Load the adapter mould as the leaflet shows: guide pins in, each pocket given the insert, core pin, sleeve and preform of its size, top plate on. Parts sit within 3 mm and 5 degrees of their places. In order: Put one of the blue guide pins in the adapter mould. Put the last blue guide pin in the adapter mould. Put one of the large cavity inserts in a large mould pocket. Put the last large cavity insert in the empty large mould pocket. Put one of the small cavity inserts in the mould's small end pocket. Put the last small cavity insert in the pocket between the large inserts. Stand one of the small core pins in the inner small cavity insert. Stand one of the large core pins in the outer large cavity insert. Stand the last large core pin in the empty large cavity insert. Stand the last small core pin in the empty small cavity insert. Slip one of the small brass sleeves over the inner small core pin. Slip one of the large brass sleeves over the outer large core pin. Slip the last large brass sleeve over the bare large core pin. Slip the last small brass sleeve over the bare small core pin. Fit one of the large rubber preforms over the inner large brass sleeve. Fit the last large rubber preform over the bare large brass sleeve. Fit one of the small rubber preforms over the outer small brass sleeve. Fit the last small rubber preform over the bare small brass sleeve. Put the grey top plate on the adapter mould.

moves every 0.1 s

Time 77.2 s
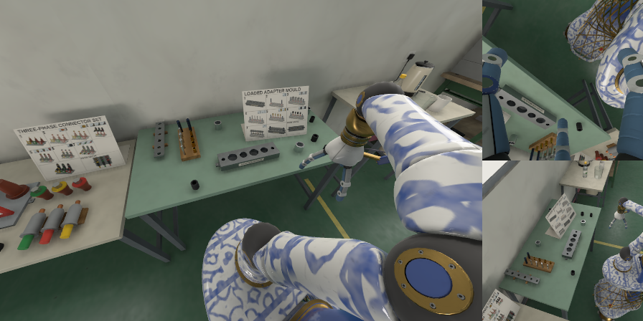C549 R569605327499600500417499444142t500418647i571541647m429541647e542539251

hold
R500502500
R500508500e500508500
R500516500e500517500
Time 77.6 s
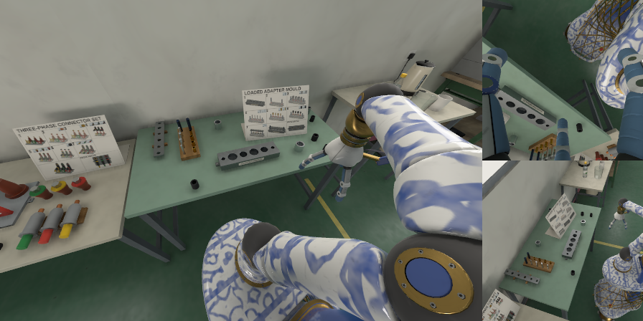C549 R569605327499600500417499444142t500418647i571541647m429541647e542538251

R500522500e500522500
R500526500e500522500
R500525500e500521500
R500521500e500521500
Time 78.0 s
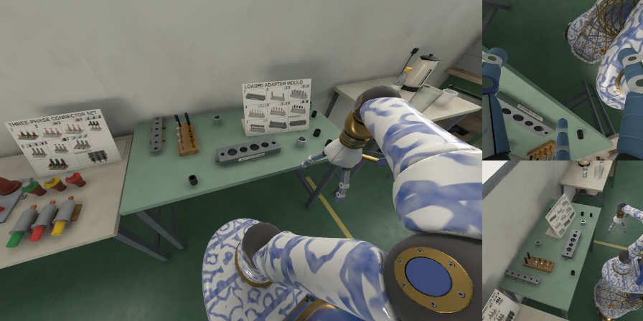C549 R569607327499600500417499444142t500418647i571541647m429541647e542538251

R500519500e500521500
R500520500e500521500
R500521500e500521500
R500519500e500521500
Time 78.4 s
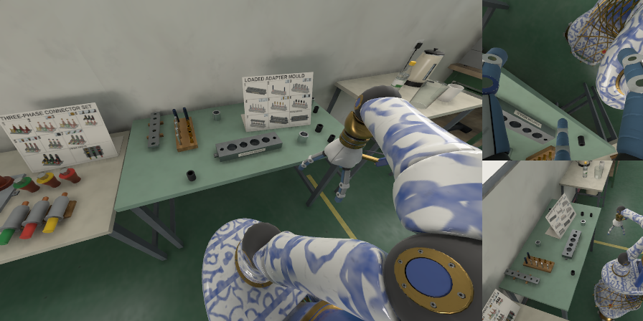C549 R569606327499600500417499444142t500418647i571541647m429541647e542538251

R500515500e500521500
R500508500e500514500
hold
hold
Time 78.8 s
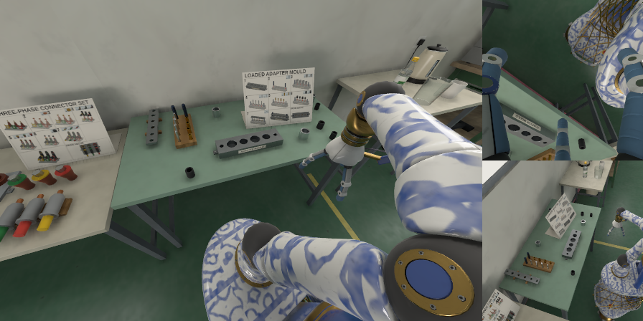C549 R569604327499600500417499444142t500418647i571541647m429541647e542539251

hold
hold
hold
Re492495503
Re488494505
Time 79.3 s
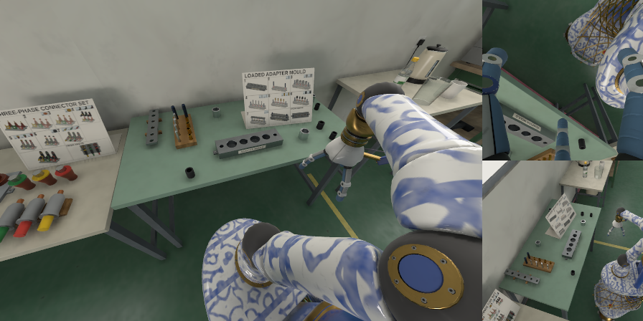C549 R569605327499600500417499444142t500418647i571541647m429541647e540539251

hold
hold
hold
hold
B501500499
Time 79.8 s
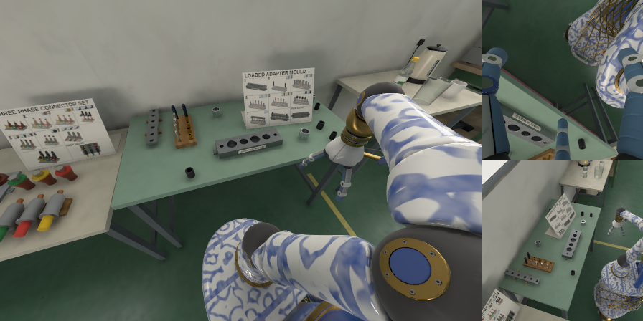C549 R569605327499600500417499444142t500418647i571541647m429541647e539538252

B508503495
B520507487
B531510480
B538512475
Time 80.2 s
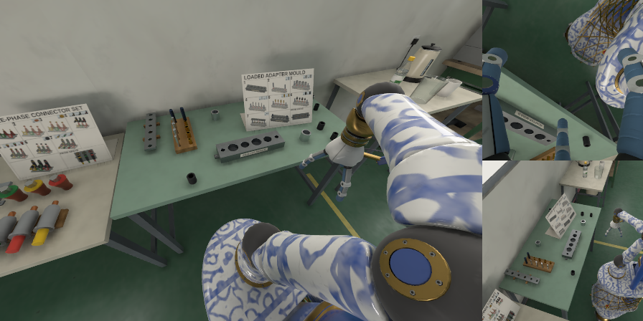C549 R569605327499600500417499444142t500418647i571541647m429541647e539538252

B542513473
B542513473
B539512475
B531509480
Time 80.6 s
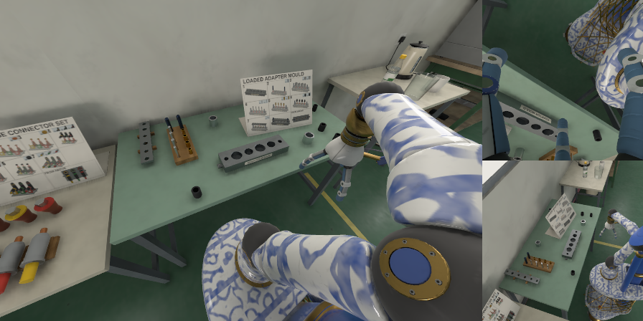C549 R569605327499600500417499444142t500418647i571541647m429541647e541538251

B520506487
hold
B502501498
B502501499
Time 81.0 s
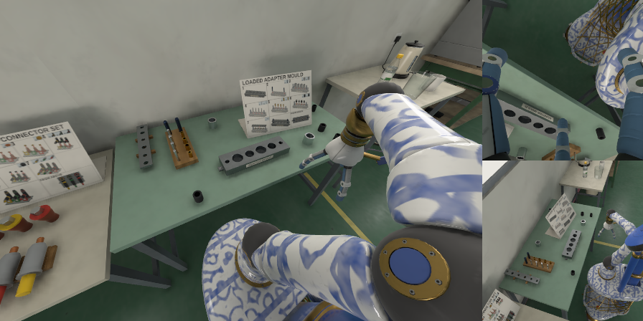C549 R569605327499600500417499444142t500418647i571541647m429541647e539538252

B503501499
B503501498
B503501498
B504501497
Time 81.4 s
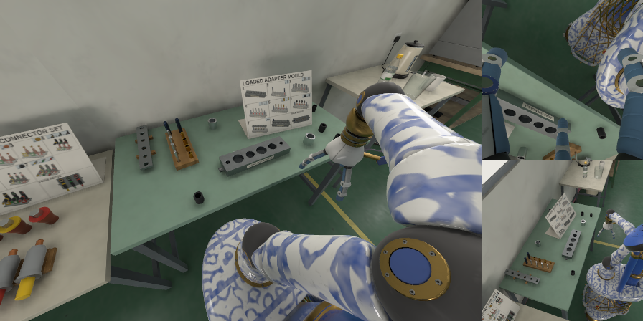C549 R569605327499600500417499444142t500418647i571541647m429541647e539538252

B505502496
B506502496
B507502496
B508503495
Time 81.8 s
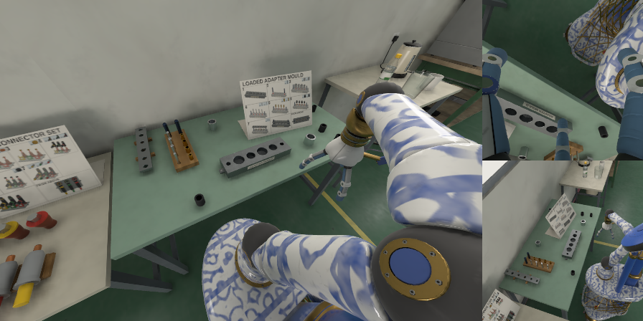C549 R569605327499600500417499444142t500418647i571541647m429541647e539538252

B508503495
B508503495
B509503494
B510503493
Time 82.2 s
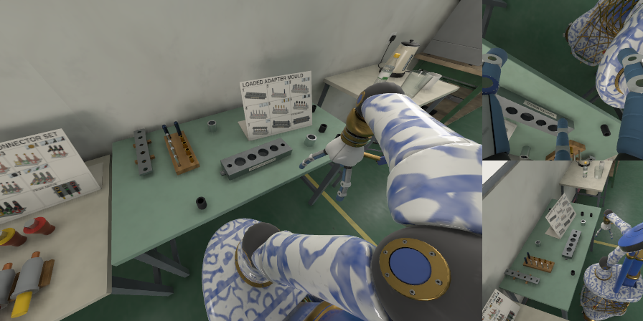C549 R569605327499600500417499444142t500418647i571541647m429541647e539538252

B510503493
B510503494
B510503494
B510503493
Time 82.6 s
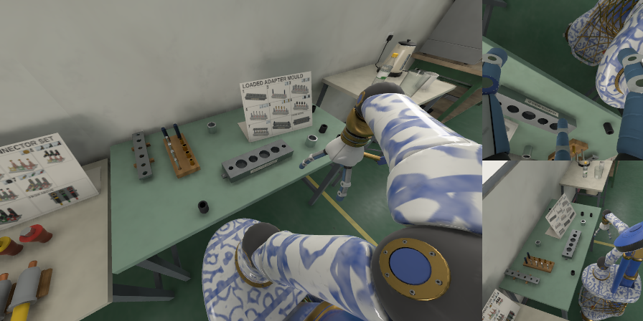C549 R569605327499600500417499444142t500418647i571541647m429541647e539538252

B510504493
B510504494
B510503494
B510503494
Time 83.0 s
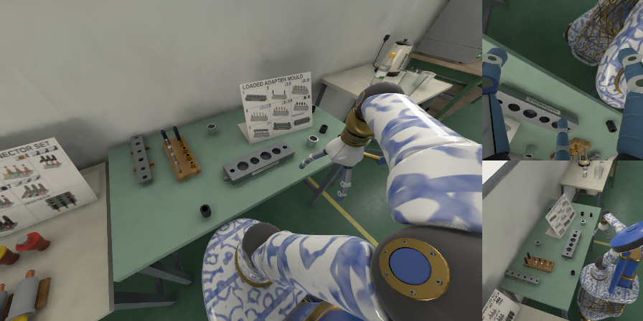C549 R569605327499600500417499444142t500418647i571541647m429541647e539538252

B509503494
B509503494
B508503494
B508503495
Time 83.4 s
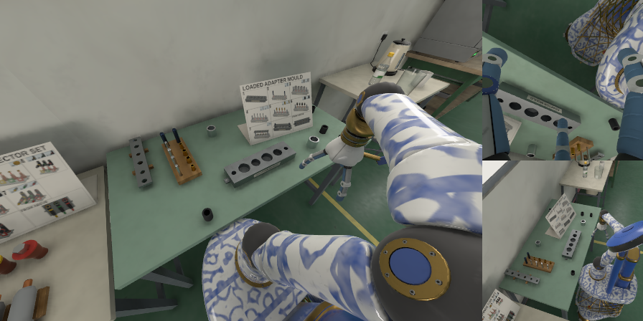C549 R569605327499600500417499444142t500418647i571541647m429541647e539538252

B508502495
B507502495
B506502496
B505502497
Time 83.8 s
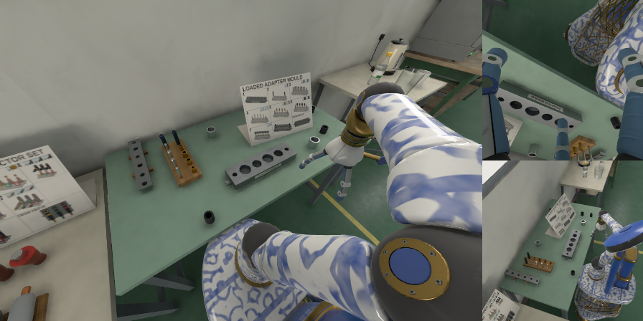C549 R569605327499600500417499444142t500418647i571541647m429541647e539538252

B504501497
B503501498
B503501498
hold
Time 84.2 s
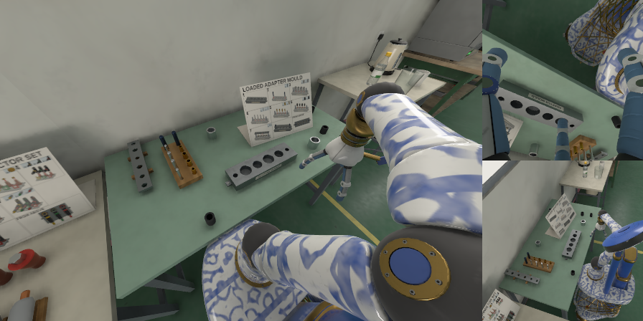C549 R569605327499600500417499444142t500418647i571541647m429541647e539538252

hold
hold
hold
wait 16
R500502500
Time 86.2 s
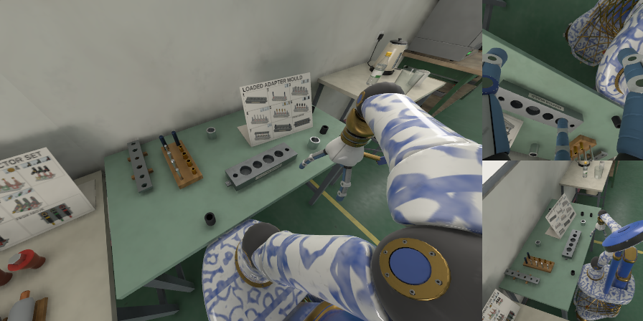C549 R569605327499600500417499444142t500418647i571541647m429541647e539538252

R500509500e500509500
R500515500e500517500
R500517500e500519500
R500513500e500514500
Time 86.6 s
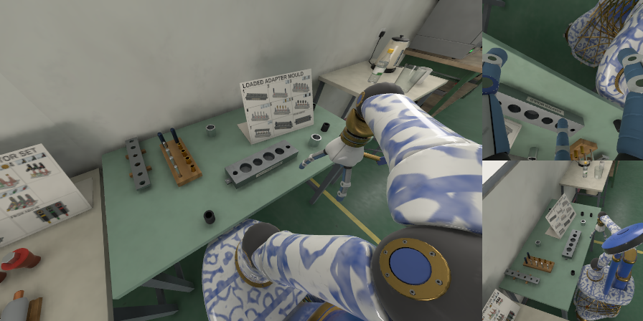C549 R569605327499600500417499444142t500418647i571541647m429541647e539538252

hold
hold
hold
hold
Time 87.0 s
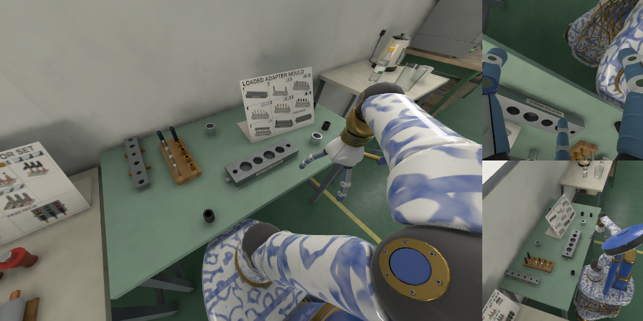C549 R569605327499600500417499444142t500418647i571541647m429541647e539538252

R498499501
R492494502t500506500i495497500m505497500
R483488505t500512500i490494500m510494500
R469487510500501500500i490494500m510494500
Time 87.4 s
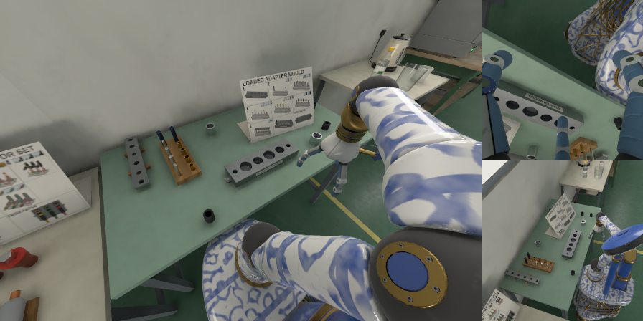C549 R563601329500600500417500445131t500427647i564537647m436537647e538538252

R457489514500502501500t500509499i491495499m509495499
R451492516501503502500t500506500i491495500m509495500
R450494517501505502500t500506500i490495500m510495500
R449496519501505502500t500506500i490494500m510494500
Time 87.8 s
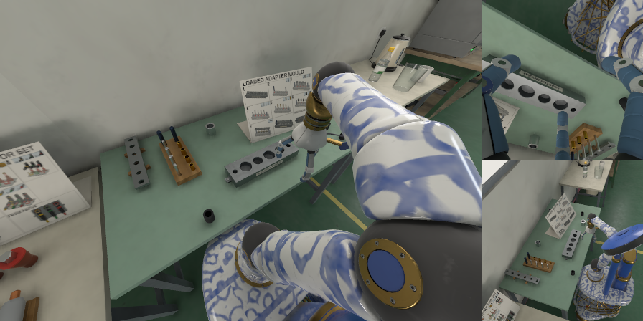C549 R542598336499600501414500450109t500435647i553531647m447531647e535536254

R448497520501505503500t500507500i490494500m510494500
R449498520502506503500t500507500i490494500m510494500
R450498520502506503500t500508500i490494500m510494500
R449499521501506503500t500508500i490494500m510494500
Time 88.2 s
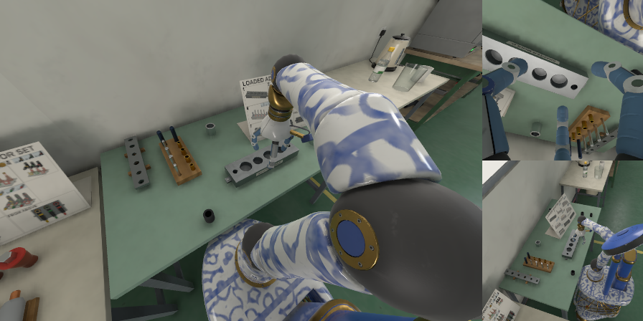C549 R520597344497600503410498457085t500444647i541524647m459524647e530533261

R450500522501506503500t500509500i490494500m510494500
R450500523502507503500t500509500i489494500m511494500
R450500523502507503500t500509500i489494500m511494500
R450501523502507503500t500512500i490495500m509495500
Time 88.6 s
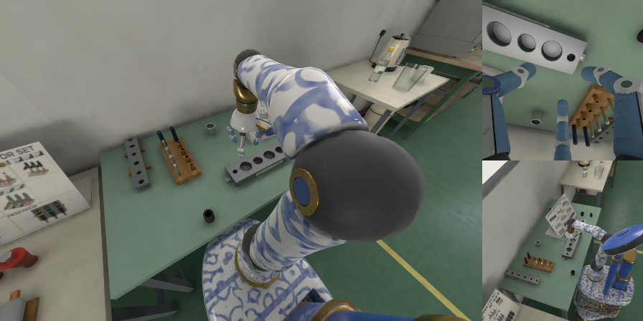C549 R498597354495600504406496467059t500455647i529517647m471517647e523530271

R451502524502507503500t500512500i495497500m505497500
R451502524502507503500t500512500i497498500m503498500
R451502525502507502500t500503499i498498499m502499499
R452502526502507502500t500507498i489493496m512493496
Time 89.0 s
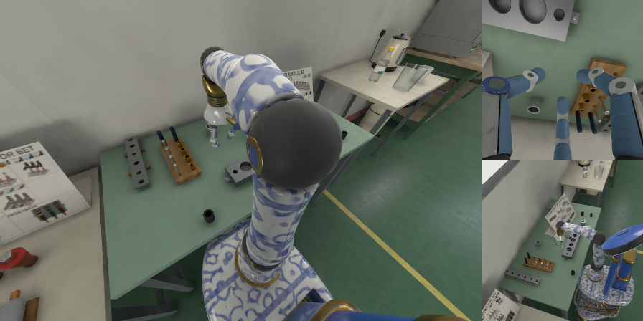C549 R477598365493600507403495477045t500466646i525514646m475514646e513530284

R452503526503506503500t500502500i499500500m501500500
R452504527503506503500t500503501
R453504527502507503500t500502501i505503502m495503502
R453505528502506502500t500505499i495497498m505497498
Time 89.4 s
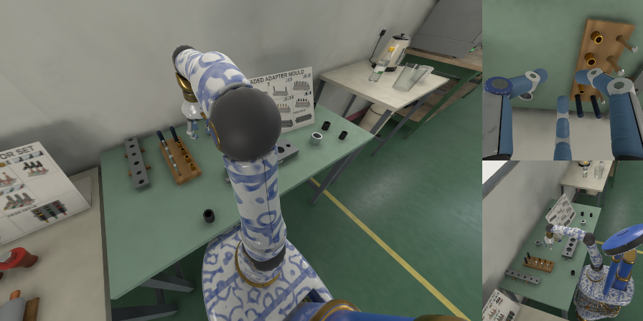C549 R457599376491599510401493487041t500470647i524514647m476514647e501533296

R454505528502505502500t500502500i501501500m499500500
R454506528502505502500
R454507529502505502500i504502501m496502501
R454508530502504502500
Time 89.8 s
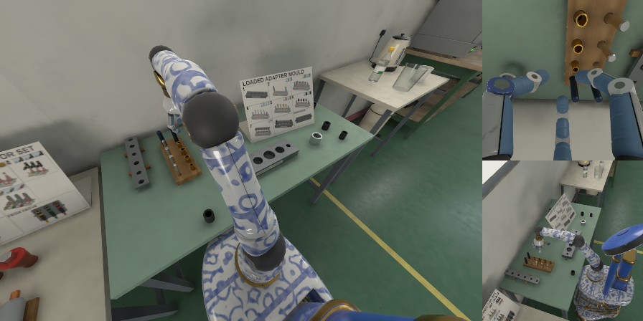C549 R439602387491599512401492493039t500471647i523514646m477514646e487541310

R456509531502504502500
R459511530
R463513528
R473514523
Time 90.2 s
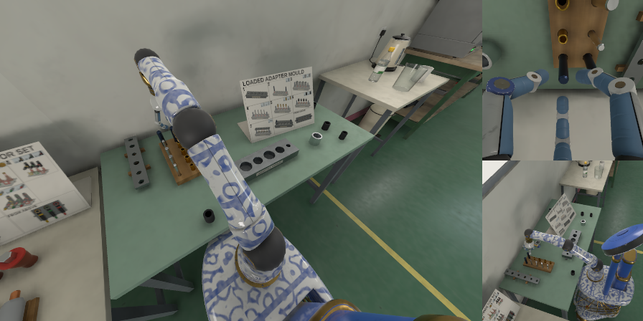C549 R420607401490599513400491497041t500471647i524514646m476514646e473558326

R483513515
R492507508
R497502503
hold
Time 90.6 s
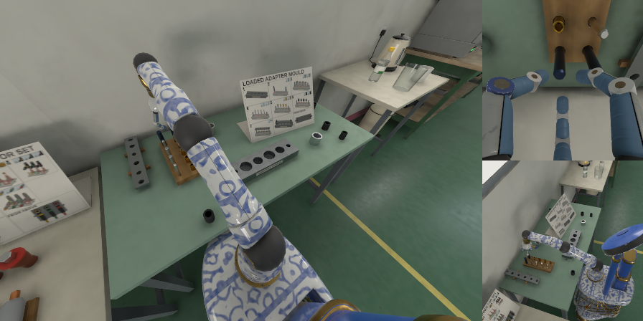C549 R417610404490599513401490496041t500471647i524514646m476514646e469566331

hold
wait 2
R500499500
hold
R500499501
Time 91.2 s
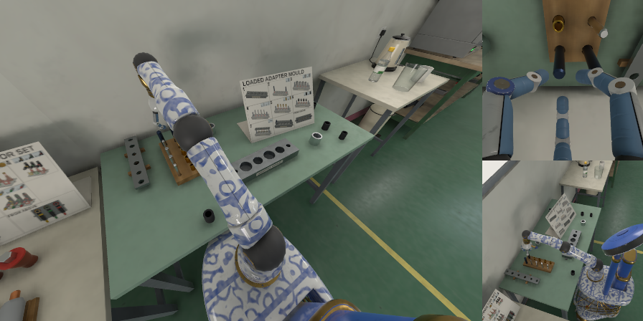C549 R417609404490599514401490496041t500471647i524514646m476514646e469566331

hold
hold
hold
R501506501t500505500i496498500m504498500
R502512502
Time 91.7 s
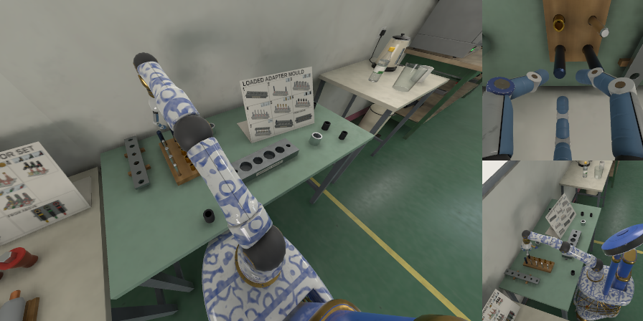C549 R417610404490599514401490496040t500472647i524514646m476514646e470566331

R502514502t500505500m504498500
R502514501t500505500i496498500m504498500
R501513501t500505500i496498500m504498500
R500511500t500505500i496498500m504498500
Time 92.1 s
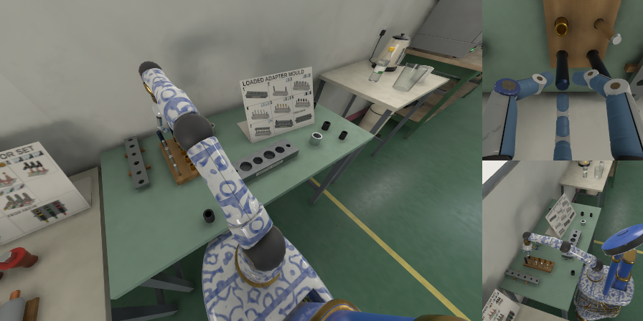C549 R417617405490599514401490496028t500479647i519511646m481511646e470564330

R500507500t500505500i496498500m504497500
Rt500505500i496498500m504497500
Rt500505500i496498500m504497500
Rt500503500i496497500m504498500
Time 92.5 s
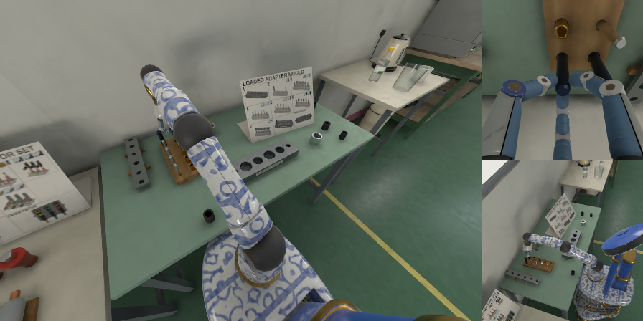C549 R417619405490599514401490496018t500484647i515509647m485509647e470564330

Rt500500499i496497500m500500499
Rt500504498i496497498m505497497
Rt500510495i490494494m512493493
Rt500512495i489494493m514492493
Ri489494493
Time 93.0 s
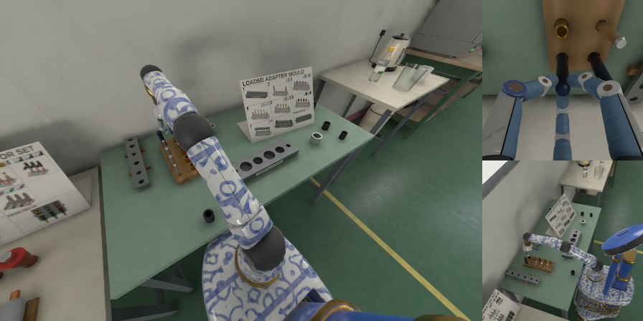C549 R417619405490599514401490496015t500485646i513508646m486508646e470564330

hold
R500498500
R500490500i488494494
R501481499
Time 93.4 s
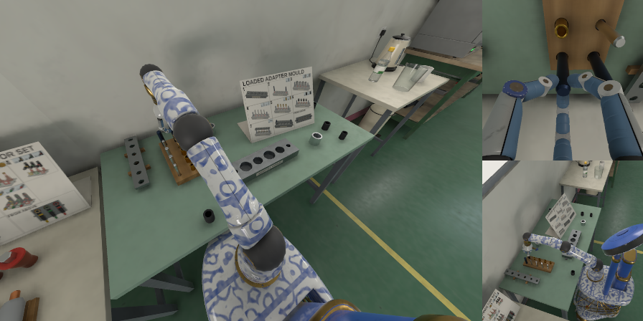C549 R417618405490599514401490496015t500486646i514508646m486508646e470564330

R507478497
R516478496i487493493m513491493
R531480493t500512494i486492492m514490492
R543484490t500513493i484491490m516489490
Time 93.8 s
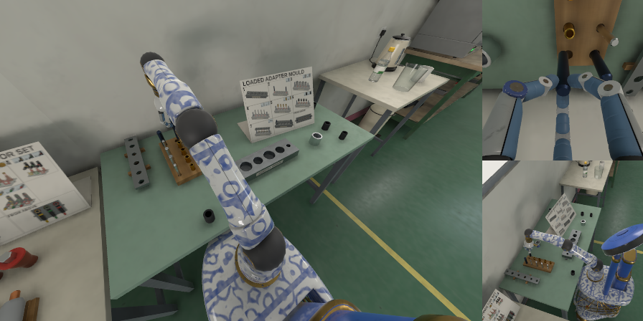C549 R425608403489598514401490496015t500486646i513508646m486508646e475557327

R548487487t500514493i483491490m517489490
R549490485499500499500
R548492482
R548492480
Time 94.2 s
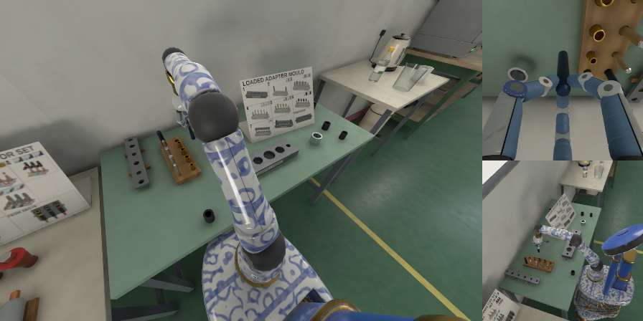C549 R443605398489598514401490496014t500486646i513508646m486508646e488543315

R546493477
R545494475
R543495472
R542496469
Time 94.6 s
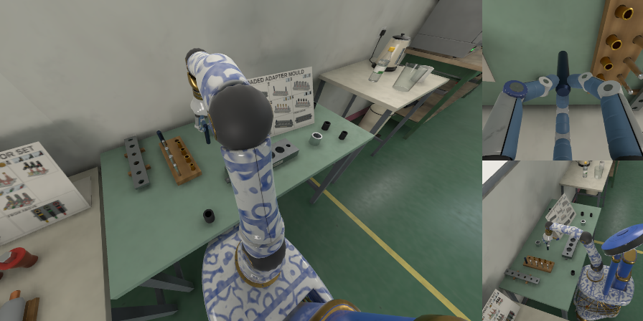C549 R465603385489598514401490496014t500486646i513508646m486508646e501534301

R540497467500500499500
R537497464
R534498462
R532500460
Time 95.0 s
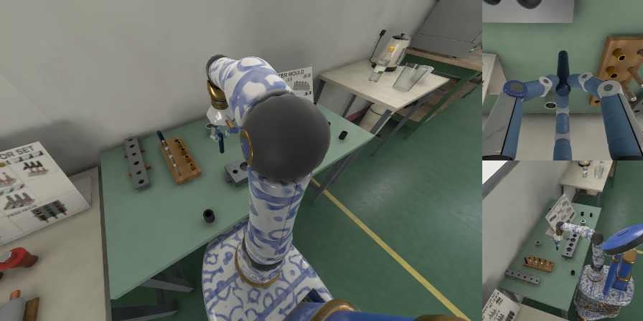C549 R481602370489598515401490496014t500486646i513508646m486508646e513530284

R529503460
R523505462e525503467
R515506472
R508507482
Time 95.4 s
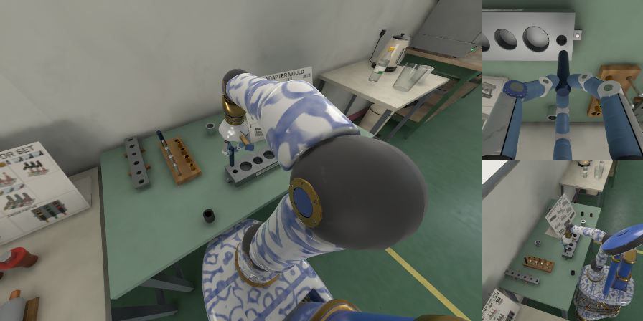C549 R491604355490598515401490496014t500486646i513508646m486508646e523531269

R503505492
R501501498
hold
hold
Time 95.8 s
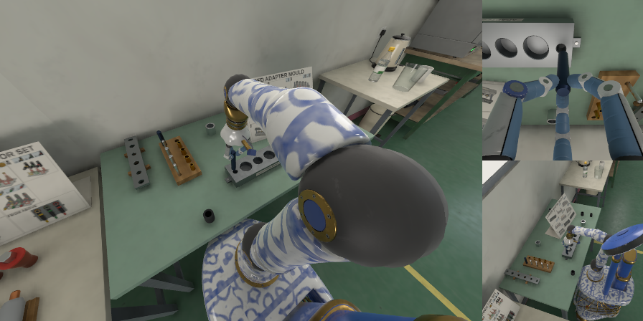C549 R492606352490599514401491496014t500486646i513508646m486508646e524531267

R501502500499500499500
R502506500498500498500
R502508501
R502508501499500499500
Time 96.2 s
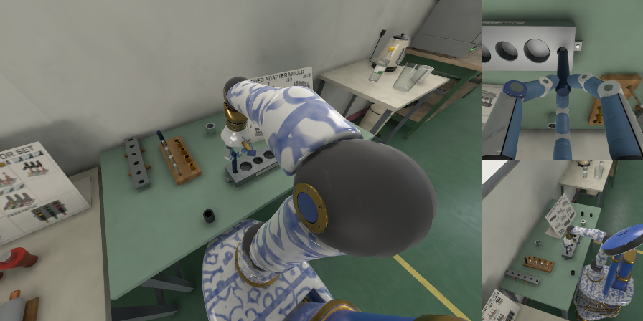C549 R493609352492599512400492496014t500486646i513508646m486508646e523531269

R501508500
R500508500
R500510500
R500513500
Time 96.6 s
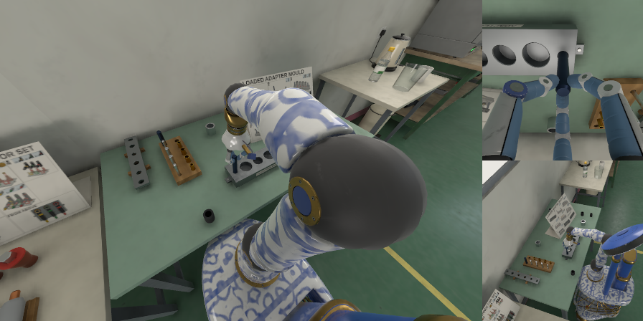C549 R493613352492599512400493496014t500486646i513508646m486508646e522530270

R500511500
R500508499
hold
hold
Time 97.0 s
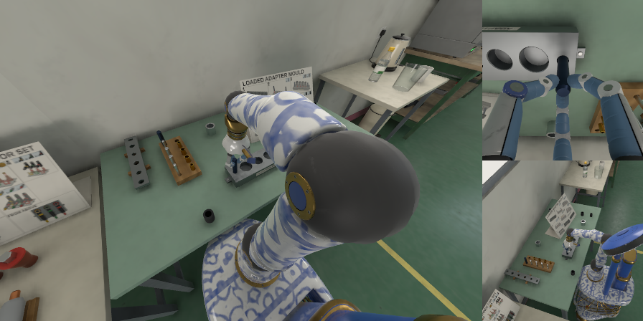C549 R493617352492599512400493496014t500486646i513508646m486508646e522530271

hold
R500501500t500507497i491495496m509494496
R500500500t500499500i499500500m501500500
Ri501500500m499500500
Rt500499500i501501500m499501500
Rt500498499i502501499m499501499
R500499500t500497500i502502500m498501500
R500492500t500490500i508505500m492505500
R499485501t500489500i509505500m491506500
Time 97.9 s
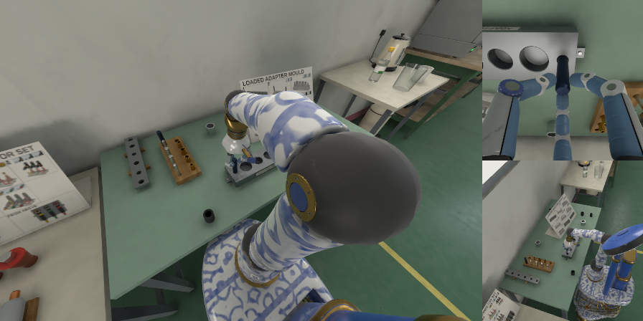C549 R493615352492599512400493496024t500480647i517510646m482510647e522530271

R494480501t500491500i508504500m493504500
R486478502
R474481505499503500500
R463486508499506501500
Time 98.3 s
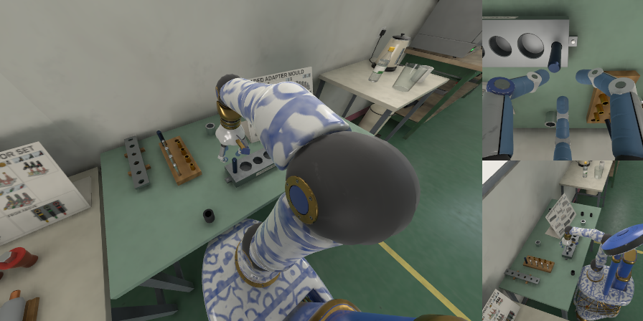C549 R487607353493599512400493498041t500472647i524514646m476514647e521530272

R455490512500509502500
R451492514500511503500
R449495517499512504500
R448496519499512504500
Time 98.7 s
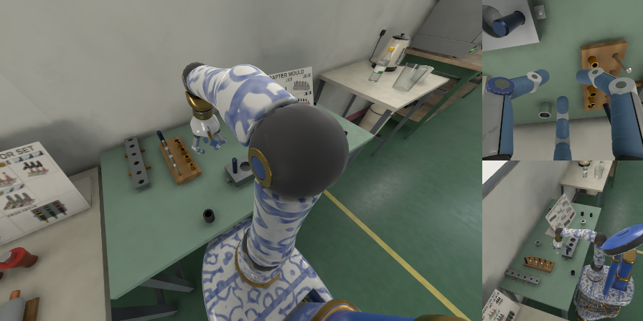C549 R469603358492599512401491512041t500472647i525514646m475514647e512530283

R449498521500513504500
R450499522500514504500
R451500524500514504500
R452501525500514504500
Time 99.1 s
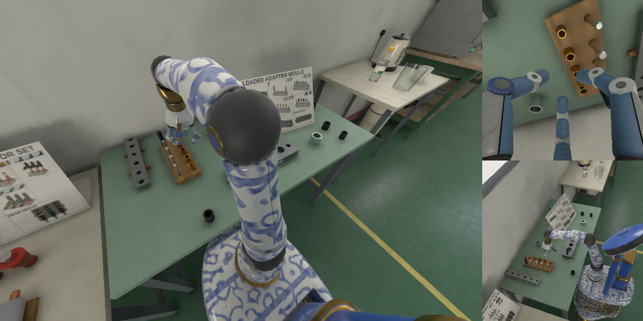C549 R444602369490599512407487534041t500472647i525514646m475514647e499533296

R453502527500514504500
R453503528500513504500
R455505529500512504500
R458506530501510504500
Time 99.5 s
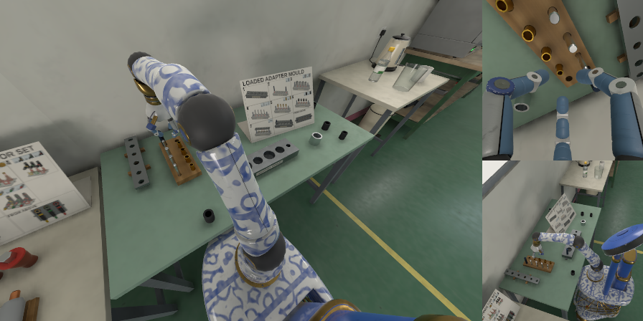C549 R424603381489599513416484552041t500472647i525514646m475514647e483543311

R463507528501508503500
R469507526501506502500
R475507523
R480508519
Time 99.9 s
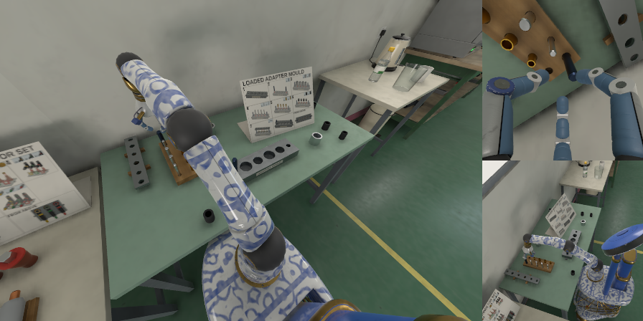C549 R411606391488598514422482559041t500472647i525514646m475514647e471557323

R486508514
R492507509
R496504505
hold
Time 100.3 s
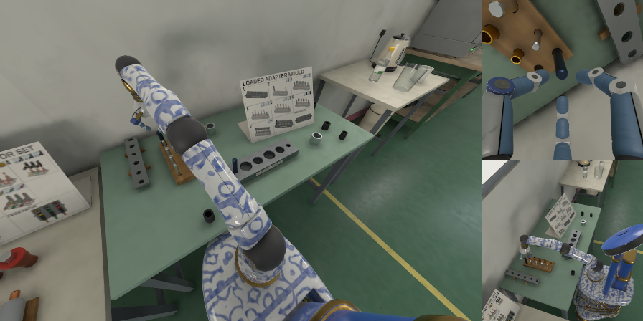C549 R405609396487598514422481559041t500472647i525514646m475514647e466565328

hold
hold
R500505501t500503500i498499500m502499500
R499511501t500505500i497498500m504498500
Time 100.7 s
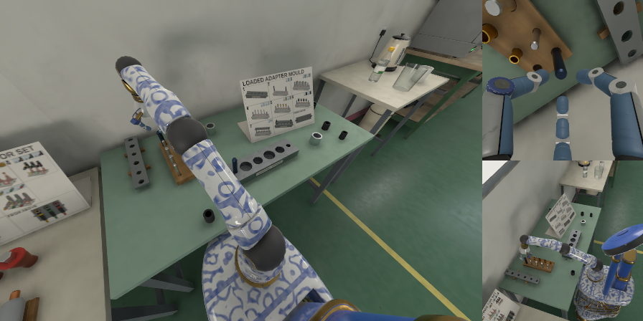C549 R405610396487598515422481559040t500472647i525514646m476514647e466565328

R499515501
R500515501t500505500i497498500m504498500
R500514501t500505500i497498500m504497500
R500511500t500505500i496498500m504497500
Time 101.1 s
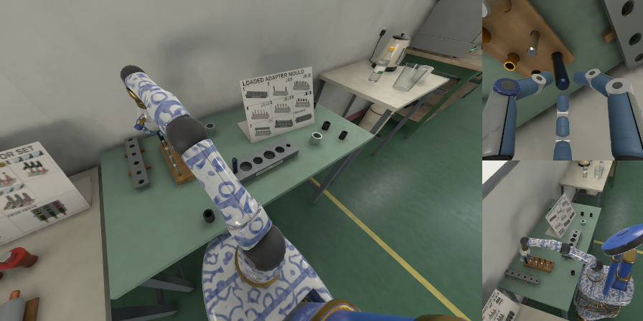C549 R405616397487598515422481559030t500478647i521512646m480512647e467564327

R500506499t500505500m504497500
Rt500505500i496498500m504498500
Rt500505500i496498500m504498500
Rt500505500m505498500
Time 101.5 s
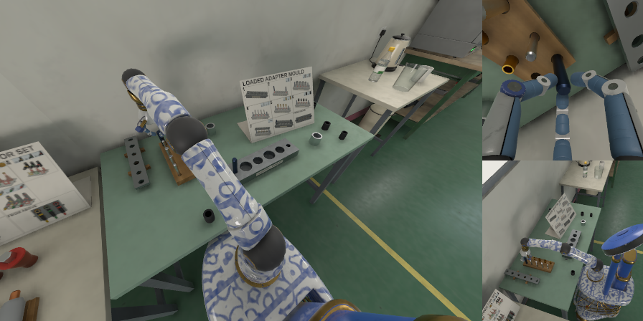C549 R405618396487598515422481559020t500484647i517510646m484509647e467564327

Rt500499500i496498500m501500500
Ri496498500
Rt500504498i497498498m505496497
Rt500511496i491494495m513492494
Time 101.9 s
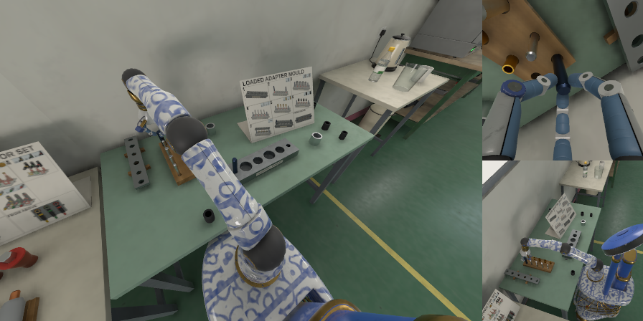C549 R405618396487598515422481559018t500484647i514508647m484509647e467564327

Rt500513495i489493493m515491492
hold
R500498500i488494494
R500491500t500510496
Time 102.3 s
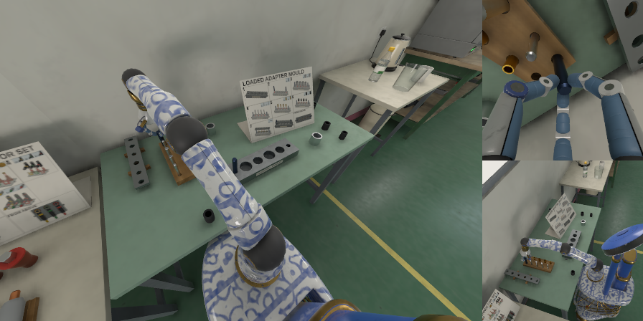C549 R405618396487598515422481559015t500486646i515508646m486509647e467564327

R501481500
R507475497i488495494
R516472495t500511494i486494492m515491491
R530472495500498500500t500513493i484493491m516490490
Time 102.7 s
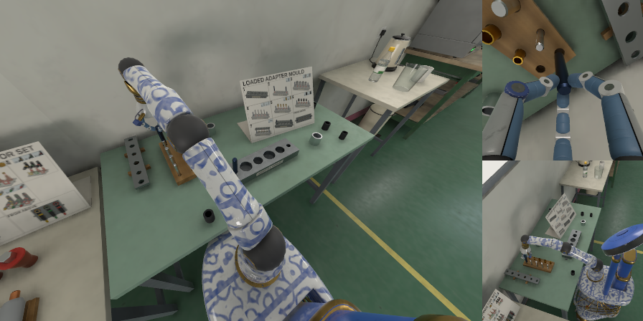C549 R408609395487598515422481559015t500487647i514508646m486509647e469561326

R541475496500497500500t500514492i483492490m518489489
R548480498500495500500
R551484500499494500500
R552488502499493499500
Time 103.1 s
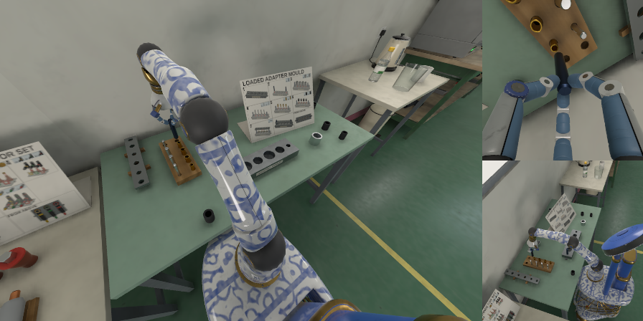C549 R425601394485598514418480554014t500487646i514508646m486509647e483547320

R553490502500493499500
R553491502500493499500
R553493502500492499500
R552495502499492499500
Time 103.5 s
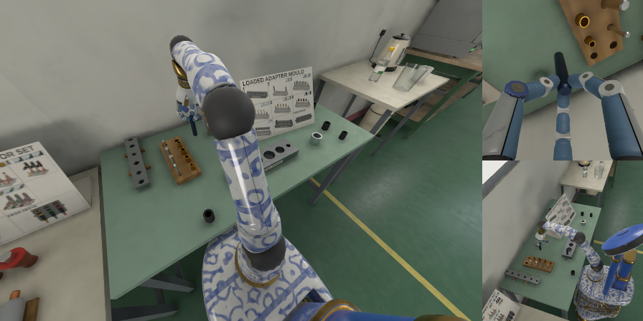C549 R451597395484598512412480543014t500487646i514508646m486509647e495540314

R553495502499492500500
R553496501500491500500
R553497501500491499500
R552498501500491499500i483493491
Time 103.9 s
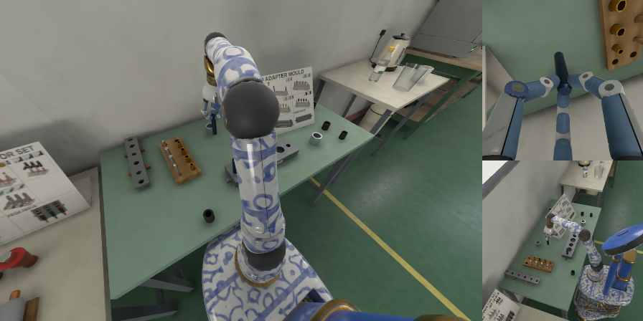C549 R474596396482598510407480531014t500487646i514508646m486509647e504537311

R553499501500491499500
R553500500500491499500
R553501499500491499500
R553501499500492499500
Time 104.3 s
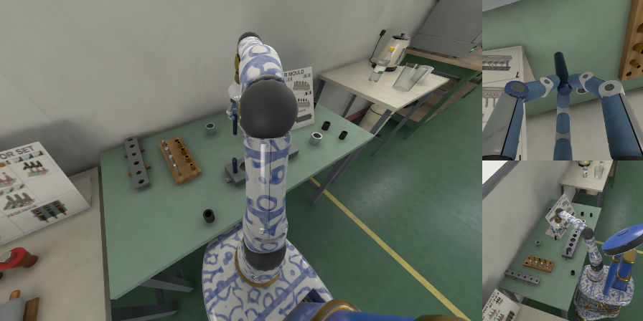C549 R497596396481598508404480518014t500487646i514508646m486509647e511536310

R552501498499492500500
R552503498499492500500
R553504498500493499500
R553504496500493499500
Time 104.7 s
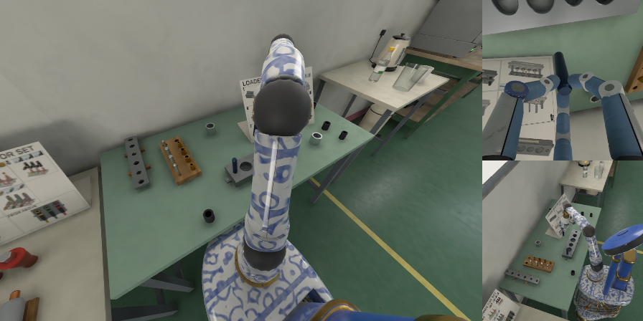C549 R520597395480598505402480506014t500487646i514508646m486509647e517537312

R552505496500493499500
R552507496500494499500
R551508495500496499500
R548510494500498500500e513507510
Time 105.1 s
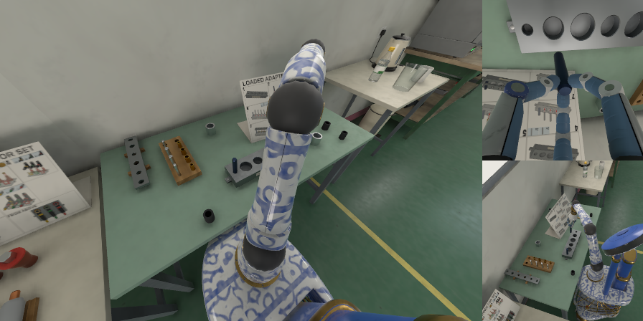C549 R540600393480598504402480498014t500487646i514508646m486509647e524539316

R543512494t501513493i483494491m519489489
R531513495
R519512496500500499500
R508507498
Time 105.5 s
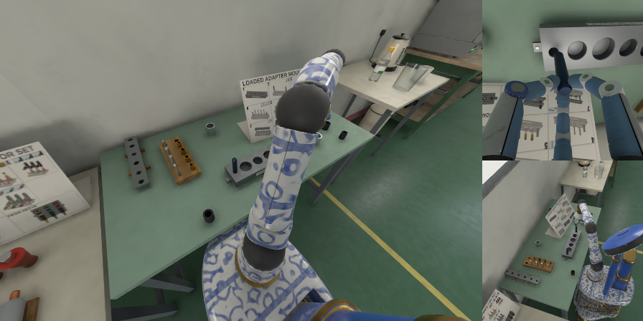C549 R557606391480598504402480497014t500487646i514509646m486509647e528542319

hold
R500499500
hold
hold
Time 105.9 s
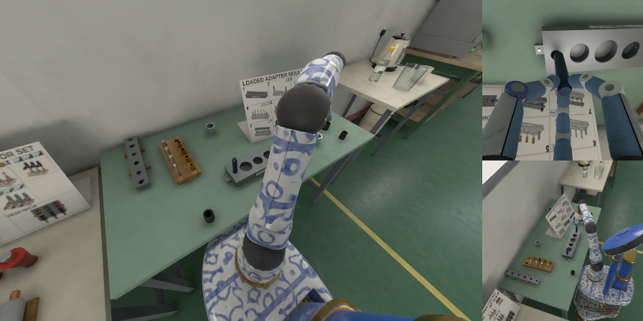C549 R557607391480598504402480497014t500487646i514509646m486509647e529542319

R499502502500500498500
R499505505501500497500
R499508504
R499509501
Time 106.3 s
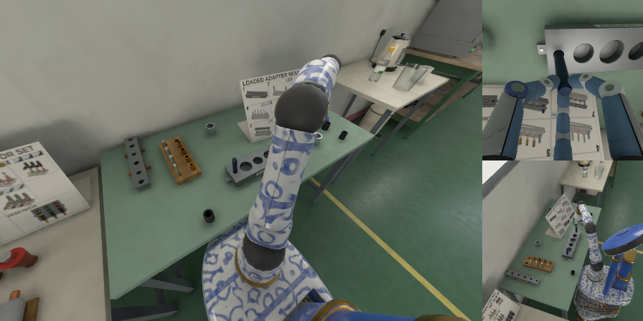C549 R557610392483598504401483497014t500487646i514509646m486509647e528542319

R499511500
R500513500
R500513500
R500509500t501513493i483494491m520490488
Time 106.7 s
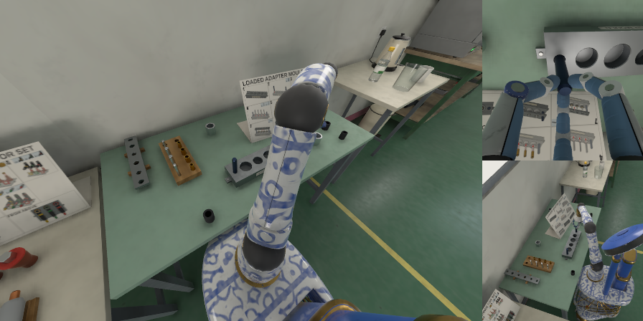C549 R557616392483598504402483497014t500487646i514509646m486509647e528542320

R500504500
hold
R500501500
Rt501513493i483495492
Rt501509495i487496494m515492492
Rt500503499i496499499m505497498
Rt500499500i501500500m499500500
Rt500499500m499500500
Rt500498500i501501500m499501500
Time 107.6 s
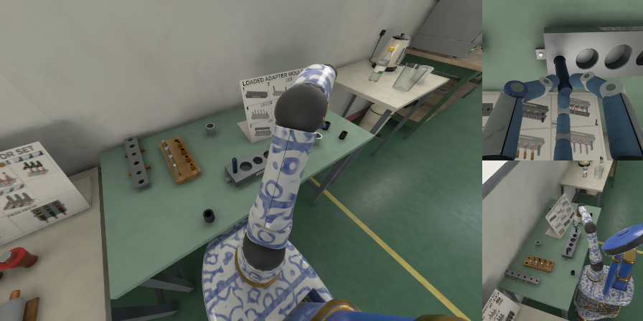C549 R557616392483598505402483497018t500486646i515510646m485510647e528542320

R500500500t500498500i502501500m499501500
R500498500t500492500i505503500m495503500
R500492500t500487500i511506500m490505499
R501485500t500483500i514508500m487506499
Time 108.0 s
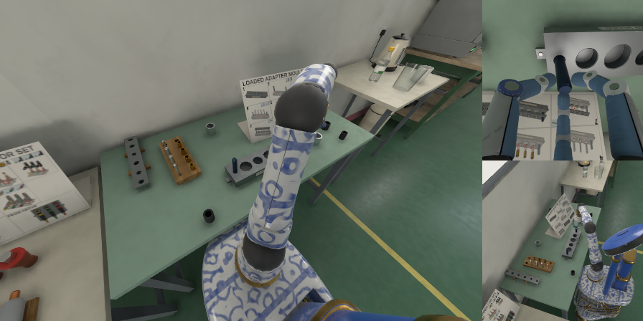C549 R557615392483598504401483497029t500479646i520512646m481513647e528542320

R508481502500500499500t500481500i517509500m484507499
R517482505499500498500t500482500i516509500m484508500
R530492509499500497500i510505500
R540503513499500495500
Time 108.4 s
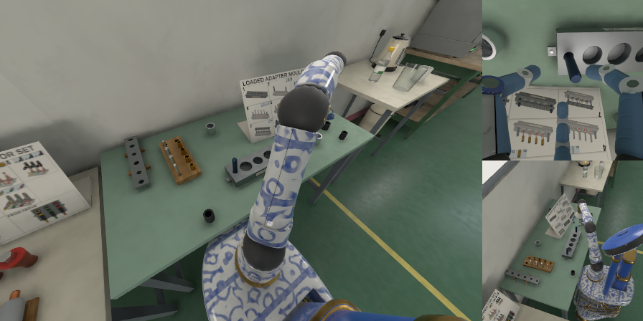C549 R565608395486599504401486497069t500458646i537522646m464521646e531545323

R543512515498500494500
R542516515498500493500
R540519515499500493500
R537521514499500493500
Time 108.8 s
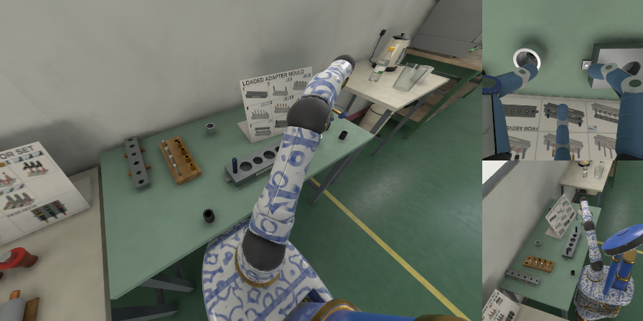C549 R581613400494600501400494497073t500456646i539522646m461522646e540557334

R530521513499500495500
R523519512500500497500
R515516509
R509512506
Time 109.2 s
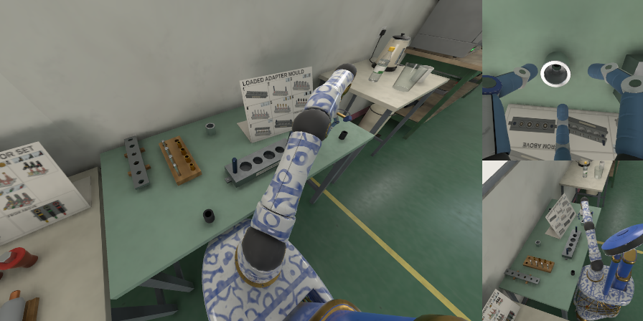C549 R594623406499600499400499497073t500456646i539522646m461522646e547568340

R504506504
hold
R500500500
hold
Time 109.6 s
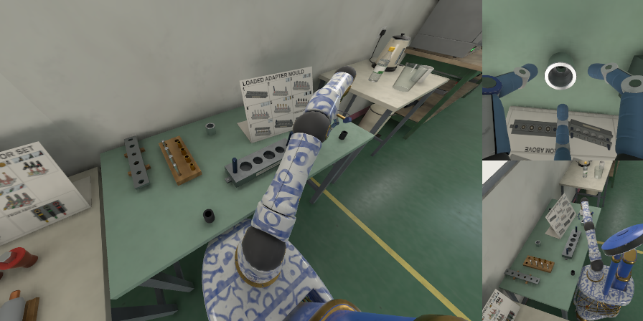C549 R595624407500600500400500497073t500456646i539522646m461522646e548570341

R500501500t500503500i498499500m502499500
R500505501t500505500i496497500m504498500
R501510503
R501514503t500505500i496498500m504498500
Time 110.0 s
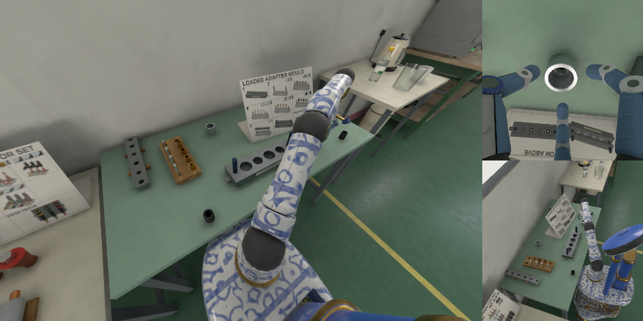C549 R595626407500600500400500497068t500459646i537521646m463521646e548570341

R500515501t500505500i496498500m504497500
R500513500i496498500m504497500
R500510500t500505500i496498500m504497500
R500506500t500504500i496498500m504498500
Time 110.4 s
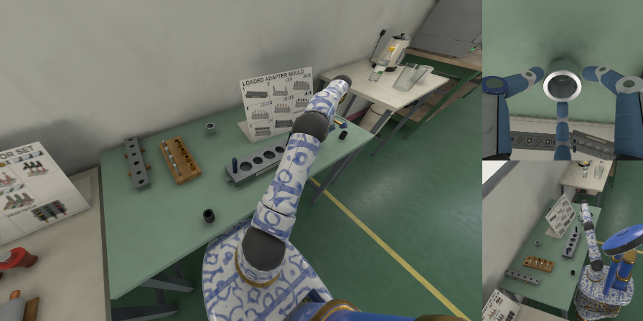C549 R595632408500600500400500497056t500465646i532518646m468518647e548571342

Rt500504500i496498500m504498500
Rt500504500i496498500m504498500
Rt500499500i496498500m504498500
Ri496498500m500501500
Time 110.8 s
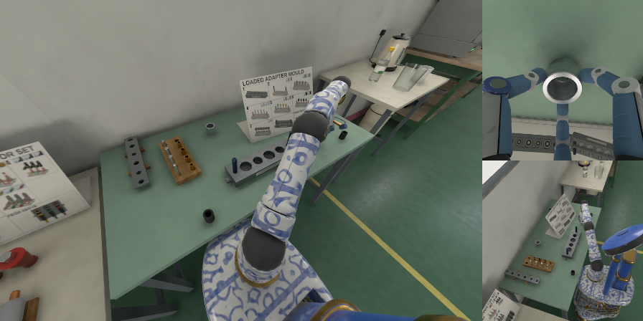C549 R595633408500600500400500497050t500466647i527516647m471516647e548570342

Rt500501500i501500500m501500500
Rt500511497i490494496m511493496
Rt500519494i480488491m522487491
Rt500524490i472484485m529483485
hold
R499498500
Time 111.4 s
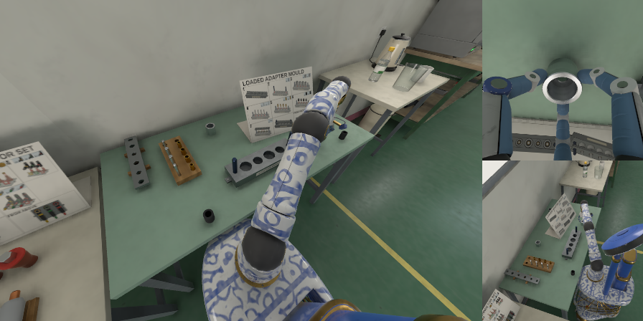C549 R595633408500600500400500497045t500469646i526515646m473516646e548570342

R498490497
R495480493
R490468487
R484460482
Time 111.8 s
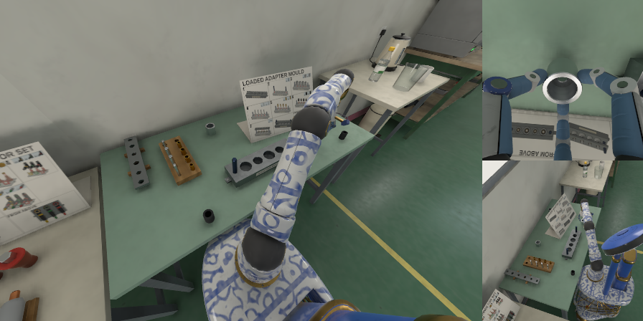C549 R592624404500600500400500497045t500469646i526515646m473516646e545565339

R479457478
R475459477
R471463477
R467467477e472471475
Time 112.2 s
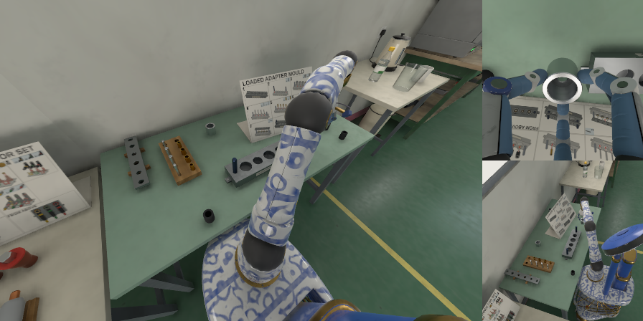C549 R580608394500600501400500497045t500469646i526515646m473516646e536550328

R462472477e471473473
R458477479e475476470
R456484480499501500500e477480468
R453491481
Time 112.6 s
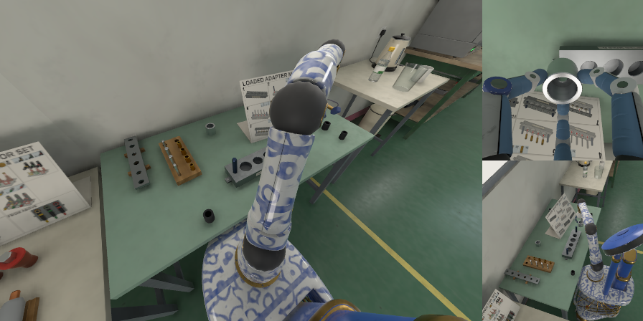C549 R562600385501600500400501498045t500469646i526515646m474516646e524539315

R451499483
R452507486
R454515488
R457521490
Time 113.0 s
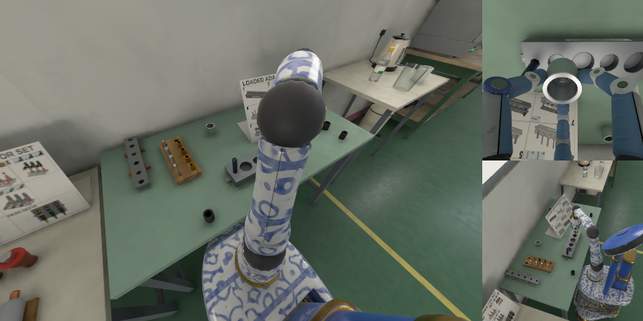C549 R541605379501600500400501498045t500470646i526515646m474516646e517534303

R464527492
R473531495
R484527497
R493519498
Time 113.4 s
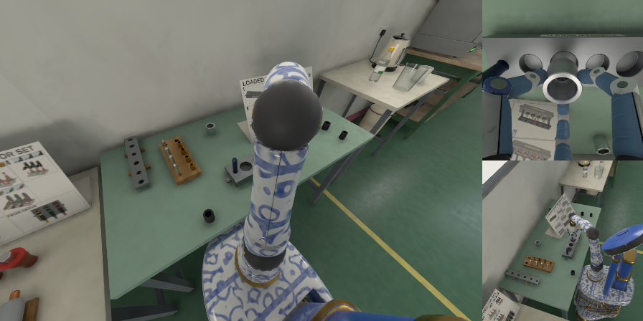C549 R531618377501600499400501498045t500470646i526515646m474516646e515533301

R497509499
hold
R500498500i473486486
hold
hold
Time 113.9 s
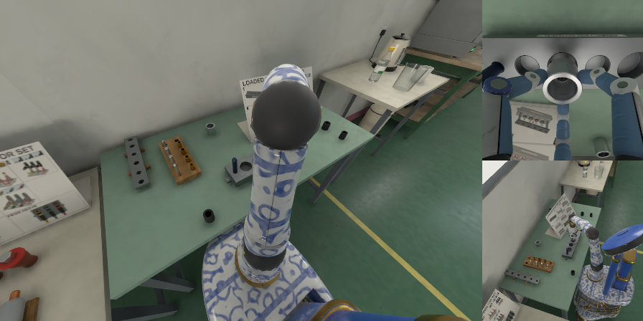C549 R531620377500600499400500498045t500470646i525515646m473516646e515533301

R501502499
R502507499
R501509499
R501508499
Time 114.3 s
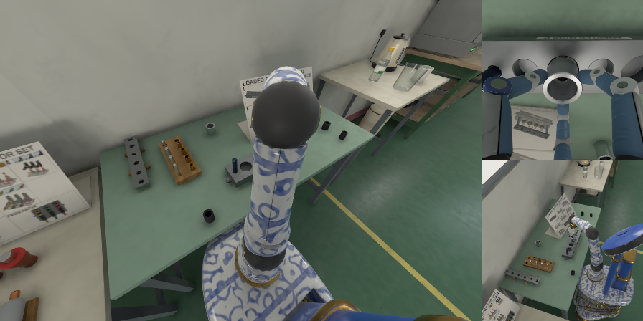C549 R531623376500600499400500498045t500470646i525515646m473516646e515533302

R500510499
R500513500501500501500
R500513500
R500508500
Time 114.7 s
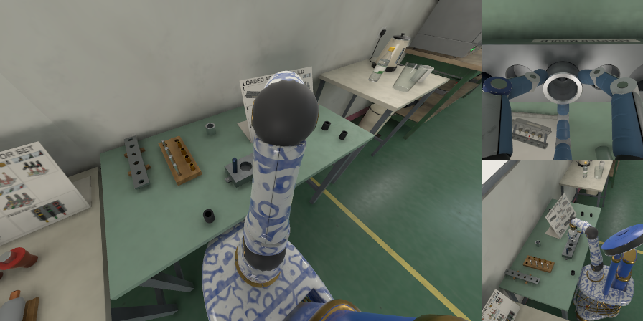C549 R531629376499600500400499498045t500470646i525516646m473516646e515534304

R500503500
R500500500
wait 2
R500500500t500511496i486492495m515491494
Rt500501500i499500500m501500500
R500499500t500499500i501500500m499500500
Rt500499500i501501500m499501500
Rt500498500i501501500m499501500
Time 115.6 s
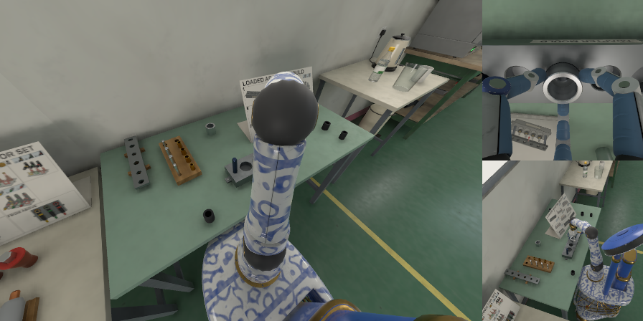C549 R531629376499600500400499498050t500467646i528517646m471518647e515534304

R500498500t500498500i502501500m498501500
R500490500t500491500i508505500m492504500
R498481501t500489500i510505500m491504500
R486477509
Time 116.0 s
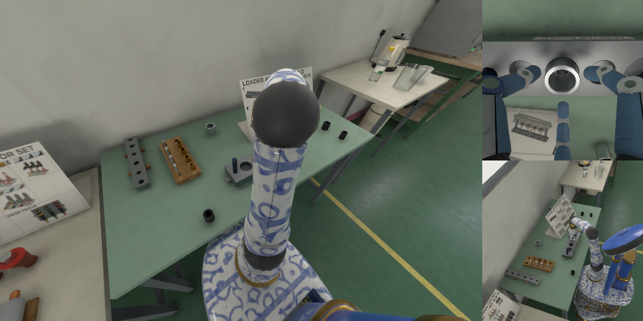C549 R530624377499600500400499498066t500458646i535521646m465521647e515533303

R472478518
R462485524m498501500
R459491526501500500500
R458494527502499501500
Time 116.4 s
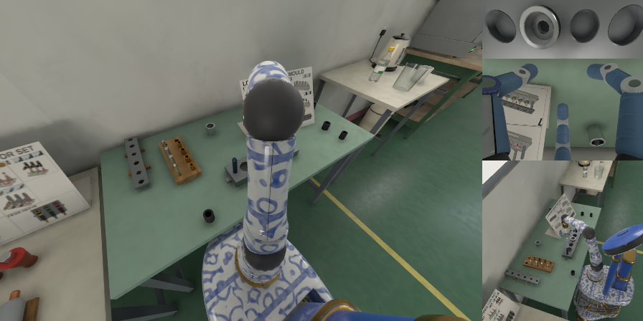C549 R516618386500600500400500498072t500456646i538522646m462522647e512535307

R457496527502499501500
R457499528502500501500
R457500528502500501500
R457501527502500501500
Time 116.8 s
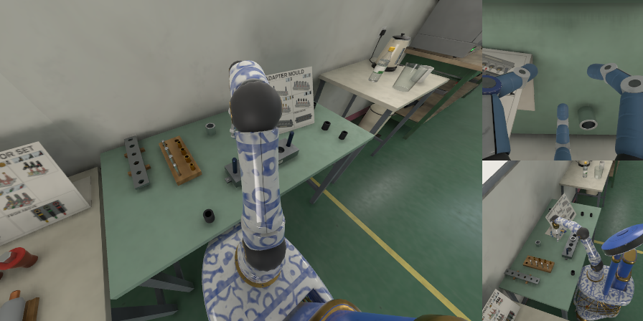C549 R495617400499600503400499497072t500456646i538522646m462522647e506540317

R458502527502500501500
R458503528503500501500
R458504528
R458506528502500501500
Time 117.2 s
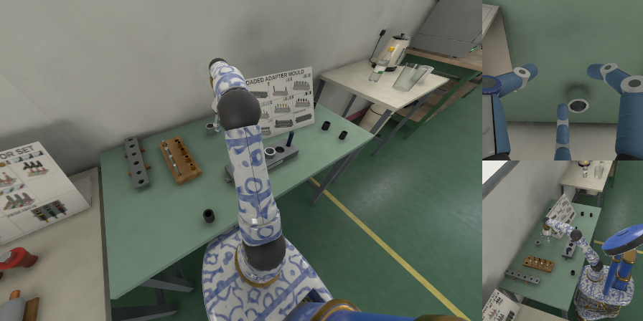C549 R477618412499600505400499497072t500456646i538522646m462522647e498549329

R459508529502500501500
R462509528
R466511525
R475511520
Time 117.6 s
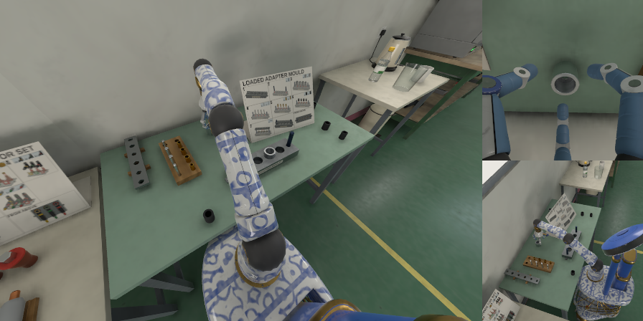C549 R461623423498600505400499497072t500456646i538522646m462522647e489565342

R485510514
R494506507
hold
hold
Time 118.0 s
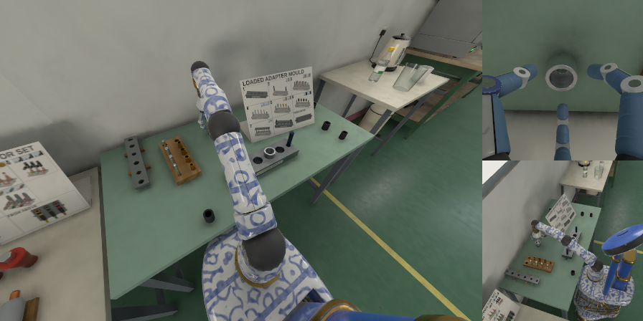C549 R458625426498600506400498497072t500456646i538522646m462522647e487573347

R500505503502500501500t500502500i498499500m502498500
R499510505t500505500i496498500m504497500
R499512504
R499514503501500500500t500504500i496498500m504497500
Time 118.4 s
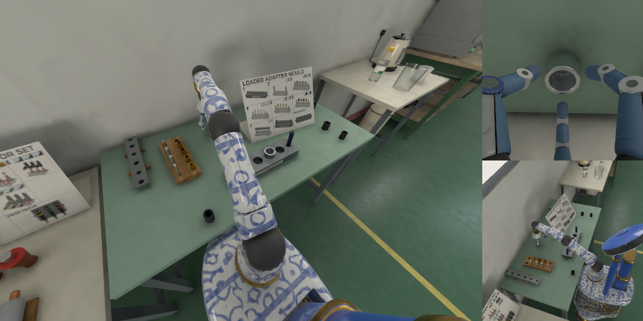C549 R458628428497600508400498497065t500459646i535521646m465520647e487573347

R500513502t500504500i496498500m505498500
R500510500t500504500i496498500m505498500
R500506500t500504500i496498500m505498500
Rt500504500i496497500m504497500
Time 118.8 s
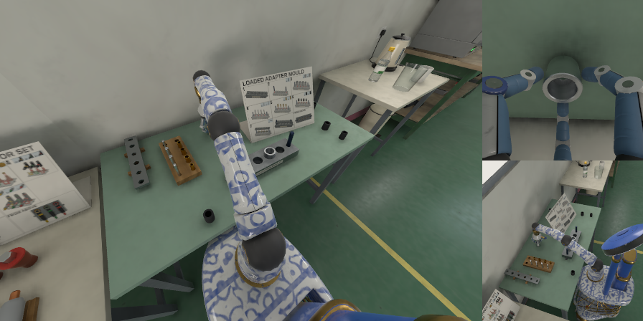C549 R458633428497600508400498497054t500464646i531518646m470518647e487573346

Rt500504500m504497500
Rt500504500i497498500m504497500
Rt500504500i496498500m502499500
Ri496498499m505497498
Rt500511496i485491494m516491493
Rt500519492i475485488m526485487
Rt500522491i472484486m529483485
Rm528484485
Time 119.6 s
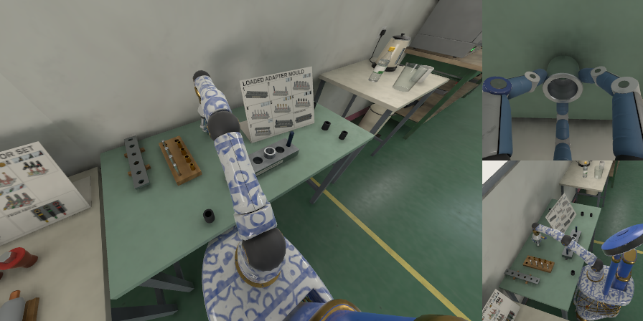C549 R458633428497600508400498497045t500469646i527515646m474515646e487573346

R501497499
R504490496
R509480492501500501500
R520472485
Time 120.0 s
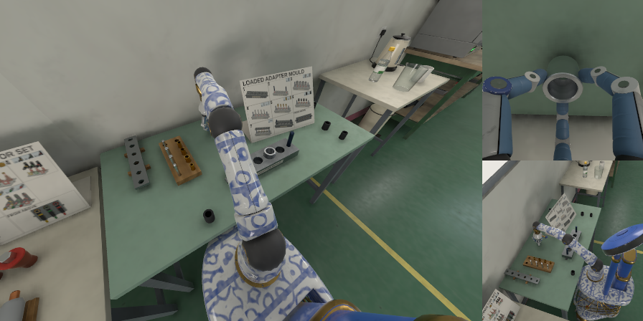C549 R461628425496600509400497497045t500469646i527515646m474515646e488568344

R530468479
R537468475
R539471472
R539474469499500499500
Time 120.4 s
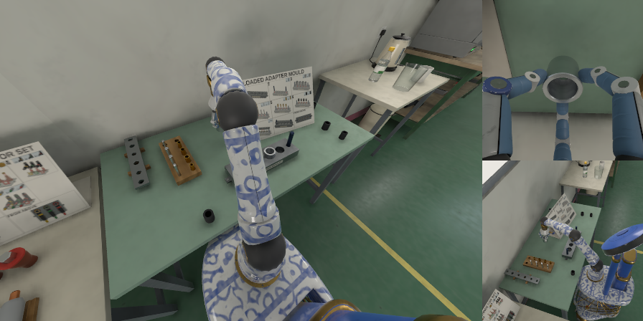C549 R474617416496599510400496497045t500469646i527515646m474515646e497551331

R538476467
R536478465
R534480462
R531483458
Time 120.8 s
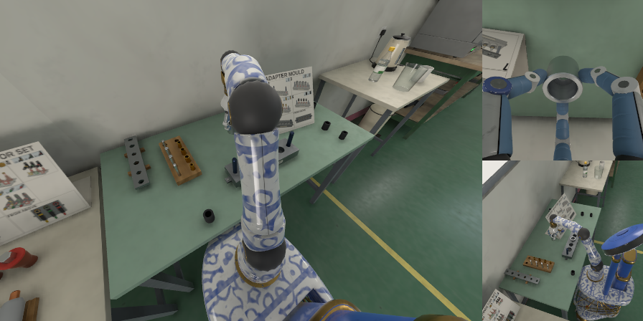C549 R491608398496599510400497497045t500469646i527515646m474515646e505539315

R529485456
R525489453
R522493451499500499500
R517500449
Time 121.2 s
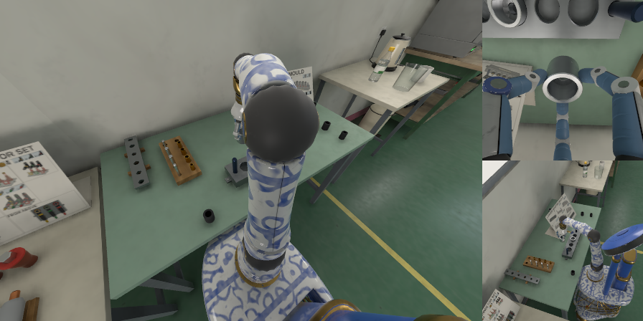C549 R502605378497599510400497497045t500469646i527515646m474515646e511531294

R512508450
R506519457
R502528466
R500527480
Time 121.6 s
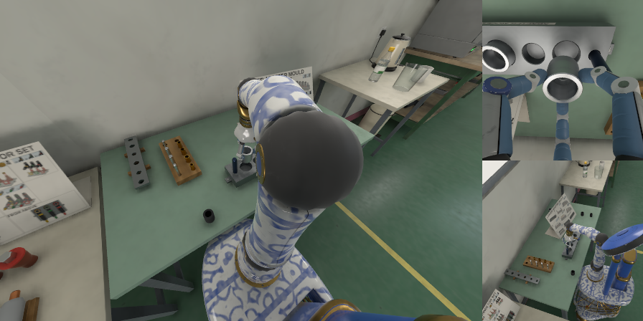C549 R504615361497599510400498497045t500469646i527515646m474515646e515530278

R500520491
R500510498
hold
Ri472486486
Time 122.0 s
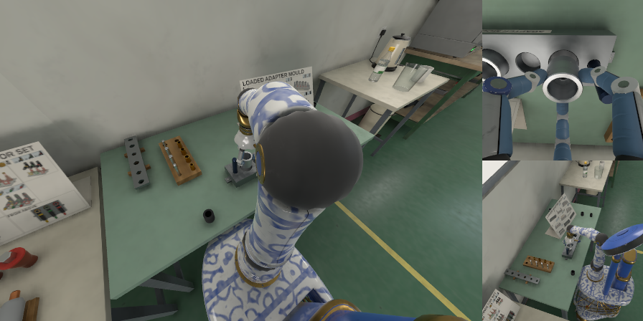C549 R504619359497600509400498497045t500469646i527515646m474515646e515530278

hold
R500499500
R500502500
R500505500499500500500
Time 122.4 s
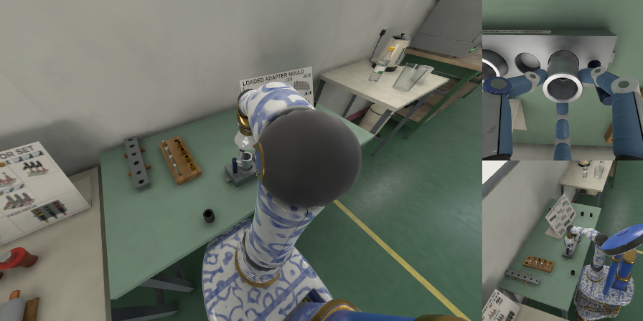C549 R504620360498600509400498497045t500469646i527516646m474515646e515530278

R500507500
R501507499499500500500
R501507499
R500507500
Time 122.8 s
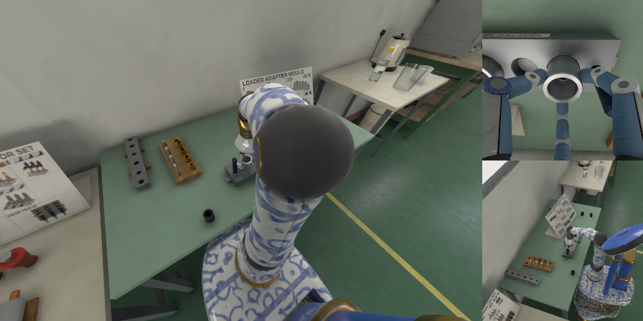C549 R504624359497600507400498497045t500469646i527516646m474515646e514530281

R500509500
R500512499
R500510500
R500506500m528486486
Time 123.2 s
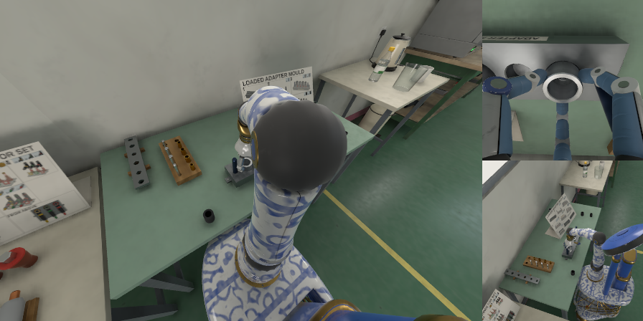C549 R504629359497600507400498497045t500469646i527516646m474515646e514530283

R500502500
R500500499
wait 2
R500501500t500511497i485492495m515492495
R500500500t500499500i499500500m501500500
Ri501500500m499500500
Rt500499500i501501500m499501500
Rt500499500i501501500m499501500
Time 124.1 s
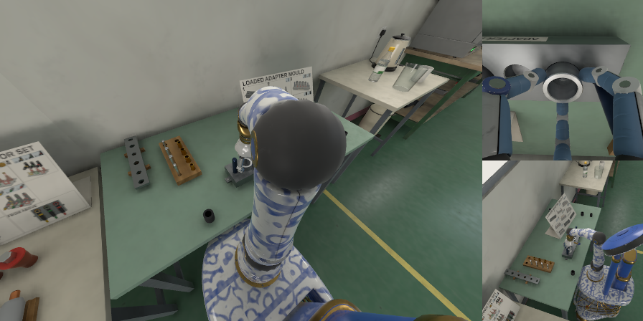C549 R504630359497600508400498497049t500468646i529516646m472516647e514530283

R500499500t500498500i502501500m498501500
R500491500t500491500i507504500m492505500
R500480500
R500468500t500494500i505503500m495503500
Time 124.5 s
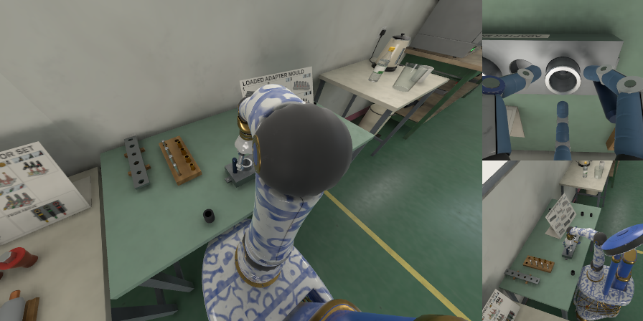C549 R504624359498600508400498497064t500459646i535520646m465520647e514530281

R500459501m498501500
R500454503
R500453507499500499500
R500457515
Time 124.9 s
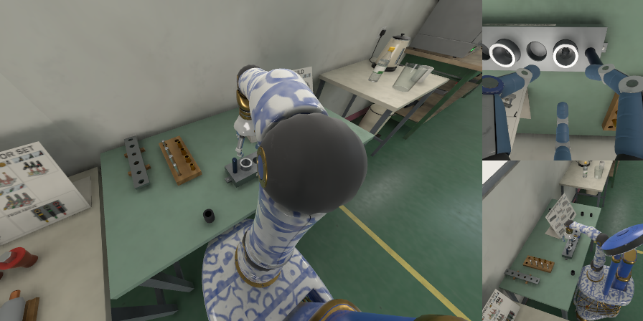C549 R504604362498600508400499497066t500459646i536521646m465520647e515530277

R501465522
R501490527
R501514529
R501522522
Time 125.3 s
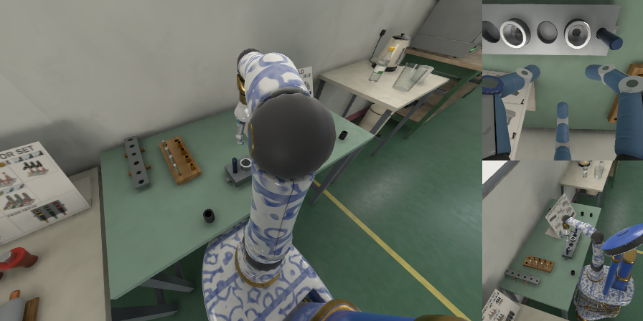C549 R505602373498600506400499497066t500459646i536521646m465520647e513530287

R501518511
R500510504
R500503501
hold
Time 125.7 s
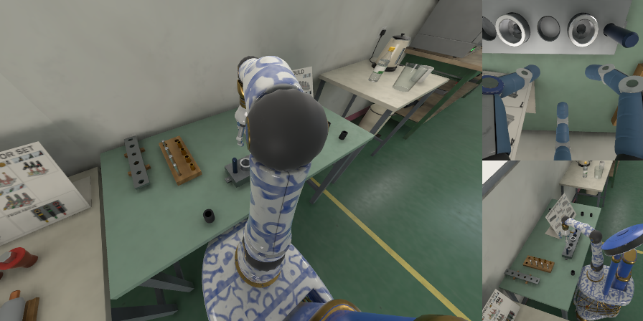C549 R505606374498600507400499497066t500459646i536521646m465520647e512531290

hold
hold
hold
B500497500
B500491500
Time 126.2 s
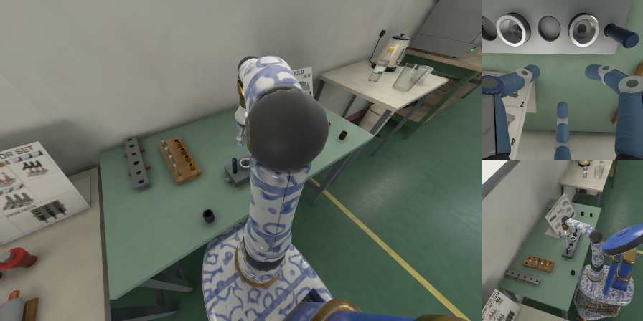C549 R505606375498600507400499497066t500459646i536521646m465520647e512531290

R501500501 B501485500
B501479500
B501473499
B501468499
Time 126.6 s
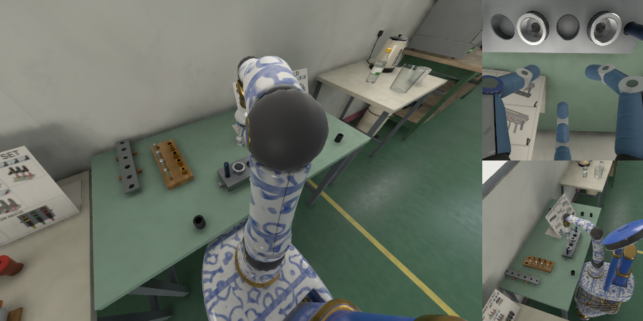C549 R505606375498600507400499497066t500459646i536521646m465520647e511531290

B501463500
B501458500
B501453499
B501449499
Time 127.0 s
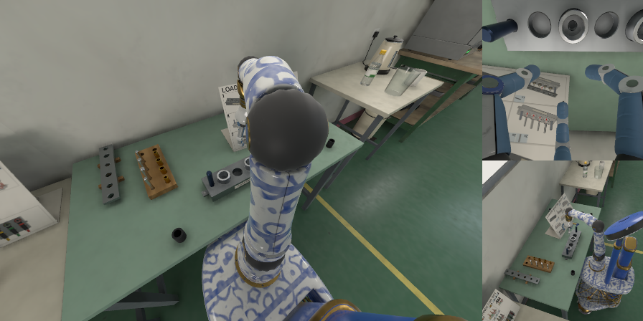C549 R505606375498600507400499497066t500459646i536521646m465520647e510531289

B502446499
B502443499
B502441499
B502440499
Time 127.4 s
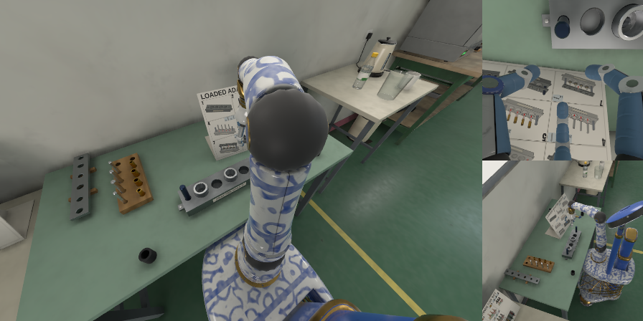C549 R505606375498600507400499497066t500459646i536521646m465520647e512531290

B502439499
B502439499
B501440499
B501441499
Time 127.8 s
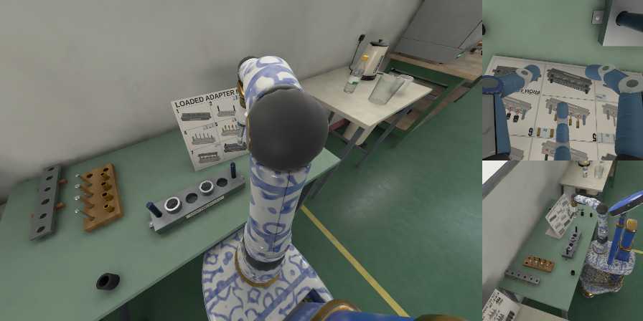C549 R505606375498600507400499497066t500459646i536521646m465520647e512531290

B502443499
B502446499
B502449499
B501452500
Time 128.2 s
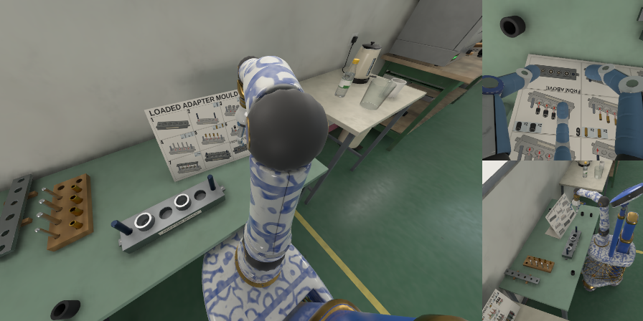C549 R505606375498600507400498497066t500459646i536521646m465520647e510531289

B501456500
B501461499
B501466499
B501472500
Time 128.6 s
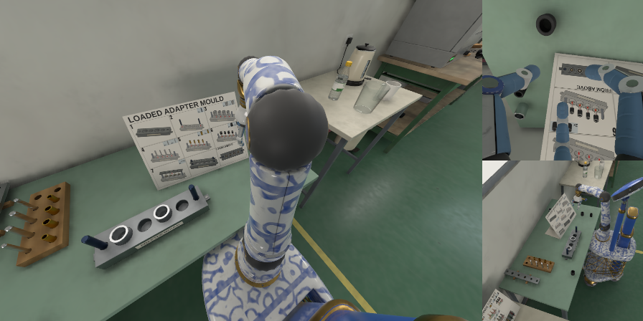C549 R505606375498600507400498497066t500459646i536521646m465520647e511531289

B501478500
B501484500
B500490500
B500495500
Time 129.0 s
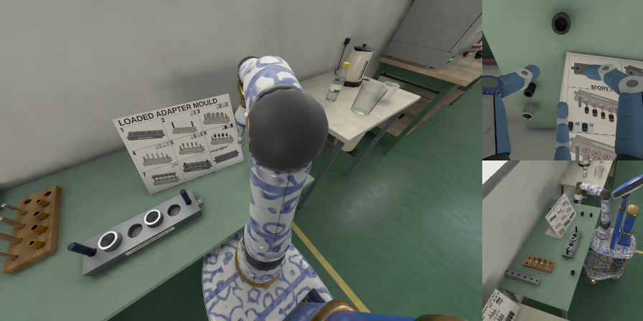C549 R505606375498600507400498497066t500459646i536521646m465520647e512531290

hold
hold
hold
hold
R503497509t500501500i498499500m502499499
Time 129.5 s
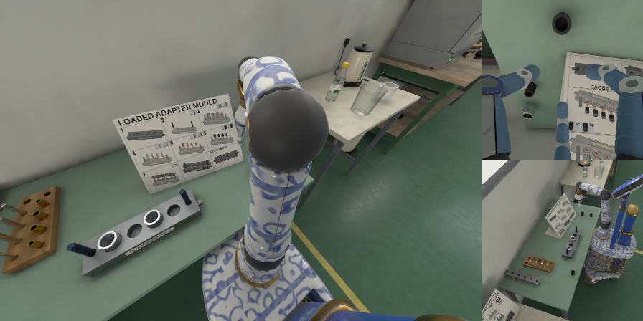C549 R505606375498600507400499497066t500459646i536521646m465520647e512531290

R507495520t500506499i492496499m508495498
R509499534t500501500i498499500m503498500
R509505544t500506499i492495498m508495498
R506510550t500498501i503501501m496502501
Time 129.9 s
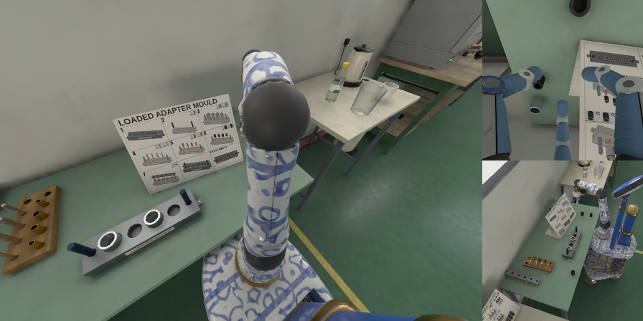C549 R508605388498600506400498497057t500462646i531518646m470517646e511534304

R503512551501499499500
R499514552i505503501
R495516552502500500500
R491517550502500500500
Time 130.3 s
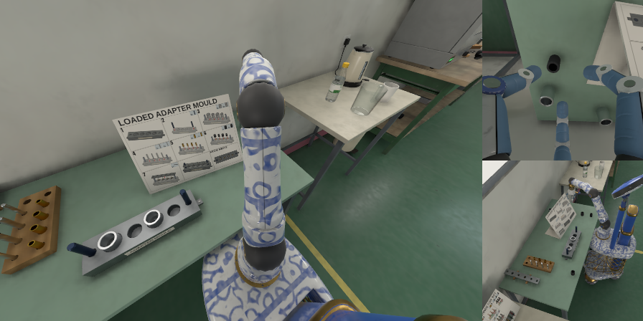C549 R508611411499600506400499496062t500461647i534519647m466519646e509545326

R488518548
R485519546502500500500
R485519542502500500500
R487517531
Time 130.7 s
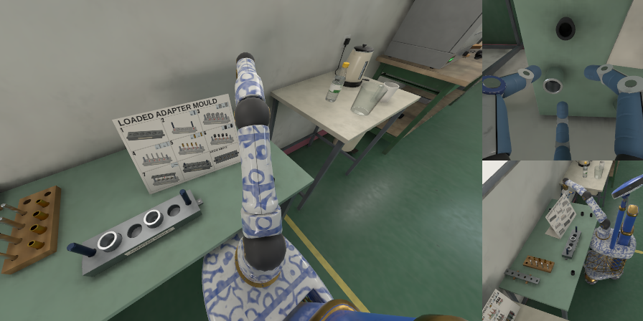C549 R503619430499600507400500496063t500461647i534520646m466519646e507563345

R491514520
R496507510
hold
hold
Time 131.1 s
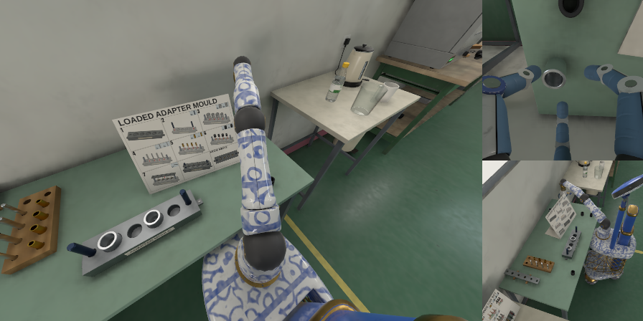C549 R500623436499600508400500496063t500461647i534520646m466519646e506572351

hold
R501505506502500500500t500503500i498499500m502499500
R503510511504500500500t500505500i496498500m504498500
R504514512504500500500t500505500
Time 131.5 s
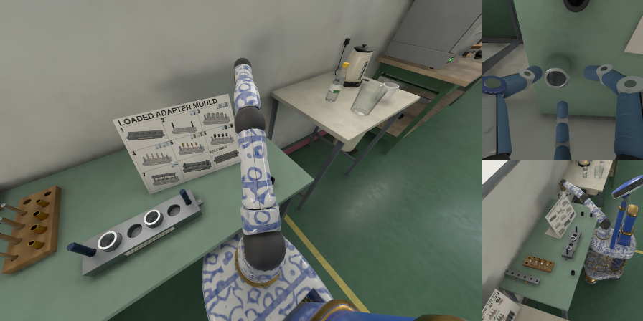C549 R501625438499599511400500496060t500463647i533519646m467519646e506572351

R503516509504500500500t500505500i496498500m504498500
R501517505t500505500i496498500m504498500
R500515501t500505500i496498500m504498500
R500509500t500505500i496498500m504498500
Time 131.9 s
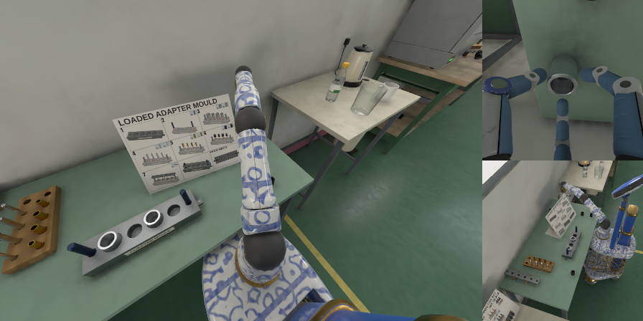C549 R502632441499599514400500496049t500469647i529517646m472516646e506572351

Rt500505500i496498500m504498500
Rt500505500i496497500m504498500
Rt500500499i496497500m504498500
Rt500499499i496497500m504498500
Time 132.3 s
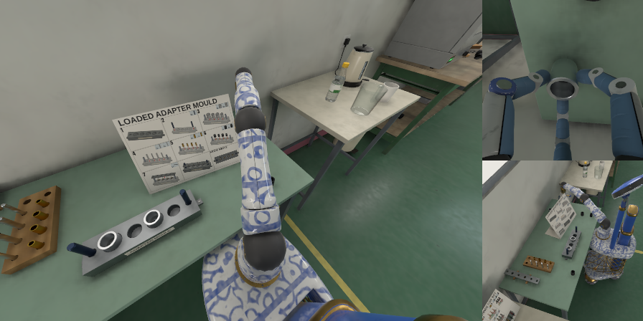C549 R502633441499599514400500496040t500472647i524514647m476514647e506572351

Rt500502500i499500500m501500500
Rt500509498i492495497m508495497
Rt500516495i484491492m516491492
Rt500519492i478487488m522487488
Rm521488489
R500498500
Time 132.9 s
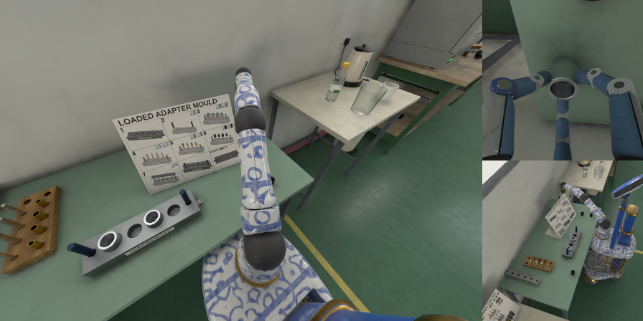C549 R502633441499599514400500496036t500475646i523513646m477513646e506572351

R500491497i479489490
R501482492
R502473484
R502466476
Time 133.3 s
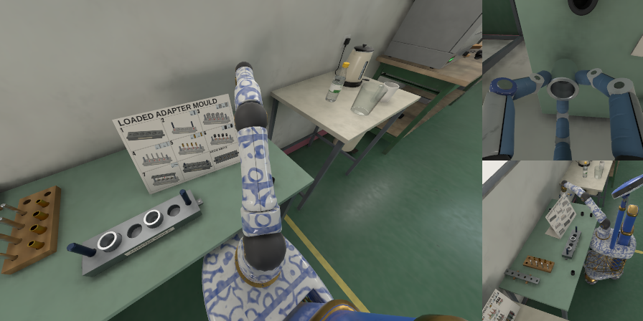C549 R502625436499599514400500496036t500475646i523513646m477513646e506566347

R503462468
R503460462500499500500
R503461458
R502463456499499500500
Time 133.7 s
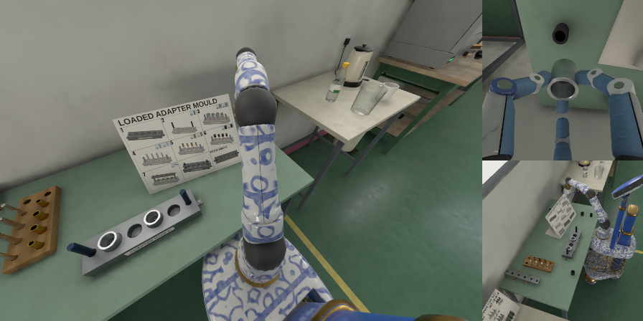C549 R503609419499599515400500495036t500475646i523513646m477513646e507549331

R501466454
R500468453499499500500m521489490
R498470452
R496472451499499500500
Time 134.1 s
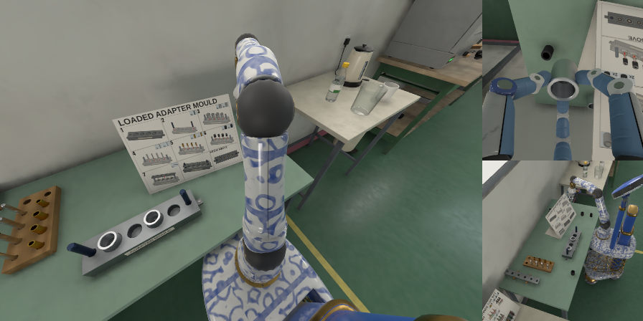C549 R503597401499599516400500494036t500475646i523514646m477513646e509536311

R493474450
R491475449499499500500
R489477449
R486479449498499500500
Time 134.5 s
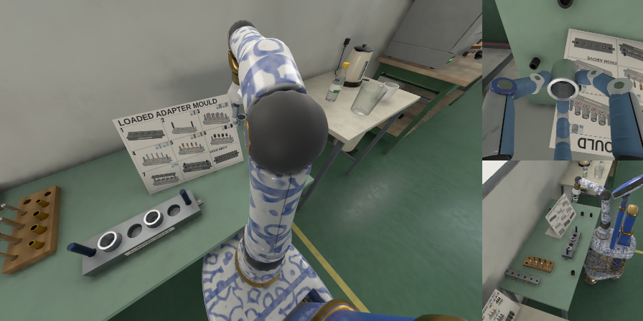C549 R500587379499599516400500493036t500475646i523514646m478514646e512530289

R483482450498498500500
R480484450
R477487450499499500500
R474490451i478489490m521490490
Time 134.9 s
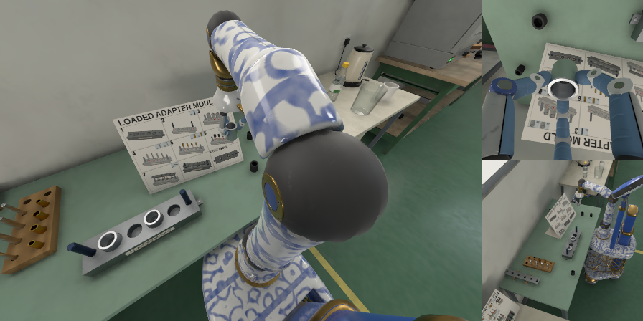C549 R490580355499599516400500491036t500475646i523514646m478514646e516530271

R471493452499499500500
R468495454
R465499455499498501500
R463503458
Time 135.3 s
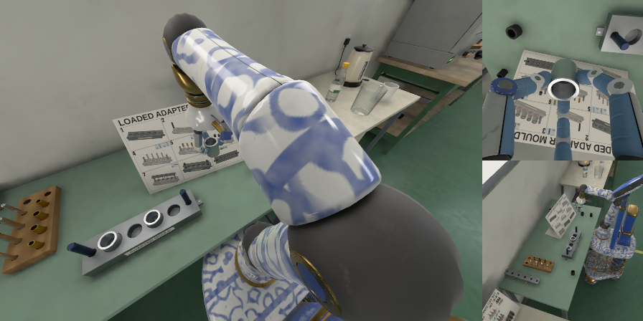C549 R476580335498599516401500489036t500476646i523514646m478514646e521532260

R461508460
R459512463498499500500
R458518467
R458523470499499501500
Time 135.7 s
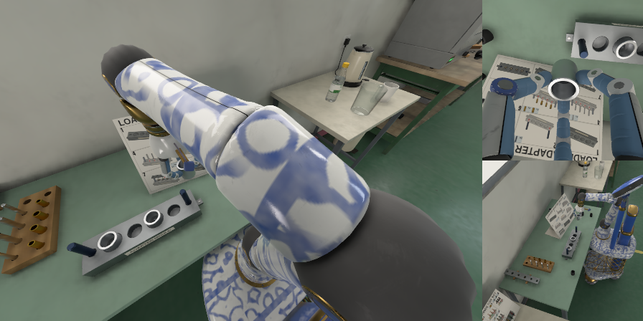C549 R461585321499599515401501488036t500476646i523514646m478515646e521532258

R460529474
R463534478499499501500
R468540483i477489489
R473544487499499501500
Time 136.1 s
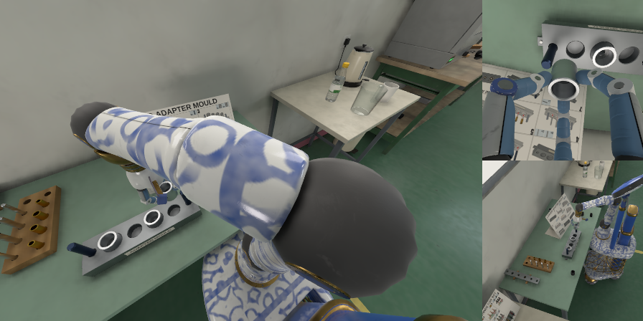C549 R445601312499599515401501488036t500476646i523514646m478515646e517531264

R481541492
R489536496
R494527497
R497519498
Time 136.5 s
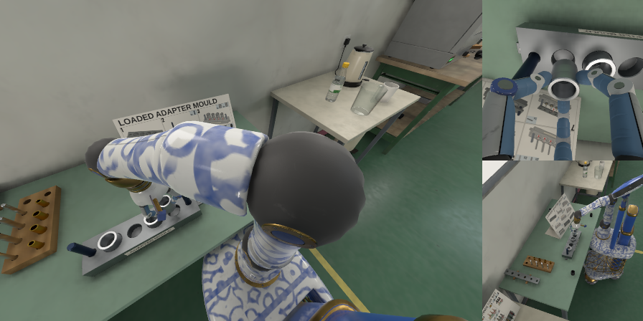C549 R440618309499599515401501487036t500476646i523515646m478515646e512530271

R499509499
hold
hold
hold
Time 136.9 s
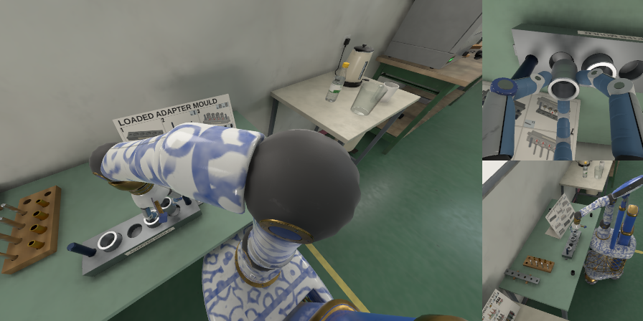C549 R440619309498599514401500487036t500476646i523515646m478515646e511530271

R502502502499500500500
R503505503498500500500
R504507503497500500500
R504507502497500500500
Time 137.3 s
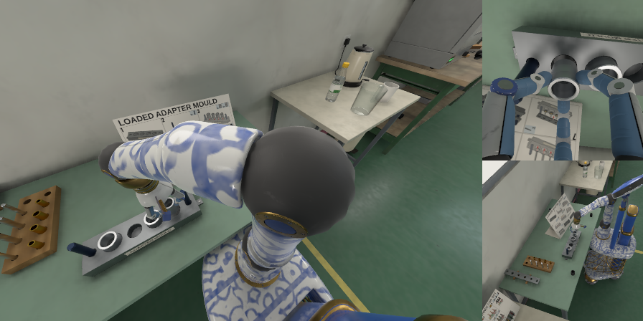C549 R441622310498599511401500487036t500476646i523514646m478515646e511530272

R502507501i476490488
R500508501
R500511500
R500513500
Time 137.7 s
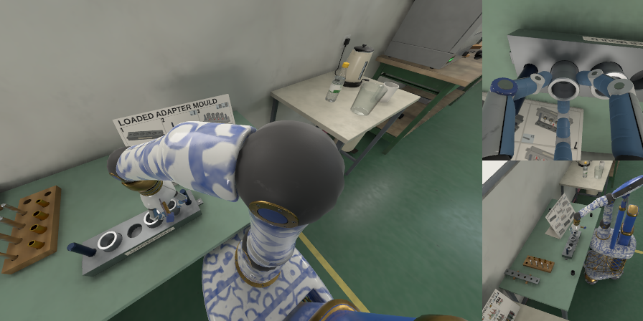C549 R441627310498599510401500487036t500476646i523515646m478514646e510530274

R500511500
R500508500i477489489m522490490
R500504500
hold
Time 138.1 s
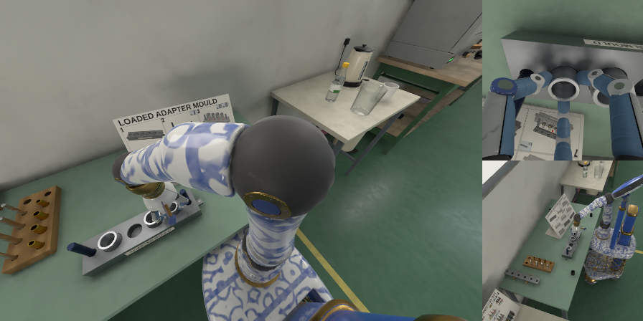C549 R441630310498599510401500487036t500476646i523515646m478515646e509530276

hold
Rt500512495i482491492m517492493
Rt500504498i494497498m506497498
Rt500499500i501500500m499500500
Rt500499500i501501500m499501500
Rt500498500i501501500m499501500
R500498500t500498500i501501500m498501500
R500489500t500494500i504503500m495503500
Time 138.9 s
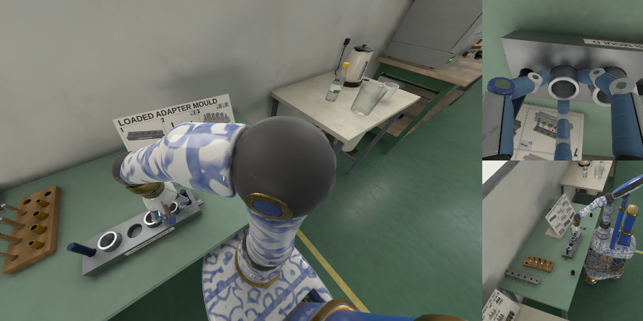C549 R441629310498599510401499487042t500473646i525516647m475516646e509530276

R502481501500501501500t500488500i510505500m490505500
R509483503499507503500t500485500i512506500m487506500
R515488507499513505500t500488500i510504500m490504500
R516492511499516506500
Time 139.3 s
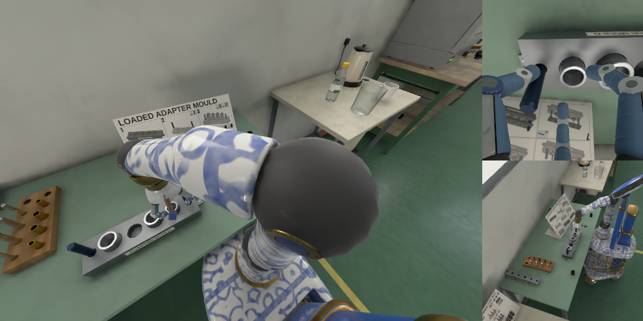C549 R445622313494599510400494500069t500458646i536522647m463521646e513530269

R515494515498517506500
R513494519497517506500
R512494521497517507500
R511495522498516507500
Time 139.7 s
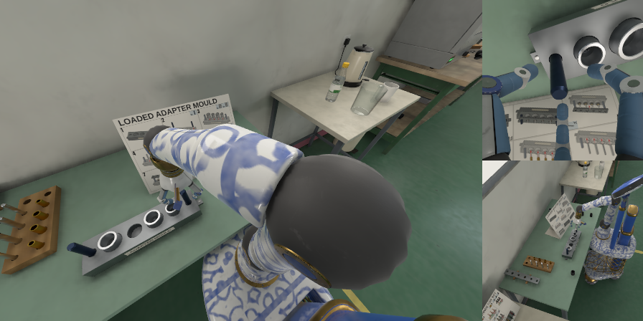C549 R451620321486599508405484526071t500456646i538522647m462522646e516531265

R511495523498516507500e498501495
R512495524497516507500
R513495525497516507500
R514495525496516508500
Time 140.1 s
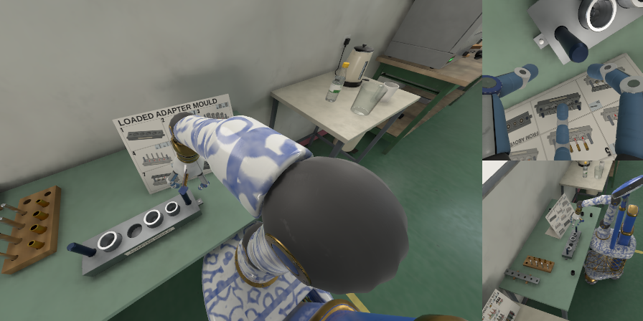C549 R455618331477597508417476549071t500456646i538522647m462522646e516531264

R515495525496516508500
R517495525496516508500
R520495525496516508500
R522495525495515508500
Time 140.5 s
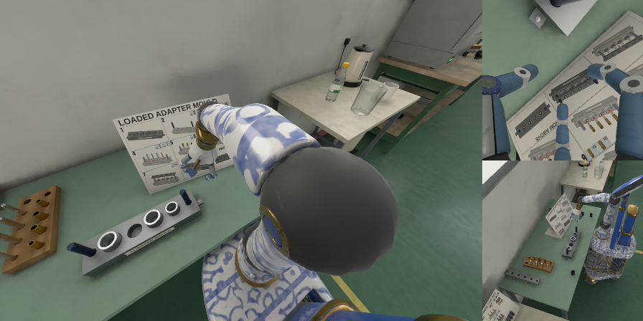C549 R462616341468594508432471567071t500456646i538522647m462522646e515530266

R523496525494515508500
R525496525494515509500
R527495525494514509500
R528496525494514508500
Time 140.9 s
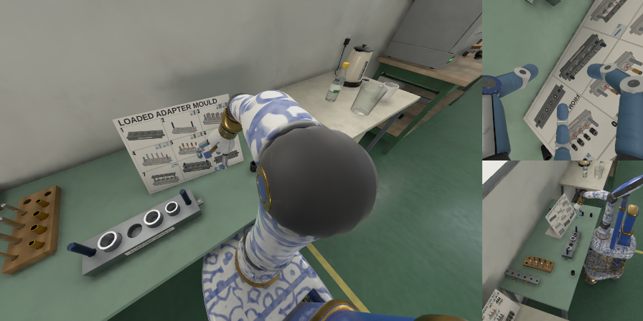C549 R474613353455589508456471585071t500456646i538522647m462522646e515530272

R528496525493514508500
R529496524492514509500
R530497524492514509500
R530498525492513508500
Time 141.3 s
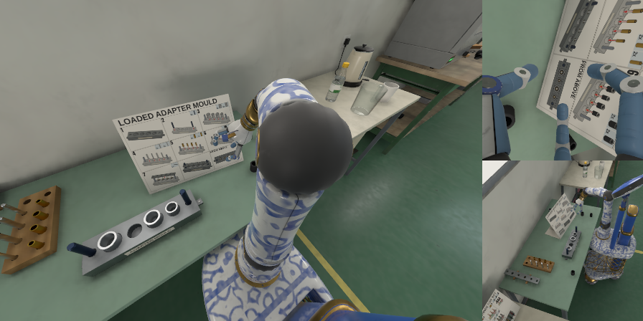C549 R485611363447584508476476594071t500456646i538522647m462522646e515530282

R528498525491513508500
R527499525490513509500
R526499525490512509500
R524500525490512508500
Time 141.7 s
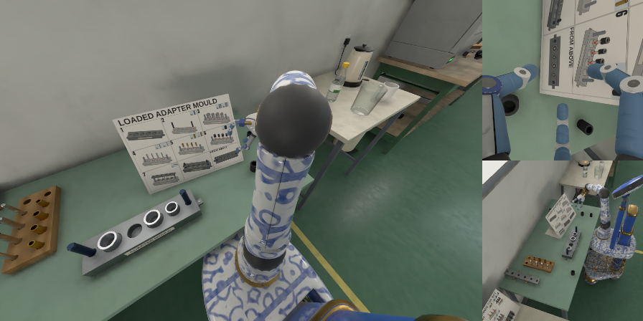C549 R498610375436577506499491600071t500456646i538522647m462522646e516532297

R521501525490512508500
R518501526489512508500
R516502526488512508500
R513503526488512508500
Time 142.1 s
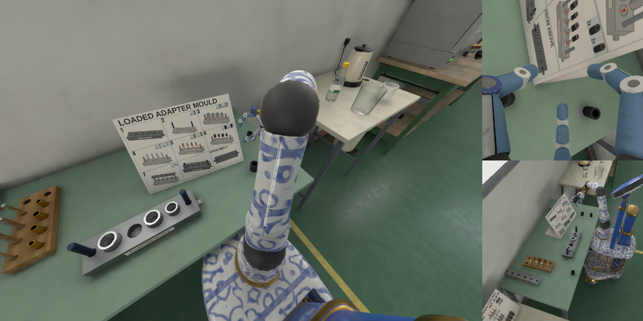C549 R505610386429570505517510598071t500456646i538522647m462522646e520537312

R509504526488511507500
R504504527488511507500
R500505526488511507500
R497505525488511507500
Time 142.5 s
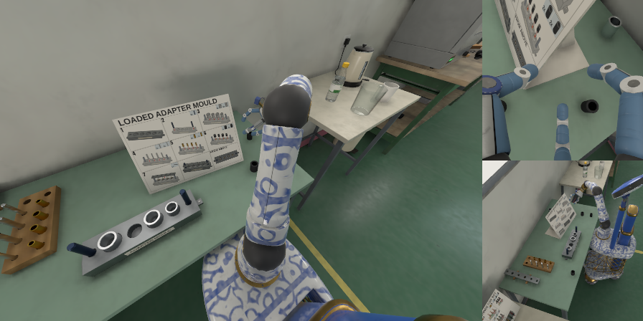C549 R507612398422563504530531590071t500456646i538522647m462522646e523544325

R494506526487511507500
R489507526487510507500
R485507525487510507500
R481507523486510507500
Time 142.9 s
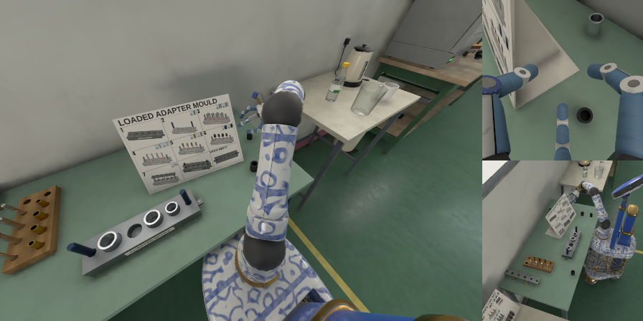C549 R501615409417556504538552576071t500456646i538522647m462522646e524553335

R478507523486510506500
R474508523486509506500
R471508521486509506500
R468508520486509506500
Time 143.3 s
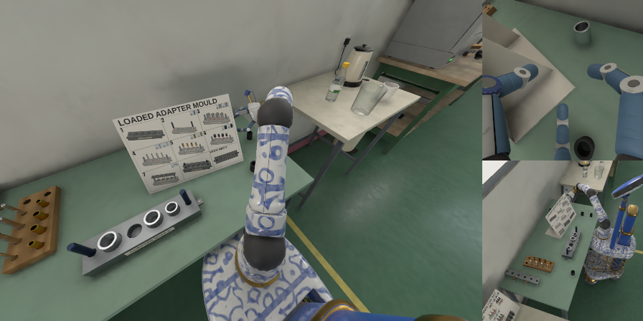C549 R492618418413550503541569559071t500456646i538522647m462522646e522561343

R467507519485509506500
R466507517485509505500
R466507516486509505500
R470506513488507504500
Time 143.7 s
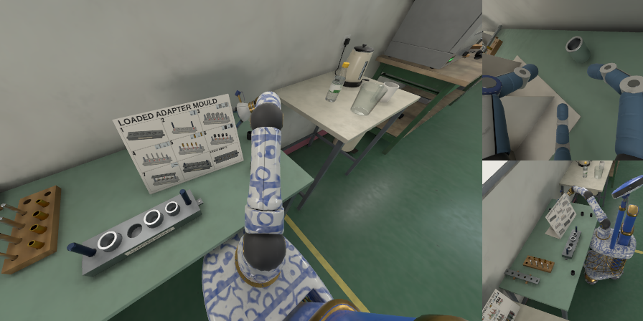C549 R476621426410543503541585534071t500456646i538522647m462522646e518568349

R475505510490506504500
R478504509491505504500
R479503508491505503500
R480504508492505503500
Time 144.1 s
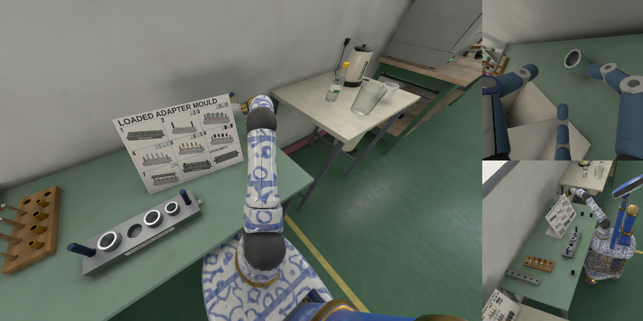C549 R467623430408539503539590520071t500456646i538522647m462522646e515573351

R480503508492504503500
R479504509491504503500
R480504508491504503500
R482503507492504503500
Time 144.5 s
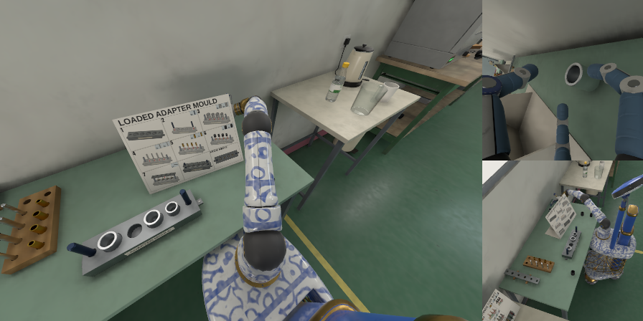C549 R457624434407535503535593503071t500456646i538522647m462522646e512578354

R485502506494503502500
R492501504497502501500
hold
R500500500
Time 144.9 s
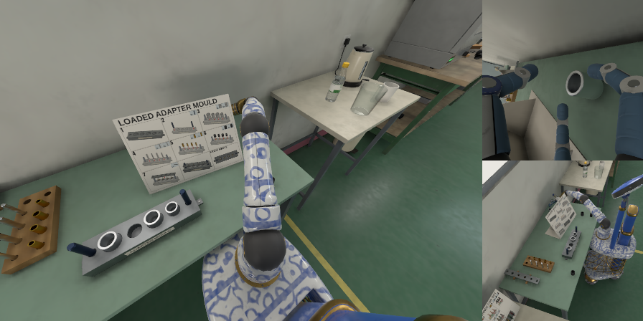C549 R454625435406534504534594498071t500456646i538522647m462522646e510580355

hold
hold
hold
R501500500
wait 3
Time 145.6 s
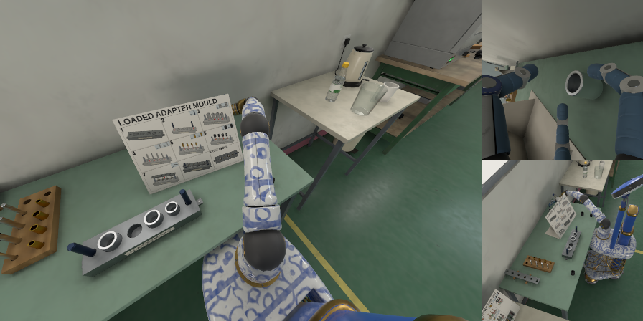C549 R454625435406534504534594499071t500456646i538522647m462522646e511580355

R498506500
R494513500
R490515500
R487512500
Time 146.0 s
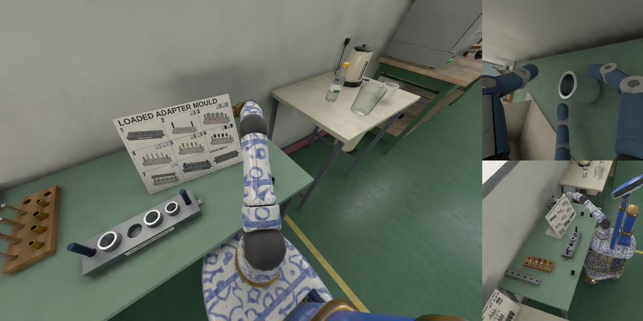C549 R452630435406534504534594499071t500456646i538522647m462522646e509582356

R487509500
R488507500
R493504501
hold
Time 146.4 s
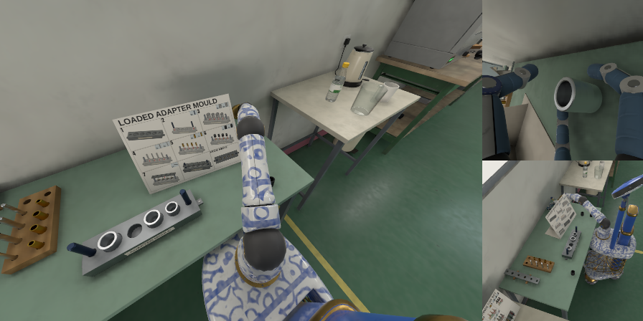C549 R447633436406534504534594499071t500456646i538522647m462522646e507584357

R500499500
hold
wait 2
Rt500505500i495497500m505497500
Rt500511500i490494500m510495500
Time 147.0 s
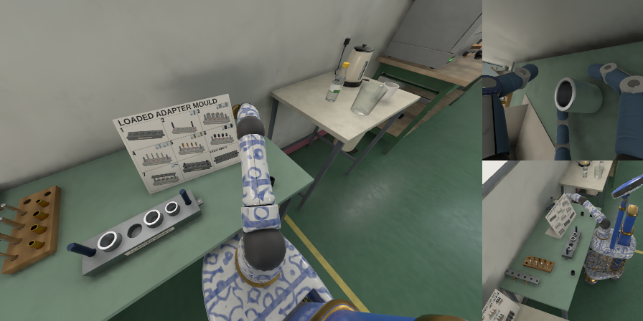C549 R447633436406534504534594499070t500457646i537522647m463521646e507584357

Rt500511500i490494500m510494500
Rt500511500i489494500m510494500
Rt500501500i497498499m502498500
Rt500505499i493496498m507496498
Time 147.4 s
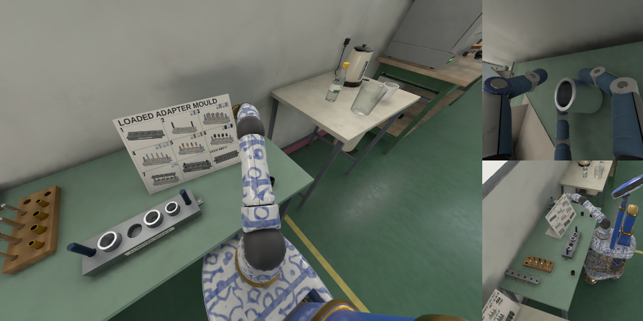C549 R447633436406534504534594499045t500469646i527516647m473515646e507584357

Rt500503500i499499499m503498500
Ri501500500m504498500
Rt500500501i500500501m499501501
Rt500501500i495498499m504499499
Rt500504498i490495497m508496497
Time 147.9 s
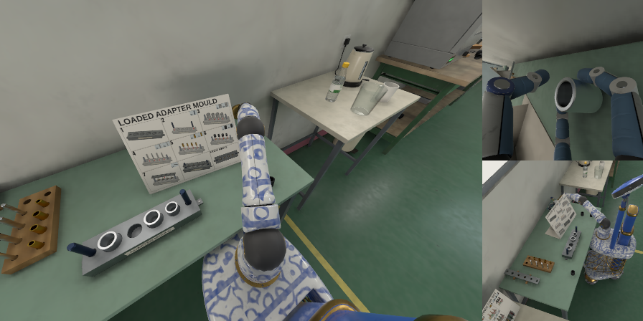C549 R447633436406534504534594499042t500472646i526515647m475514647e507584357

Ri491495497
Rt500505498i491495497m509495497
hold
Rt500502500
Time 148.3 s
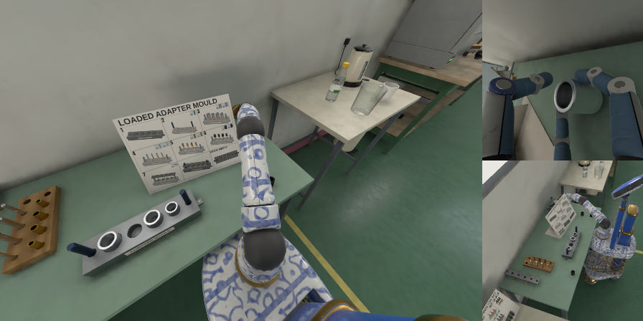C549 R447633436406534504534594499035t500477644i524512646m477512646e507584357

hold
hold
hold
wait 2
R504499501
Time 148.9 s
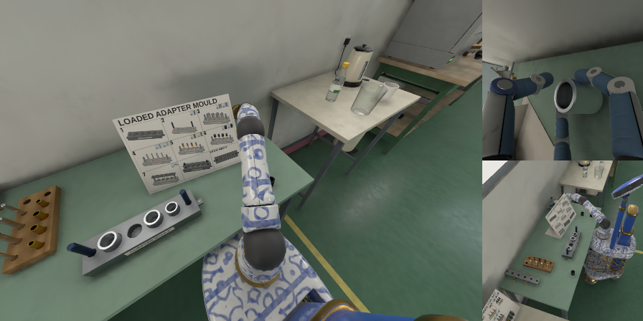C549 R447633436406534504534594499034t500478644i524512646m477512646e507584357

R510499503
R518500505
R525500507500501500500
R529500508500502500500
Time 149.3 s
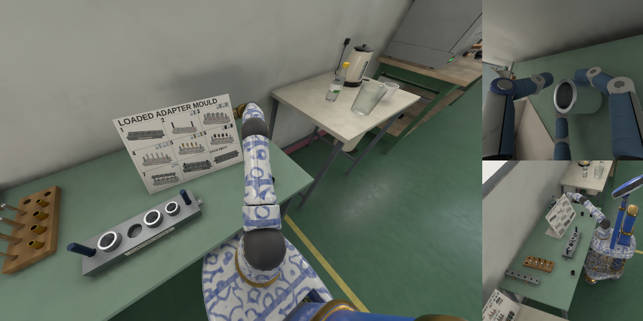C549 R454633438406534505534594498034t500478644i524512646m477511646e511586358

R530499508500503500500t500496502i499502501m500503501
R531499508500504500500
R531500507500504500500t500496502i498502501m501503501
R532500506500505500500
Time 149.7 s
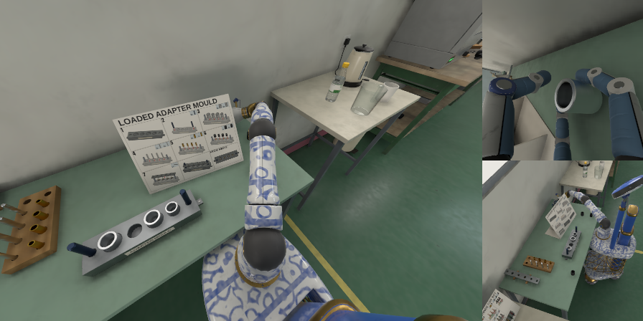C549 R468633442407534510534594497039t500474646i525513647m475514647e518588358

R532500506500505500500i497501500m503501500
R532500505500504500500
R532501505500504500500m504500499e512504500
R531500504500504500500i497500499m504500499e511503500
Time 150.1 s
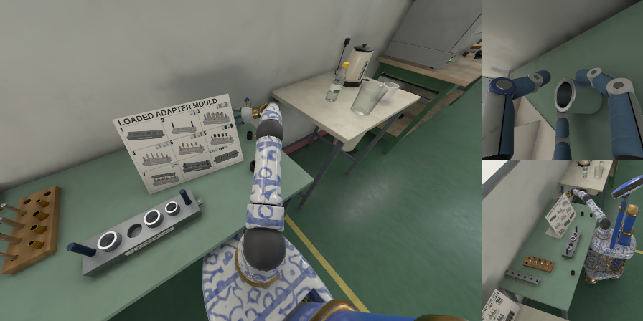C549 R483632444408534517534594494039t500474647i524514647m475514648e524588358

R528500504500503500500m505500498
R524500503500502500500
R518500502500502500500
R511500501i496500499m505500499
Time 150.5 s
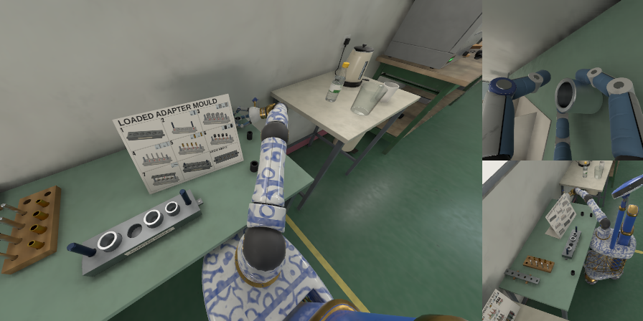C549 R493633446408534520533594493039t500474647i524514647m476514647e529590358

Ri496500498
Rm505499498
Ri495500498m506499498
hold
Rt500494500i500503499m500502499
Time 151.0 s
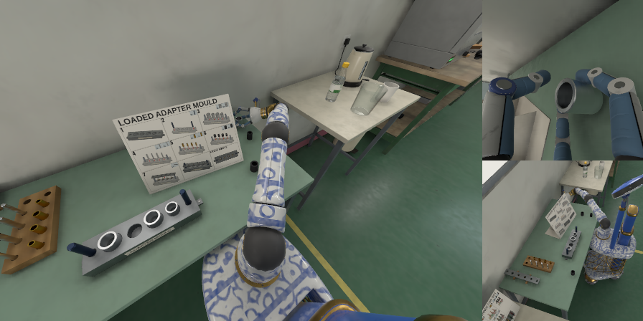C549 R493633446408534520533594493038t500474647i524514647m476514647e529590358

R500499500t500488500i507507499m494506499
Rt500484500i513510499m487509499
Ri514510499m486510499
R500499500t500494500i509504501m490504501
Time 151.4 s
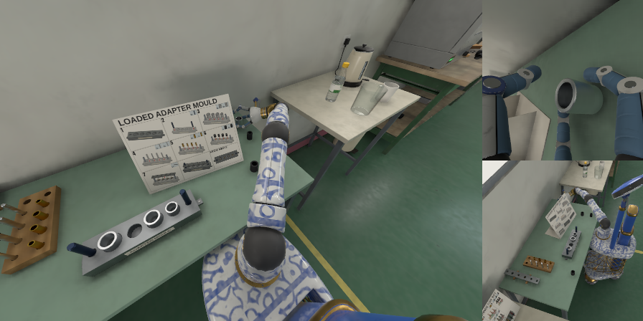C549 R493633446408534520533594493065t500459647i534522646m467521646e529590358

Ri503500501m496501501
Ri500498501
Rm501499500
hold
hold
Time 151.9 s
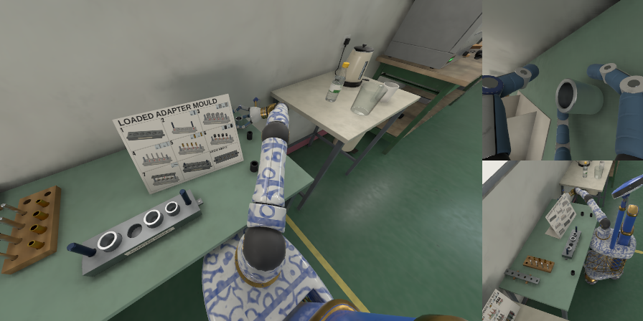C549 R493632446408534520533594493070t500457647i537522647m463522646e529590358

R500494500
R500483500
R500476500503499498500
R500477499507497496500
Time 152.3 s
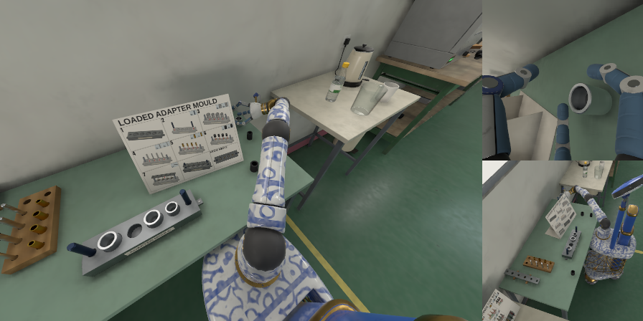C549 R493625446409535520535593496070t500457647i537522647m463522646e529587357

R500482498511495494500
R500486498513494492500
R500489498514493491500
R500491498515493491500
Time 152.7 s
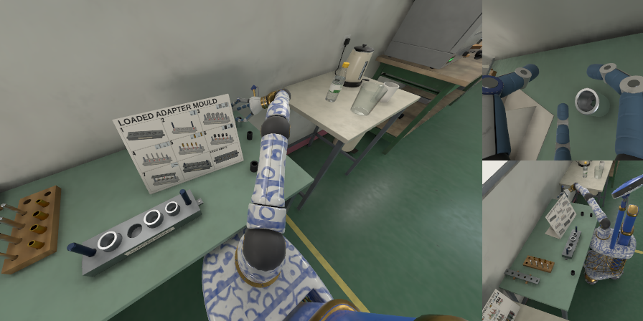C549 R493620445411542520546587518070t500457647i537522647m463522646e528582355

R500492498515493491500
R500493498514492491500
R500494499514492491500
R500495500514492491500
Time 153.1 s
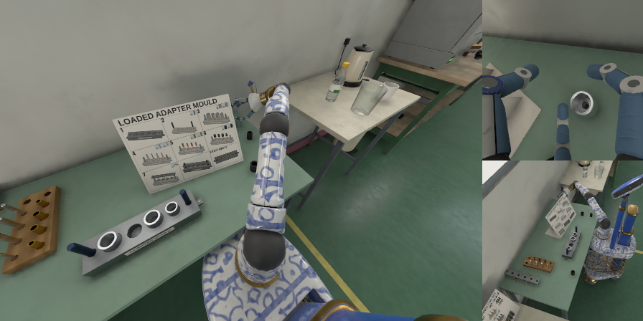C549 R493617444415549520553574542070t500457647i537522647m463522646e526579354

R500495499513491491500
R501497500513491491500
R501498500513491492500
R500498500513490492500
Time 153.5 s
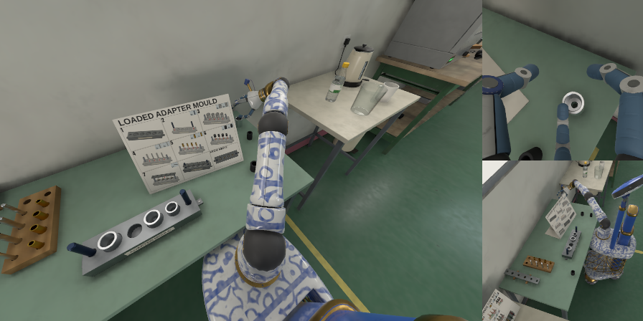C549 R494616444420556519554556563070t500457647i537522647m463522646e525578353

R500498500513490491500
R499498500513490492500
R500499500513490492500
R500500501513490492500
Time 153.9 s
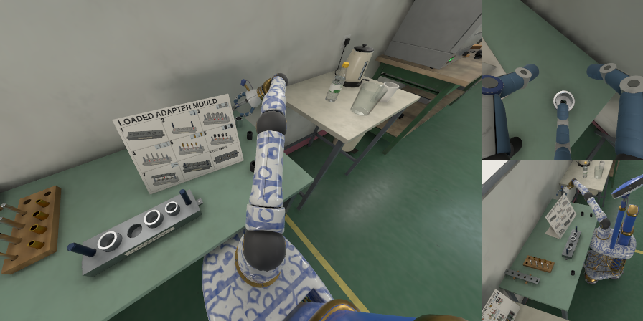C549 R494616444424562519549535580070t500457647i537522647m463522646e523577353

R500500500512489491500
R501500500512489491500
R501501501512489492500
R500500500512489492500
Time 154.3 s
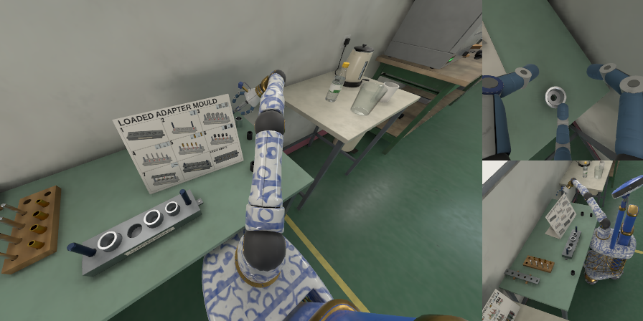C549 R494616445429568519537513592070t500457647i537522647m463522646e522576353

R500501500511489491500
R500501500511488491500
R500502501511488492500
R500501501511488492500
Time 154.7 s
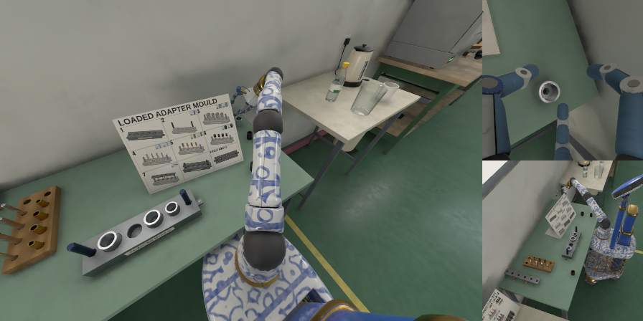C549 R495617445435574519520492598070t500457647i537522647m463522646e520576353

R500500500511488492500
R500501500510487491500
R500501500510487491500
R500501500510487492500
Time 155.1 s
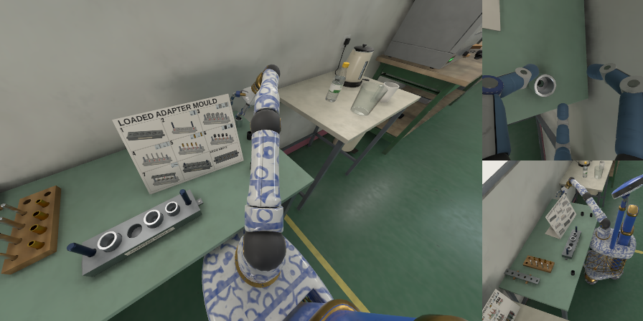C549 R495618445441578519499475597070t500457647i537522647m463522646e519575353

R500500499509487492500
R500501500509487492500
R500502500509487491500
R500501500509487491500e491498500
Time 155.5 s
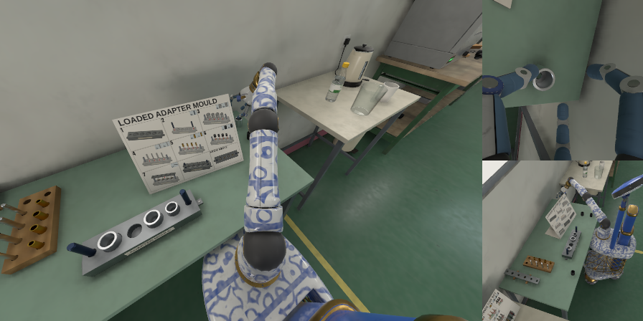C549 R495619445447583519476464590070t500457647i537522647m463522646e517575353

R500500500509486492500
R500501500508486492500
R501501500508486491500
R500501500508486491500
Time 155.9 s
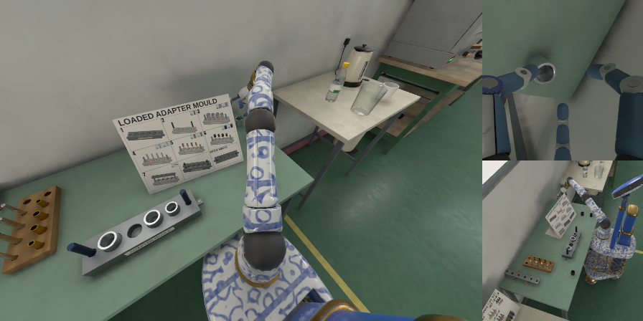C549 R495619445454587520453457577070t500457647i537522647m463522646e514574353

R500500499508486492500
R500500499507485492500
R500501499507485491500
R500502500507485491500
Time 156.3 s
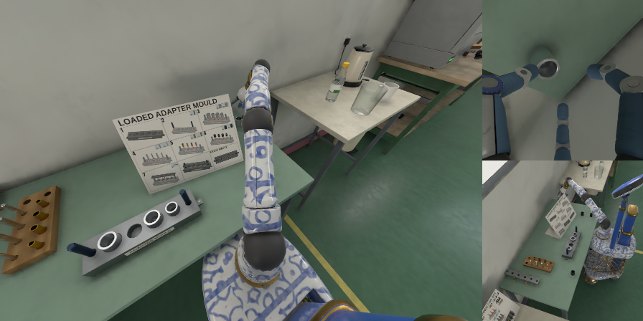C549 R496620444461590520431457559070t500457647i537522647m463522646e512573352

R500501500506485491500
R500502500506486491500
R499501500506485492500
R500500499505485492500
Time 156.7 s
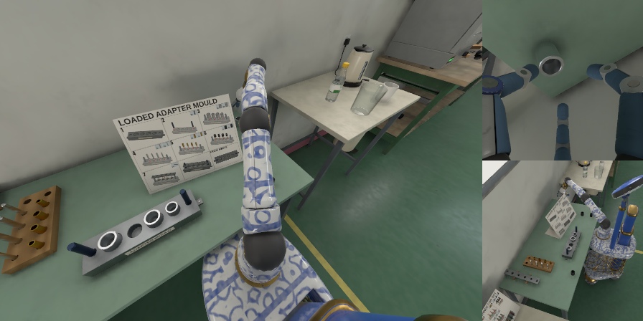C549 R496620445468592520415462537070t500457647i537522647m463522646e510573352

R501502500505485491500
R500502500505485491500
R499501499505484491500
R500501500504484491500
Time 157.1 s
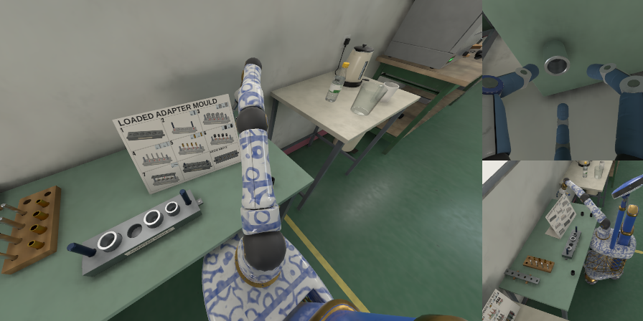C549 R496621444474594520406471516070t500457647i537522647m463522646e508572351

R500501500504485492500
R500502500504485492500
R500501500503484491500
R500501500503484491500
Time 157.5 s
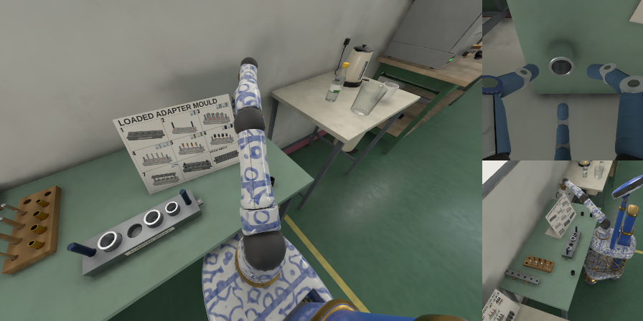C549 R496622445483596520402485488070t500457647i537522647m463522646e506573351

R500502500503484491500
R500501499503484491500
R500501500502484491500
R500501499501484491500
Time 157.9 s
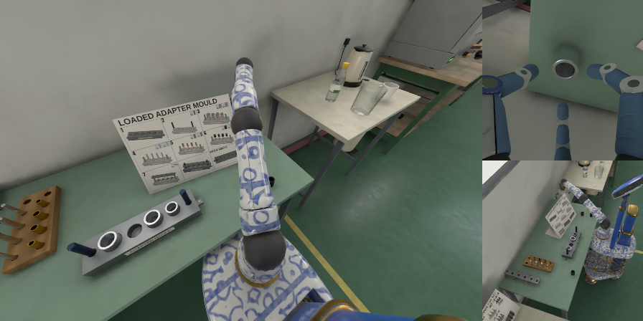C549 R497623444489597521406497467070t500457647i537522647m463522646e504572351

R500502499501485492500
R500501500501485492500
R500501500501487493500
R499501500501491495500
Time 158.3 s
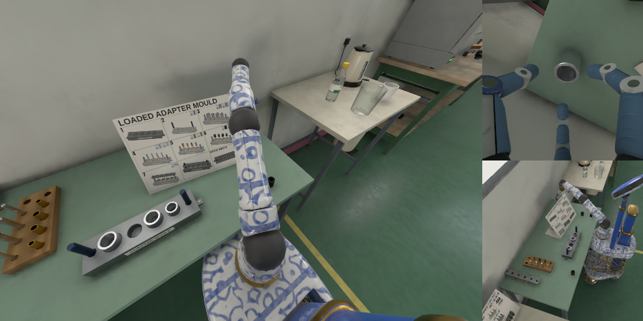C549 R497624444497598521417509445070t500457647i537522647m463522646e502573351

R500500499500495497500
R500500500500498499500
hold
hold
hold
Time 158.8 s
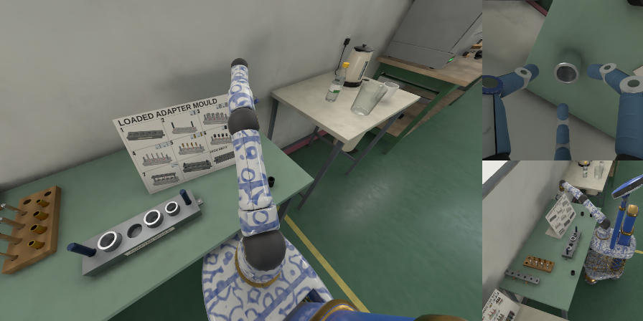C549 R497624444497598521419510443070t500457647i537522647m463522646e502573351

R500505499t500505500i496497500m504497500
R499511499
R498514500499500499500t500505500i496497500
R499515500t500505500i496498500m504498500
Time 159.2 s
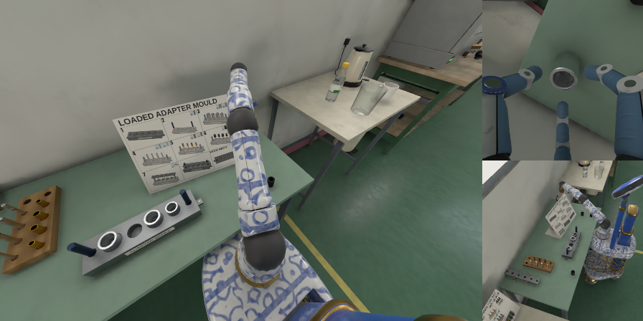C549 R496629444498598520419510443061t500462647i534519647m466519646e501573350

R500514500t500505500i496498500m504498500e495501499
R500511500t500505500i496498500m504498500e495500499
R500506500t500505500i496498500m504498500e497500499
Rt500505500i496498500m504498500
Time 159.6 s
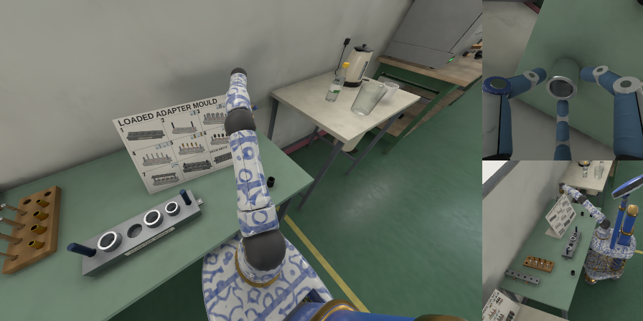C549 R496633444498598520419510443050t500468647i529517647m471517646e499573350

Rt500505500i496498500m504498500
Rt500505500i496498500m504498500
Rt500505500i496497500m504497500
Rt500501500i496497500m504497500
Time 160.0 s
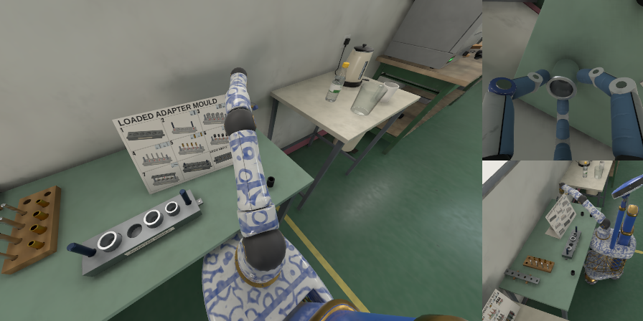C549 R496632444498598520419510443041t500473647i525514647m475515647e499573350

Ri496497500m499500500
Ri496498500m499500500
Rt500502499i499500500m501499500
Rt500509497i492496497m509495497
Rt500512495i488493494m514492494
Rt500511496i489494495m512493495
R500498499t500512496i486492494m514491494
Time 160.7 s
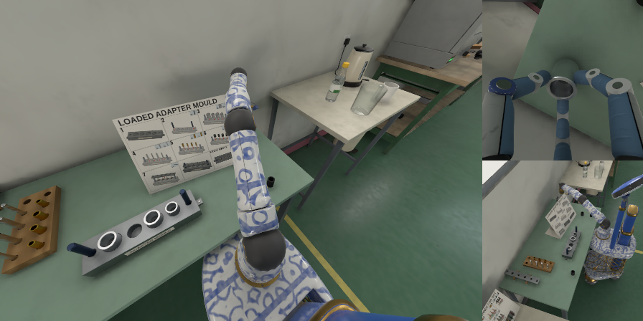C549 R496633444498598520419510443037t500474646i522512646m476514646e499573350

R502491494t500513495i485491493m515490493
R506483487m516490493
R512475475t500515494i483490491m518489492
R517471465500501500500t500516493i481489490m520488490
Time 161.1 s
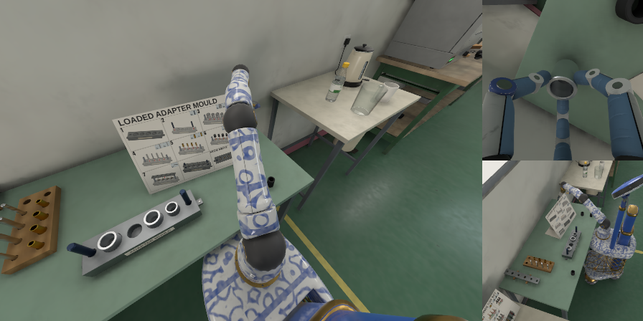C549 R499627438498598520419510443036t500474646i522512646m476514646e499564344

R519470458500503500500t500518493i479488489m521487490
R519473456500504500500
R517475454499504500500t500517493
R515476452499504500500
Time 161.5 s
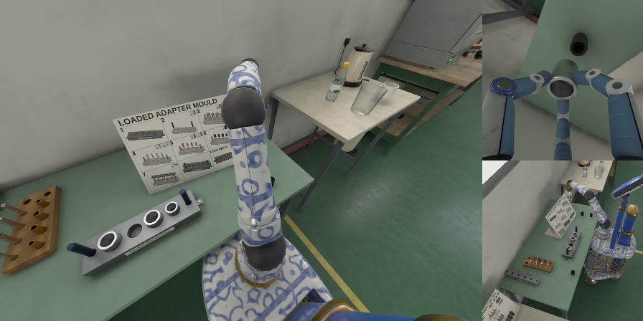C549 R507616419499598521416510447036t500475646i521512646m476515646e501546326

R513478451499505500500
R511479450499505500500
R504481450499505499500
R496483449499506499500
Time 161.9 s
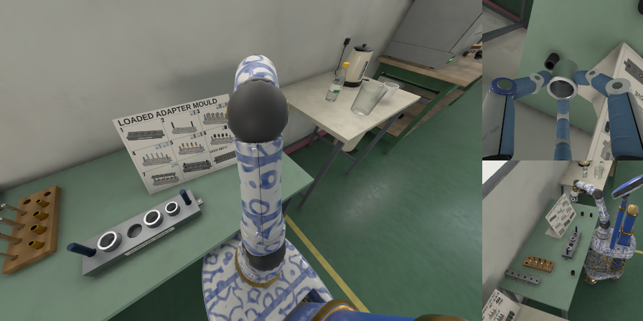C549 R511608400500598522413510452036t500475646i521512646m476515646e506534304

R485486450499506500500
R477489453499506500500
R471491455499506500500i480487489m521486489
R467492457498506500500
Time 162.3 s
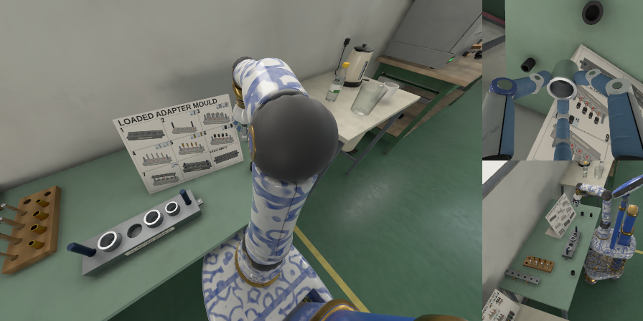C549 R504603379502598522409511460036t500475646i521512646m476515646e514530284

R463494460498506500500
R459495464499506501500
R457496467499506501500
R455497469499506500500
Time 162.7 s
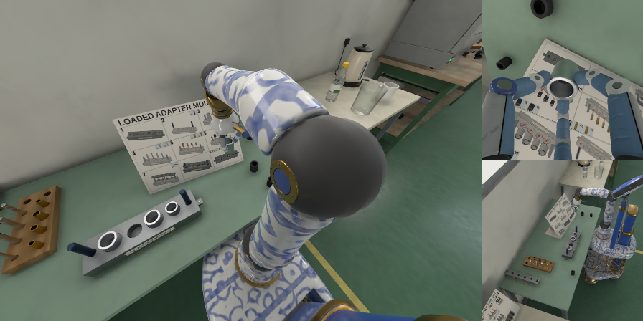C549 R485601360504598521405511469036t500475646i522512646m476515646e519530276

R453498469499506500500
R454497469500505501500
R454497470500505501500
R454497469499505501500
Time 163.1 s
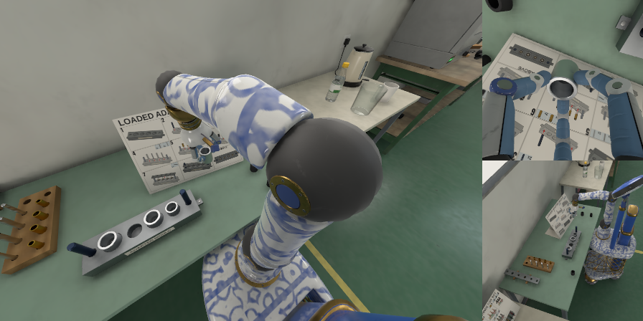C549 R468601349506598521404511476036t500475646i522512646m476515646e517530276

R454498469499505501500
R455499467499505501500
R457500465499504501500
R460502462500504501500
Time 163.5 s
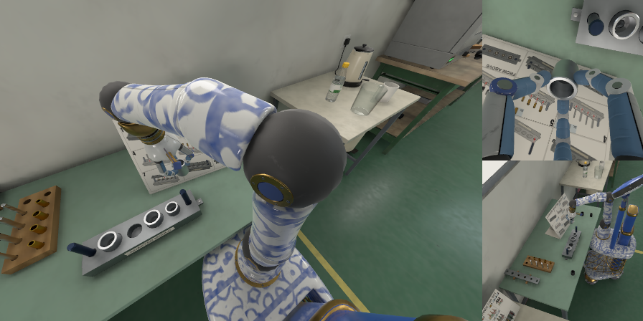C549 R447601333508598520402511484036t500475646i522512646m476515646e511530279

R463503460500503501500m520485489
R466505458499502500500
R467506457
R467507457
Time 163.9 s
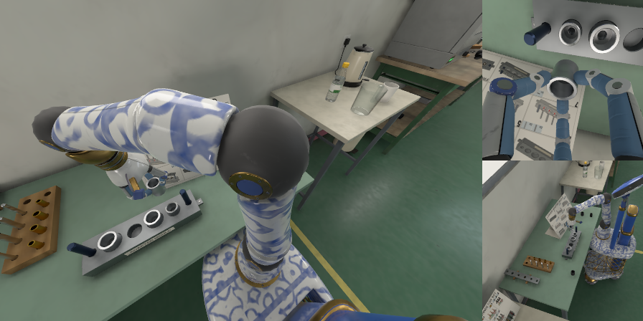C549 R432603315509598520401511488036t500475646i522512646m476514646e504530281

R467510458499500501500
R468514460
R472522465
R477528471
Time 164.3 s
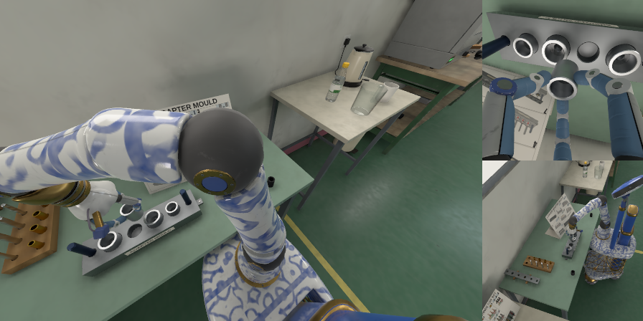C549 R418610298509598519401511488036t500475646i522512646m476514646e492533284

R485526483
R493521492
R498511498
hold
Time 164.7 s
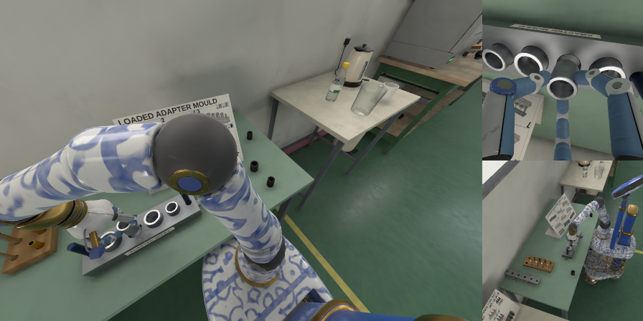C549 R414619293508598519401511488036t500475646i522512646m476514646e486535285

hold
hold
R500503500498500500500
R501507500496500500500
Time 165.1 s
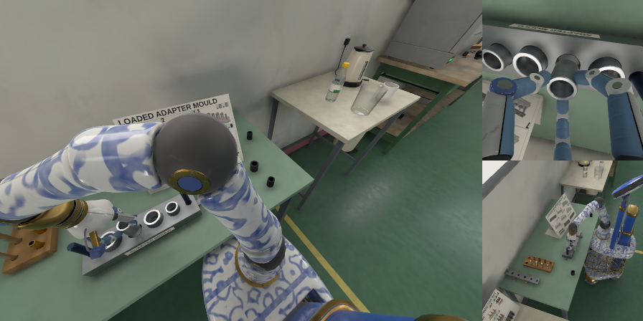C549 R414620293508598518401510488036t500475646i522512646m476514646e486535285

R501508500
R501509500
R500511500
R500513500
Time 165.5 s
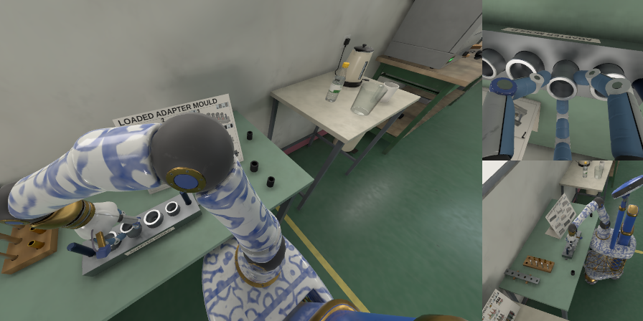C549 R414625293508598516401510487036t500475646i521512646m476514646e485535286

R500512500
R500509500
hold
hold
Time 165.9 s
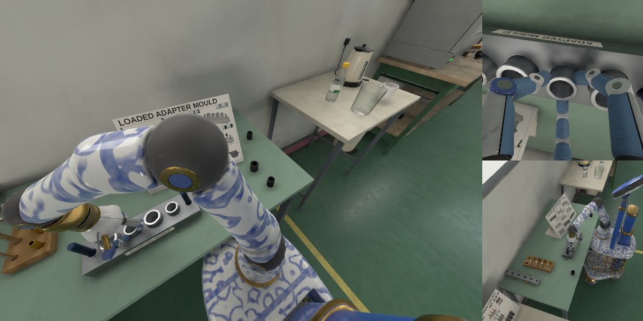C549 R414629293508598516401510487036t500475646i521512646m476514646e483536286

R501500500t500513495i484490492m516490493
Rt500504499i494497498m506496498
Rt500499500i501500500m499500500
Rt500499500i501500500m499500500
R500500500t500498500i502501500m499500500
R500499500t500498500i502501500m498500500
R500493500t500494500i506503500m495502500
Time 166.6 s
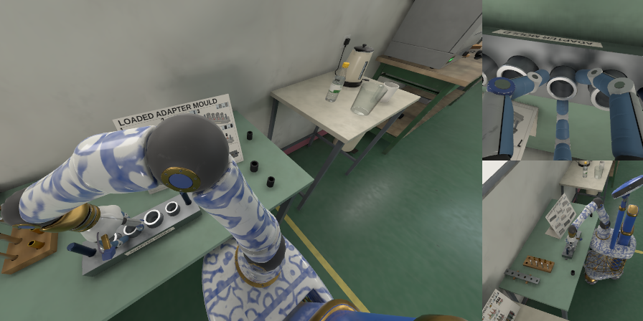C549 R414628293508598516401510487042t500471647i524514646m473515646e484536286

R500487501t500492500i507504500m493504500
R500483504m495503500
R499481509m499501500
R498481517499501501500
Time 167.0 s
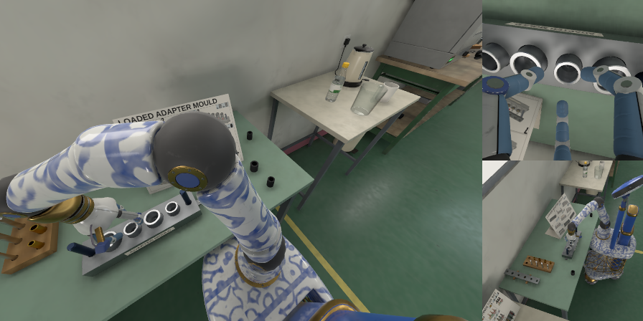C549 R414621295508599515401510487056t500464647i530517646m468518646e486535286

R497482524499501502500m501500500
R497482530499501503500
R497483534499502503500
R496484535499502504500
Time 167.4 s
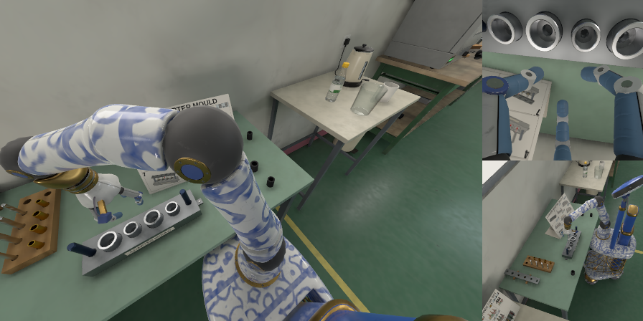C549 R412614307504599513401506489056t500464647i531518646m469518646e488534288

R496486533499501504500
R497489530499501503500
R497492527
R497495523500501501500
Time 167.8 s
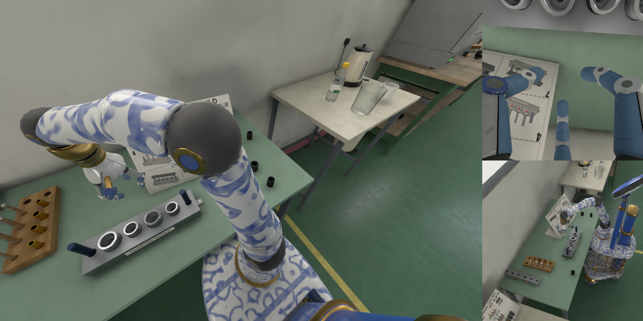C549 R410609321500599511400501491056t500464647i531518646m469518646e488535292

R498497519
R498500515500500501500
R498503510
hold
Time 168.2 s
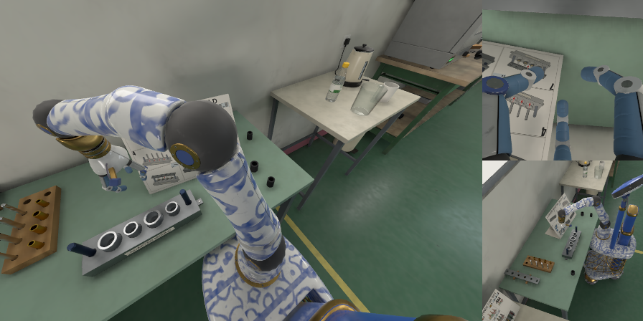C549 R409609327499599511400500491056t500464647i531518646m469518646e486536294

R500500501
hold
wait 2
B500502500
B499507500
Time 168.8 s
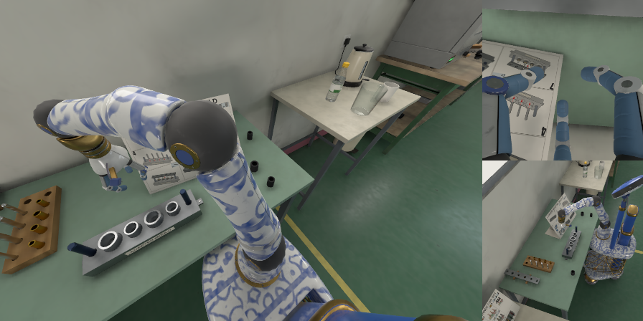C549 R409609327499599511400500491056t500464647i531518646m469518646e486536295

B499513500
R500500499 B499519500
B498524500
B498528500
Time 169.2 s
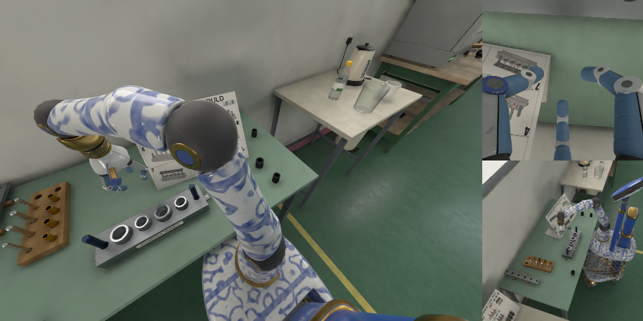C549 R410609327499599511400500491056t500464647i531518646m469518646e487536295

B498532500
B497536500
B497540500
B497544500
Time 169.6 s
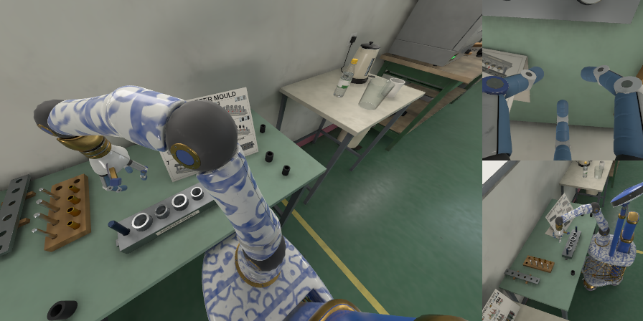C549 R409609327499599511400500491056t500464647i531518646m469518646e488536296

B497547500
B496548500
B496549500
B496550500
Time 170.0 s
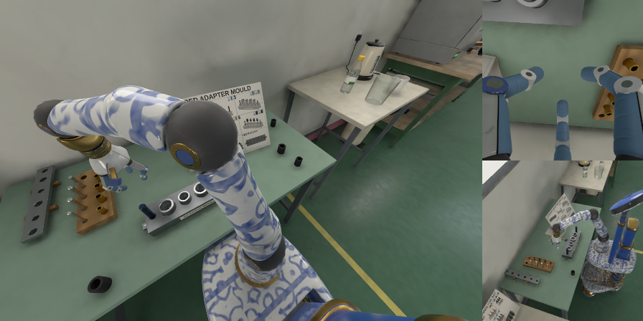C549 R409609327499599511400500491056t500464647i531518646m469518646e488536296

B496551500
B496551500
B497550500
B497548500
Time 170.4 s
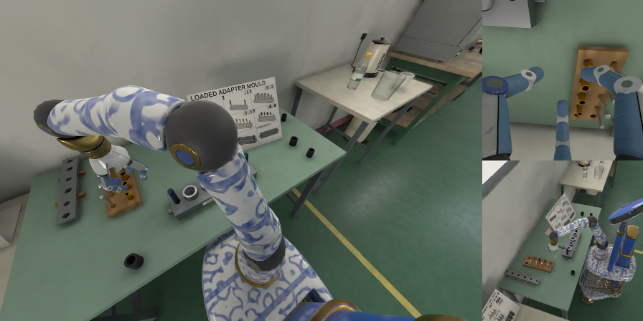C549 R410609327499599511400500491056t500464647i531518646m469518646e488536296

B496545500
B496543500
B497540500
B498536500
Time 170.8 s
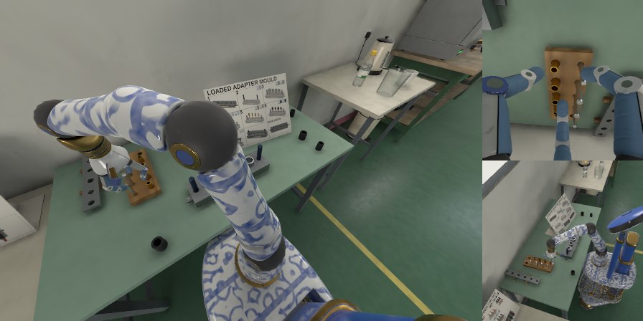C549 R410609327499599511400500491056t500464647i531518646m469518646e488536296

B498532500
B498527500
B498522500
B499518500
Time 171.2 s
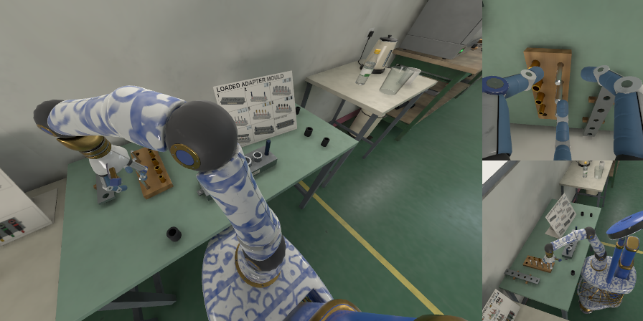C549 R410609327499599511400500491056t500464647i531518646m469518646e487536295

B499513500
B499507500
hold
hold
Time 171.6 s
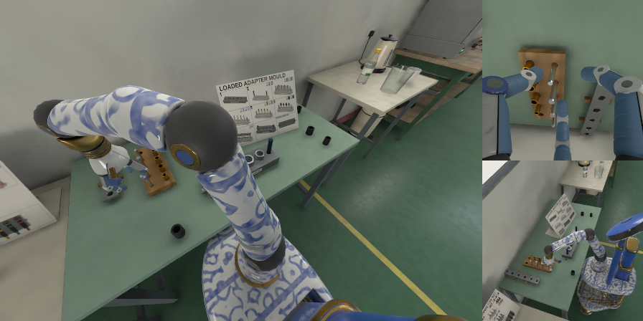C549 R410609327499599511400500491056t500464647i531518646m469518646e486536295

hold
hold
R497495507t500505500i496498500m504498500
R493491517
R487493529499501501500t500505500i496498500m504498500
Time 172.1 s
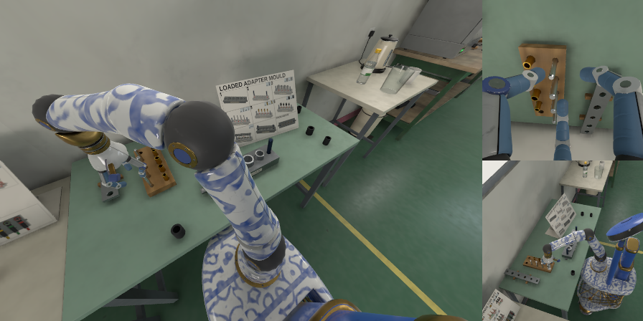C549 R408607330499599511400500491050t500467647i529516646m471517646e484537296

R483496538499501503500t500505500i496498500m504498500
R481499544499501504500t500505500i496498500m504498500
R480502545499502504500i496498500m504498500
R479505545499502504500t500503499i496498499m504498499
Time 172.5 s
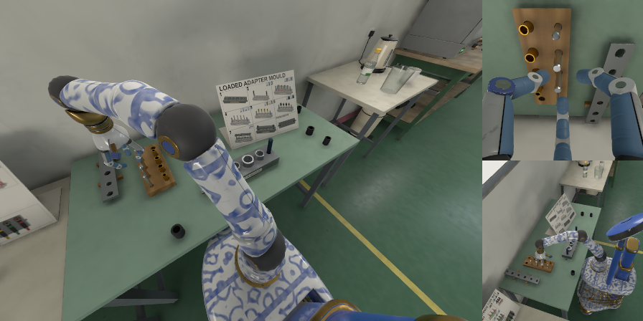C549 R400606348495600508400496493040t500473647i524514646m475515646e475545307

R479506545499502504500t500508497i490494496m510494496
R480508543t500500501i500499500m501499500
R481511538500501502500t500498501i502501501
R485512528
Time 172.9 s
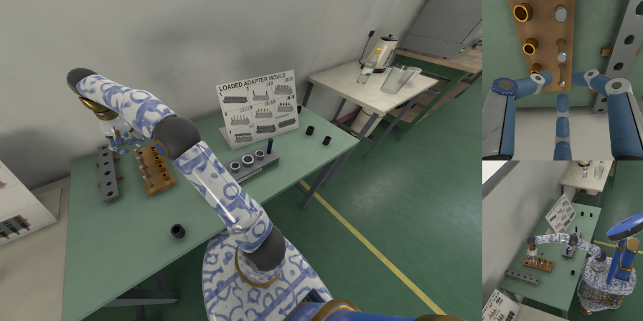C549 R392609364492599507400492495030t500476646i519511645m481511645e464560319

R489510517
R494505507501500501500
hold
R500499500
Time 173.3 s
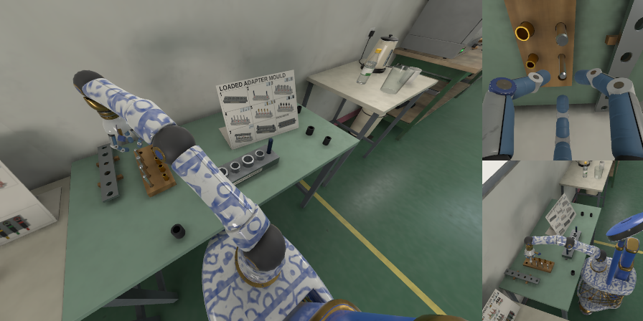C549 R388613371491599507400491496037t500473647i523513646m478513646e460567322

hold
hold
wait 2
R499500500
hold
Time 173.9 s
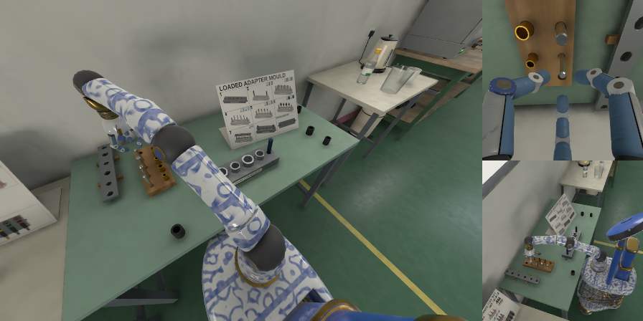C549 R388613371491599507401491496037t500473647i523513646m478513646e460567322

hold
R500499500
hold
R500503500t500505500i496498500m504498500
R499508501
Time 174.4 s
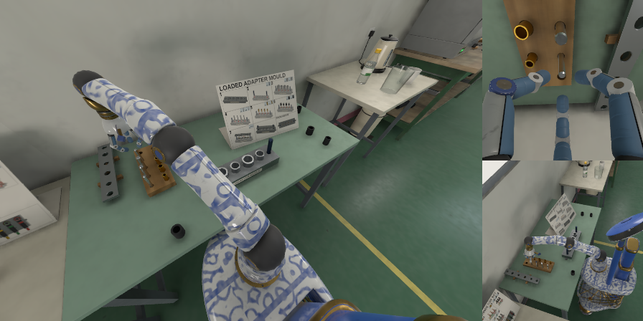C549 R388613371491599507400491496036t500474647i523513646m478513646e459567322

R499512501t500505500
R499515501t500505500i496498500m504498500
R500514500t500505500i496498500m504498500
R500512500t500505500i496498500m504498500
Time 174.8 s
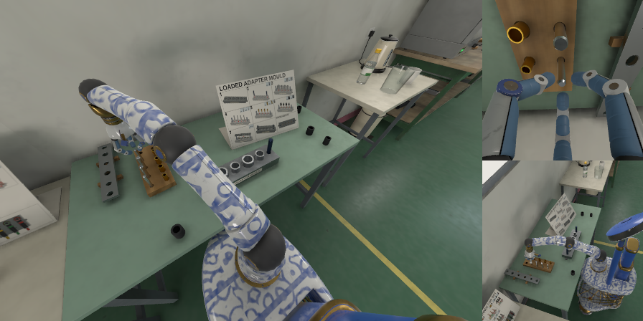C549 R387619371491599507400491496024t500481647i518511646m483510646e460566322

R500508500t500505500i496498500m504498500
Rt500505500i496497500m504498500
Rt500505500i496497500m504497500
Rt500505500i496497500m504497500
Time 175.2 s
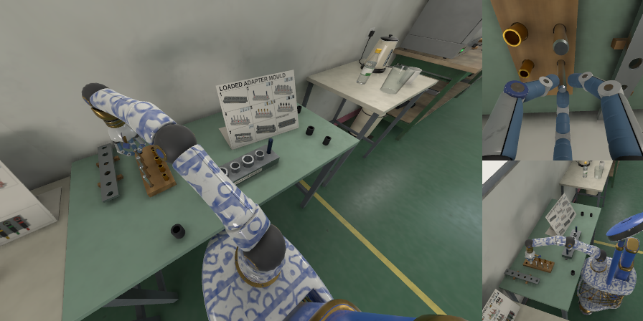C549 R387621371491599507400491496013t500487647i514508647m487508646e460566322

R500500500t500505500i496498500m504497500
Rt500506500i496498500m504497500
Rt500502498i497499498m503498498
Rt500505497i493496496m507496496
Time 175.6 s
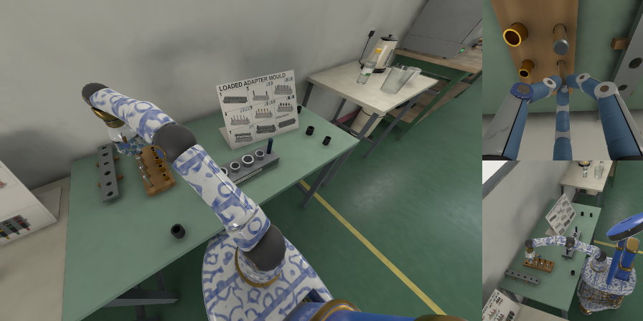C549 R387621371491599507400491496009t500490648i512507647m489507648e460566322

Rt500508495i489493493m511493493
Rt500509495m511494493
hold
hold
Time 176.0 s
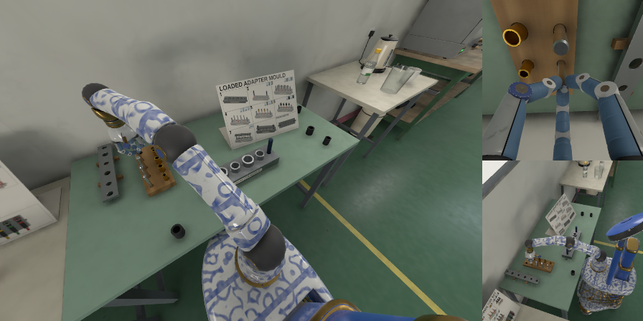C549 R387621371491599507400491496007t500490646i511506646m490506646e460566322

R500490500
R501480500
R507476497
R514475495
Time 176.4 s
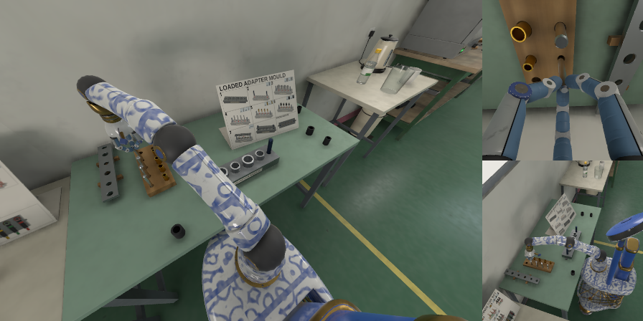C549 R388615371491599507401491496007t500491646i511506646m490506646e461565322

R528474492
R540477490
R548480490
R550484491
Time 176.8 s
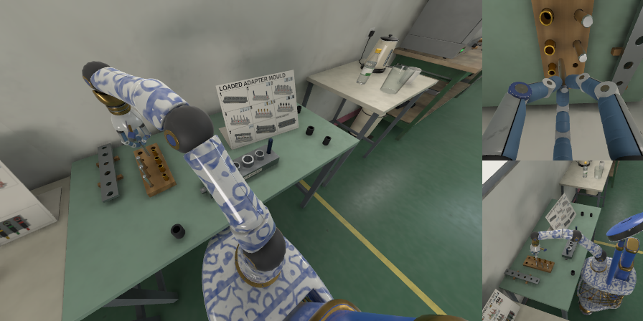C549 R401606367490599508401491496007t500491646i511506646m490506646e476549316

R552487492
R552489492
R553490493
R553492494
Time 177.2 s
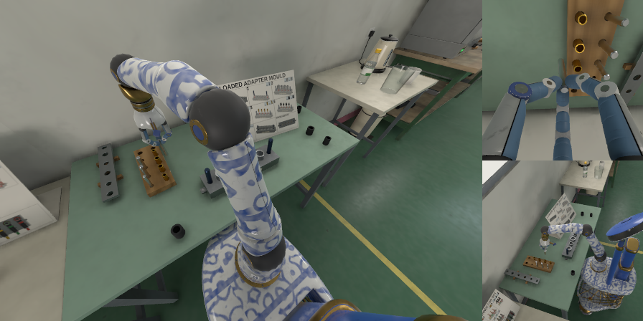C549 R426601363490599508401490496007t500491646i511506646m490506646e493537305

R553493494
R553494494
R553495494
R553496494
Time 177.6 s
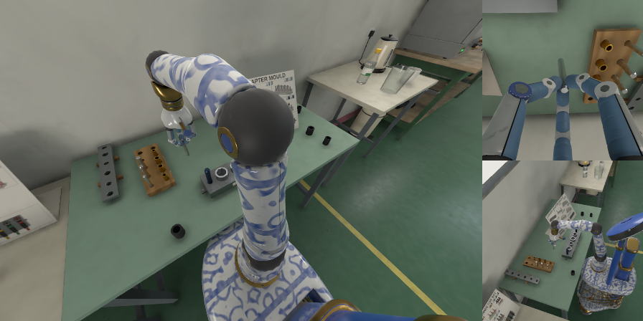C549 R449598360490599508401490496007t500491646i511506646m490506646e505531292

R553497494
R553498495
R554500496
R553502495
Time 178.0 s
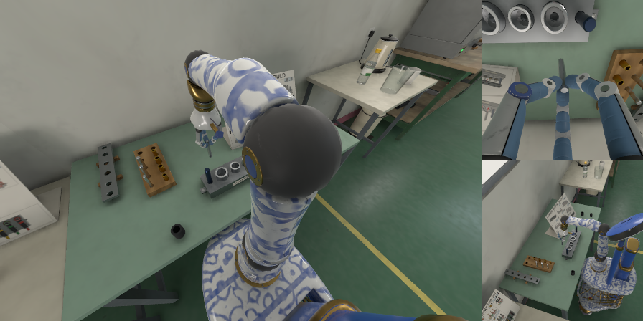C549 R472598358490599508401490496007t500491646i511506646m490506646e513530280

R551504495
R547506496
R535509498t500507496i488494493
R521510499
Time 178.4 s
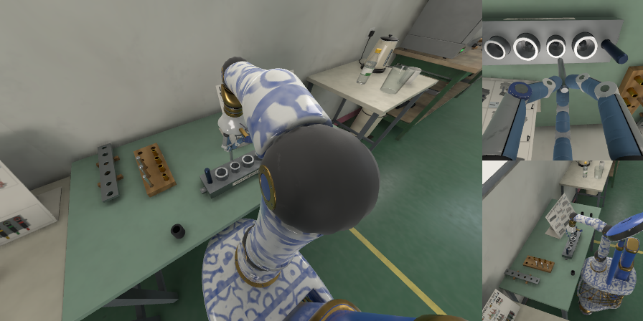C549 R491601356489599507401490496007t500490646i511506646m490506646e516530273

R509506500
R503502500
R501500501500500499500
hold
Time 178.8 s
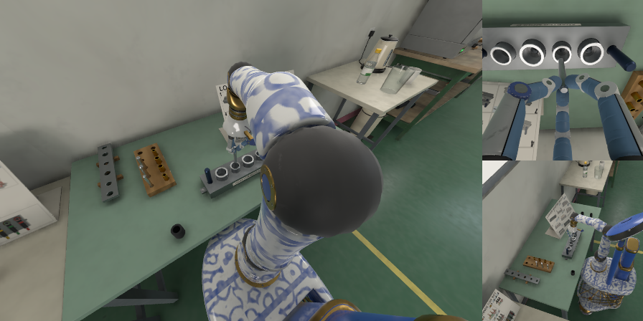C549 R494603356490599507401490496007t500490646i511506646m490506646e516530272

R500500500
R499504500498500499500
R498508501496500499500
R498511502
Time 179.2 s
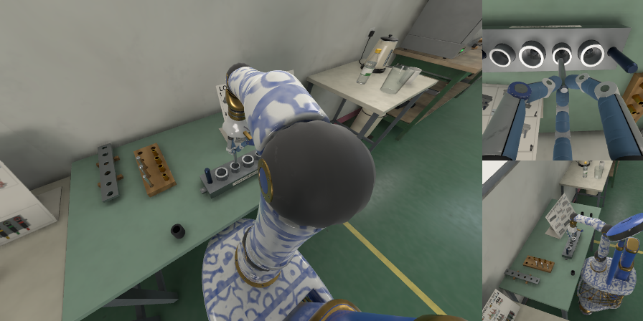C549 R494605356492600504400492496007t500490646i511506646m490506646e515530275

R499512500498500500500
R500515499
R500518500
R500516500
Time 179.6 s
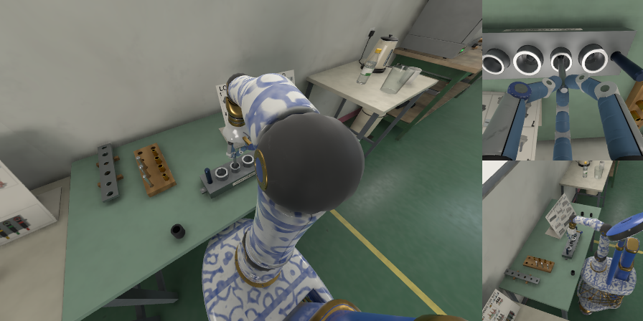C549 R494612356492600502400492496007t500490646i511506646m490506646e515530277

R500513500
R501512500
R501512500
R500511500
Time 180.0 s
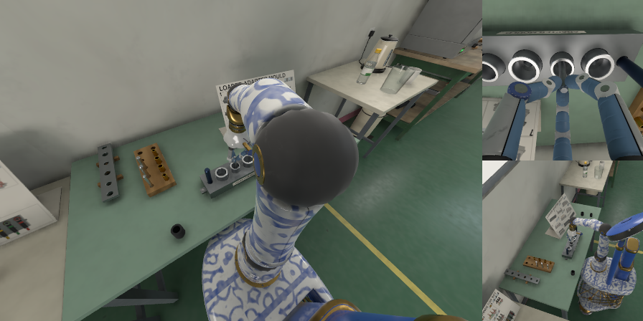C549 R494617356492600502400492496007t500490646i511506646m490506646e514530279

R500509500
R500505500
hold
hold
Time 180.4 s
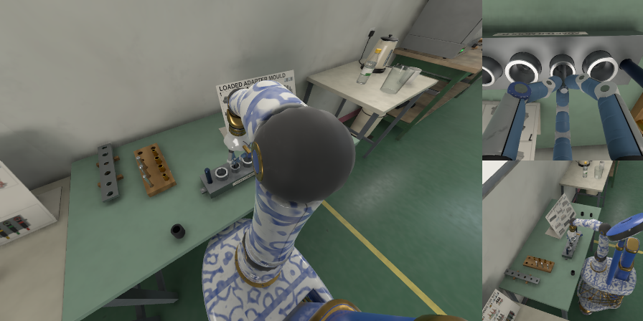C549 R494620356492600502400492496007t500490646i511506646m489506646e514530280

R500500500t500504498i494497497m505498497
Rt500500501i499500500m501500500
Rt500499500i501500500m499500500
Rt500498500i501501500m499501500
Rt500498499i502501499m498501499
R500499500t500497500i502501500m498501500
R500493500t500490500i508505500m492504500
R500487500t500487501i510506501m490506501
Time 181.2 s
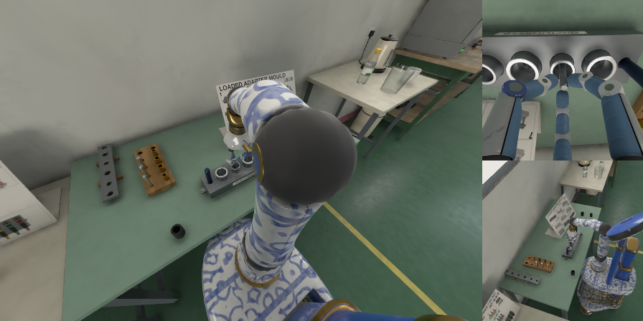C549 R494618356492600503400492496020t500483646i516509646m484509646e514530279

R497483500t500489500
R492482501
R483484500
R475487500t500499500
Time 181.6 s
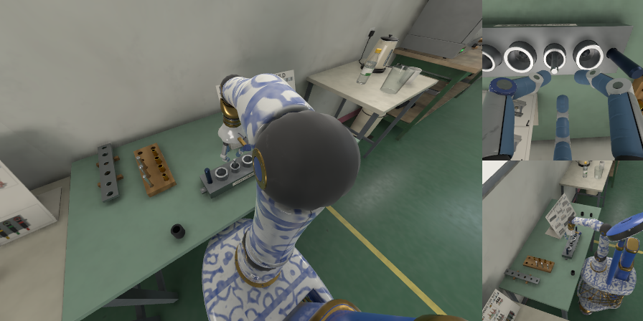C549 R490611356492600503400492496036t500474646i523513647m477513647e514530278

R468490501
R463492501499500500500
R458493501499500499500
R454495501
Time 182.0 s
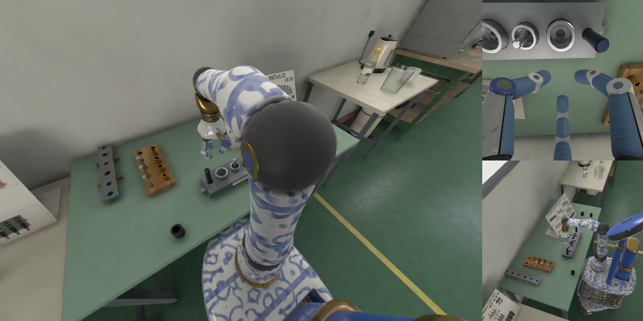C549 R472607356494600501400494496037t500474646i523513647m477513647e511530283

R451496501500499499500
R449497502
R448498502500500499500
R448499501
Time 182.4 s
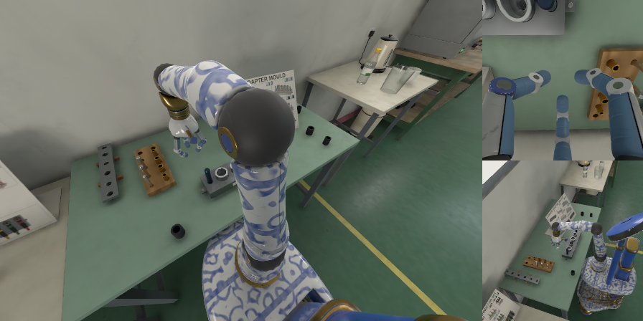C549 R452606357496600501400496496037t500474646i523513647m477513647e504532293

R448501501500500499500
R448502502
R448502502499500500500
R450503502500500500500
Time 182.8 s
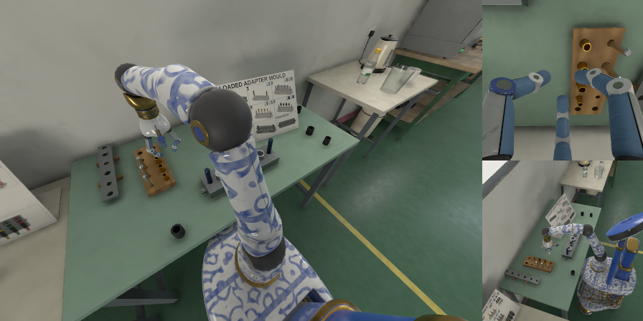C549 R429606358498600500400498496037t500474646i523513647m477513647e492537305

R454504502500499499500
R458504502
R461505502
R465506502
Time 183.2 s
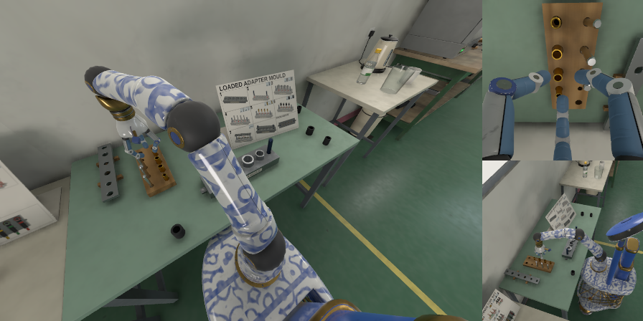C549 R408608358500600500400500495037t500474646i523513647m477513647e478546313

R470506502500500500500
R474506502
R478506502
R483506502
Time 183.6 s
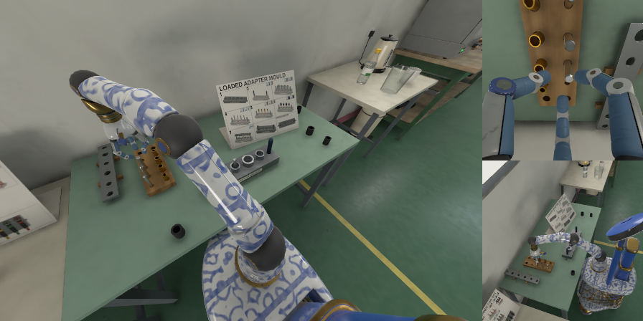C549 R398611359501600500400501495037t500474646i523513647m477513647e467556317

R488507502
R492507502
R496504502
hold
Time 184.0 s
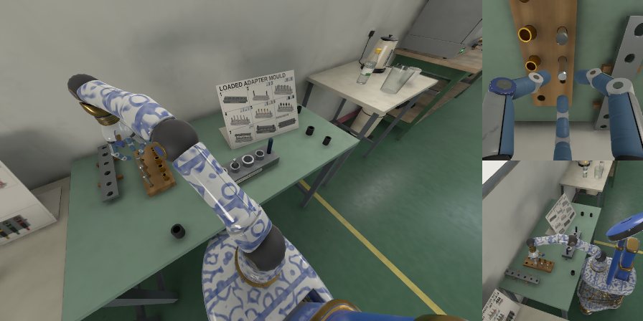C549 R395613360500600500400500495037t500474646i523513647m477513647e463560318

hold
hold
R500505500t500505500i495497500m504497500
R500510500
R500513500t500505500m504497500
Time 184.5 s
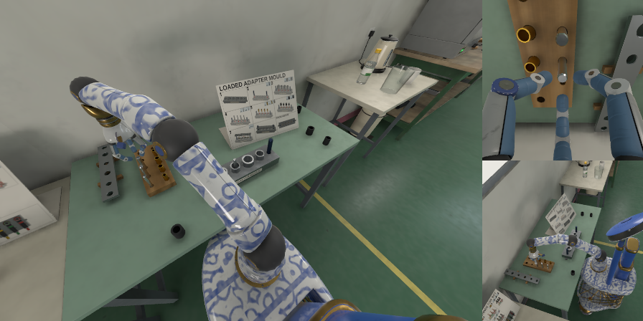C549 R395615360500600500400500495030t500477647i520511647m479512647e464560318

R500514500t500505500i495497500m505498500
R500513500t500505500i495497500m505498500
R500510500t500505500i495497500m505498500
R500505500t500505500i495497500m505497500
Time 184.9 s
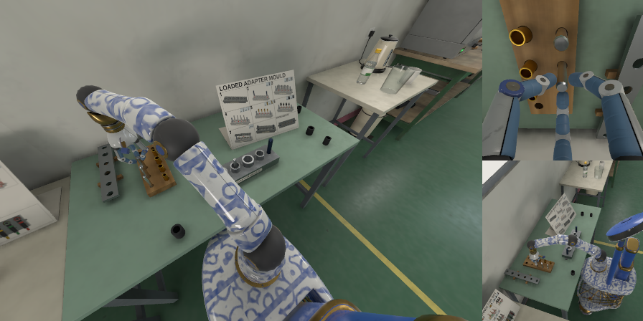C549 R394621360500600500400500495019t500483646i515508647m485509647e464559319

Rt500505500i495497500m505497500
Rt500505500i495497500m505497500
Rt500501500i498499499m502499499
Rt500504498i493496496m506496496
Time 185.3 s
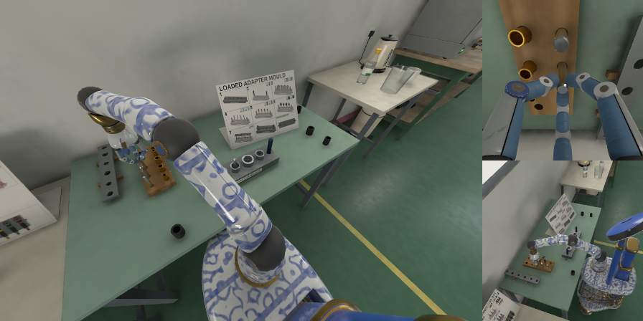C549 R394621360500600500400500495013t500486647i512507648m487508648e464559319

Rt500508495i489494493m511493493
Rt500510494i487492492m513492492
hold
Ri488493493
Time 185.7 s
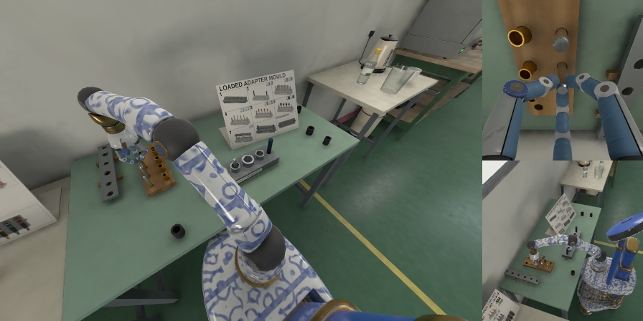C549 R394622360500600500400500495011t500487646i511506647m488507646e464559319

Rt500509496m512493493
R501498500
R501490500
R501481499
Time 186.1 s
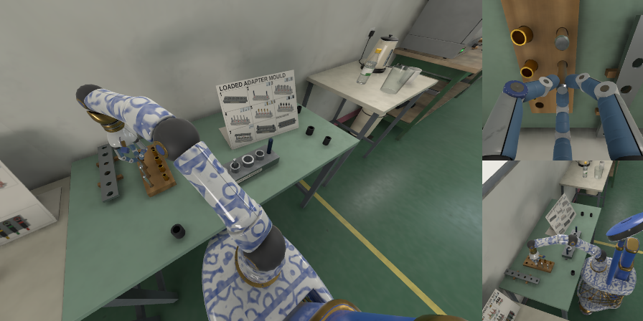C549 R395619360500600500400500495011t500486646i511506647m488507646e464559318

R506475497
R515472495
R529474493
R541477492
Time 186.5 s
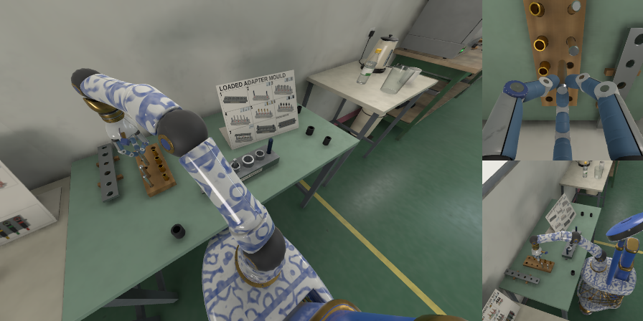C549 R404608358500600500400500495011t500486646i511506647m488507646e470552315

R549480491
R552484492
R552488492
R552490492
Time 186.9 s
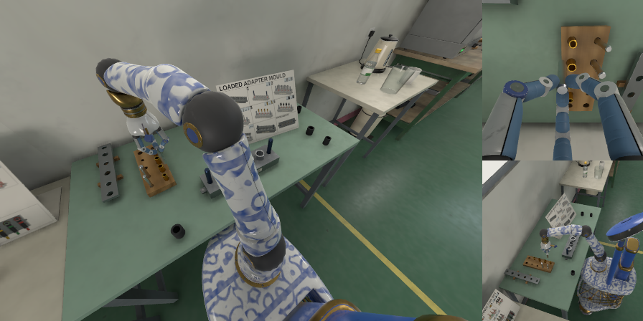C549 R423602354499600500400499495011t500486646i511506647m488507646e488538306

R553491492
R554493493
R554495493
R553496493
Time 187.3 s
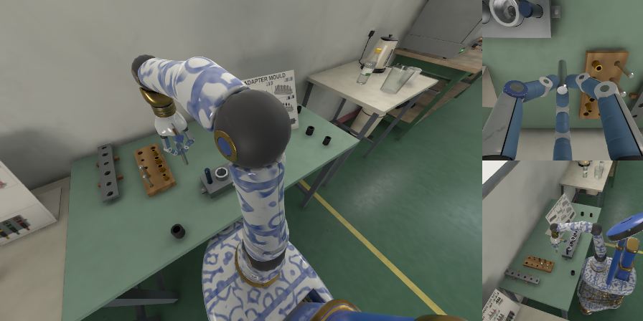C549 R449600351499600500400499495011t500486646i511506647m488507646e503532292

R554498493
R553500493
R551502494
R547505495
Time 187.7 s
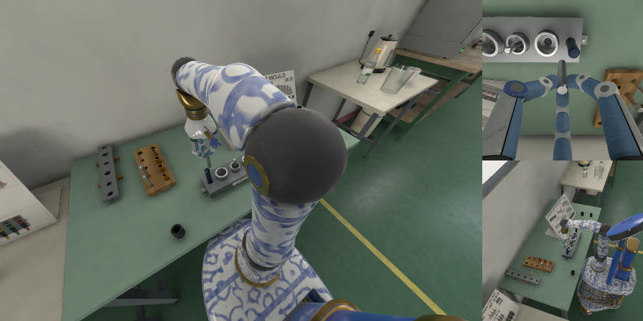C549 R472600348499600500400499495011t500486646i511506647m488507646e512530279

R535508497
R522509498
R510506499
hold
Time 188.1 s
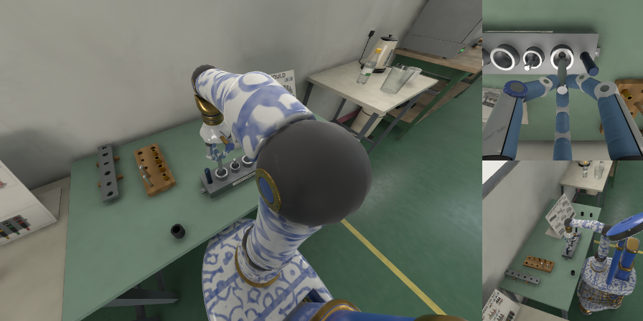C549 R480604347499600500400499495011t500486646i511506647m488507646e515530274

hold
R500499500
R501500500
R500503501
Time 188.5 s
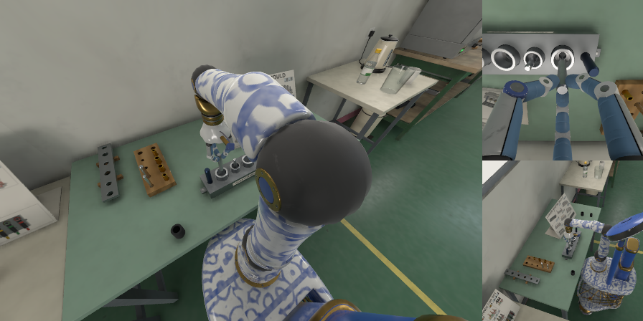C549 R480604347500600500400500495011t500486646i511506647m488507646e515530274

R500507501
R500511501
R500513500
R500516500
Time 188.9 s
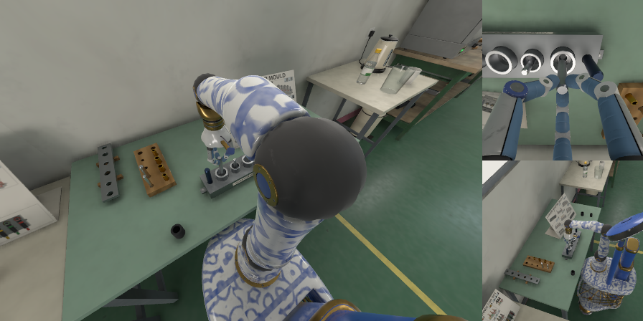C549 R480609347500600500400500495011t500486646i511506647m488507646e514530275

R500517500
R500515500
R500512500
R500511500
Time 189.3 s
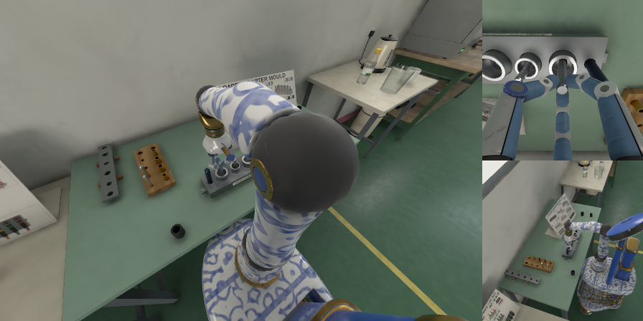C549 R480615347500600500400500495011t500486646i511506647m488507646e514530277

R500511500
R500510500
R500508500
R500504500
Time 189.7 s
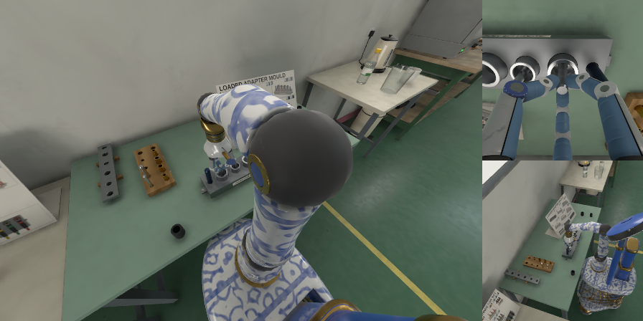C549 R480620347500600500400500495011t500486646i511506646m488507646e513530279

R500501500
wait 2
Rt500505498i494496497m506497497
R500500500t500501500i499500500m501500500
Rt500499500i501501500m499500500
Rt500498500i501501500m499501500
Rt500497499i502501499m498501499
R500499500t500497500i502501500m498501500
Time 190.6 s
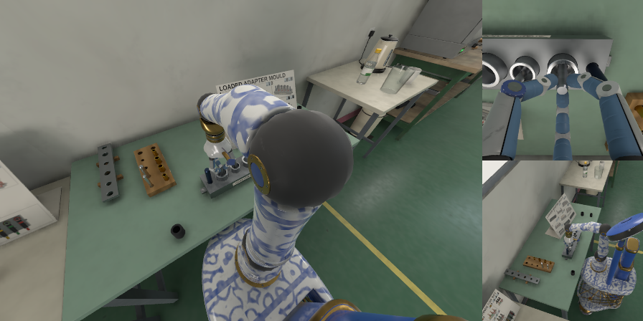C549 R480620347500600500400500495015t500484646i513507647m486508646e513530278

R500493500t500492500i509505500m493504500
R500485500t500491500i509506500m491505500
R498479500t500492500i508505500
R493475500
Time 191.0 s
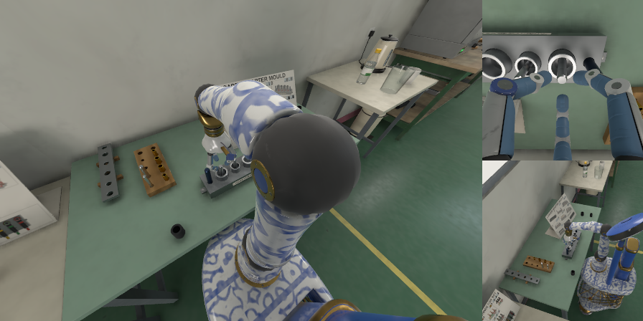C549 R479613347500600500400500495035t500474646i522513646m478513646e514530277

R481475500
R470478501
R460483501
R453488501
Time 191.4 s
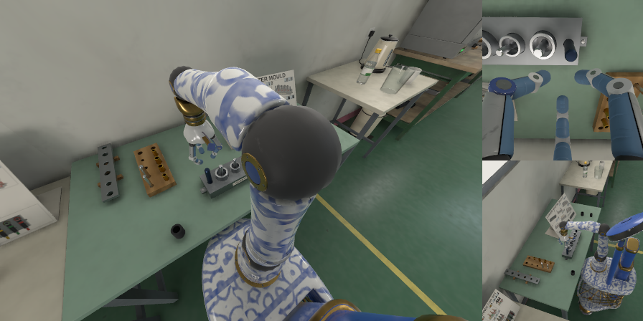C549 R465604347500600500400500495037t500474646i523513647m477513646e511530280

R449492501
R448496501
R448499501
R448501501
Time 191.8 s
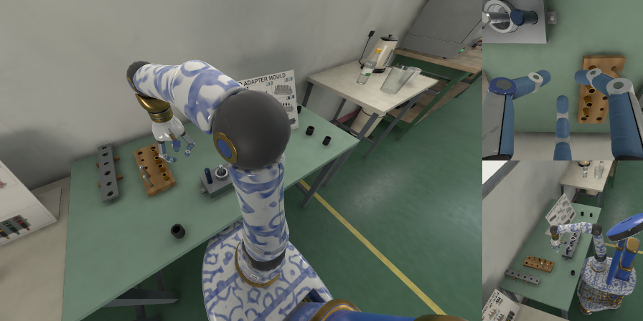C549 R442602348501600500400501495037t500474646i523513647m477513646e502532292

R448503501
R448505501
R449508501
R452510501501501501500
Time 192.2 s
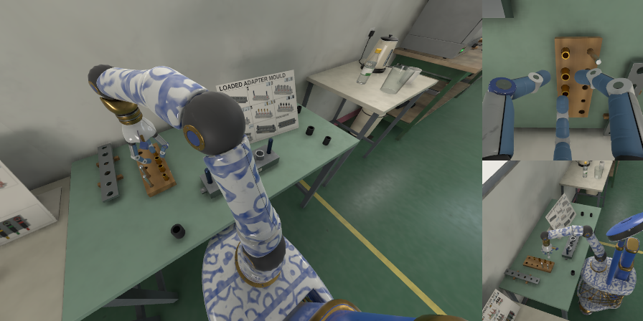C549 R420604348501600500400501495037t500474646i523513647m477513646e489537303

R458511501
R465512501
R472512501
R478513501
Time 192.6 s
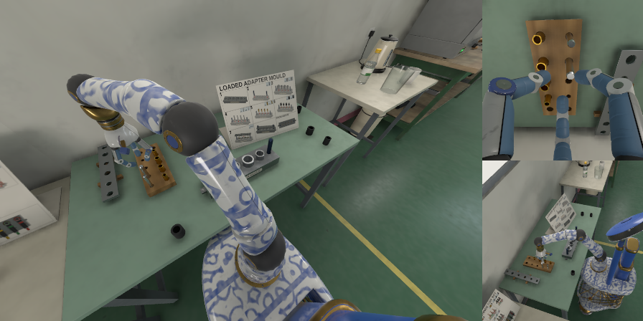C549 R405609348501600500400501496037t500474646i523513647m477513646e477545309

R485512501
R492510501
R497506500
hold
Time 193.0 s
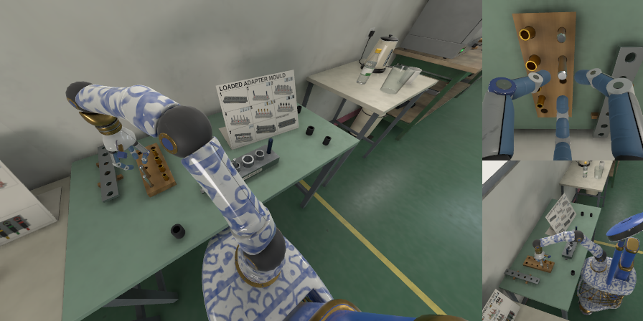C549 R402613349501600500400501496037t500474646i523513647m477513646e474548311

hold
hold
R501505500t500505500i496497500m503498500
R501511500
R501514500i496497500m503498500
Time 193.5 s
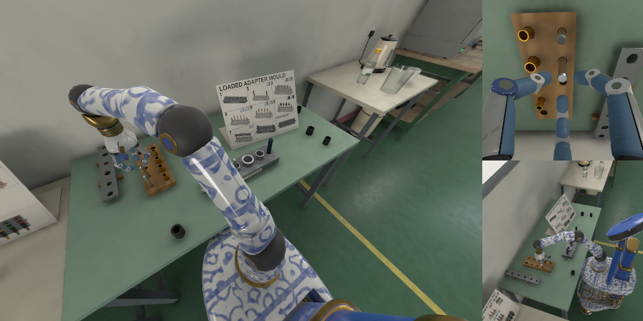C549 R402615349500600500400500496034t500476646i522512647m478513646e474547311

R500514500t500505500i495498500m504498500
R500512500t500504500i495498500
R500510501t500505500i495498500m504498500
Rt500505500i495497500m504498500
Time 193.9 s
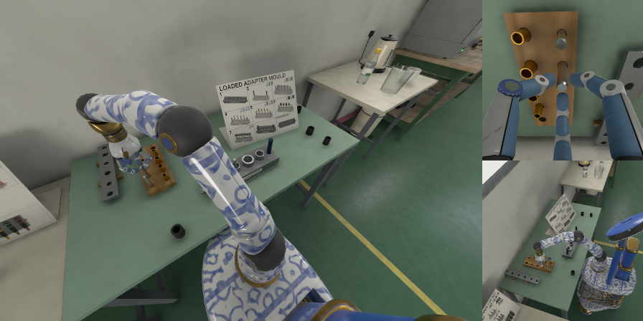C549 R402620349500600500400500496023t500481646i516510647m482511646e474548312

R501501500t500504500i495497500
Rt500505500i495497500m504498500
R500500500t500505500i495497499m504498500
Rt500499500i500499499m504498500
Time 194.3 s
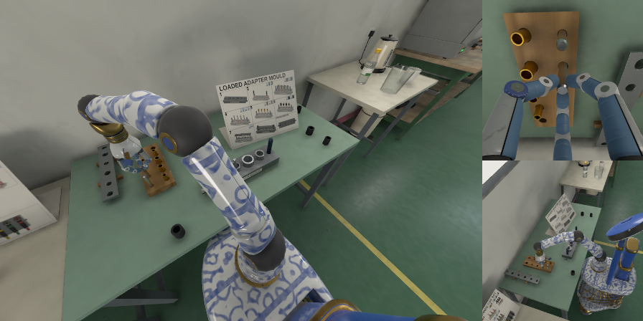C549 R402621349500600500400500496013t500487647i512507647m486509647e474548312

Rt500502499i496497498m502498499
Rt500506497i491494495m506496496
Rt500508496i489494494m507496495
Ri490495495
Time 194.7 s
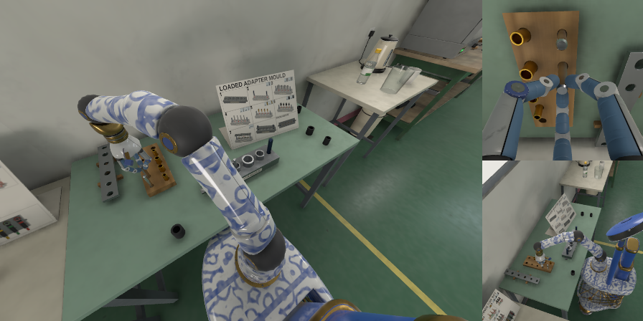C549 R402621349500600500400500496012t500487647i511506647m486508646e474548312

hold
R500498500m508496496
R500490500i492494495
R501480500
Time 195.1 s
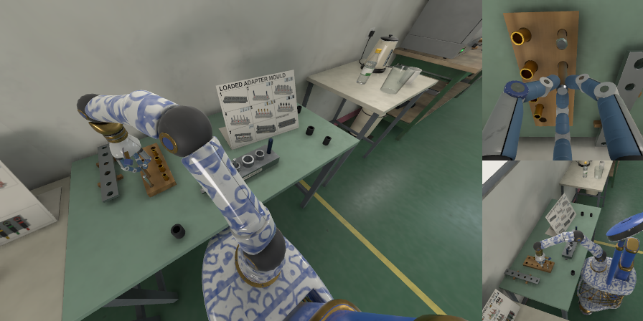C549 R402620349500600500400500496011t500487646i510507647m486508646e474548311

R506474500
R512471502
R526470504t500508496i490493494m510495495
R540472506t500509496i489493494m511494495
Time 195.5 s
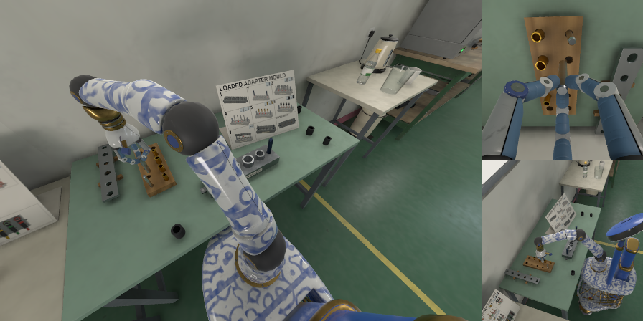C549 R409608349500600501400500496011t500487646i510506646m486508646e479544309

R549477507i488492493m511494494
R551481508
R552484508
R552485508
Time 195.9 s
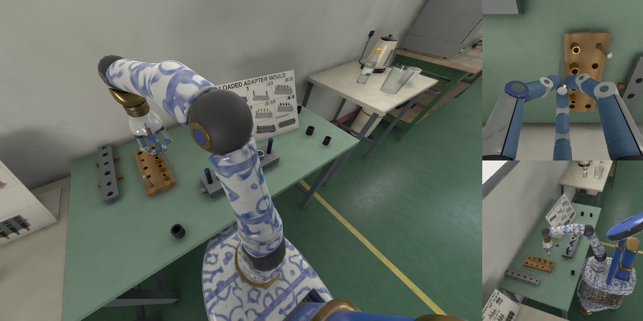C549 R430599353499600501400499496011t500487646i510506646m487508646e494536302

R553487508
R553489508
R554491508
R554493508
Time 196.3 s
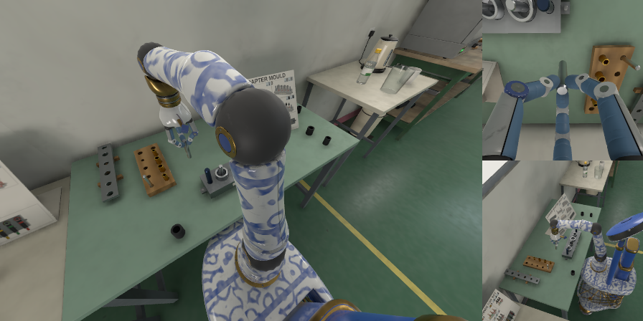C549 R453595356499600501400499496011t500487646i510506646m487508646e504531293

R554494508
R554495508
R555498508
R555500508
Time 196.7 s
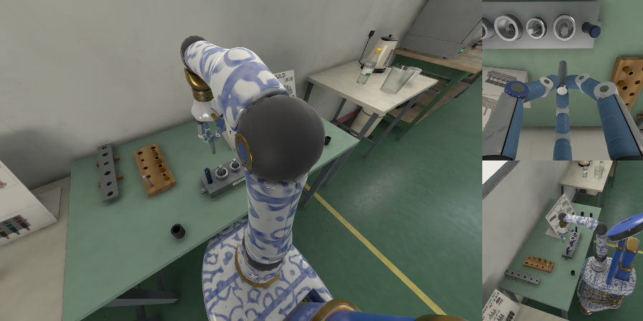C549 R476593359499600500400499496011t500487646i510506646m487508646e510530286

R554502509
R553506508
R549512507
R543518507
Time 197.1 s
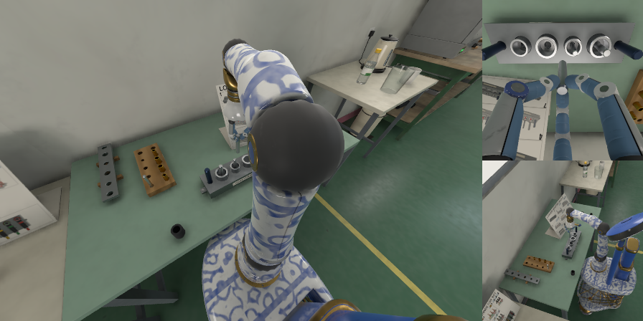C549 R499596363499600500400499496011t500487646i510506646m487508646e513530283

R529520505
R514518502
R505510500500500499500
R501503500
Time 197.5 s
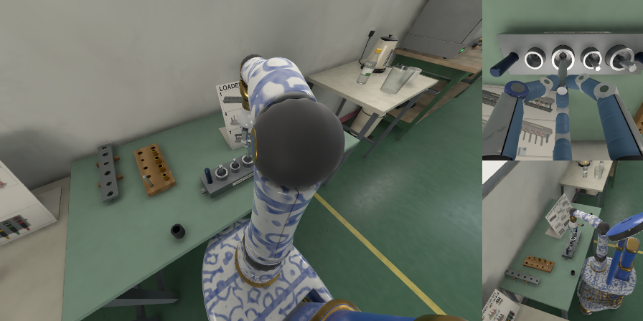C549 R507603364499600500400499496011t500487646i510506646m487507646e514530284

hold
hold
R499503500500500499500
R498507500
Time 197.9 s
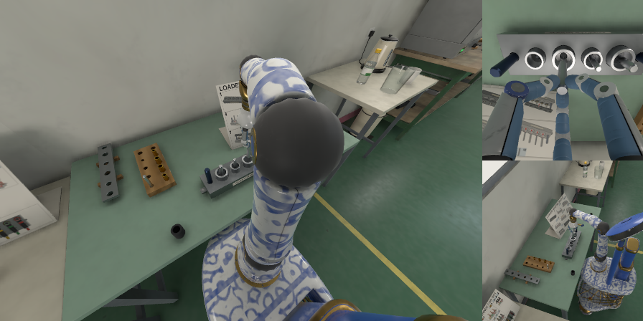C549 R507604364500600500400500496011t500487646i510506646m487507646e514530284

R498511500499500499500t500510495
R499513500
R499516500
R500517499
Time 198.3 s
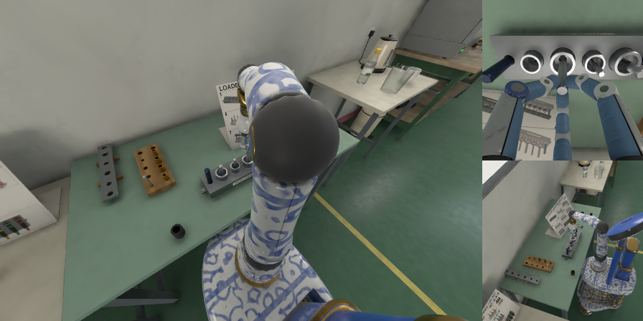C549 R506610364501600499400501496011t500487646i510506646m487508646e513530286

R500515500
R500512500
R500511500
R500511500
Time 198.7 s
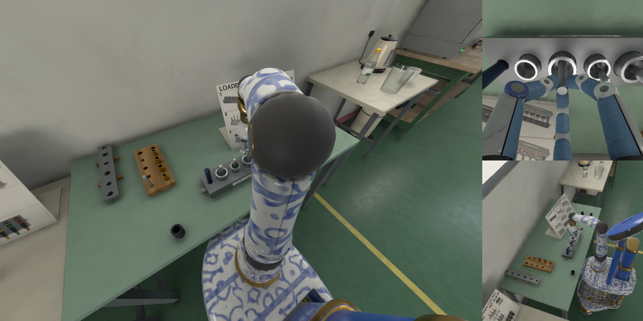C549 R506616364501600499400501496011t500487646i510506646m487508646e513530287

R500510500
R500508499
hold
R500501500
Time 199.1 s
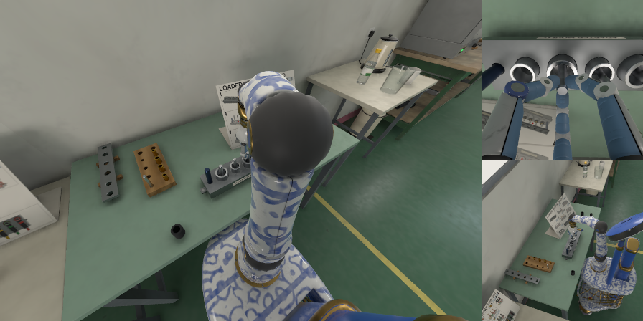C549 R506620364501600499400501496011t500487646i510506646m487507645e513530288

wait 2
Rt500507496i492494495m508495496
R500500500t500503499i497498499m503498499
Rt500499500i501500500m499500500
Rt500499500i501501500m499501500
Rt500498500i502501500m498501500
R500499500t500498500i502501500m498501500
R500492500t500494500i506504500m495503500
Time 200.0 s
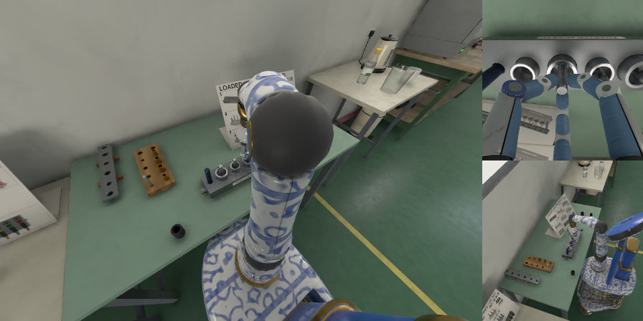C549 R506619364501600499400501496017t500484647i513507647m484509646e513530288

R499485500t500489500i510506500m491506500
R493481498m493505501
R484479496m496503501
R473482492
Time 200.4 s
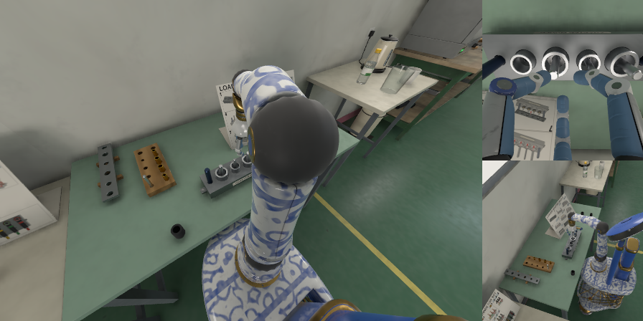C549 R503612363501600499400501496036t500474647i522513647m477514646e513530285

R463487490
R455490488
R450492486
R448494485500499501500
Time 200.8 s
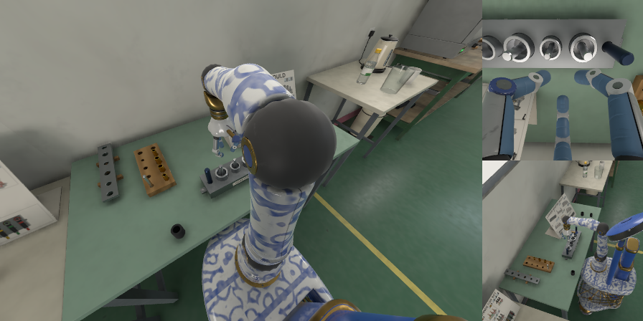C549 R482607357502600499400502496037t500474646i523513647m477514647e512530284

R447497486
R447498486
R447499485
R447500485500500502500
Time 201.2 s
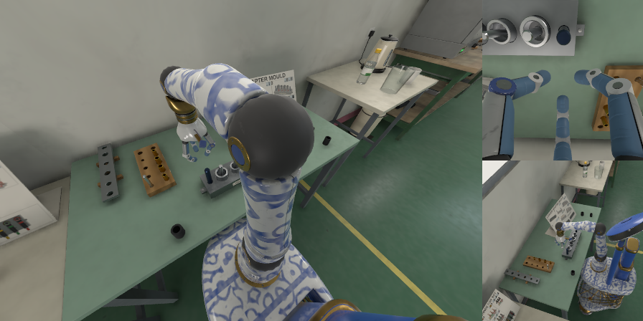C549 R458606350502600500400502495037t500474646i523513647m477514647e508530287

R447501486
R448502486
R448503485
R448504485
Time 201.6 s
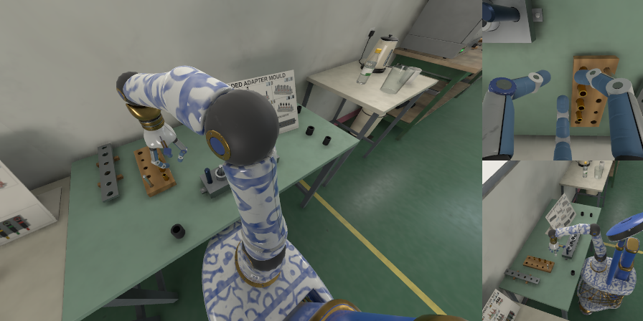C549 R435607344501600500400501495037t500474646i523513647m477514647e500532294

R450505487
R455507488
R461507489
R469508491
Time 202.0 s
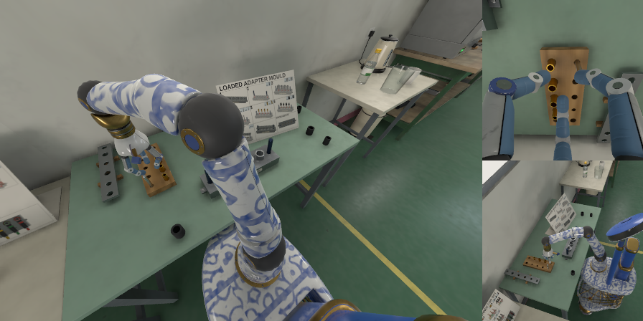C549 R419609339501600500400501495037t500474646i523513647m477514647e489537301

R475509494e487508510
R483509496
R490508497
R495504498501500501500
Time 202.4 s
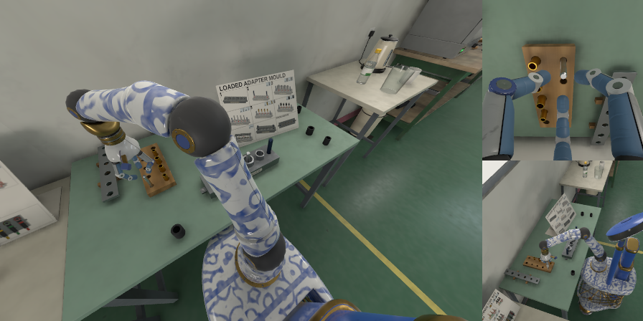C549 R410613337501600500400501495037t500474646i523513647m477514647e483540304

hold
R500500500500500501500
hold
R500501500t500503500i497498500m503498500
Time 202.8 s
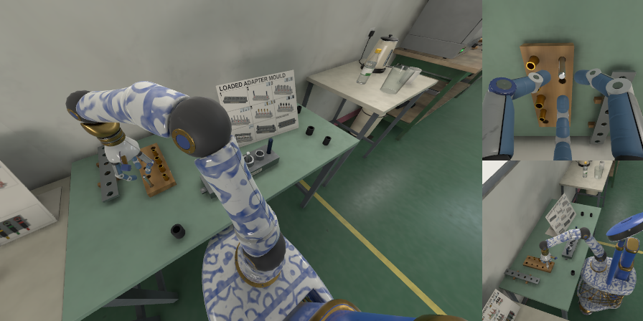C549 R410613337500600500400500495037t500474646i523513647m477514647e483540304

R501505501t500505500i495497500m504497500
R501510501m504497500
R500514500t500505500i495497500m505497500
R500515500t500505500i495497500m505497500
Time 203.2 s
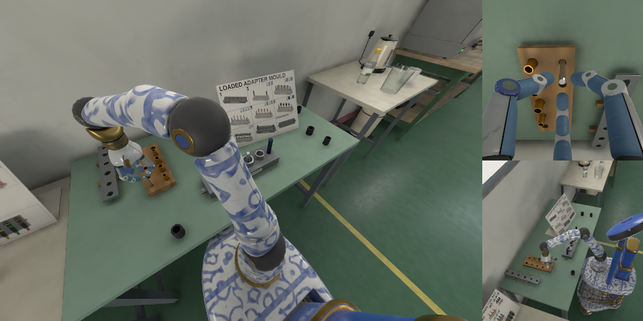C549 R410618337500600500400500495025t500479646i517510647m482510647e483540305

R501513500t500505500i495497500m505497500
R500510500t500505500i495497500m505497500
R500505500t500505500i495497500m505497500
Rt500505500i495497500m505497500
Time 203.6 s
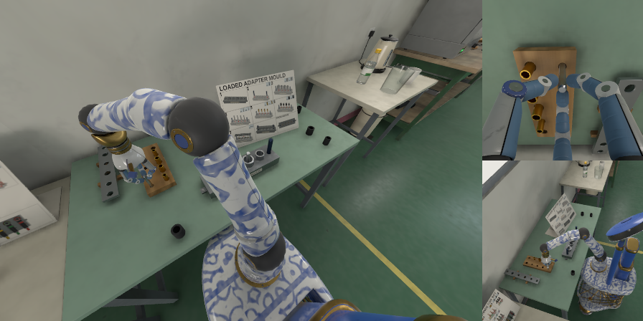C549 R410622337500600500400500495012t500486647i512507647m487507647e483541305

Rt500505500i495497499m505497499
R500500500t500505500i494497499m505497499
Rt500503498i495497497m505497497
Rt500505497i491495495m509495495
Rt500508495i488493492m512493492
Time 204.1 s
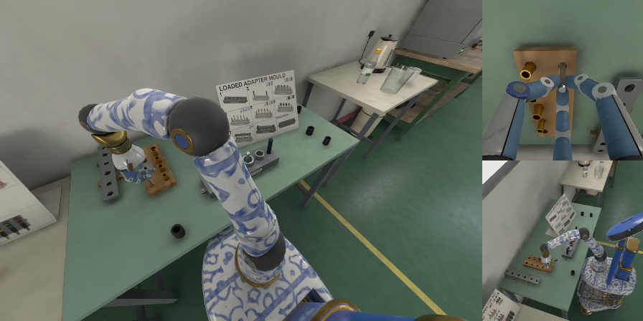C549 R410622337500600500400500495008t500487647i510506647m489506647e483541305

hold
Ri489494493
Rm511494494
hold
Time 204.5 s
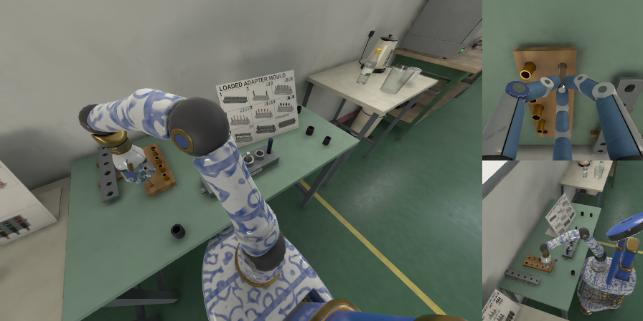C549 R410622337500600500400500495007t500488646i509505647m490505646e483541305

hold
R500490500
R501480500
R506474501
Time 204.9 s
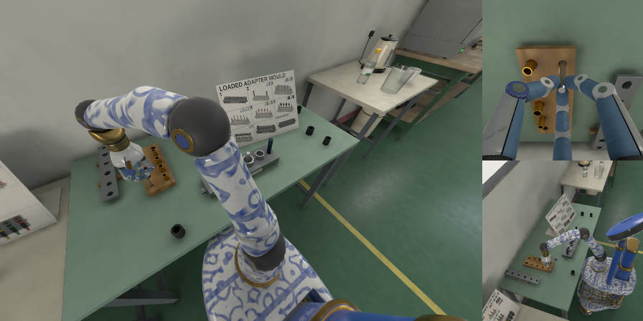C549 R410618337500600500400500495007t500488646i509505646m490506646e483540305

R513472504
R526473509
R539474513
R546477515
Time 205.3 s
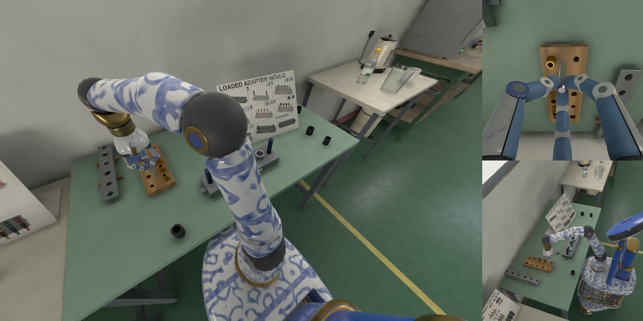C549 R421606341499600500400499495007t500488646i509505646m490506646e492536300

R548480516
R549483516
R550485516
R550486516
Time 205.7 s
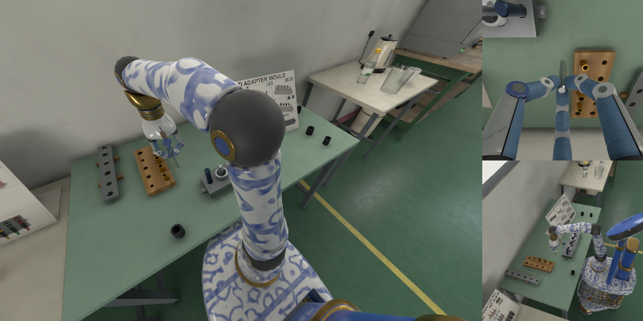C549 R442598347499600500400499495007t500488646i509505646m490506646e502532293

R550487517
R551489517
R551490517
R551491517
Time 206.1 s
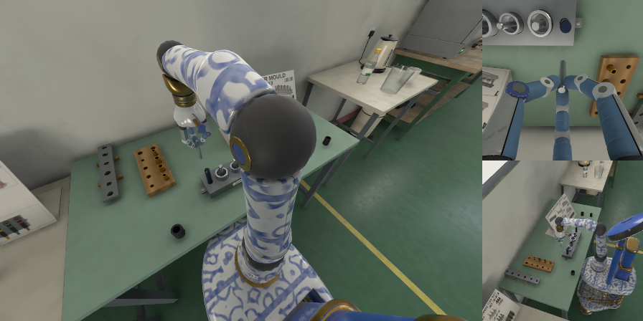C549 R464593355499600500400499495007t500488646i509505646m490506646e509530286

R551493516500500498500i490494494
R551494517
R552496517
R552498517
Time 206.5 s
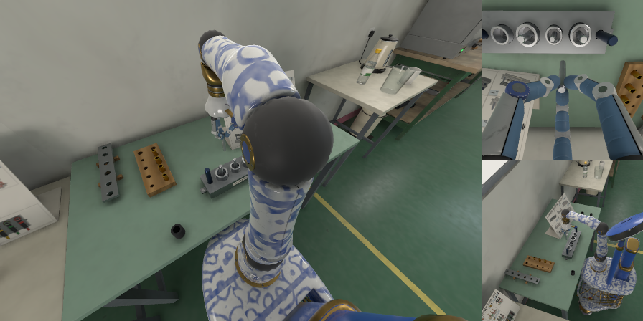C549 R486591362499600500400499495007t500488646i509505646m490506646e512530285

R551500517
R551504517
R550510516
R545517514
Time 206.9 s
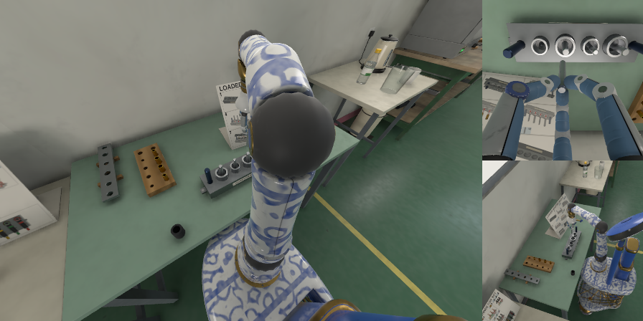C549 R509593369499600500400499495007t500488646i509505646m490506646e513530288

R537523512
R523524508
R511520503
R503511501
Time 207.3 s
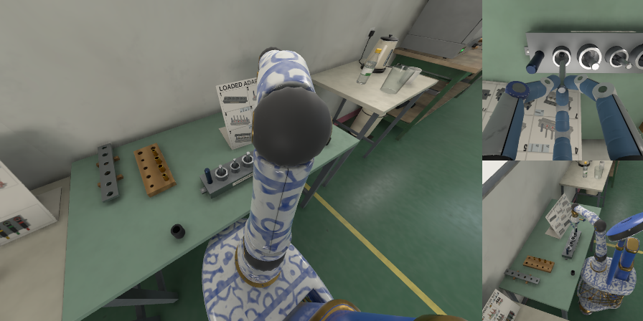C549 R520603373499600500400499495007t500488646i509505646m490506647e514531292

R500503500
hold
hold
R499504501500500499500
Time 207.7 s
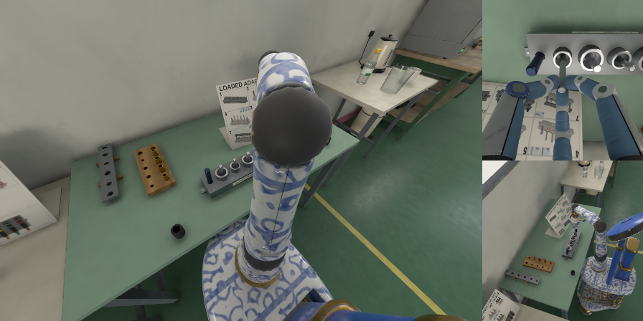C549 R520603373500600500400500495007t500488646i509505646m490506646e514531292

R499508501t500509495i491493494
R499511501501500499500
R499513500
R499516500
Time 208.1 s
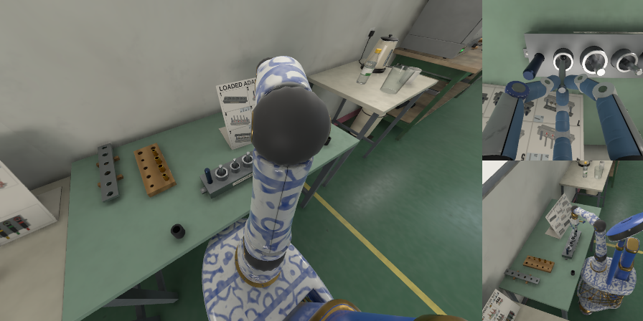C549 R520608373501600501400501495007t500488646i509505647m490506646e514531293

R500517500
R500515499
R500513499
R500512500
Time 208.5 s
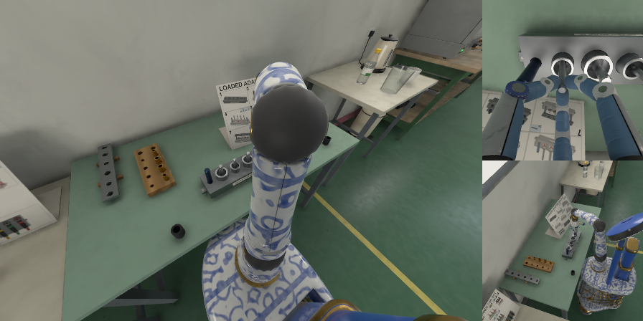C549 R519615373501600501400501495007t500488646i509505647m490506646e514531294

R500511500
R500510500
R500508500
R500505500
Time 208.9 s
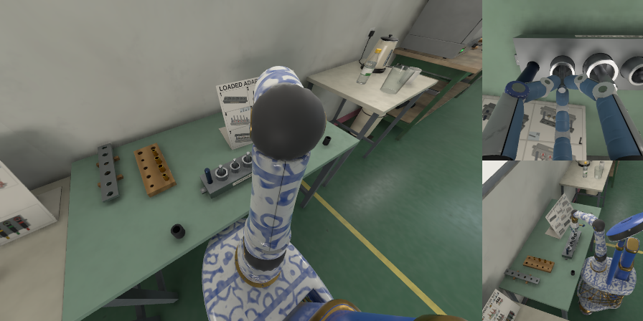C549 R519620373501600501400501495007t500488646i509505646m490506646e514531296

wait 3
Rt500504498i495497497m505497497
R500500500t500500501i499500500m501500500
Rt500499500i501500500m499501500
Rt500499500i501501500m499501500
Rt500498499i502501500m498501500
R500499500t500497500i502501500m498501500
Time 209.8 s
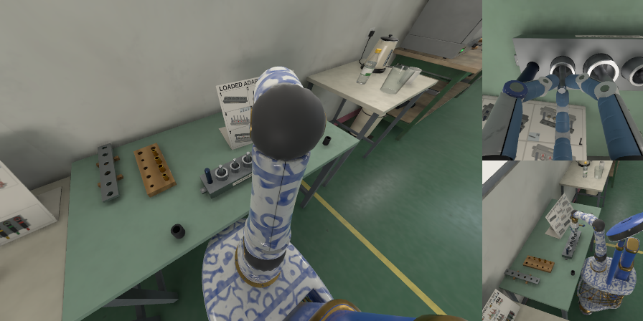C549 R519620373501600501400501495012t500486646i511506647m488507647e514531296

R500493500t500491500i509505500m492505500
R499485500t500486500i513507500m488507500
R493481500i512507500m488507500
R485480500t500492500
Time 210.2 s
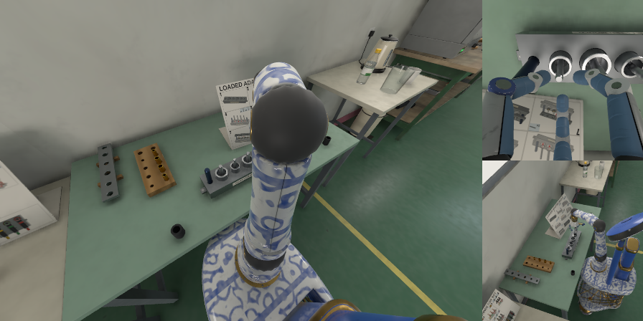C549 R517613373501600501400501495038t500472646i523513647m477513647e514531294

R473484501i504503500
R463489502
R454493502
R450496501
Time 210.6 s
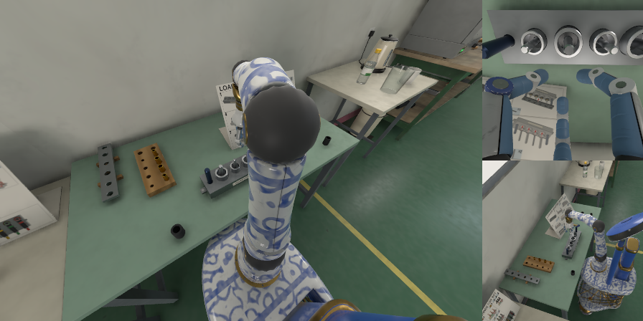C549 R500609373502600501400502495043t500470646i525515647m474515647e512531294

R447499501
R446500502
R446501502500500502500
R447502502
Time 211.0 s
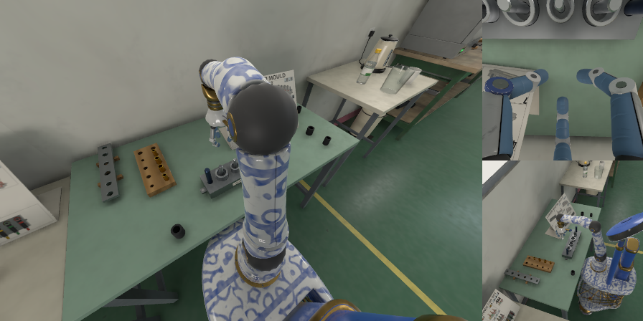C549 R477609374501600501400501496043t500470646i525515647m474515647e507533299

R447503502
R447504502
R447505502
R447506502500500501500
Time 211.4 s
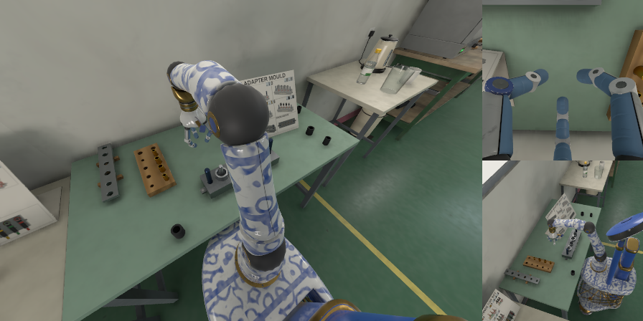C549 R453611375501600500400501496043t500470646i525515647m474515647e498536307

R447506503
R447507503
R447508502
R448509503
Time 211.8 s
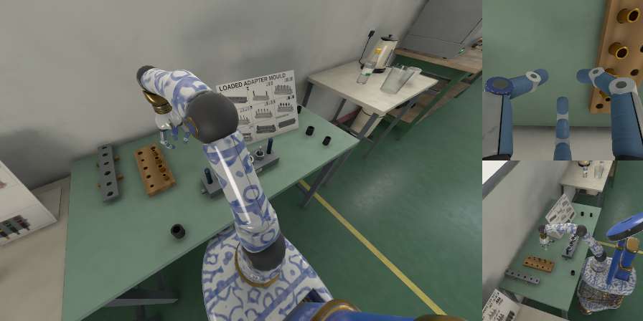C549 R433613376501600500400501496043t500470646i525515647m474515647e486544316

R450510504500500501500
R452510504
R456510504
R462511504
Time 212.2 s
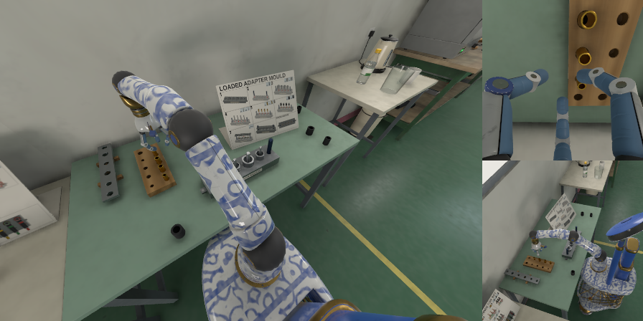C549 R410618378501600499400501496043t500470646i525515647m474515647e472557324

R470511504
R476510504
R484509504
R490508503
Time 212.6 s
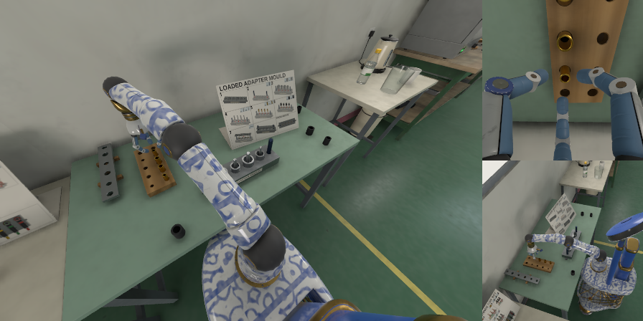C549 R401622379501600500400501496043t500470646i525515647m474515647e462569327

R495504502
R498501501
hold
hold
R500507501t500502500i498498500m503498500
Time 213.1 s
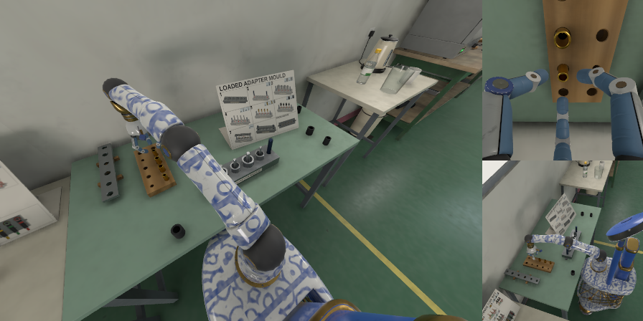C549 R400623380500600500400500496043t500470646i525515647m474515647e461571328

R499515501t500504500i496497500m505497500
R499517501t500504500
R499514500500500501500t500504500i495498500m505497500
R500508500t500504500i495498500m505497500
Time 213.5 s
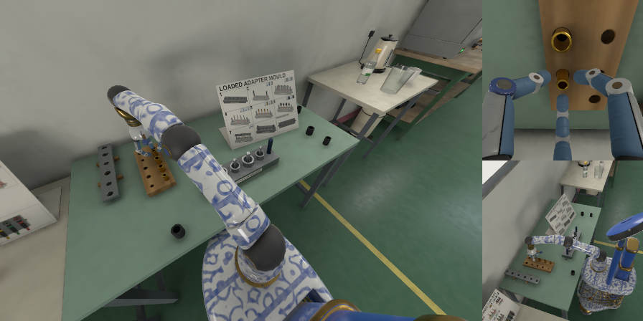C549 R399629380500600500400500496035t500474646i522512647m478512647e462571328

Rt500504500i495498500m505497500
Rt500504500i496497500m505497500
Rt500504500i496497500m505497500
Rt500504500i496497500m505497500
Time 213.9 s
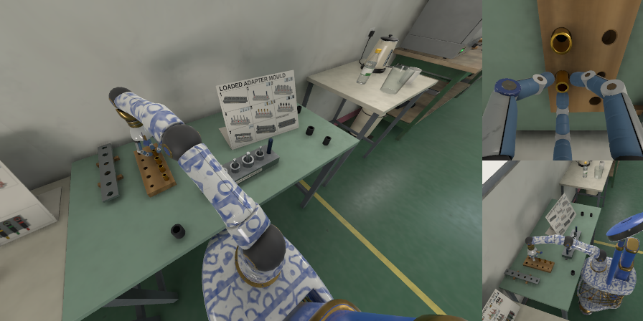C549 R399631380500600500400500496024t500479646i517510647m484509647e462570328

Rt500504500i495497500m505497500
Rt500504501i495497500m505497500
Rt500504500i495497499m505497499
Rt500502499i496498498m504498498
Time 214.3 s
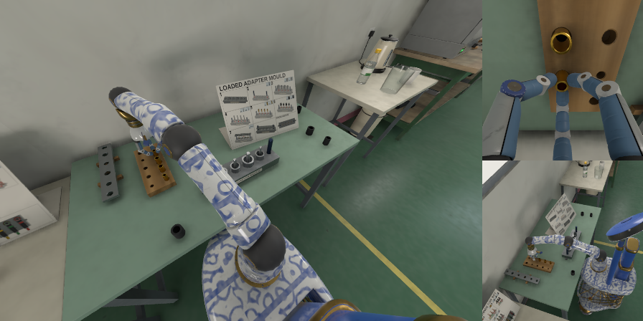C549 R399631380500600500400500496015t500483647i513508648m488507648e462570328

Rt500505497i492496495m508495495
Rt500509495i488493492m513493492
Rt500510495i487493493m513493492
Ri489493494
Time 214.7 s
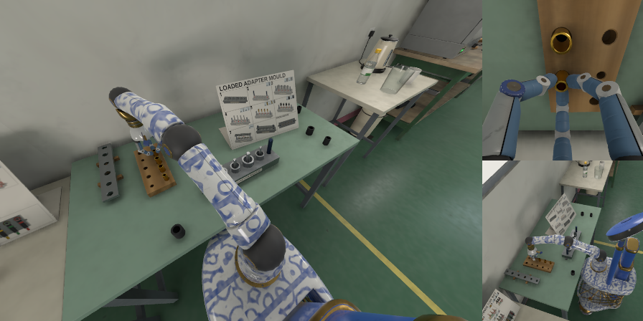C549 R399631380500600500400500496012t500483646i512507646m489506646e462570328

hold
R500498500
R500490500
R501481499
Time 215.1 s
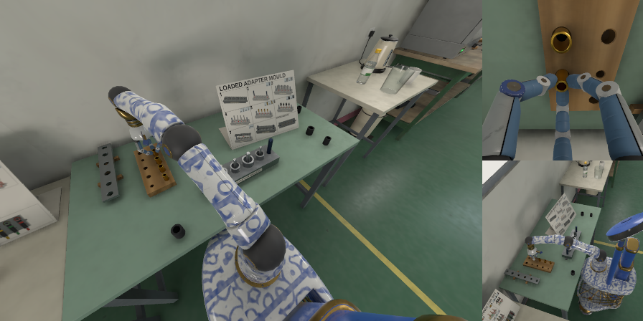C549 R399629380500600500400500496012t500484646i512507646m490506646e462570328

R506474496
R513471492
R524468488
R535468485i489492494m511493494
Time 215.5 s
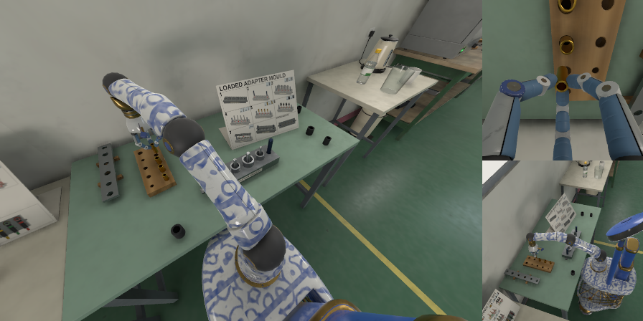C549 R403619378499600500400499496012t500484646i512507646m490506646e467561324

R543470484
R546474485
R548478485
R550482486
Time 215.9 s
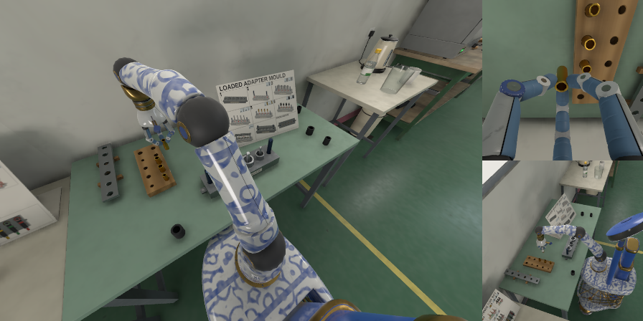C549 R425606370499600501400499496012t500483646i512507646m490506646e484544314

R552485487
R552487488
R552488488
R553491488i490491493
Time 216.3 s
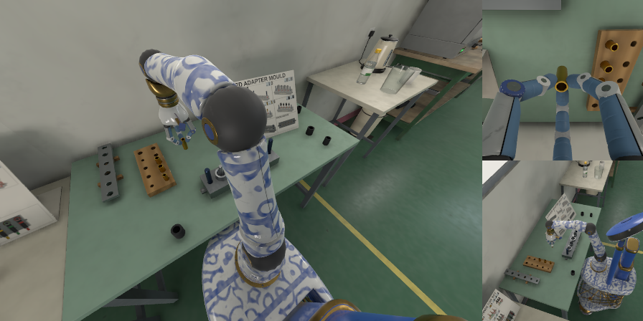C549 R447600364499600501400499496012t500483646i512507646m490506646e499534301

R554493489
R554495490
R554497490
R554499490
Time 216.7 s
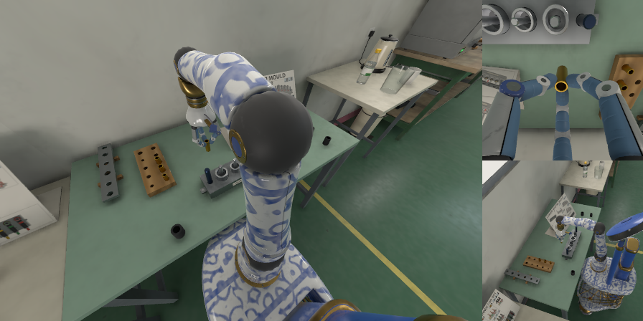C549 R471598360499600501400499496012t500483646i512506646m490506646e509530288

R552502491
R548505492
R535509494
R522510497
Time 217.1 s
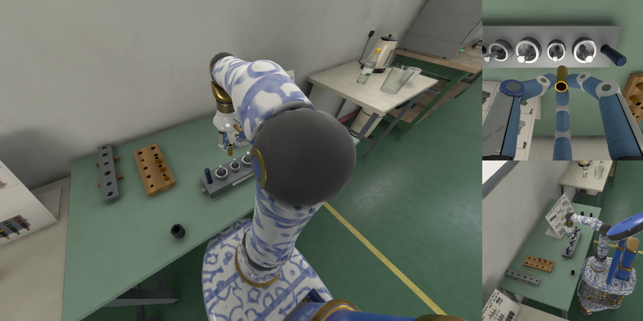C549 R490601356499600500400499496012t500483646i512506646m490506646e514530279

R510507499
R503502500
R500500500500500499500
hold
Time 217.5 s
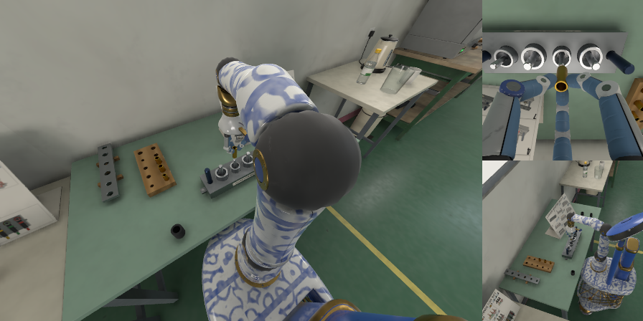C549 R493602355500600500400500496012t500483646i512506646m490506646e514530278

R500500501500500499500
R499503501499500498500t500510495i490492494m510493494
R499508502499500497500
R499509502499500497500
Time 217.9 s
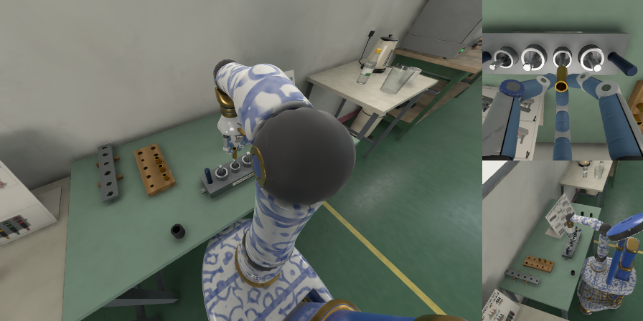C549 R493604356502600499400502496012t500483646i512506646m490505646e514530280

R499509501
R500511500
R500513500
R500515500
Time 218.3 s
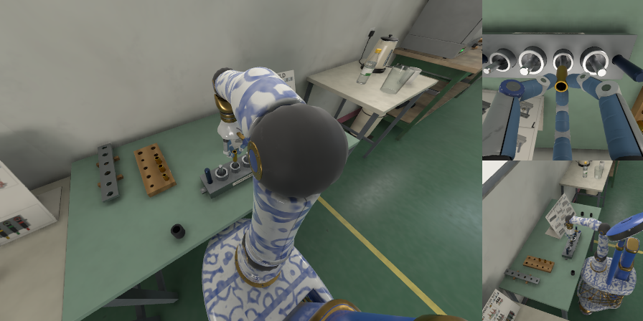C549 R492609356504600499400504496012t500483646i512506646m490505646e513530281

R500518499
R500519500
R500519500
R500519500
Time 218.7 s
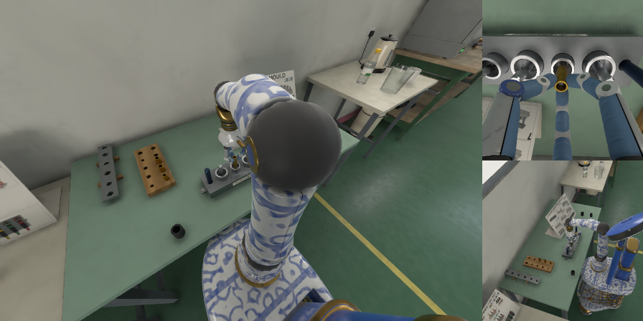C549 R492618356504600498400504496012t500483646i512506646m490505646e512530283

R500518500
R500515500
R500510500
hold
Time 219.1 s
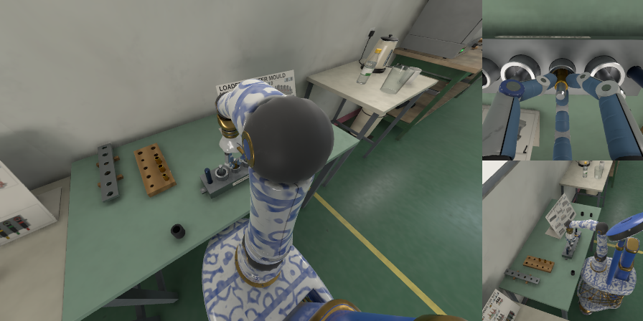C549 R492624356504600498400504496012t500483646i512506646m490505646e512530286

R500501500
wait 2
R500500500t500508496i493493496m507495496
R500499500t500503499i497498499m502498499
Rt500499500i501500500m499500500
Rt500499500i501501500m499501500
Rt500498500i502501500m499501500
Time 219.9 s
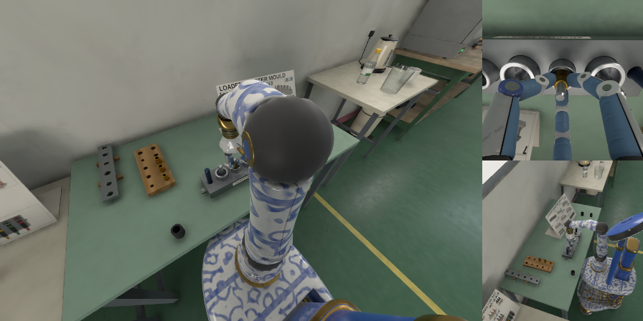C549 R492624356504600499400504496016t500481647i514507647m488506647e512530285

R500499500t500498500m498501500
R500493500t500494500i506503500m494504500
R500485500t500489500i510506500m488508500
R499477500t500491500i510507500m488508500
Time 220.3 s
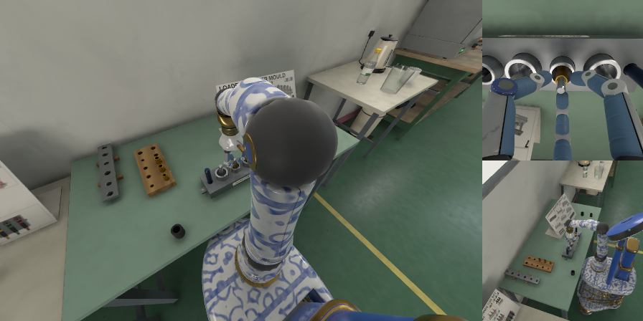C549 R492620356504600499400504496032t500473647i520511647m481511647e512530284

R496472500t500495500i507505500
R488468501
R479467503
R467472506
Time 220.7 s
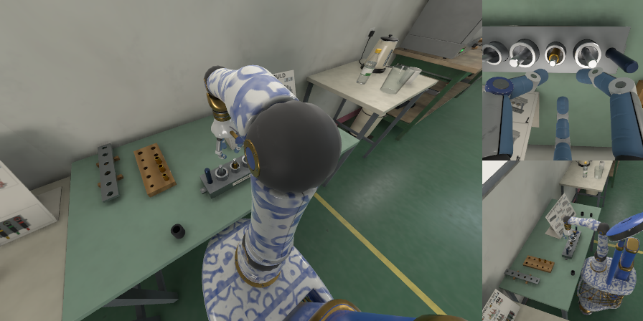C549 R485606357504600499400504496043t500470647i525514647m475515647e512530283

R456479507500500501500
R449488507
R447496507
R446502508500499502500
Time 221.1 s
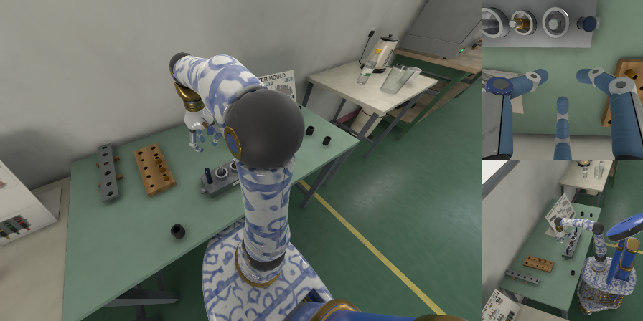C549 R464601360504600499400503495043t500470647i525514647m475515647e506531291

R446506508
R447510507
R447513508501500502500
R448516508
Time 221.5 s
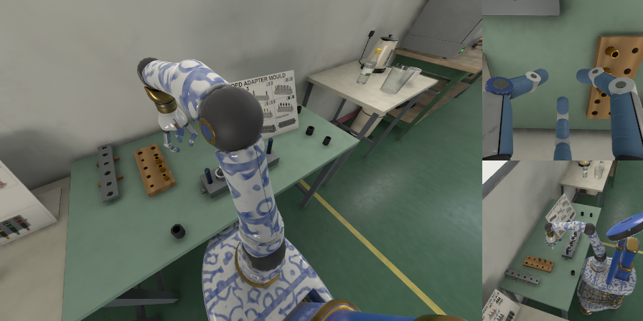C549 R441606364502600499400502495043t500470647i525514647m474515647e496536303

R449517507
R451519507
R454520507501500502500
R459520506
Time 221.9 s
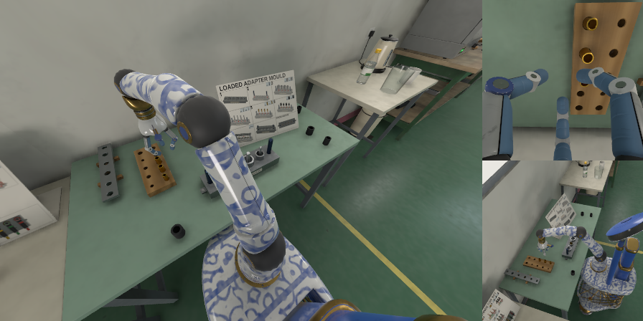C549 R420613366501600500400501495043t500470647i525514647m474515647e483544313

R464519505
R471518504
R478517504
R486514503
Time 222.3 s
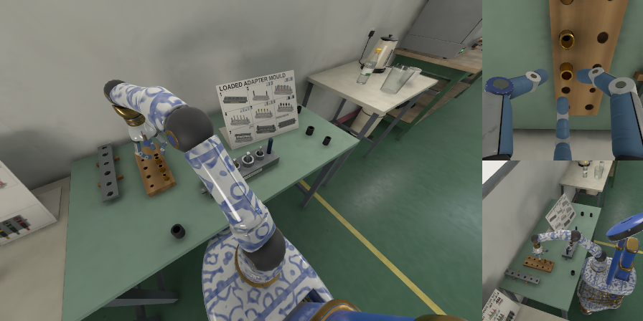C549 R409621368501600500400501495043t500470647i525514647m474515647e473553319

R492511502
R496506500
hold
hold
hold
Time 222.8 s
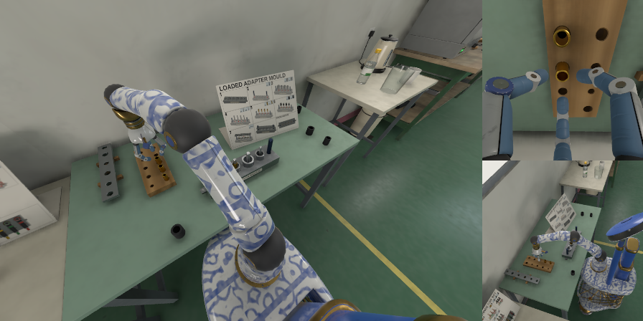C549 R407623368500600500400500495043t500470647i525514647m474515647e471554320

R500507500t500505500i495498500m505497500
R500515500
R500517500t500505500i495497500
R501514500t500505500i495497500m505497500
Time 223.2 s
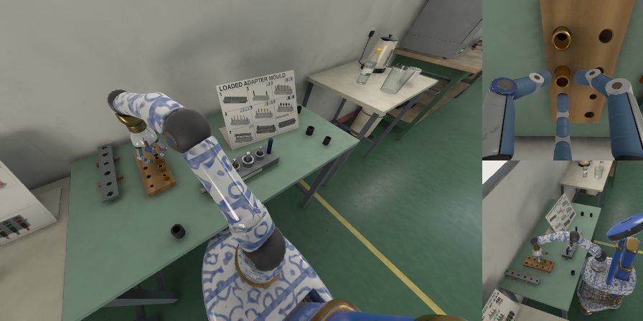C549 R407628368500600500400500495034t500475647i521513647m479512647e471555320

R501508500t500505500i496497500m505497500
R500502500t500505500i495497500m505497500
Rt500505500i495497500m505497500
Rt500505500i495497500m505497500
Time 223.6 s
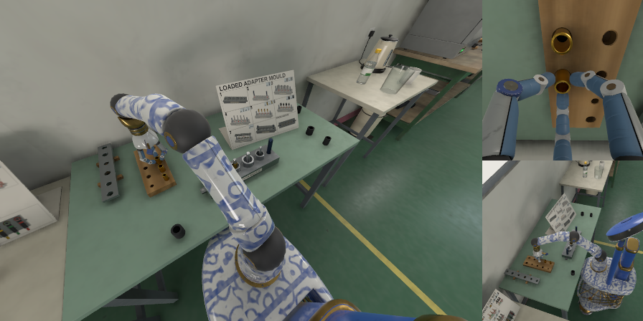C549 R407631368500600500400500495023t500480647i517510647m483510647e471555320

R500500500t500505500i495497500m505497500
Rt500502499i497498498m503498498
Rt500505497i492496495m508495495
Rt500509495i488493492m512493492
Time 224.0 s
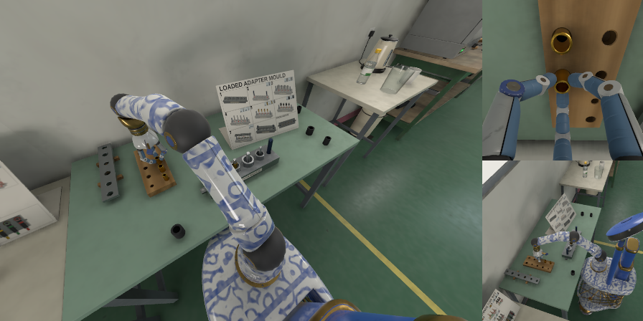C549 R407631368500600500400500495018t500482647i514508646m486508647e471555320

Rt500510495i487493493m513493493
Ri488493494
Ri489493494
Rm511492494
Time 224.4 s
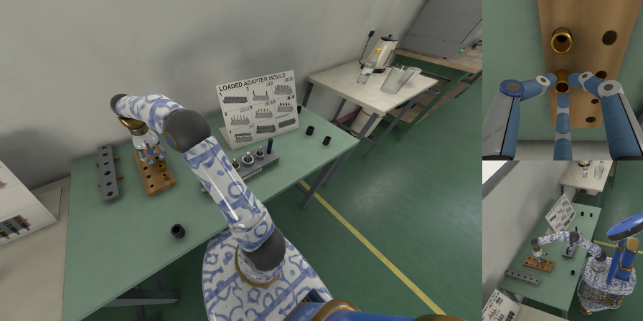C549 R407631368500600500400500495017t500483646i514508646m487509646e471555320

R500498500
R500490500
R501480500
R507474498
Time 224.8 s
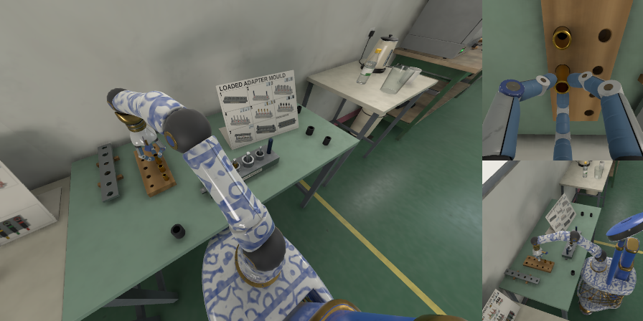C549 R407626368500600500400500495017t500483646i514507646m486508646e471554320

R516472495
R529472491
R541474488
R548477486
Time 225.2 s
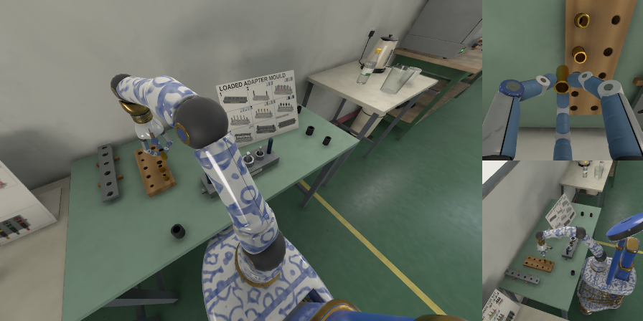C549 R419615365500600501400500495017t500483646i514507646m486508646e482545313

R550480486
R551482486
R551484485i488495494
R551485485
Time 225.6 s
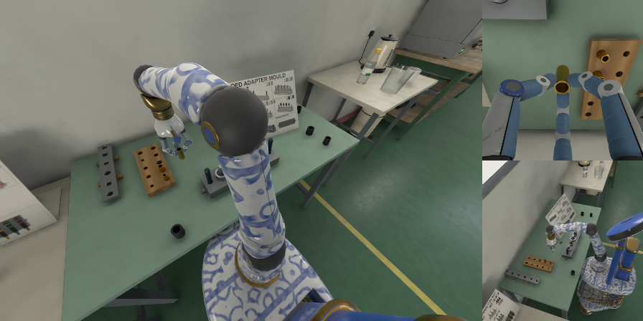C549 R443606357499600501400499495017t500483646i514508646m486508646e497534300

R552486485
R552488485
R552490485
R551492485
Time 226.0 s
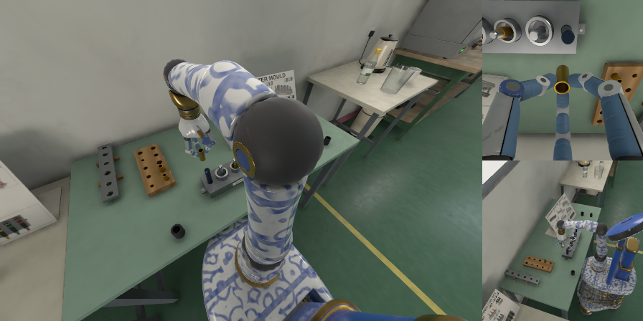C549 R466602351499600501400499495017t500483646i514508646m486508646e509530285

R548495486
R536501490
R523505494m510491494
R511504497
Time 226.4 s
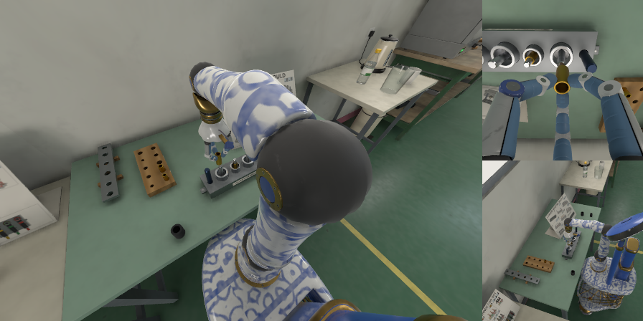C549 R480602347499600500400499495017t500483646i514508646m486508646e515530275

hold
R500500500
hold
R500501500
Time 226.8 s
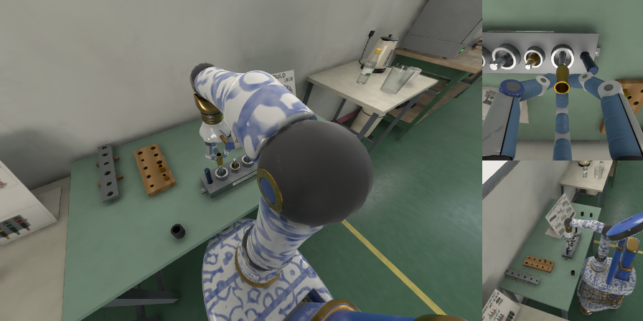C549 R480603347500600500400500495017t500483646i514508646m486507646e515530274

R500504500500500499500
R499507501
R499509501500500499500i489493494m511493494
R500510501
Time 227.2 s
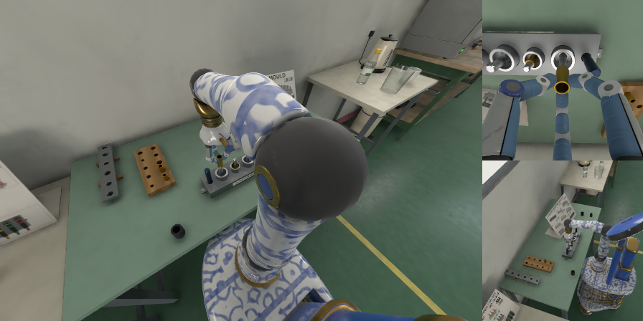C549 R480606347501600500400501495017t500483646i514508646m486508646e515530275

R500511500
R500513500
R500515500
R501517500
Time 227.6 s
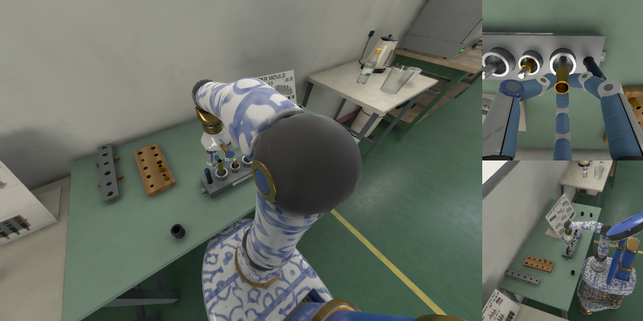C549 R480611347502600500400502495017t500483646i514508646m486508646e514530277

R500518500
R500519500
R500519500
R500518500
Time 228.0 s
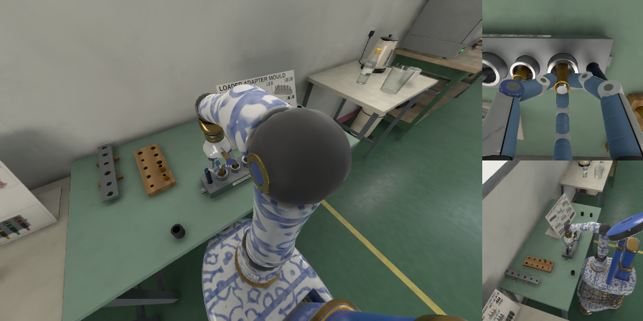C549 R480621347502600500400502495017t500483646i514508646m486508646e513530279

R500514499
R500509499
R501505500
hold
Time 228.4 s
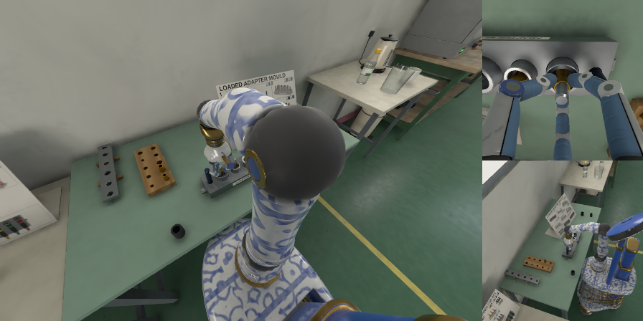C549 R480624347502600500400502495017t500483646i514508646m486508646e512530280

hold
R500500500t500507497i492495496m508494496
Rt500503499i497498499m503498499
Rt500499500i501500500m499500500
Rt500499500i501501500m499501500
R500500500t500498500i501501500m498501500
R500499500t500498500i502501500m498501500
R500492500t500494500i506503500m494503500
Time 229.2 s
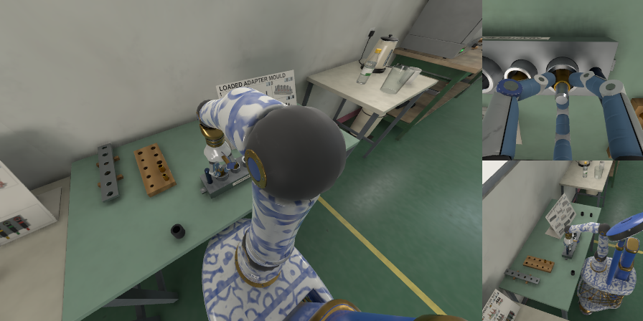C549 R480624347502600500400502495023t500480646i516509646m484510647e513530280

R500484500t500490500i509506500m491505500
R499476500
R495470501
R487467502
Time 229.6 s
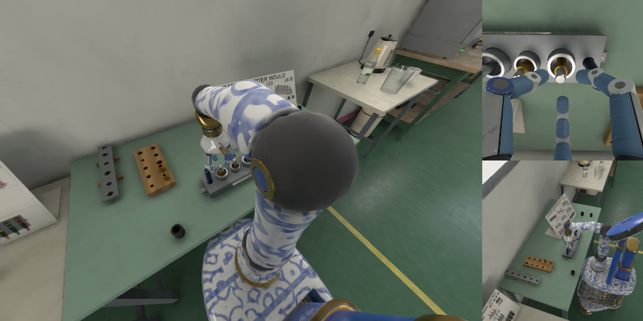C549 R479614347501600500400501495041t500471647i524514647m476514647e514530278

R478467504
R464473506i501500500
R453482507
R447495508500501501500
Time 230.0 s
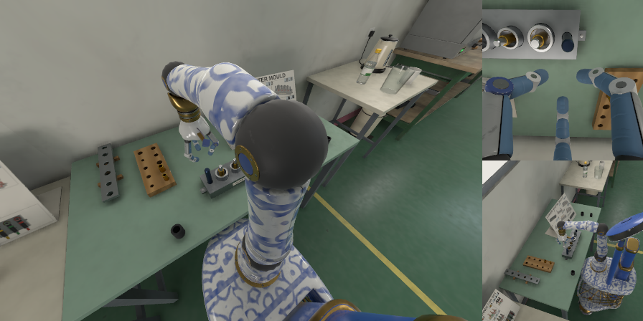C549 R464603349502600500400502495042t500471646i525515647m475515647e510530284

R445504508
R445511508
R446517508
R448521508500500502500
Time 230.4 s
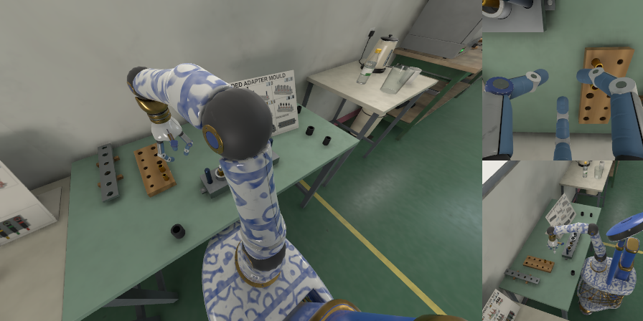C549 R438607353502600500400502496043t500471646i525515647m475515647e498533297

R451522508
R457523506
R463523505
R470520504
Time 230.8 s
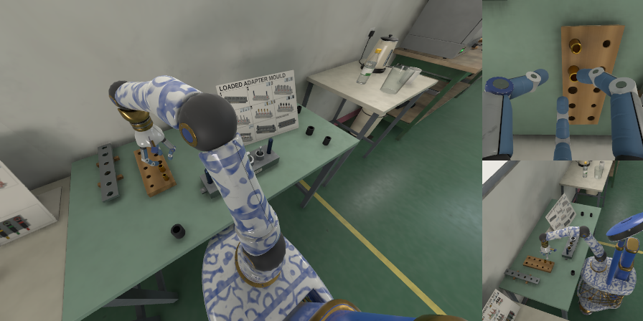C549 R421617356501600500400501496043t500471646i525515647m475515647e486540308

R477518504
R485516503
R491512501
R496506500
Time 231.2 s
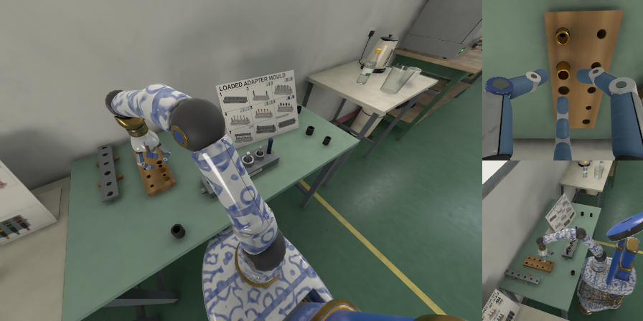C549 R415623357501600500400501496043t500471646i525515647m475515647e480544312

R499502500
hold
R500500500
R500501500t500503500i498499500m503498500
R500508500t500505500i496498500m505497500
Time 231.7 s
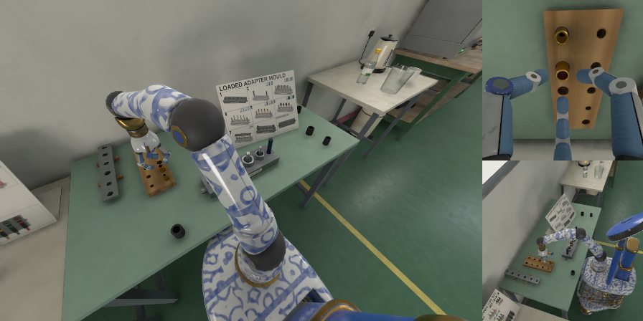C549 R415623357500600500400500496042t500471646i525515647m475514647e480545312

R500515499
R500517499t500505500i496498500m505497500
R500515500t500505500i496497500m505497500
R500509500t500505500i496497500m505497500
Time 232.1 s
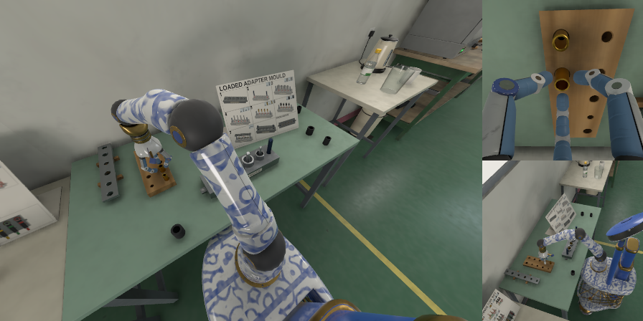C549 R415630357500600500400500496030t500477646i521512647m481511647e479546313

Rt500505500i496497500m505497500
Rt500505500i495498500m505497500
Rt500505500i495498500m505497500
Rt500499500i495498500m501499499
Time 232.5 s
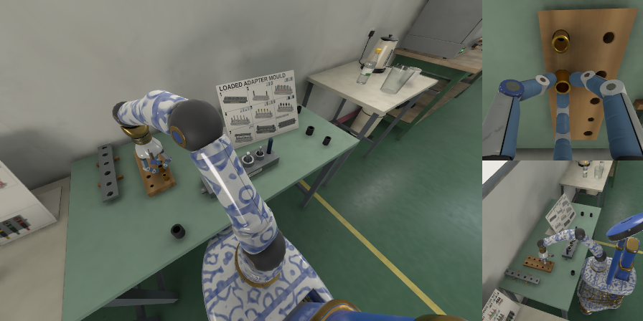C549 R415631357500600500400500496020t500482647i516509647m485509648e479546313

Rt500499500i498499500
Rt500505498i496497498m507496497
Rt500510496i492495495m512493494
Rm511494495
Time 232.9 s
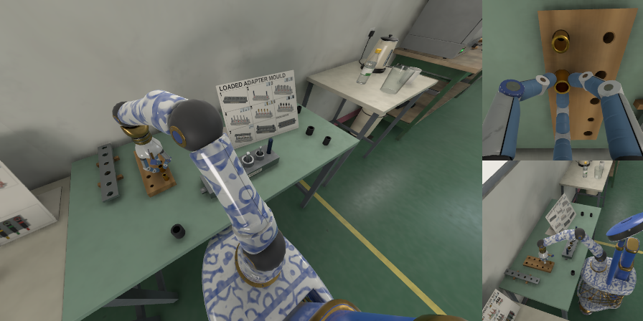C549 R415631357500600500400500496018t500482647i515508647m486508647e479546313

hold
hold
R500490500m509493495
R501481500
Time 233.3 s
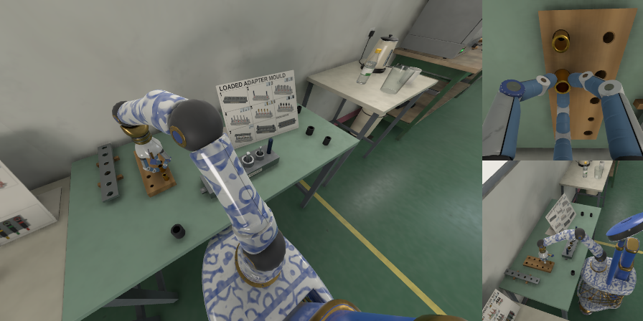C549 R415629357500600500400500496017t500483646i515508646m487509647e479545312

R507477500
R515476501
R529477503t500509496i490495495m510492494
R541478504t500510495i489494494m512491493
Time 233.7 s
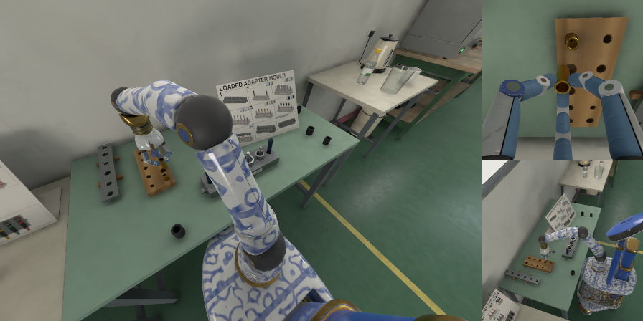C549 R422619357500600500400500496017t500483646i515508646m487508647e485541309

R547481504t500511495i488494494
R548483503m512491493
R549484504t500510496
R550485504
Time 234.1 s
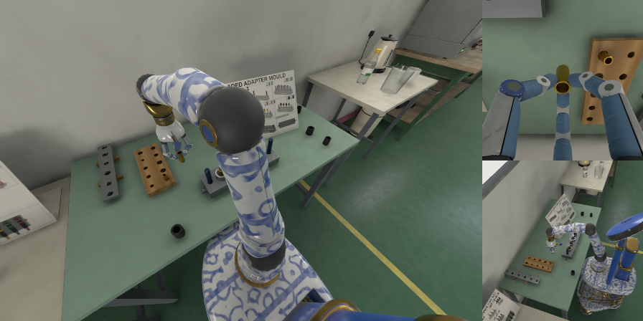C549 R442612359499600501400499496017t500483646i514508646m487508647e498534301

R550487504
R550487504
R550488504
R551489504
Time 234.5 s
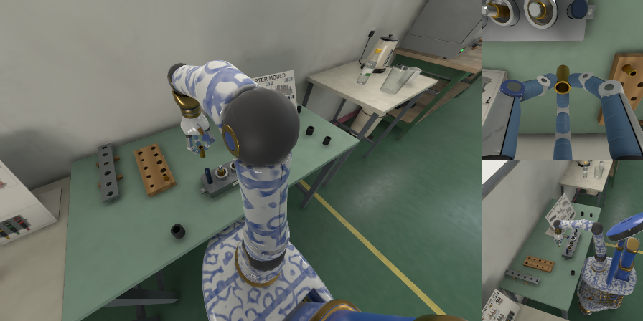C549 R464606360499600500400499496017t500483646i514508646m487508647e506531292

R551489505
R551490505
R551492504
R551493503
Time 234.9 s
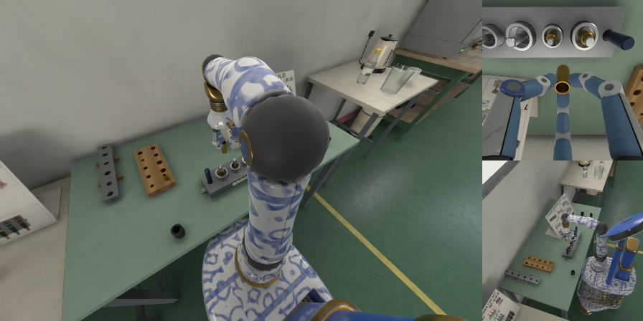C549 R486602362499600500400499496017t500483646i514508646m487508647e511530286

R549495504
R545498504m511490493
R533503503
R521506501
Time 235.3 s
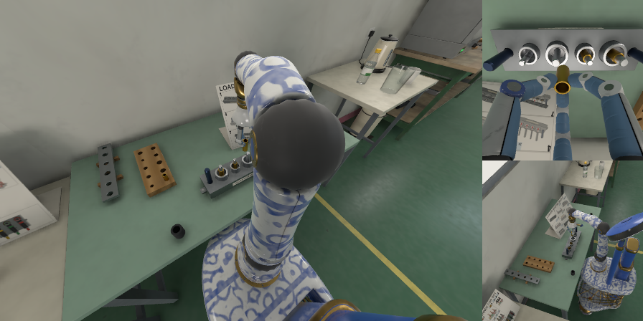C549 R504602364499600500400499496017t500483647i514508646m486508647e514530283

R510504501
R503501501500500499500
hold
hold
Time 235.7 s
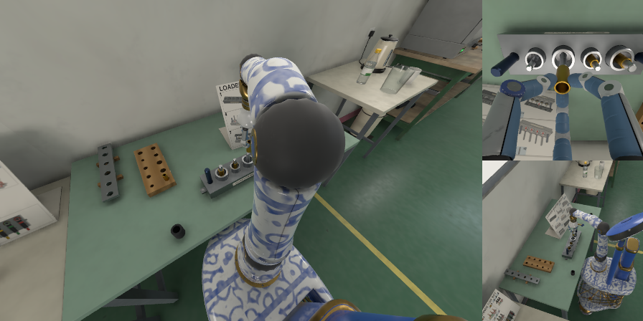C549 R507603364500600500400500496017t500483647i514508646m486508647e514530284

R498503500500500499500
R497507501501500498500
R497509501501500498500
R499509500
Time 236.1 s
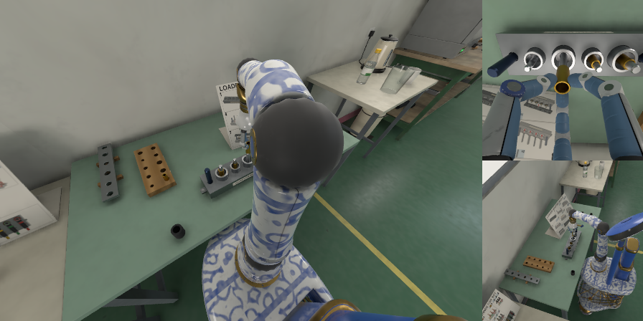C549 R506605364502600501400502496017t500483647i514508646m486508647e514530284

R500511501
R500513500
R500515500
R500517500
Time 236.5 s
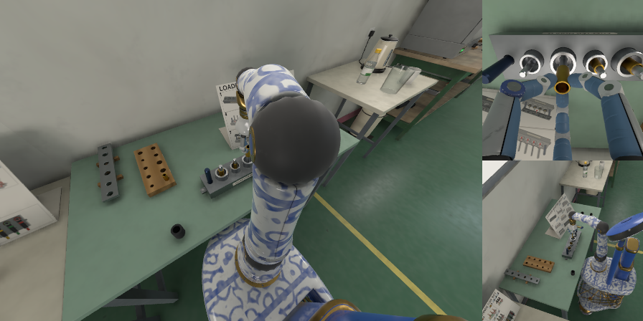C549 R506611364502600501400502496017t500483647i514508646m486508647e513530285

R500519500
R500519500
R500518500
R500517499
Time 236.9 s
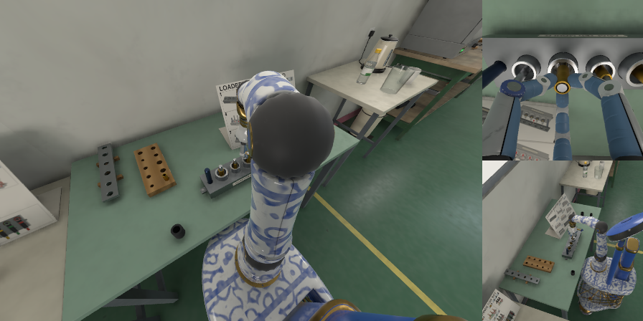C549 R506619364502600501400502496017t500483647i514508646m486508647e513530288

R500514500
R500510500
hold
R500501499t500511495i489494494m511491494
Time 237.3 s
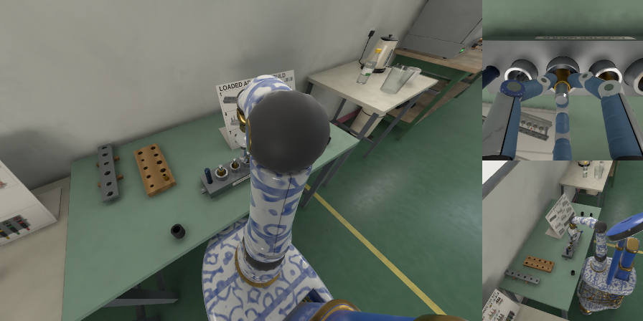C549 R506624364502600501400502496017t500483647i514508646m486507647e512530289

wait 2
R500500500t500508496i492495496m509493495
R500499500t500503499i497498499m503498499
Rt500499500i501500500m499500500
Rt500499500i501501500m499501500
Rt500498500i502501500m498501500
R500498500t500498500i502501500
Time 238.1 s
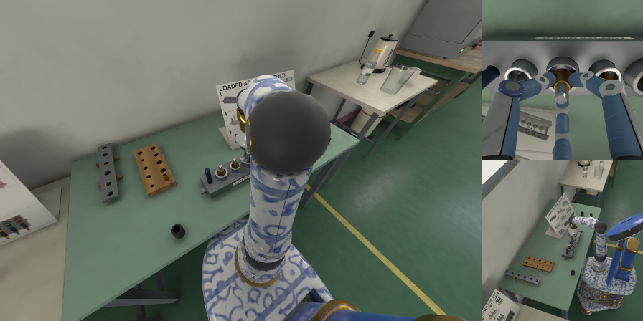C549 R506624364502600501400502496021t500481647i516509646m484509647e513530289

R500491500t500494500i505503500m494503500
R499482500t500490500i509506500m490506500
R496472499i508505500
R491466498
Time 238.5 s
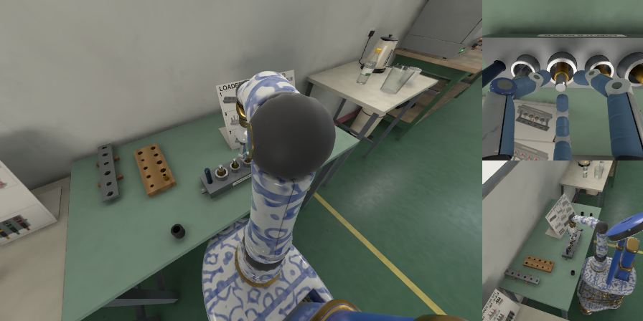C549 R506619364502600501400502496035t500474647i521512646m478512647e513530286

R480464496
R468466493
R457475490m500500499
R451486489499500501500
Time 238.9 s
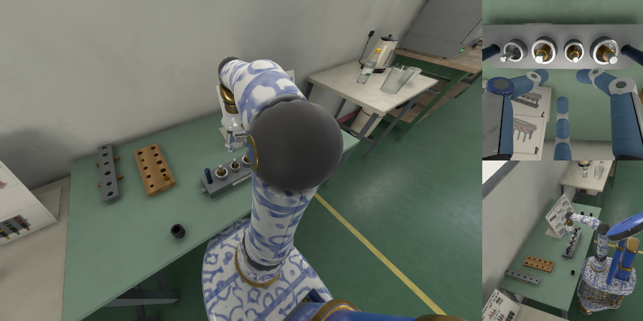C549 R495604362502600501400502496043t500470647i525515646m474515647e513530283

R448495489
R447501489
R447506488
R448509488500500502500
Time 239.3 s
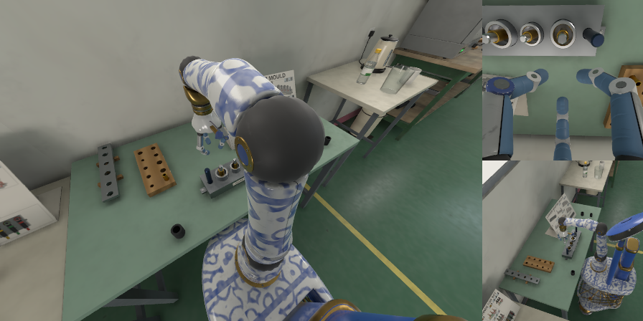C549 R470603356503600501400503496043t500470647i525515646m474515646e509530286

R449512488
R449514489499499502500
R449517489
R451519489
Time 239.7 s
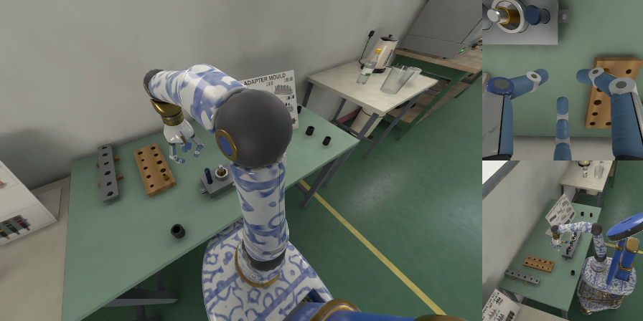C549 R450607352501600500400501495043t500470647i525515646m474515646e502532294

R453521489
R455521490
R461521492500500502500
R470520494
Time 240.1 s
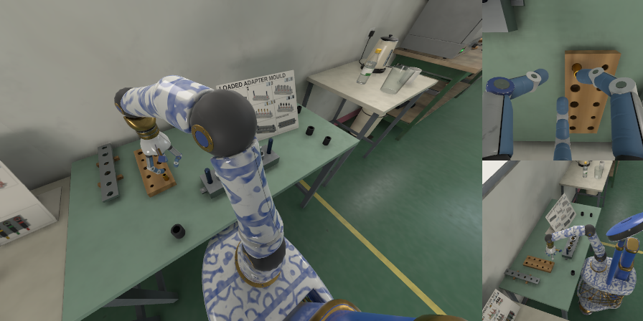C549 R429617346501600500400501495043t500470647i525515646m474515646e492536301

R480517496
R488514497
R495507499
R499502500
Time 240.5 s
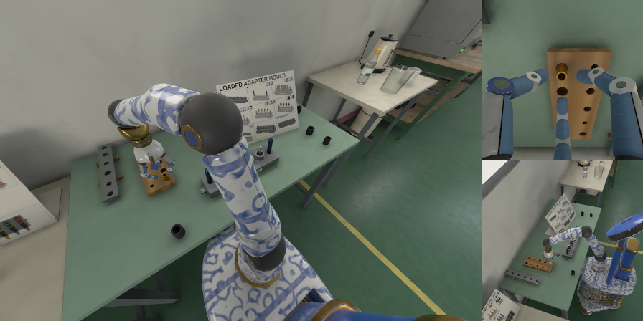C549 R422623345500600500400500495043t500470647i525515646m474515646e488538304

hold
hold
R501507501t500506499i496498500m504498500
R501515501
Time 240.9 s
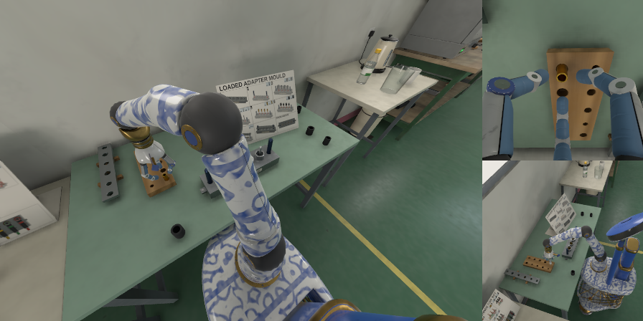C549 R422624345500600500400500495042t500471647i525514646m475514646e488538304

R501518500t500506500i496498500
R500515500t500505500i496498500m504498500
R500509500t500504500i496498500m504498500
Rt500505500i496497500
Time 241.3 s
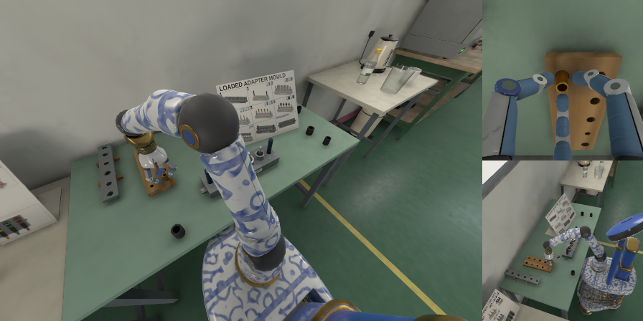C549 R422631345500600500400500495028t500479646i519511647m480512646e487539306

Rt500505500i496497500m504498500
Rt500504500i496497500m504498500
Rt500505500i496498500m504498500
Rt500505500i496498500m504498500
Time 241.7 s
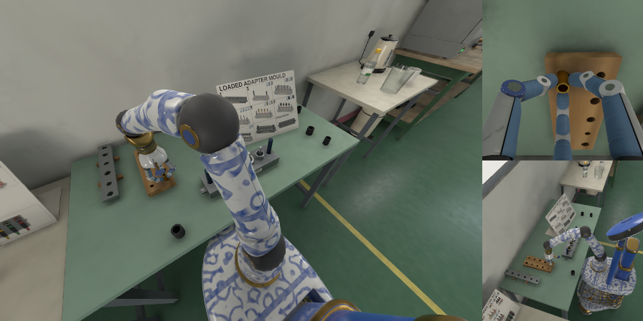C549 R422631345500600500400500495018t500485647i515509647m484509646e487539306

Rt500505500i496498500m504497500
Rt500503500i496497500m504497500
Rt500502498i497498498m503498498
Rt500506496i492496495m507496495
Rt500510495i488494493m512494493
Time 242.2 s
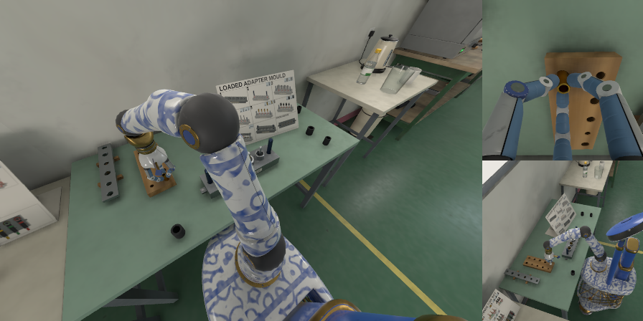C549 R422631345500600500400500495014t500487646i513507647m486508646e487539305

Ri488494493
hold
Rt500508496m511493494
R500498500
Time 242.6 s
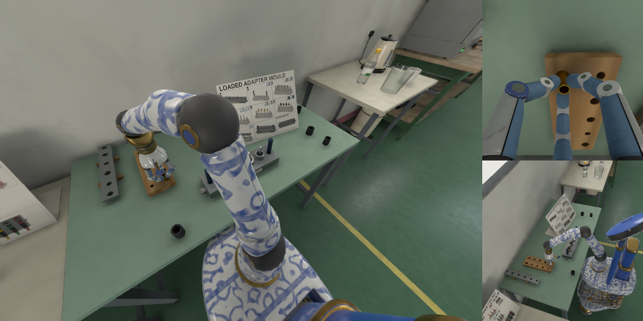C549 R422631345500600500400500495013t500488646i513507646m486509646e487539306

R500490500
R502481500
R508476502
R517474505
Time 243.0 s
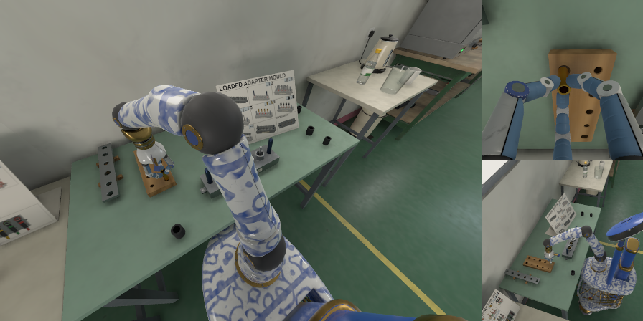C549 R423625345500600500400500495012t500488646i513507646m486508646e489537304

R531476509
R543479512
R549481514
R550483514500500499500
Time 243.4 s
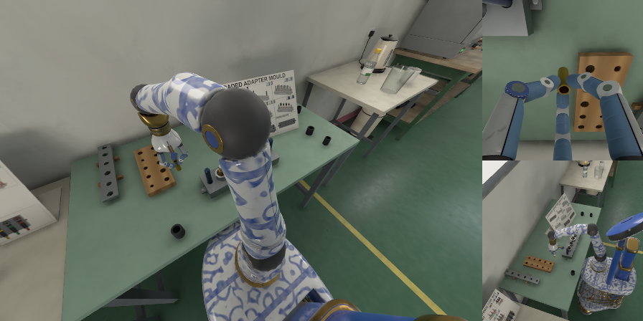C549 R441614351499600500400499495012t500488646i513507646m486508646e499533297

R552485514
R552485514
R552486515
R552488515
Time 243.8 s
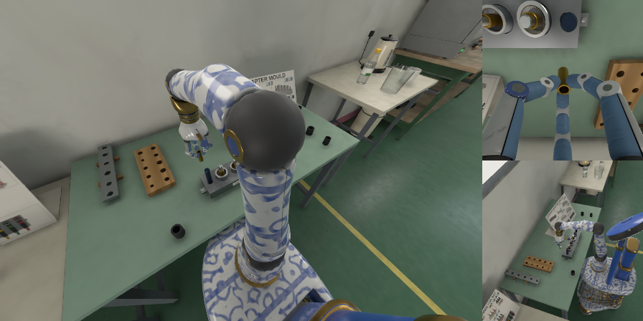C549 R463608357499600500400499495012t500488646i513507646m486508646e507531290

R553489515
R553489515
R553490515
R553491515i488496494m512493493
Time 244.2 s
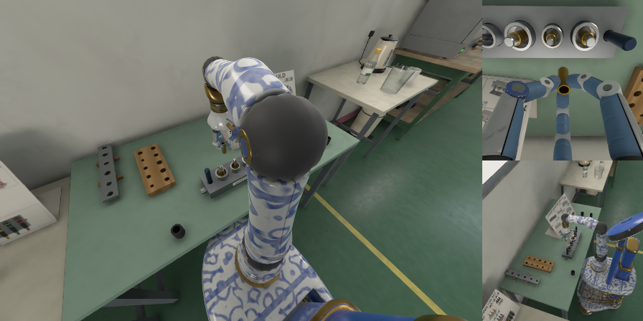C549 R486603363499600500400499495012t500488646i513507646m486508646e511530287

R553492515
R552493515
R551496514
R547499513
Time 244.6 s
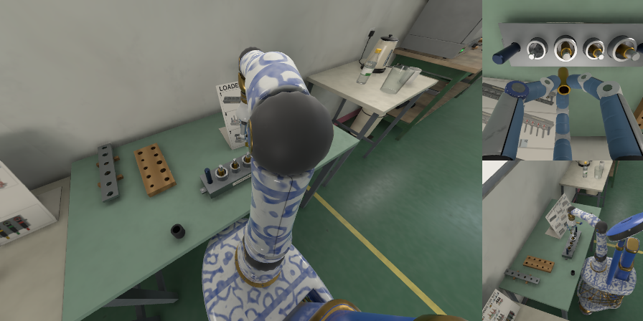C549 R509601369499600500400499495012t500488646i512508646m486508646e513530289

R535503510
R522507506
R511505503
hold
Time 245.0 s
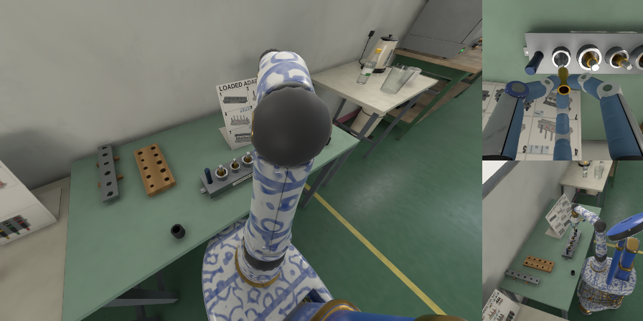C549 R520603372499600500400499495012t500488646i512508646m486508646e514531292

R500500500500500499500
Ri489495494m513494493
hold
R501503500501500501500
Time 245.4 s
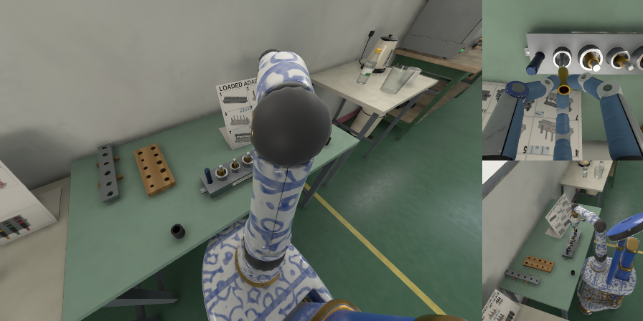C549 R520603373500600500400500495012t500488646i513508646m486508646e514531292

R502507500501500502500
R502509500
R501510501500500501500
R501511500
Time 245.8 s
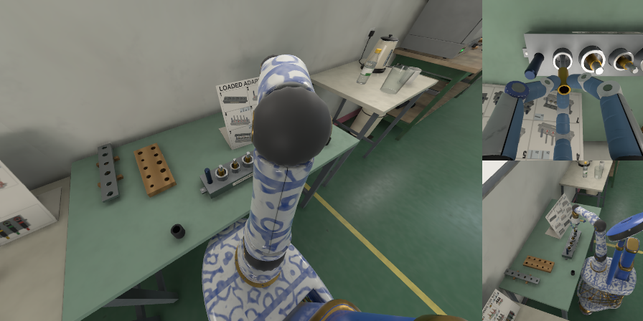C549 R520606373498600500400498495012t500488646i513508646m486509646e514531293

R501513500
R500515500
R500518500
R500519500
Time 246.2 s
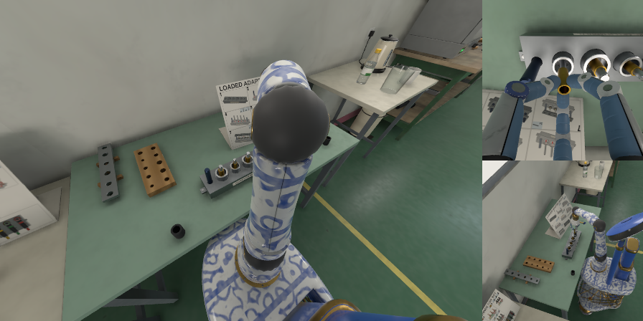C549 R520613373497600500400497495012t500488646i513508646m486509646e514531294

R500519500
R500519500
R500518500
R500515500
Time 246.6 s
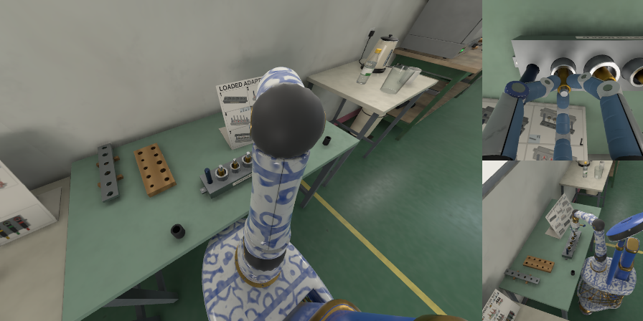C549 R520621373497600500400497495012t500488646i513507646m486509646e514532297

R500510500
R500505499
hold
hold
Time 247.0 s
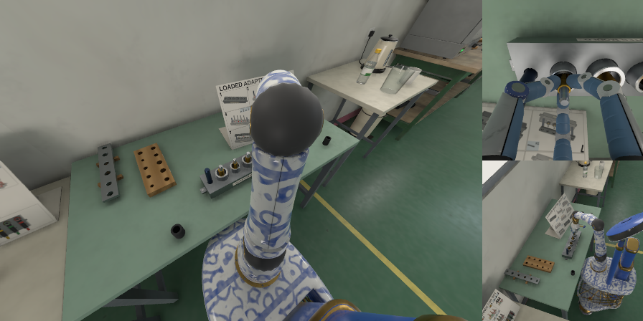C549 R520625373497600500400497495012t500488646i513507646m486509646e514532298

hold
R500500500t500504498i494498497m506497497
Rt500501500i499500500m501500500
R500499500t500499500i501500500m499500500
Rt500498500i501501500m499501500
Rt500498500i502501500m498501500
R500499500t500497500i502501500
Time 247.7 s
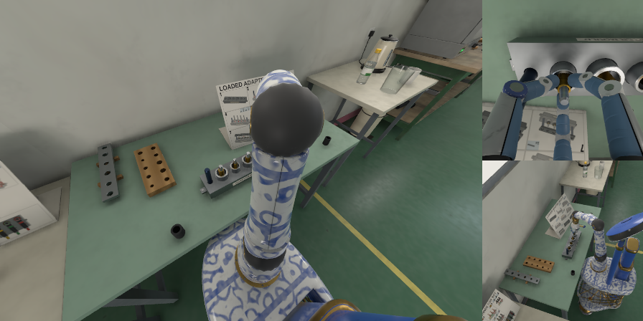C549 R520624373497600501400497495017t500486646i515508646m484510646e514532297

R500491500t500490500i508504500m492504500
R501480500t500484500i512507500m488507500
R503469501t500481500i516509500m484509500
R507461503i511507500m489506500
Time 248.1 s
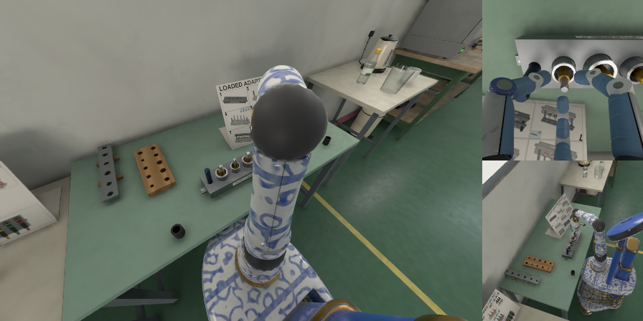C549 R521616373497600501400497495042t500471646i525514646m474515646e514531295

R516460505499501499500t500492500m494503500
R526464507499501498500
R533475509
R535487510500500499500
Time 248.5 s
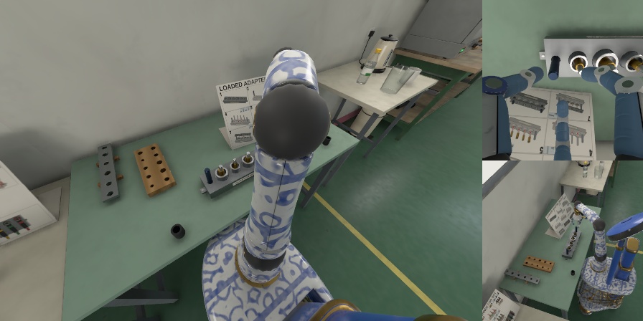C549 R529602375499600500400499496057t500464646i531518646m468518646e515532296

R527499509
R517506506
R508505502500500499500
hold
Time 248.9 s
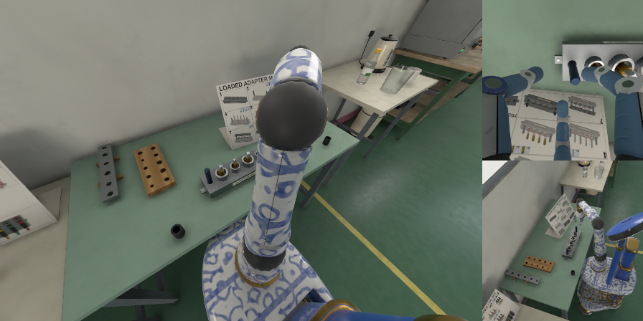C549 R539602378500600500400500496057t500463646i531518646m468518646e517533301

R500500500
hold
hold
hold
B500498500
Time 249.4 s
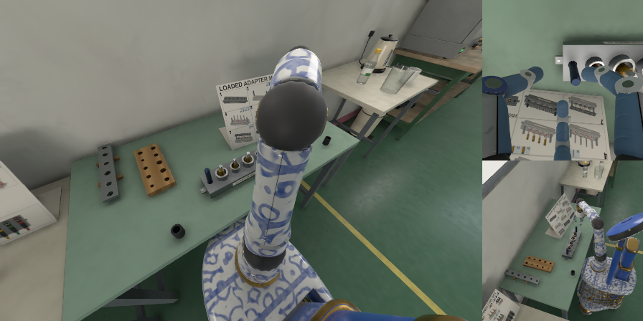C549 R540602378500600500400500496057t500463646i531518646m468518646e517533301

B501491500
B503481500
B504471500
B505463500
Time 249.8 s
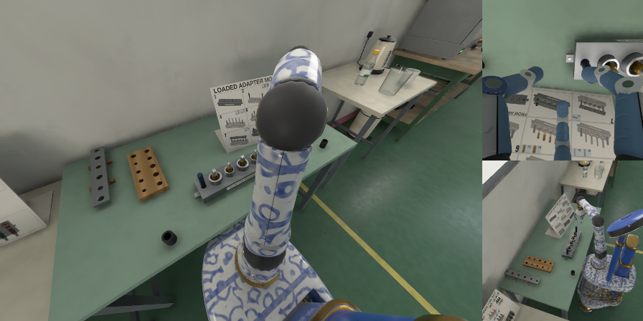C549 R540602378500600500400500496057t500463646i531518646m468518646e515533299

B506455500
B507449500
B507445500
B507444500
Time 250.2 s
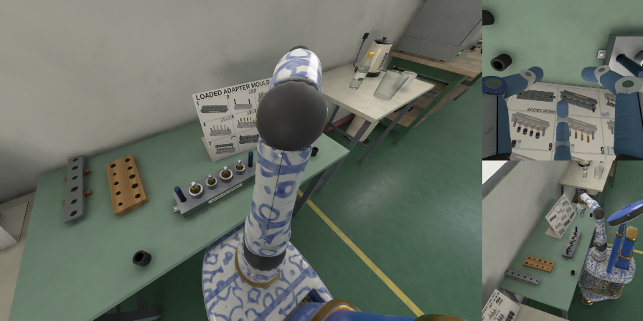C549 R540602378500600500400500496057t500463646i531518646m468518646e514533299

B508443500
B508444500
B507448500
B506453500
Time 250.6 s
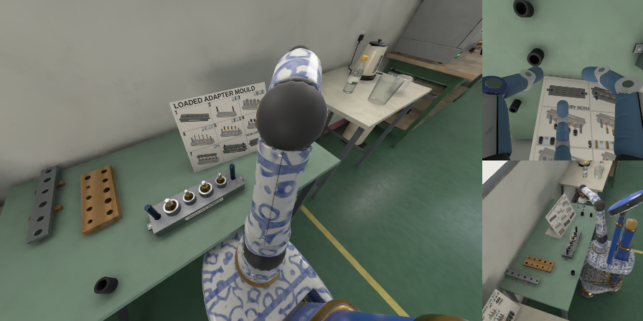C549 R540602378500600500400500496057t500463646i531518646m468518646e515533299

B505460500
B504469500
B503478500
B502488500
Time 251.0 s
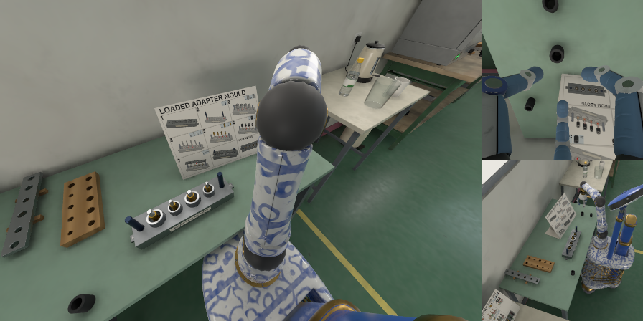C549 R540602378500600500400500496057t500463646i531518646m468518646e516533300

hold
hold
hold
hold
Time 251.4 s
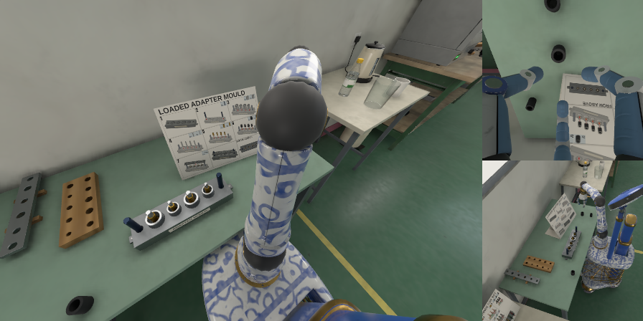C549 R540602378500600500400500496057t500463646i531518646m468518646e517533301

R501507500
R501516501
R502528502
R503536502
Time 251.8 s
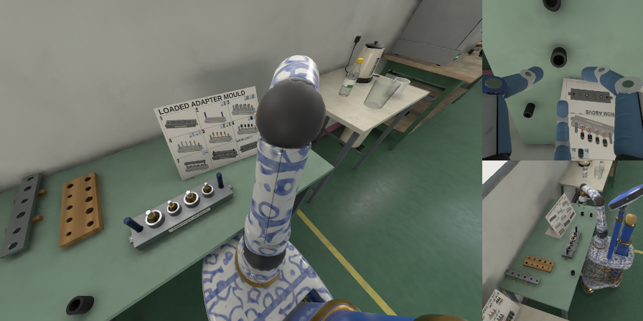C549 R540611379500600500400500496057t500463646i531518646m468518646e517533302

R503538501
R502536501
R501528501
R501519500
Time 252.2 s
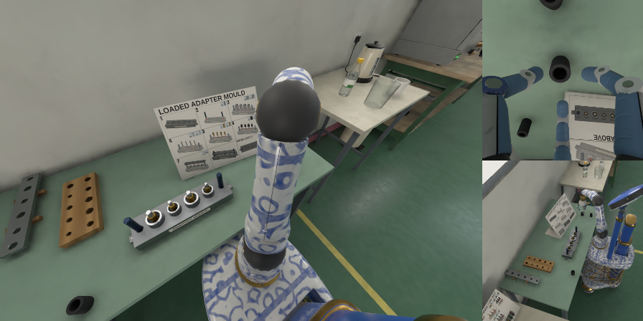C549 R541625379500600500400500496057t500463646i531518646m468518646e517535307

R501509500
R500502500
hold
hold
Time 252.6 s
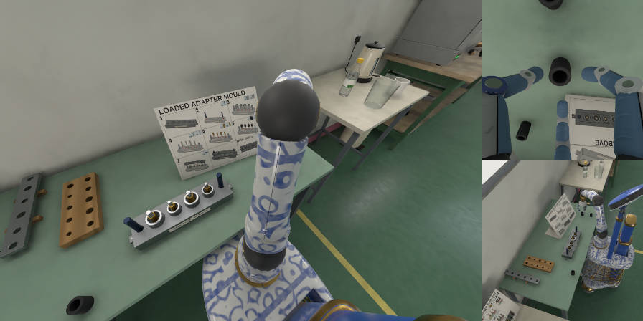C549 R541627379500600500400500496057t500463646i531518646m468518646e517535307

R501506501t500502500i498499500m502499500
R502513502t500504500i497498500m504498500
R502516502t500504500
R501514500t500504500i497498500m504498500
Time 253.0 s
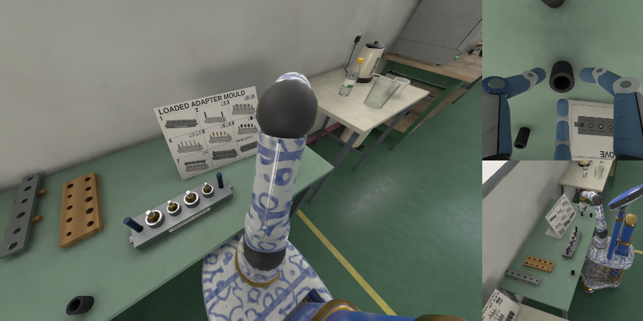C549 R542632380500600500400500496050t500467646i529517646m471517646e518536310

R500508500t500504500i497498500m503498500
R500502500t500504500i497498500m503498500
Rt500504500i497498500m503498500
Rt500504500i497498500m503498500
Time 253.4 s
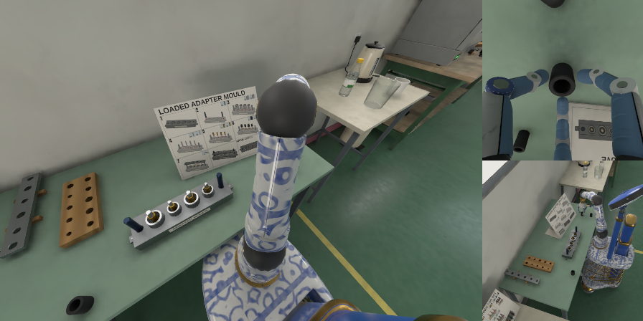C549 R542633380500600500400500496043t500471646i526515646m474515646e518536310

Rt500504500i497498500m503498500
Rt500504500i497498500m503498500
Rt500504500i497498500m503498500
Rt500504500i497498500m503498500
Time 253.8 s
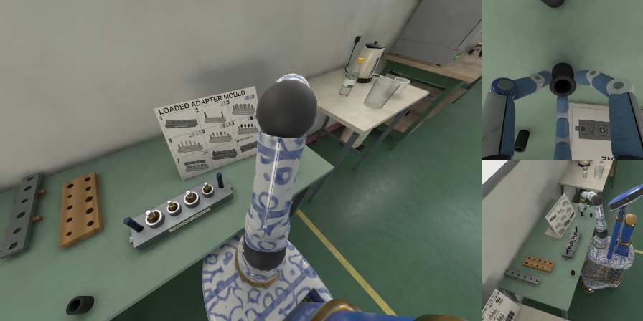C549 R542633380500600500400500496034t500476646i522513646m477513646e518536310

Rt500499500i497498500m499500500
Rt500501500i501500500m501500500
Rt500504498i496498498m505497498
Rt500507497i494497497m508495497
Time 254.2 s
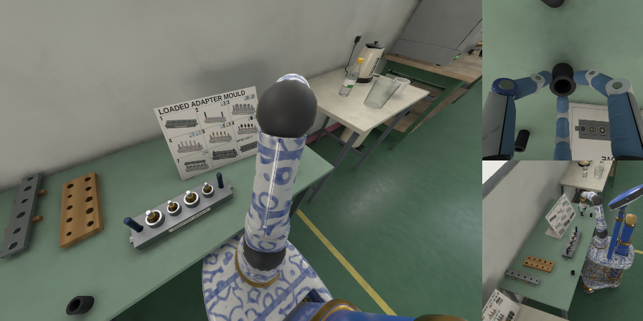C549 R542633380500600500400500496033t500476646i521512646m478513646e518536310

Rt500504499i496498499m505497499
Rt500504499i496498499m505497498
Ri496497499
hold
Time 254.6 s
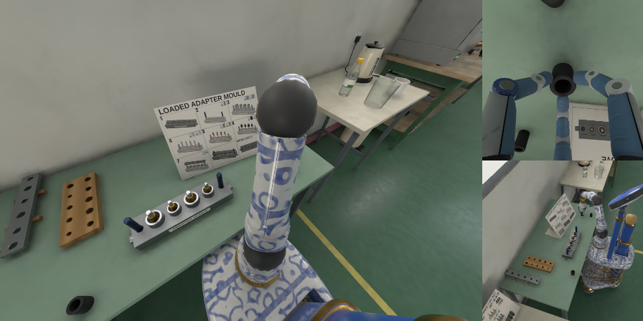C549 R542633380500600500400500496032t500477646i521512646m479513646e518536310

Ri495497498
R500500501
hold
hold
hold
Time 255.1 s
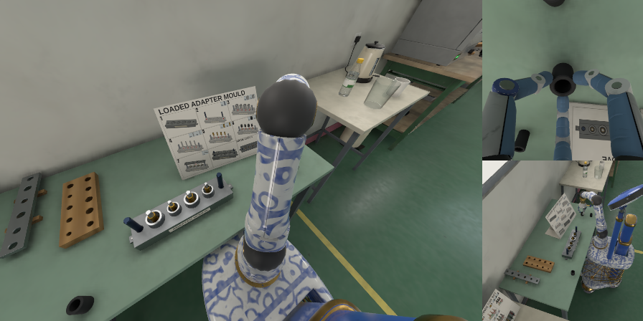C549 R542633380500600500400500496032t500477646i521512646m479513646e518536311

R494492499
R486483498
R471478494
R459478491
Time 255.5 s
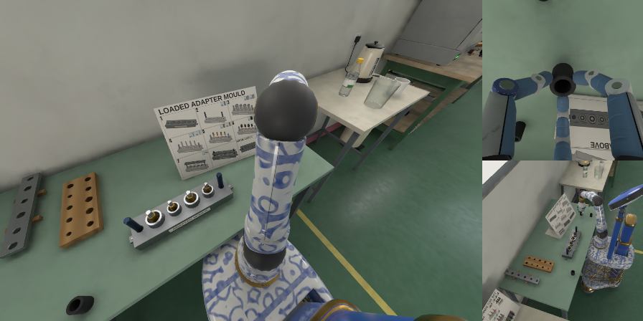C549 R535628379500600500400500496032t500477646i521512646m479513646e516534306

R453479487t500505498m504496498
R451480485i494497498m505495498
R451482482t500506498i493497498m506495498
R451483479i493496497m507495497
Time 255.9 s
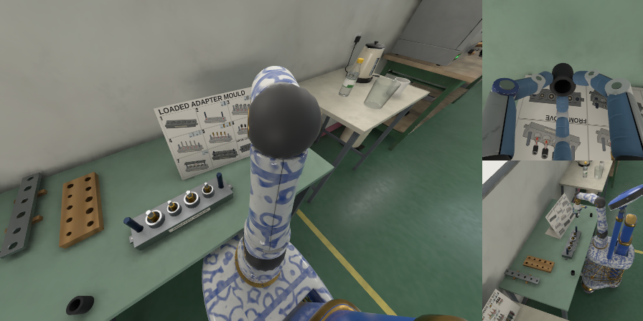C549 R517620374501600501400501496032t500477646i521512646m479512646e513531295

R452484476
R453484474
R454484472
R455485471
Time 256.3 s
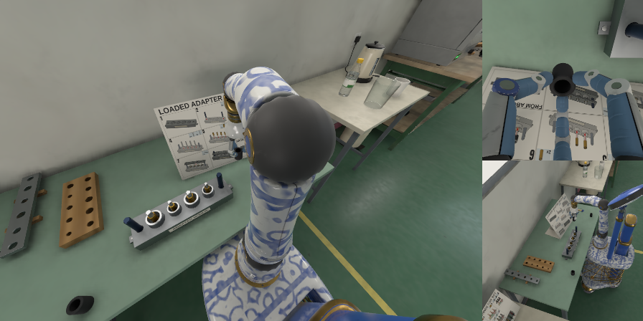C549 R494612361501600501400501496031t500477646i520512646m479512646e512530284

R457486468
R458487466499499502500
R460487464
R461488462499500501500
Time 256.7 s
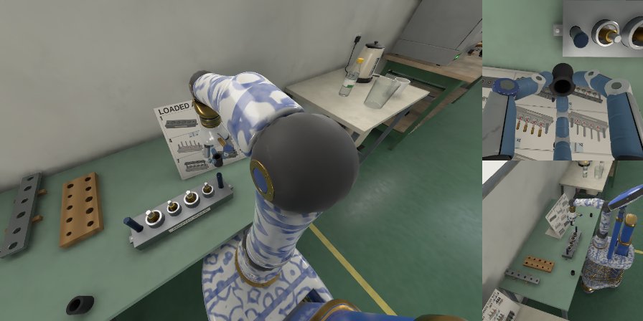C549 R476606347500600501400500495031t500477646i520512646m479512646e514530276

R462490459
R464491458
R468493458
R472497459
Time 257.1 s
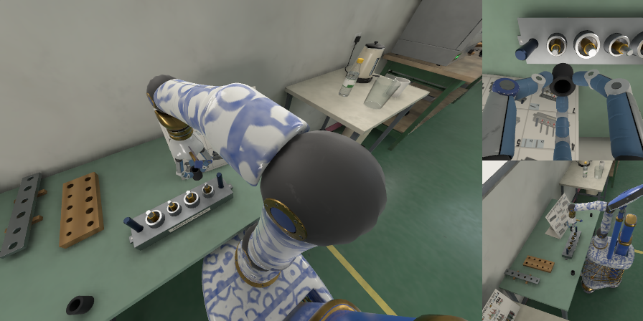C549 R461602329501600501400501496031t500477646i520512646m479512646e516530270

R480502468
R488505479
R495504490
Rt500504498i497497499m505497498
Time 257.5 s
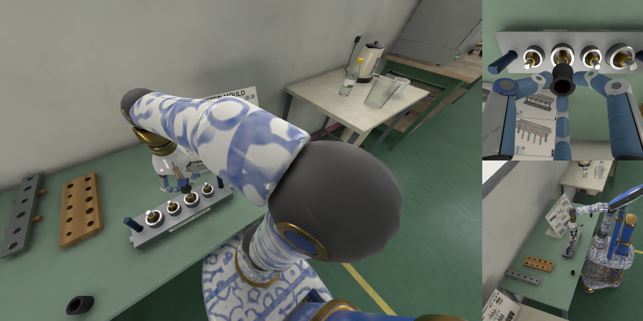C549 R455604319501600501400501496031t500477646i520512646m479512646e517530268

hold
R499500500
hold
R501504500
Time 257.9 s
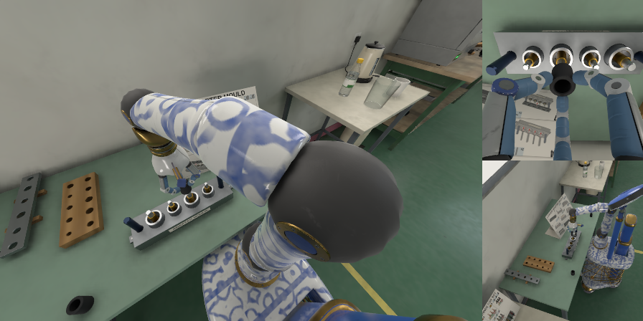C549 R455604319500600500400500496032t500477646i521511646m479512646e517530268

R502508500
R502510499
R501512499
R500514500
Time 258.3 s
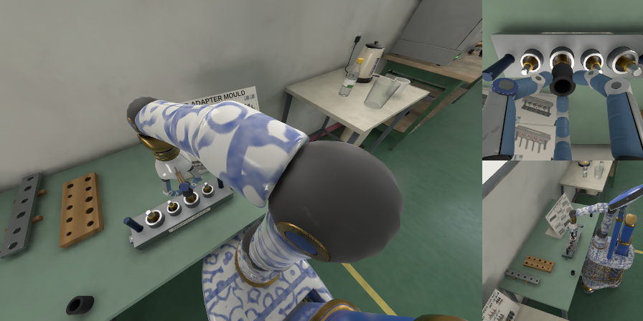C549 R455608318500600500400500496032t500477646i521511646m479512646e517530268

R500515500
R500512500
R500510500
R500511500
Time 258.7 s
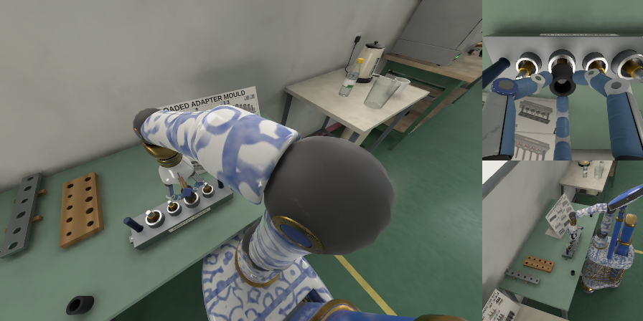C549 R455614318500600500400500496032t500476646i521511646m479512646e516530269

R500511500
R500511500
R500510500
R500513500
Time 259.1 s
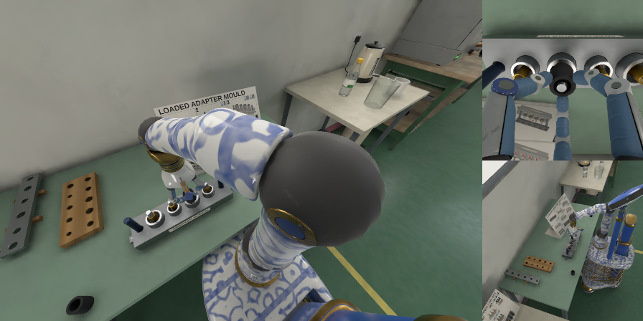C549 R455619318500600500400500496032t500476646i521511646m479512646e515530271

R500515500
R500513500
R500510499
R500505499
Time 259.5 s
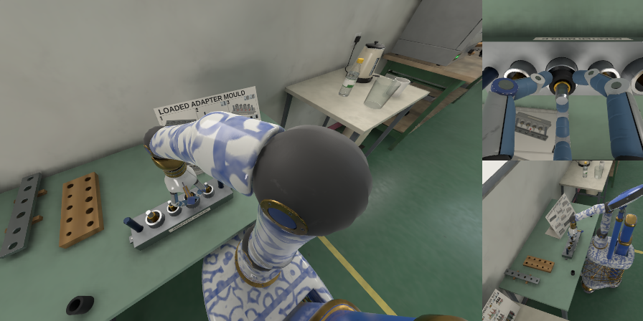C549 R455625318500600500400500496032t500476646i521511646m478512646e514530273

hold
R500500500t500506499i494497498m506495498
Rt500507498i494497497m507495497
R500500500500500499500t500505499i495497498m505496498
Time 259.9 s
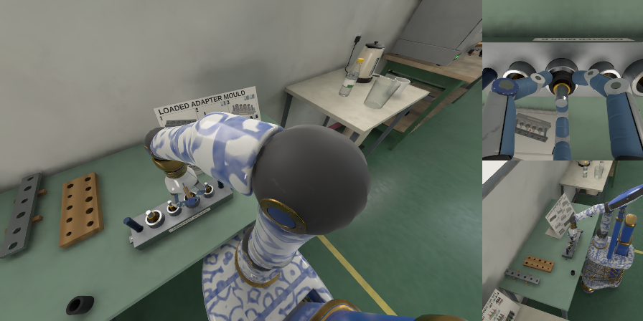C549 R455625318500600500400500496032t500476647i520511646m478512646e514530273

Rt500502499i499499499m502499499
R500499500t500499499i501500500m500501500
Rt500499499i502501500m499501500
Rt500498500i502501500m498501500
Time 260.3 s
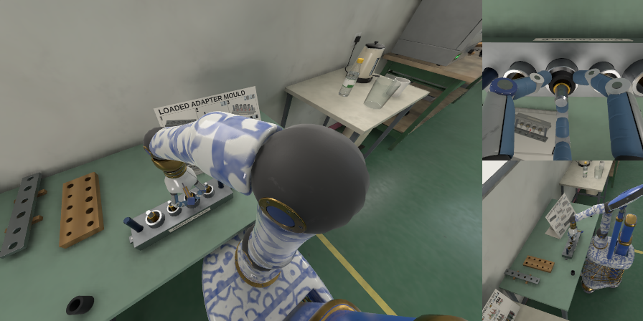C549 R455625318501600500400501496035t500475646i522512646m477513646e514530273

Rt500497500i502501500m498501500
R500498500t500494500i506503500m495503500
R500489500t500491500i509505500m492505500
R498478499t500492500
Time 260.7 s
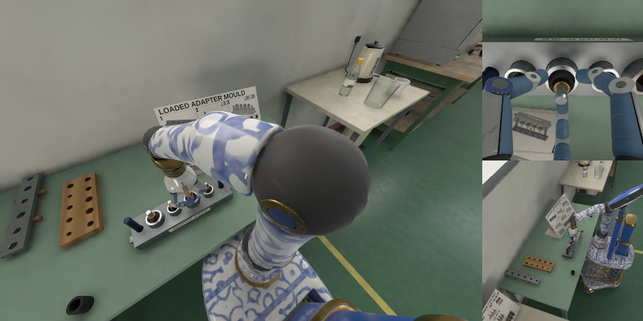C549 R456623318501600500400501496045t500469646i526514646m473515646e514530272

R492467495i505504500
R484461490
R474465482
R466473474
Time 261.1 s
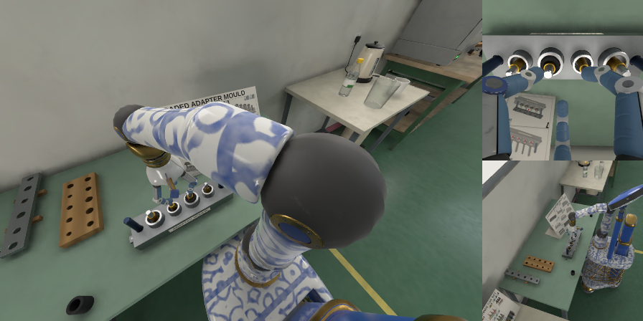C549 R449608314501600501400501496056t500464646i531518646m468518646e515530271

R461484469499500501500
R460492465
R460499463
R461504462
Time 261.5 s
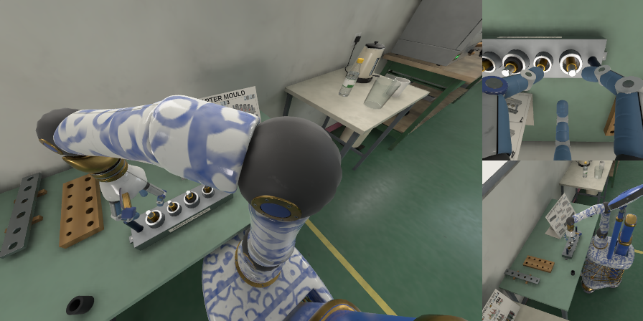C549 R432603299501600501400501496057t500464646i531518646m468518646e508530277

R462508461
R464510460
R465512459
R467515459
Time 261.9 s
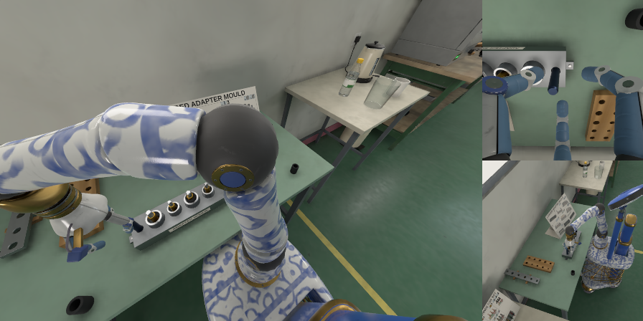C549 R418606285501600501400501496057t500464646i531518646m468518646e496532285

R469517458
R470518457e463514509
R472520457
R474522458
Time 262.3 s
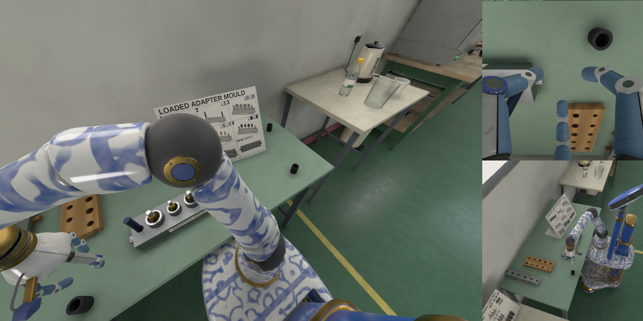C549 R404615265501600501400501496057t500464646i531518646m468518646e479538288

R477524459
R480524462
R486521472
R493517483
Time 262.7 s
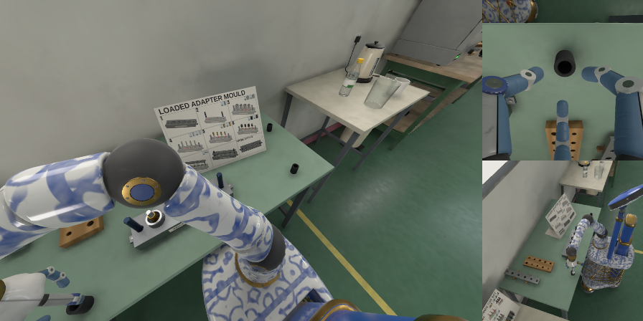C549 R396623251501600501400501495057t500464646i531518646m468518646e466545285

R497510492
hold
hold
hold
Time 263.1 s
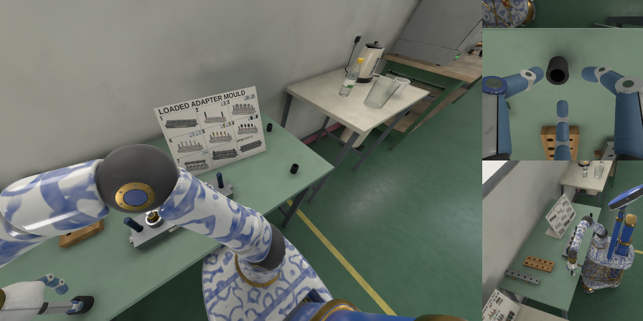C549 R394627248500600500400500495057t500464646i531518646m468518646e464546284

R504507501t500504500i497498500m504498500
R507513503
R505515503t500504500i497498500m504498500
R502513501t500504500i497498500m504498500
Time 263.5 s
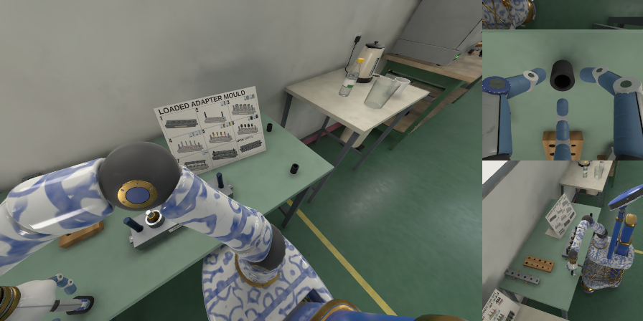C549 R396631248500600500400500495050t500468646i529517646m472516646e465546285

R500508500t500504500i497498500m504498500
Rt500504500i497498500m504498500
Rt500504500i497498500m504498500
Rt500504500i497498500m504498500
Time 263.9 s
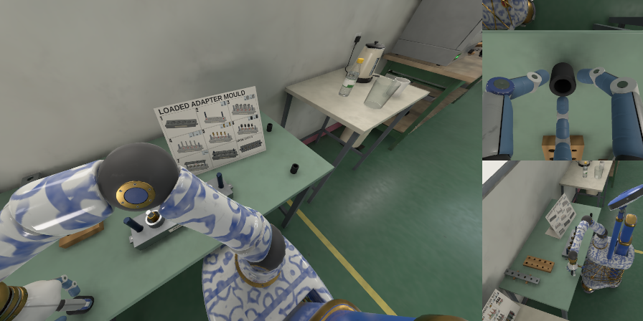C549 R396633248500600500400500495041t500472646i526515646m476514646e464546285

Rt500504500i497498500m504498500
Rt500504500i497498500m504498500
Rt500504500i497498500m504497500
Rt500499500i497498500m499500500
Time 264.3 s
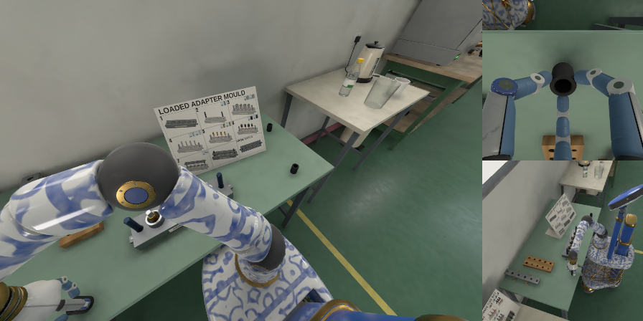C549 R396633248500600500400500495034t500476647i523513646m479513647e464546285

Ri499500501
Rt500504499i497499499m505497498
Rt500507498i494497498m509495497
Rt500505499i496498498m506496498
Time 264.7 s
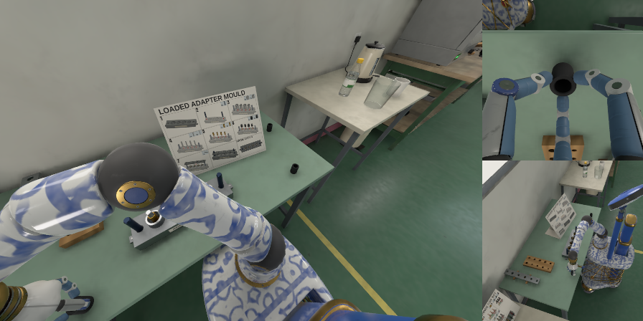C549 R396633248500600500400500495032t500477646i521512646m480512647e464546285

Rt500504499i495497498m506496498
hold
hold
hold
R504491502
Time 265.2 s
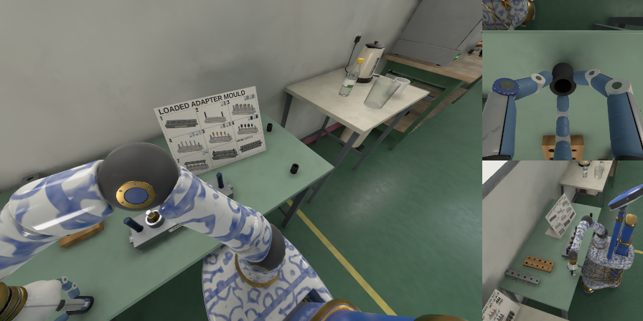C549 R396633248500600500400500495032t500476647i521512646m480512647e464546285

R508481505
R517473513
R524470521
R529469527t500505498
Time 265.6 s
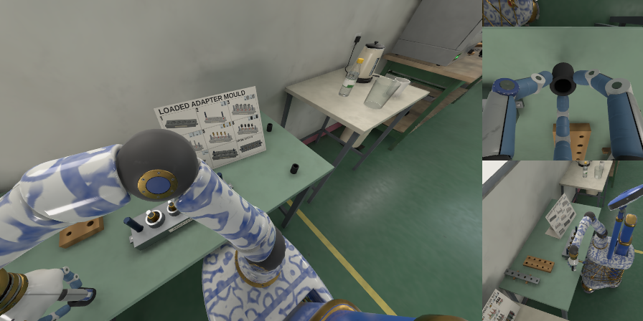C549 R403623254500600500400500495032t500476647i521512646m480512647e475540286

R530470531500500500500t500506498i494497498m507496497
R529472535i493497497m508495496
R528474537t500507497
R526476539i493496497
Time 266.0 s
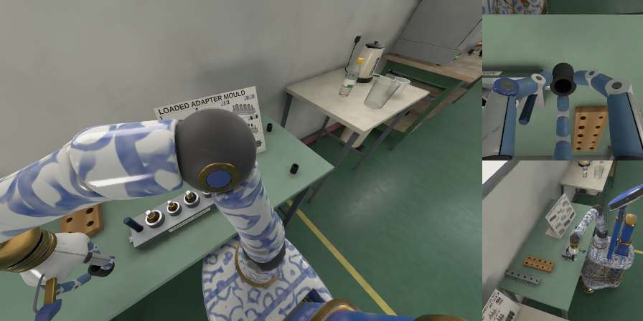C549 R415611268499600500400499496031t500477647i521512646m480512646e494532284

R524477541m508495497
R521480545
R519483546
R516489546
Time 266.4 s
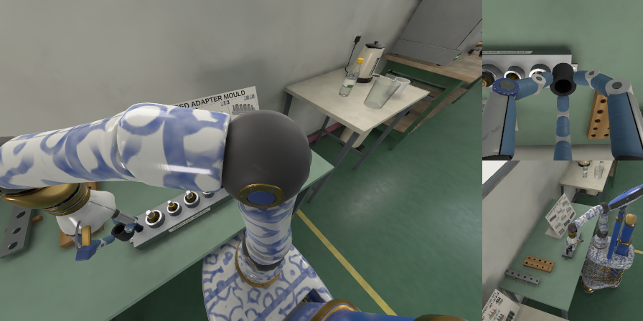C549 R425602287499600499400499496031t500477646i521512646m480512646e505530279

R512495544
R508504532
R504510518
R501508507t500505498i494497498m507495497
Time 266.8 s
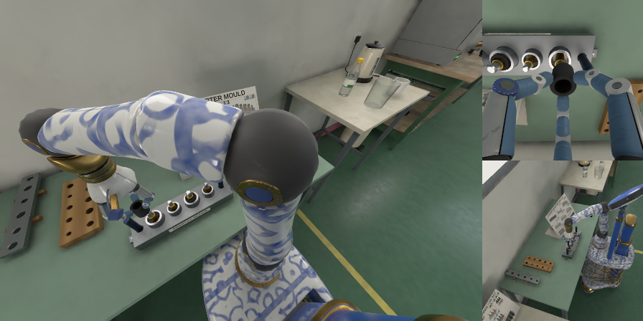C549 R428603300500600499400500495031t500477646i521512646m480512646e506530280

Rt500504499i495498499m505496498
hold
Ri495498498
R500500500
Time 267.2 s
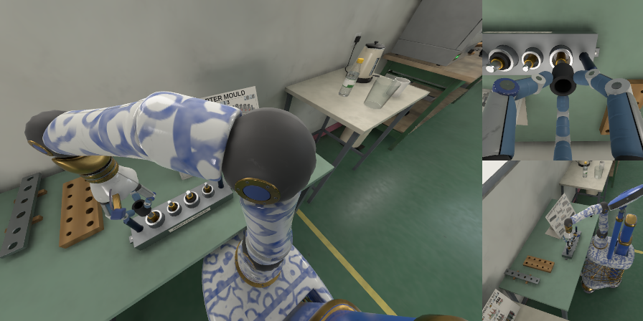C549 R428604301500600500400500496032t500477646i521512647m480512646e506530280

R501503501
R502507502
R502511502
R501513501
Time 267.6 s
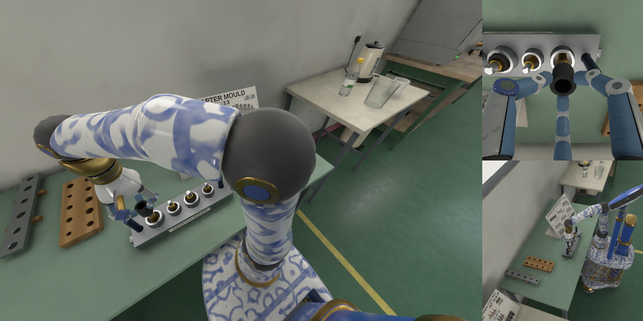C549 R429606301500600500400500496032t500477647i521512646m480512647e506530280

R501514500
R500513500
R500512500
R500510500
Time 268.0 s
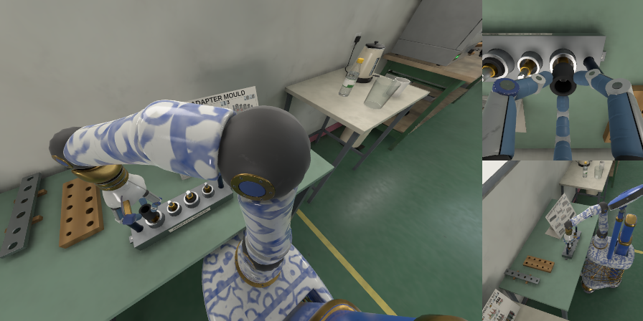C549 R429613302500600500400500496032t500477647i521513646m479512647e505530281

R500510500
R500511500
R500511500
R501510500
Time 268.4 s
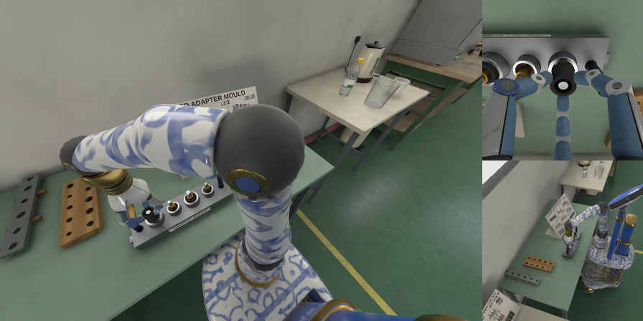C549 R429618302500600500400500496032t500477647i521513646m479512647e504530282

R500512500
R500515500
R500513500
R500509499
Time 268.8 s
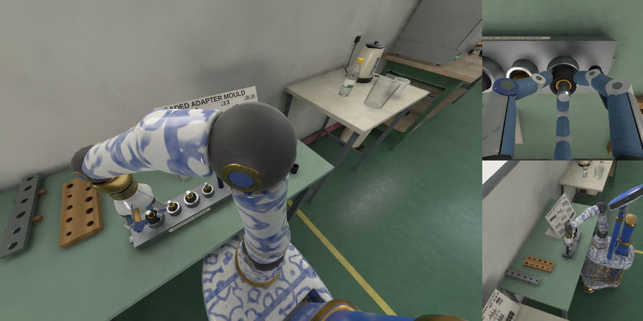C549 R429623302500600500400500496032t500477647i521513646m479512647e502531284

hold
R501501500499500500500i496497499m507497498
hold
hold
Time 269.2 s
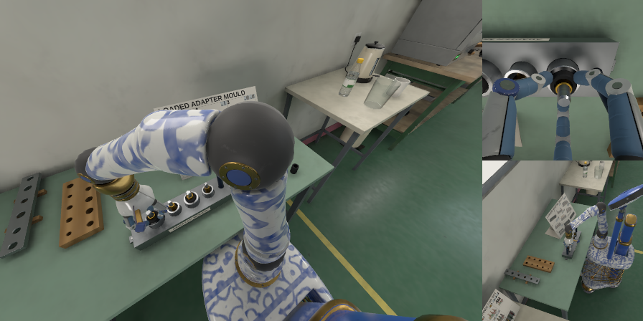C549 R429625302500600499400500496032t500477647i522513646m480513647e502531284

R500499500t500503499i496498499m505497498
Rt500501499i499499499m501499499
R500499500t500499500i500501500m499500500
Rt500498500i501501500m498500500
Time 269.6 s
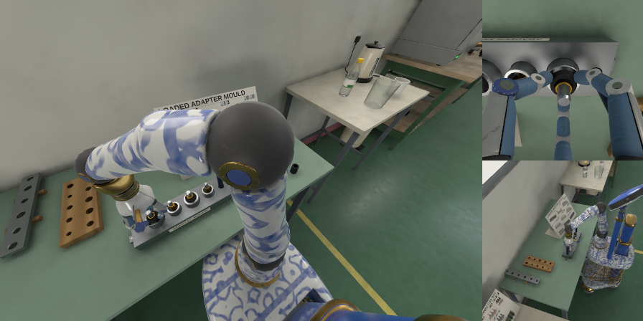C549 R429625302500600499400500496034t500476647i522513647m479514647e502531284

Rt500498500i502501500m498501500
R500498500t500497500i502501500m498501500
R500488500t500494500i505503500m495503500
R502477501t500493500i505503500m494503500
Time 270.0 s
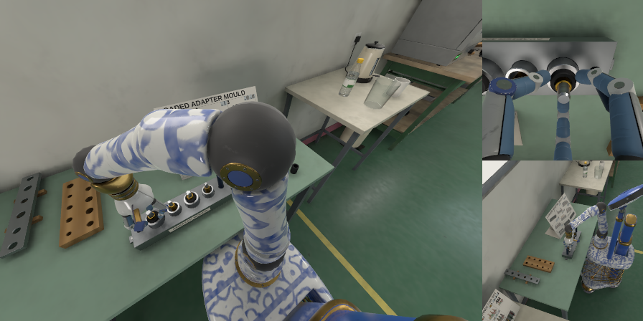C549 R429624301500600499400500496038t500474647i524514647m477514647e503531283

R507465505
R514458510m497501500
R524459517
R532465522
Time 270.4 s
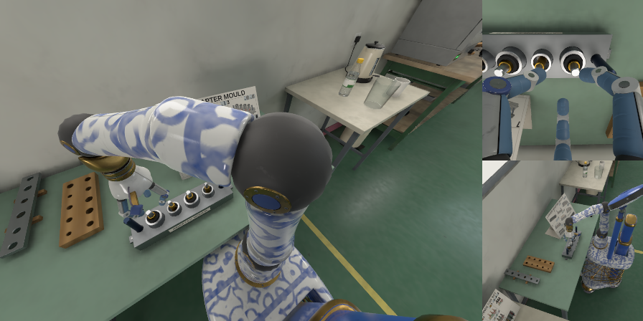C549 R435606306499600499400499496050t500467647i528517647m472517647e510530276

R539474526
R543482527501500499500
R546489528
R548494528
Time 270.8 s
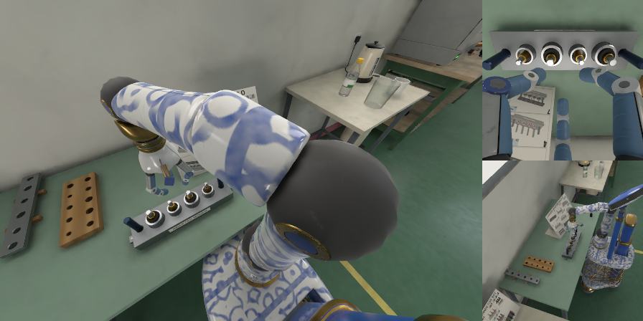C549 R450598315499600499400499495050t500467647i528517647m472517647e517530268

R548498528
R549500526
R549503525
R550506525e501501493
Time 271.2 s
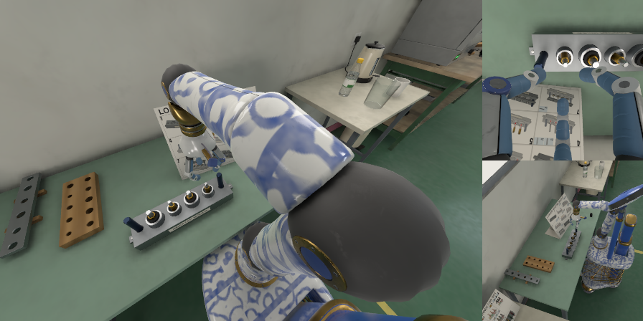C549 R474597328498600499400498495050t500467647i528517647m472517647e521531263

R550508525
R550509524501500498500
R550511523
R550512522
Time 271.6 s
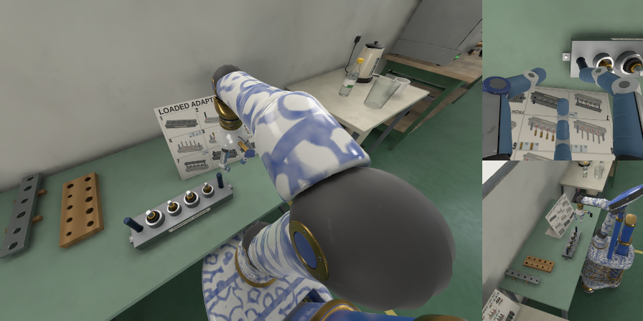C549 R495601339499600499400499495050t500467647i529517647m472517647e521531262

R550513521
R550514520
R550515519
R550516519
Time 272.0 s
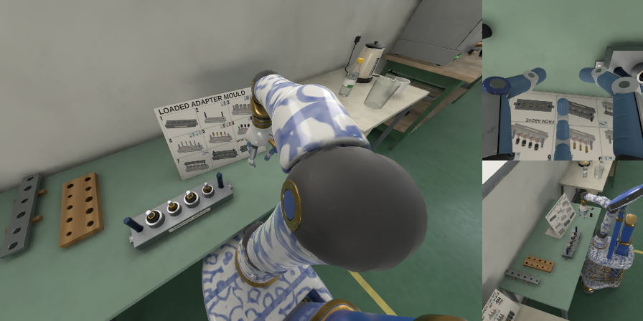C549 R516607347498600499400498495050t500467647i529517647m472517647e520530268

R550518518
R550519517
R550520516
R549522515
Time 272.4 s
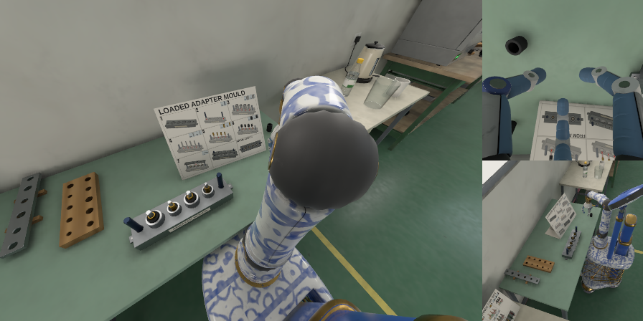C549 R538615355498600499400498495050t500467647i529517647m472517647e518530280

R546523513501500498500
R542524510
R531521507
R519518504
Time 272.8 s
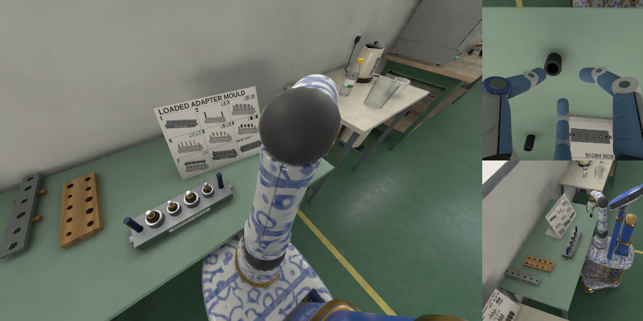C549 R554624359499600500400499495050t500467647i529517647m472517647e517531294

R509510502
hold
hold
hold
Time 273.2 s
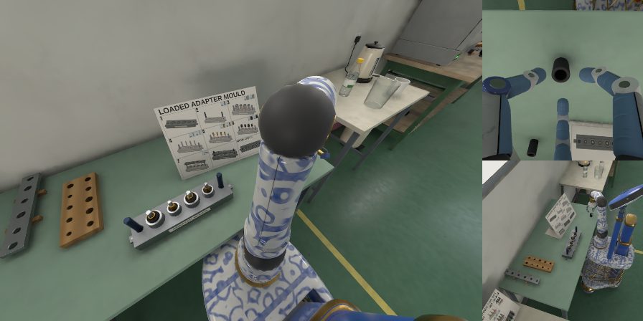C549 R557627360499600500400500495050t500467647i529517647m472517647e517532297

R502508500t500505500i496497500m505497500
R503514499
R502516499t500505500i496497500m505497500
R501513500t500505500i495497500m505497500
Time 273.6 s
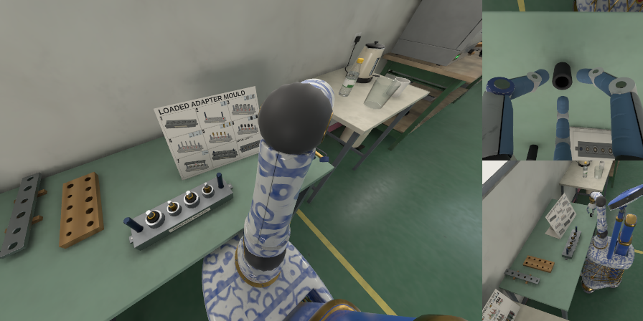C549 R557631359500600500400500496042t500471647i526515647m475515647e518532299

R500508500t500505500i495498500m505497500
Rt500505500i495498500m505497500
Rt500505500i495497500m505496500
Rt500505500i495497500m505497500
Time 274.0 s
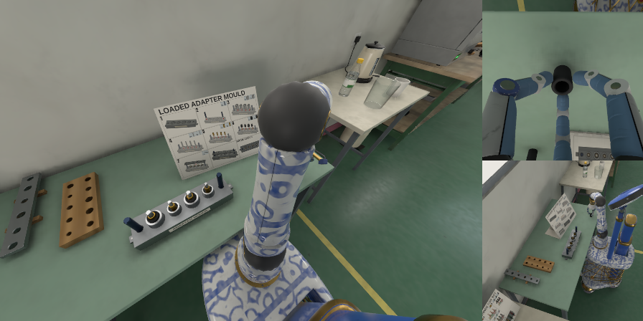C549 R558634359500600500400500495029t500478647i520512647m481511647e518533300

Rt500505500i495497500m505496499
Rt500500499i498499500m501499499
Rt500504498i496497498m506496497
Rt500507497i491495496m510494495
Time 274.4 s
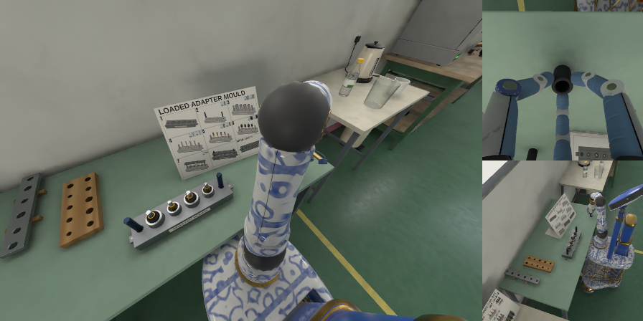C549 R558634359500600500400500495026t500479647i518510647m482510647e518533300

Rt500506498i494496497m508496497
hold
hold
R497490501
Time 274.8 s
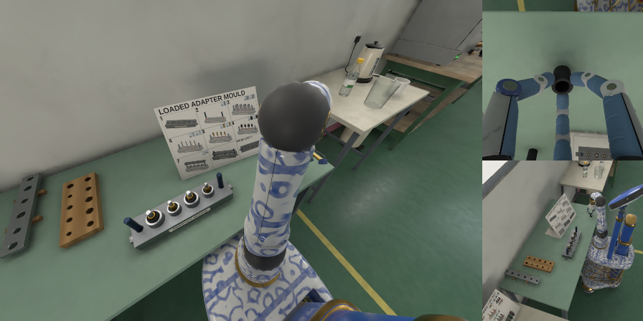C549 R558634359500600500400500495024t500480646i517510647m483510647e518533300

R492480502
R480474503
R468472504
R459472503t500506498i493496496m508495496
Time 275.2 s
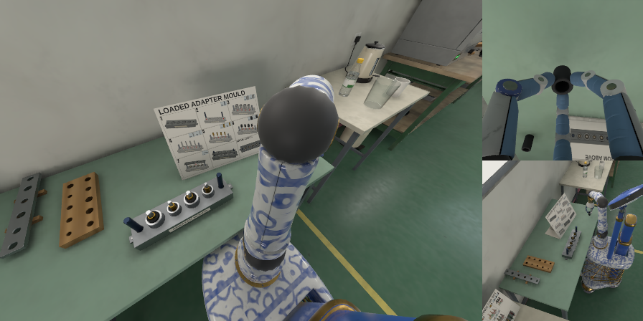C549 R549623361500600501400500495024t500480646i517510647m483510647e517531292

R455475501i492496496
R453477498m509495496
R452479496t500507497
R452481493
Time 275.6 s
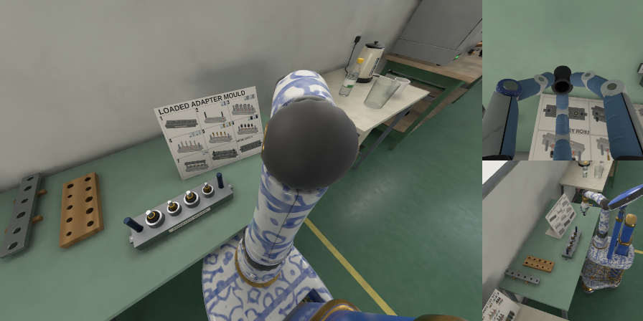C549 R532614360501600501400501495023t500480647i517510646m483509647e517530282

R452482490i492495496
R452483487
R452485485
R452486482
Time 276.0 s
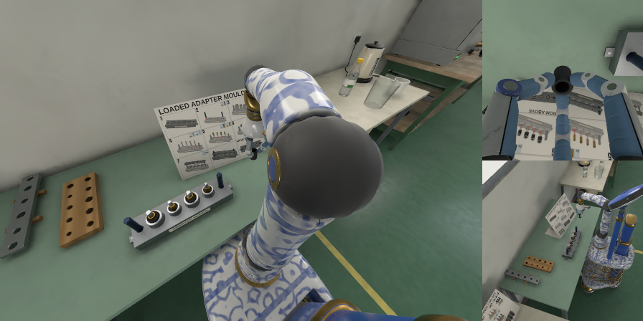C549 R509606355501600501400501495023t500480646i517510646m483510647e518530275

R453487479
R454488476
R455490474
R456493471
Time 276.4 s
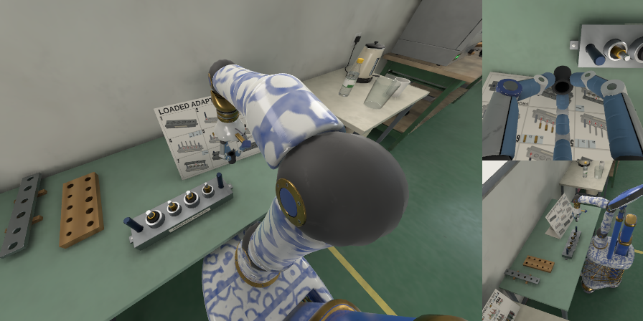C549 R489600345501600501400501495023t500480646i517510646m483510647e520530270

R458496469499500502500
R462500467
R468505469
R478510477
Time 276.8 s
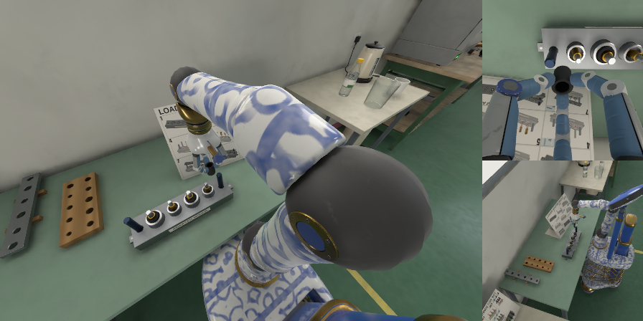C549 R473600331501600501400501496023t500480646i517510646m483510647e521531267

R488513487
R495509494
Rt500505498i494495497m508496497
Rt500504498i495496497m506497497
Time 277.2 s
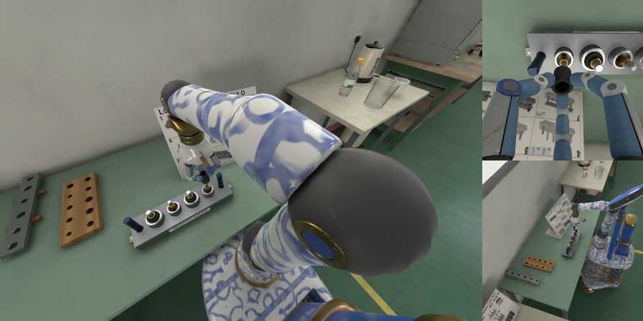C549 R469604327500600500400500496023t500480646i517510646m483510647e522531266

hold
R500501500
R499504500i495497498
R499508499
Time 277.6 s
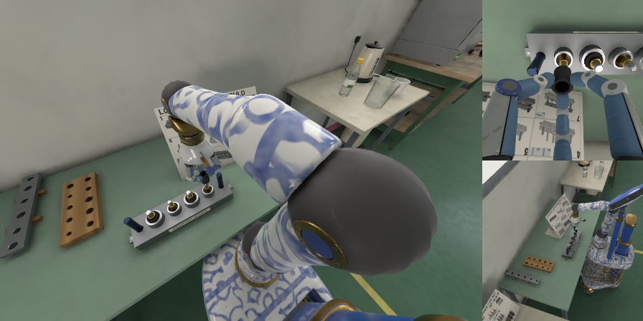C549 R469604327500600500400500496024t500480646i517510646m483510647e521531266

R499510499
R499512499
R499514500
R500515500
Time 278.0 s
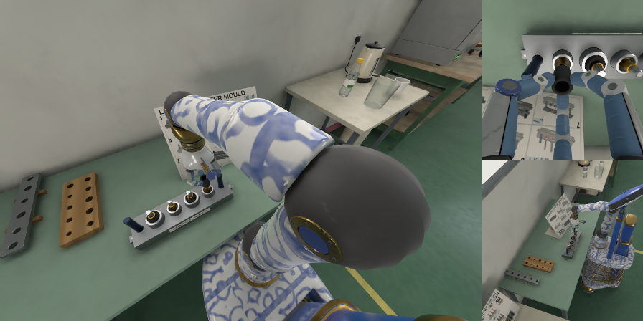C549 R469610327500600500400500496024t500480646i518510646m483510647e521531267

R500513500
R500510500500500500500
R501510500
R500511500
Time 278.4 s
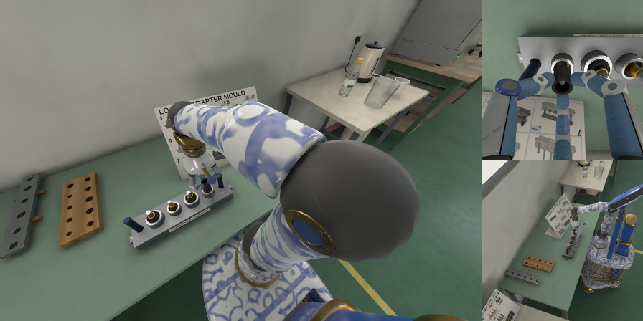C549 R469615327500600500400500496024t500480646i518510646m483510647e520530268

R500511500
R500511500
R500513500
R500515500
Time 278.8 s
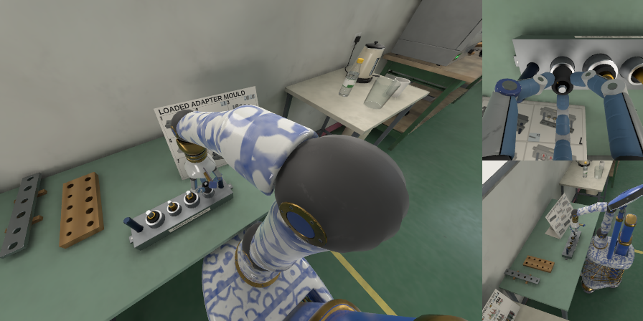C549 R469621327500600500400500496024t500480646i518510646m483510647e519530270

R500513500
R500510500
hold
Ri494497498m506495498
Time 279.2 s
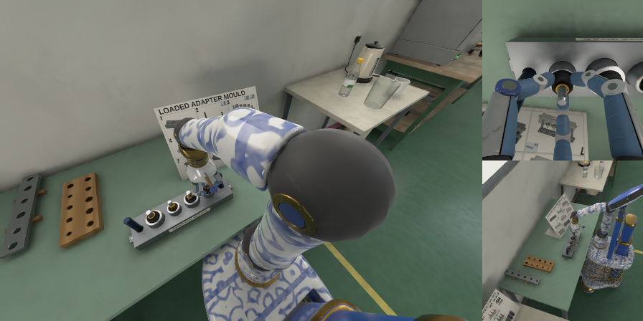C549 R469625327500600499400500496025t500480646i518510646m483510647e518530271

hold
R500500500
Rt500504499i495497498m505497498
Rt500501499i499499499m502499499
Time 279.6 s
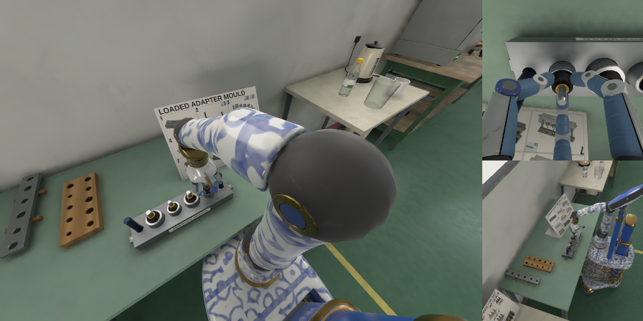C549 R469625327500600500400500496025t500479646i517510647m482510647e518530271

R500499500t500499500i501500500m500501500
Rt500499500i501501500m499501500
Rt500498500i502501500m498501500
Rt500498500i502501500m498501500
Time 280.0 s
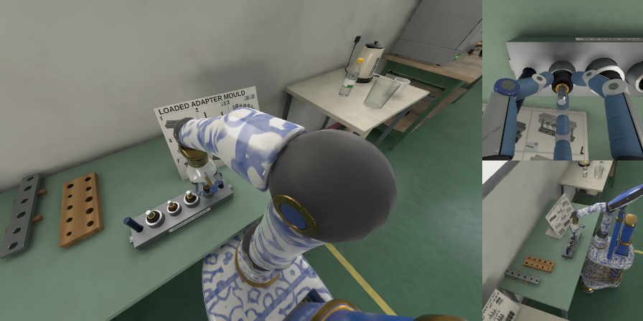C549 R469625327500600500400500496028t500478646i519511647m481511647e518530271

R501498500t500494500i505503500m494503500
R501489500t500490500i509505500m490505499
R502477500m492505499
R506465501
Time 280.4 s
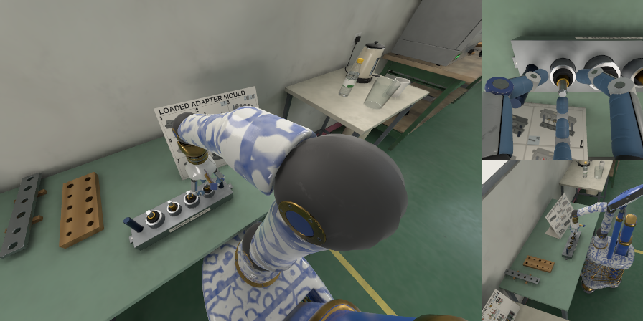C549 R469621327500600500400500496042t500470647i525514647m475514647e519530269

R511456504
R518453507
R525455511
R531459515
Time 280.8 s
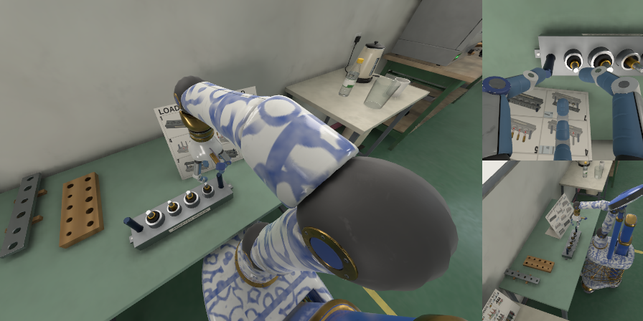C549 R477600330499600500400499496050t500467646i528516647m472517646e524531264

R534464518
R537469522
R539474526
R540479530
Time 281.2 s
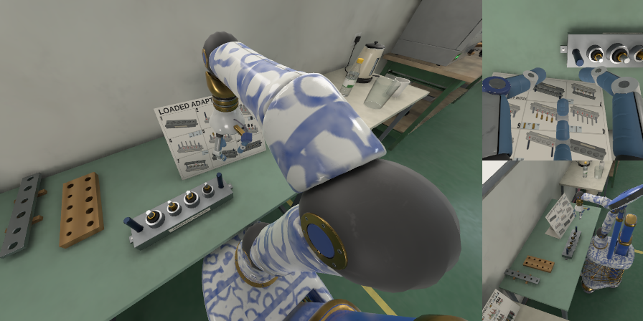C549 R492586339499600500400499495050t500467646i528516647m472517646e524531265

R539483533
R538488537
R537493539501500498500
R535498542
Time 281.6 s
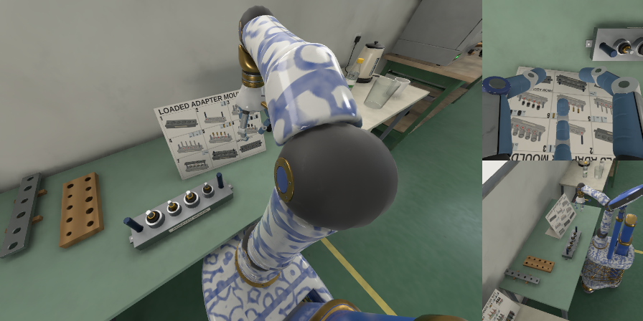C549 R509580354499600499400499495050t500467646i528516647m472517646e519530275

R533502544
R530507546
R527510546
R524514547
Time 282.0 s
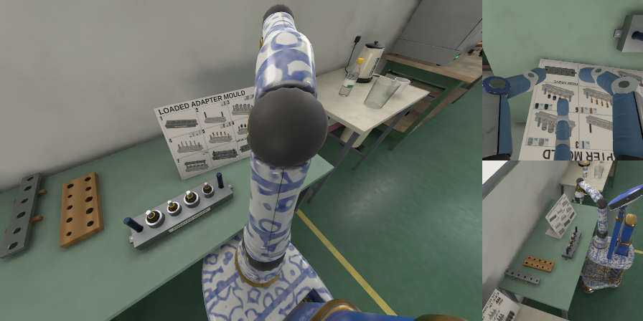C549 R522582374499600499400499495050t500467646i528516647m472517646e512531295

R522518548
R519522548
R517525547
R514528545
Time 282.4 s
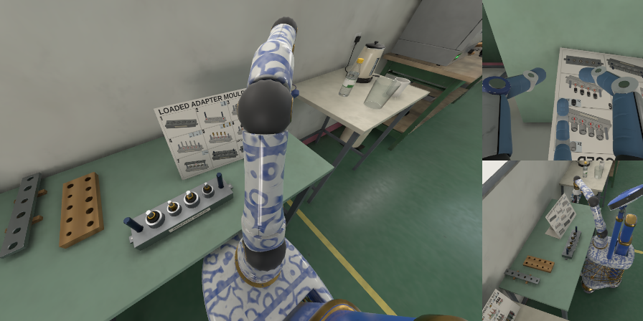C549 R529589391500600499400500495050t500467646i528516647m472517646e510539317

R512530544
R510533543
R509536542
R508538540
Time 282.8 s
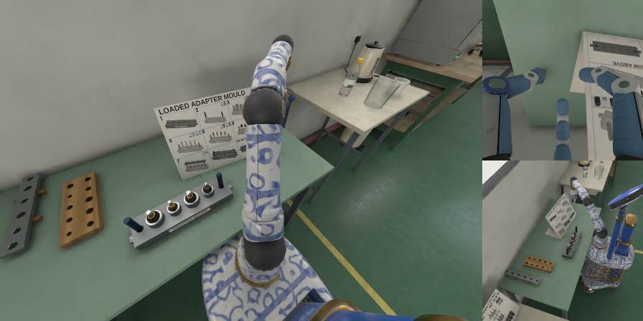C549 R534602410500600499400500496050t500467646i528516647m472517646e513552335

R507540537
R506541534
R504539530
R503532523
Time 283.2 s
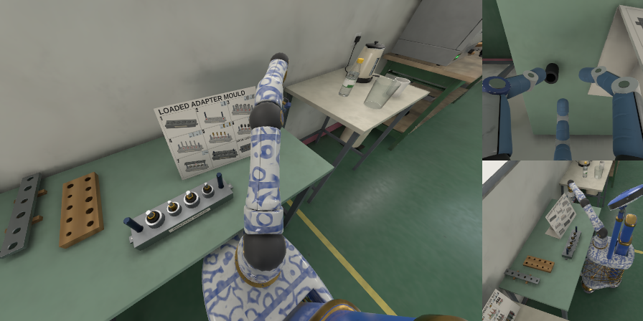C549 R537621427500600499400500496050t500467646i528516647m472517646e518569349

R502523515
R500512507
hold
hold
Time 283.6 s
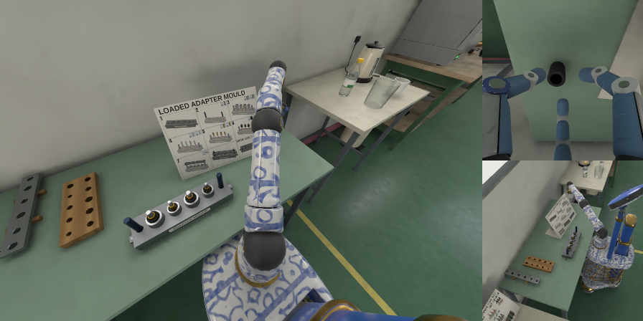C549 R538627431500600500400500496050t500467646i528516647m472517646e519574352

R503505504502500499500t500502500i497499500m502498500
R505511507503500499500t500505500i495497500m504497500
R504514505
R502513503501500500500t500505500i495497500m504498500
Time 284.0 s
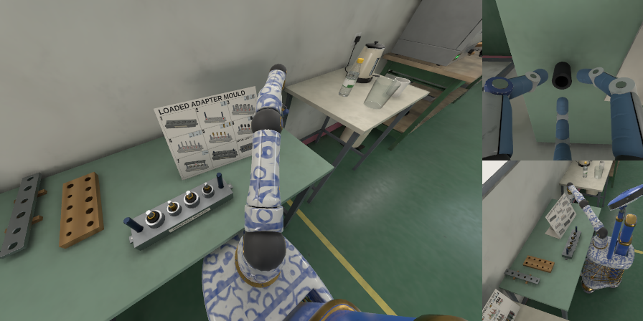C549 R539630433501600503400501496044t500470646i526515647m474515646e519575352

R500508501t500505500i495497500m504498500
Ri495497500m504498500
Rt500504500i495497500m504498500
Rt500504500i495497500m504498500
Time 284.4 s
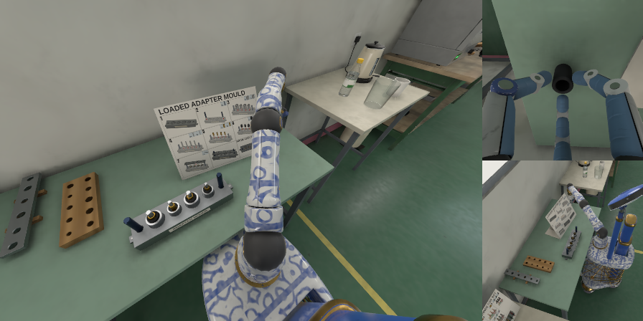C549 R539633433501600503400501496033t500475646i520512647m478513646e519574352

Rt500504500i495497500m504498500
Rt500504500i495497500m504498500
Rt500499500i499500499m502499500
Rt500503499i495497497m504497498
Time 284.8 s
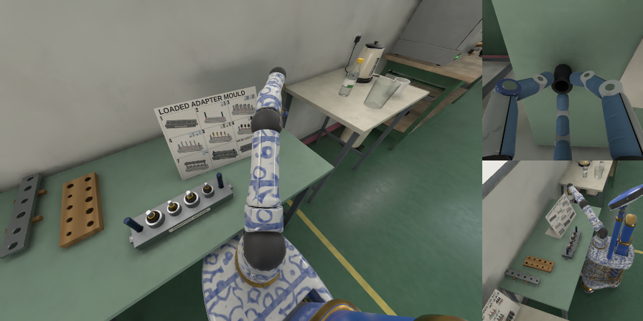C549 R539633433501600503400501496026t500478647i517510648m481511647e519574352

Rt500506497i491495495m508495496
Rt500508497
Rt500505498i494497498m505498498
hold
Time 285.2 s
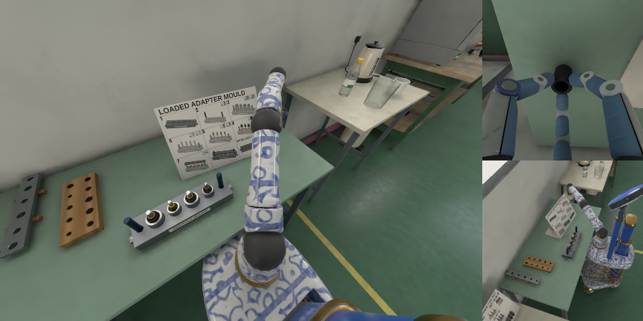C549 R539633433501600503400501496024t500479646i516509646m481510646e519574352

R500498499i495496498
R499490495
R498480489
R497469481
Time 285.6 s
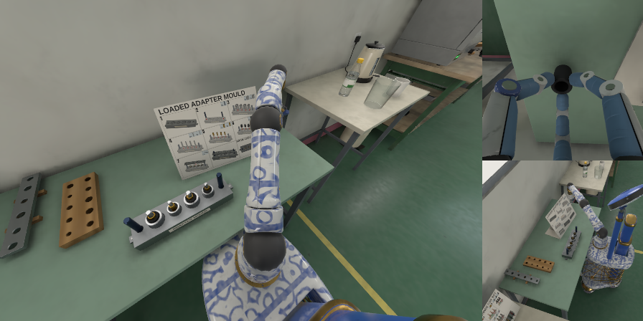C549 R539630431501600503400501496024t500479646i516509647m482511646e518570350

R495462474
R493459468500500500500
R491460465t500505498i493495496m506497497
R490461463i492495496m507496497
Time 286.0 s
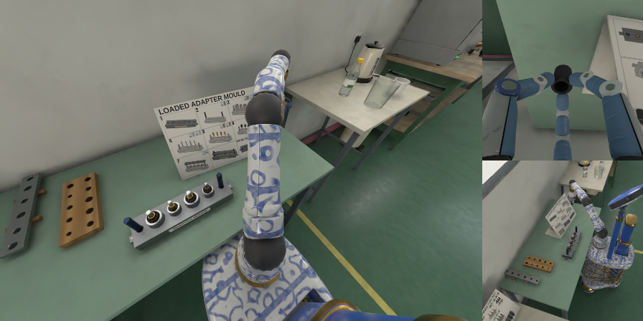C549 R536612418501600504400501496024t500479646i516509647m482510646e514554337

R489462463t500506498m508496497
R488463462
R486465460
R484467459
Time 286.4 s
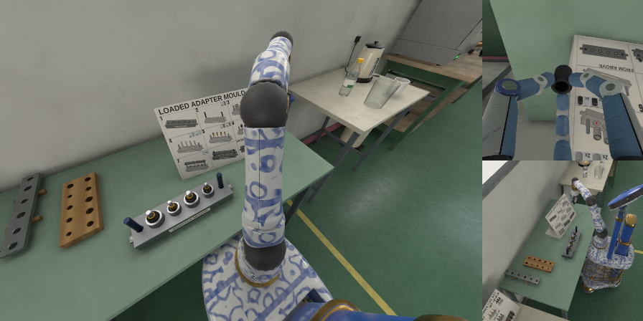C549 R530597401501600505400501496024t500479646i516509646m482510646e511541320

R482468459
R481470459
R480472459
R477473458
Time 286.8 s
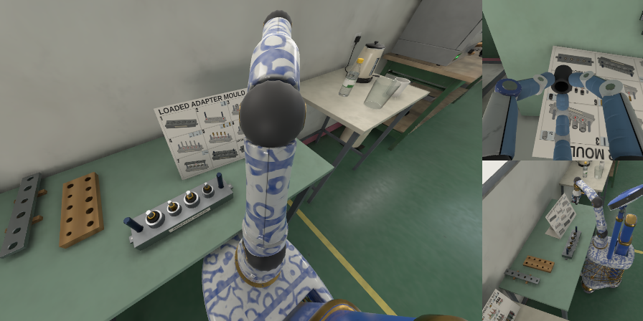C549 R522584383501600504400501495023t500479646i516509646m482510646e511533301

R475475458
R474477459
R472479459
R470481459
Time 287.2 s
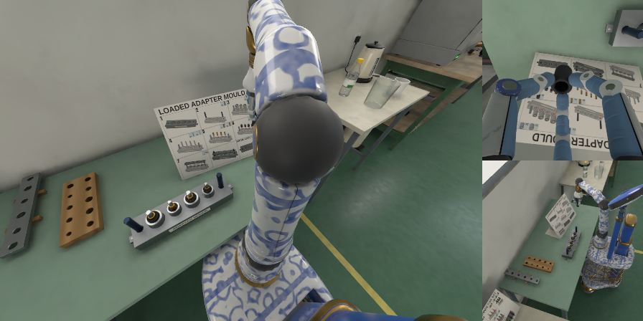C549 R511574365501600504400502495023t500479646i516509646m482510646e515530283

R469482459
R467485460
R464488461499500501500
R463490462
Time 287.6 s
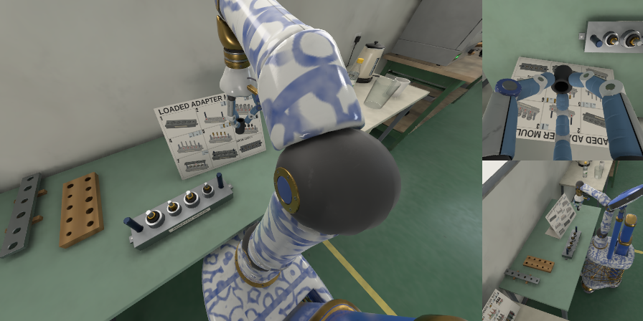C549 R499568349502600504400502495023t500479646i516509646m482510646e520530272

R461492463
R459496464
R458500465
R457504466
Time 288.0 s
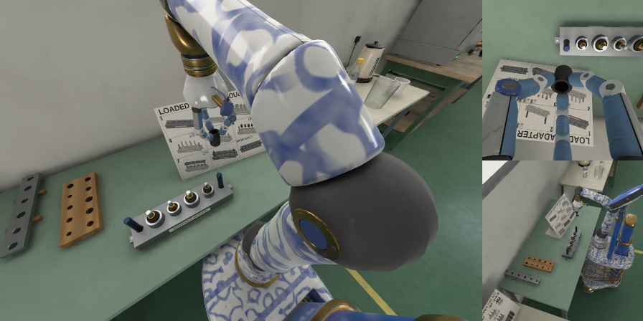C549 R482566333502600504400502495023t500479646i516509646m482510646e522531267

R456508468
R456513471
R456518474
R458525477
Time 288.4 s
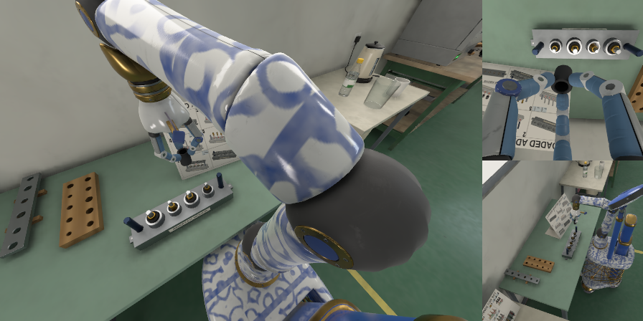C549 R461571319502600504400503495023t500479646i516509646m482510646e520531267

R460531480
R465537483
R471542487i493495497
R478545491
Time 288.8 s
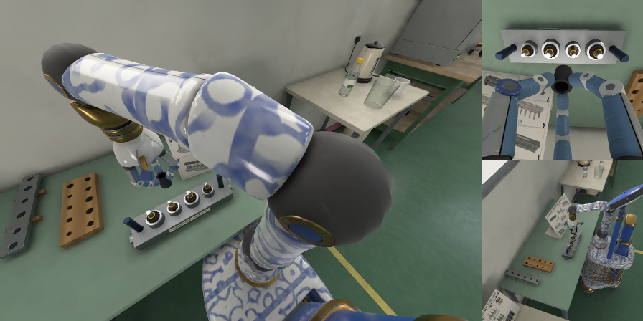C549 R446587311503600504400503495023t500479646i516509646m482510646e516530271

R485545495
R492536498
R496524499
R498512499
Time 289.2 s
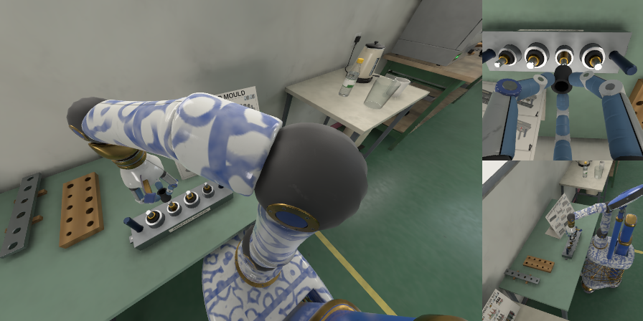C549 R442602310502600504400502495023t500479646i516509647m482510646e514530274

R500504500
hold
hold
R499504499501500499500
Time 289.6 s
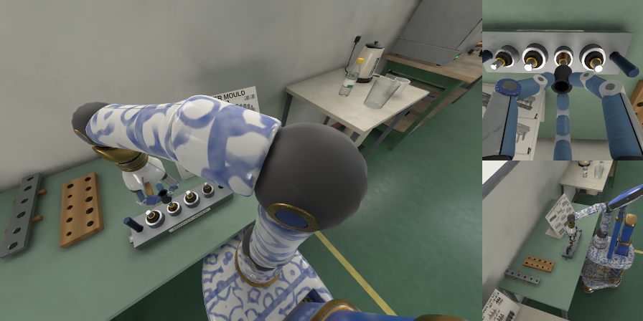C549 R442604310502600504400502496023t500479646i516509647m482510646e514530273

R499508499502500497500
R499512499
R500514500
R500514500
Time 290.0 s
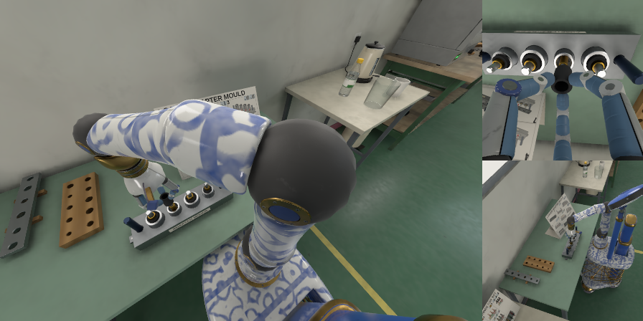C549 R442608309504600506400505496023t500479646i516509647m482510646e512530275

R500513500i494496497m505496497
R500511500t500504498i495497498m504497498
R500510500
R500510500
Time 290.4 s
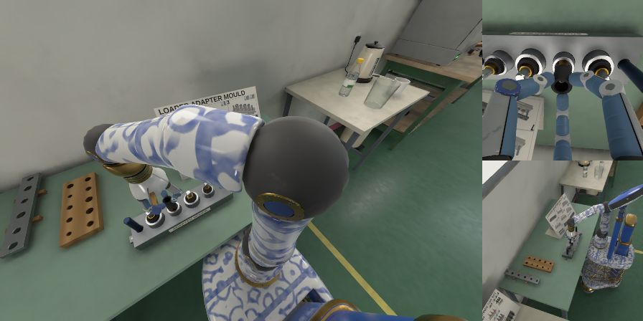C549 R442614309504600506400505496025t500479646i516509647m482510646e511530276

R500510500
R501510500
R500511500
R500513500
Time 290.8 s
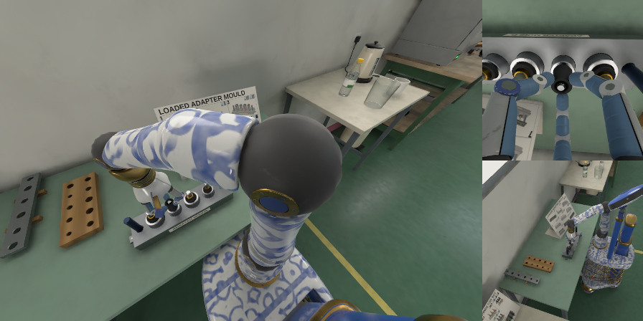C549 R442619309504600506400505496025t500479646i516509647m482510646e510530277

R500515500
R500513500
R500509500
R500505499
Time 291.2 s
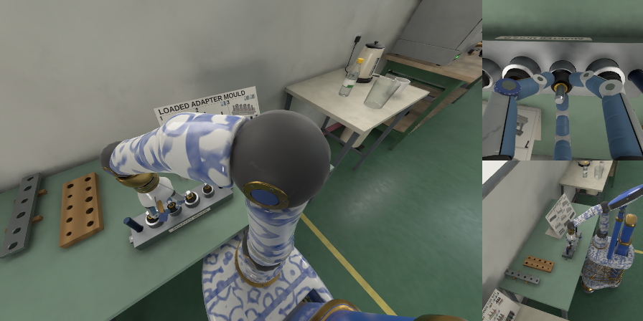C549 R442625309504600506400505496025t500479646i516509647m481510646e508530278

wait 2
R500500500t500506498i495496497m507496497
Rt500505498i496497498m505497498
Rt500502499i499499499m502499499
R500499500t500499500i501500500m499500500
Rt500498500i501501500m499501500
Rt500498500i502501500m498501500
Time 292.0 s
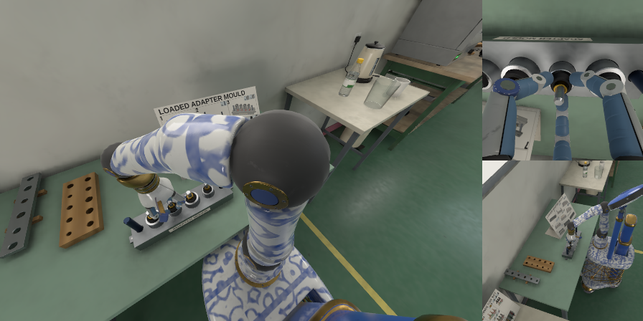C549 R442625309504600506400504496027t500477646i517509647m480511647e508530278

Rt500498500i502501500m498501500
R500498500t500495500i506504500m495503500
R501489501t500489500i512507500m491506500
R503479502500501500500t500485500i515509500m487508500
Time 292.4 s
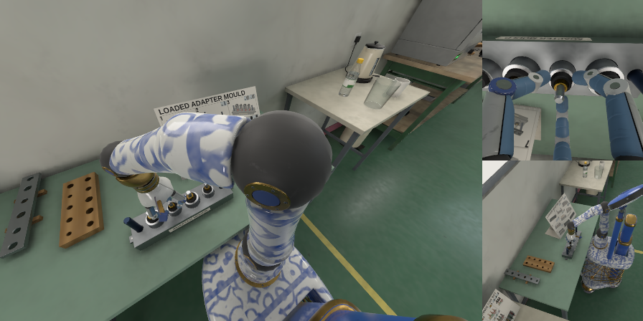C549 R442623309504600506400504496038t500472647i522512647m476513647e509530278

R507475505500508500500t500482500i517510500m485510500
R510477509501515500500t500482500i517510500m483510500
R512481512501518500500t500484500i515509500m486509500
R512485513501518500500t500491500
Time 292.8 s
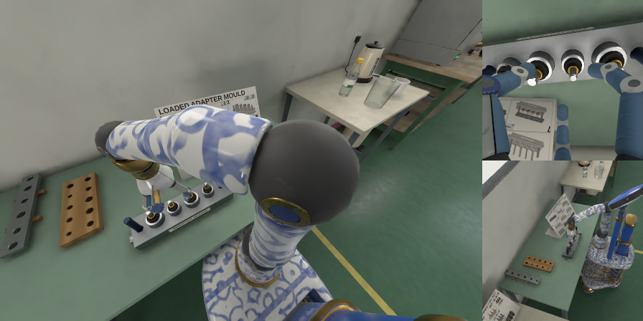C549 R445614312505600506401504511076t500453647i539522647m460523647e513530274

R511489514501518500500t500496500m495503500
R511491514501518500500t500499500
R511492514501518500500
R509493514502518501500
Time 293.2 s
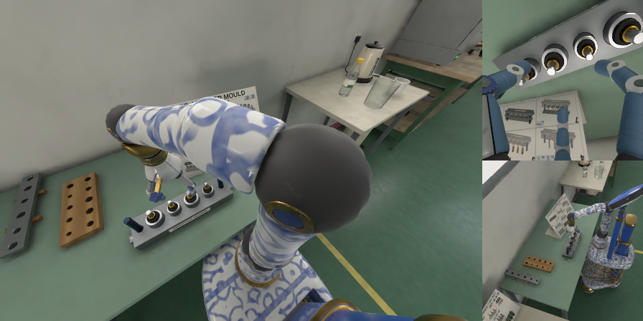C549 R451609319506600506409503541091t500446647i546527647m453527647e514530273

R508494514502518501500
R509494514501518500500
R509494515501518500500
R507495516501518500500
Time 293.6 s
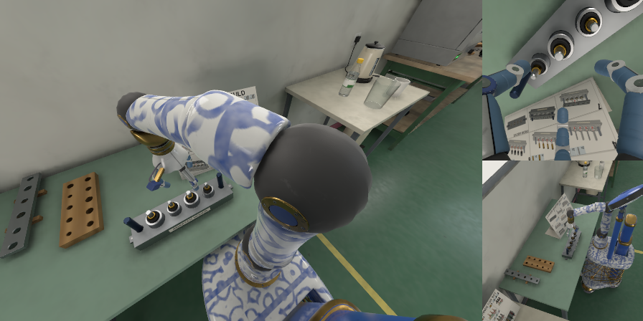C549 R454606325506600506423501564092t500446647i547527647m453527647e514530273

R506496516501518500500
R506497516502518501500
R506497517502518501500
R506497517501518500500
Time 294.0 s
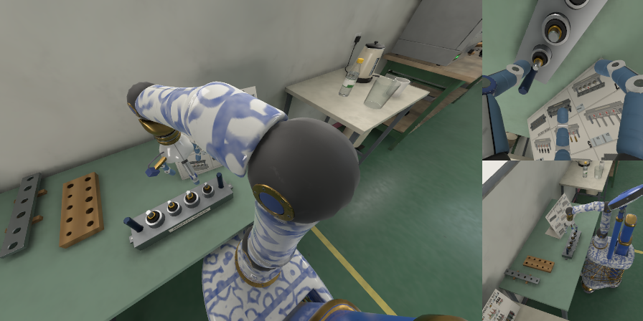C549 R457604331507600506441499581092t500446647i547527647m453527647e513530276

R505498518501518500500
R504498519502518501500
R504498521502518501500
R503499523501518501500
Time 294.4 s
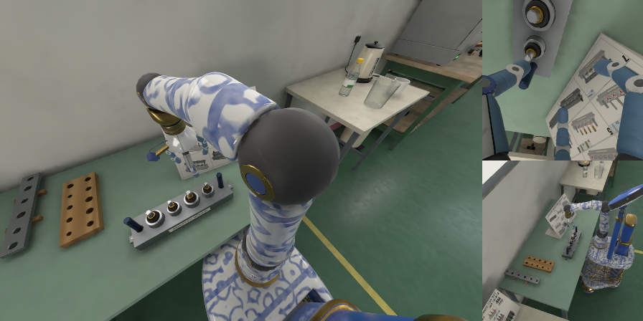C549 R459603341508600506469497595092t500446647i547527647m453527647e510530280

R502501526501517500500
R501503527502515500500
R499506524501509500500
R498507519
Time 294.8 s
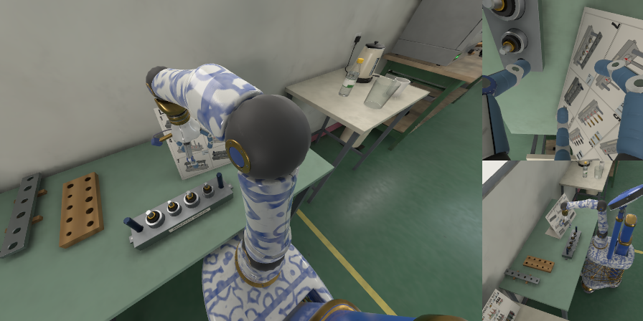C549 R459605352509600505490496599092t500446647i547527647m453527647e506531288

R499505511
hold
R500500500
hold
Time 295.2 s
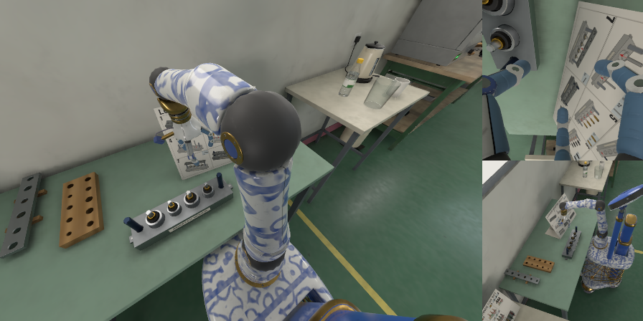C549 R459606355509599505490496599092t500446647i547527647m453527647e505531290

hold
B500504502
B500513506
B501522511
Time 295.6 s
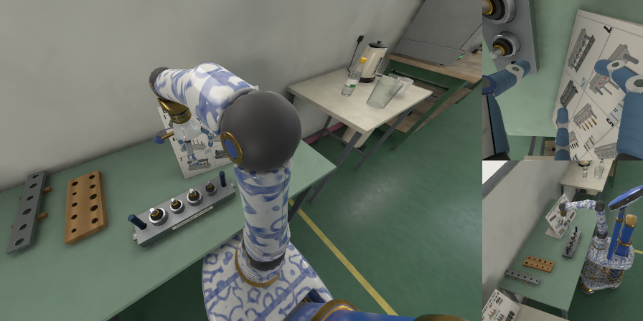C549 R459606355509600505490496599092t500446647i547527647m453527647e506531291

B501530515
B501538518
B501544521
B501548524
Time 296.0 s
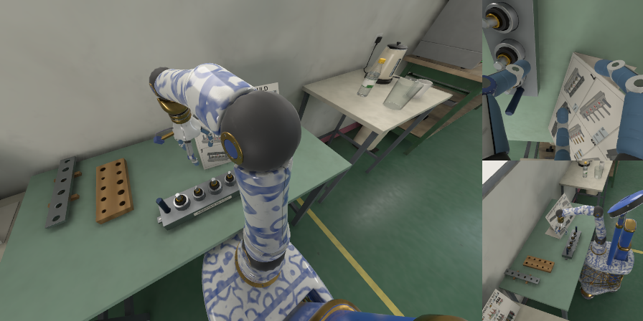C549 R459606355509599505490496599092t500446647i547527647m453527647e508531292

B501550525
B501551525
B501551525
B500548523
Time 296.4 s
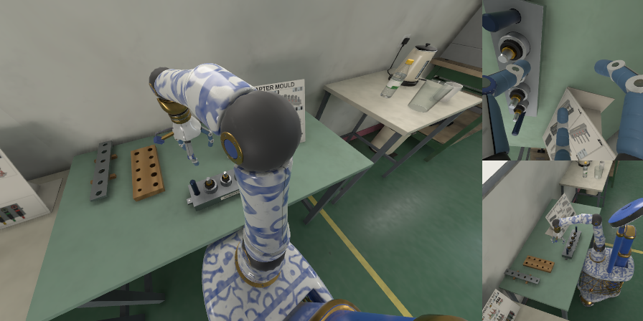C549 R459606355509599505490496599092t500446647i547527647m453527647e508531292

B500544521
B501538518
B501530515
B501522511
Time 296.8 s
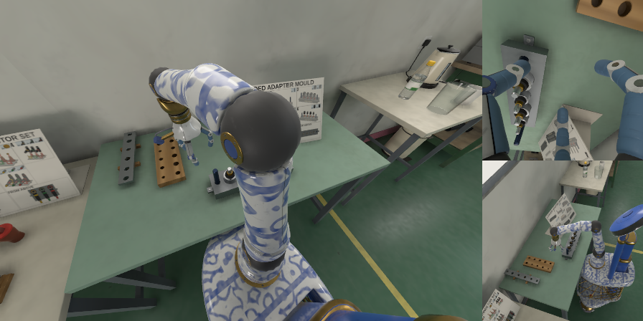C549 R459606355509599505490496599092t500446647i547527647m453527647e507531291

B501513506
B501506503
B504509505
B509520510
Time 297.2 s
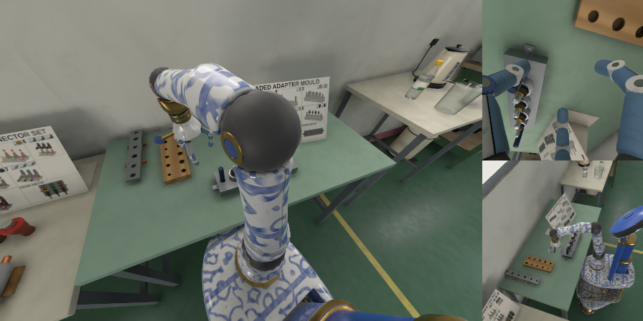C549 R459606355508600505490496599092t500446647i547527647m453527647e506531291

B514532516
B518541522
B521548526
B523554528
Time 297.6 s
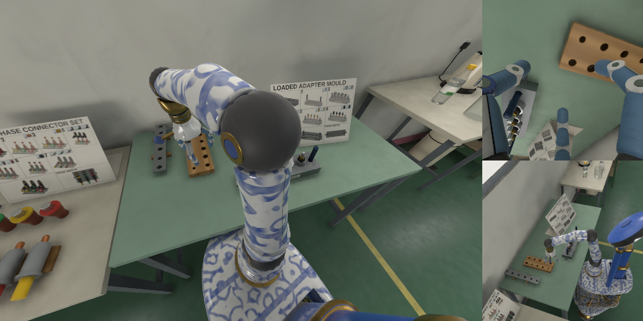C549 R459606355509600505490496599092t500446647i547527647m453527647e509531291

B524557529
B524556529
B522553528
B520547525
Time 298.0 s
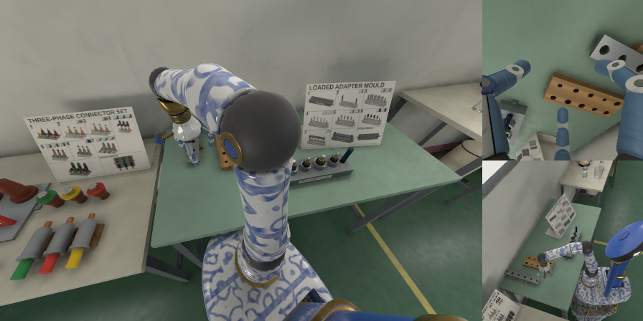C549 R459606355509599505490496599092t500446647i547527647m453527647e505531290

B516538520
B512527514
B507516508
hold
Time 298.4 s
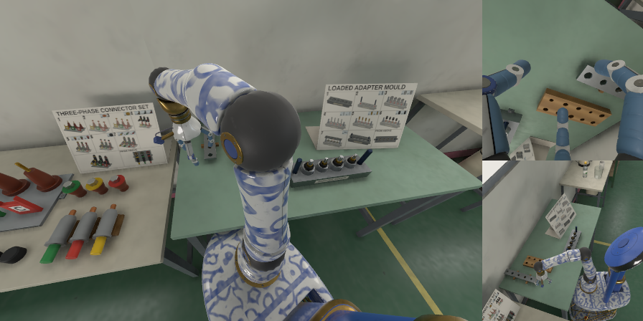C549 R459606355509599505490496599092t500446647i547527647m453527647e506531291

hold
hold
hold
hold
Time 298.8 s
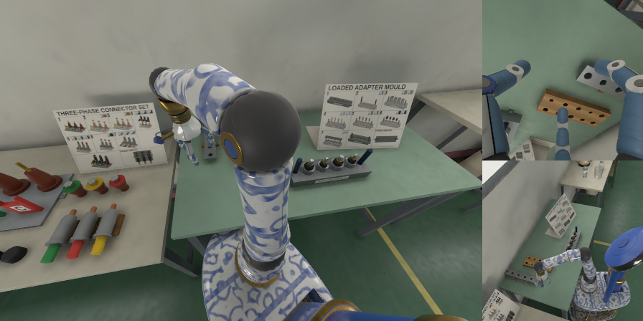C549 R459606355509599505490496599092t500446647i547527647m453527647e505531290

hold
R500498510500502500500
R501497520500505500500
R501501526501510500500
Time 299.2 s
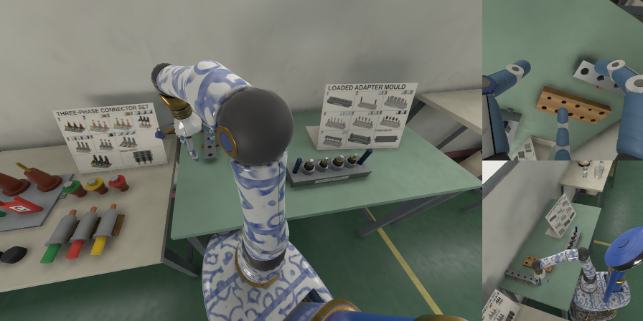C549 R459605360509599504495496600092t500446647i547527647m453527647e504532293

R501505528502515501500
R501507527502517501500
R500507525501518501500
R500507523502518501500
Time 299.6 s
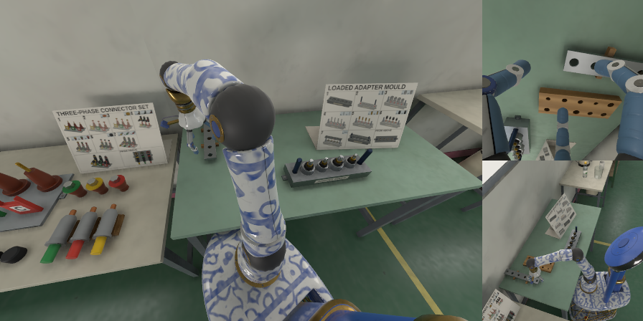C549 R459608370509600504518495598092t500446647i547527647m453527647e500535303

R501508522502518500500
R501507520502518500500
R500507520502518501500
R500507519502517501500
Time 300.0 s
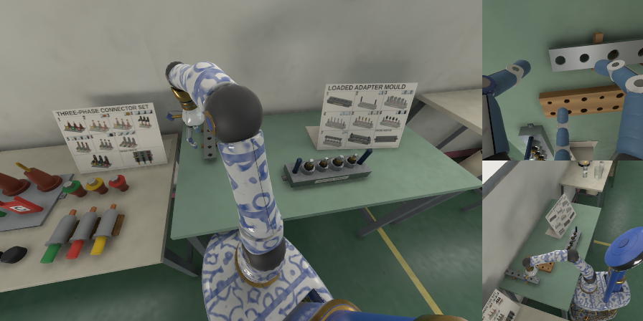C549 R459612381510599503547493588092t500446647i547527647m453527647e497538310

R501508519502517501500
R500508519502518501500
R500507519502518501500
R500507519501517501500
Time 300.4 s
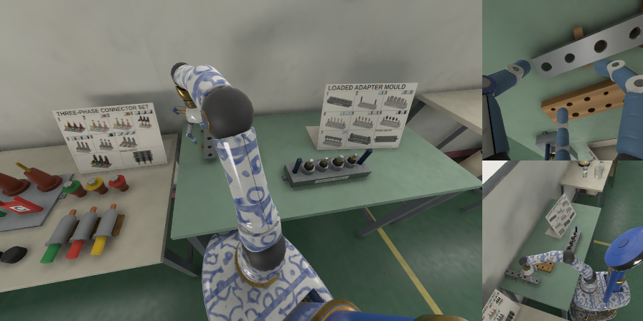C549 R459615389509600502569492572092t500446647i547527647m453527647e493542317

R501508519501517501500
R501509519502518500500
R500509519502518500500
R499509520502517501500
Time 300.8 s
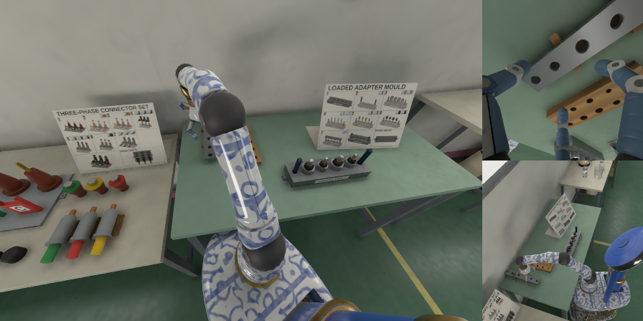C549 R460619398509600501586491550092t500446647i547527647m453527647e490547324

R500510521502517501500
R501511522502518501500
R500512524502517501500
R500515527502515500500
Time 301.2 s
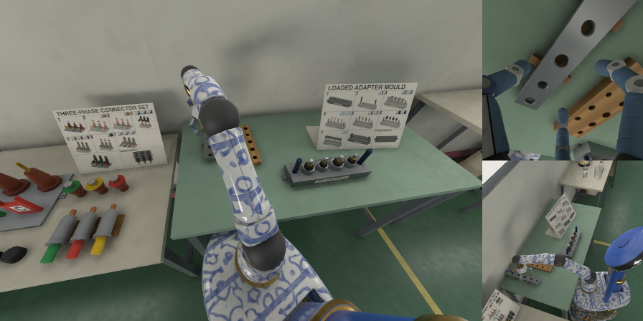C549 R460623406509600501596491528092t500446647i547527647m453527647e487555332

R499517528501513500500
R499517524501508501500
R500515517
R500508508
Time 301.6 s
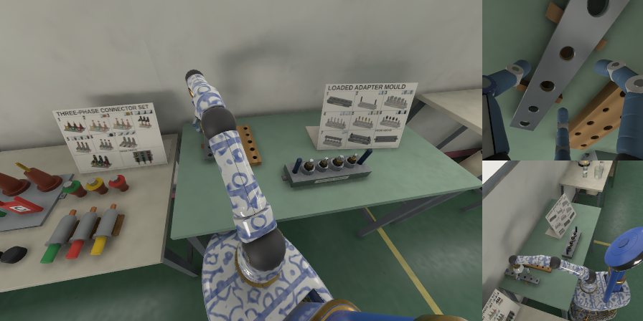C549 R459631417508600501598492516092t500446647i547527647m453527647e484566341

hold
hold
hold
hold
R499499500
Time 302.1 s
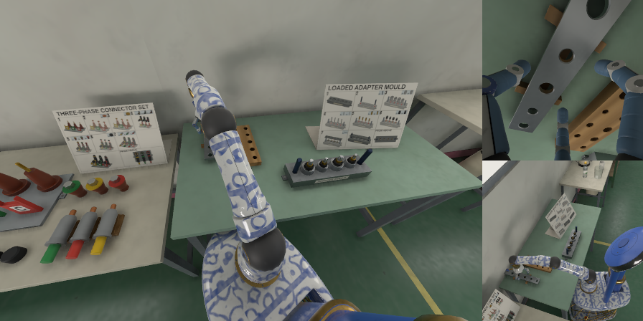C549 R459631417508600501598492516092t500446647i547527647m453527647e484566341

hold
R499500500
hold
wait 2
R503505500
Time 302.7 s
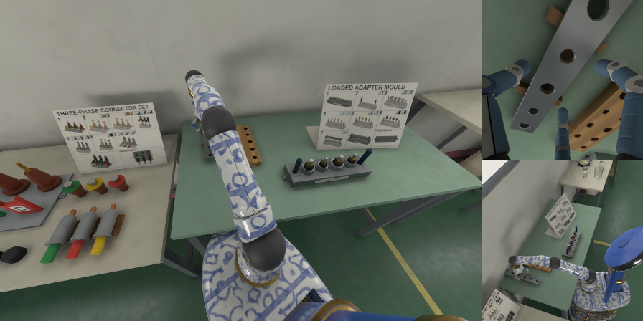C549 R459631417508600501598492516092t500446647i547527647m453527647e484567341

R505510500
R504513500
R502514500
R501514500
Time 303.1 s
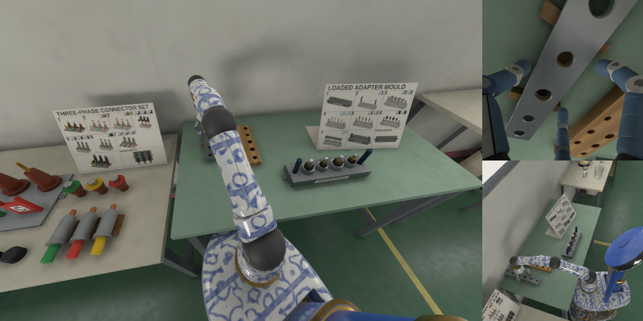C549 R460636417508600501598492516092t500446647i547527647m453527647e485566341

R500511500
R500506500
hold
hold
Rt500503500i498499500m502499500
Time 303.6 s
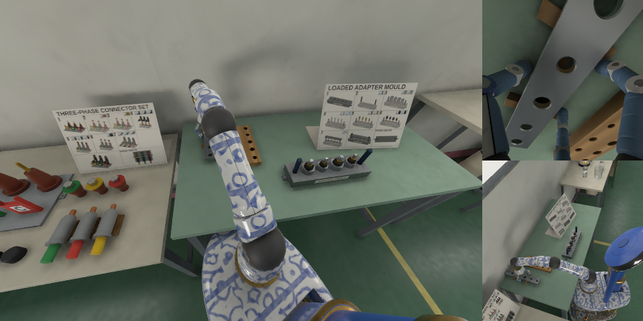C549 R460639417508600501598492516092t500446647i547527647m453527647e484567341

Rt500508500i493496500m507496500
Rt500512500i490494500m510494500
Rt500512500i490494500m510494500
Rt500499500i490494500m510494500
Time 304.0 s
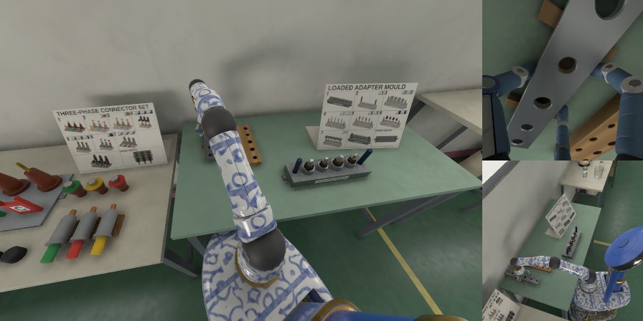C549 R460639417508600501598492516074t500454647i539522647m461522647e484567341

Ri489494500m510494500
Ri489493500m499500500
Ri489493499
R499500499t500508499i494495498m508495498
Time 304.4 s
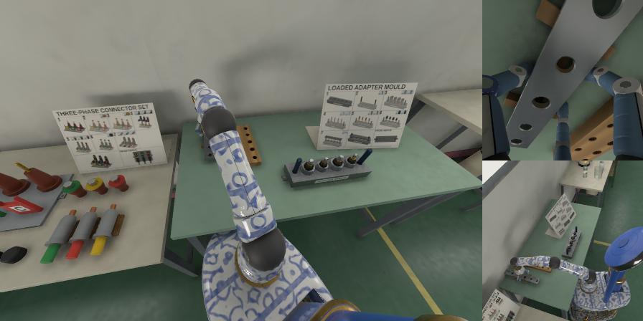C549 R461639417508600501598492516068t500450647i529519648m465521647e484567341

Rt500520496i480487490m525485491
Rt500531492i469480481m537478482
Rt500533490i467477479m533478481
Rt500537488i475476482m524477484
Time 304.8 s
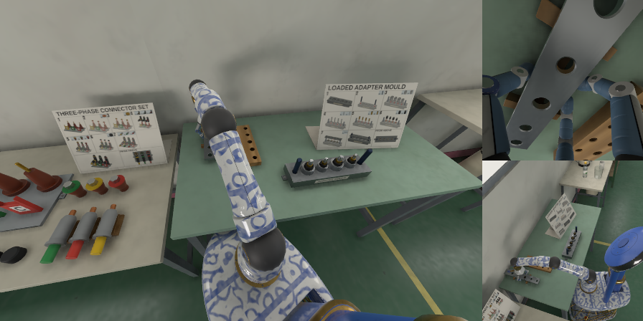C549 R461640417508600501598492516046t500453646i513518642m485518642e484567341

Rt500538488i485476488m514476489
Rt500535489i488475489m512476489
Ri489474489m512475489
hold
Ri490473488m511474489
R499497499t500536489m510474489
R499495499500500500500i491472489m509473490
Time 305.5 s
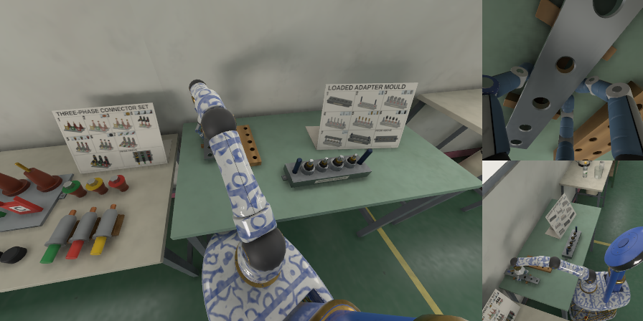C549 R461640417509600501598491516044t500452646i512517642m486517643e484567341

R499493499i481479484m521479483
R500491498
R502487495
R504482491
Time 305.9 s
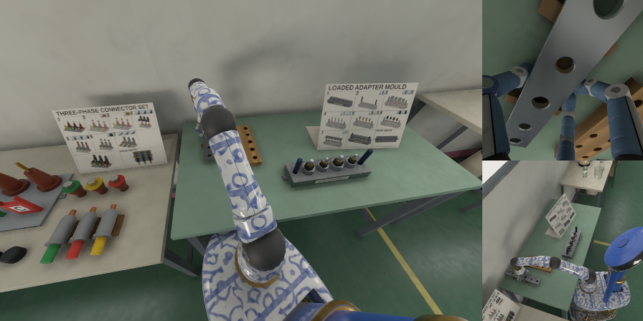C549 R461638415509600501598491516042t500452646i510517642m491517641e485565340

R507479486i483479485m516479486
R510473481
R514469477500496501500
R519469475500492501500
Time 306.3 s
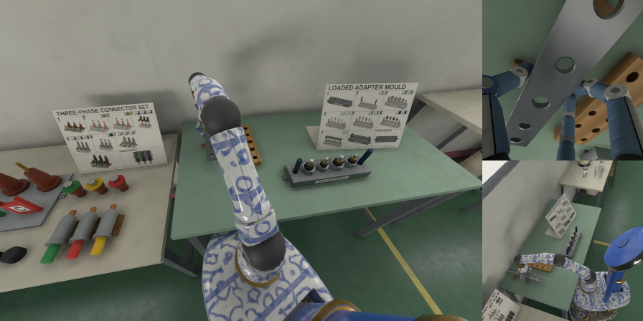C549 R466628407509600502598491520042t500452646i509517641m491517641e488555332

R524471475500490500500
R527471475499488500500
R530472477499486501500
R533474479499486501500
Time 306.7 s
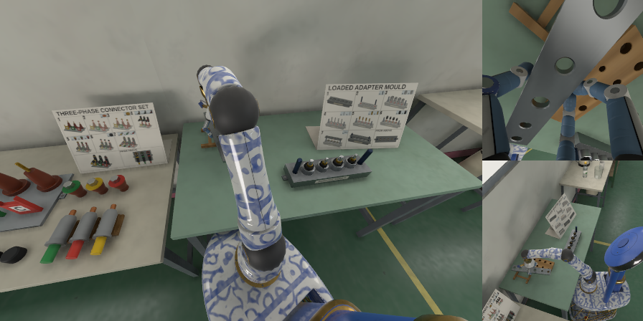C549 R478619397508600504592491538041t500452646i509517641m491517641e496543320

R536476481499485500500
R538477483499484500500
R539478486499484500500
R541480487499484500500
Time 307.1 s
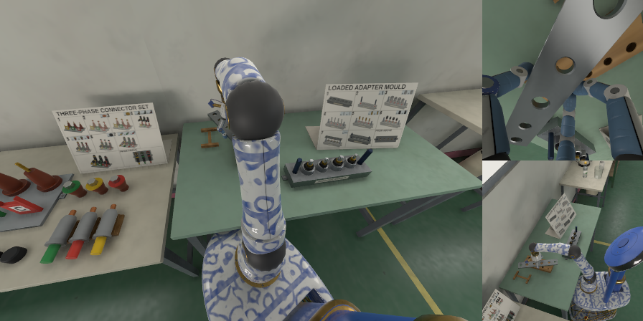C549 R494611390508600506580490559041t500452646i509517641m491517641e505536309

R542482489499483500500
R542484490499483500500
R542485492499483500500
R543486493499483500500
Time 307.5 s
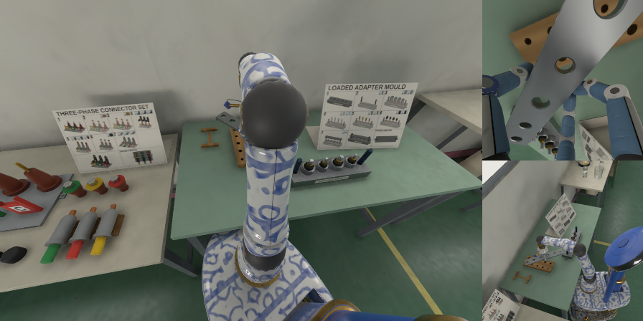C549 R513606387506600508562490578041t500452646i508517641m491517641e511533302

R544488494499483500500
R543489494499483500500
R543490495499483500500
R544491496499483500500
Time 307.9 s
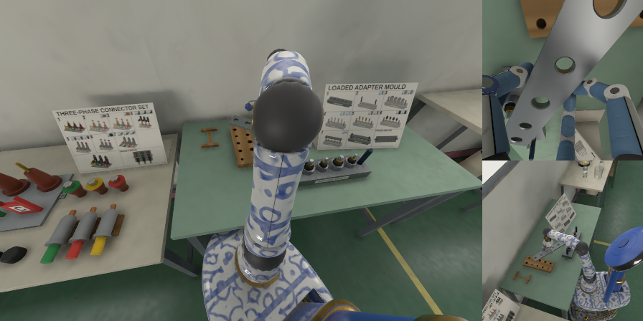C549 R529604385504600509542490590041t500452646i508517641m491517641e515532300

R544492496499483500500
R543493497499483500500
R543494497499484500500
R544495497499485499500
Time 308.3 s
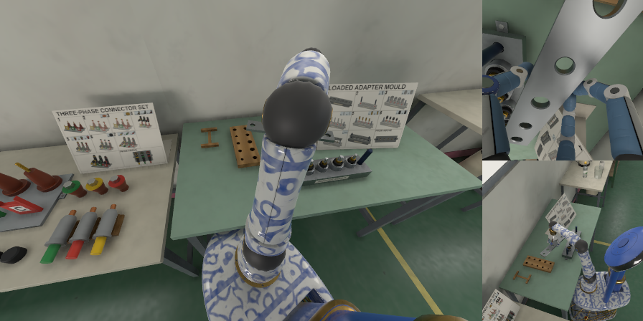C549 R548603384501600509518491598041t500452646i508517641m491517641e519534302

R544496496499485499500
R543497496499485499500
R543499496499486500500
R543500495500488500500
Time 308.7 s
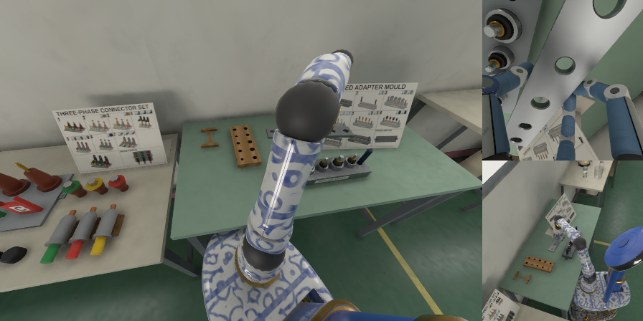C549 R567604383499600509496491600041t500452646i508517641m491517641e526536308

R541501493500490499500
R537502491499492499500
R531503490e517506505
R526503489
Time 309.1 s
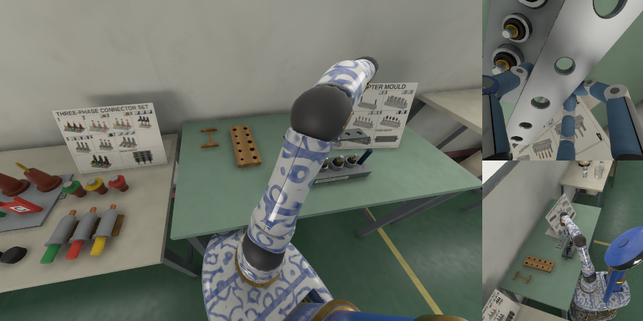C549 R584607379498600509484491598041t500452646i508517641m491517641e533539312

R518502488
R511501490
R504498494
R501496497
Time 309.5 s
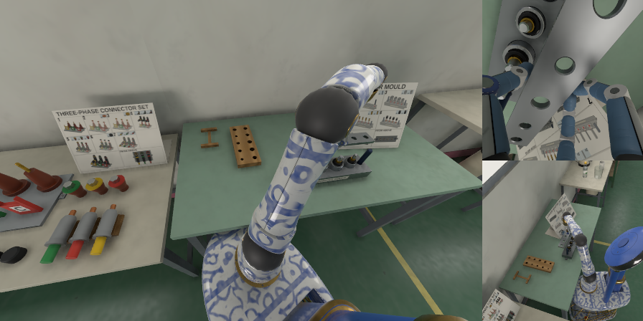C549 R590610376498600509484491598041t500452646i508517641m491517641e535540311

hold
hold
hold
hold
R499494499
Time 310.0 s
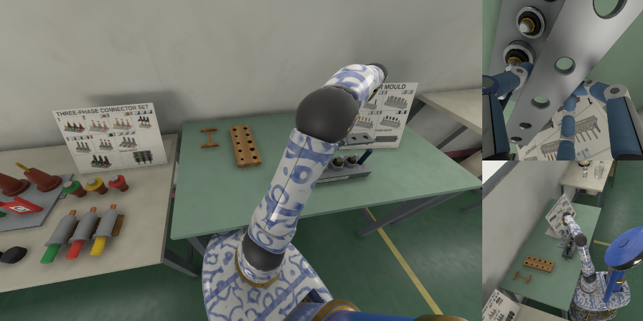C549 R590610376498600509484491598041t500452646i508517641m491517641e536540311

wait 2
R499494499
hold
R499495497
R500495491499500499500
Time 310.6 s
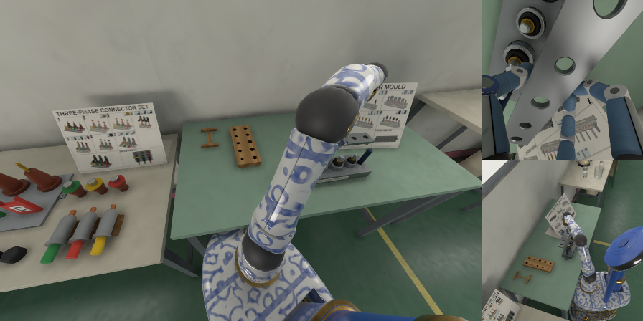C549 R590610376498600509484491598041t500452646i508517641m491517641e535539311

R501495483
R502495477499499498500
R502495475
R501495478498500499500
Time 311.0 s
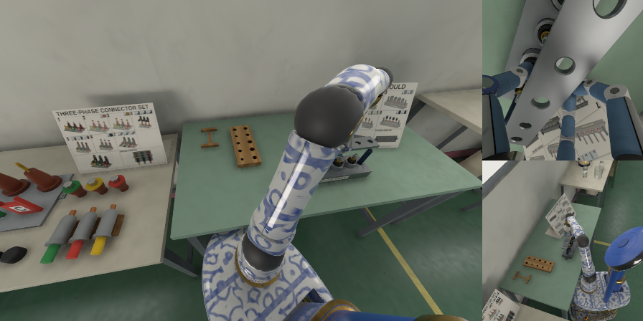C549 R590610368500600509483491598041t500452646i508517641m491517641e533536305

R501496483
R501499490
R500501494
R499502497
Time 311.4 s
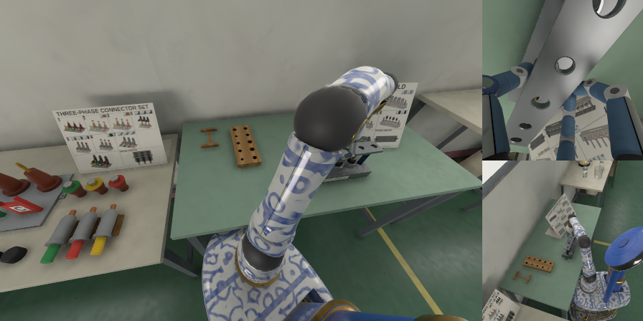C549 R591612362501600508484492598041t500452646i508517641m492517641e532535302

R499502499
R500502500
R500503500
R499504499
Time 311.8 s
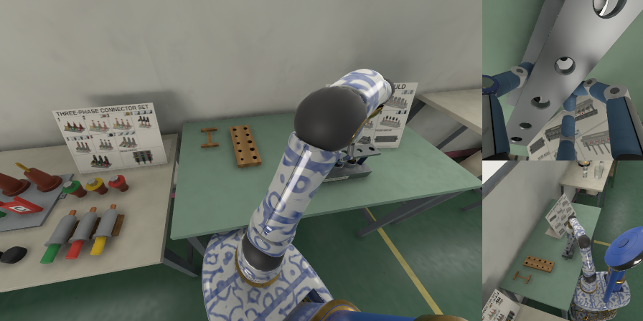C549 R591615362501600508484492598041t500452646i508517641m491517641e532536303

R499505499
R499506499
R500508499
R499506499
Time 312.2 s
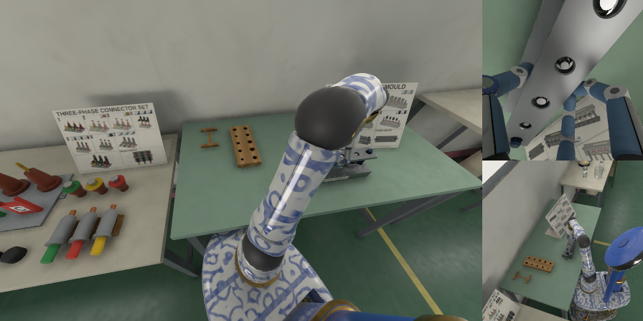C549 R591620362501600508484492598041t500452646i508517641m491517641e533536304

R499504499
R499503499
R500502499
R500502499
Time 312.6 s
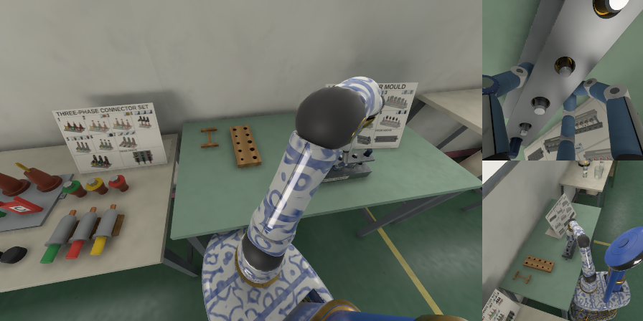C549 R591624362501600508484492598041t500452646i508517641m491517641e533537305

R499502499
R499499499
hold
hold
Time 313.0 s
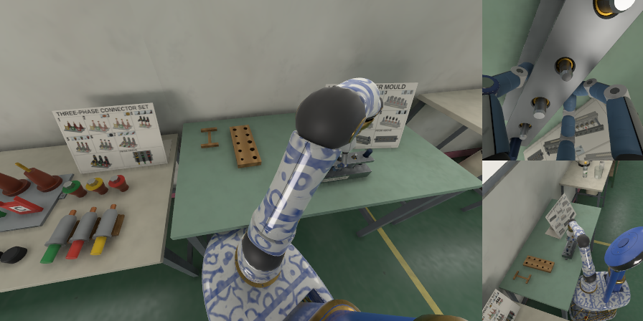C549 R591625362501600508484492598041t500452646i508517641m491517641e534537305

R499501499501500500500t500519497i491491494m509491494
Rt500499500i499500500m501500500
Ri501500500m499500500
R500500500499500500500t500498500i503500500m498500500
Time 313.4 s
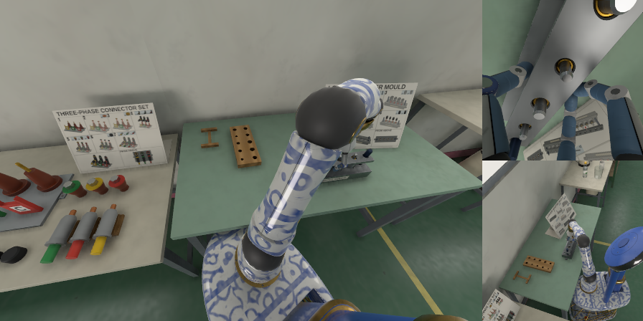C549 R591625362501600509483492598045t500450646i508519641m491519641e534537305

Rt500498500i503500500m497500500
Rt500498500i504500501m497500501
R500499498t500492500i518504504m483506503
R500498497t500487500i534511504m465509504
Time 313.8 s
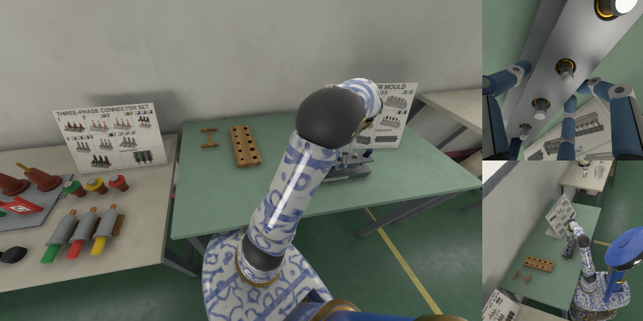C549 R591625362501600508483492598051t500447646i513520642m487520642e534537305

R501497497t500484500i545517502m453515502
R501495498t500486500i540512499m466509501
R500492499t500493500i518504500m485504500
R500488499t500499500i502498501m499499501
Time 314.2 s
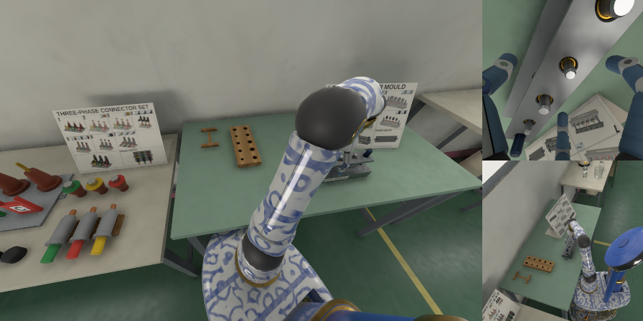C549 R591622361501600508483492598117t500430647i557533645m446531646e533536304

R500477499t500503500i495497502
R499466500t500504500
R498458499498500500500t500504500
R497454497496500501500t500504500i499499500
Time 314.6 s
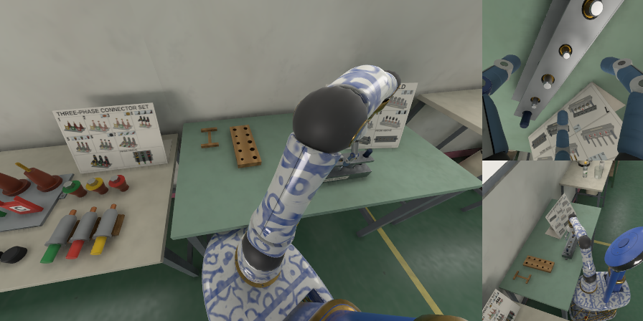C549 R591607360501600506483494598108t500435647i553531647m448530647e531535302

R493455493495500501500t500505500
R490460489495500501500t500504500
R490471489
R492481492498500500500
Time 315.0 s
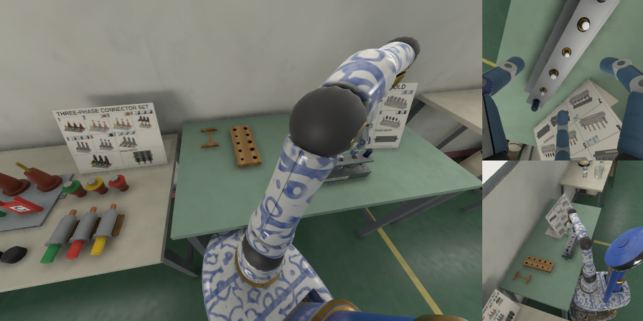C549 R587592356500600502483499599105t500439647i552530646m448530647e529534299

R495490496498500500500
hold
hold
hold
R500500499
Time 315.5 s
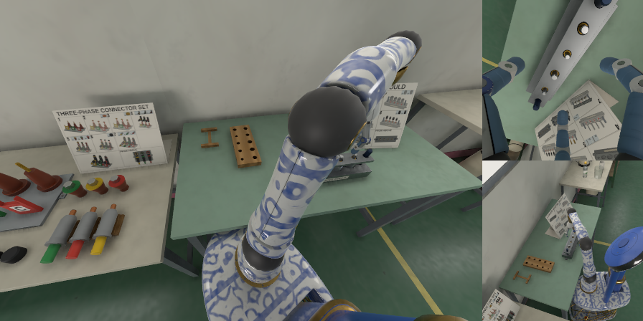C549 R586590355500600500483500599105t500439647i552530646m448530647e528533298

hold
hold
hold
hold
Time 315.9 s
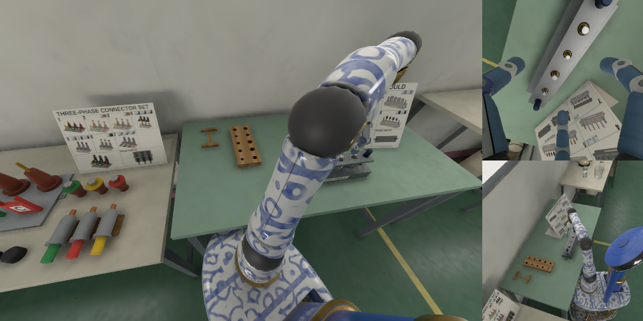C549 R586590355500600500483500599105t500439647i552530646m448530647e528533298

hold
hold
hold
hold
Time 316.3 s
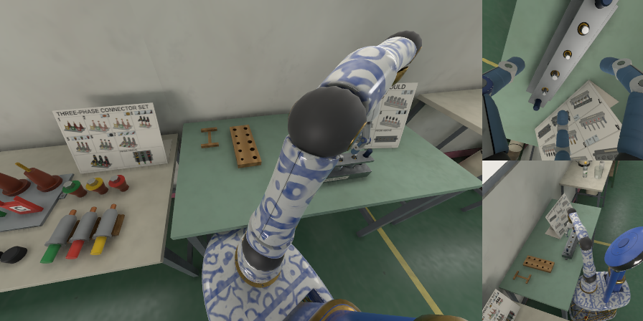C549 R586590355500600500483500599105t500439647i552530646m448530647e528533298

done
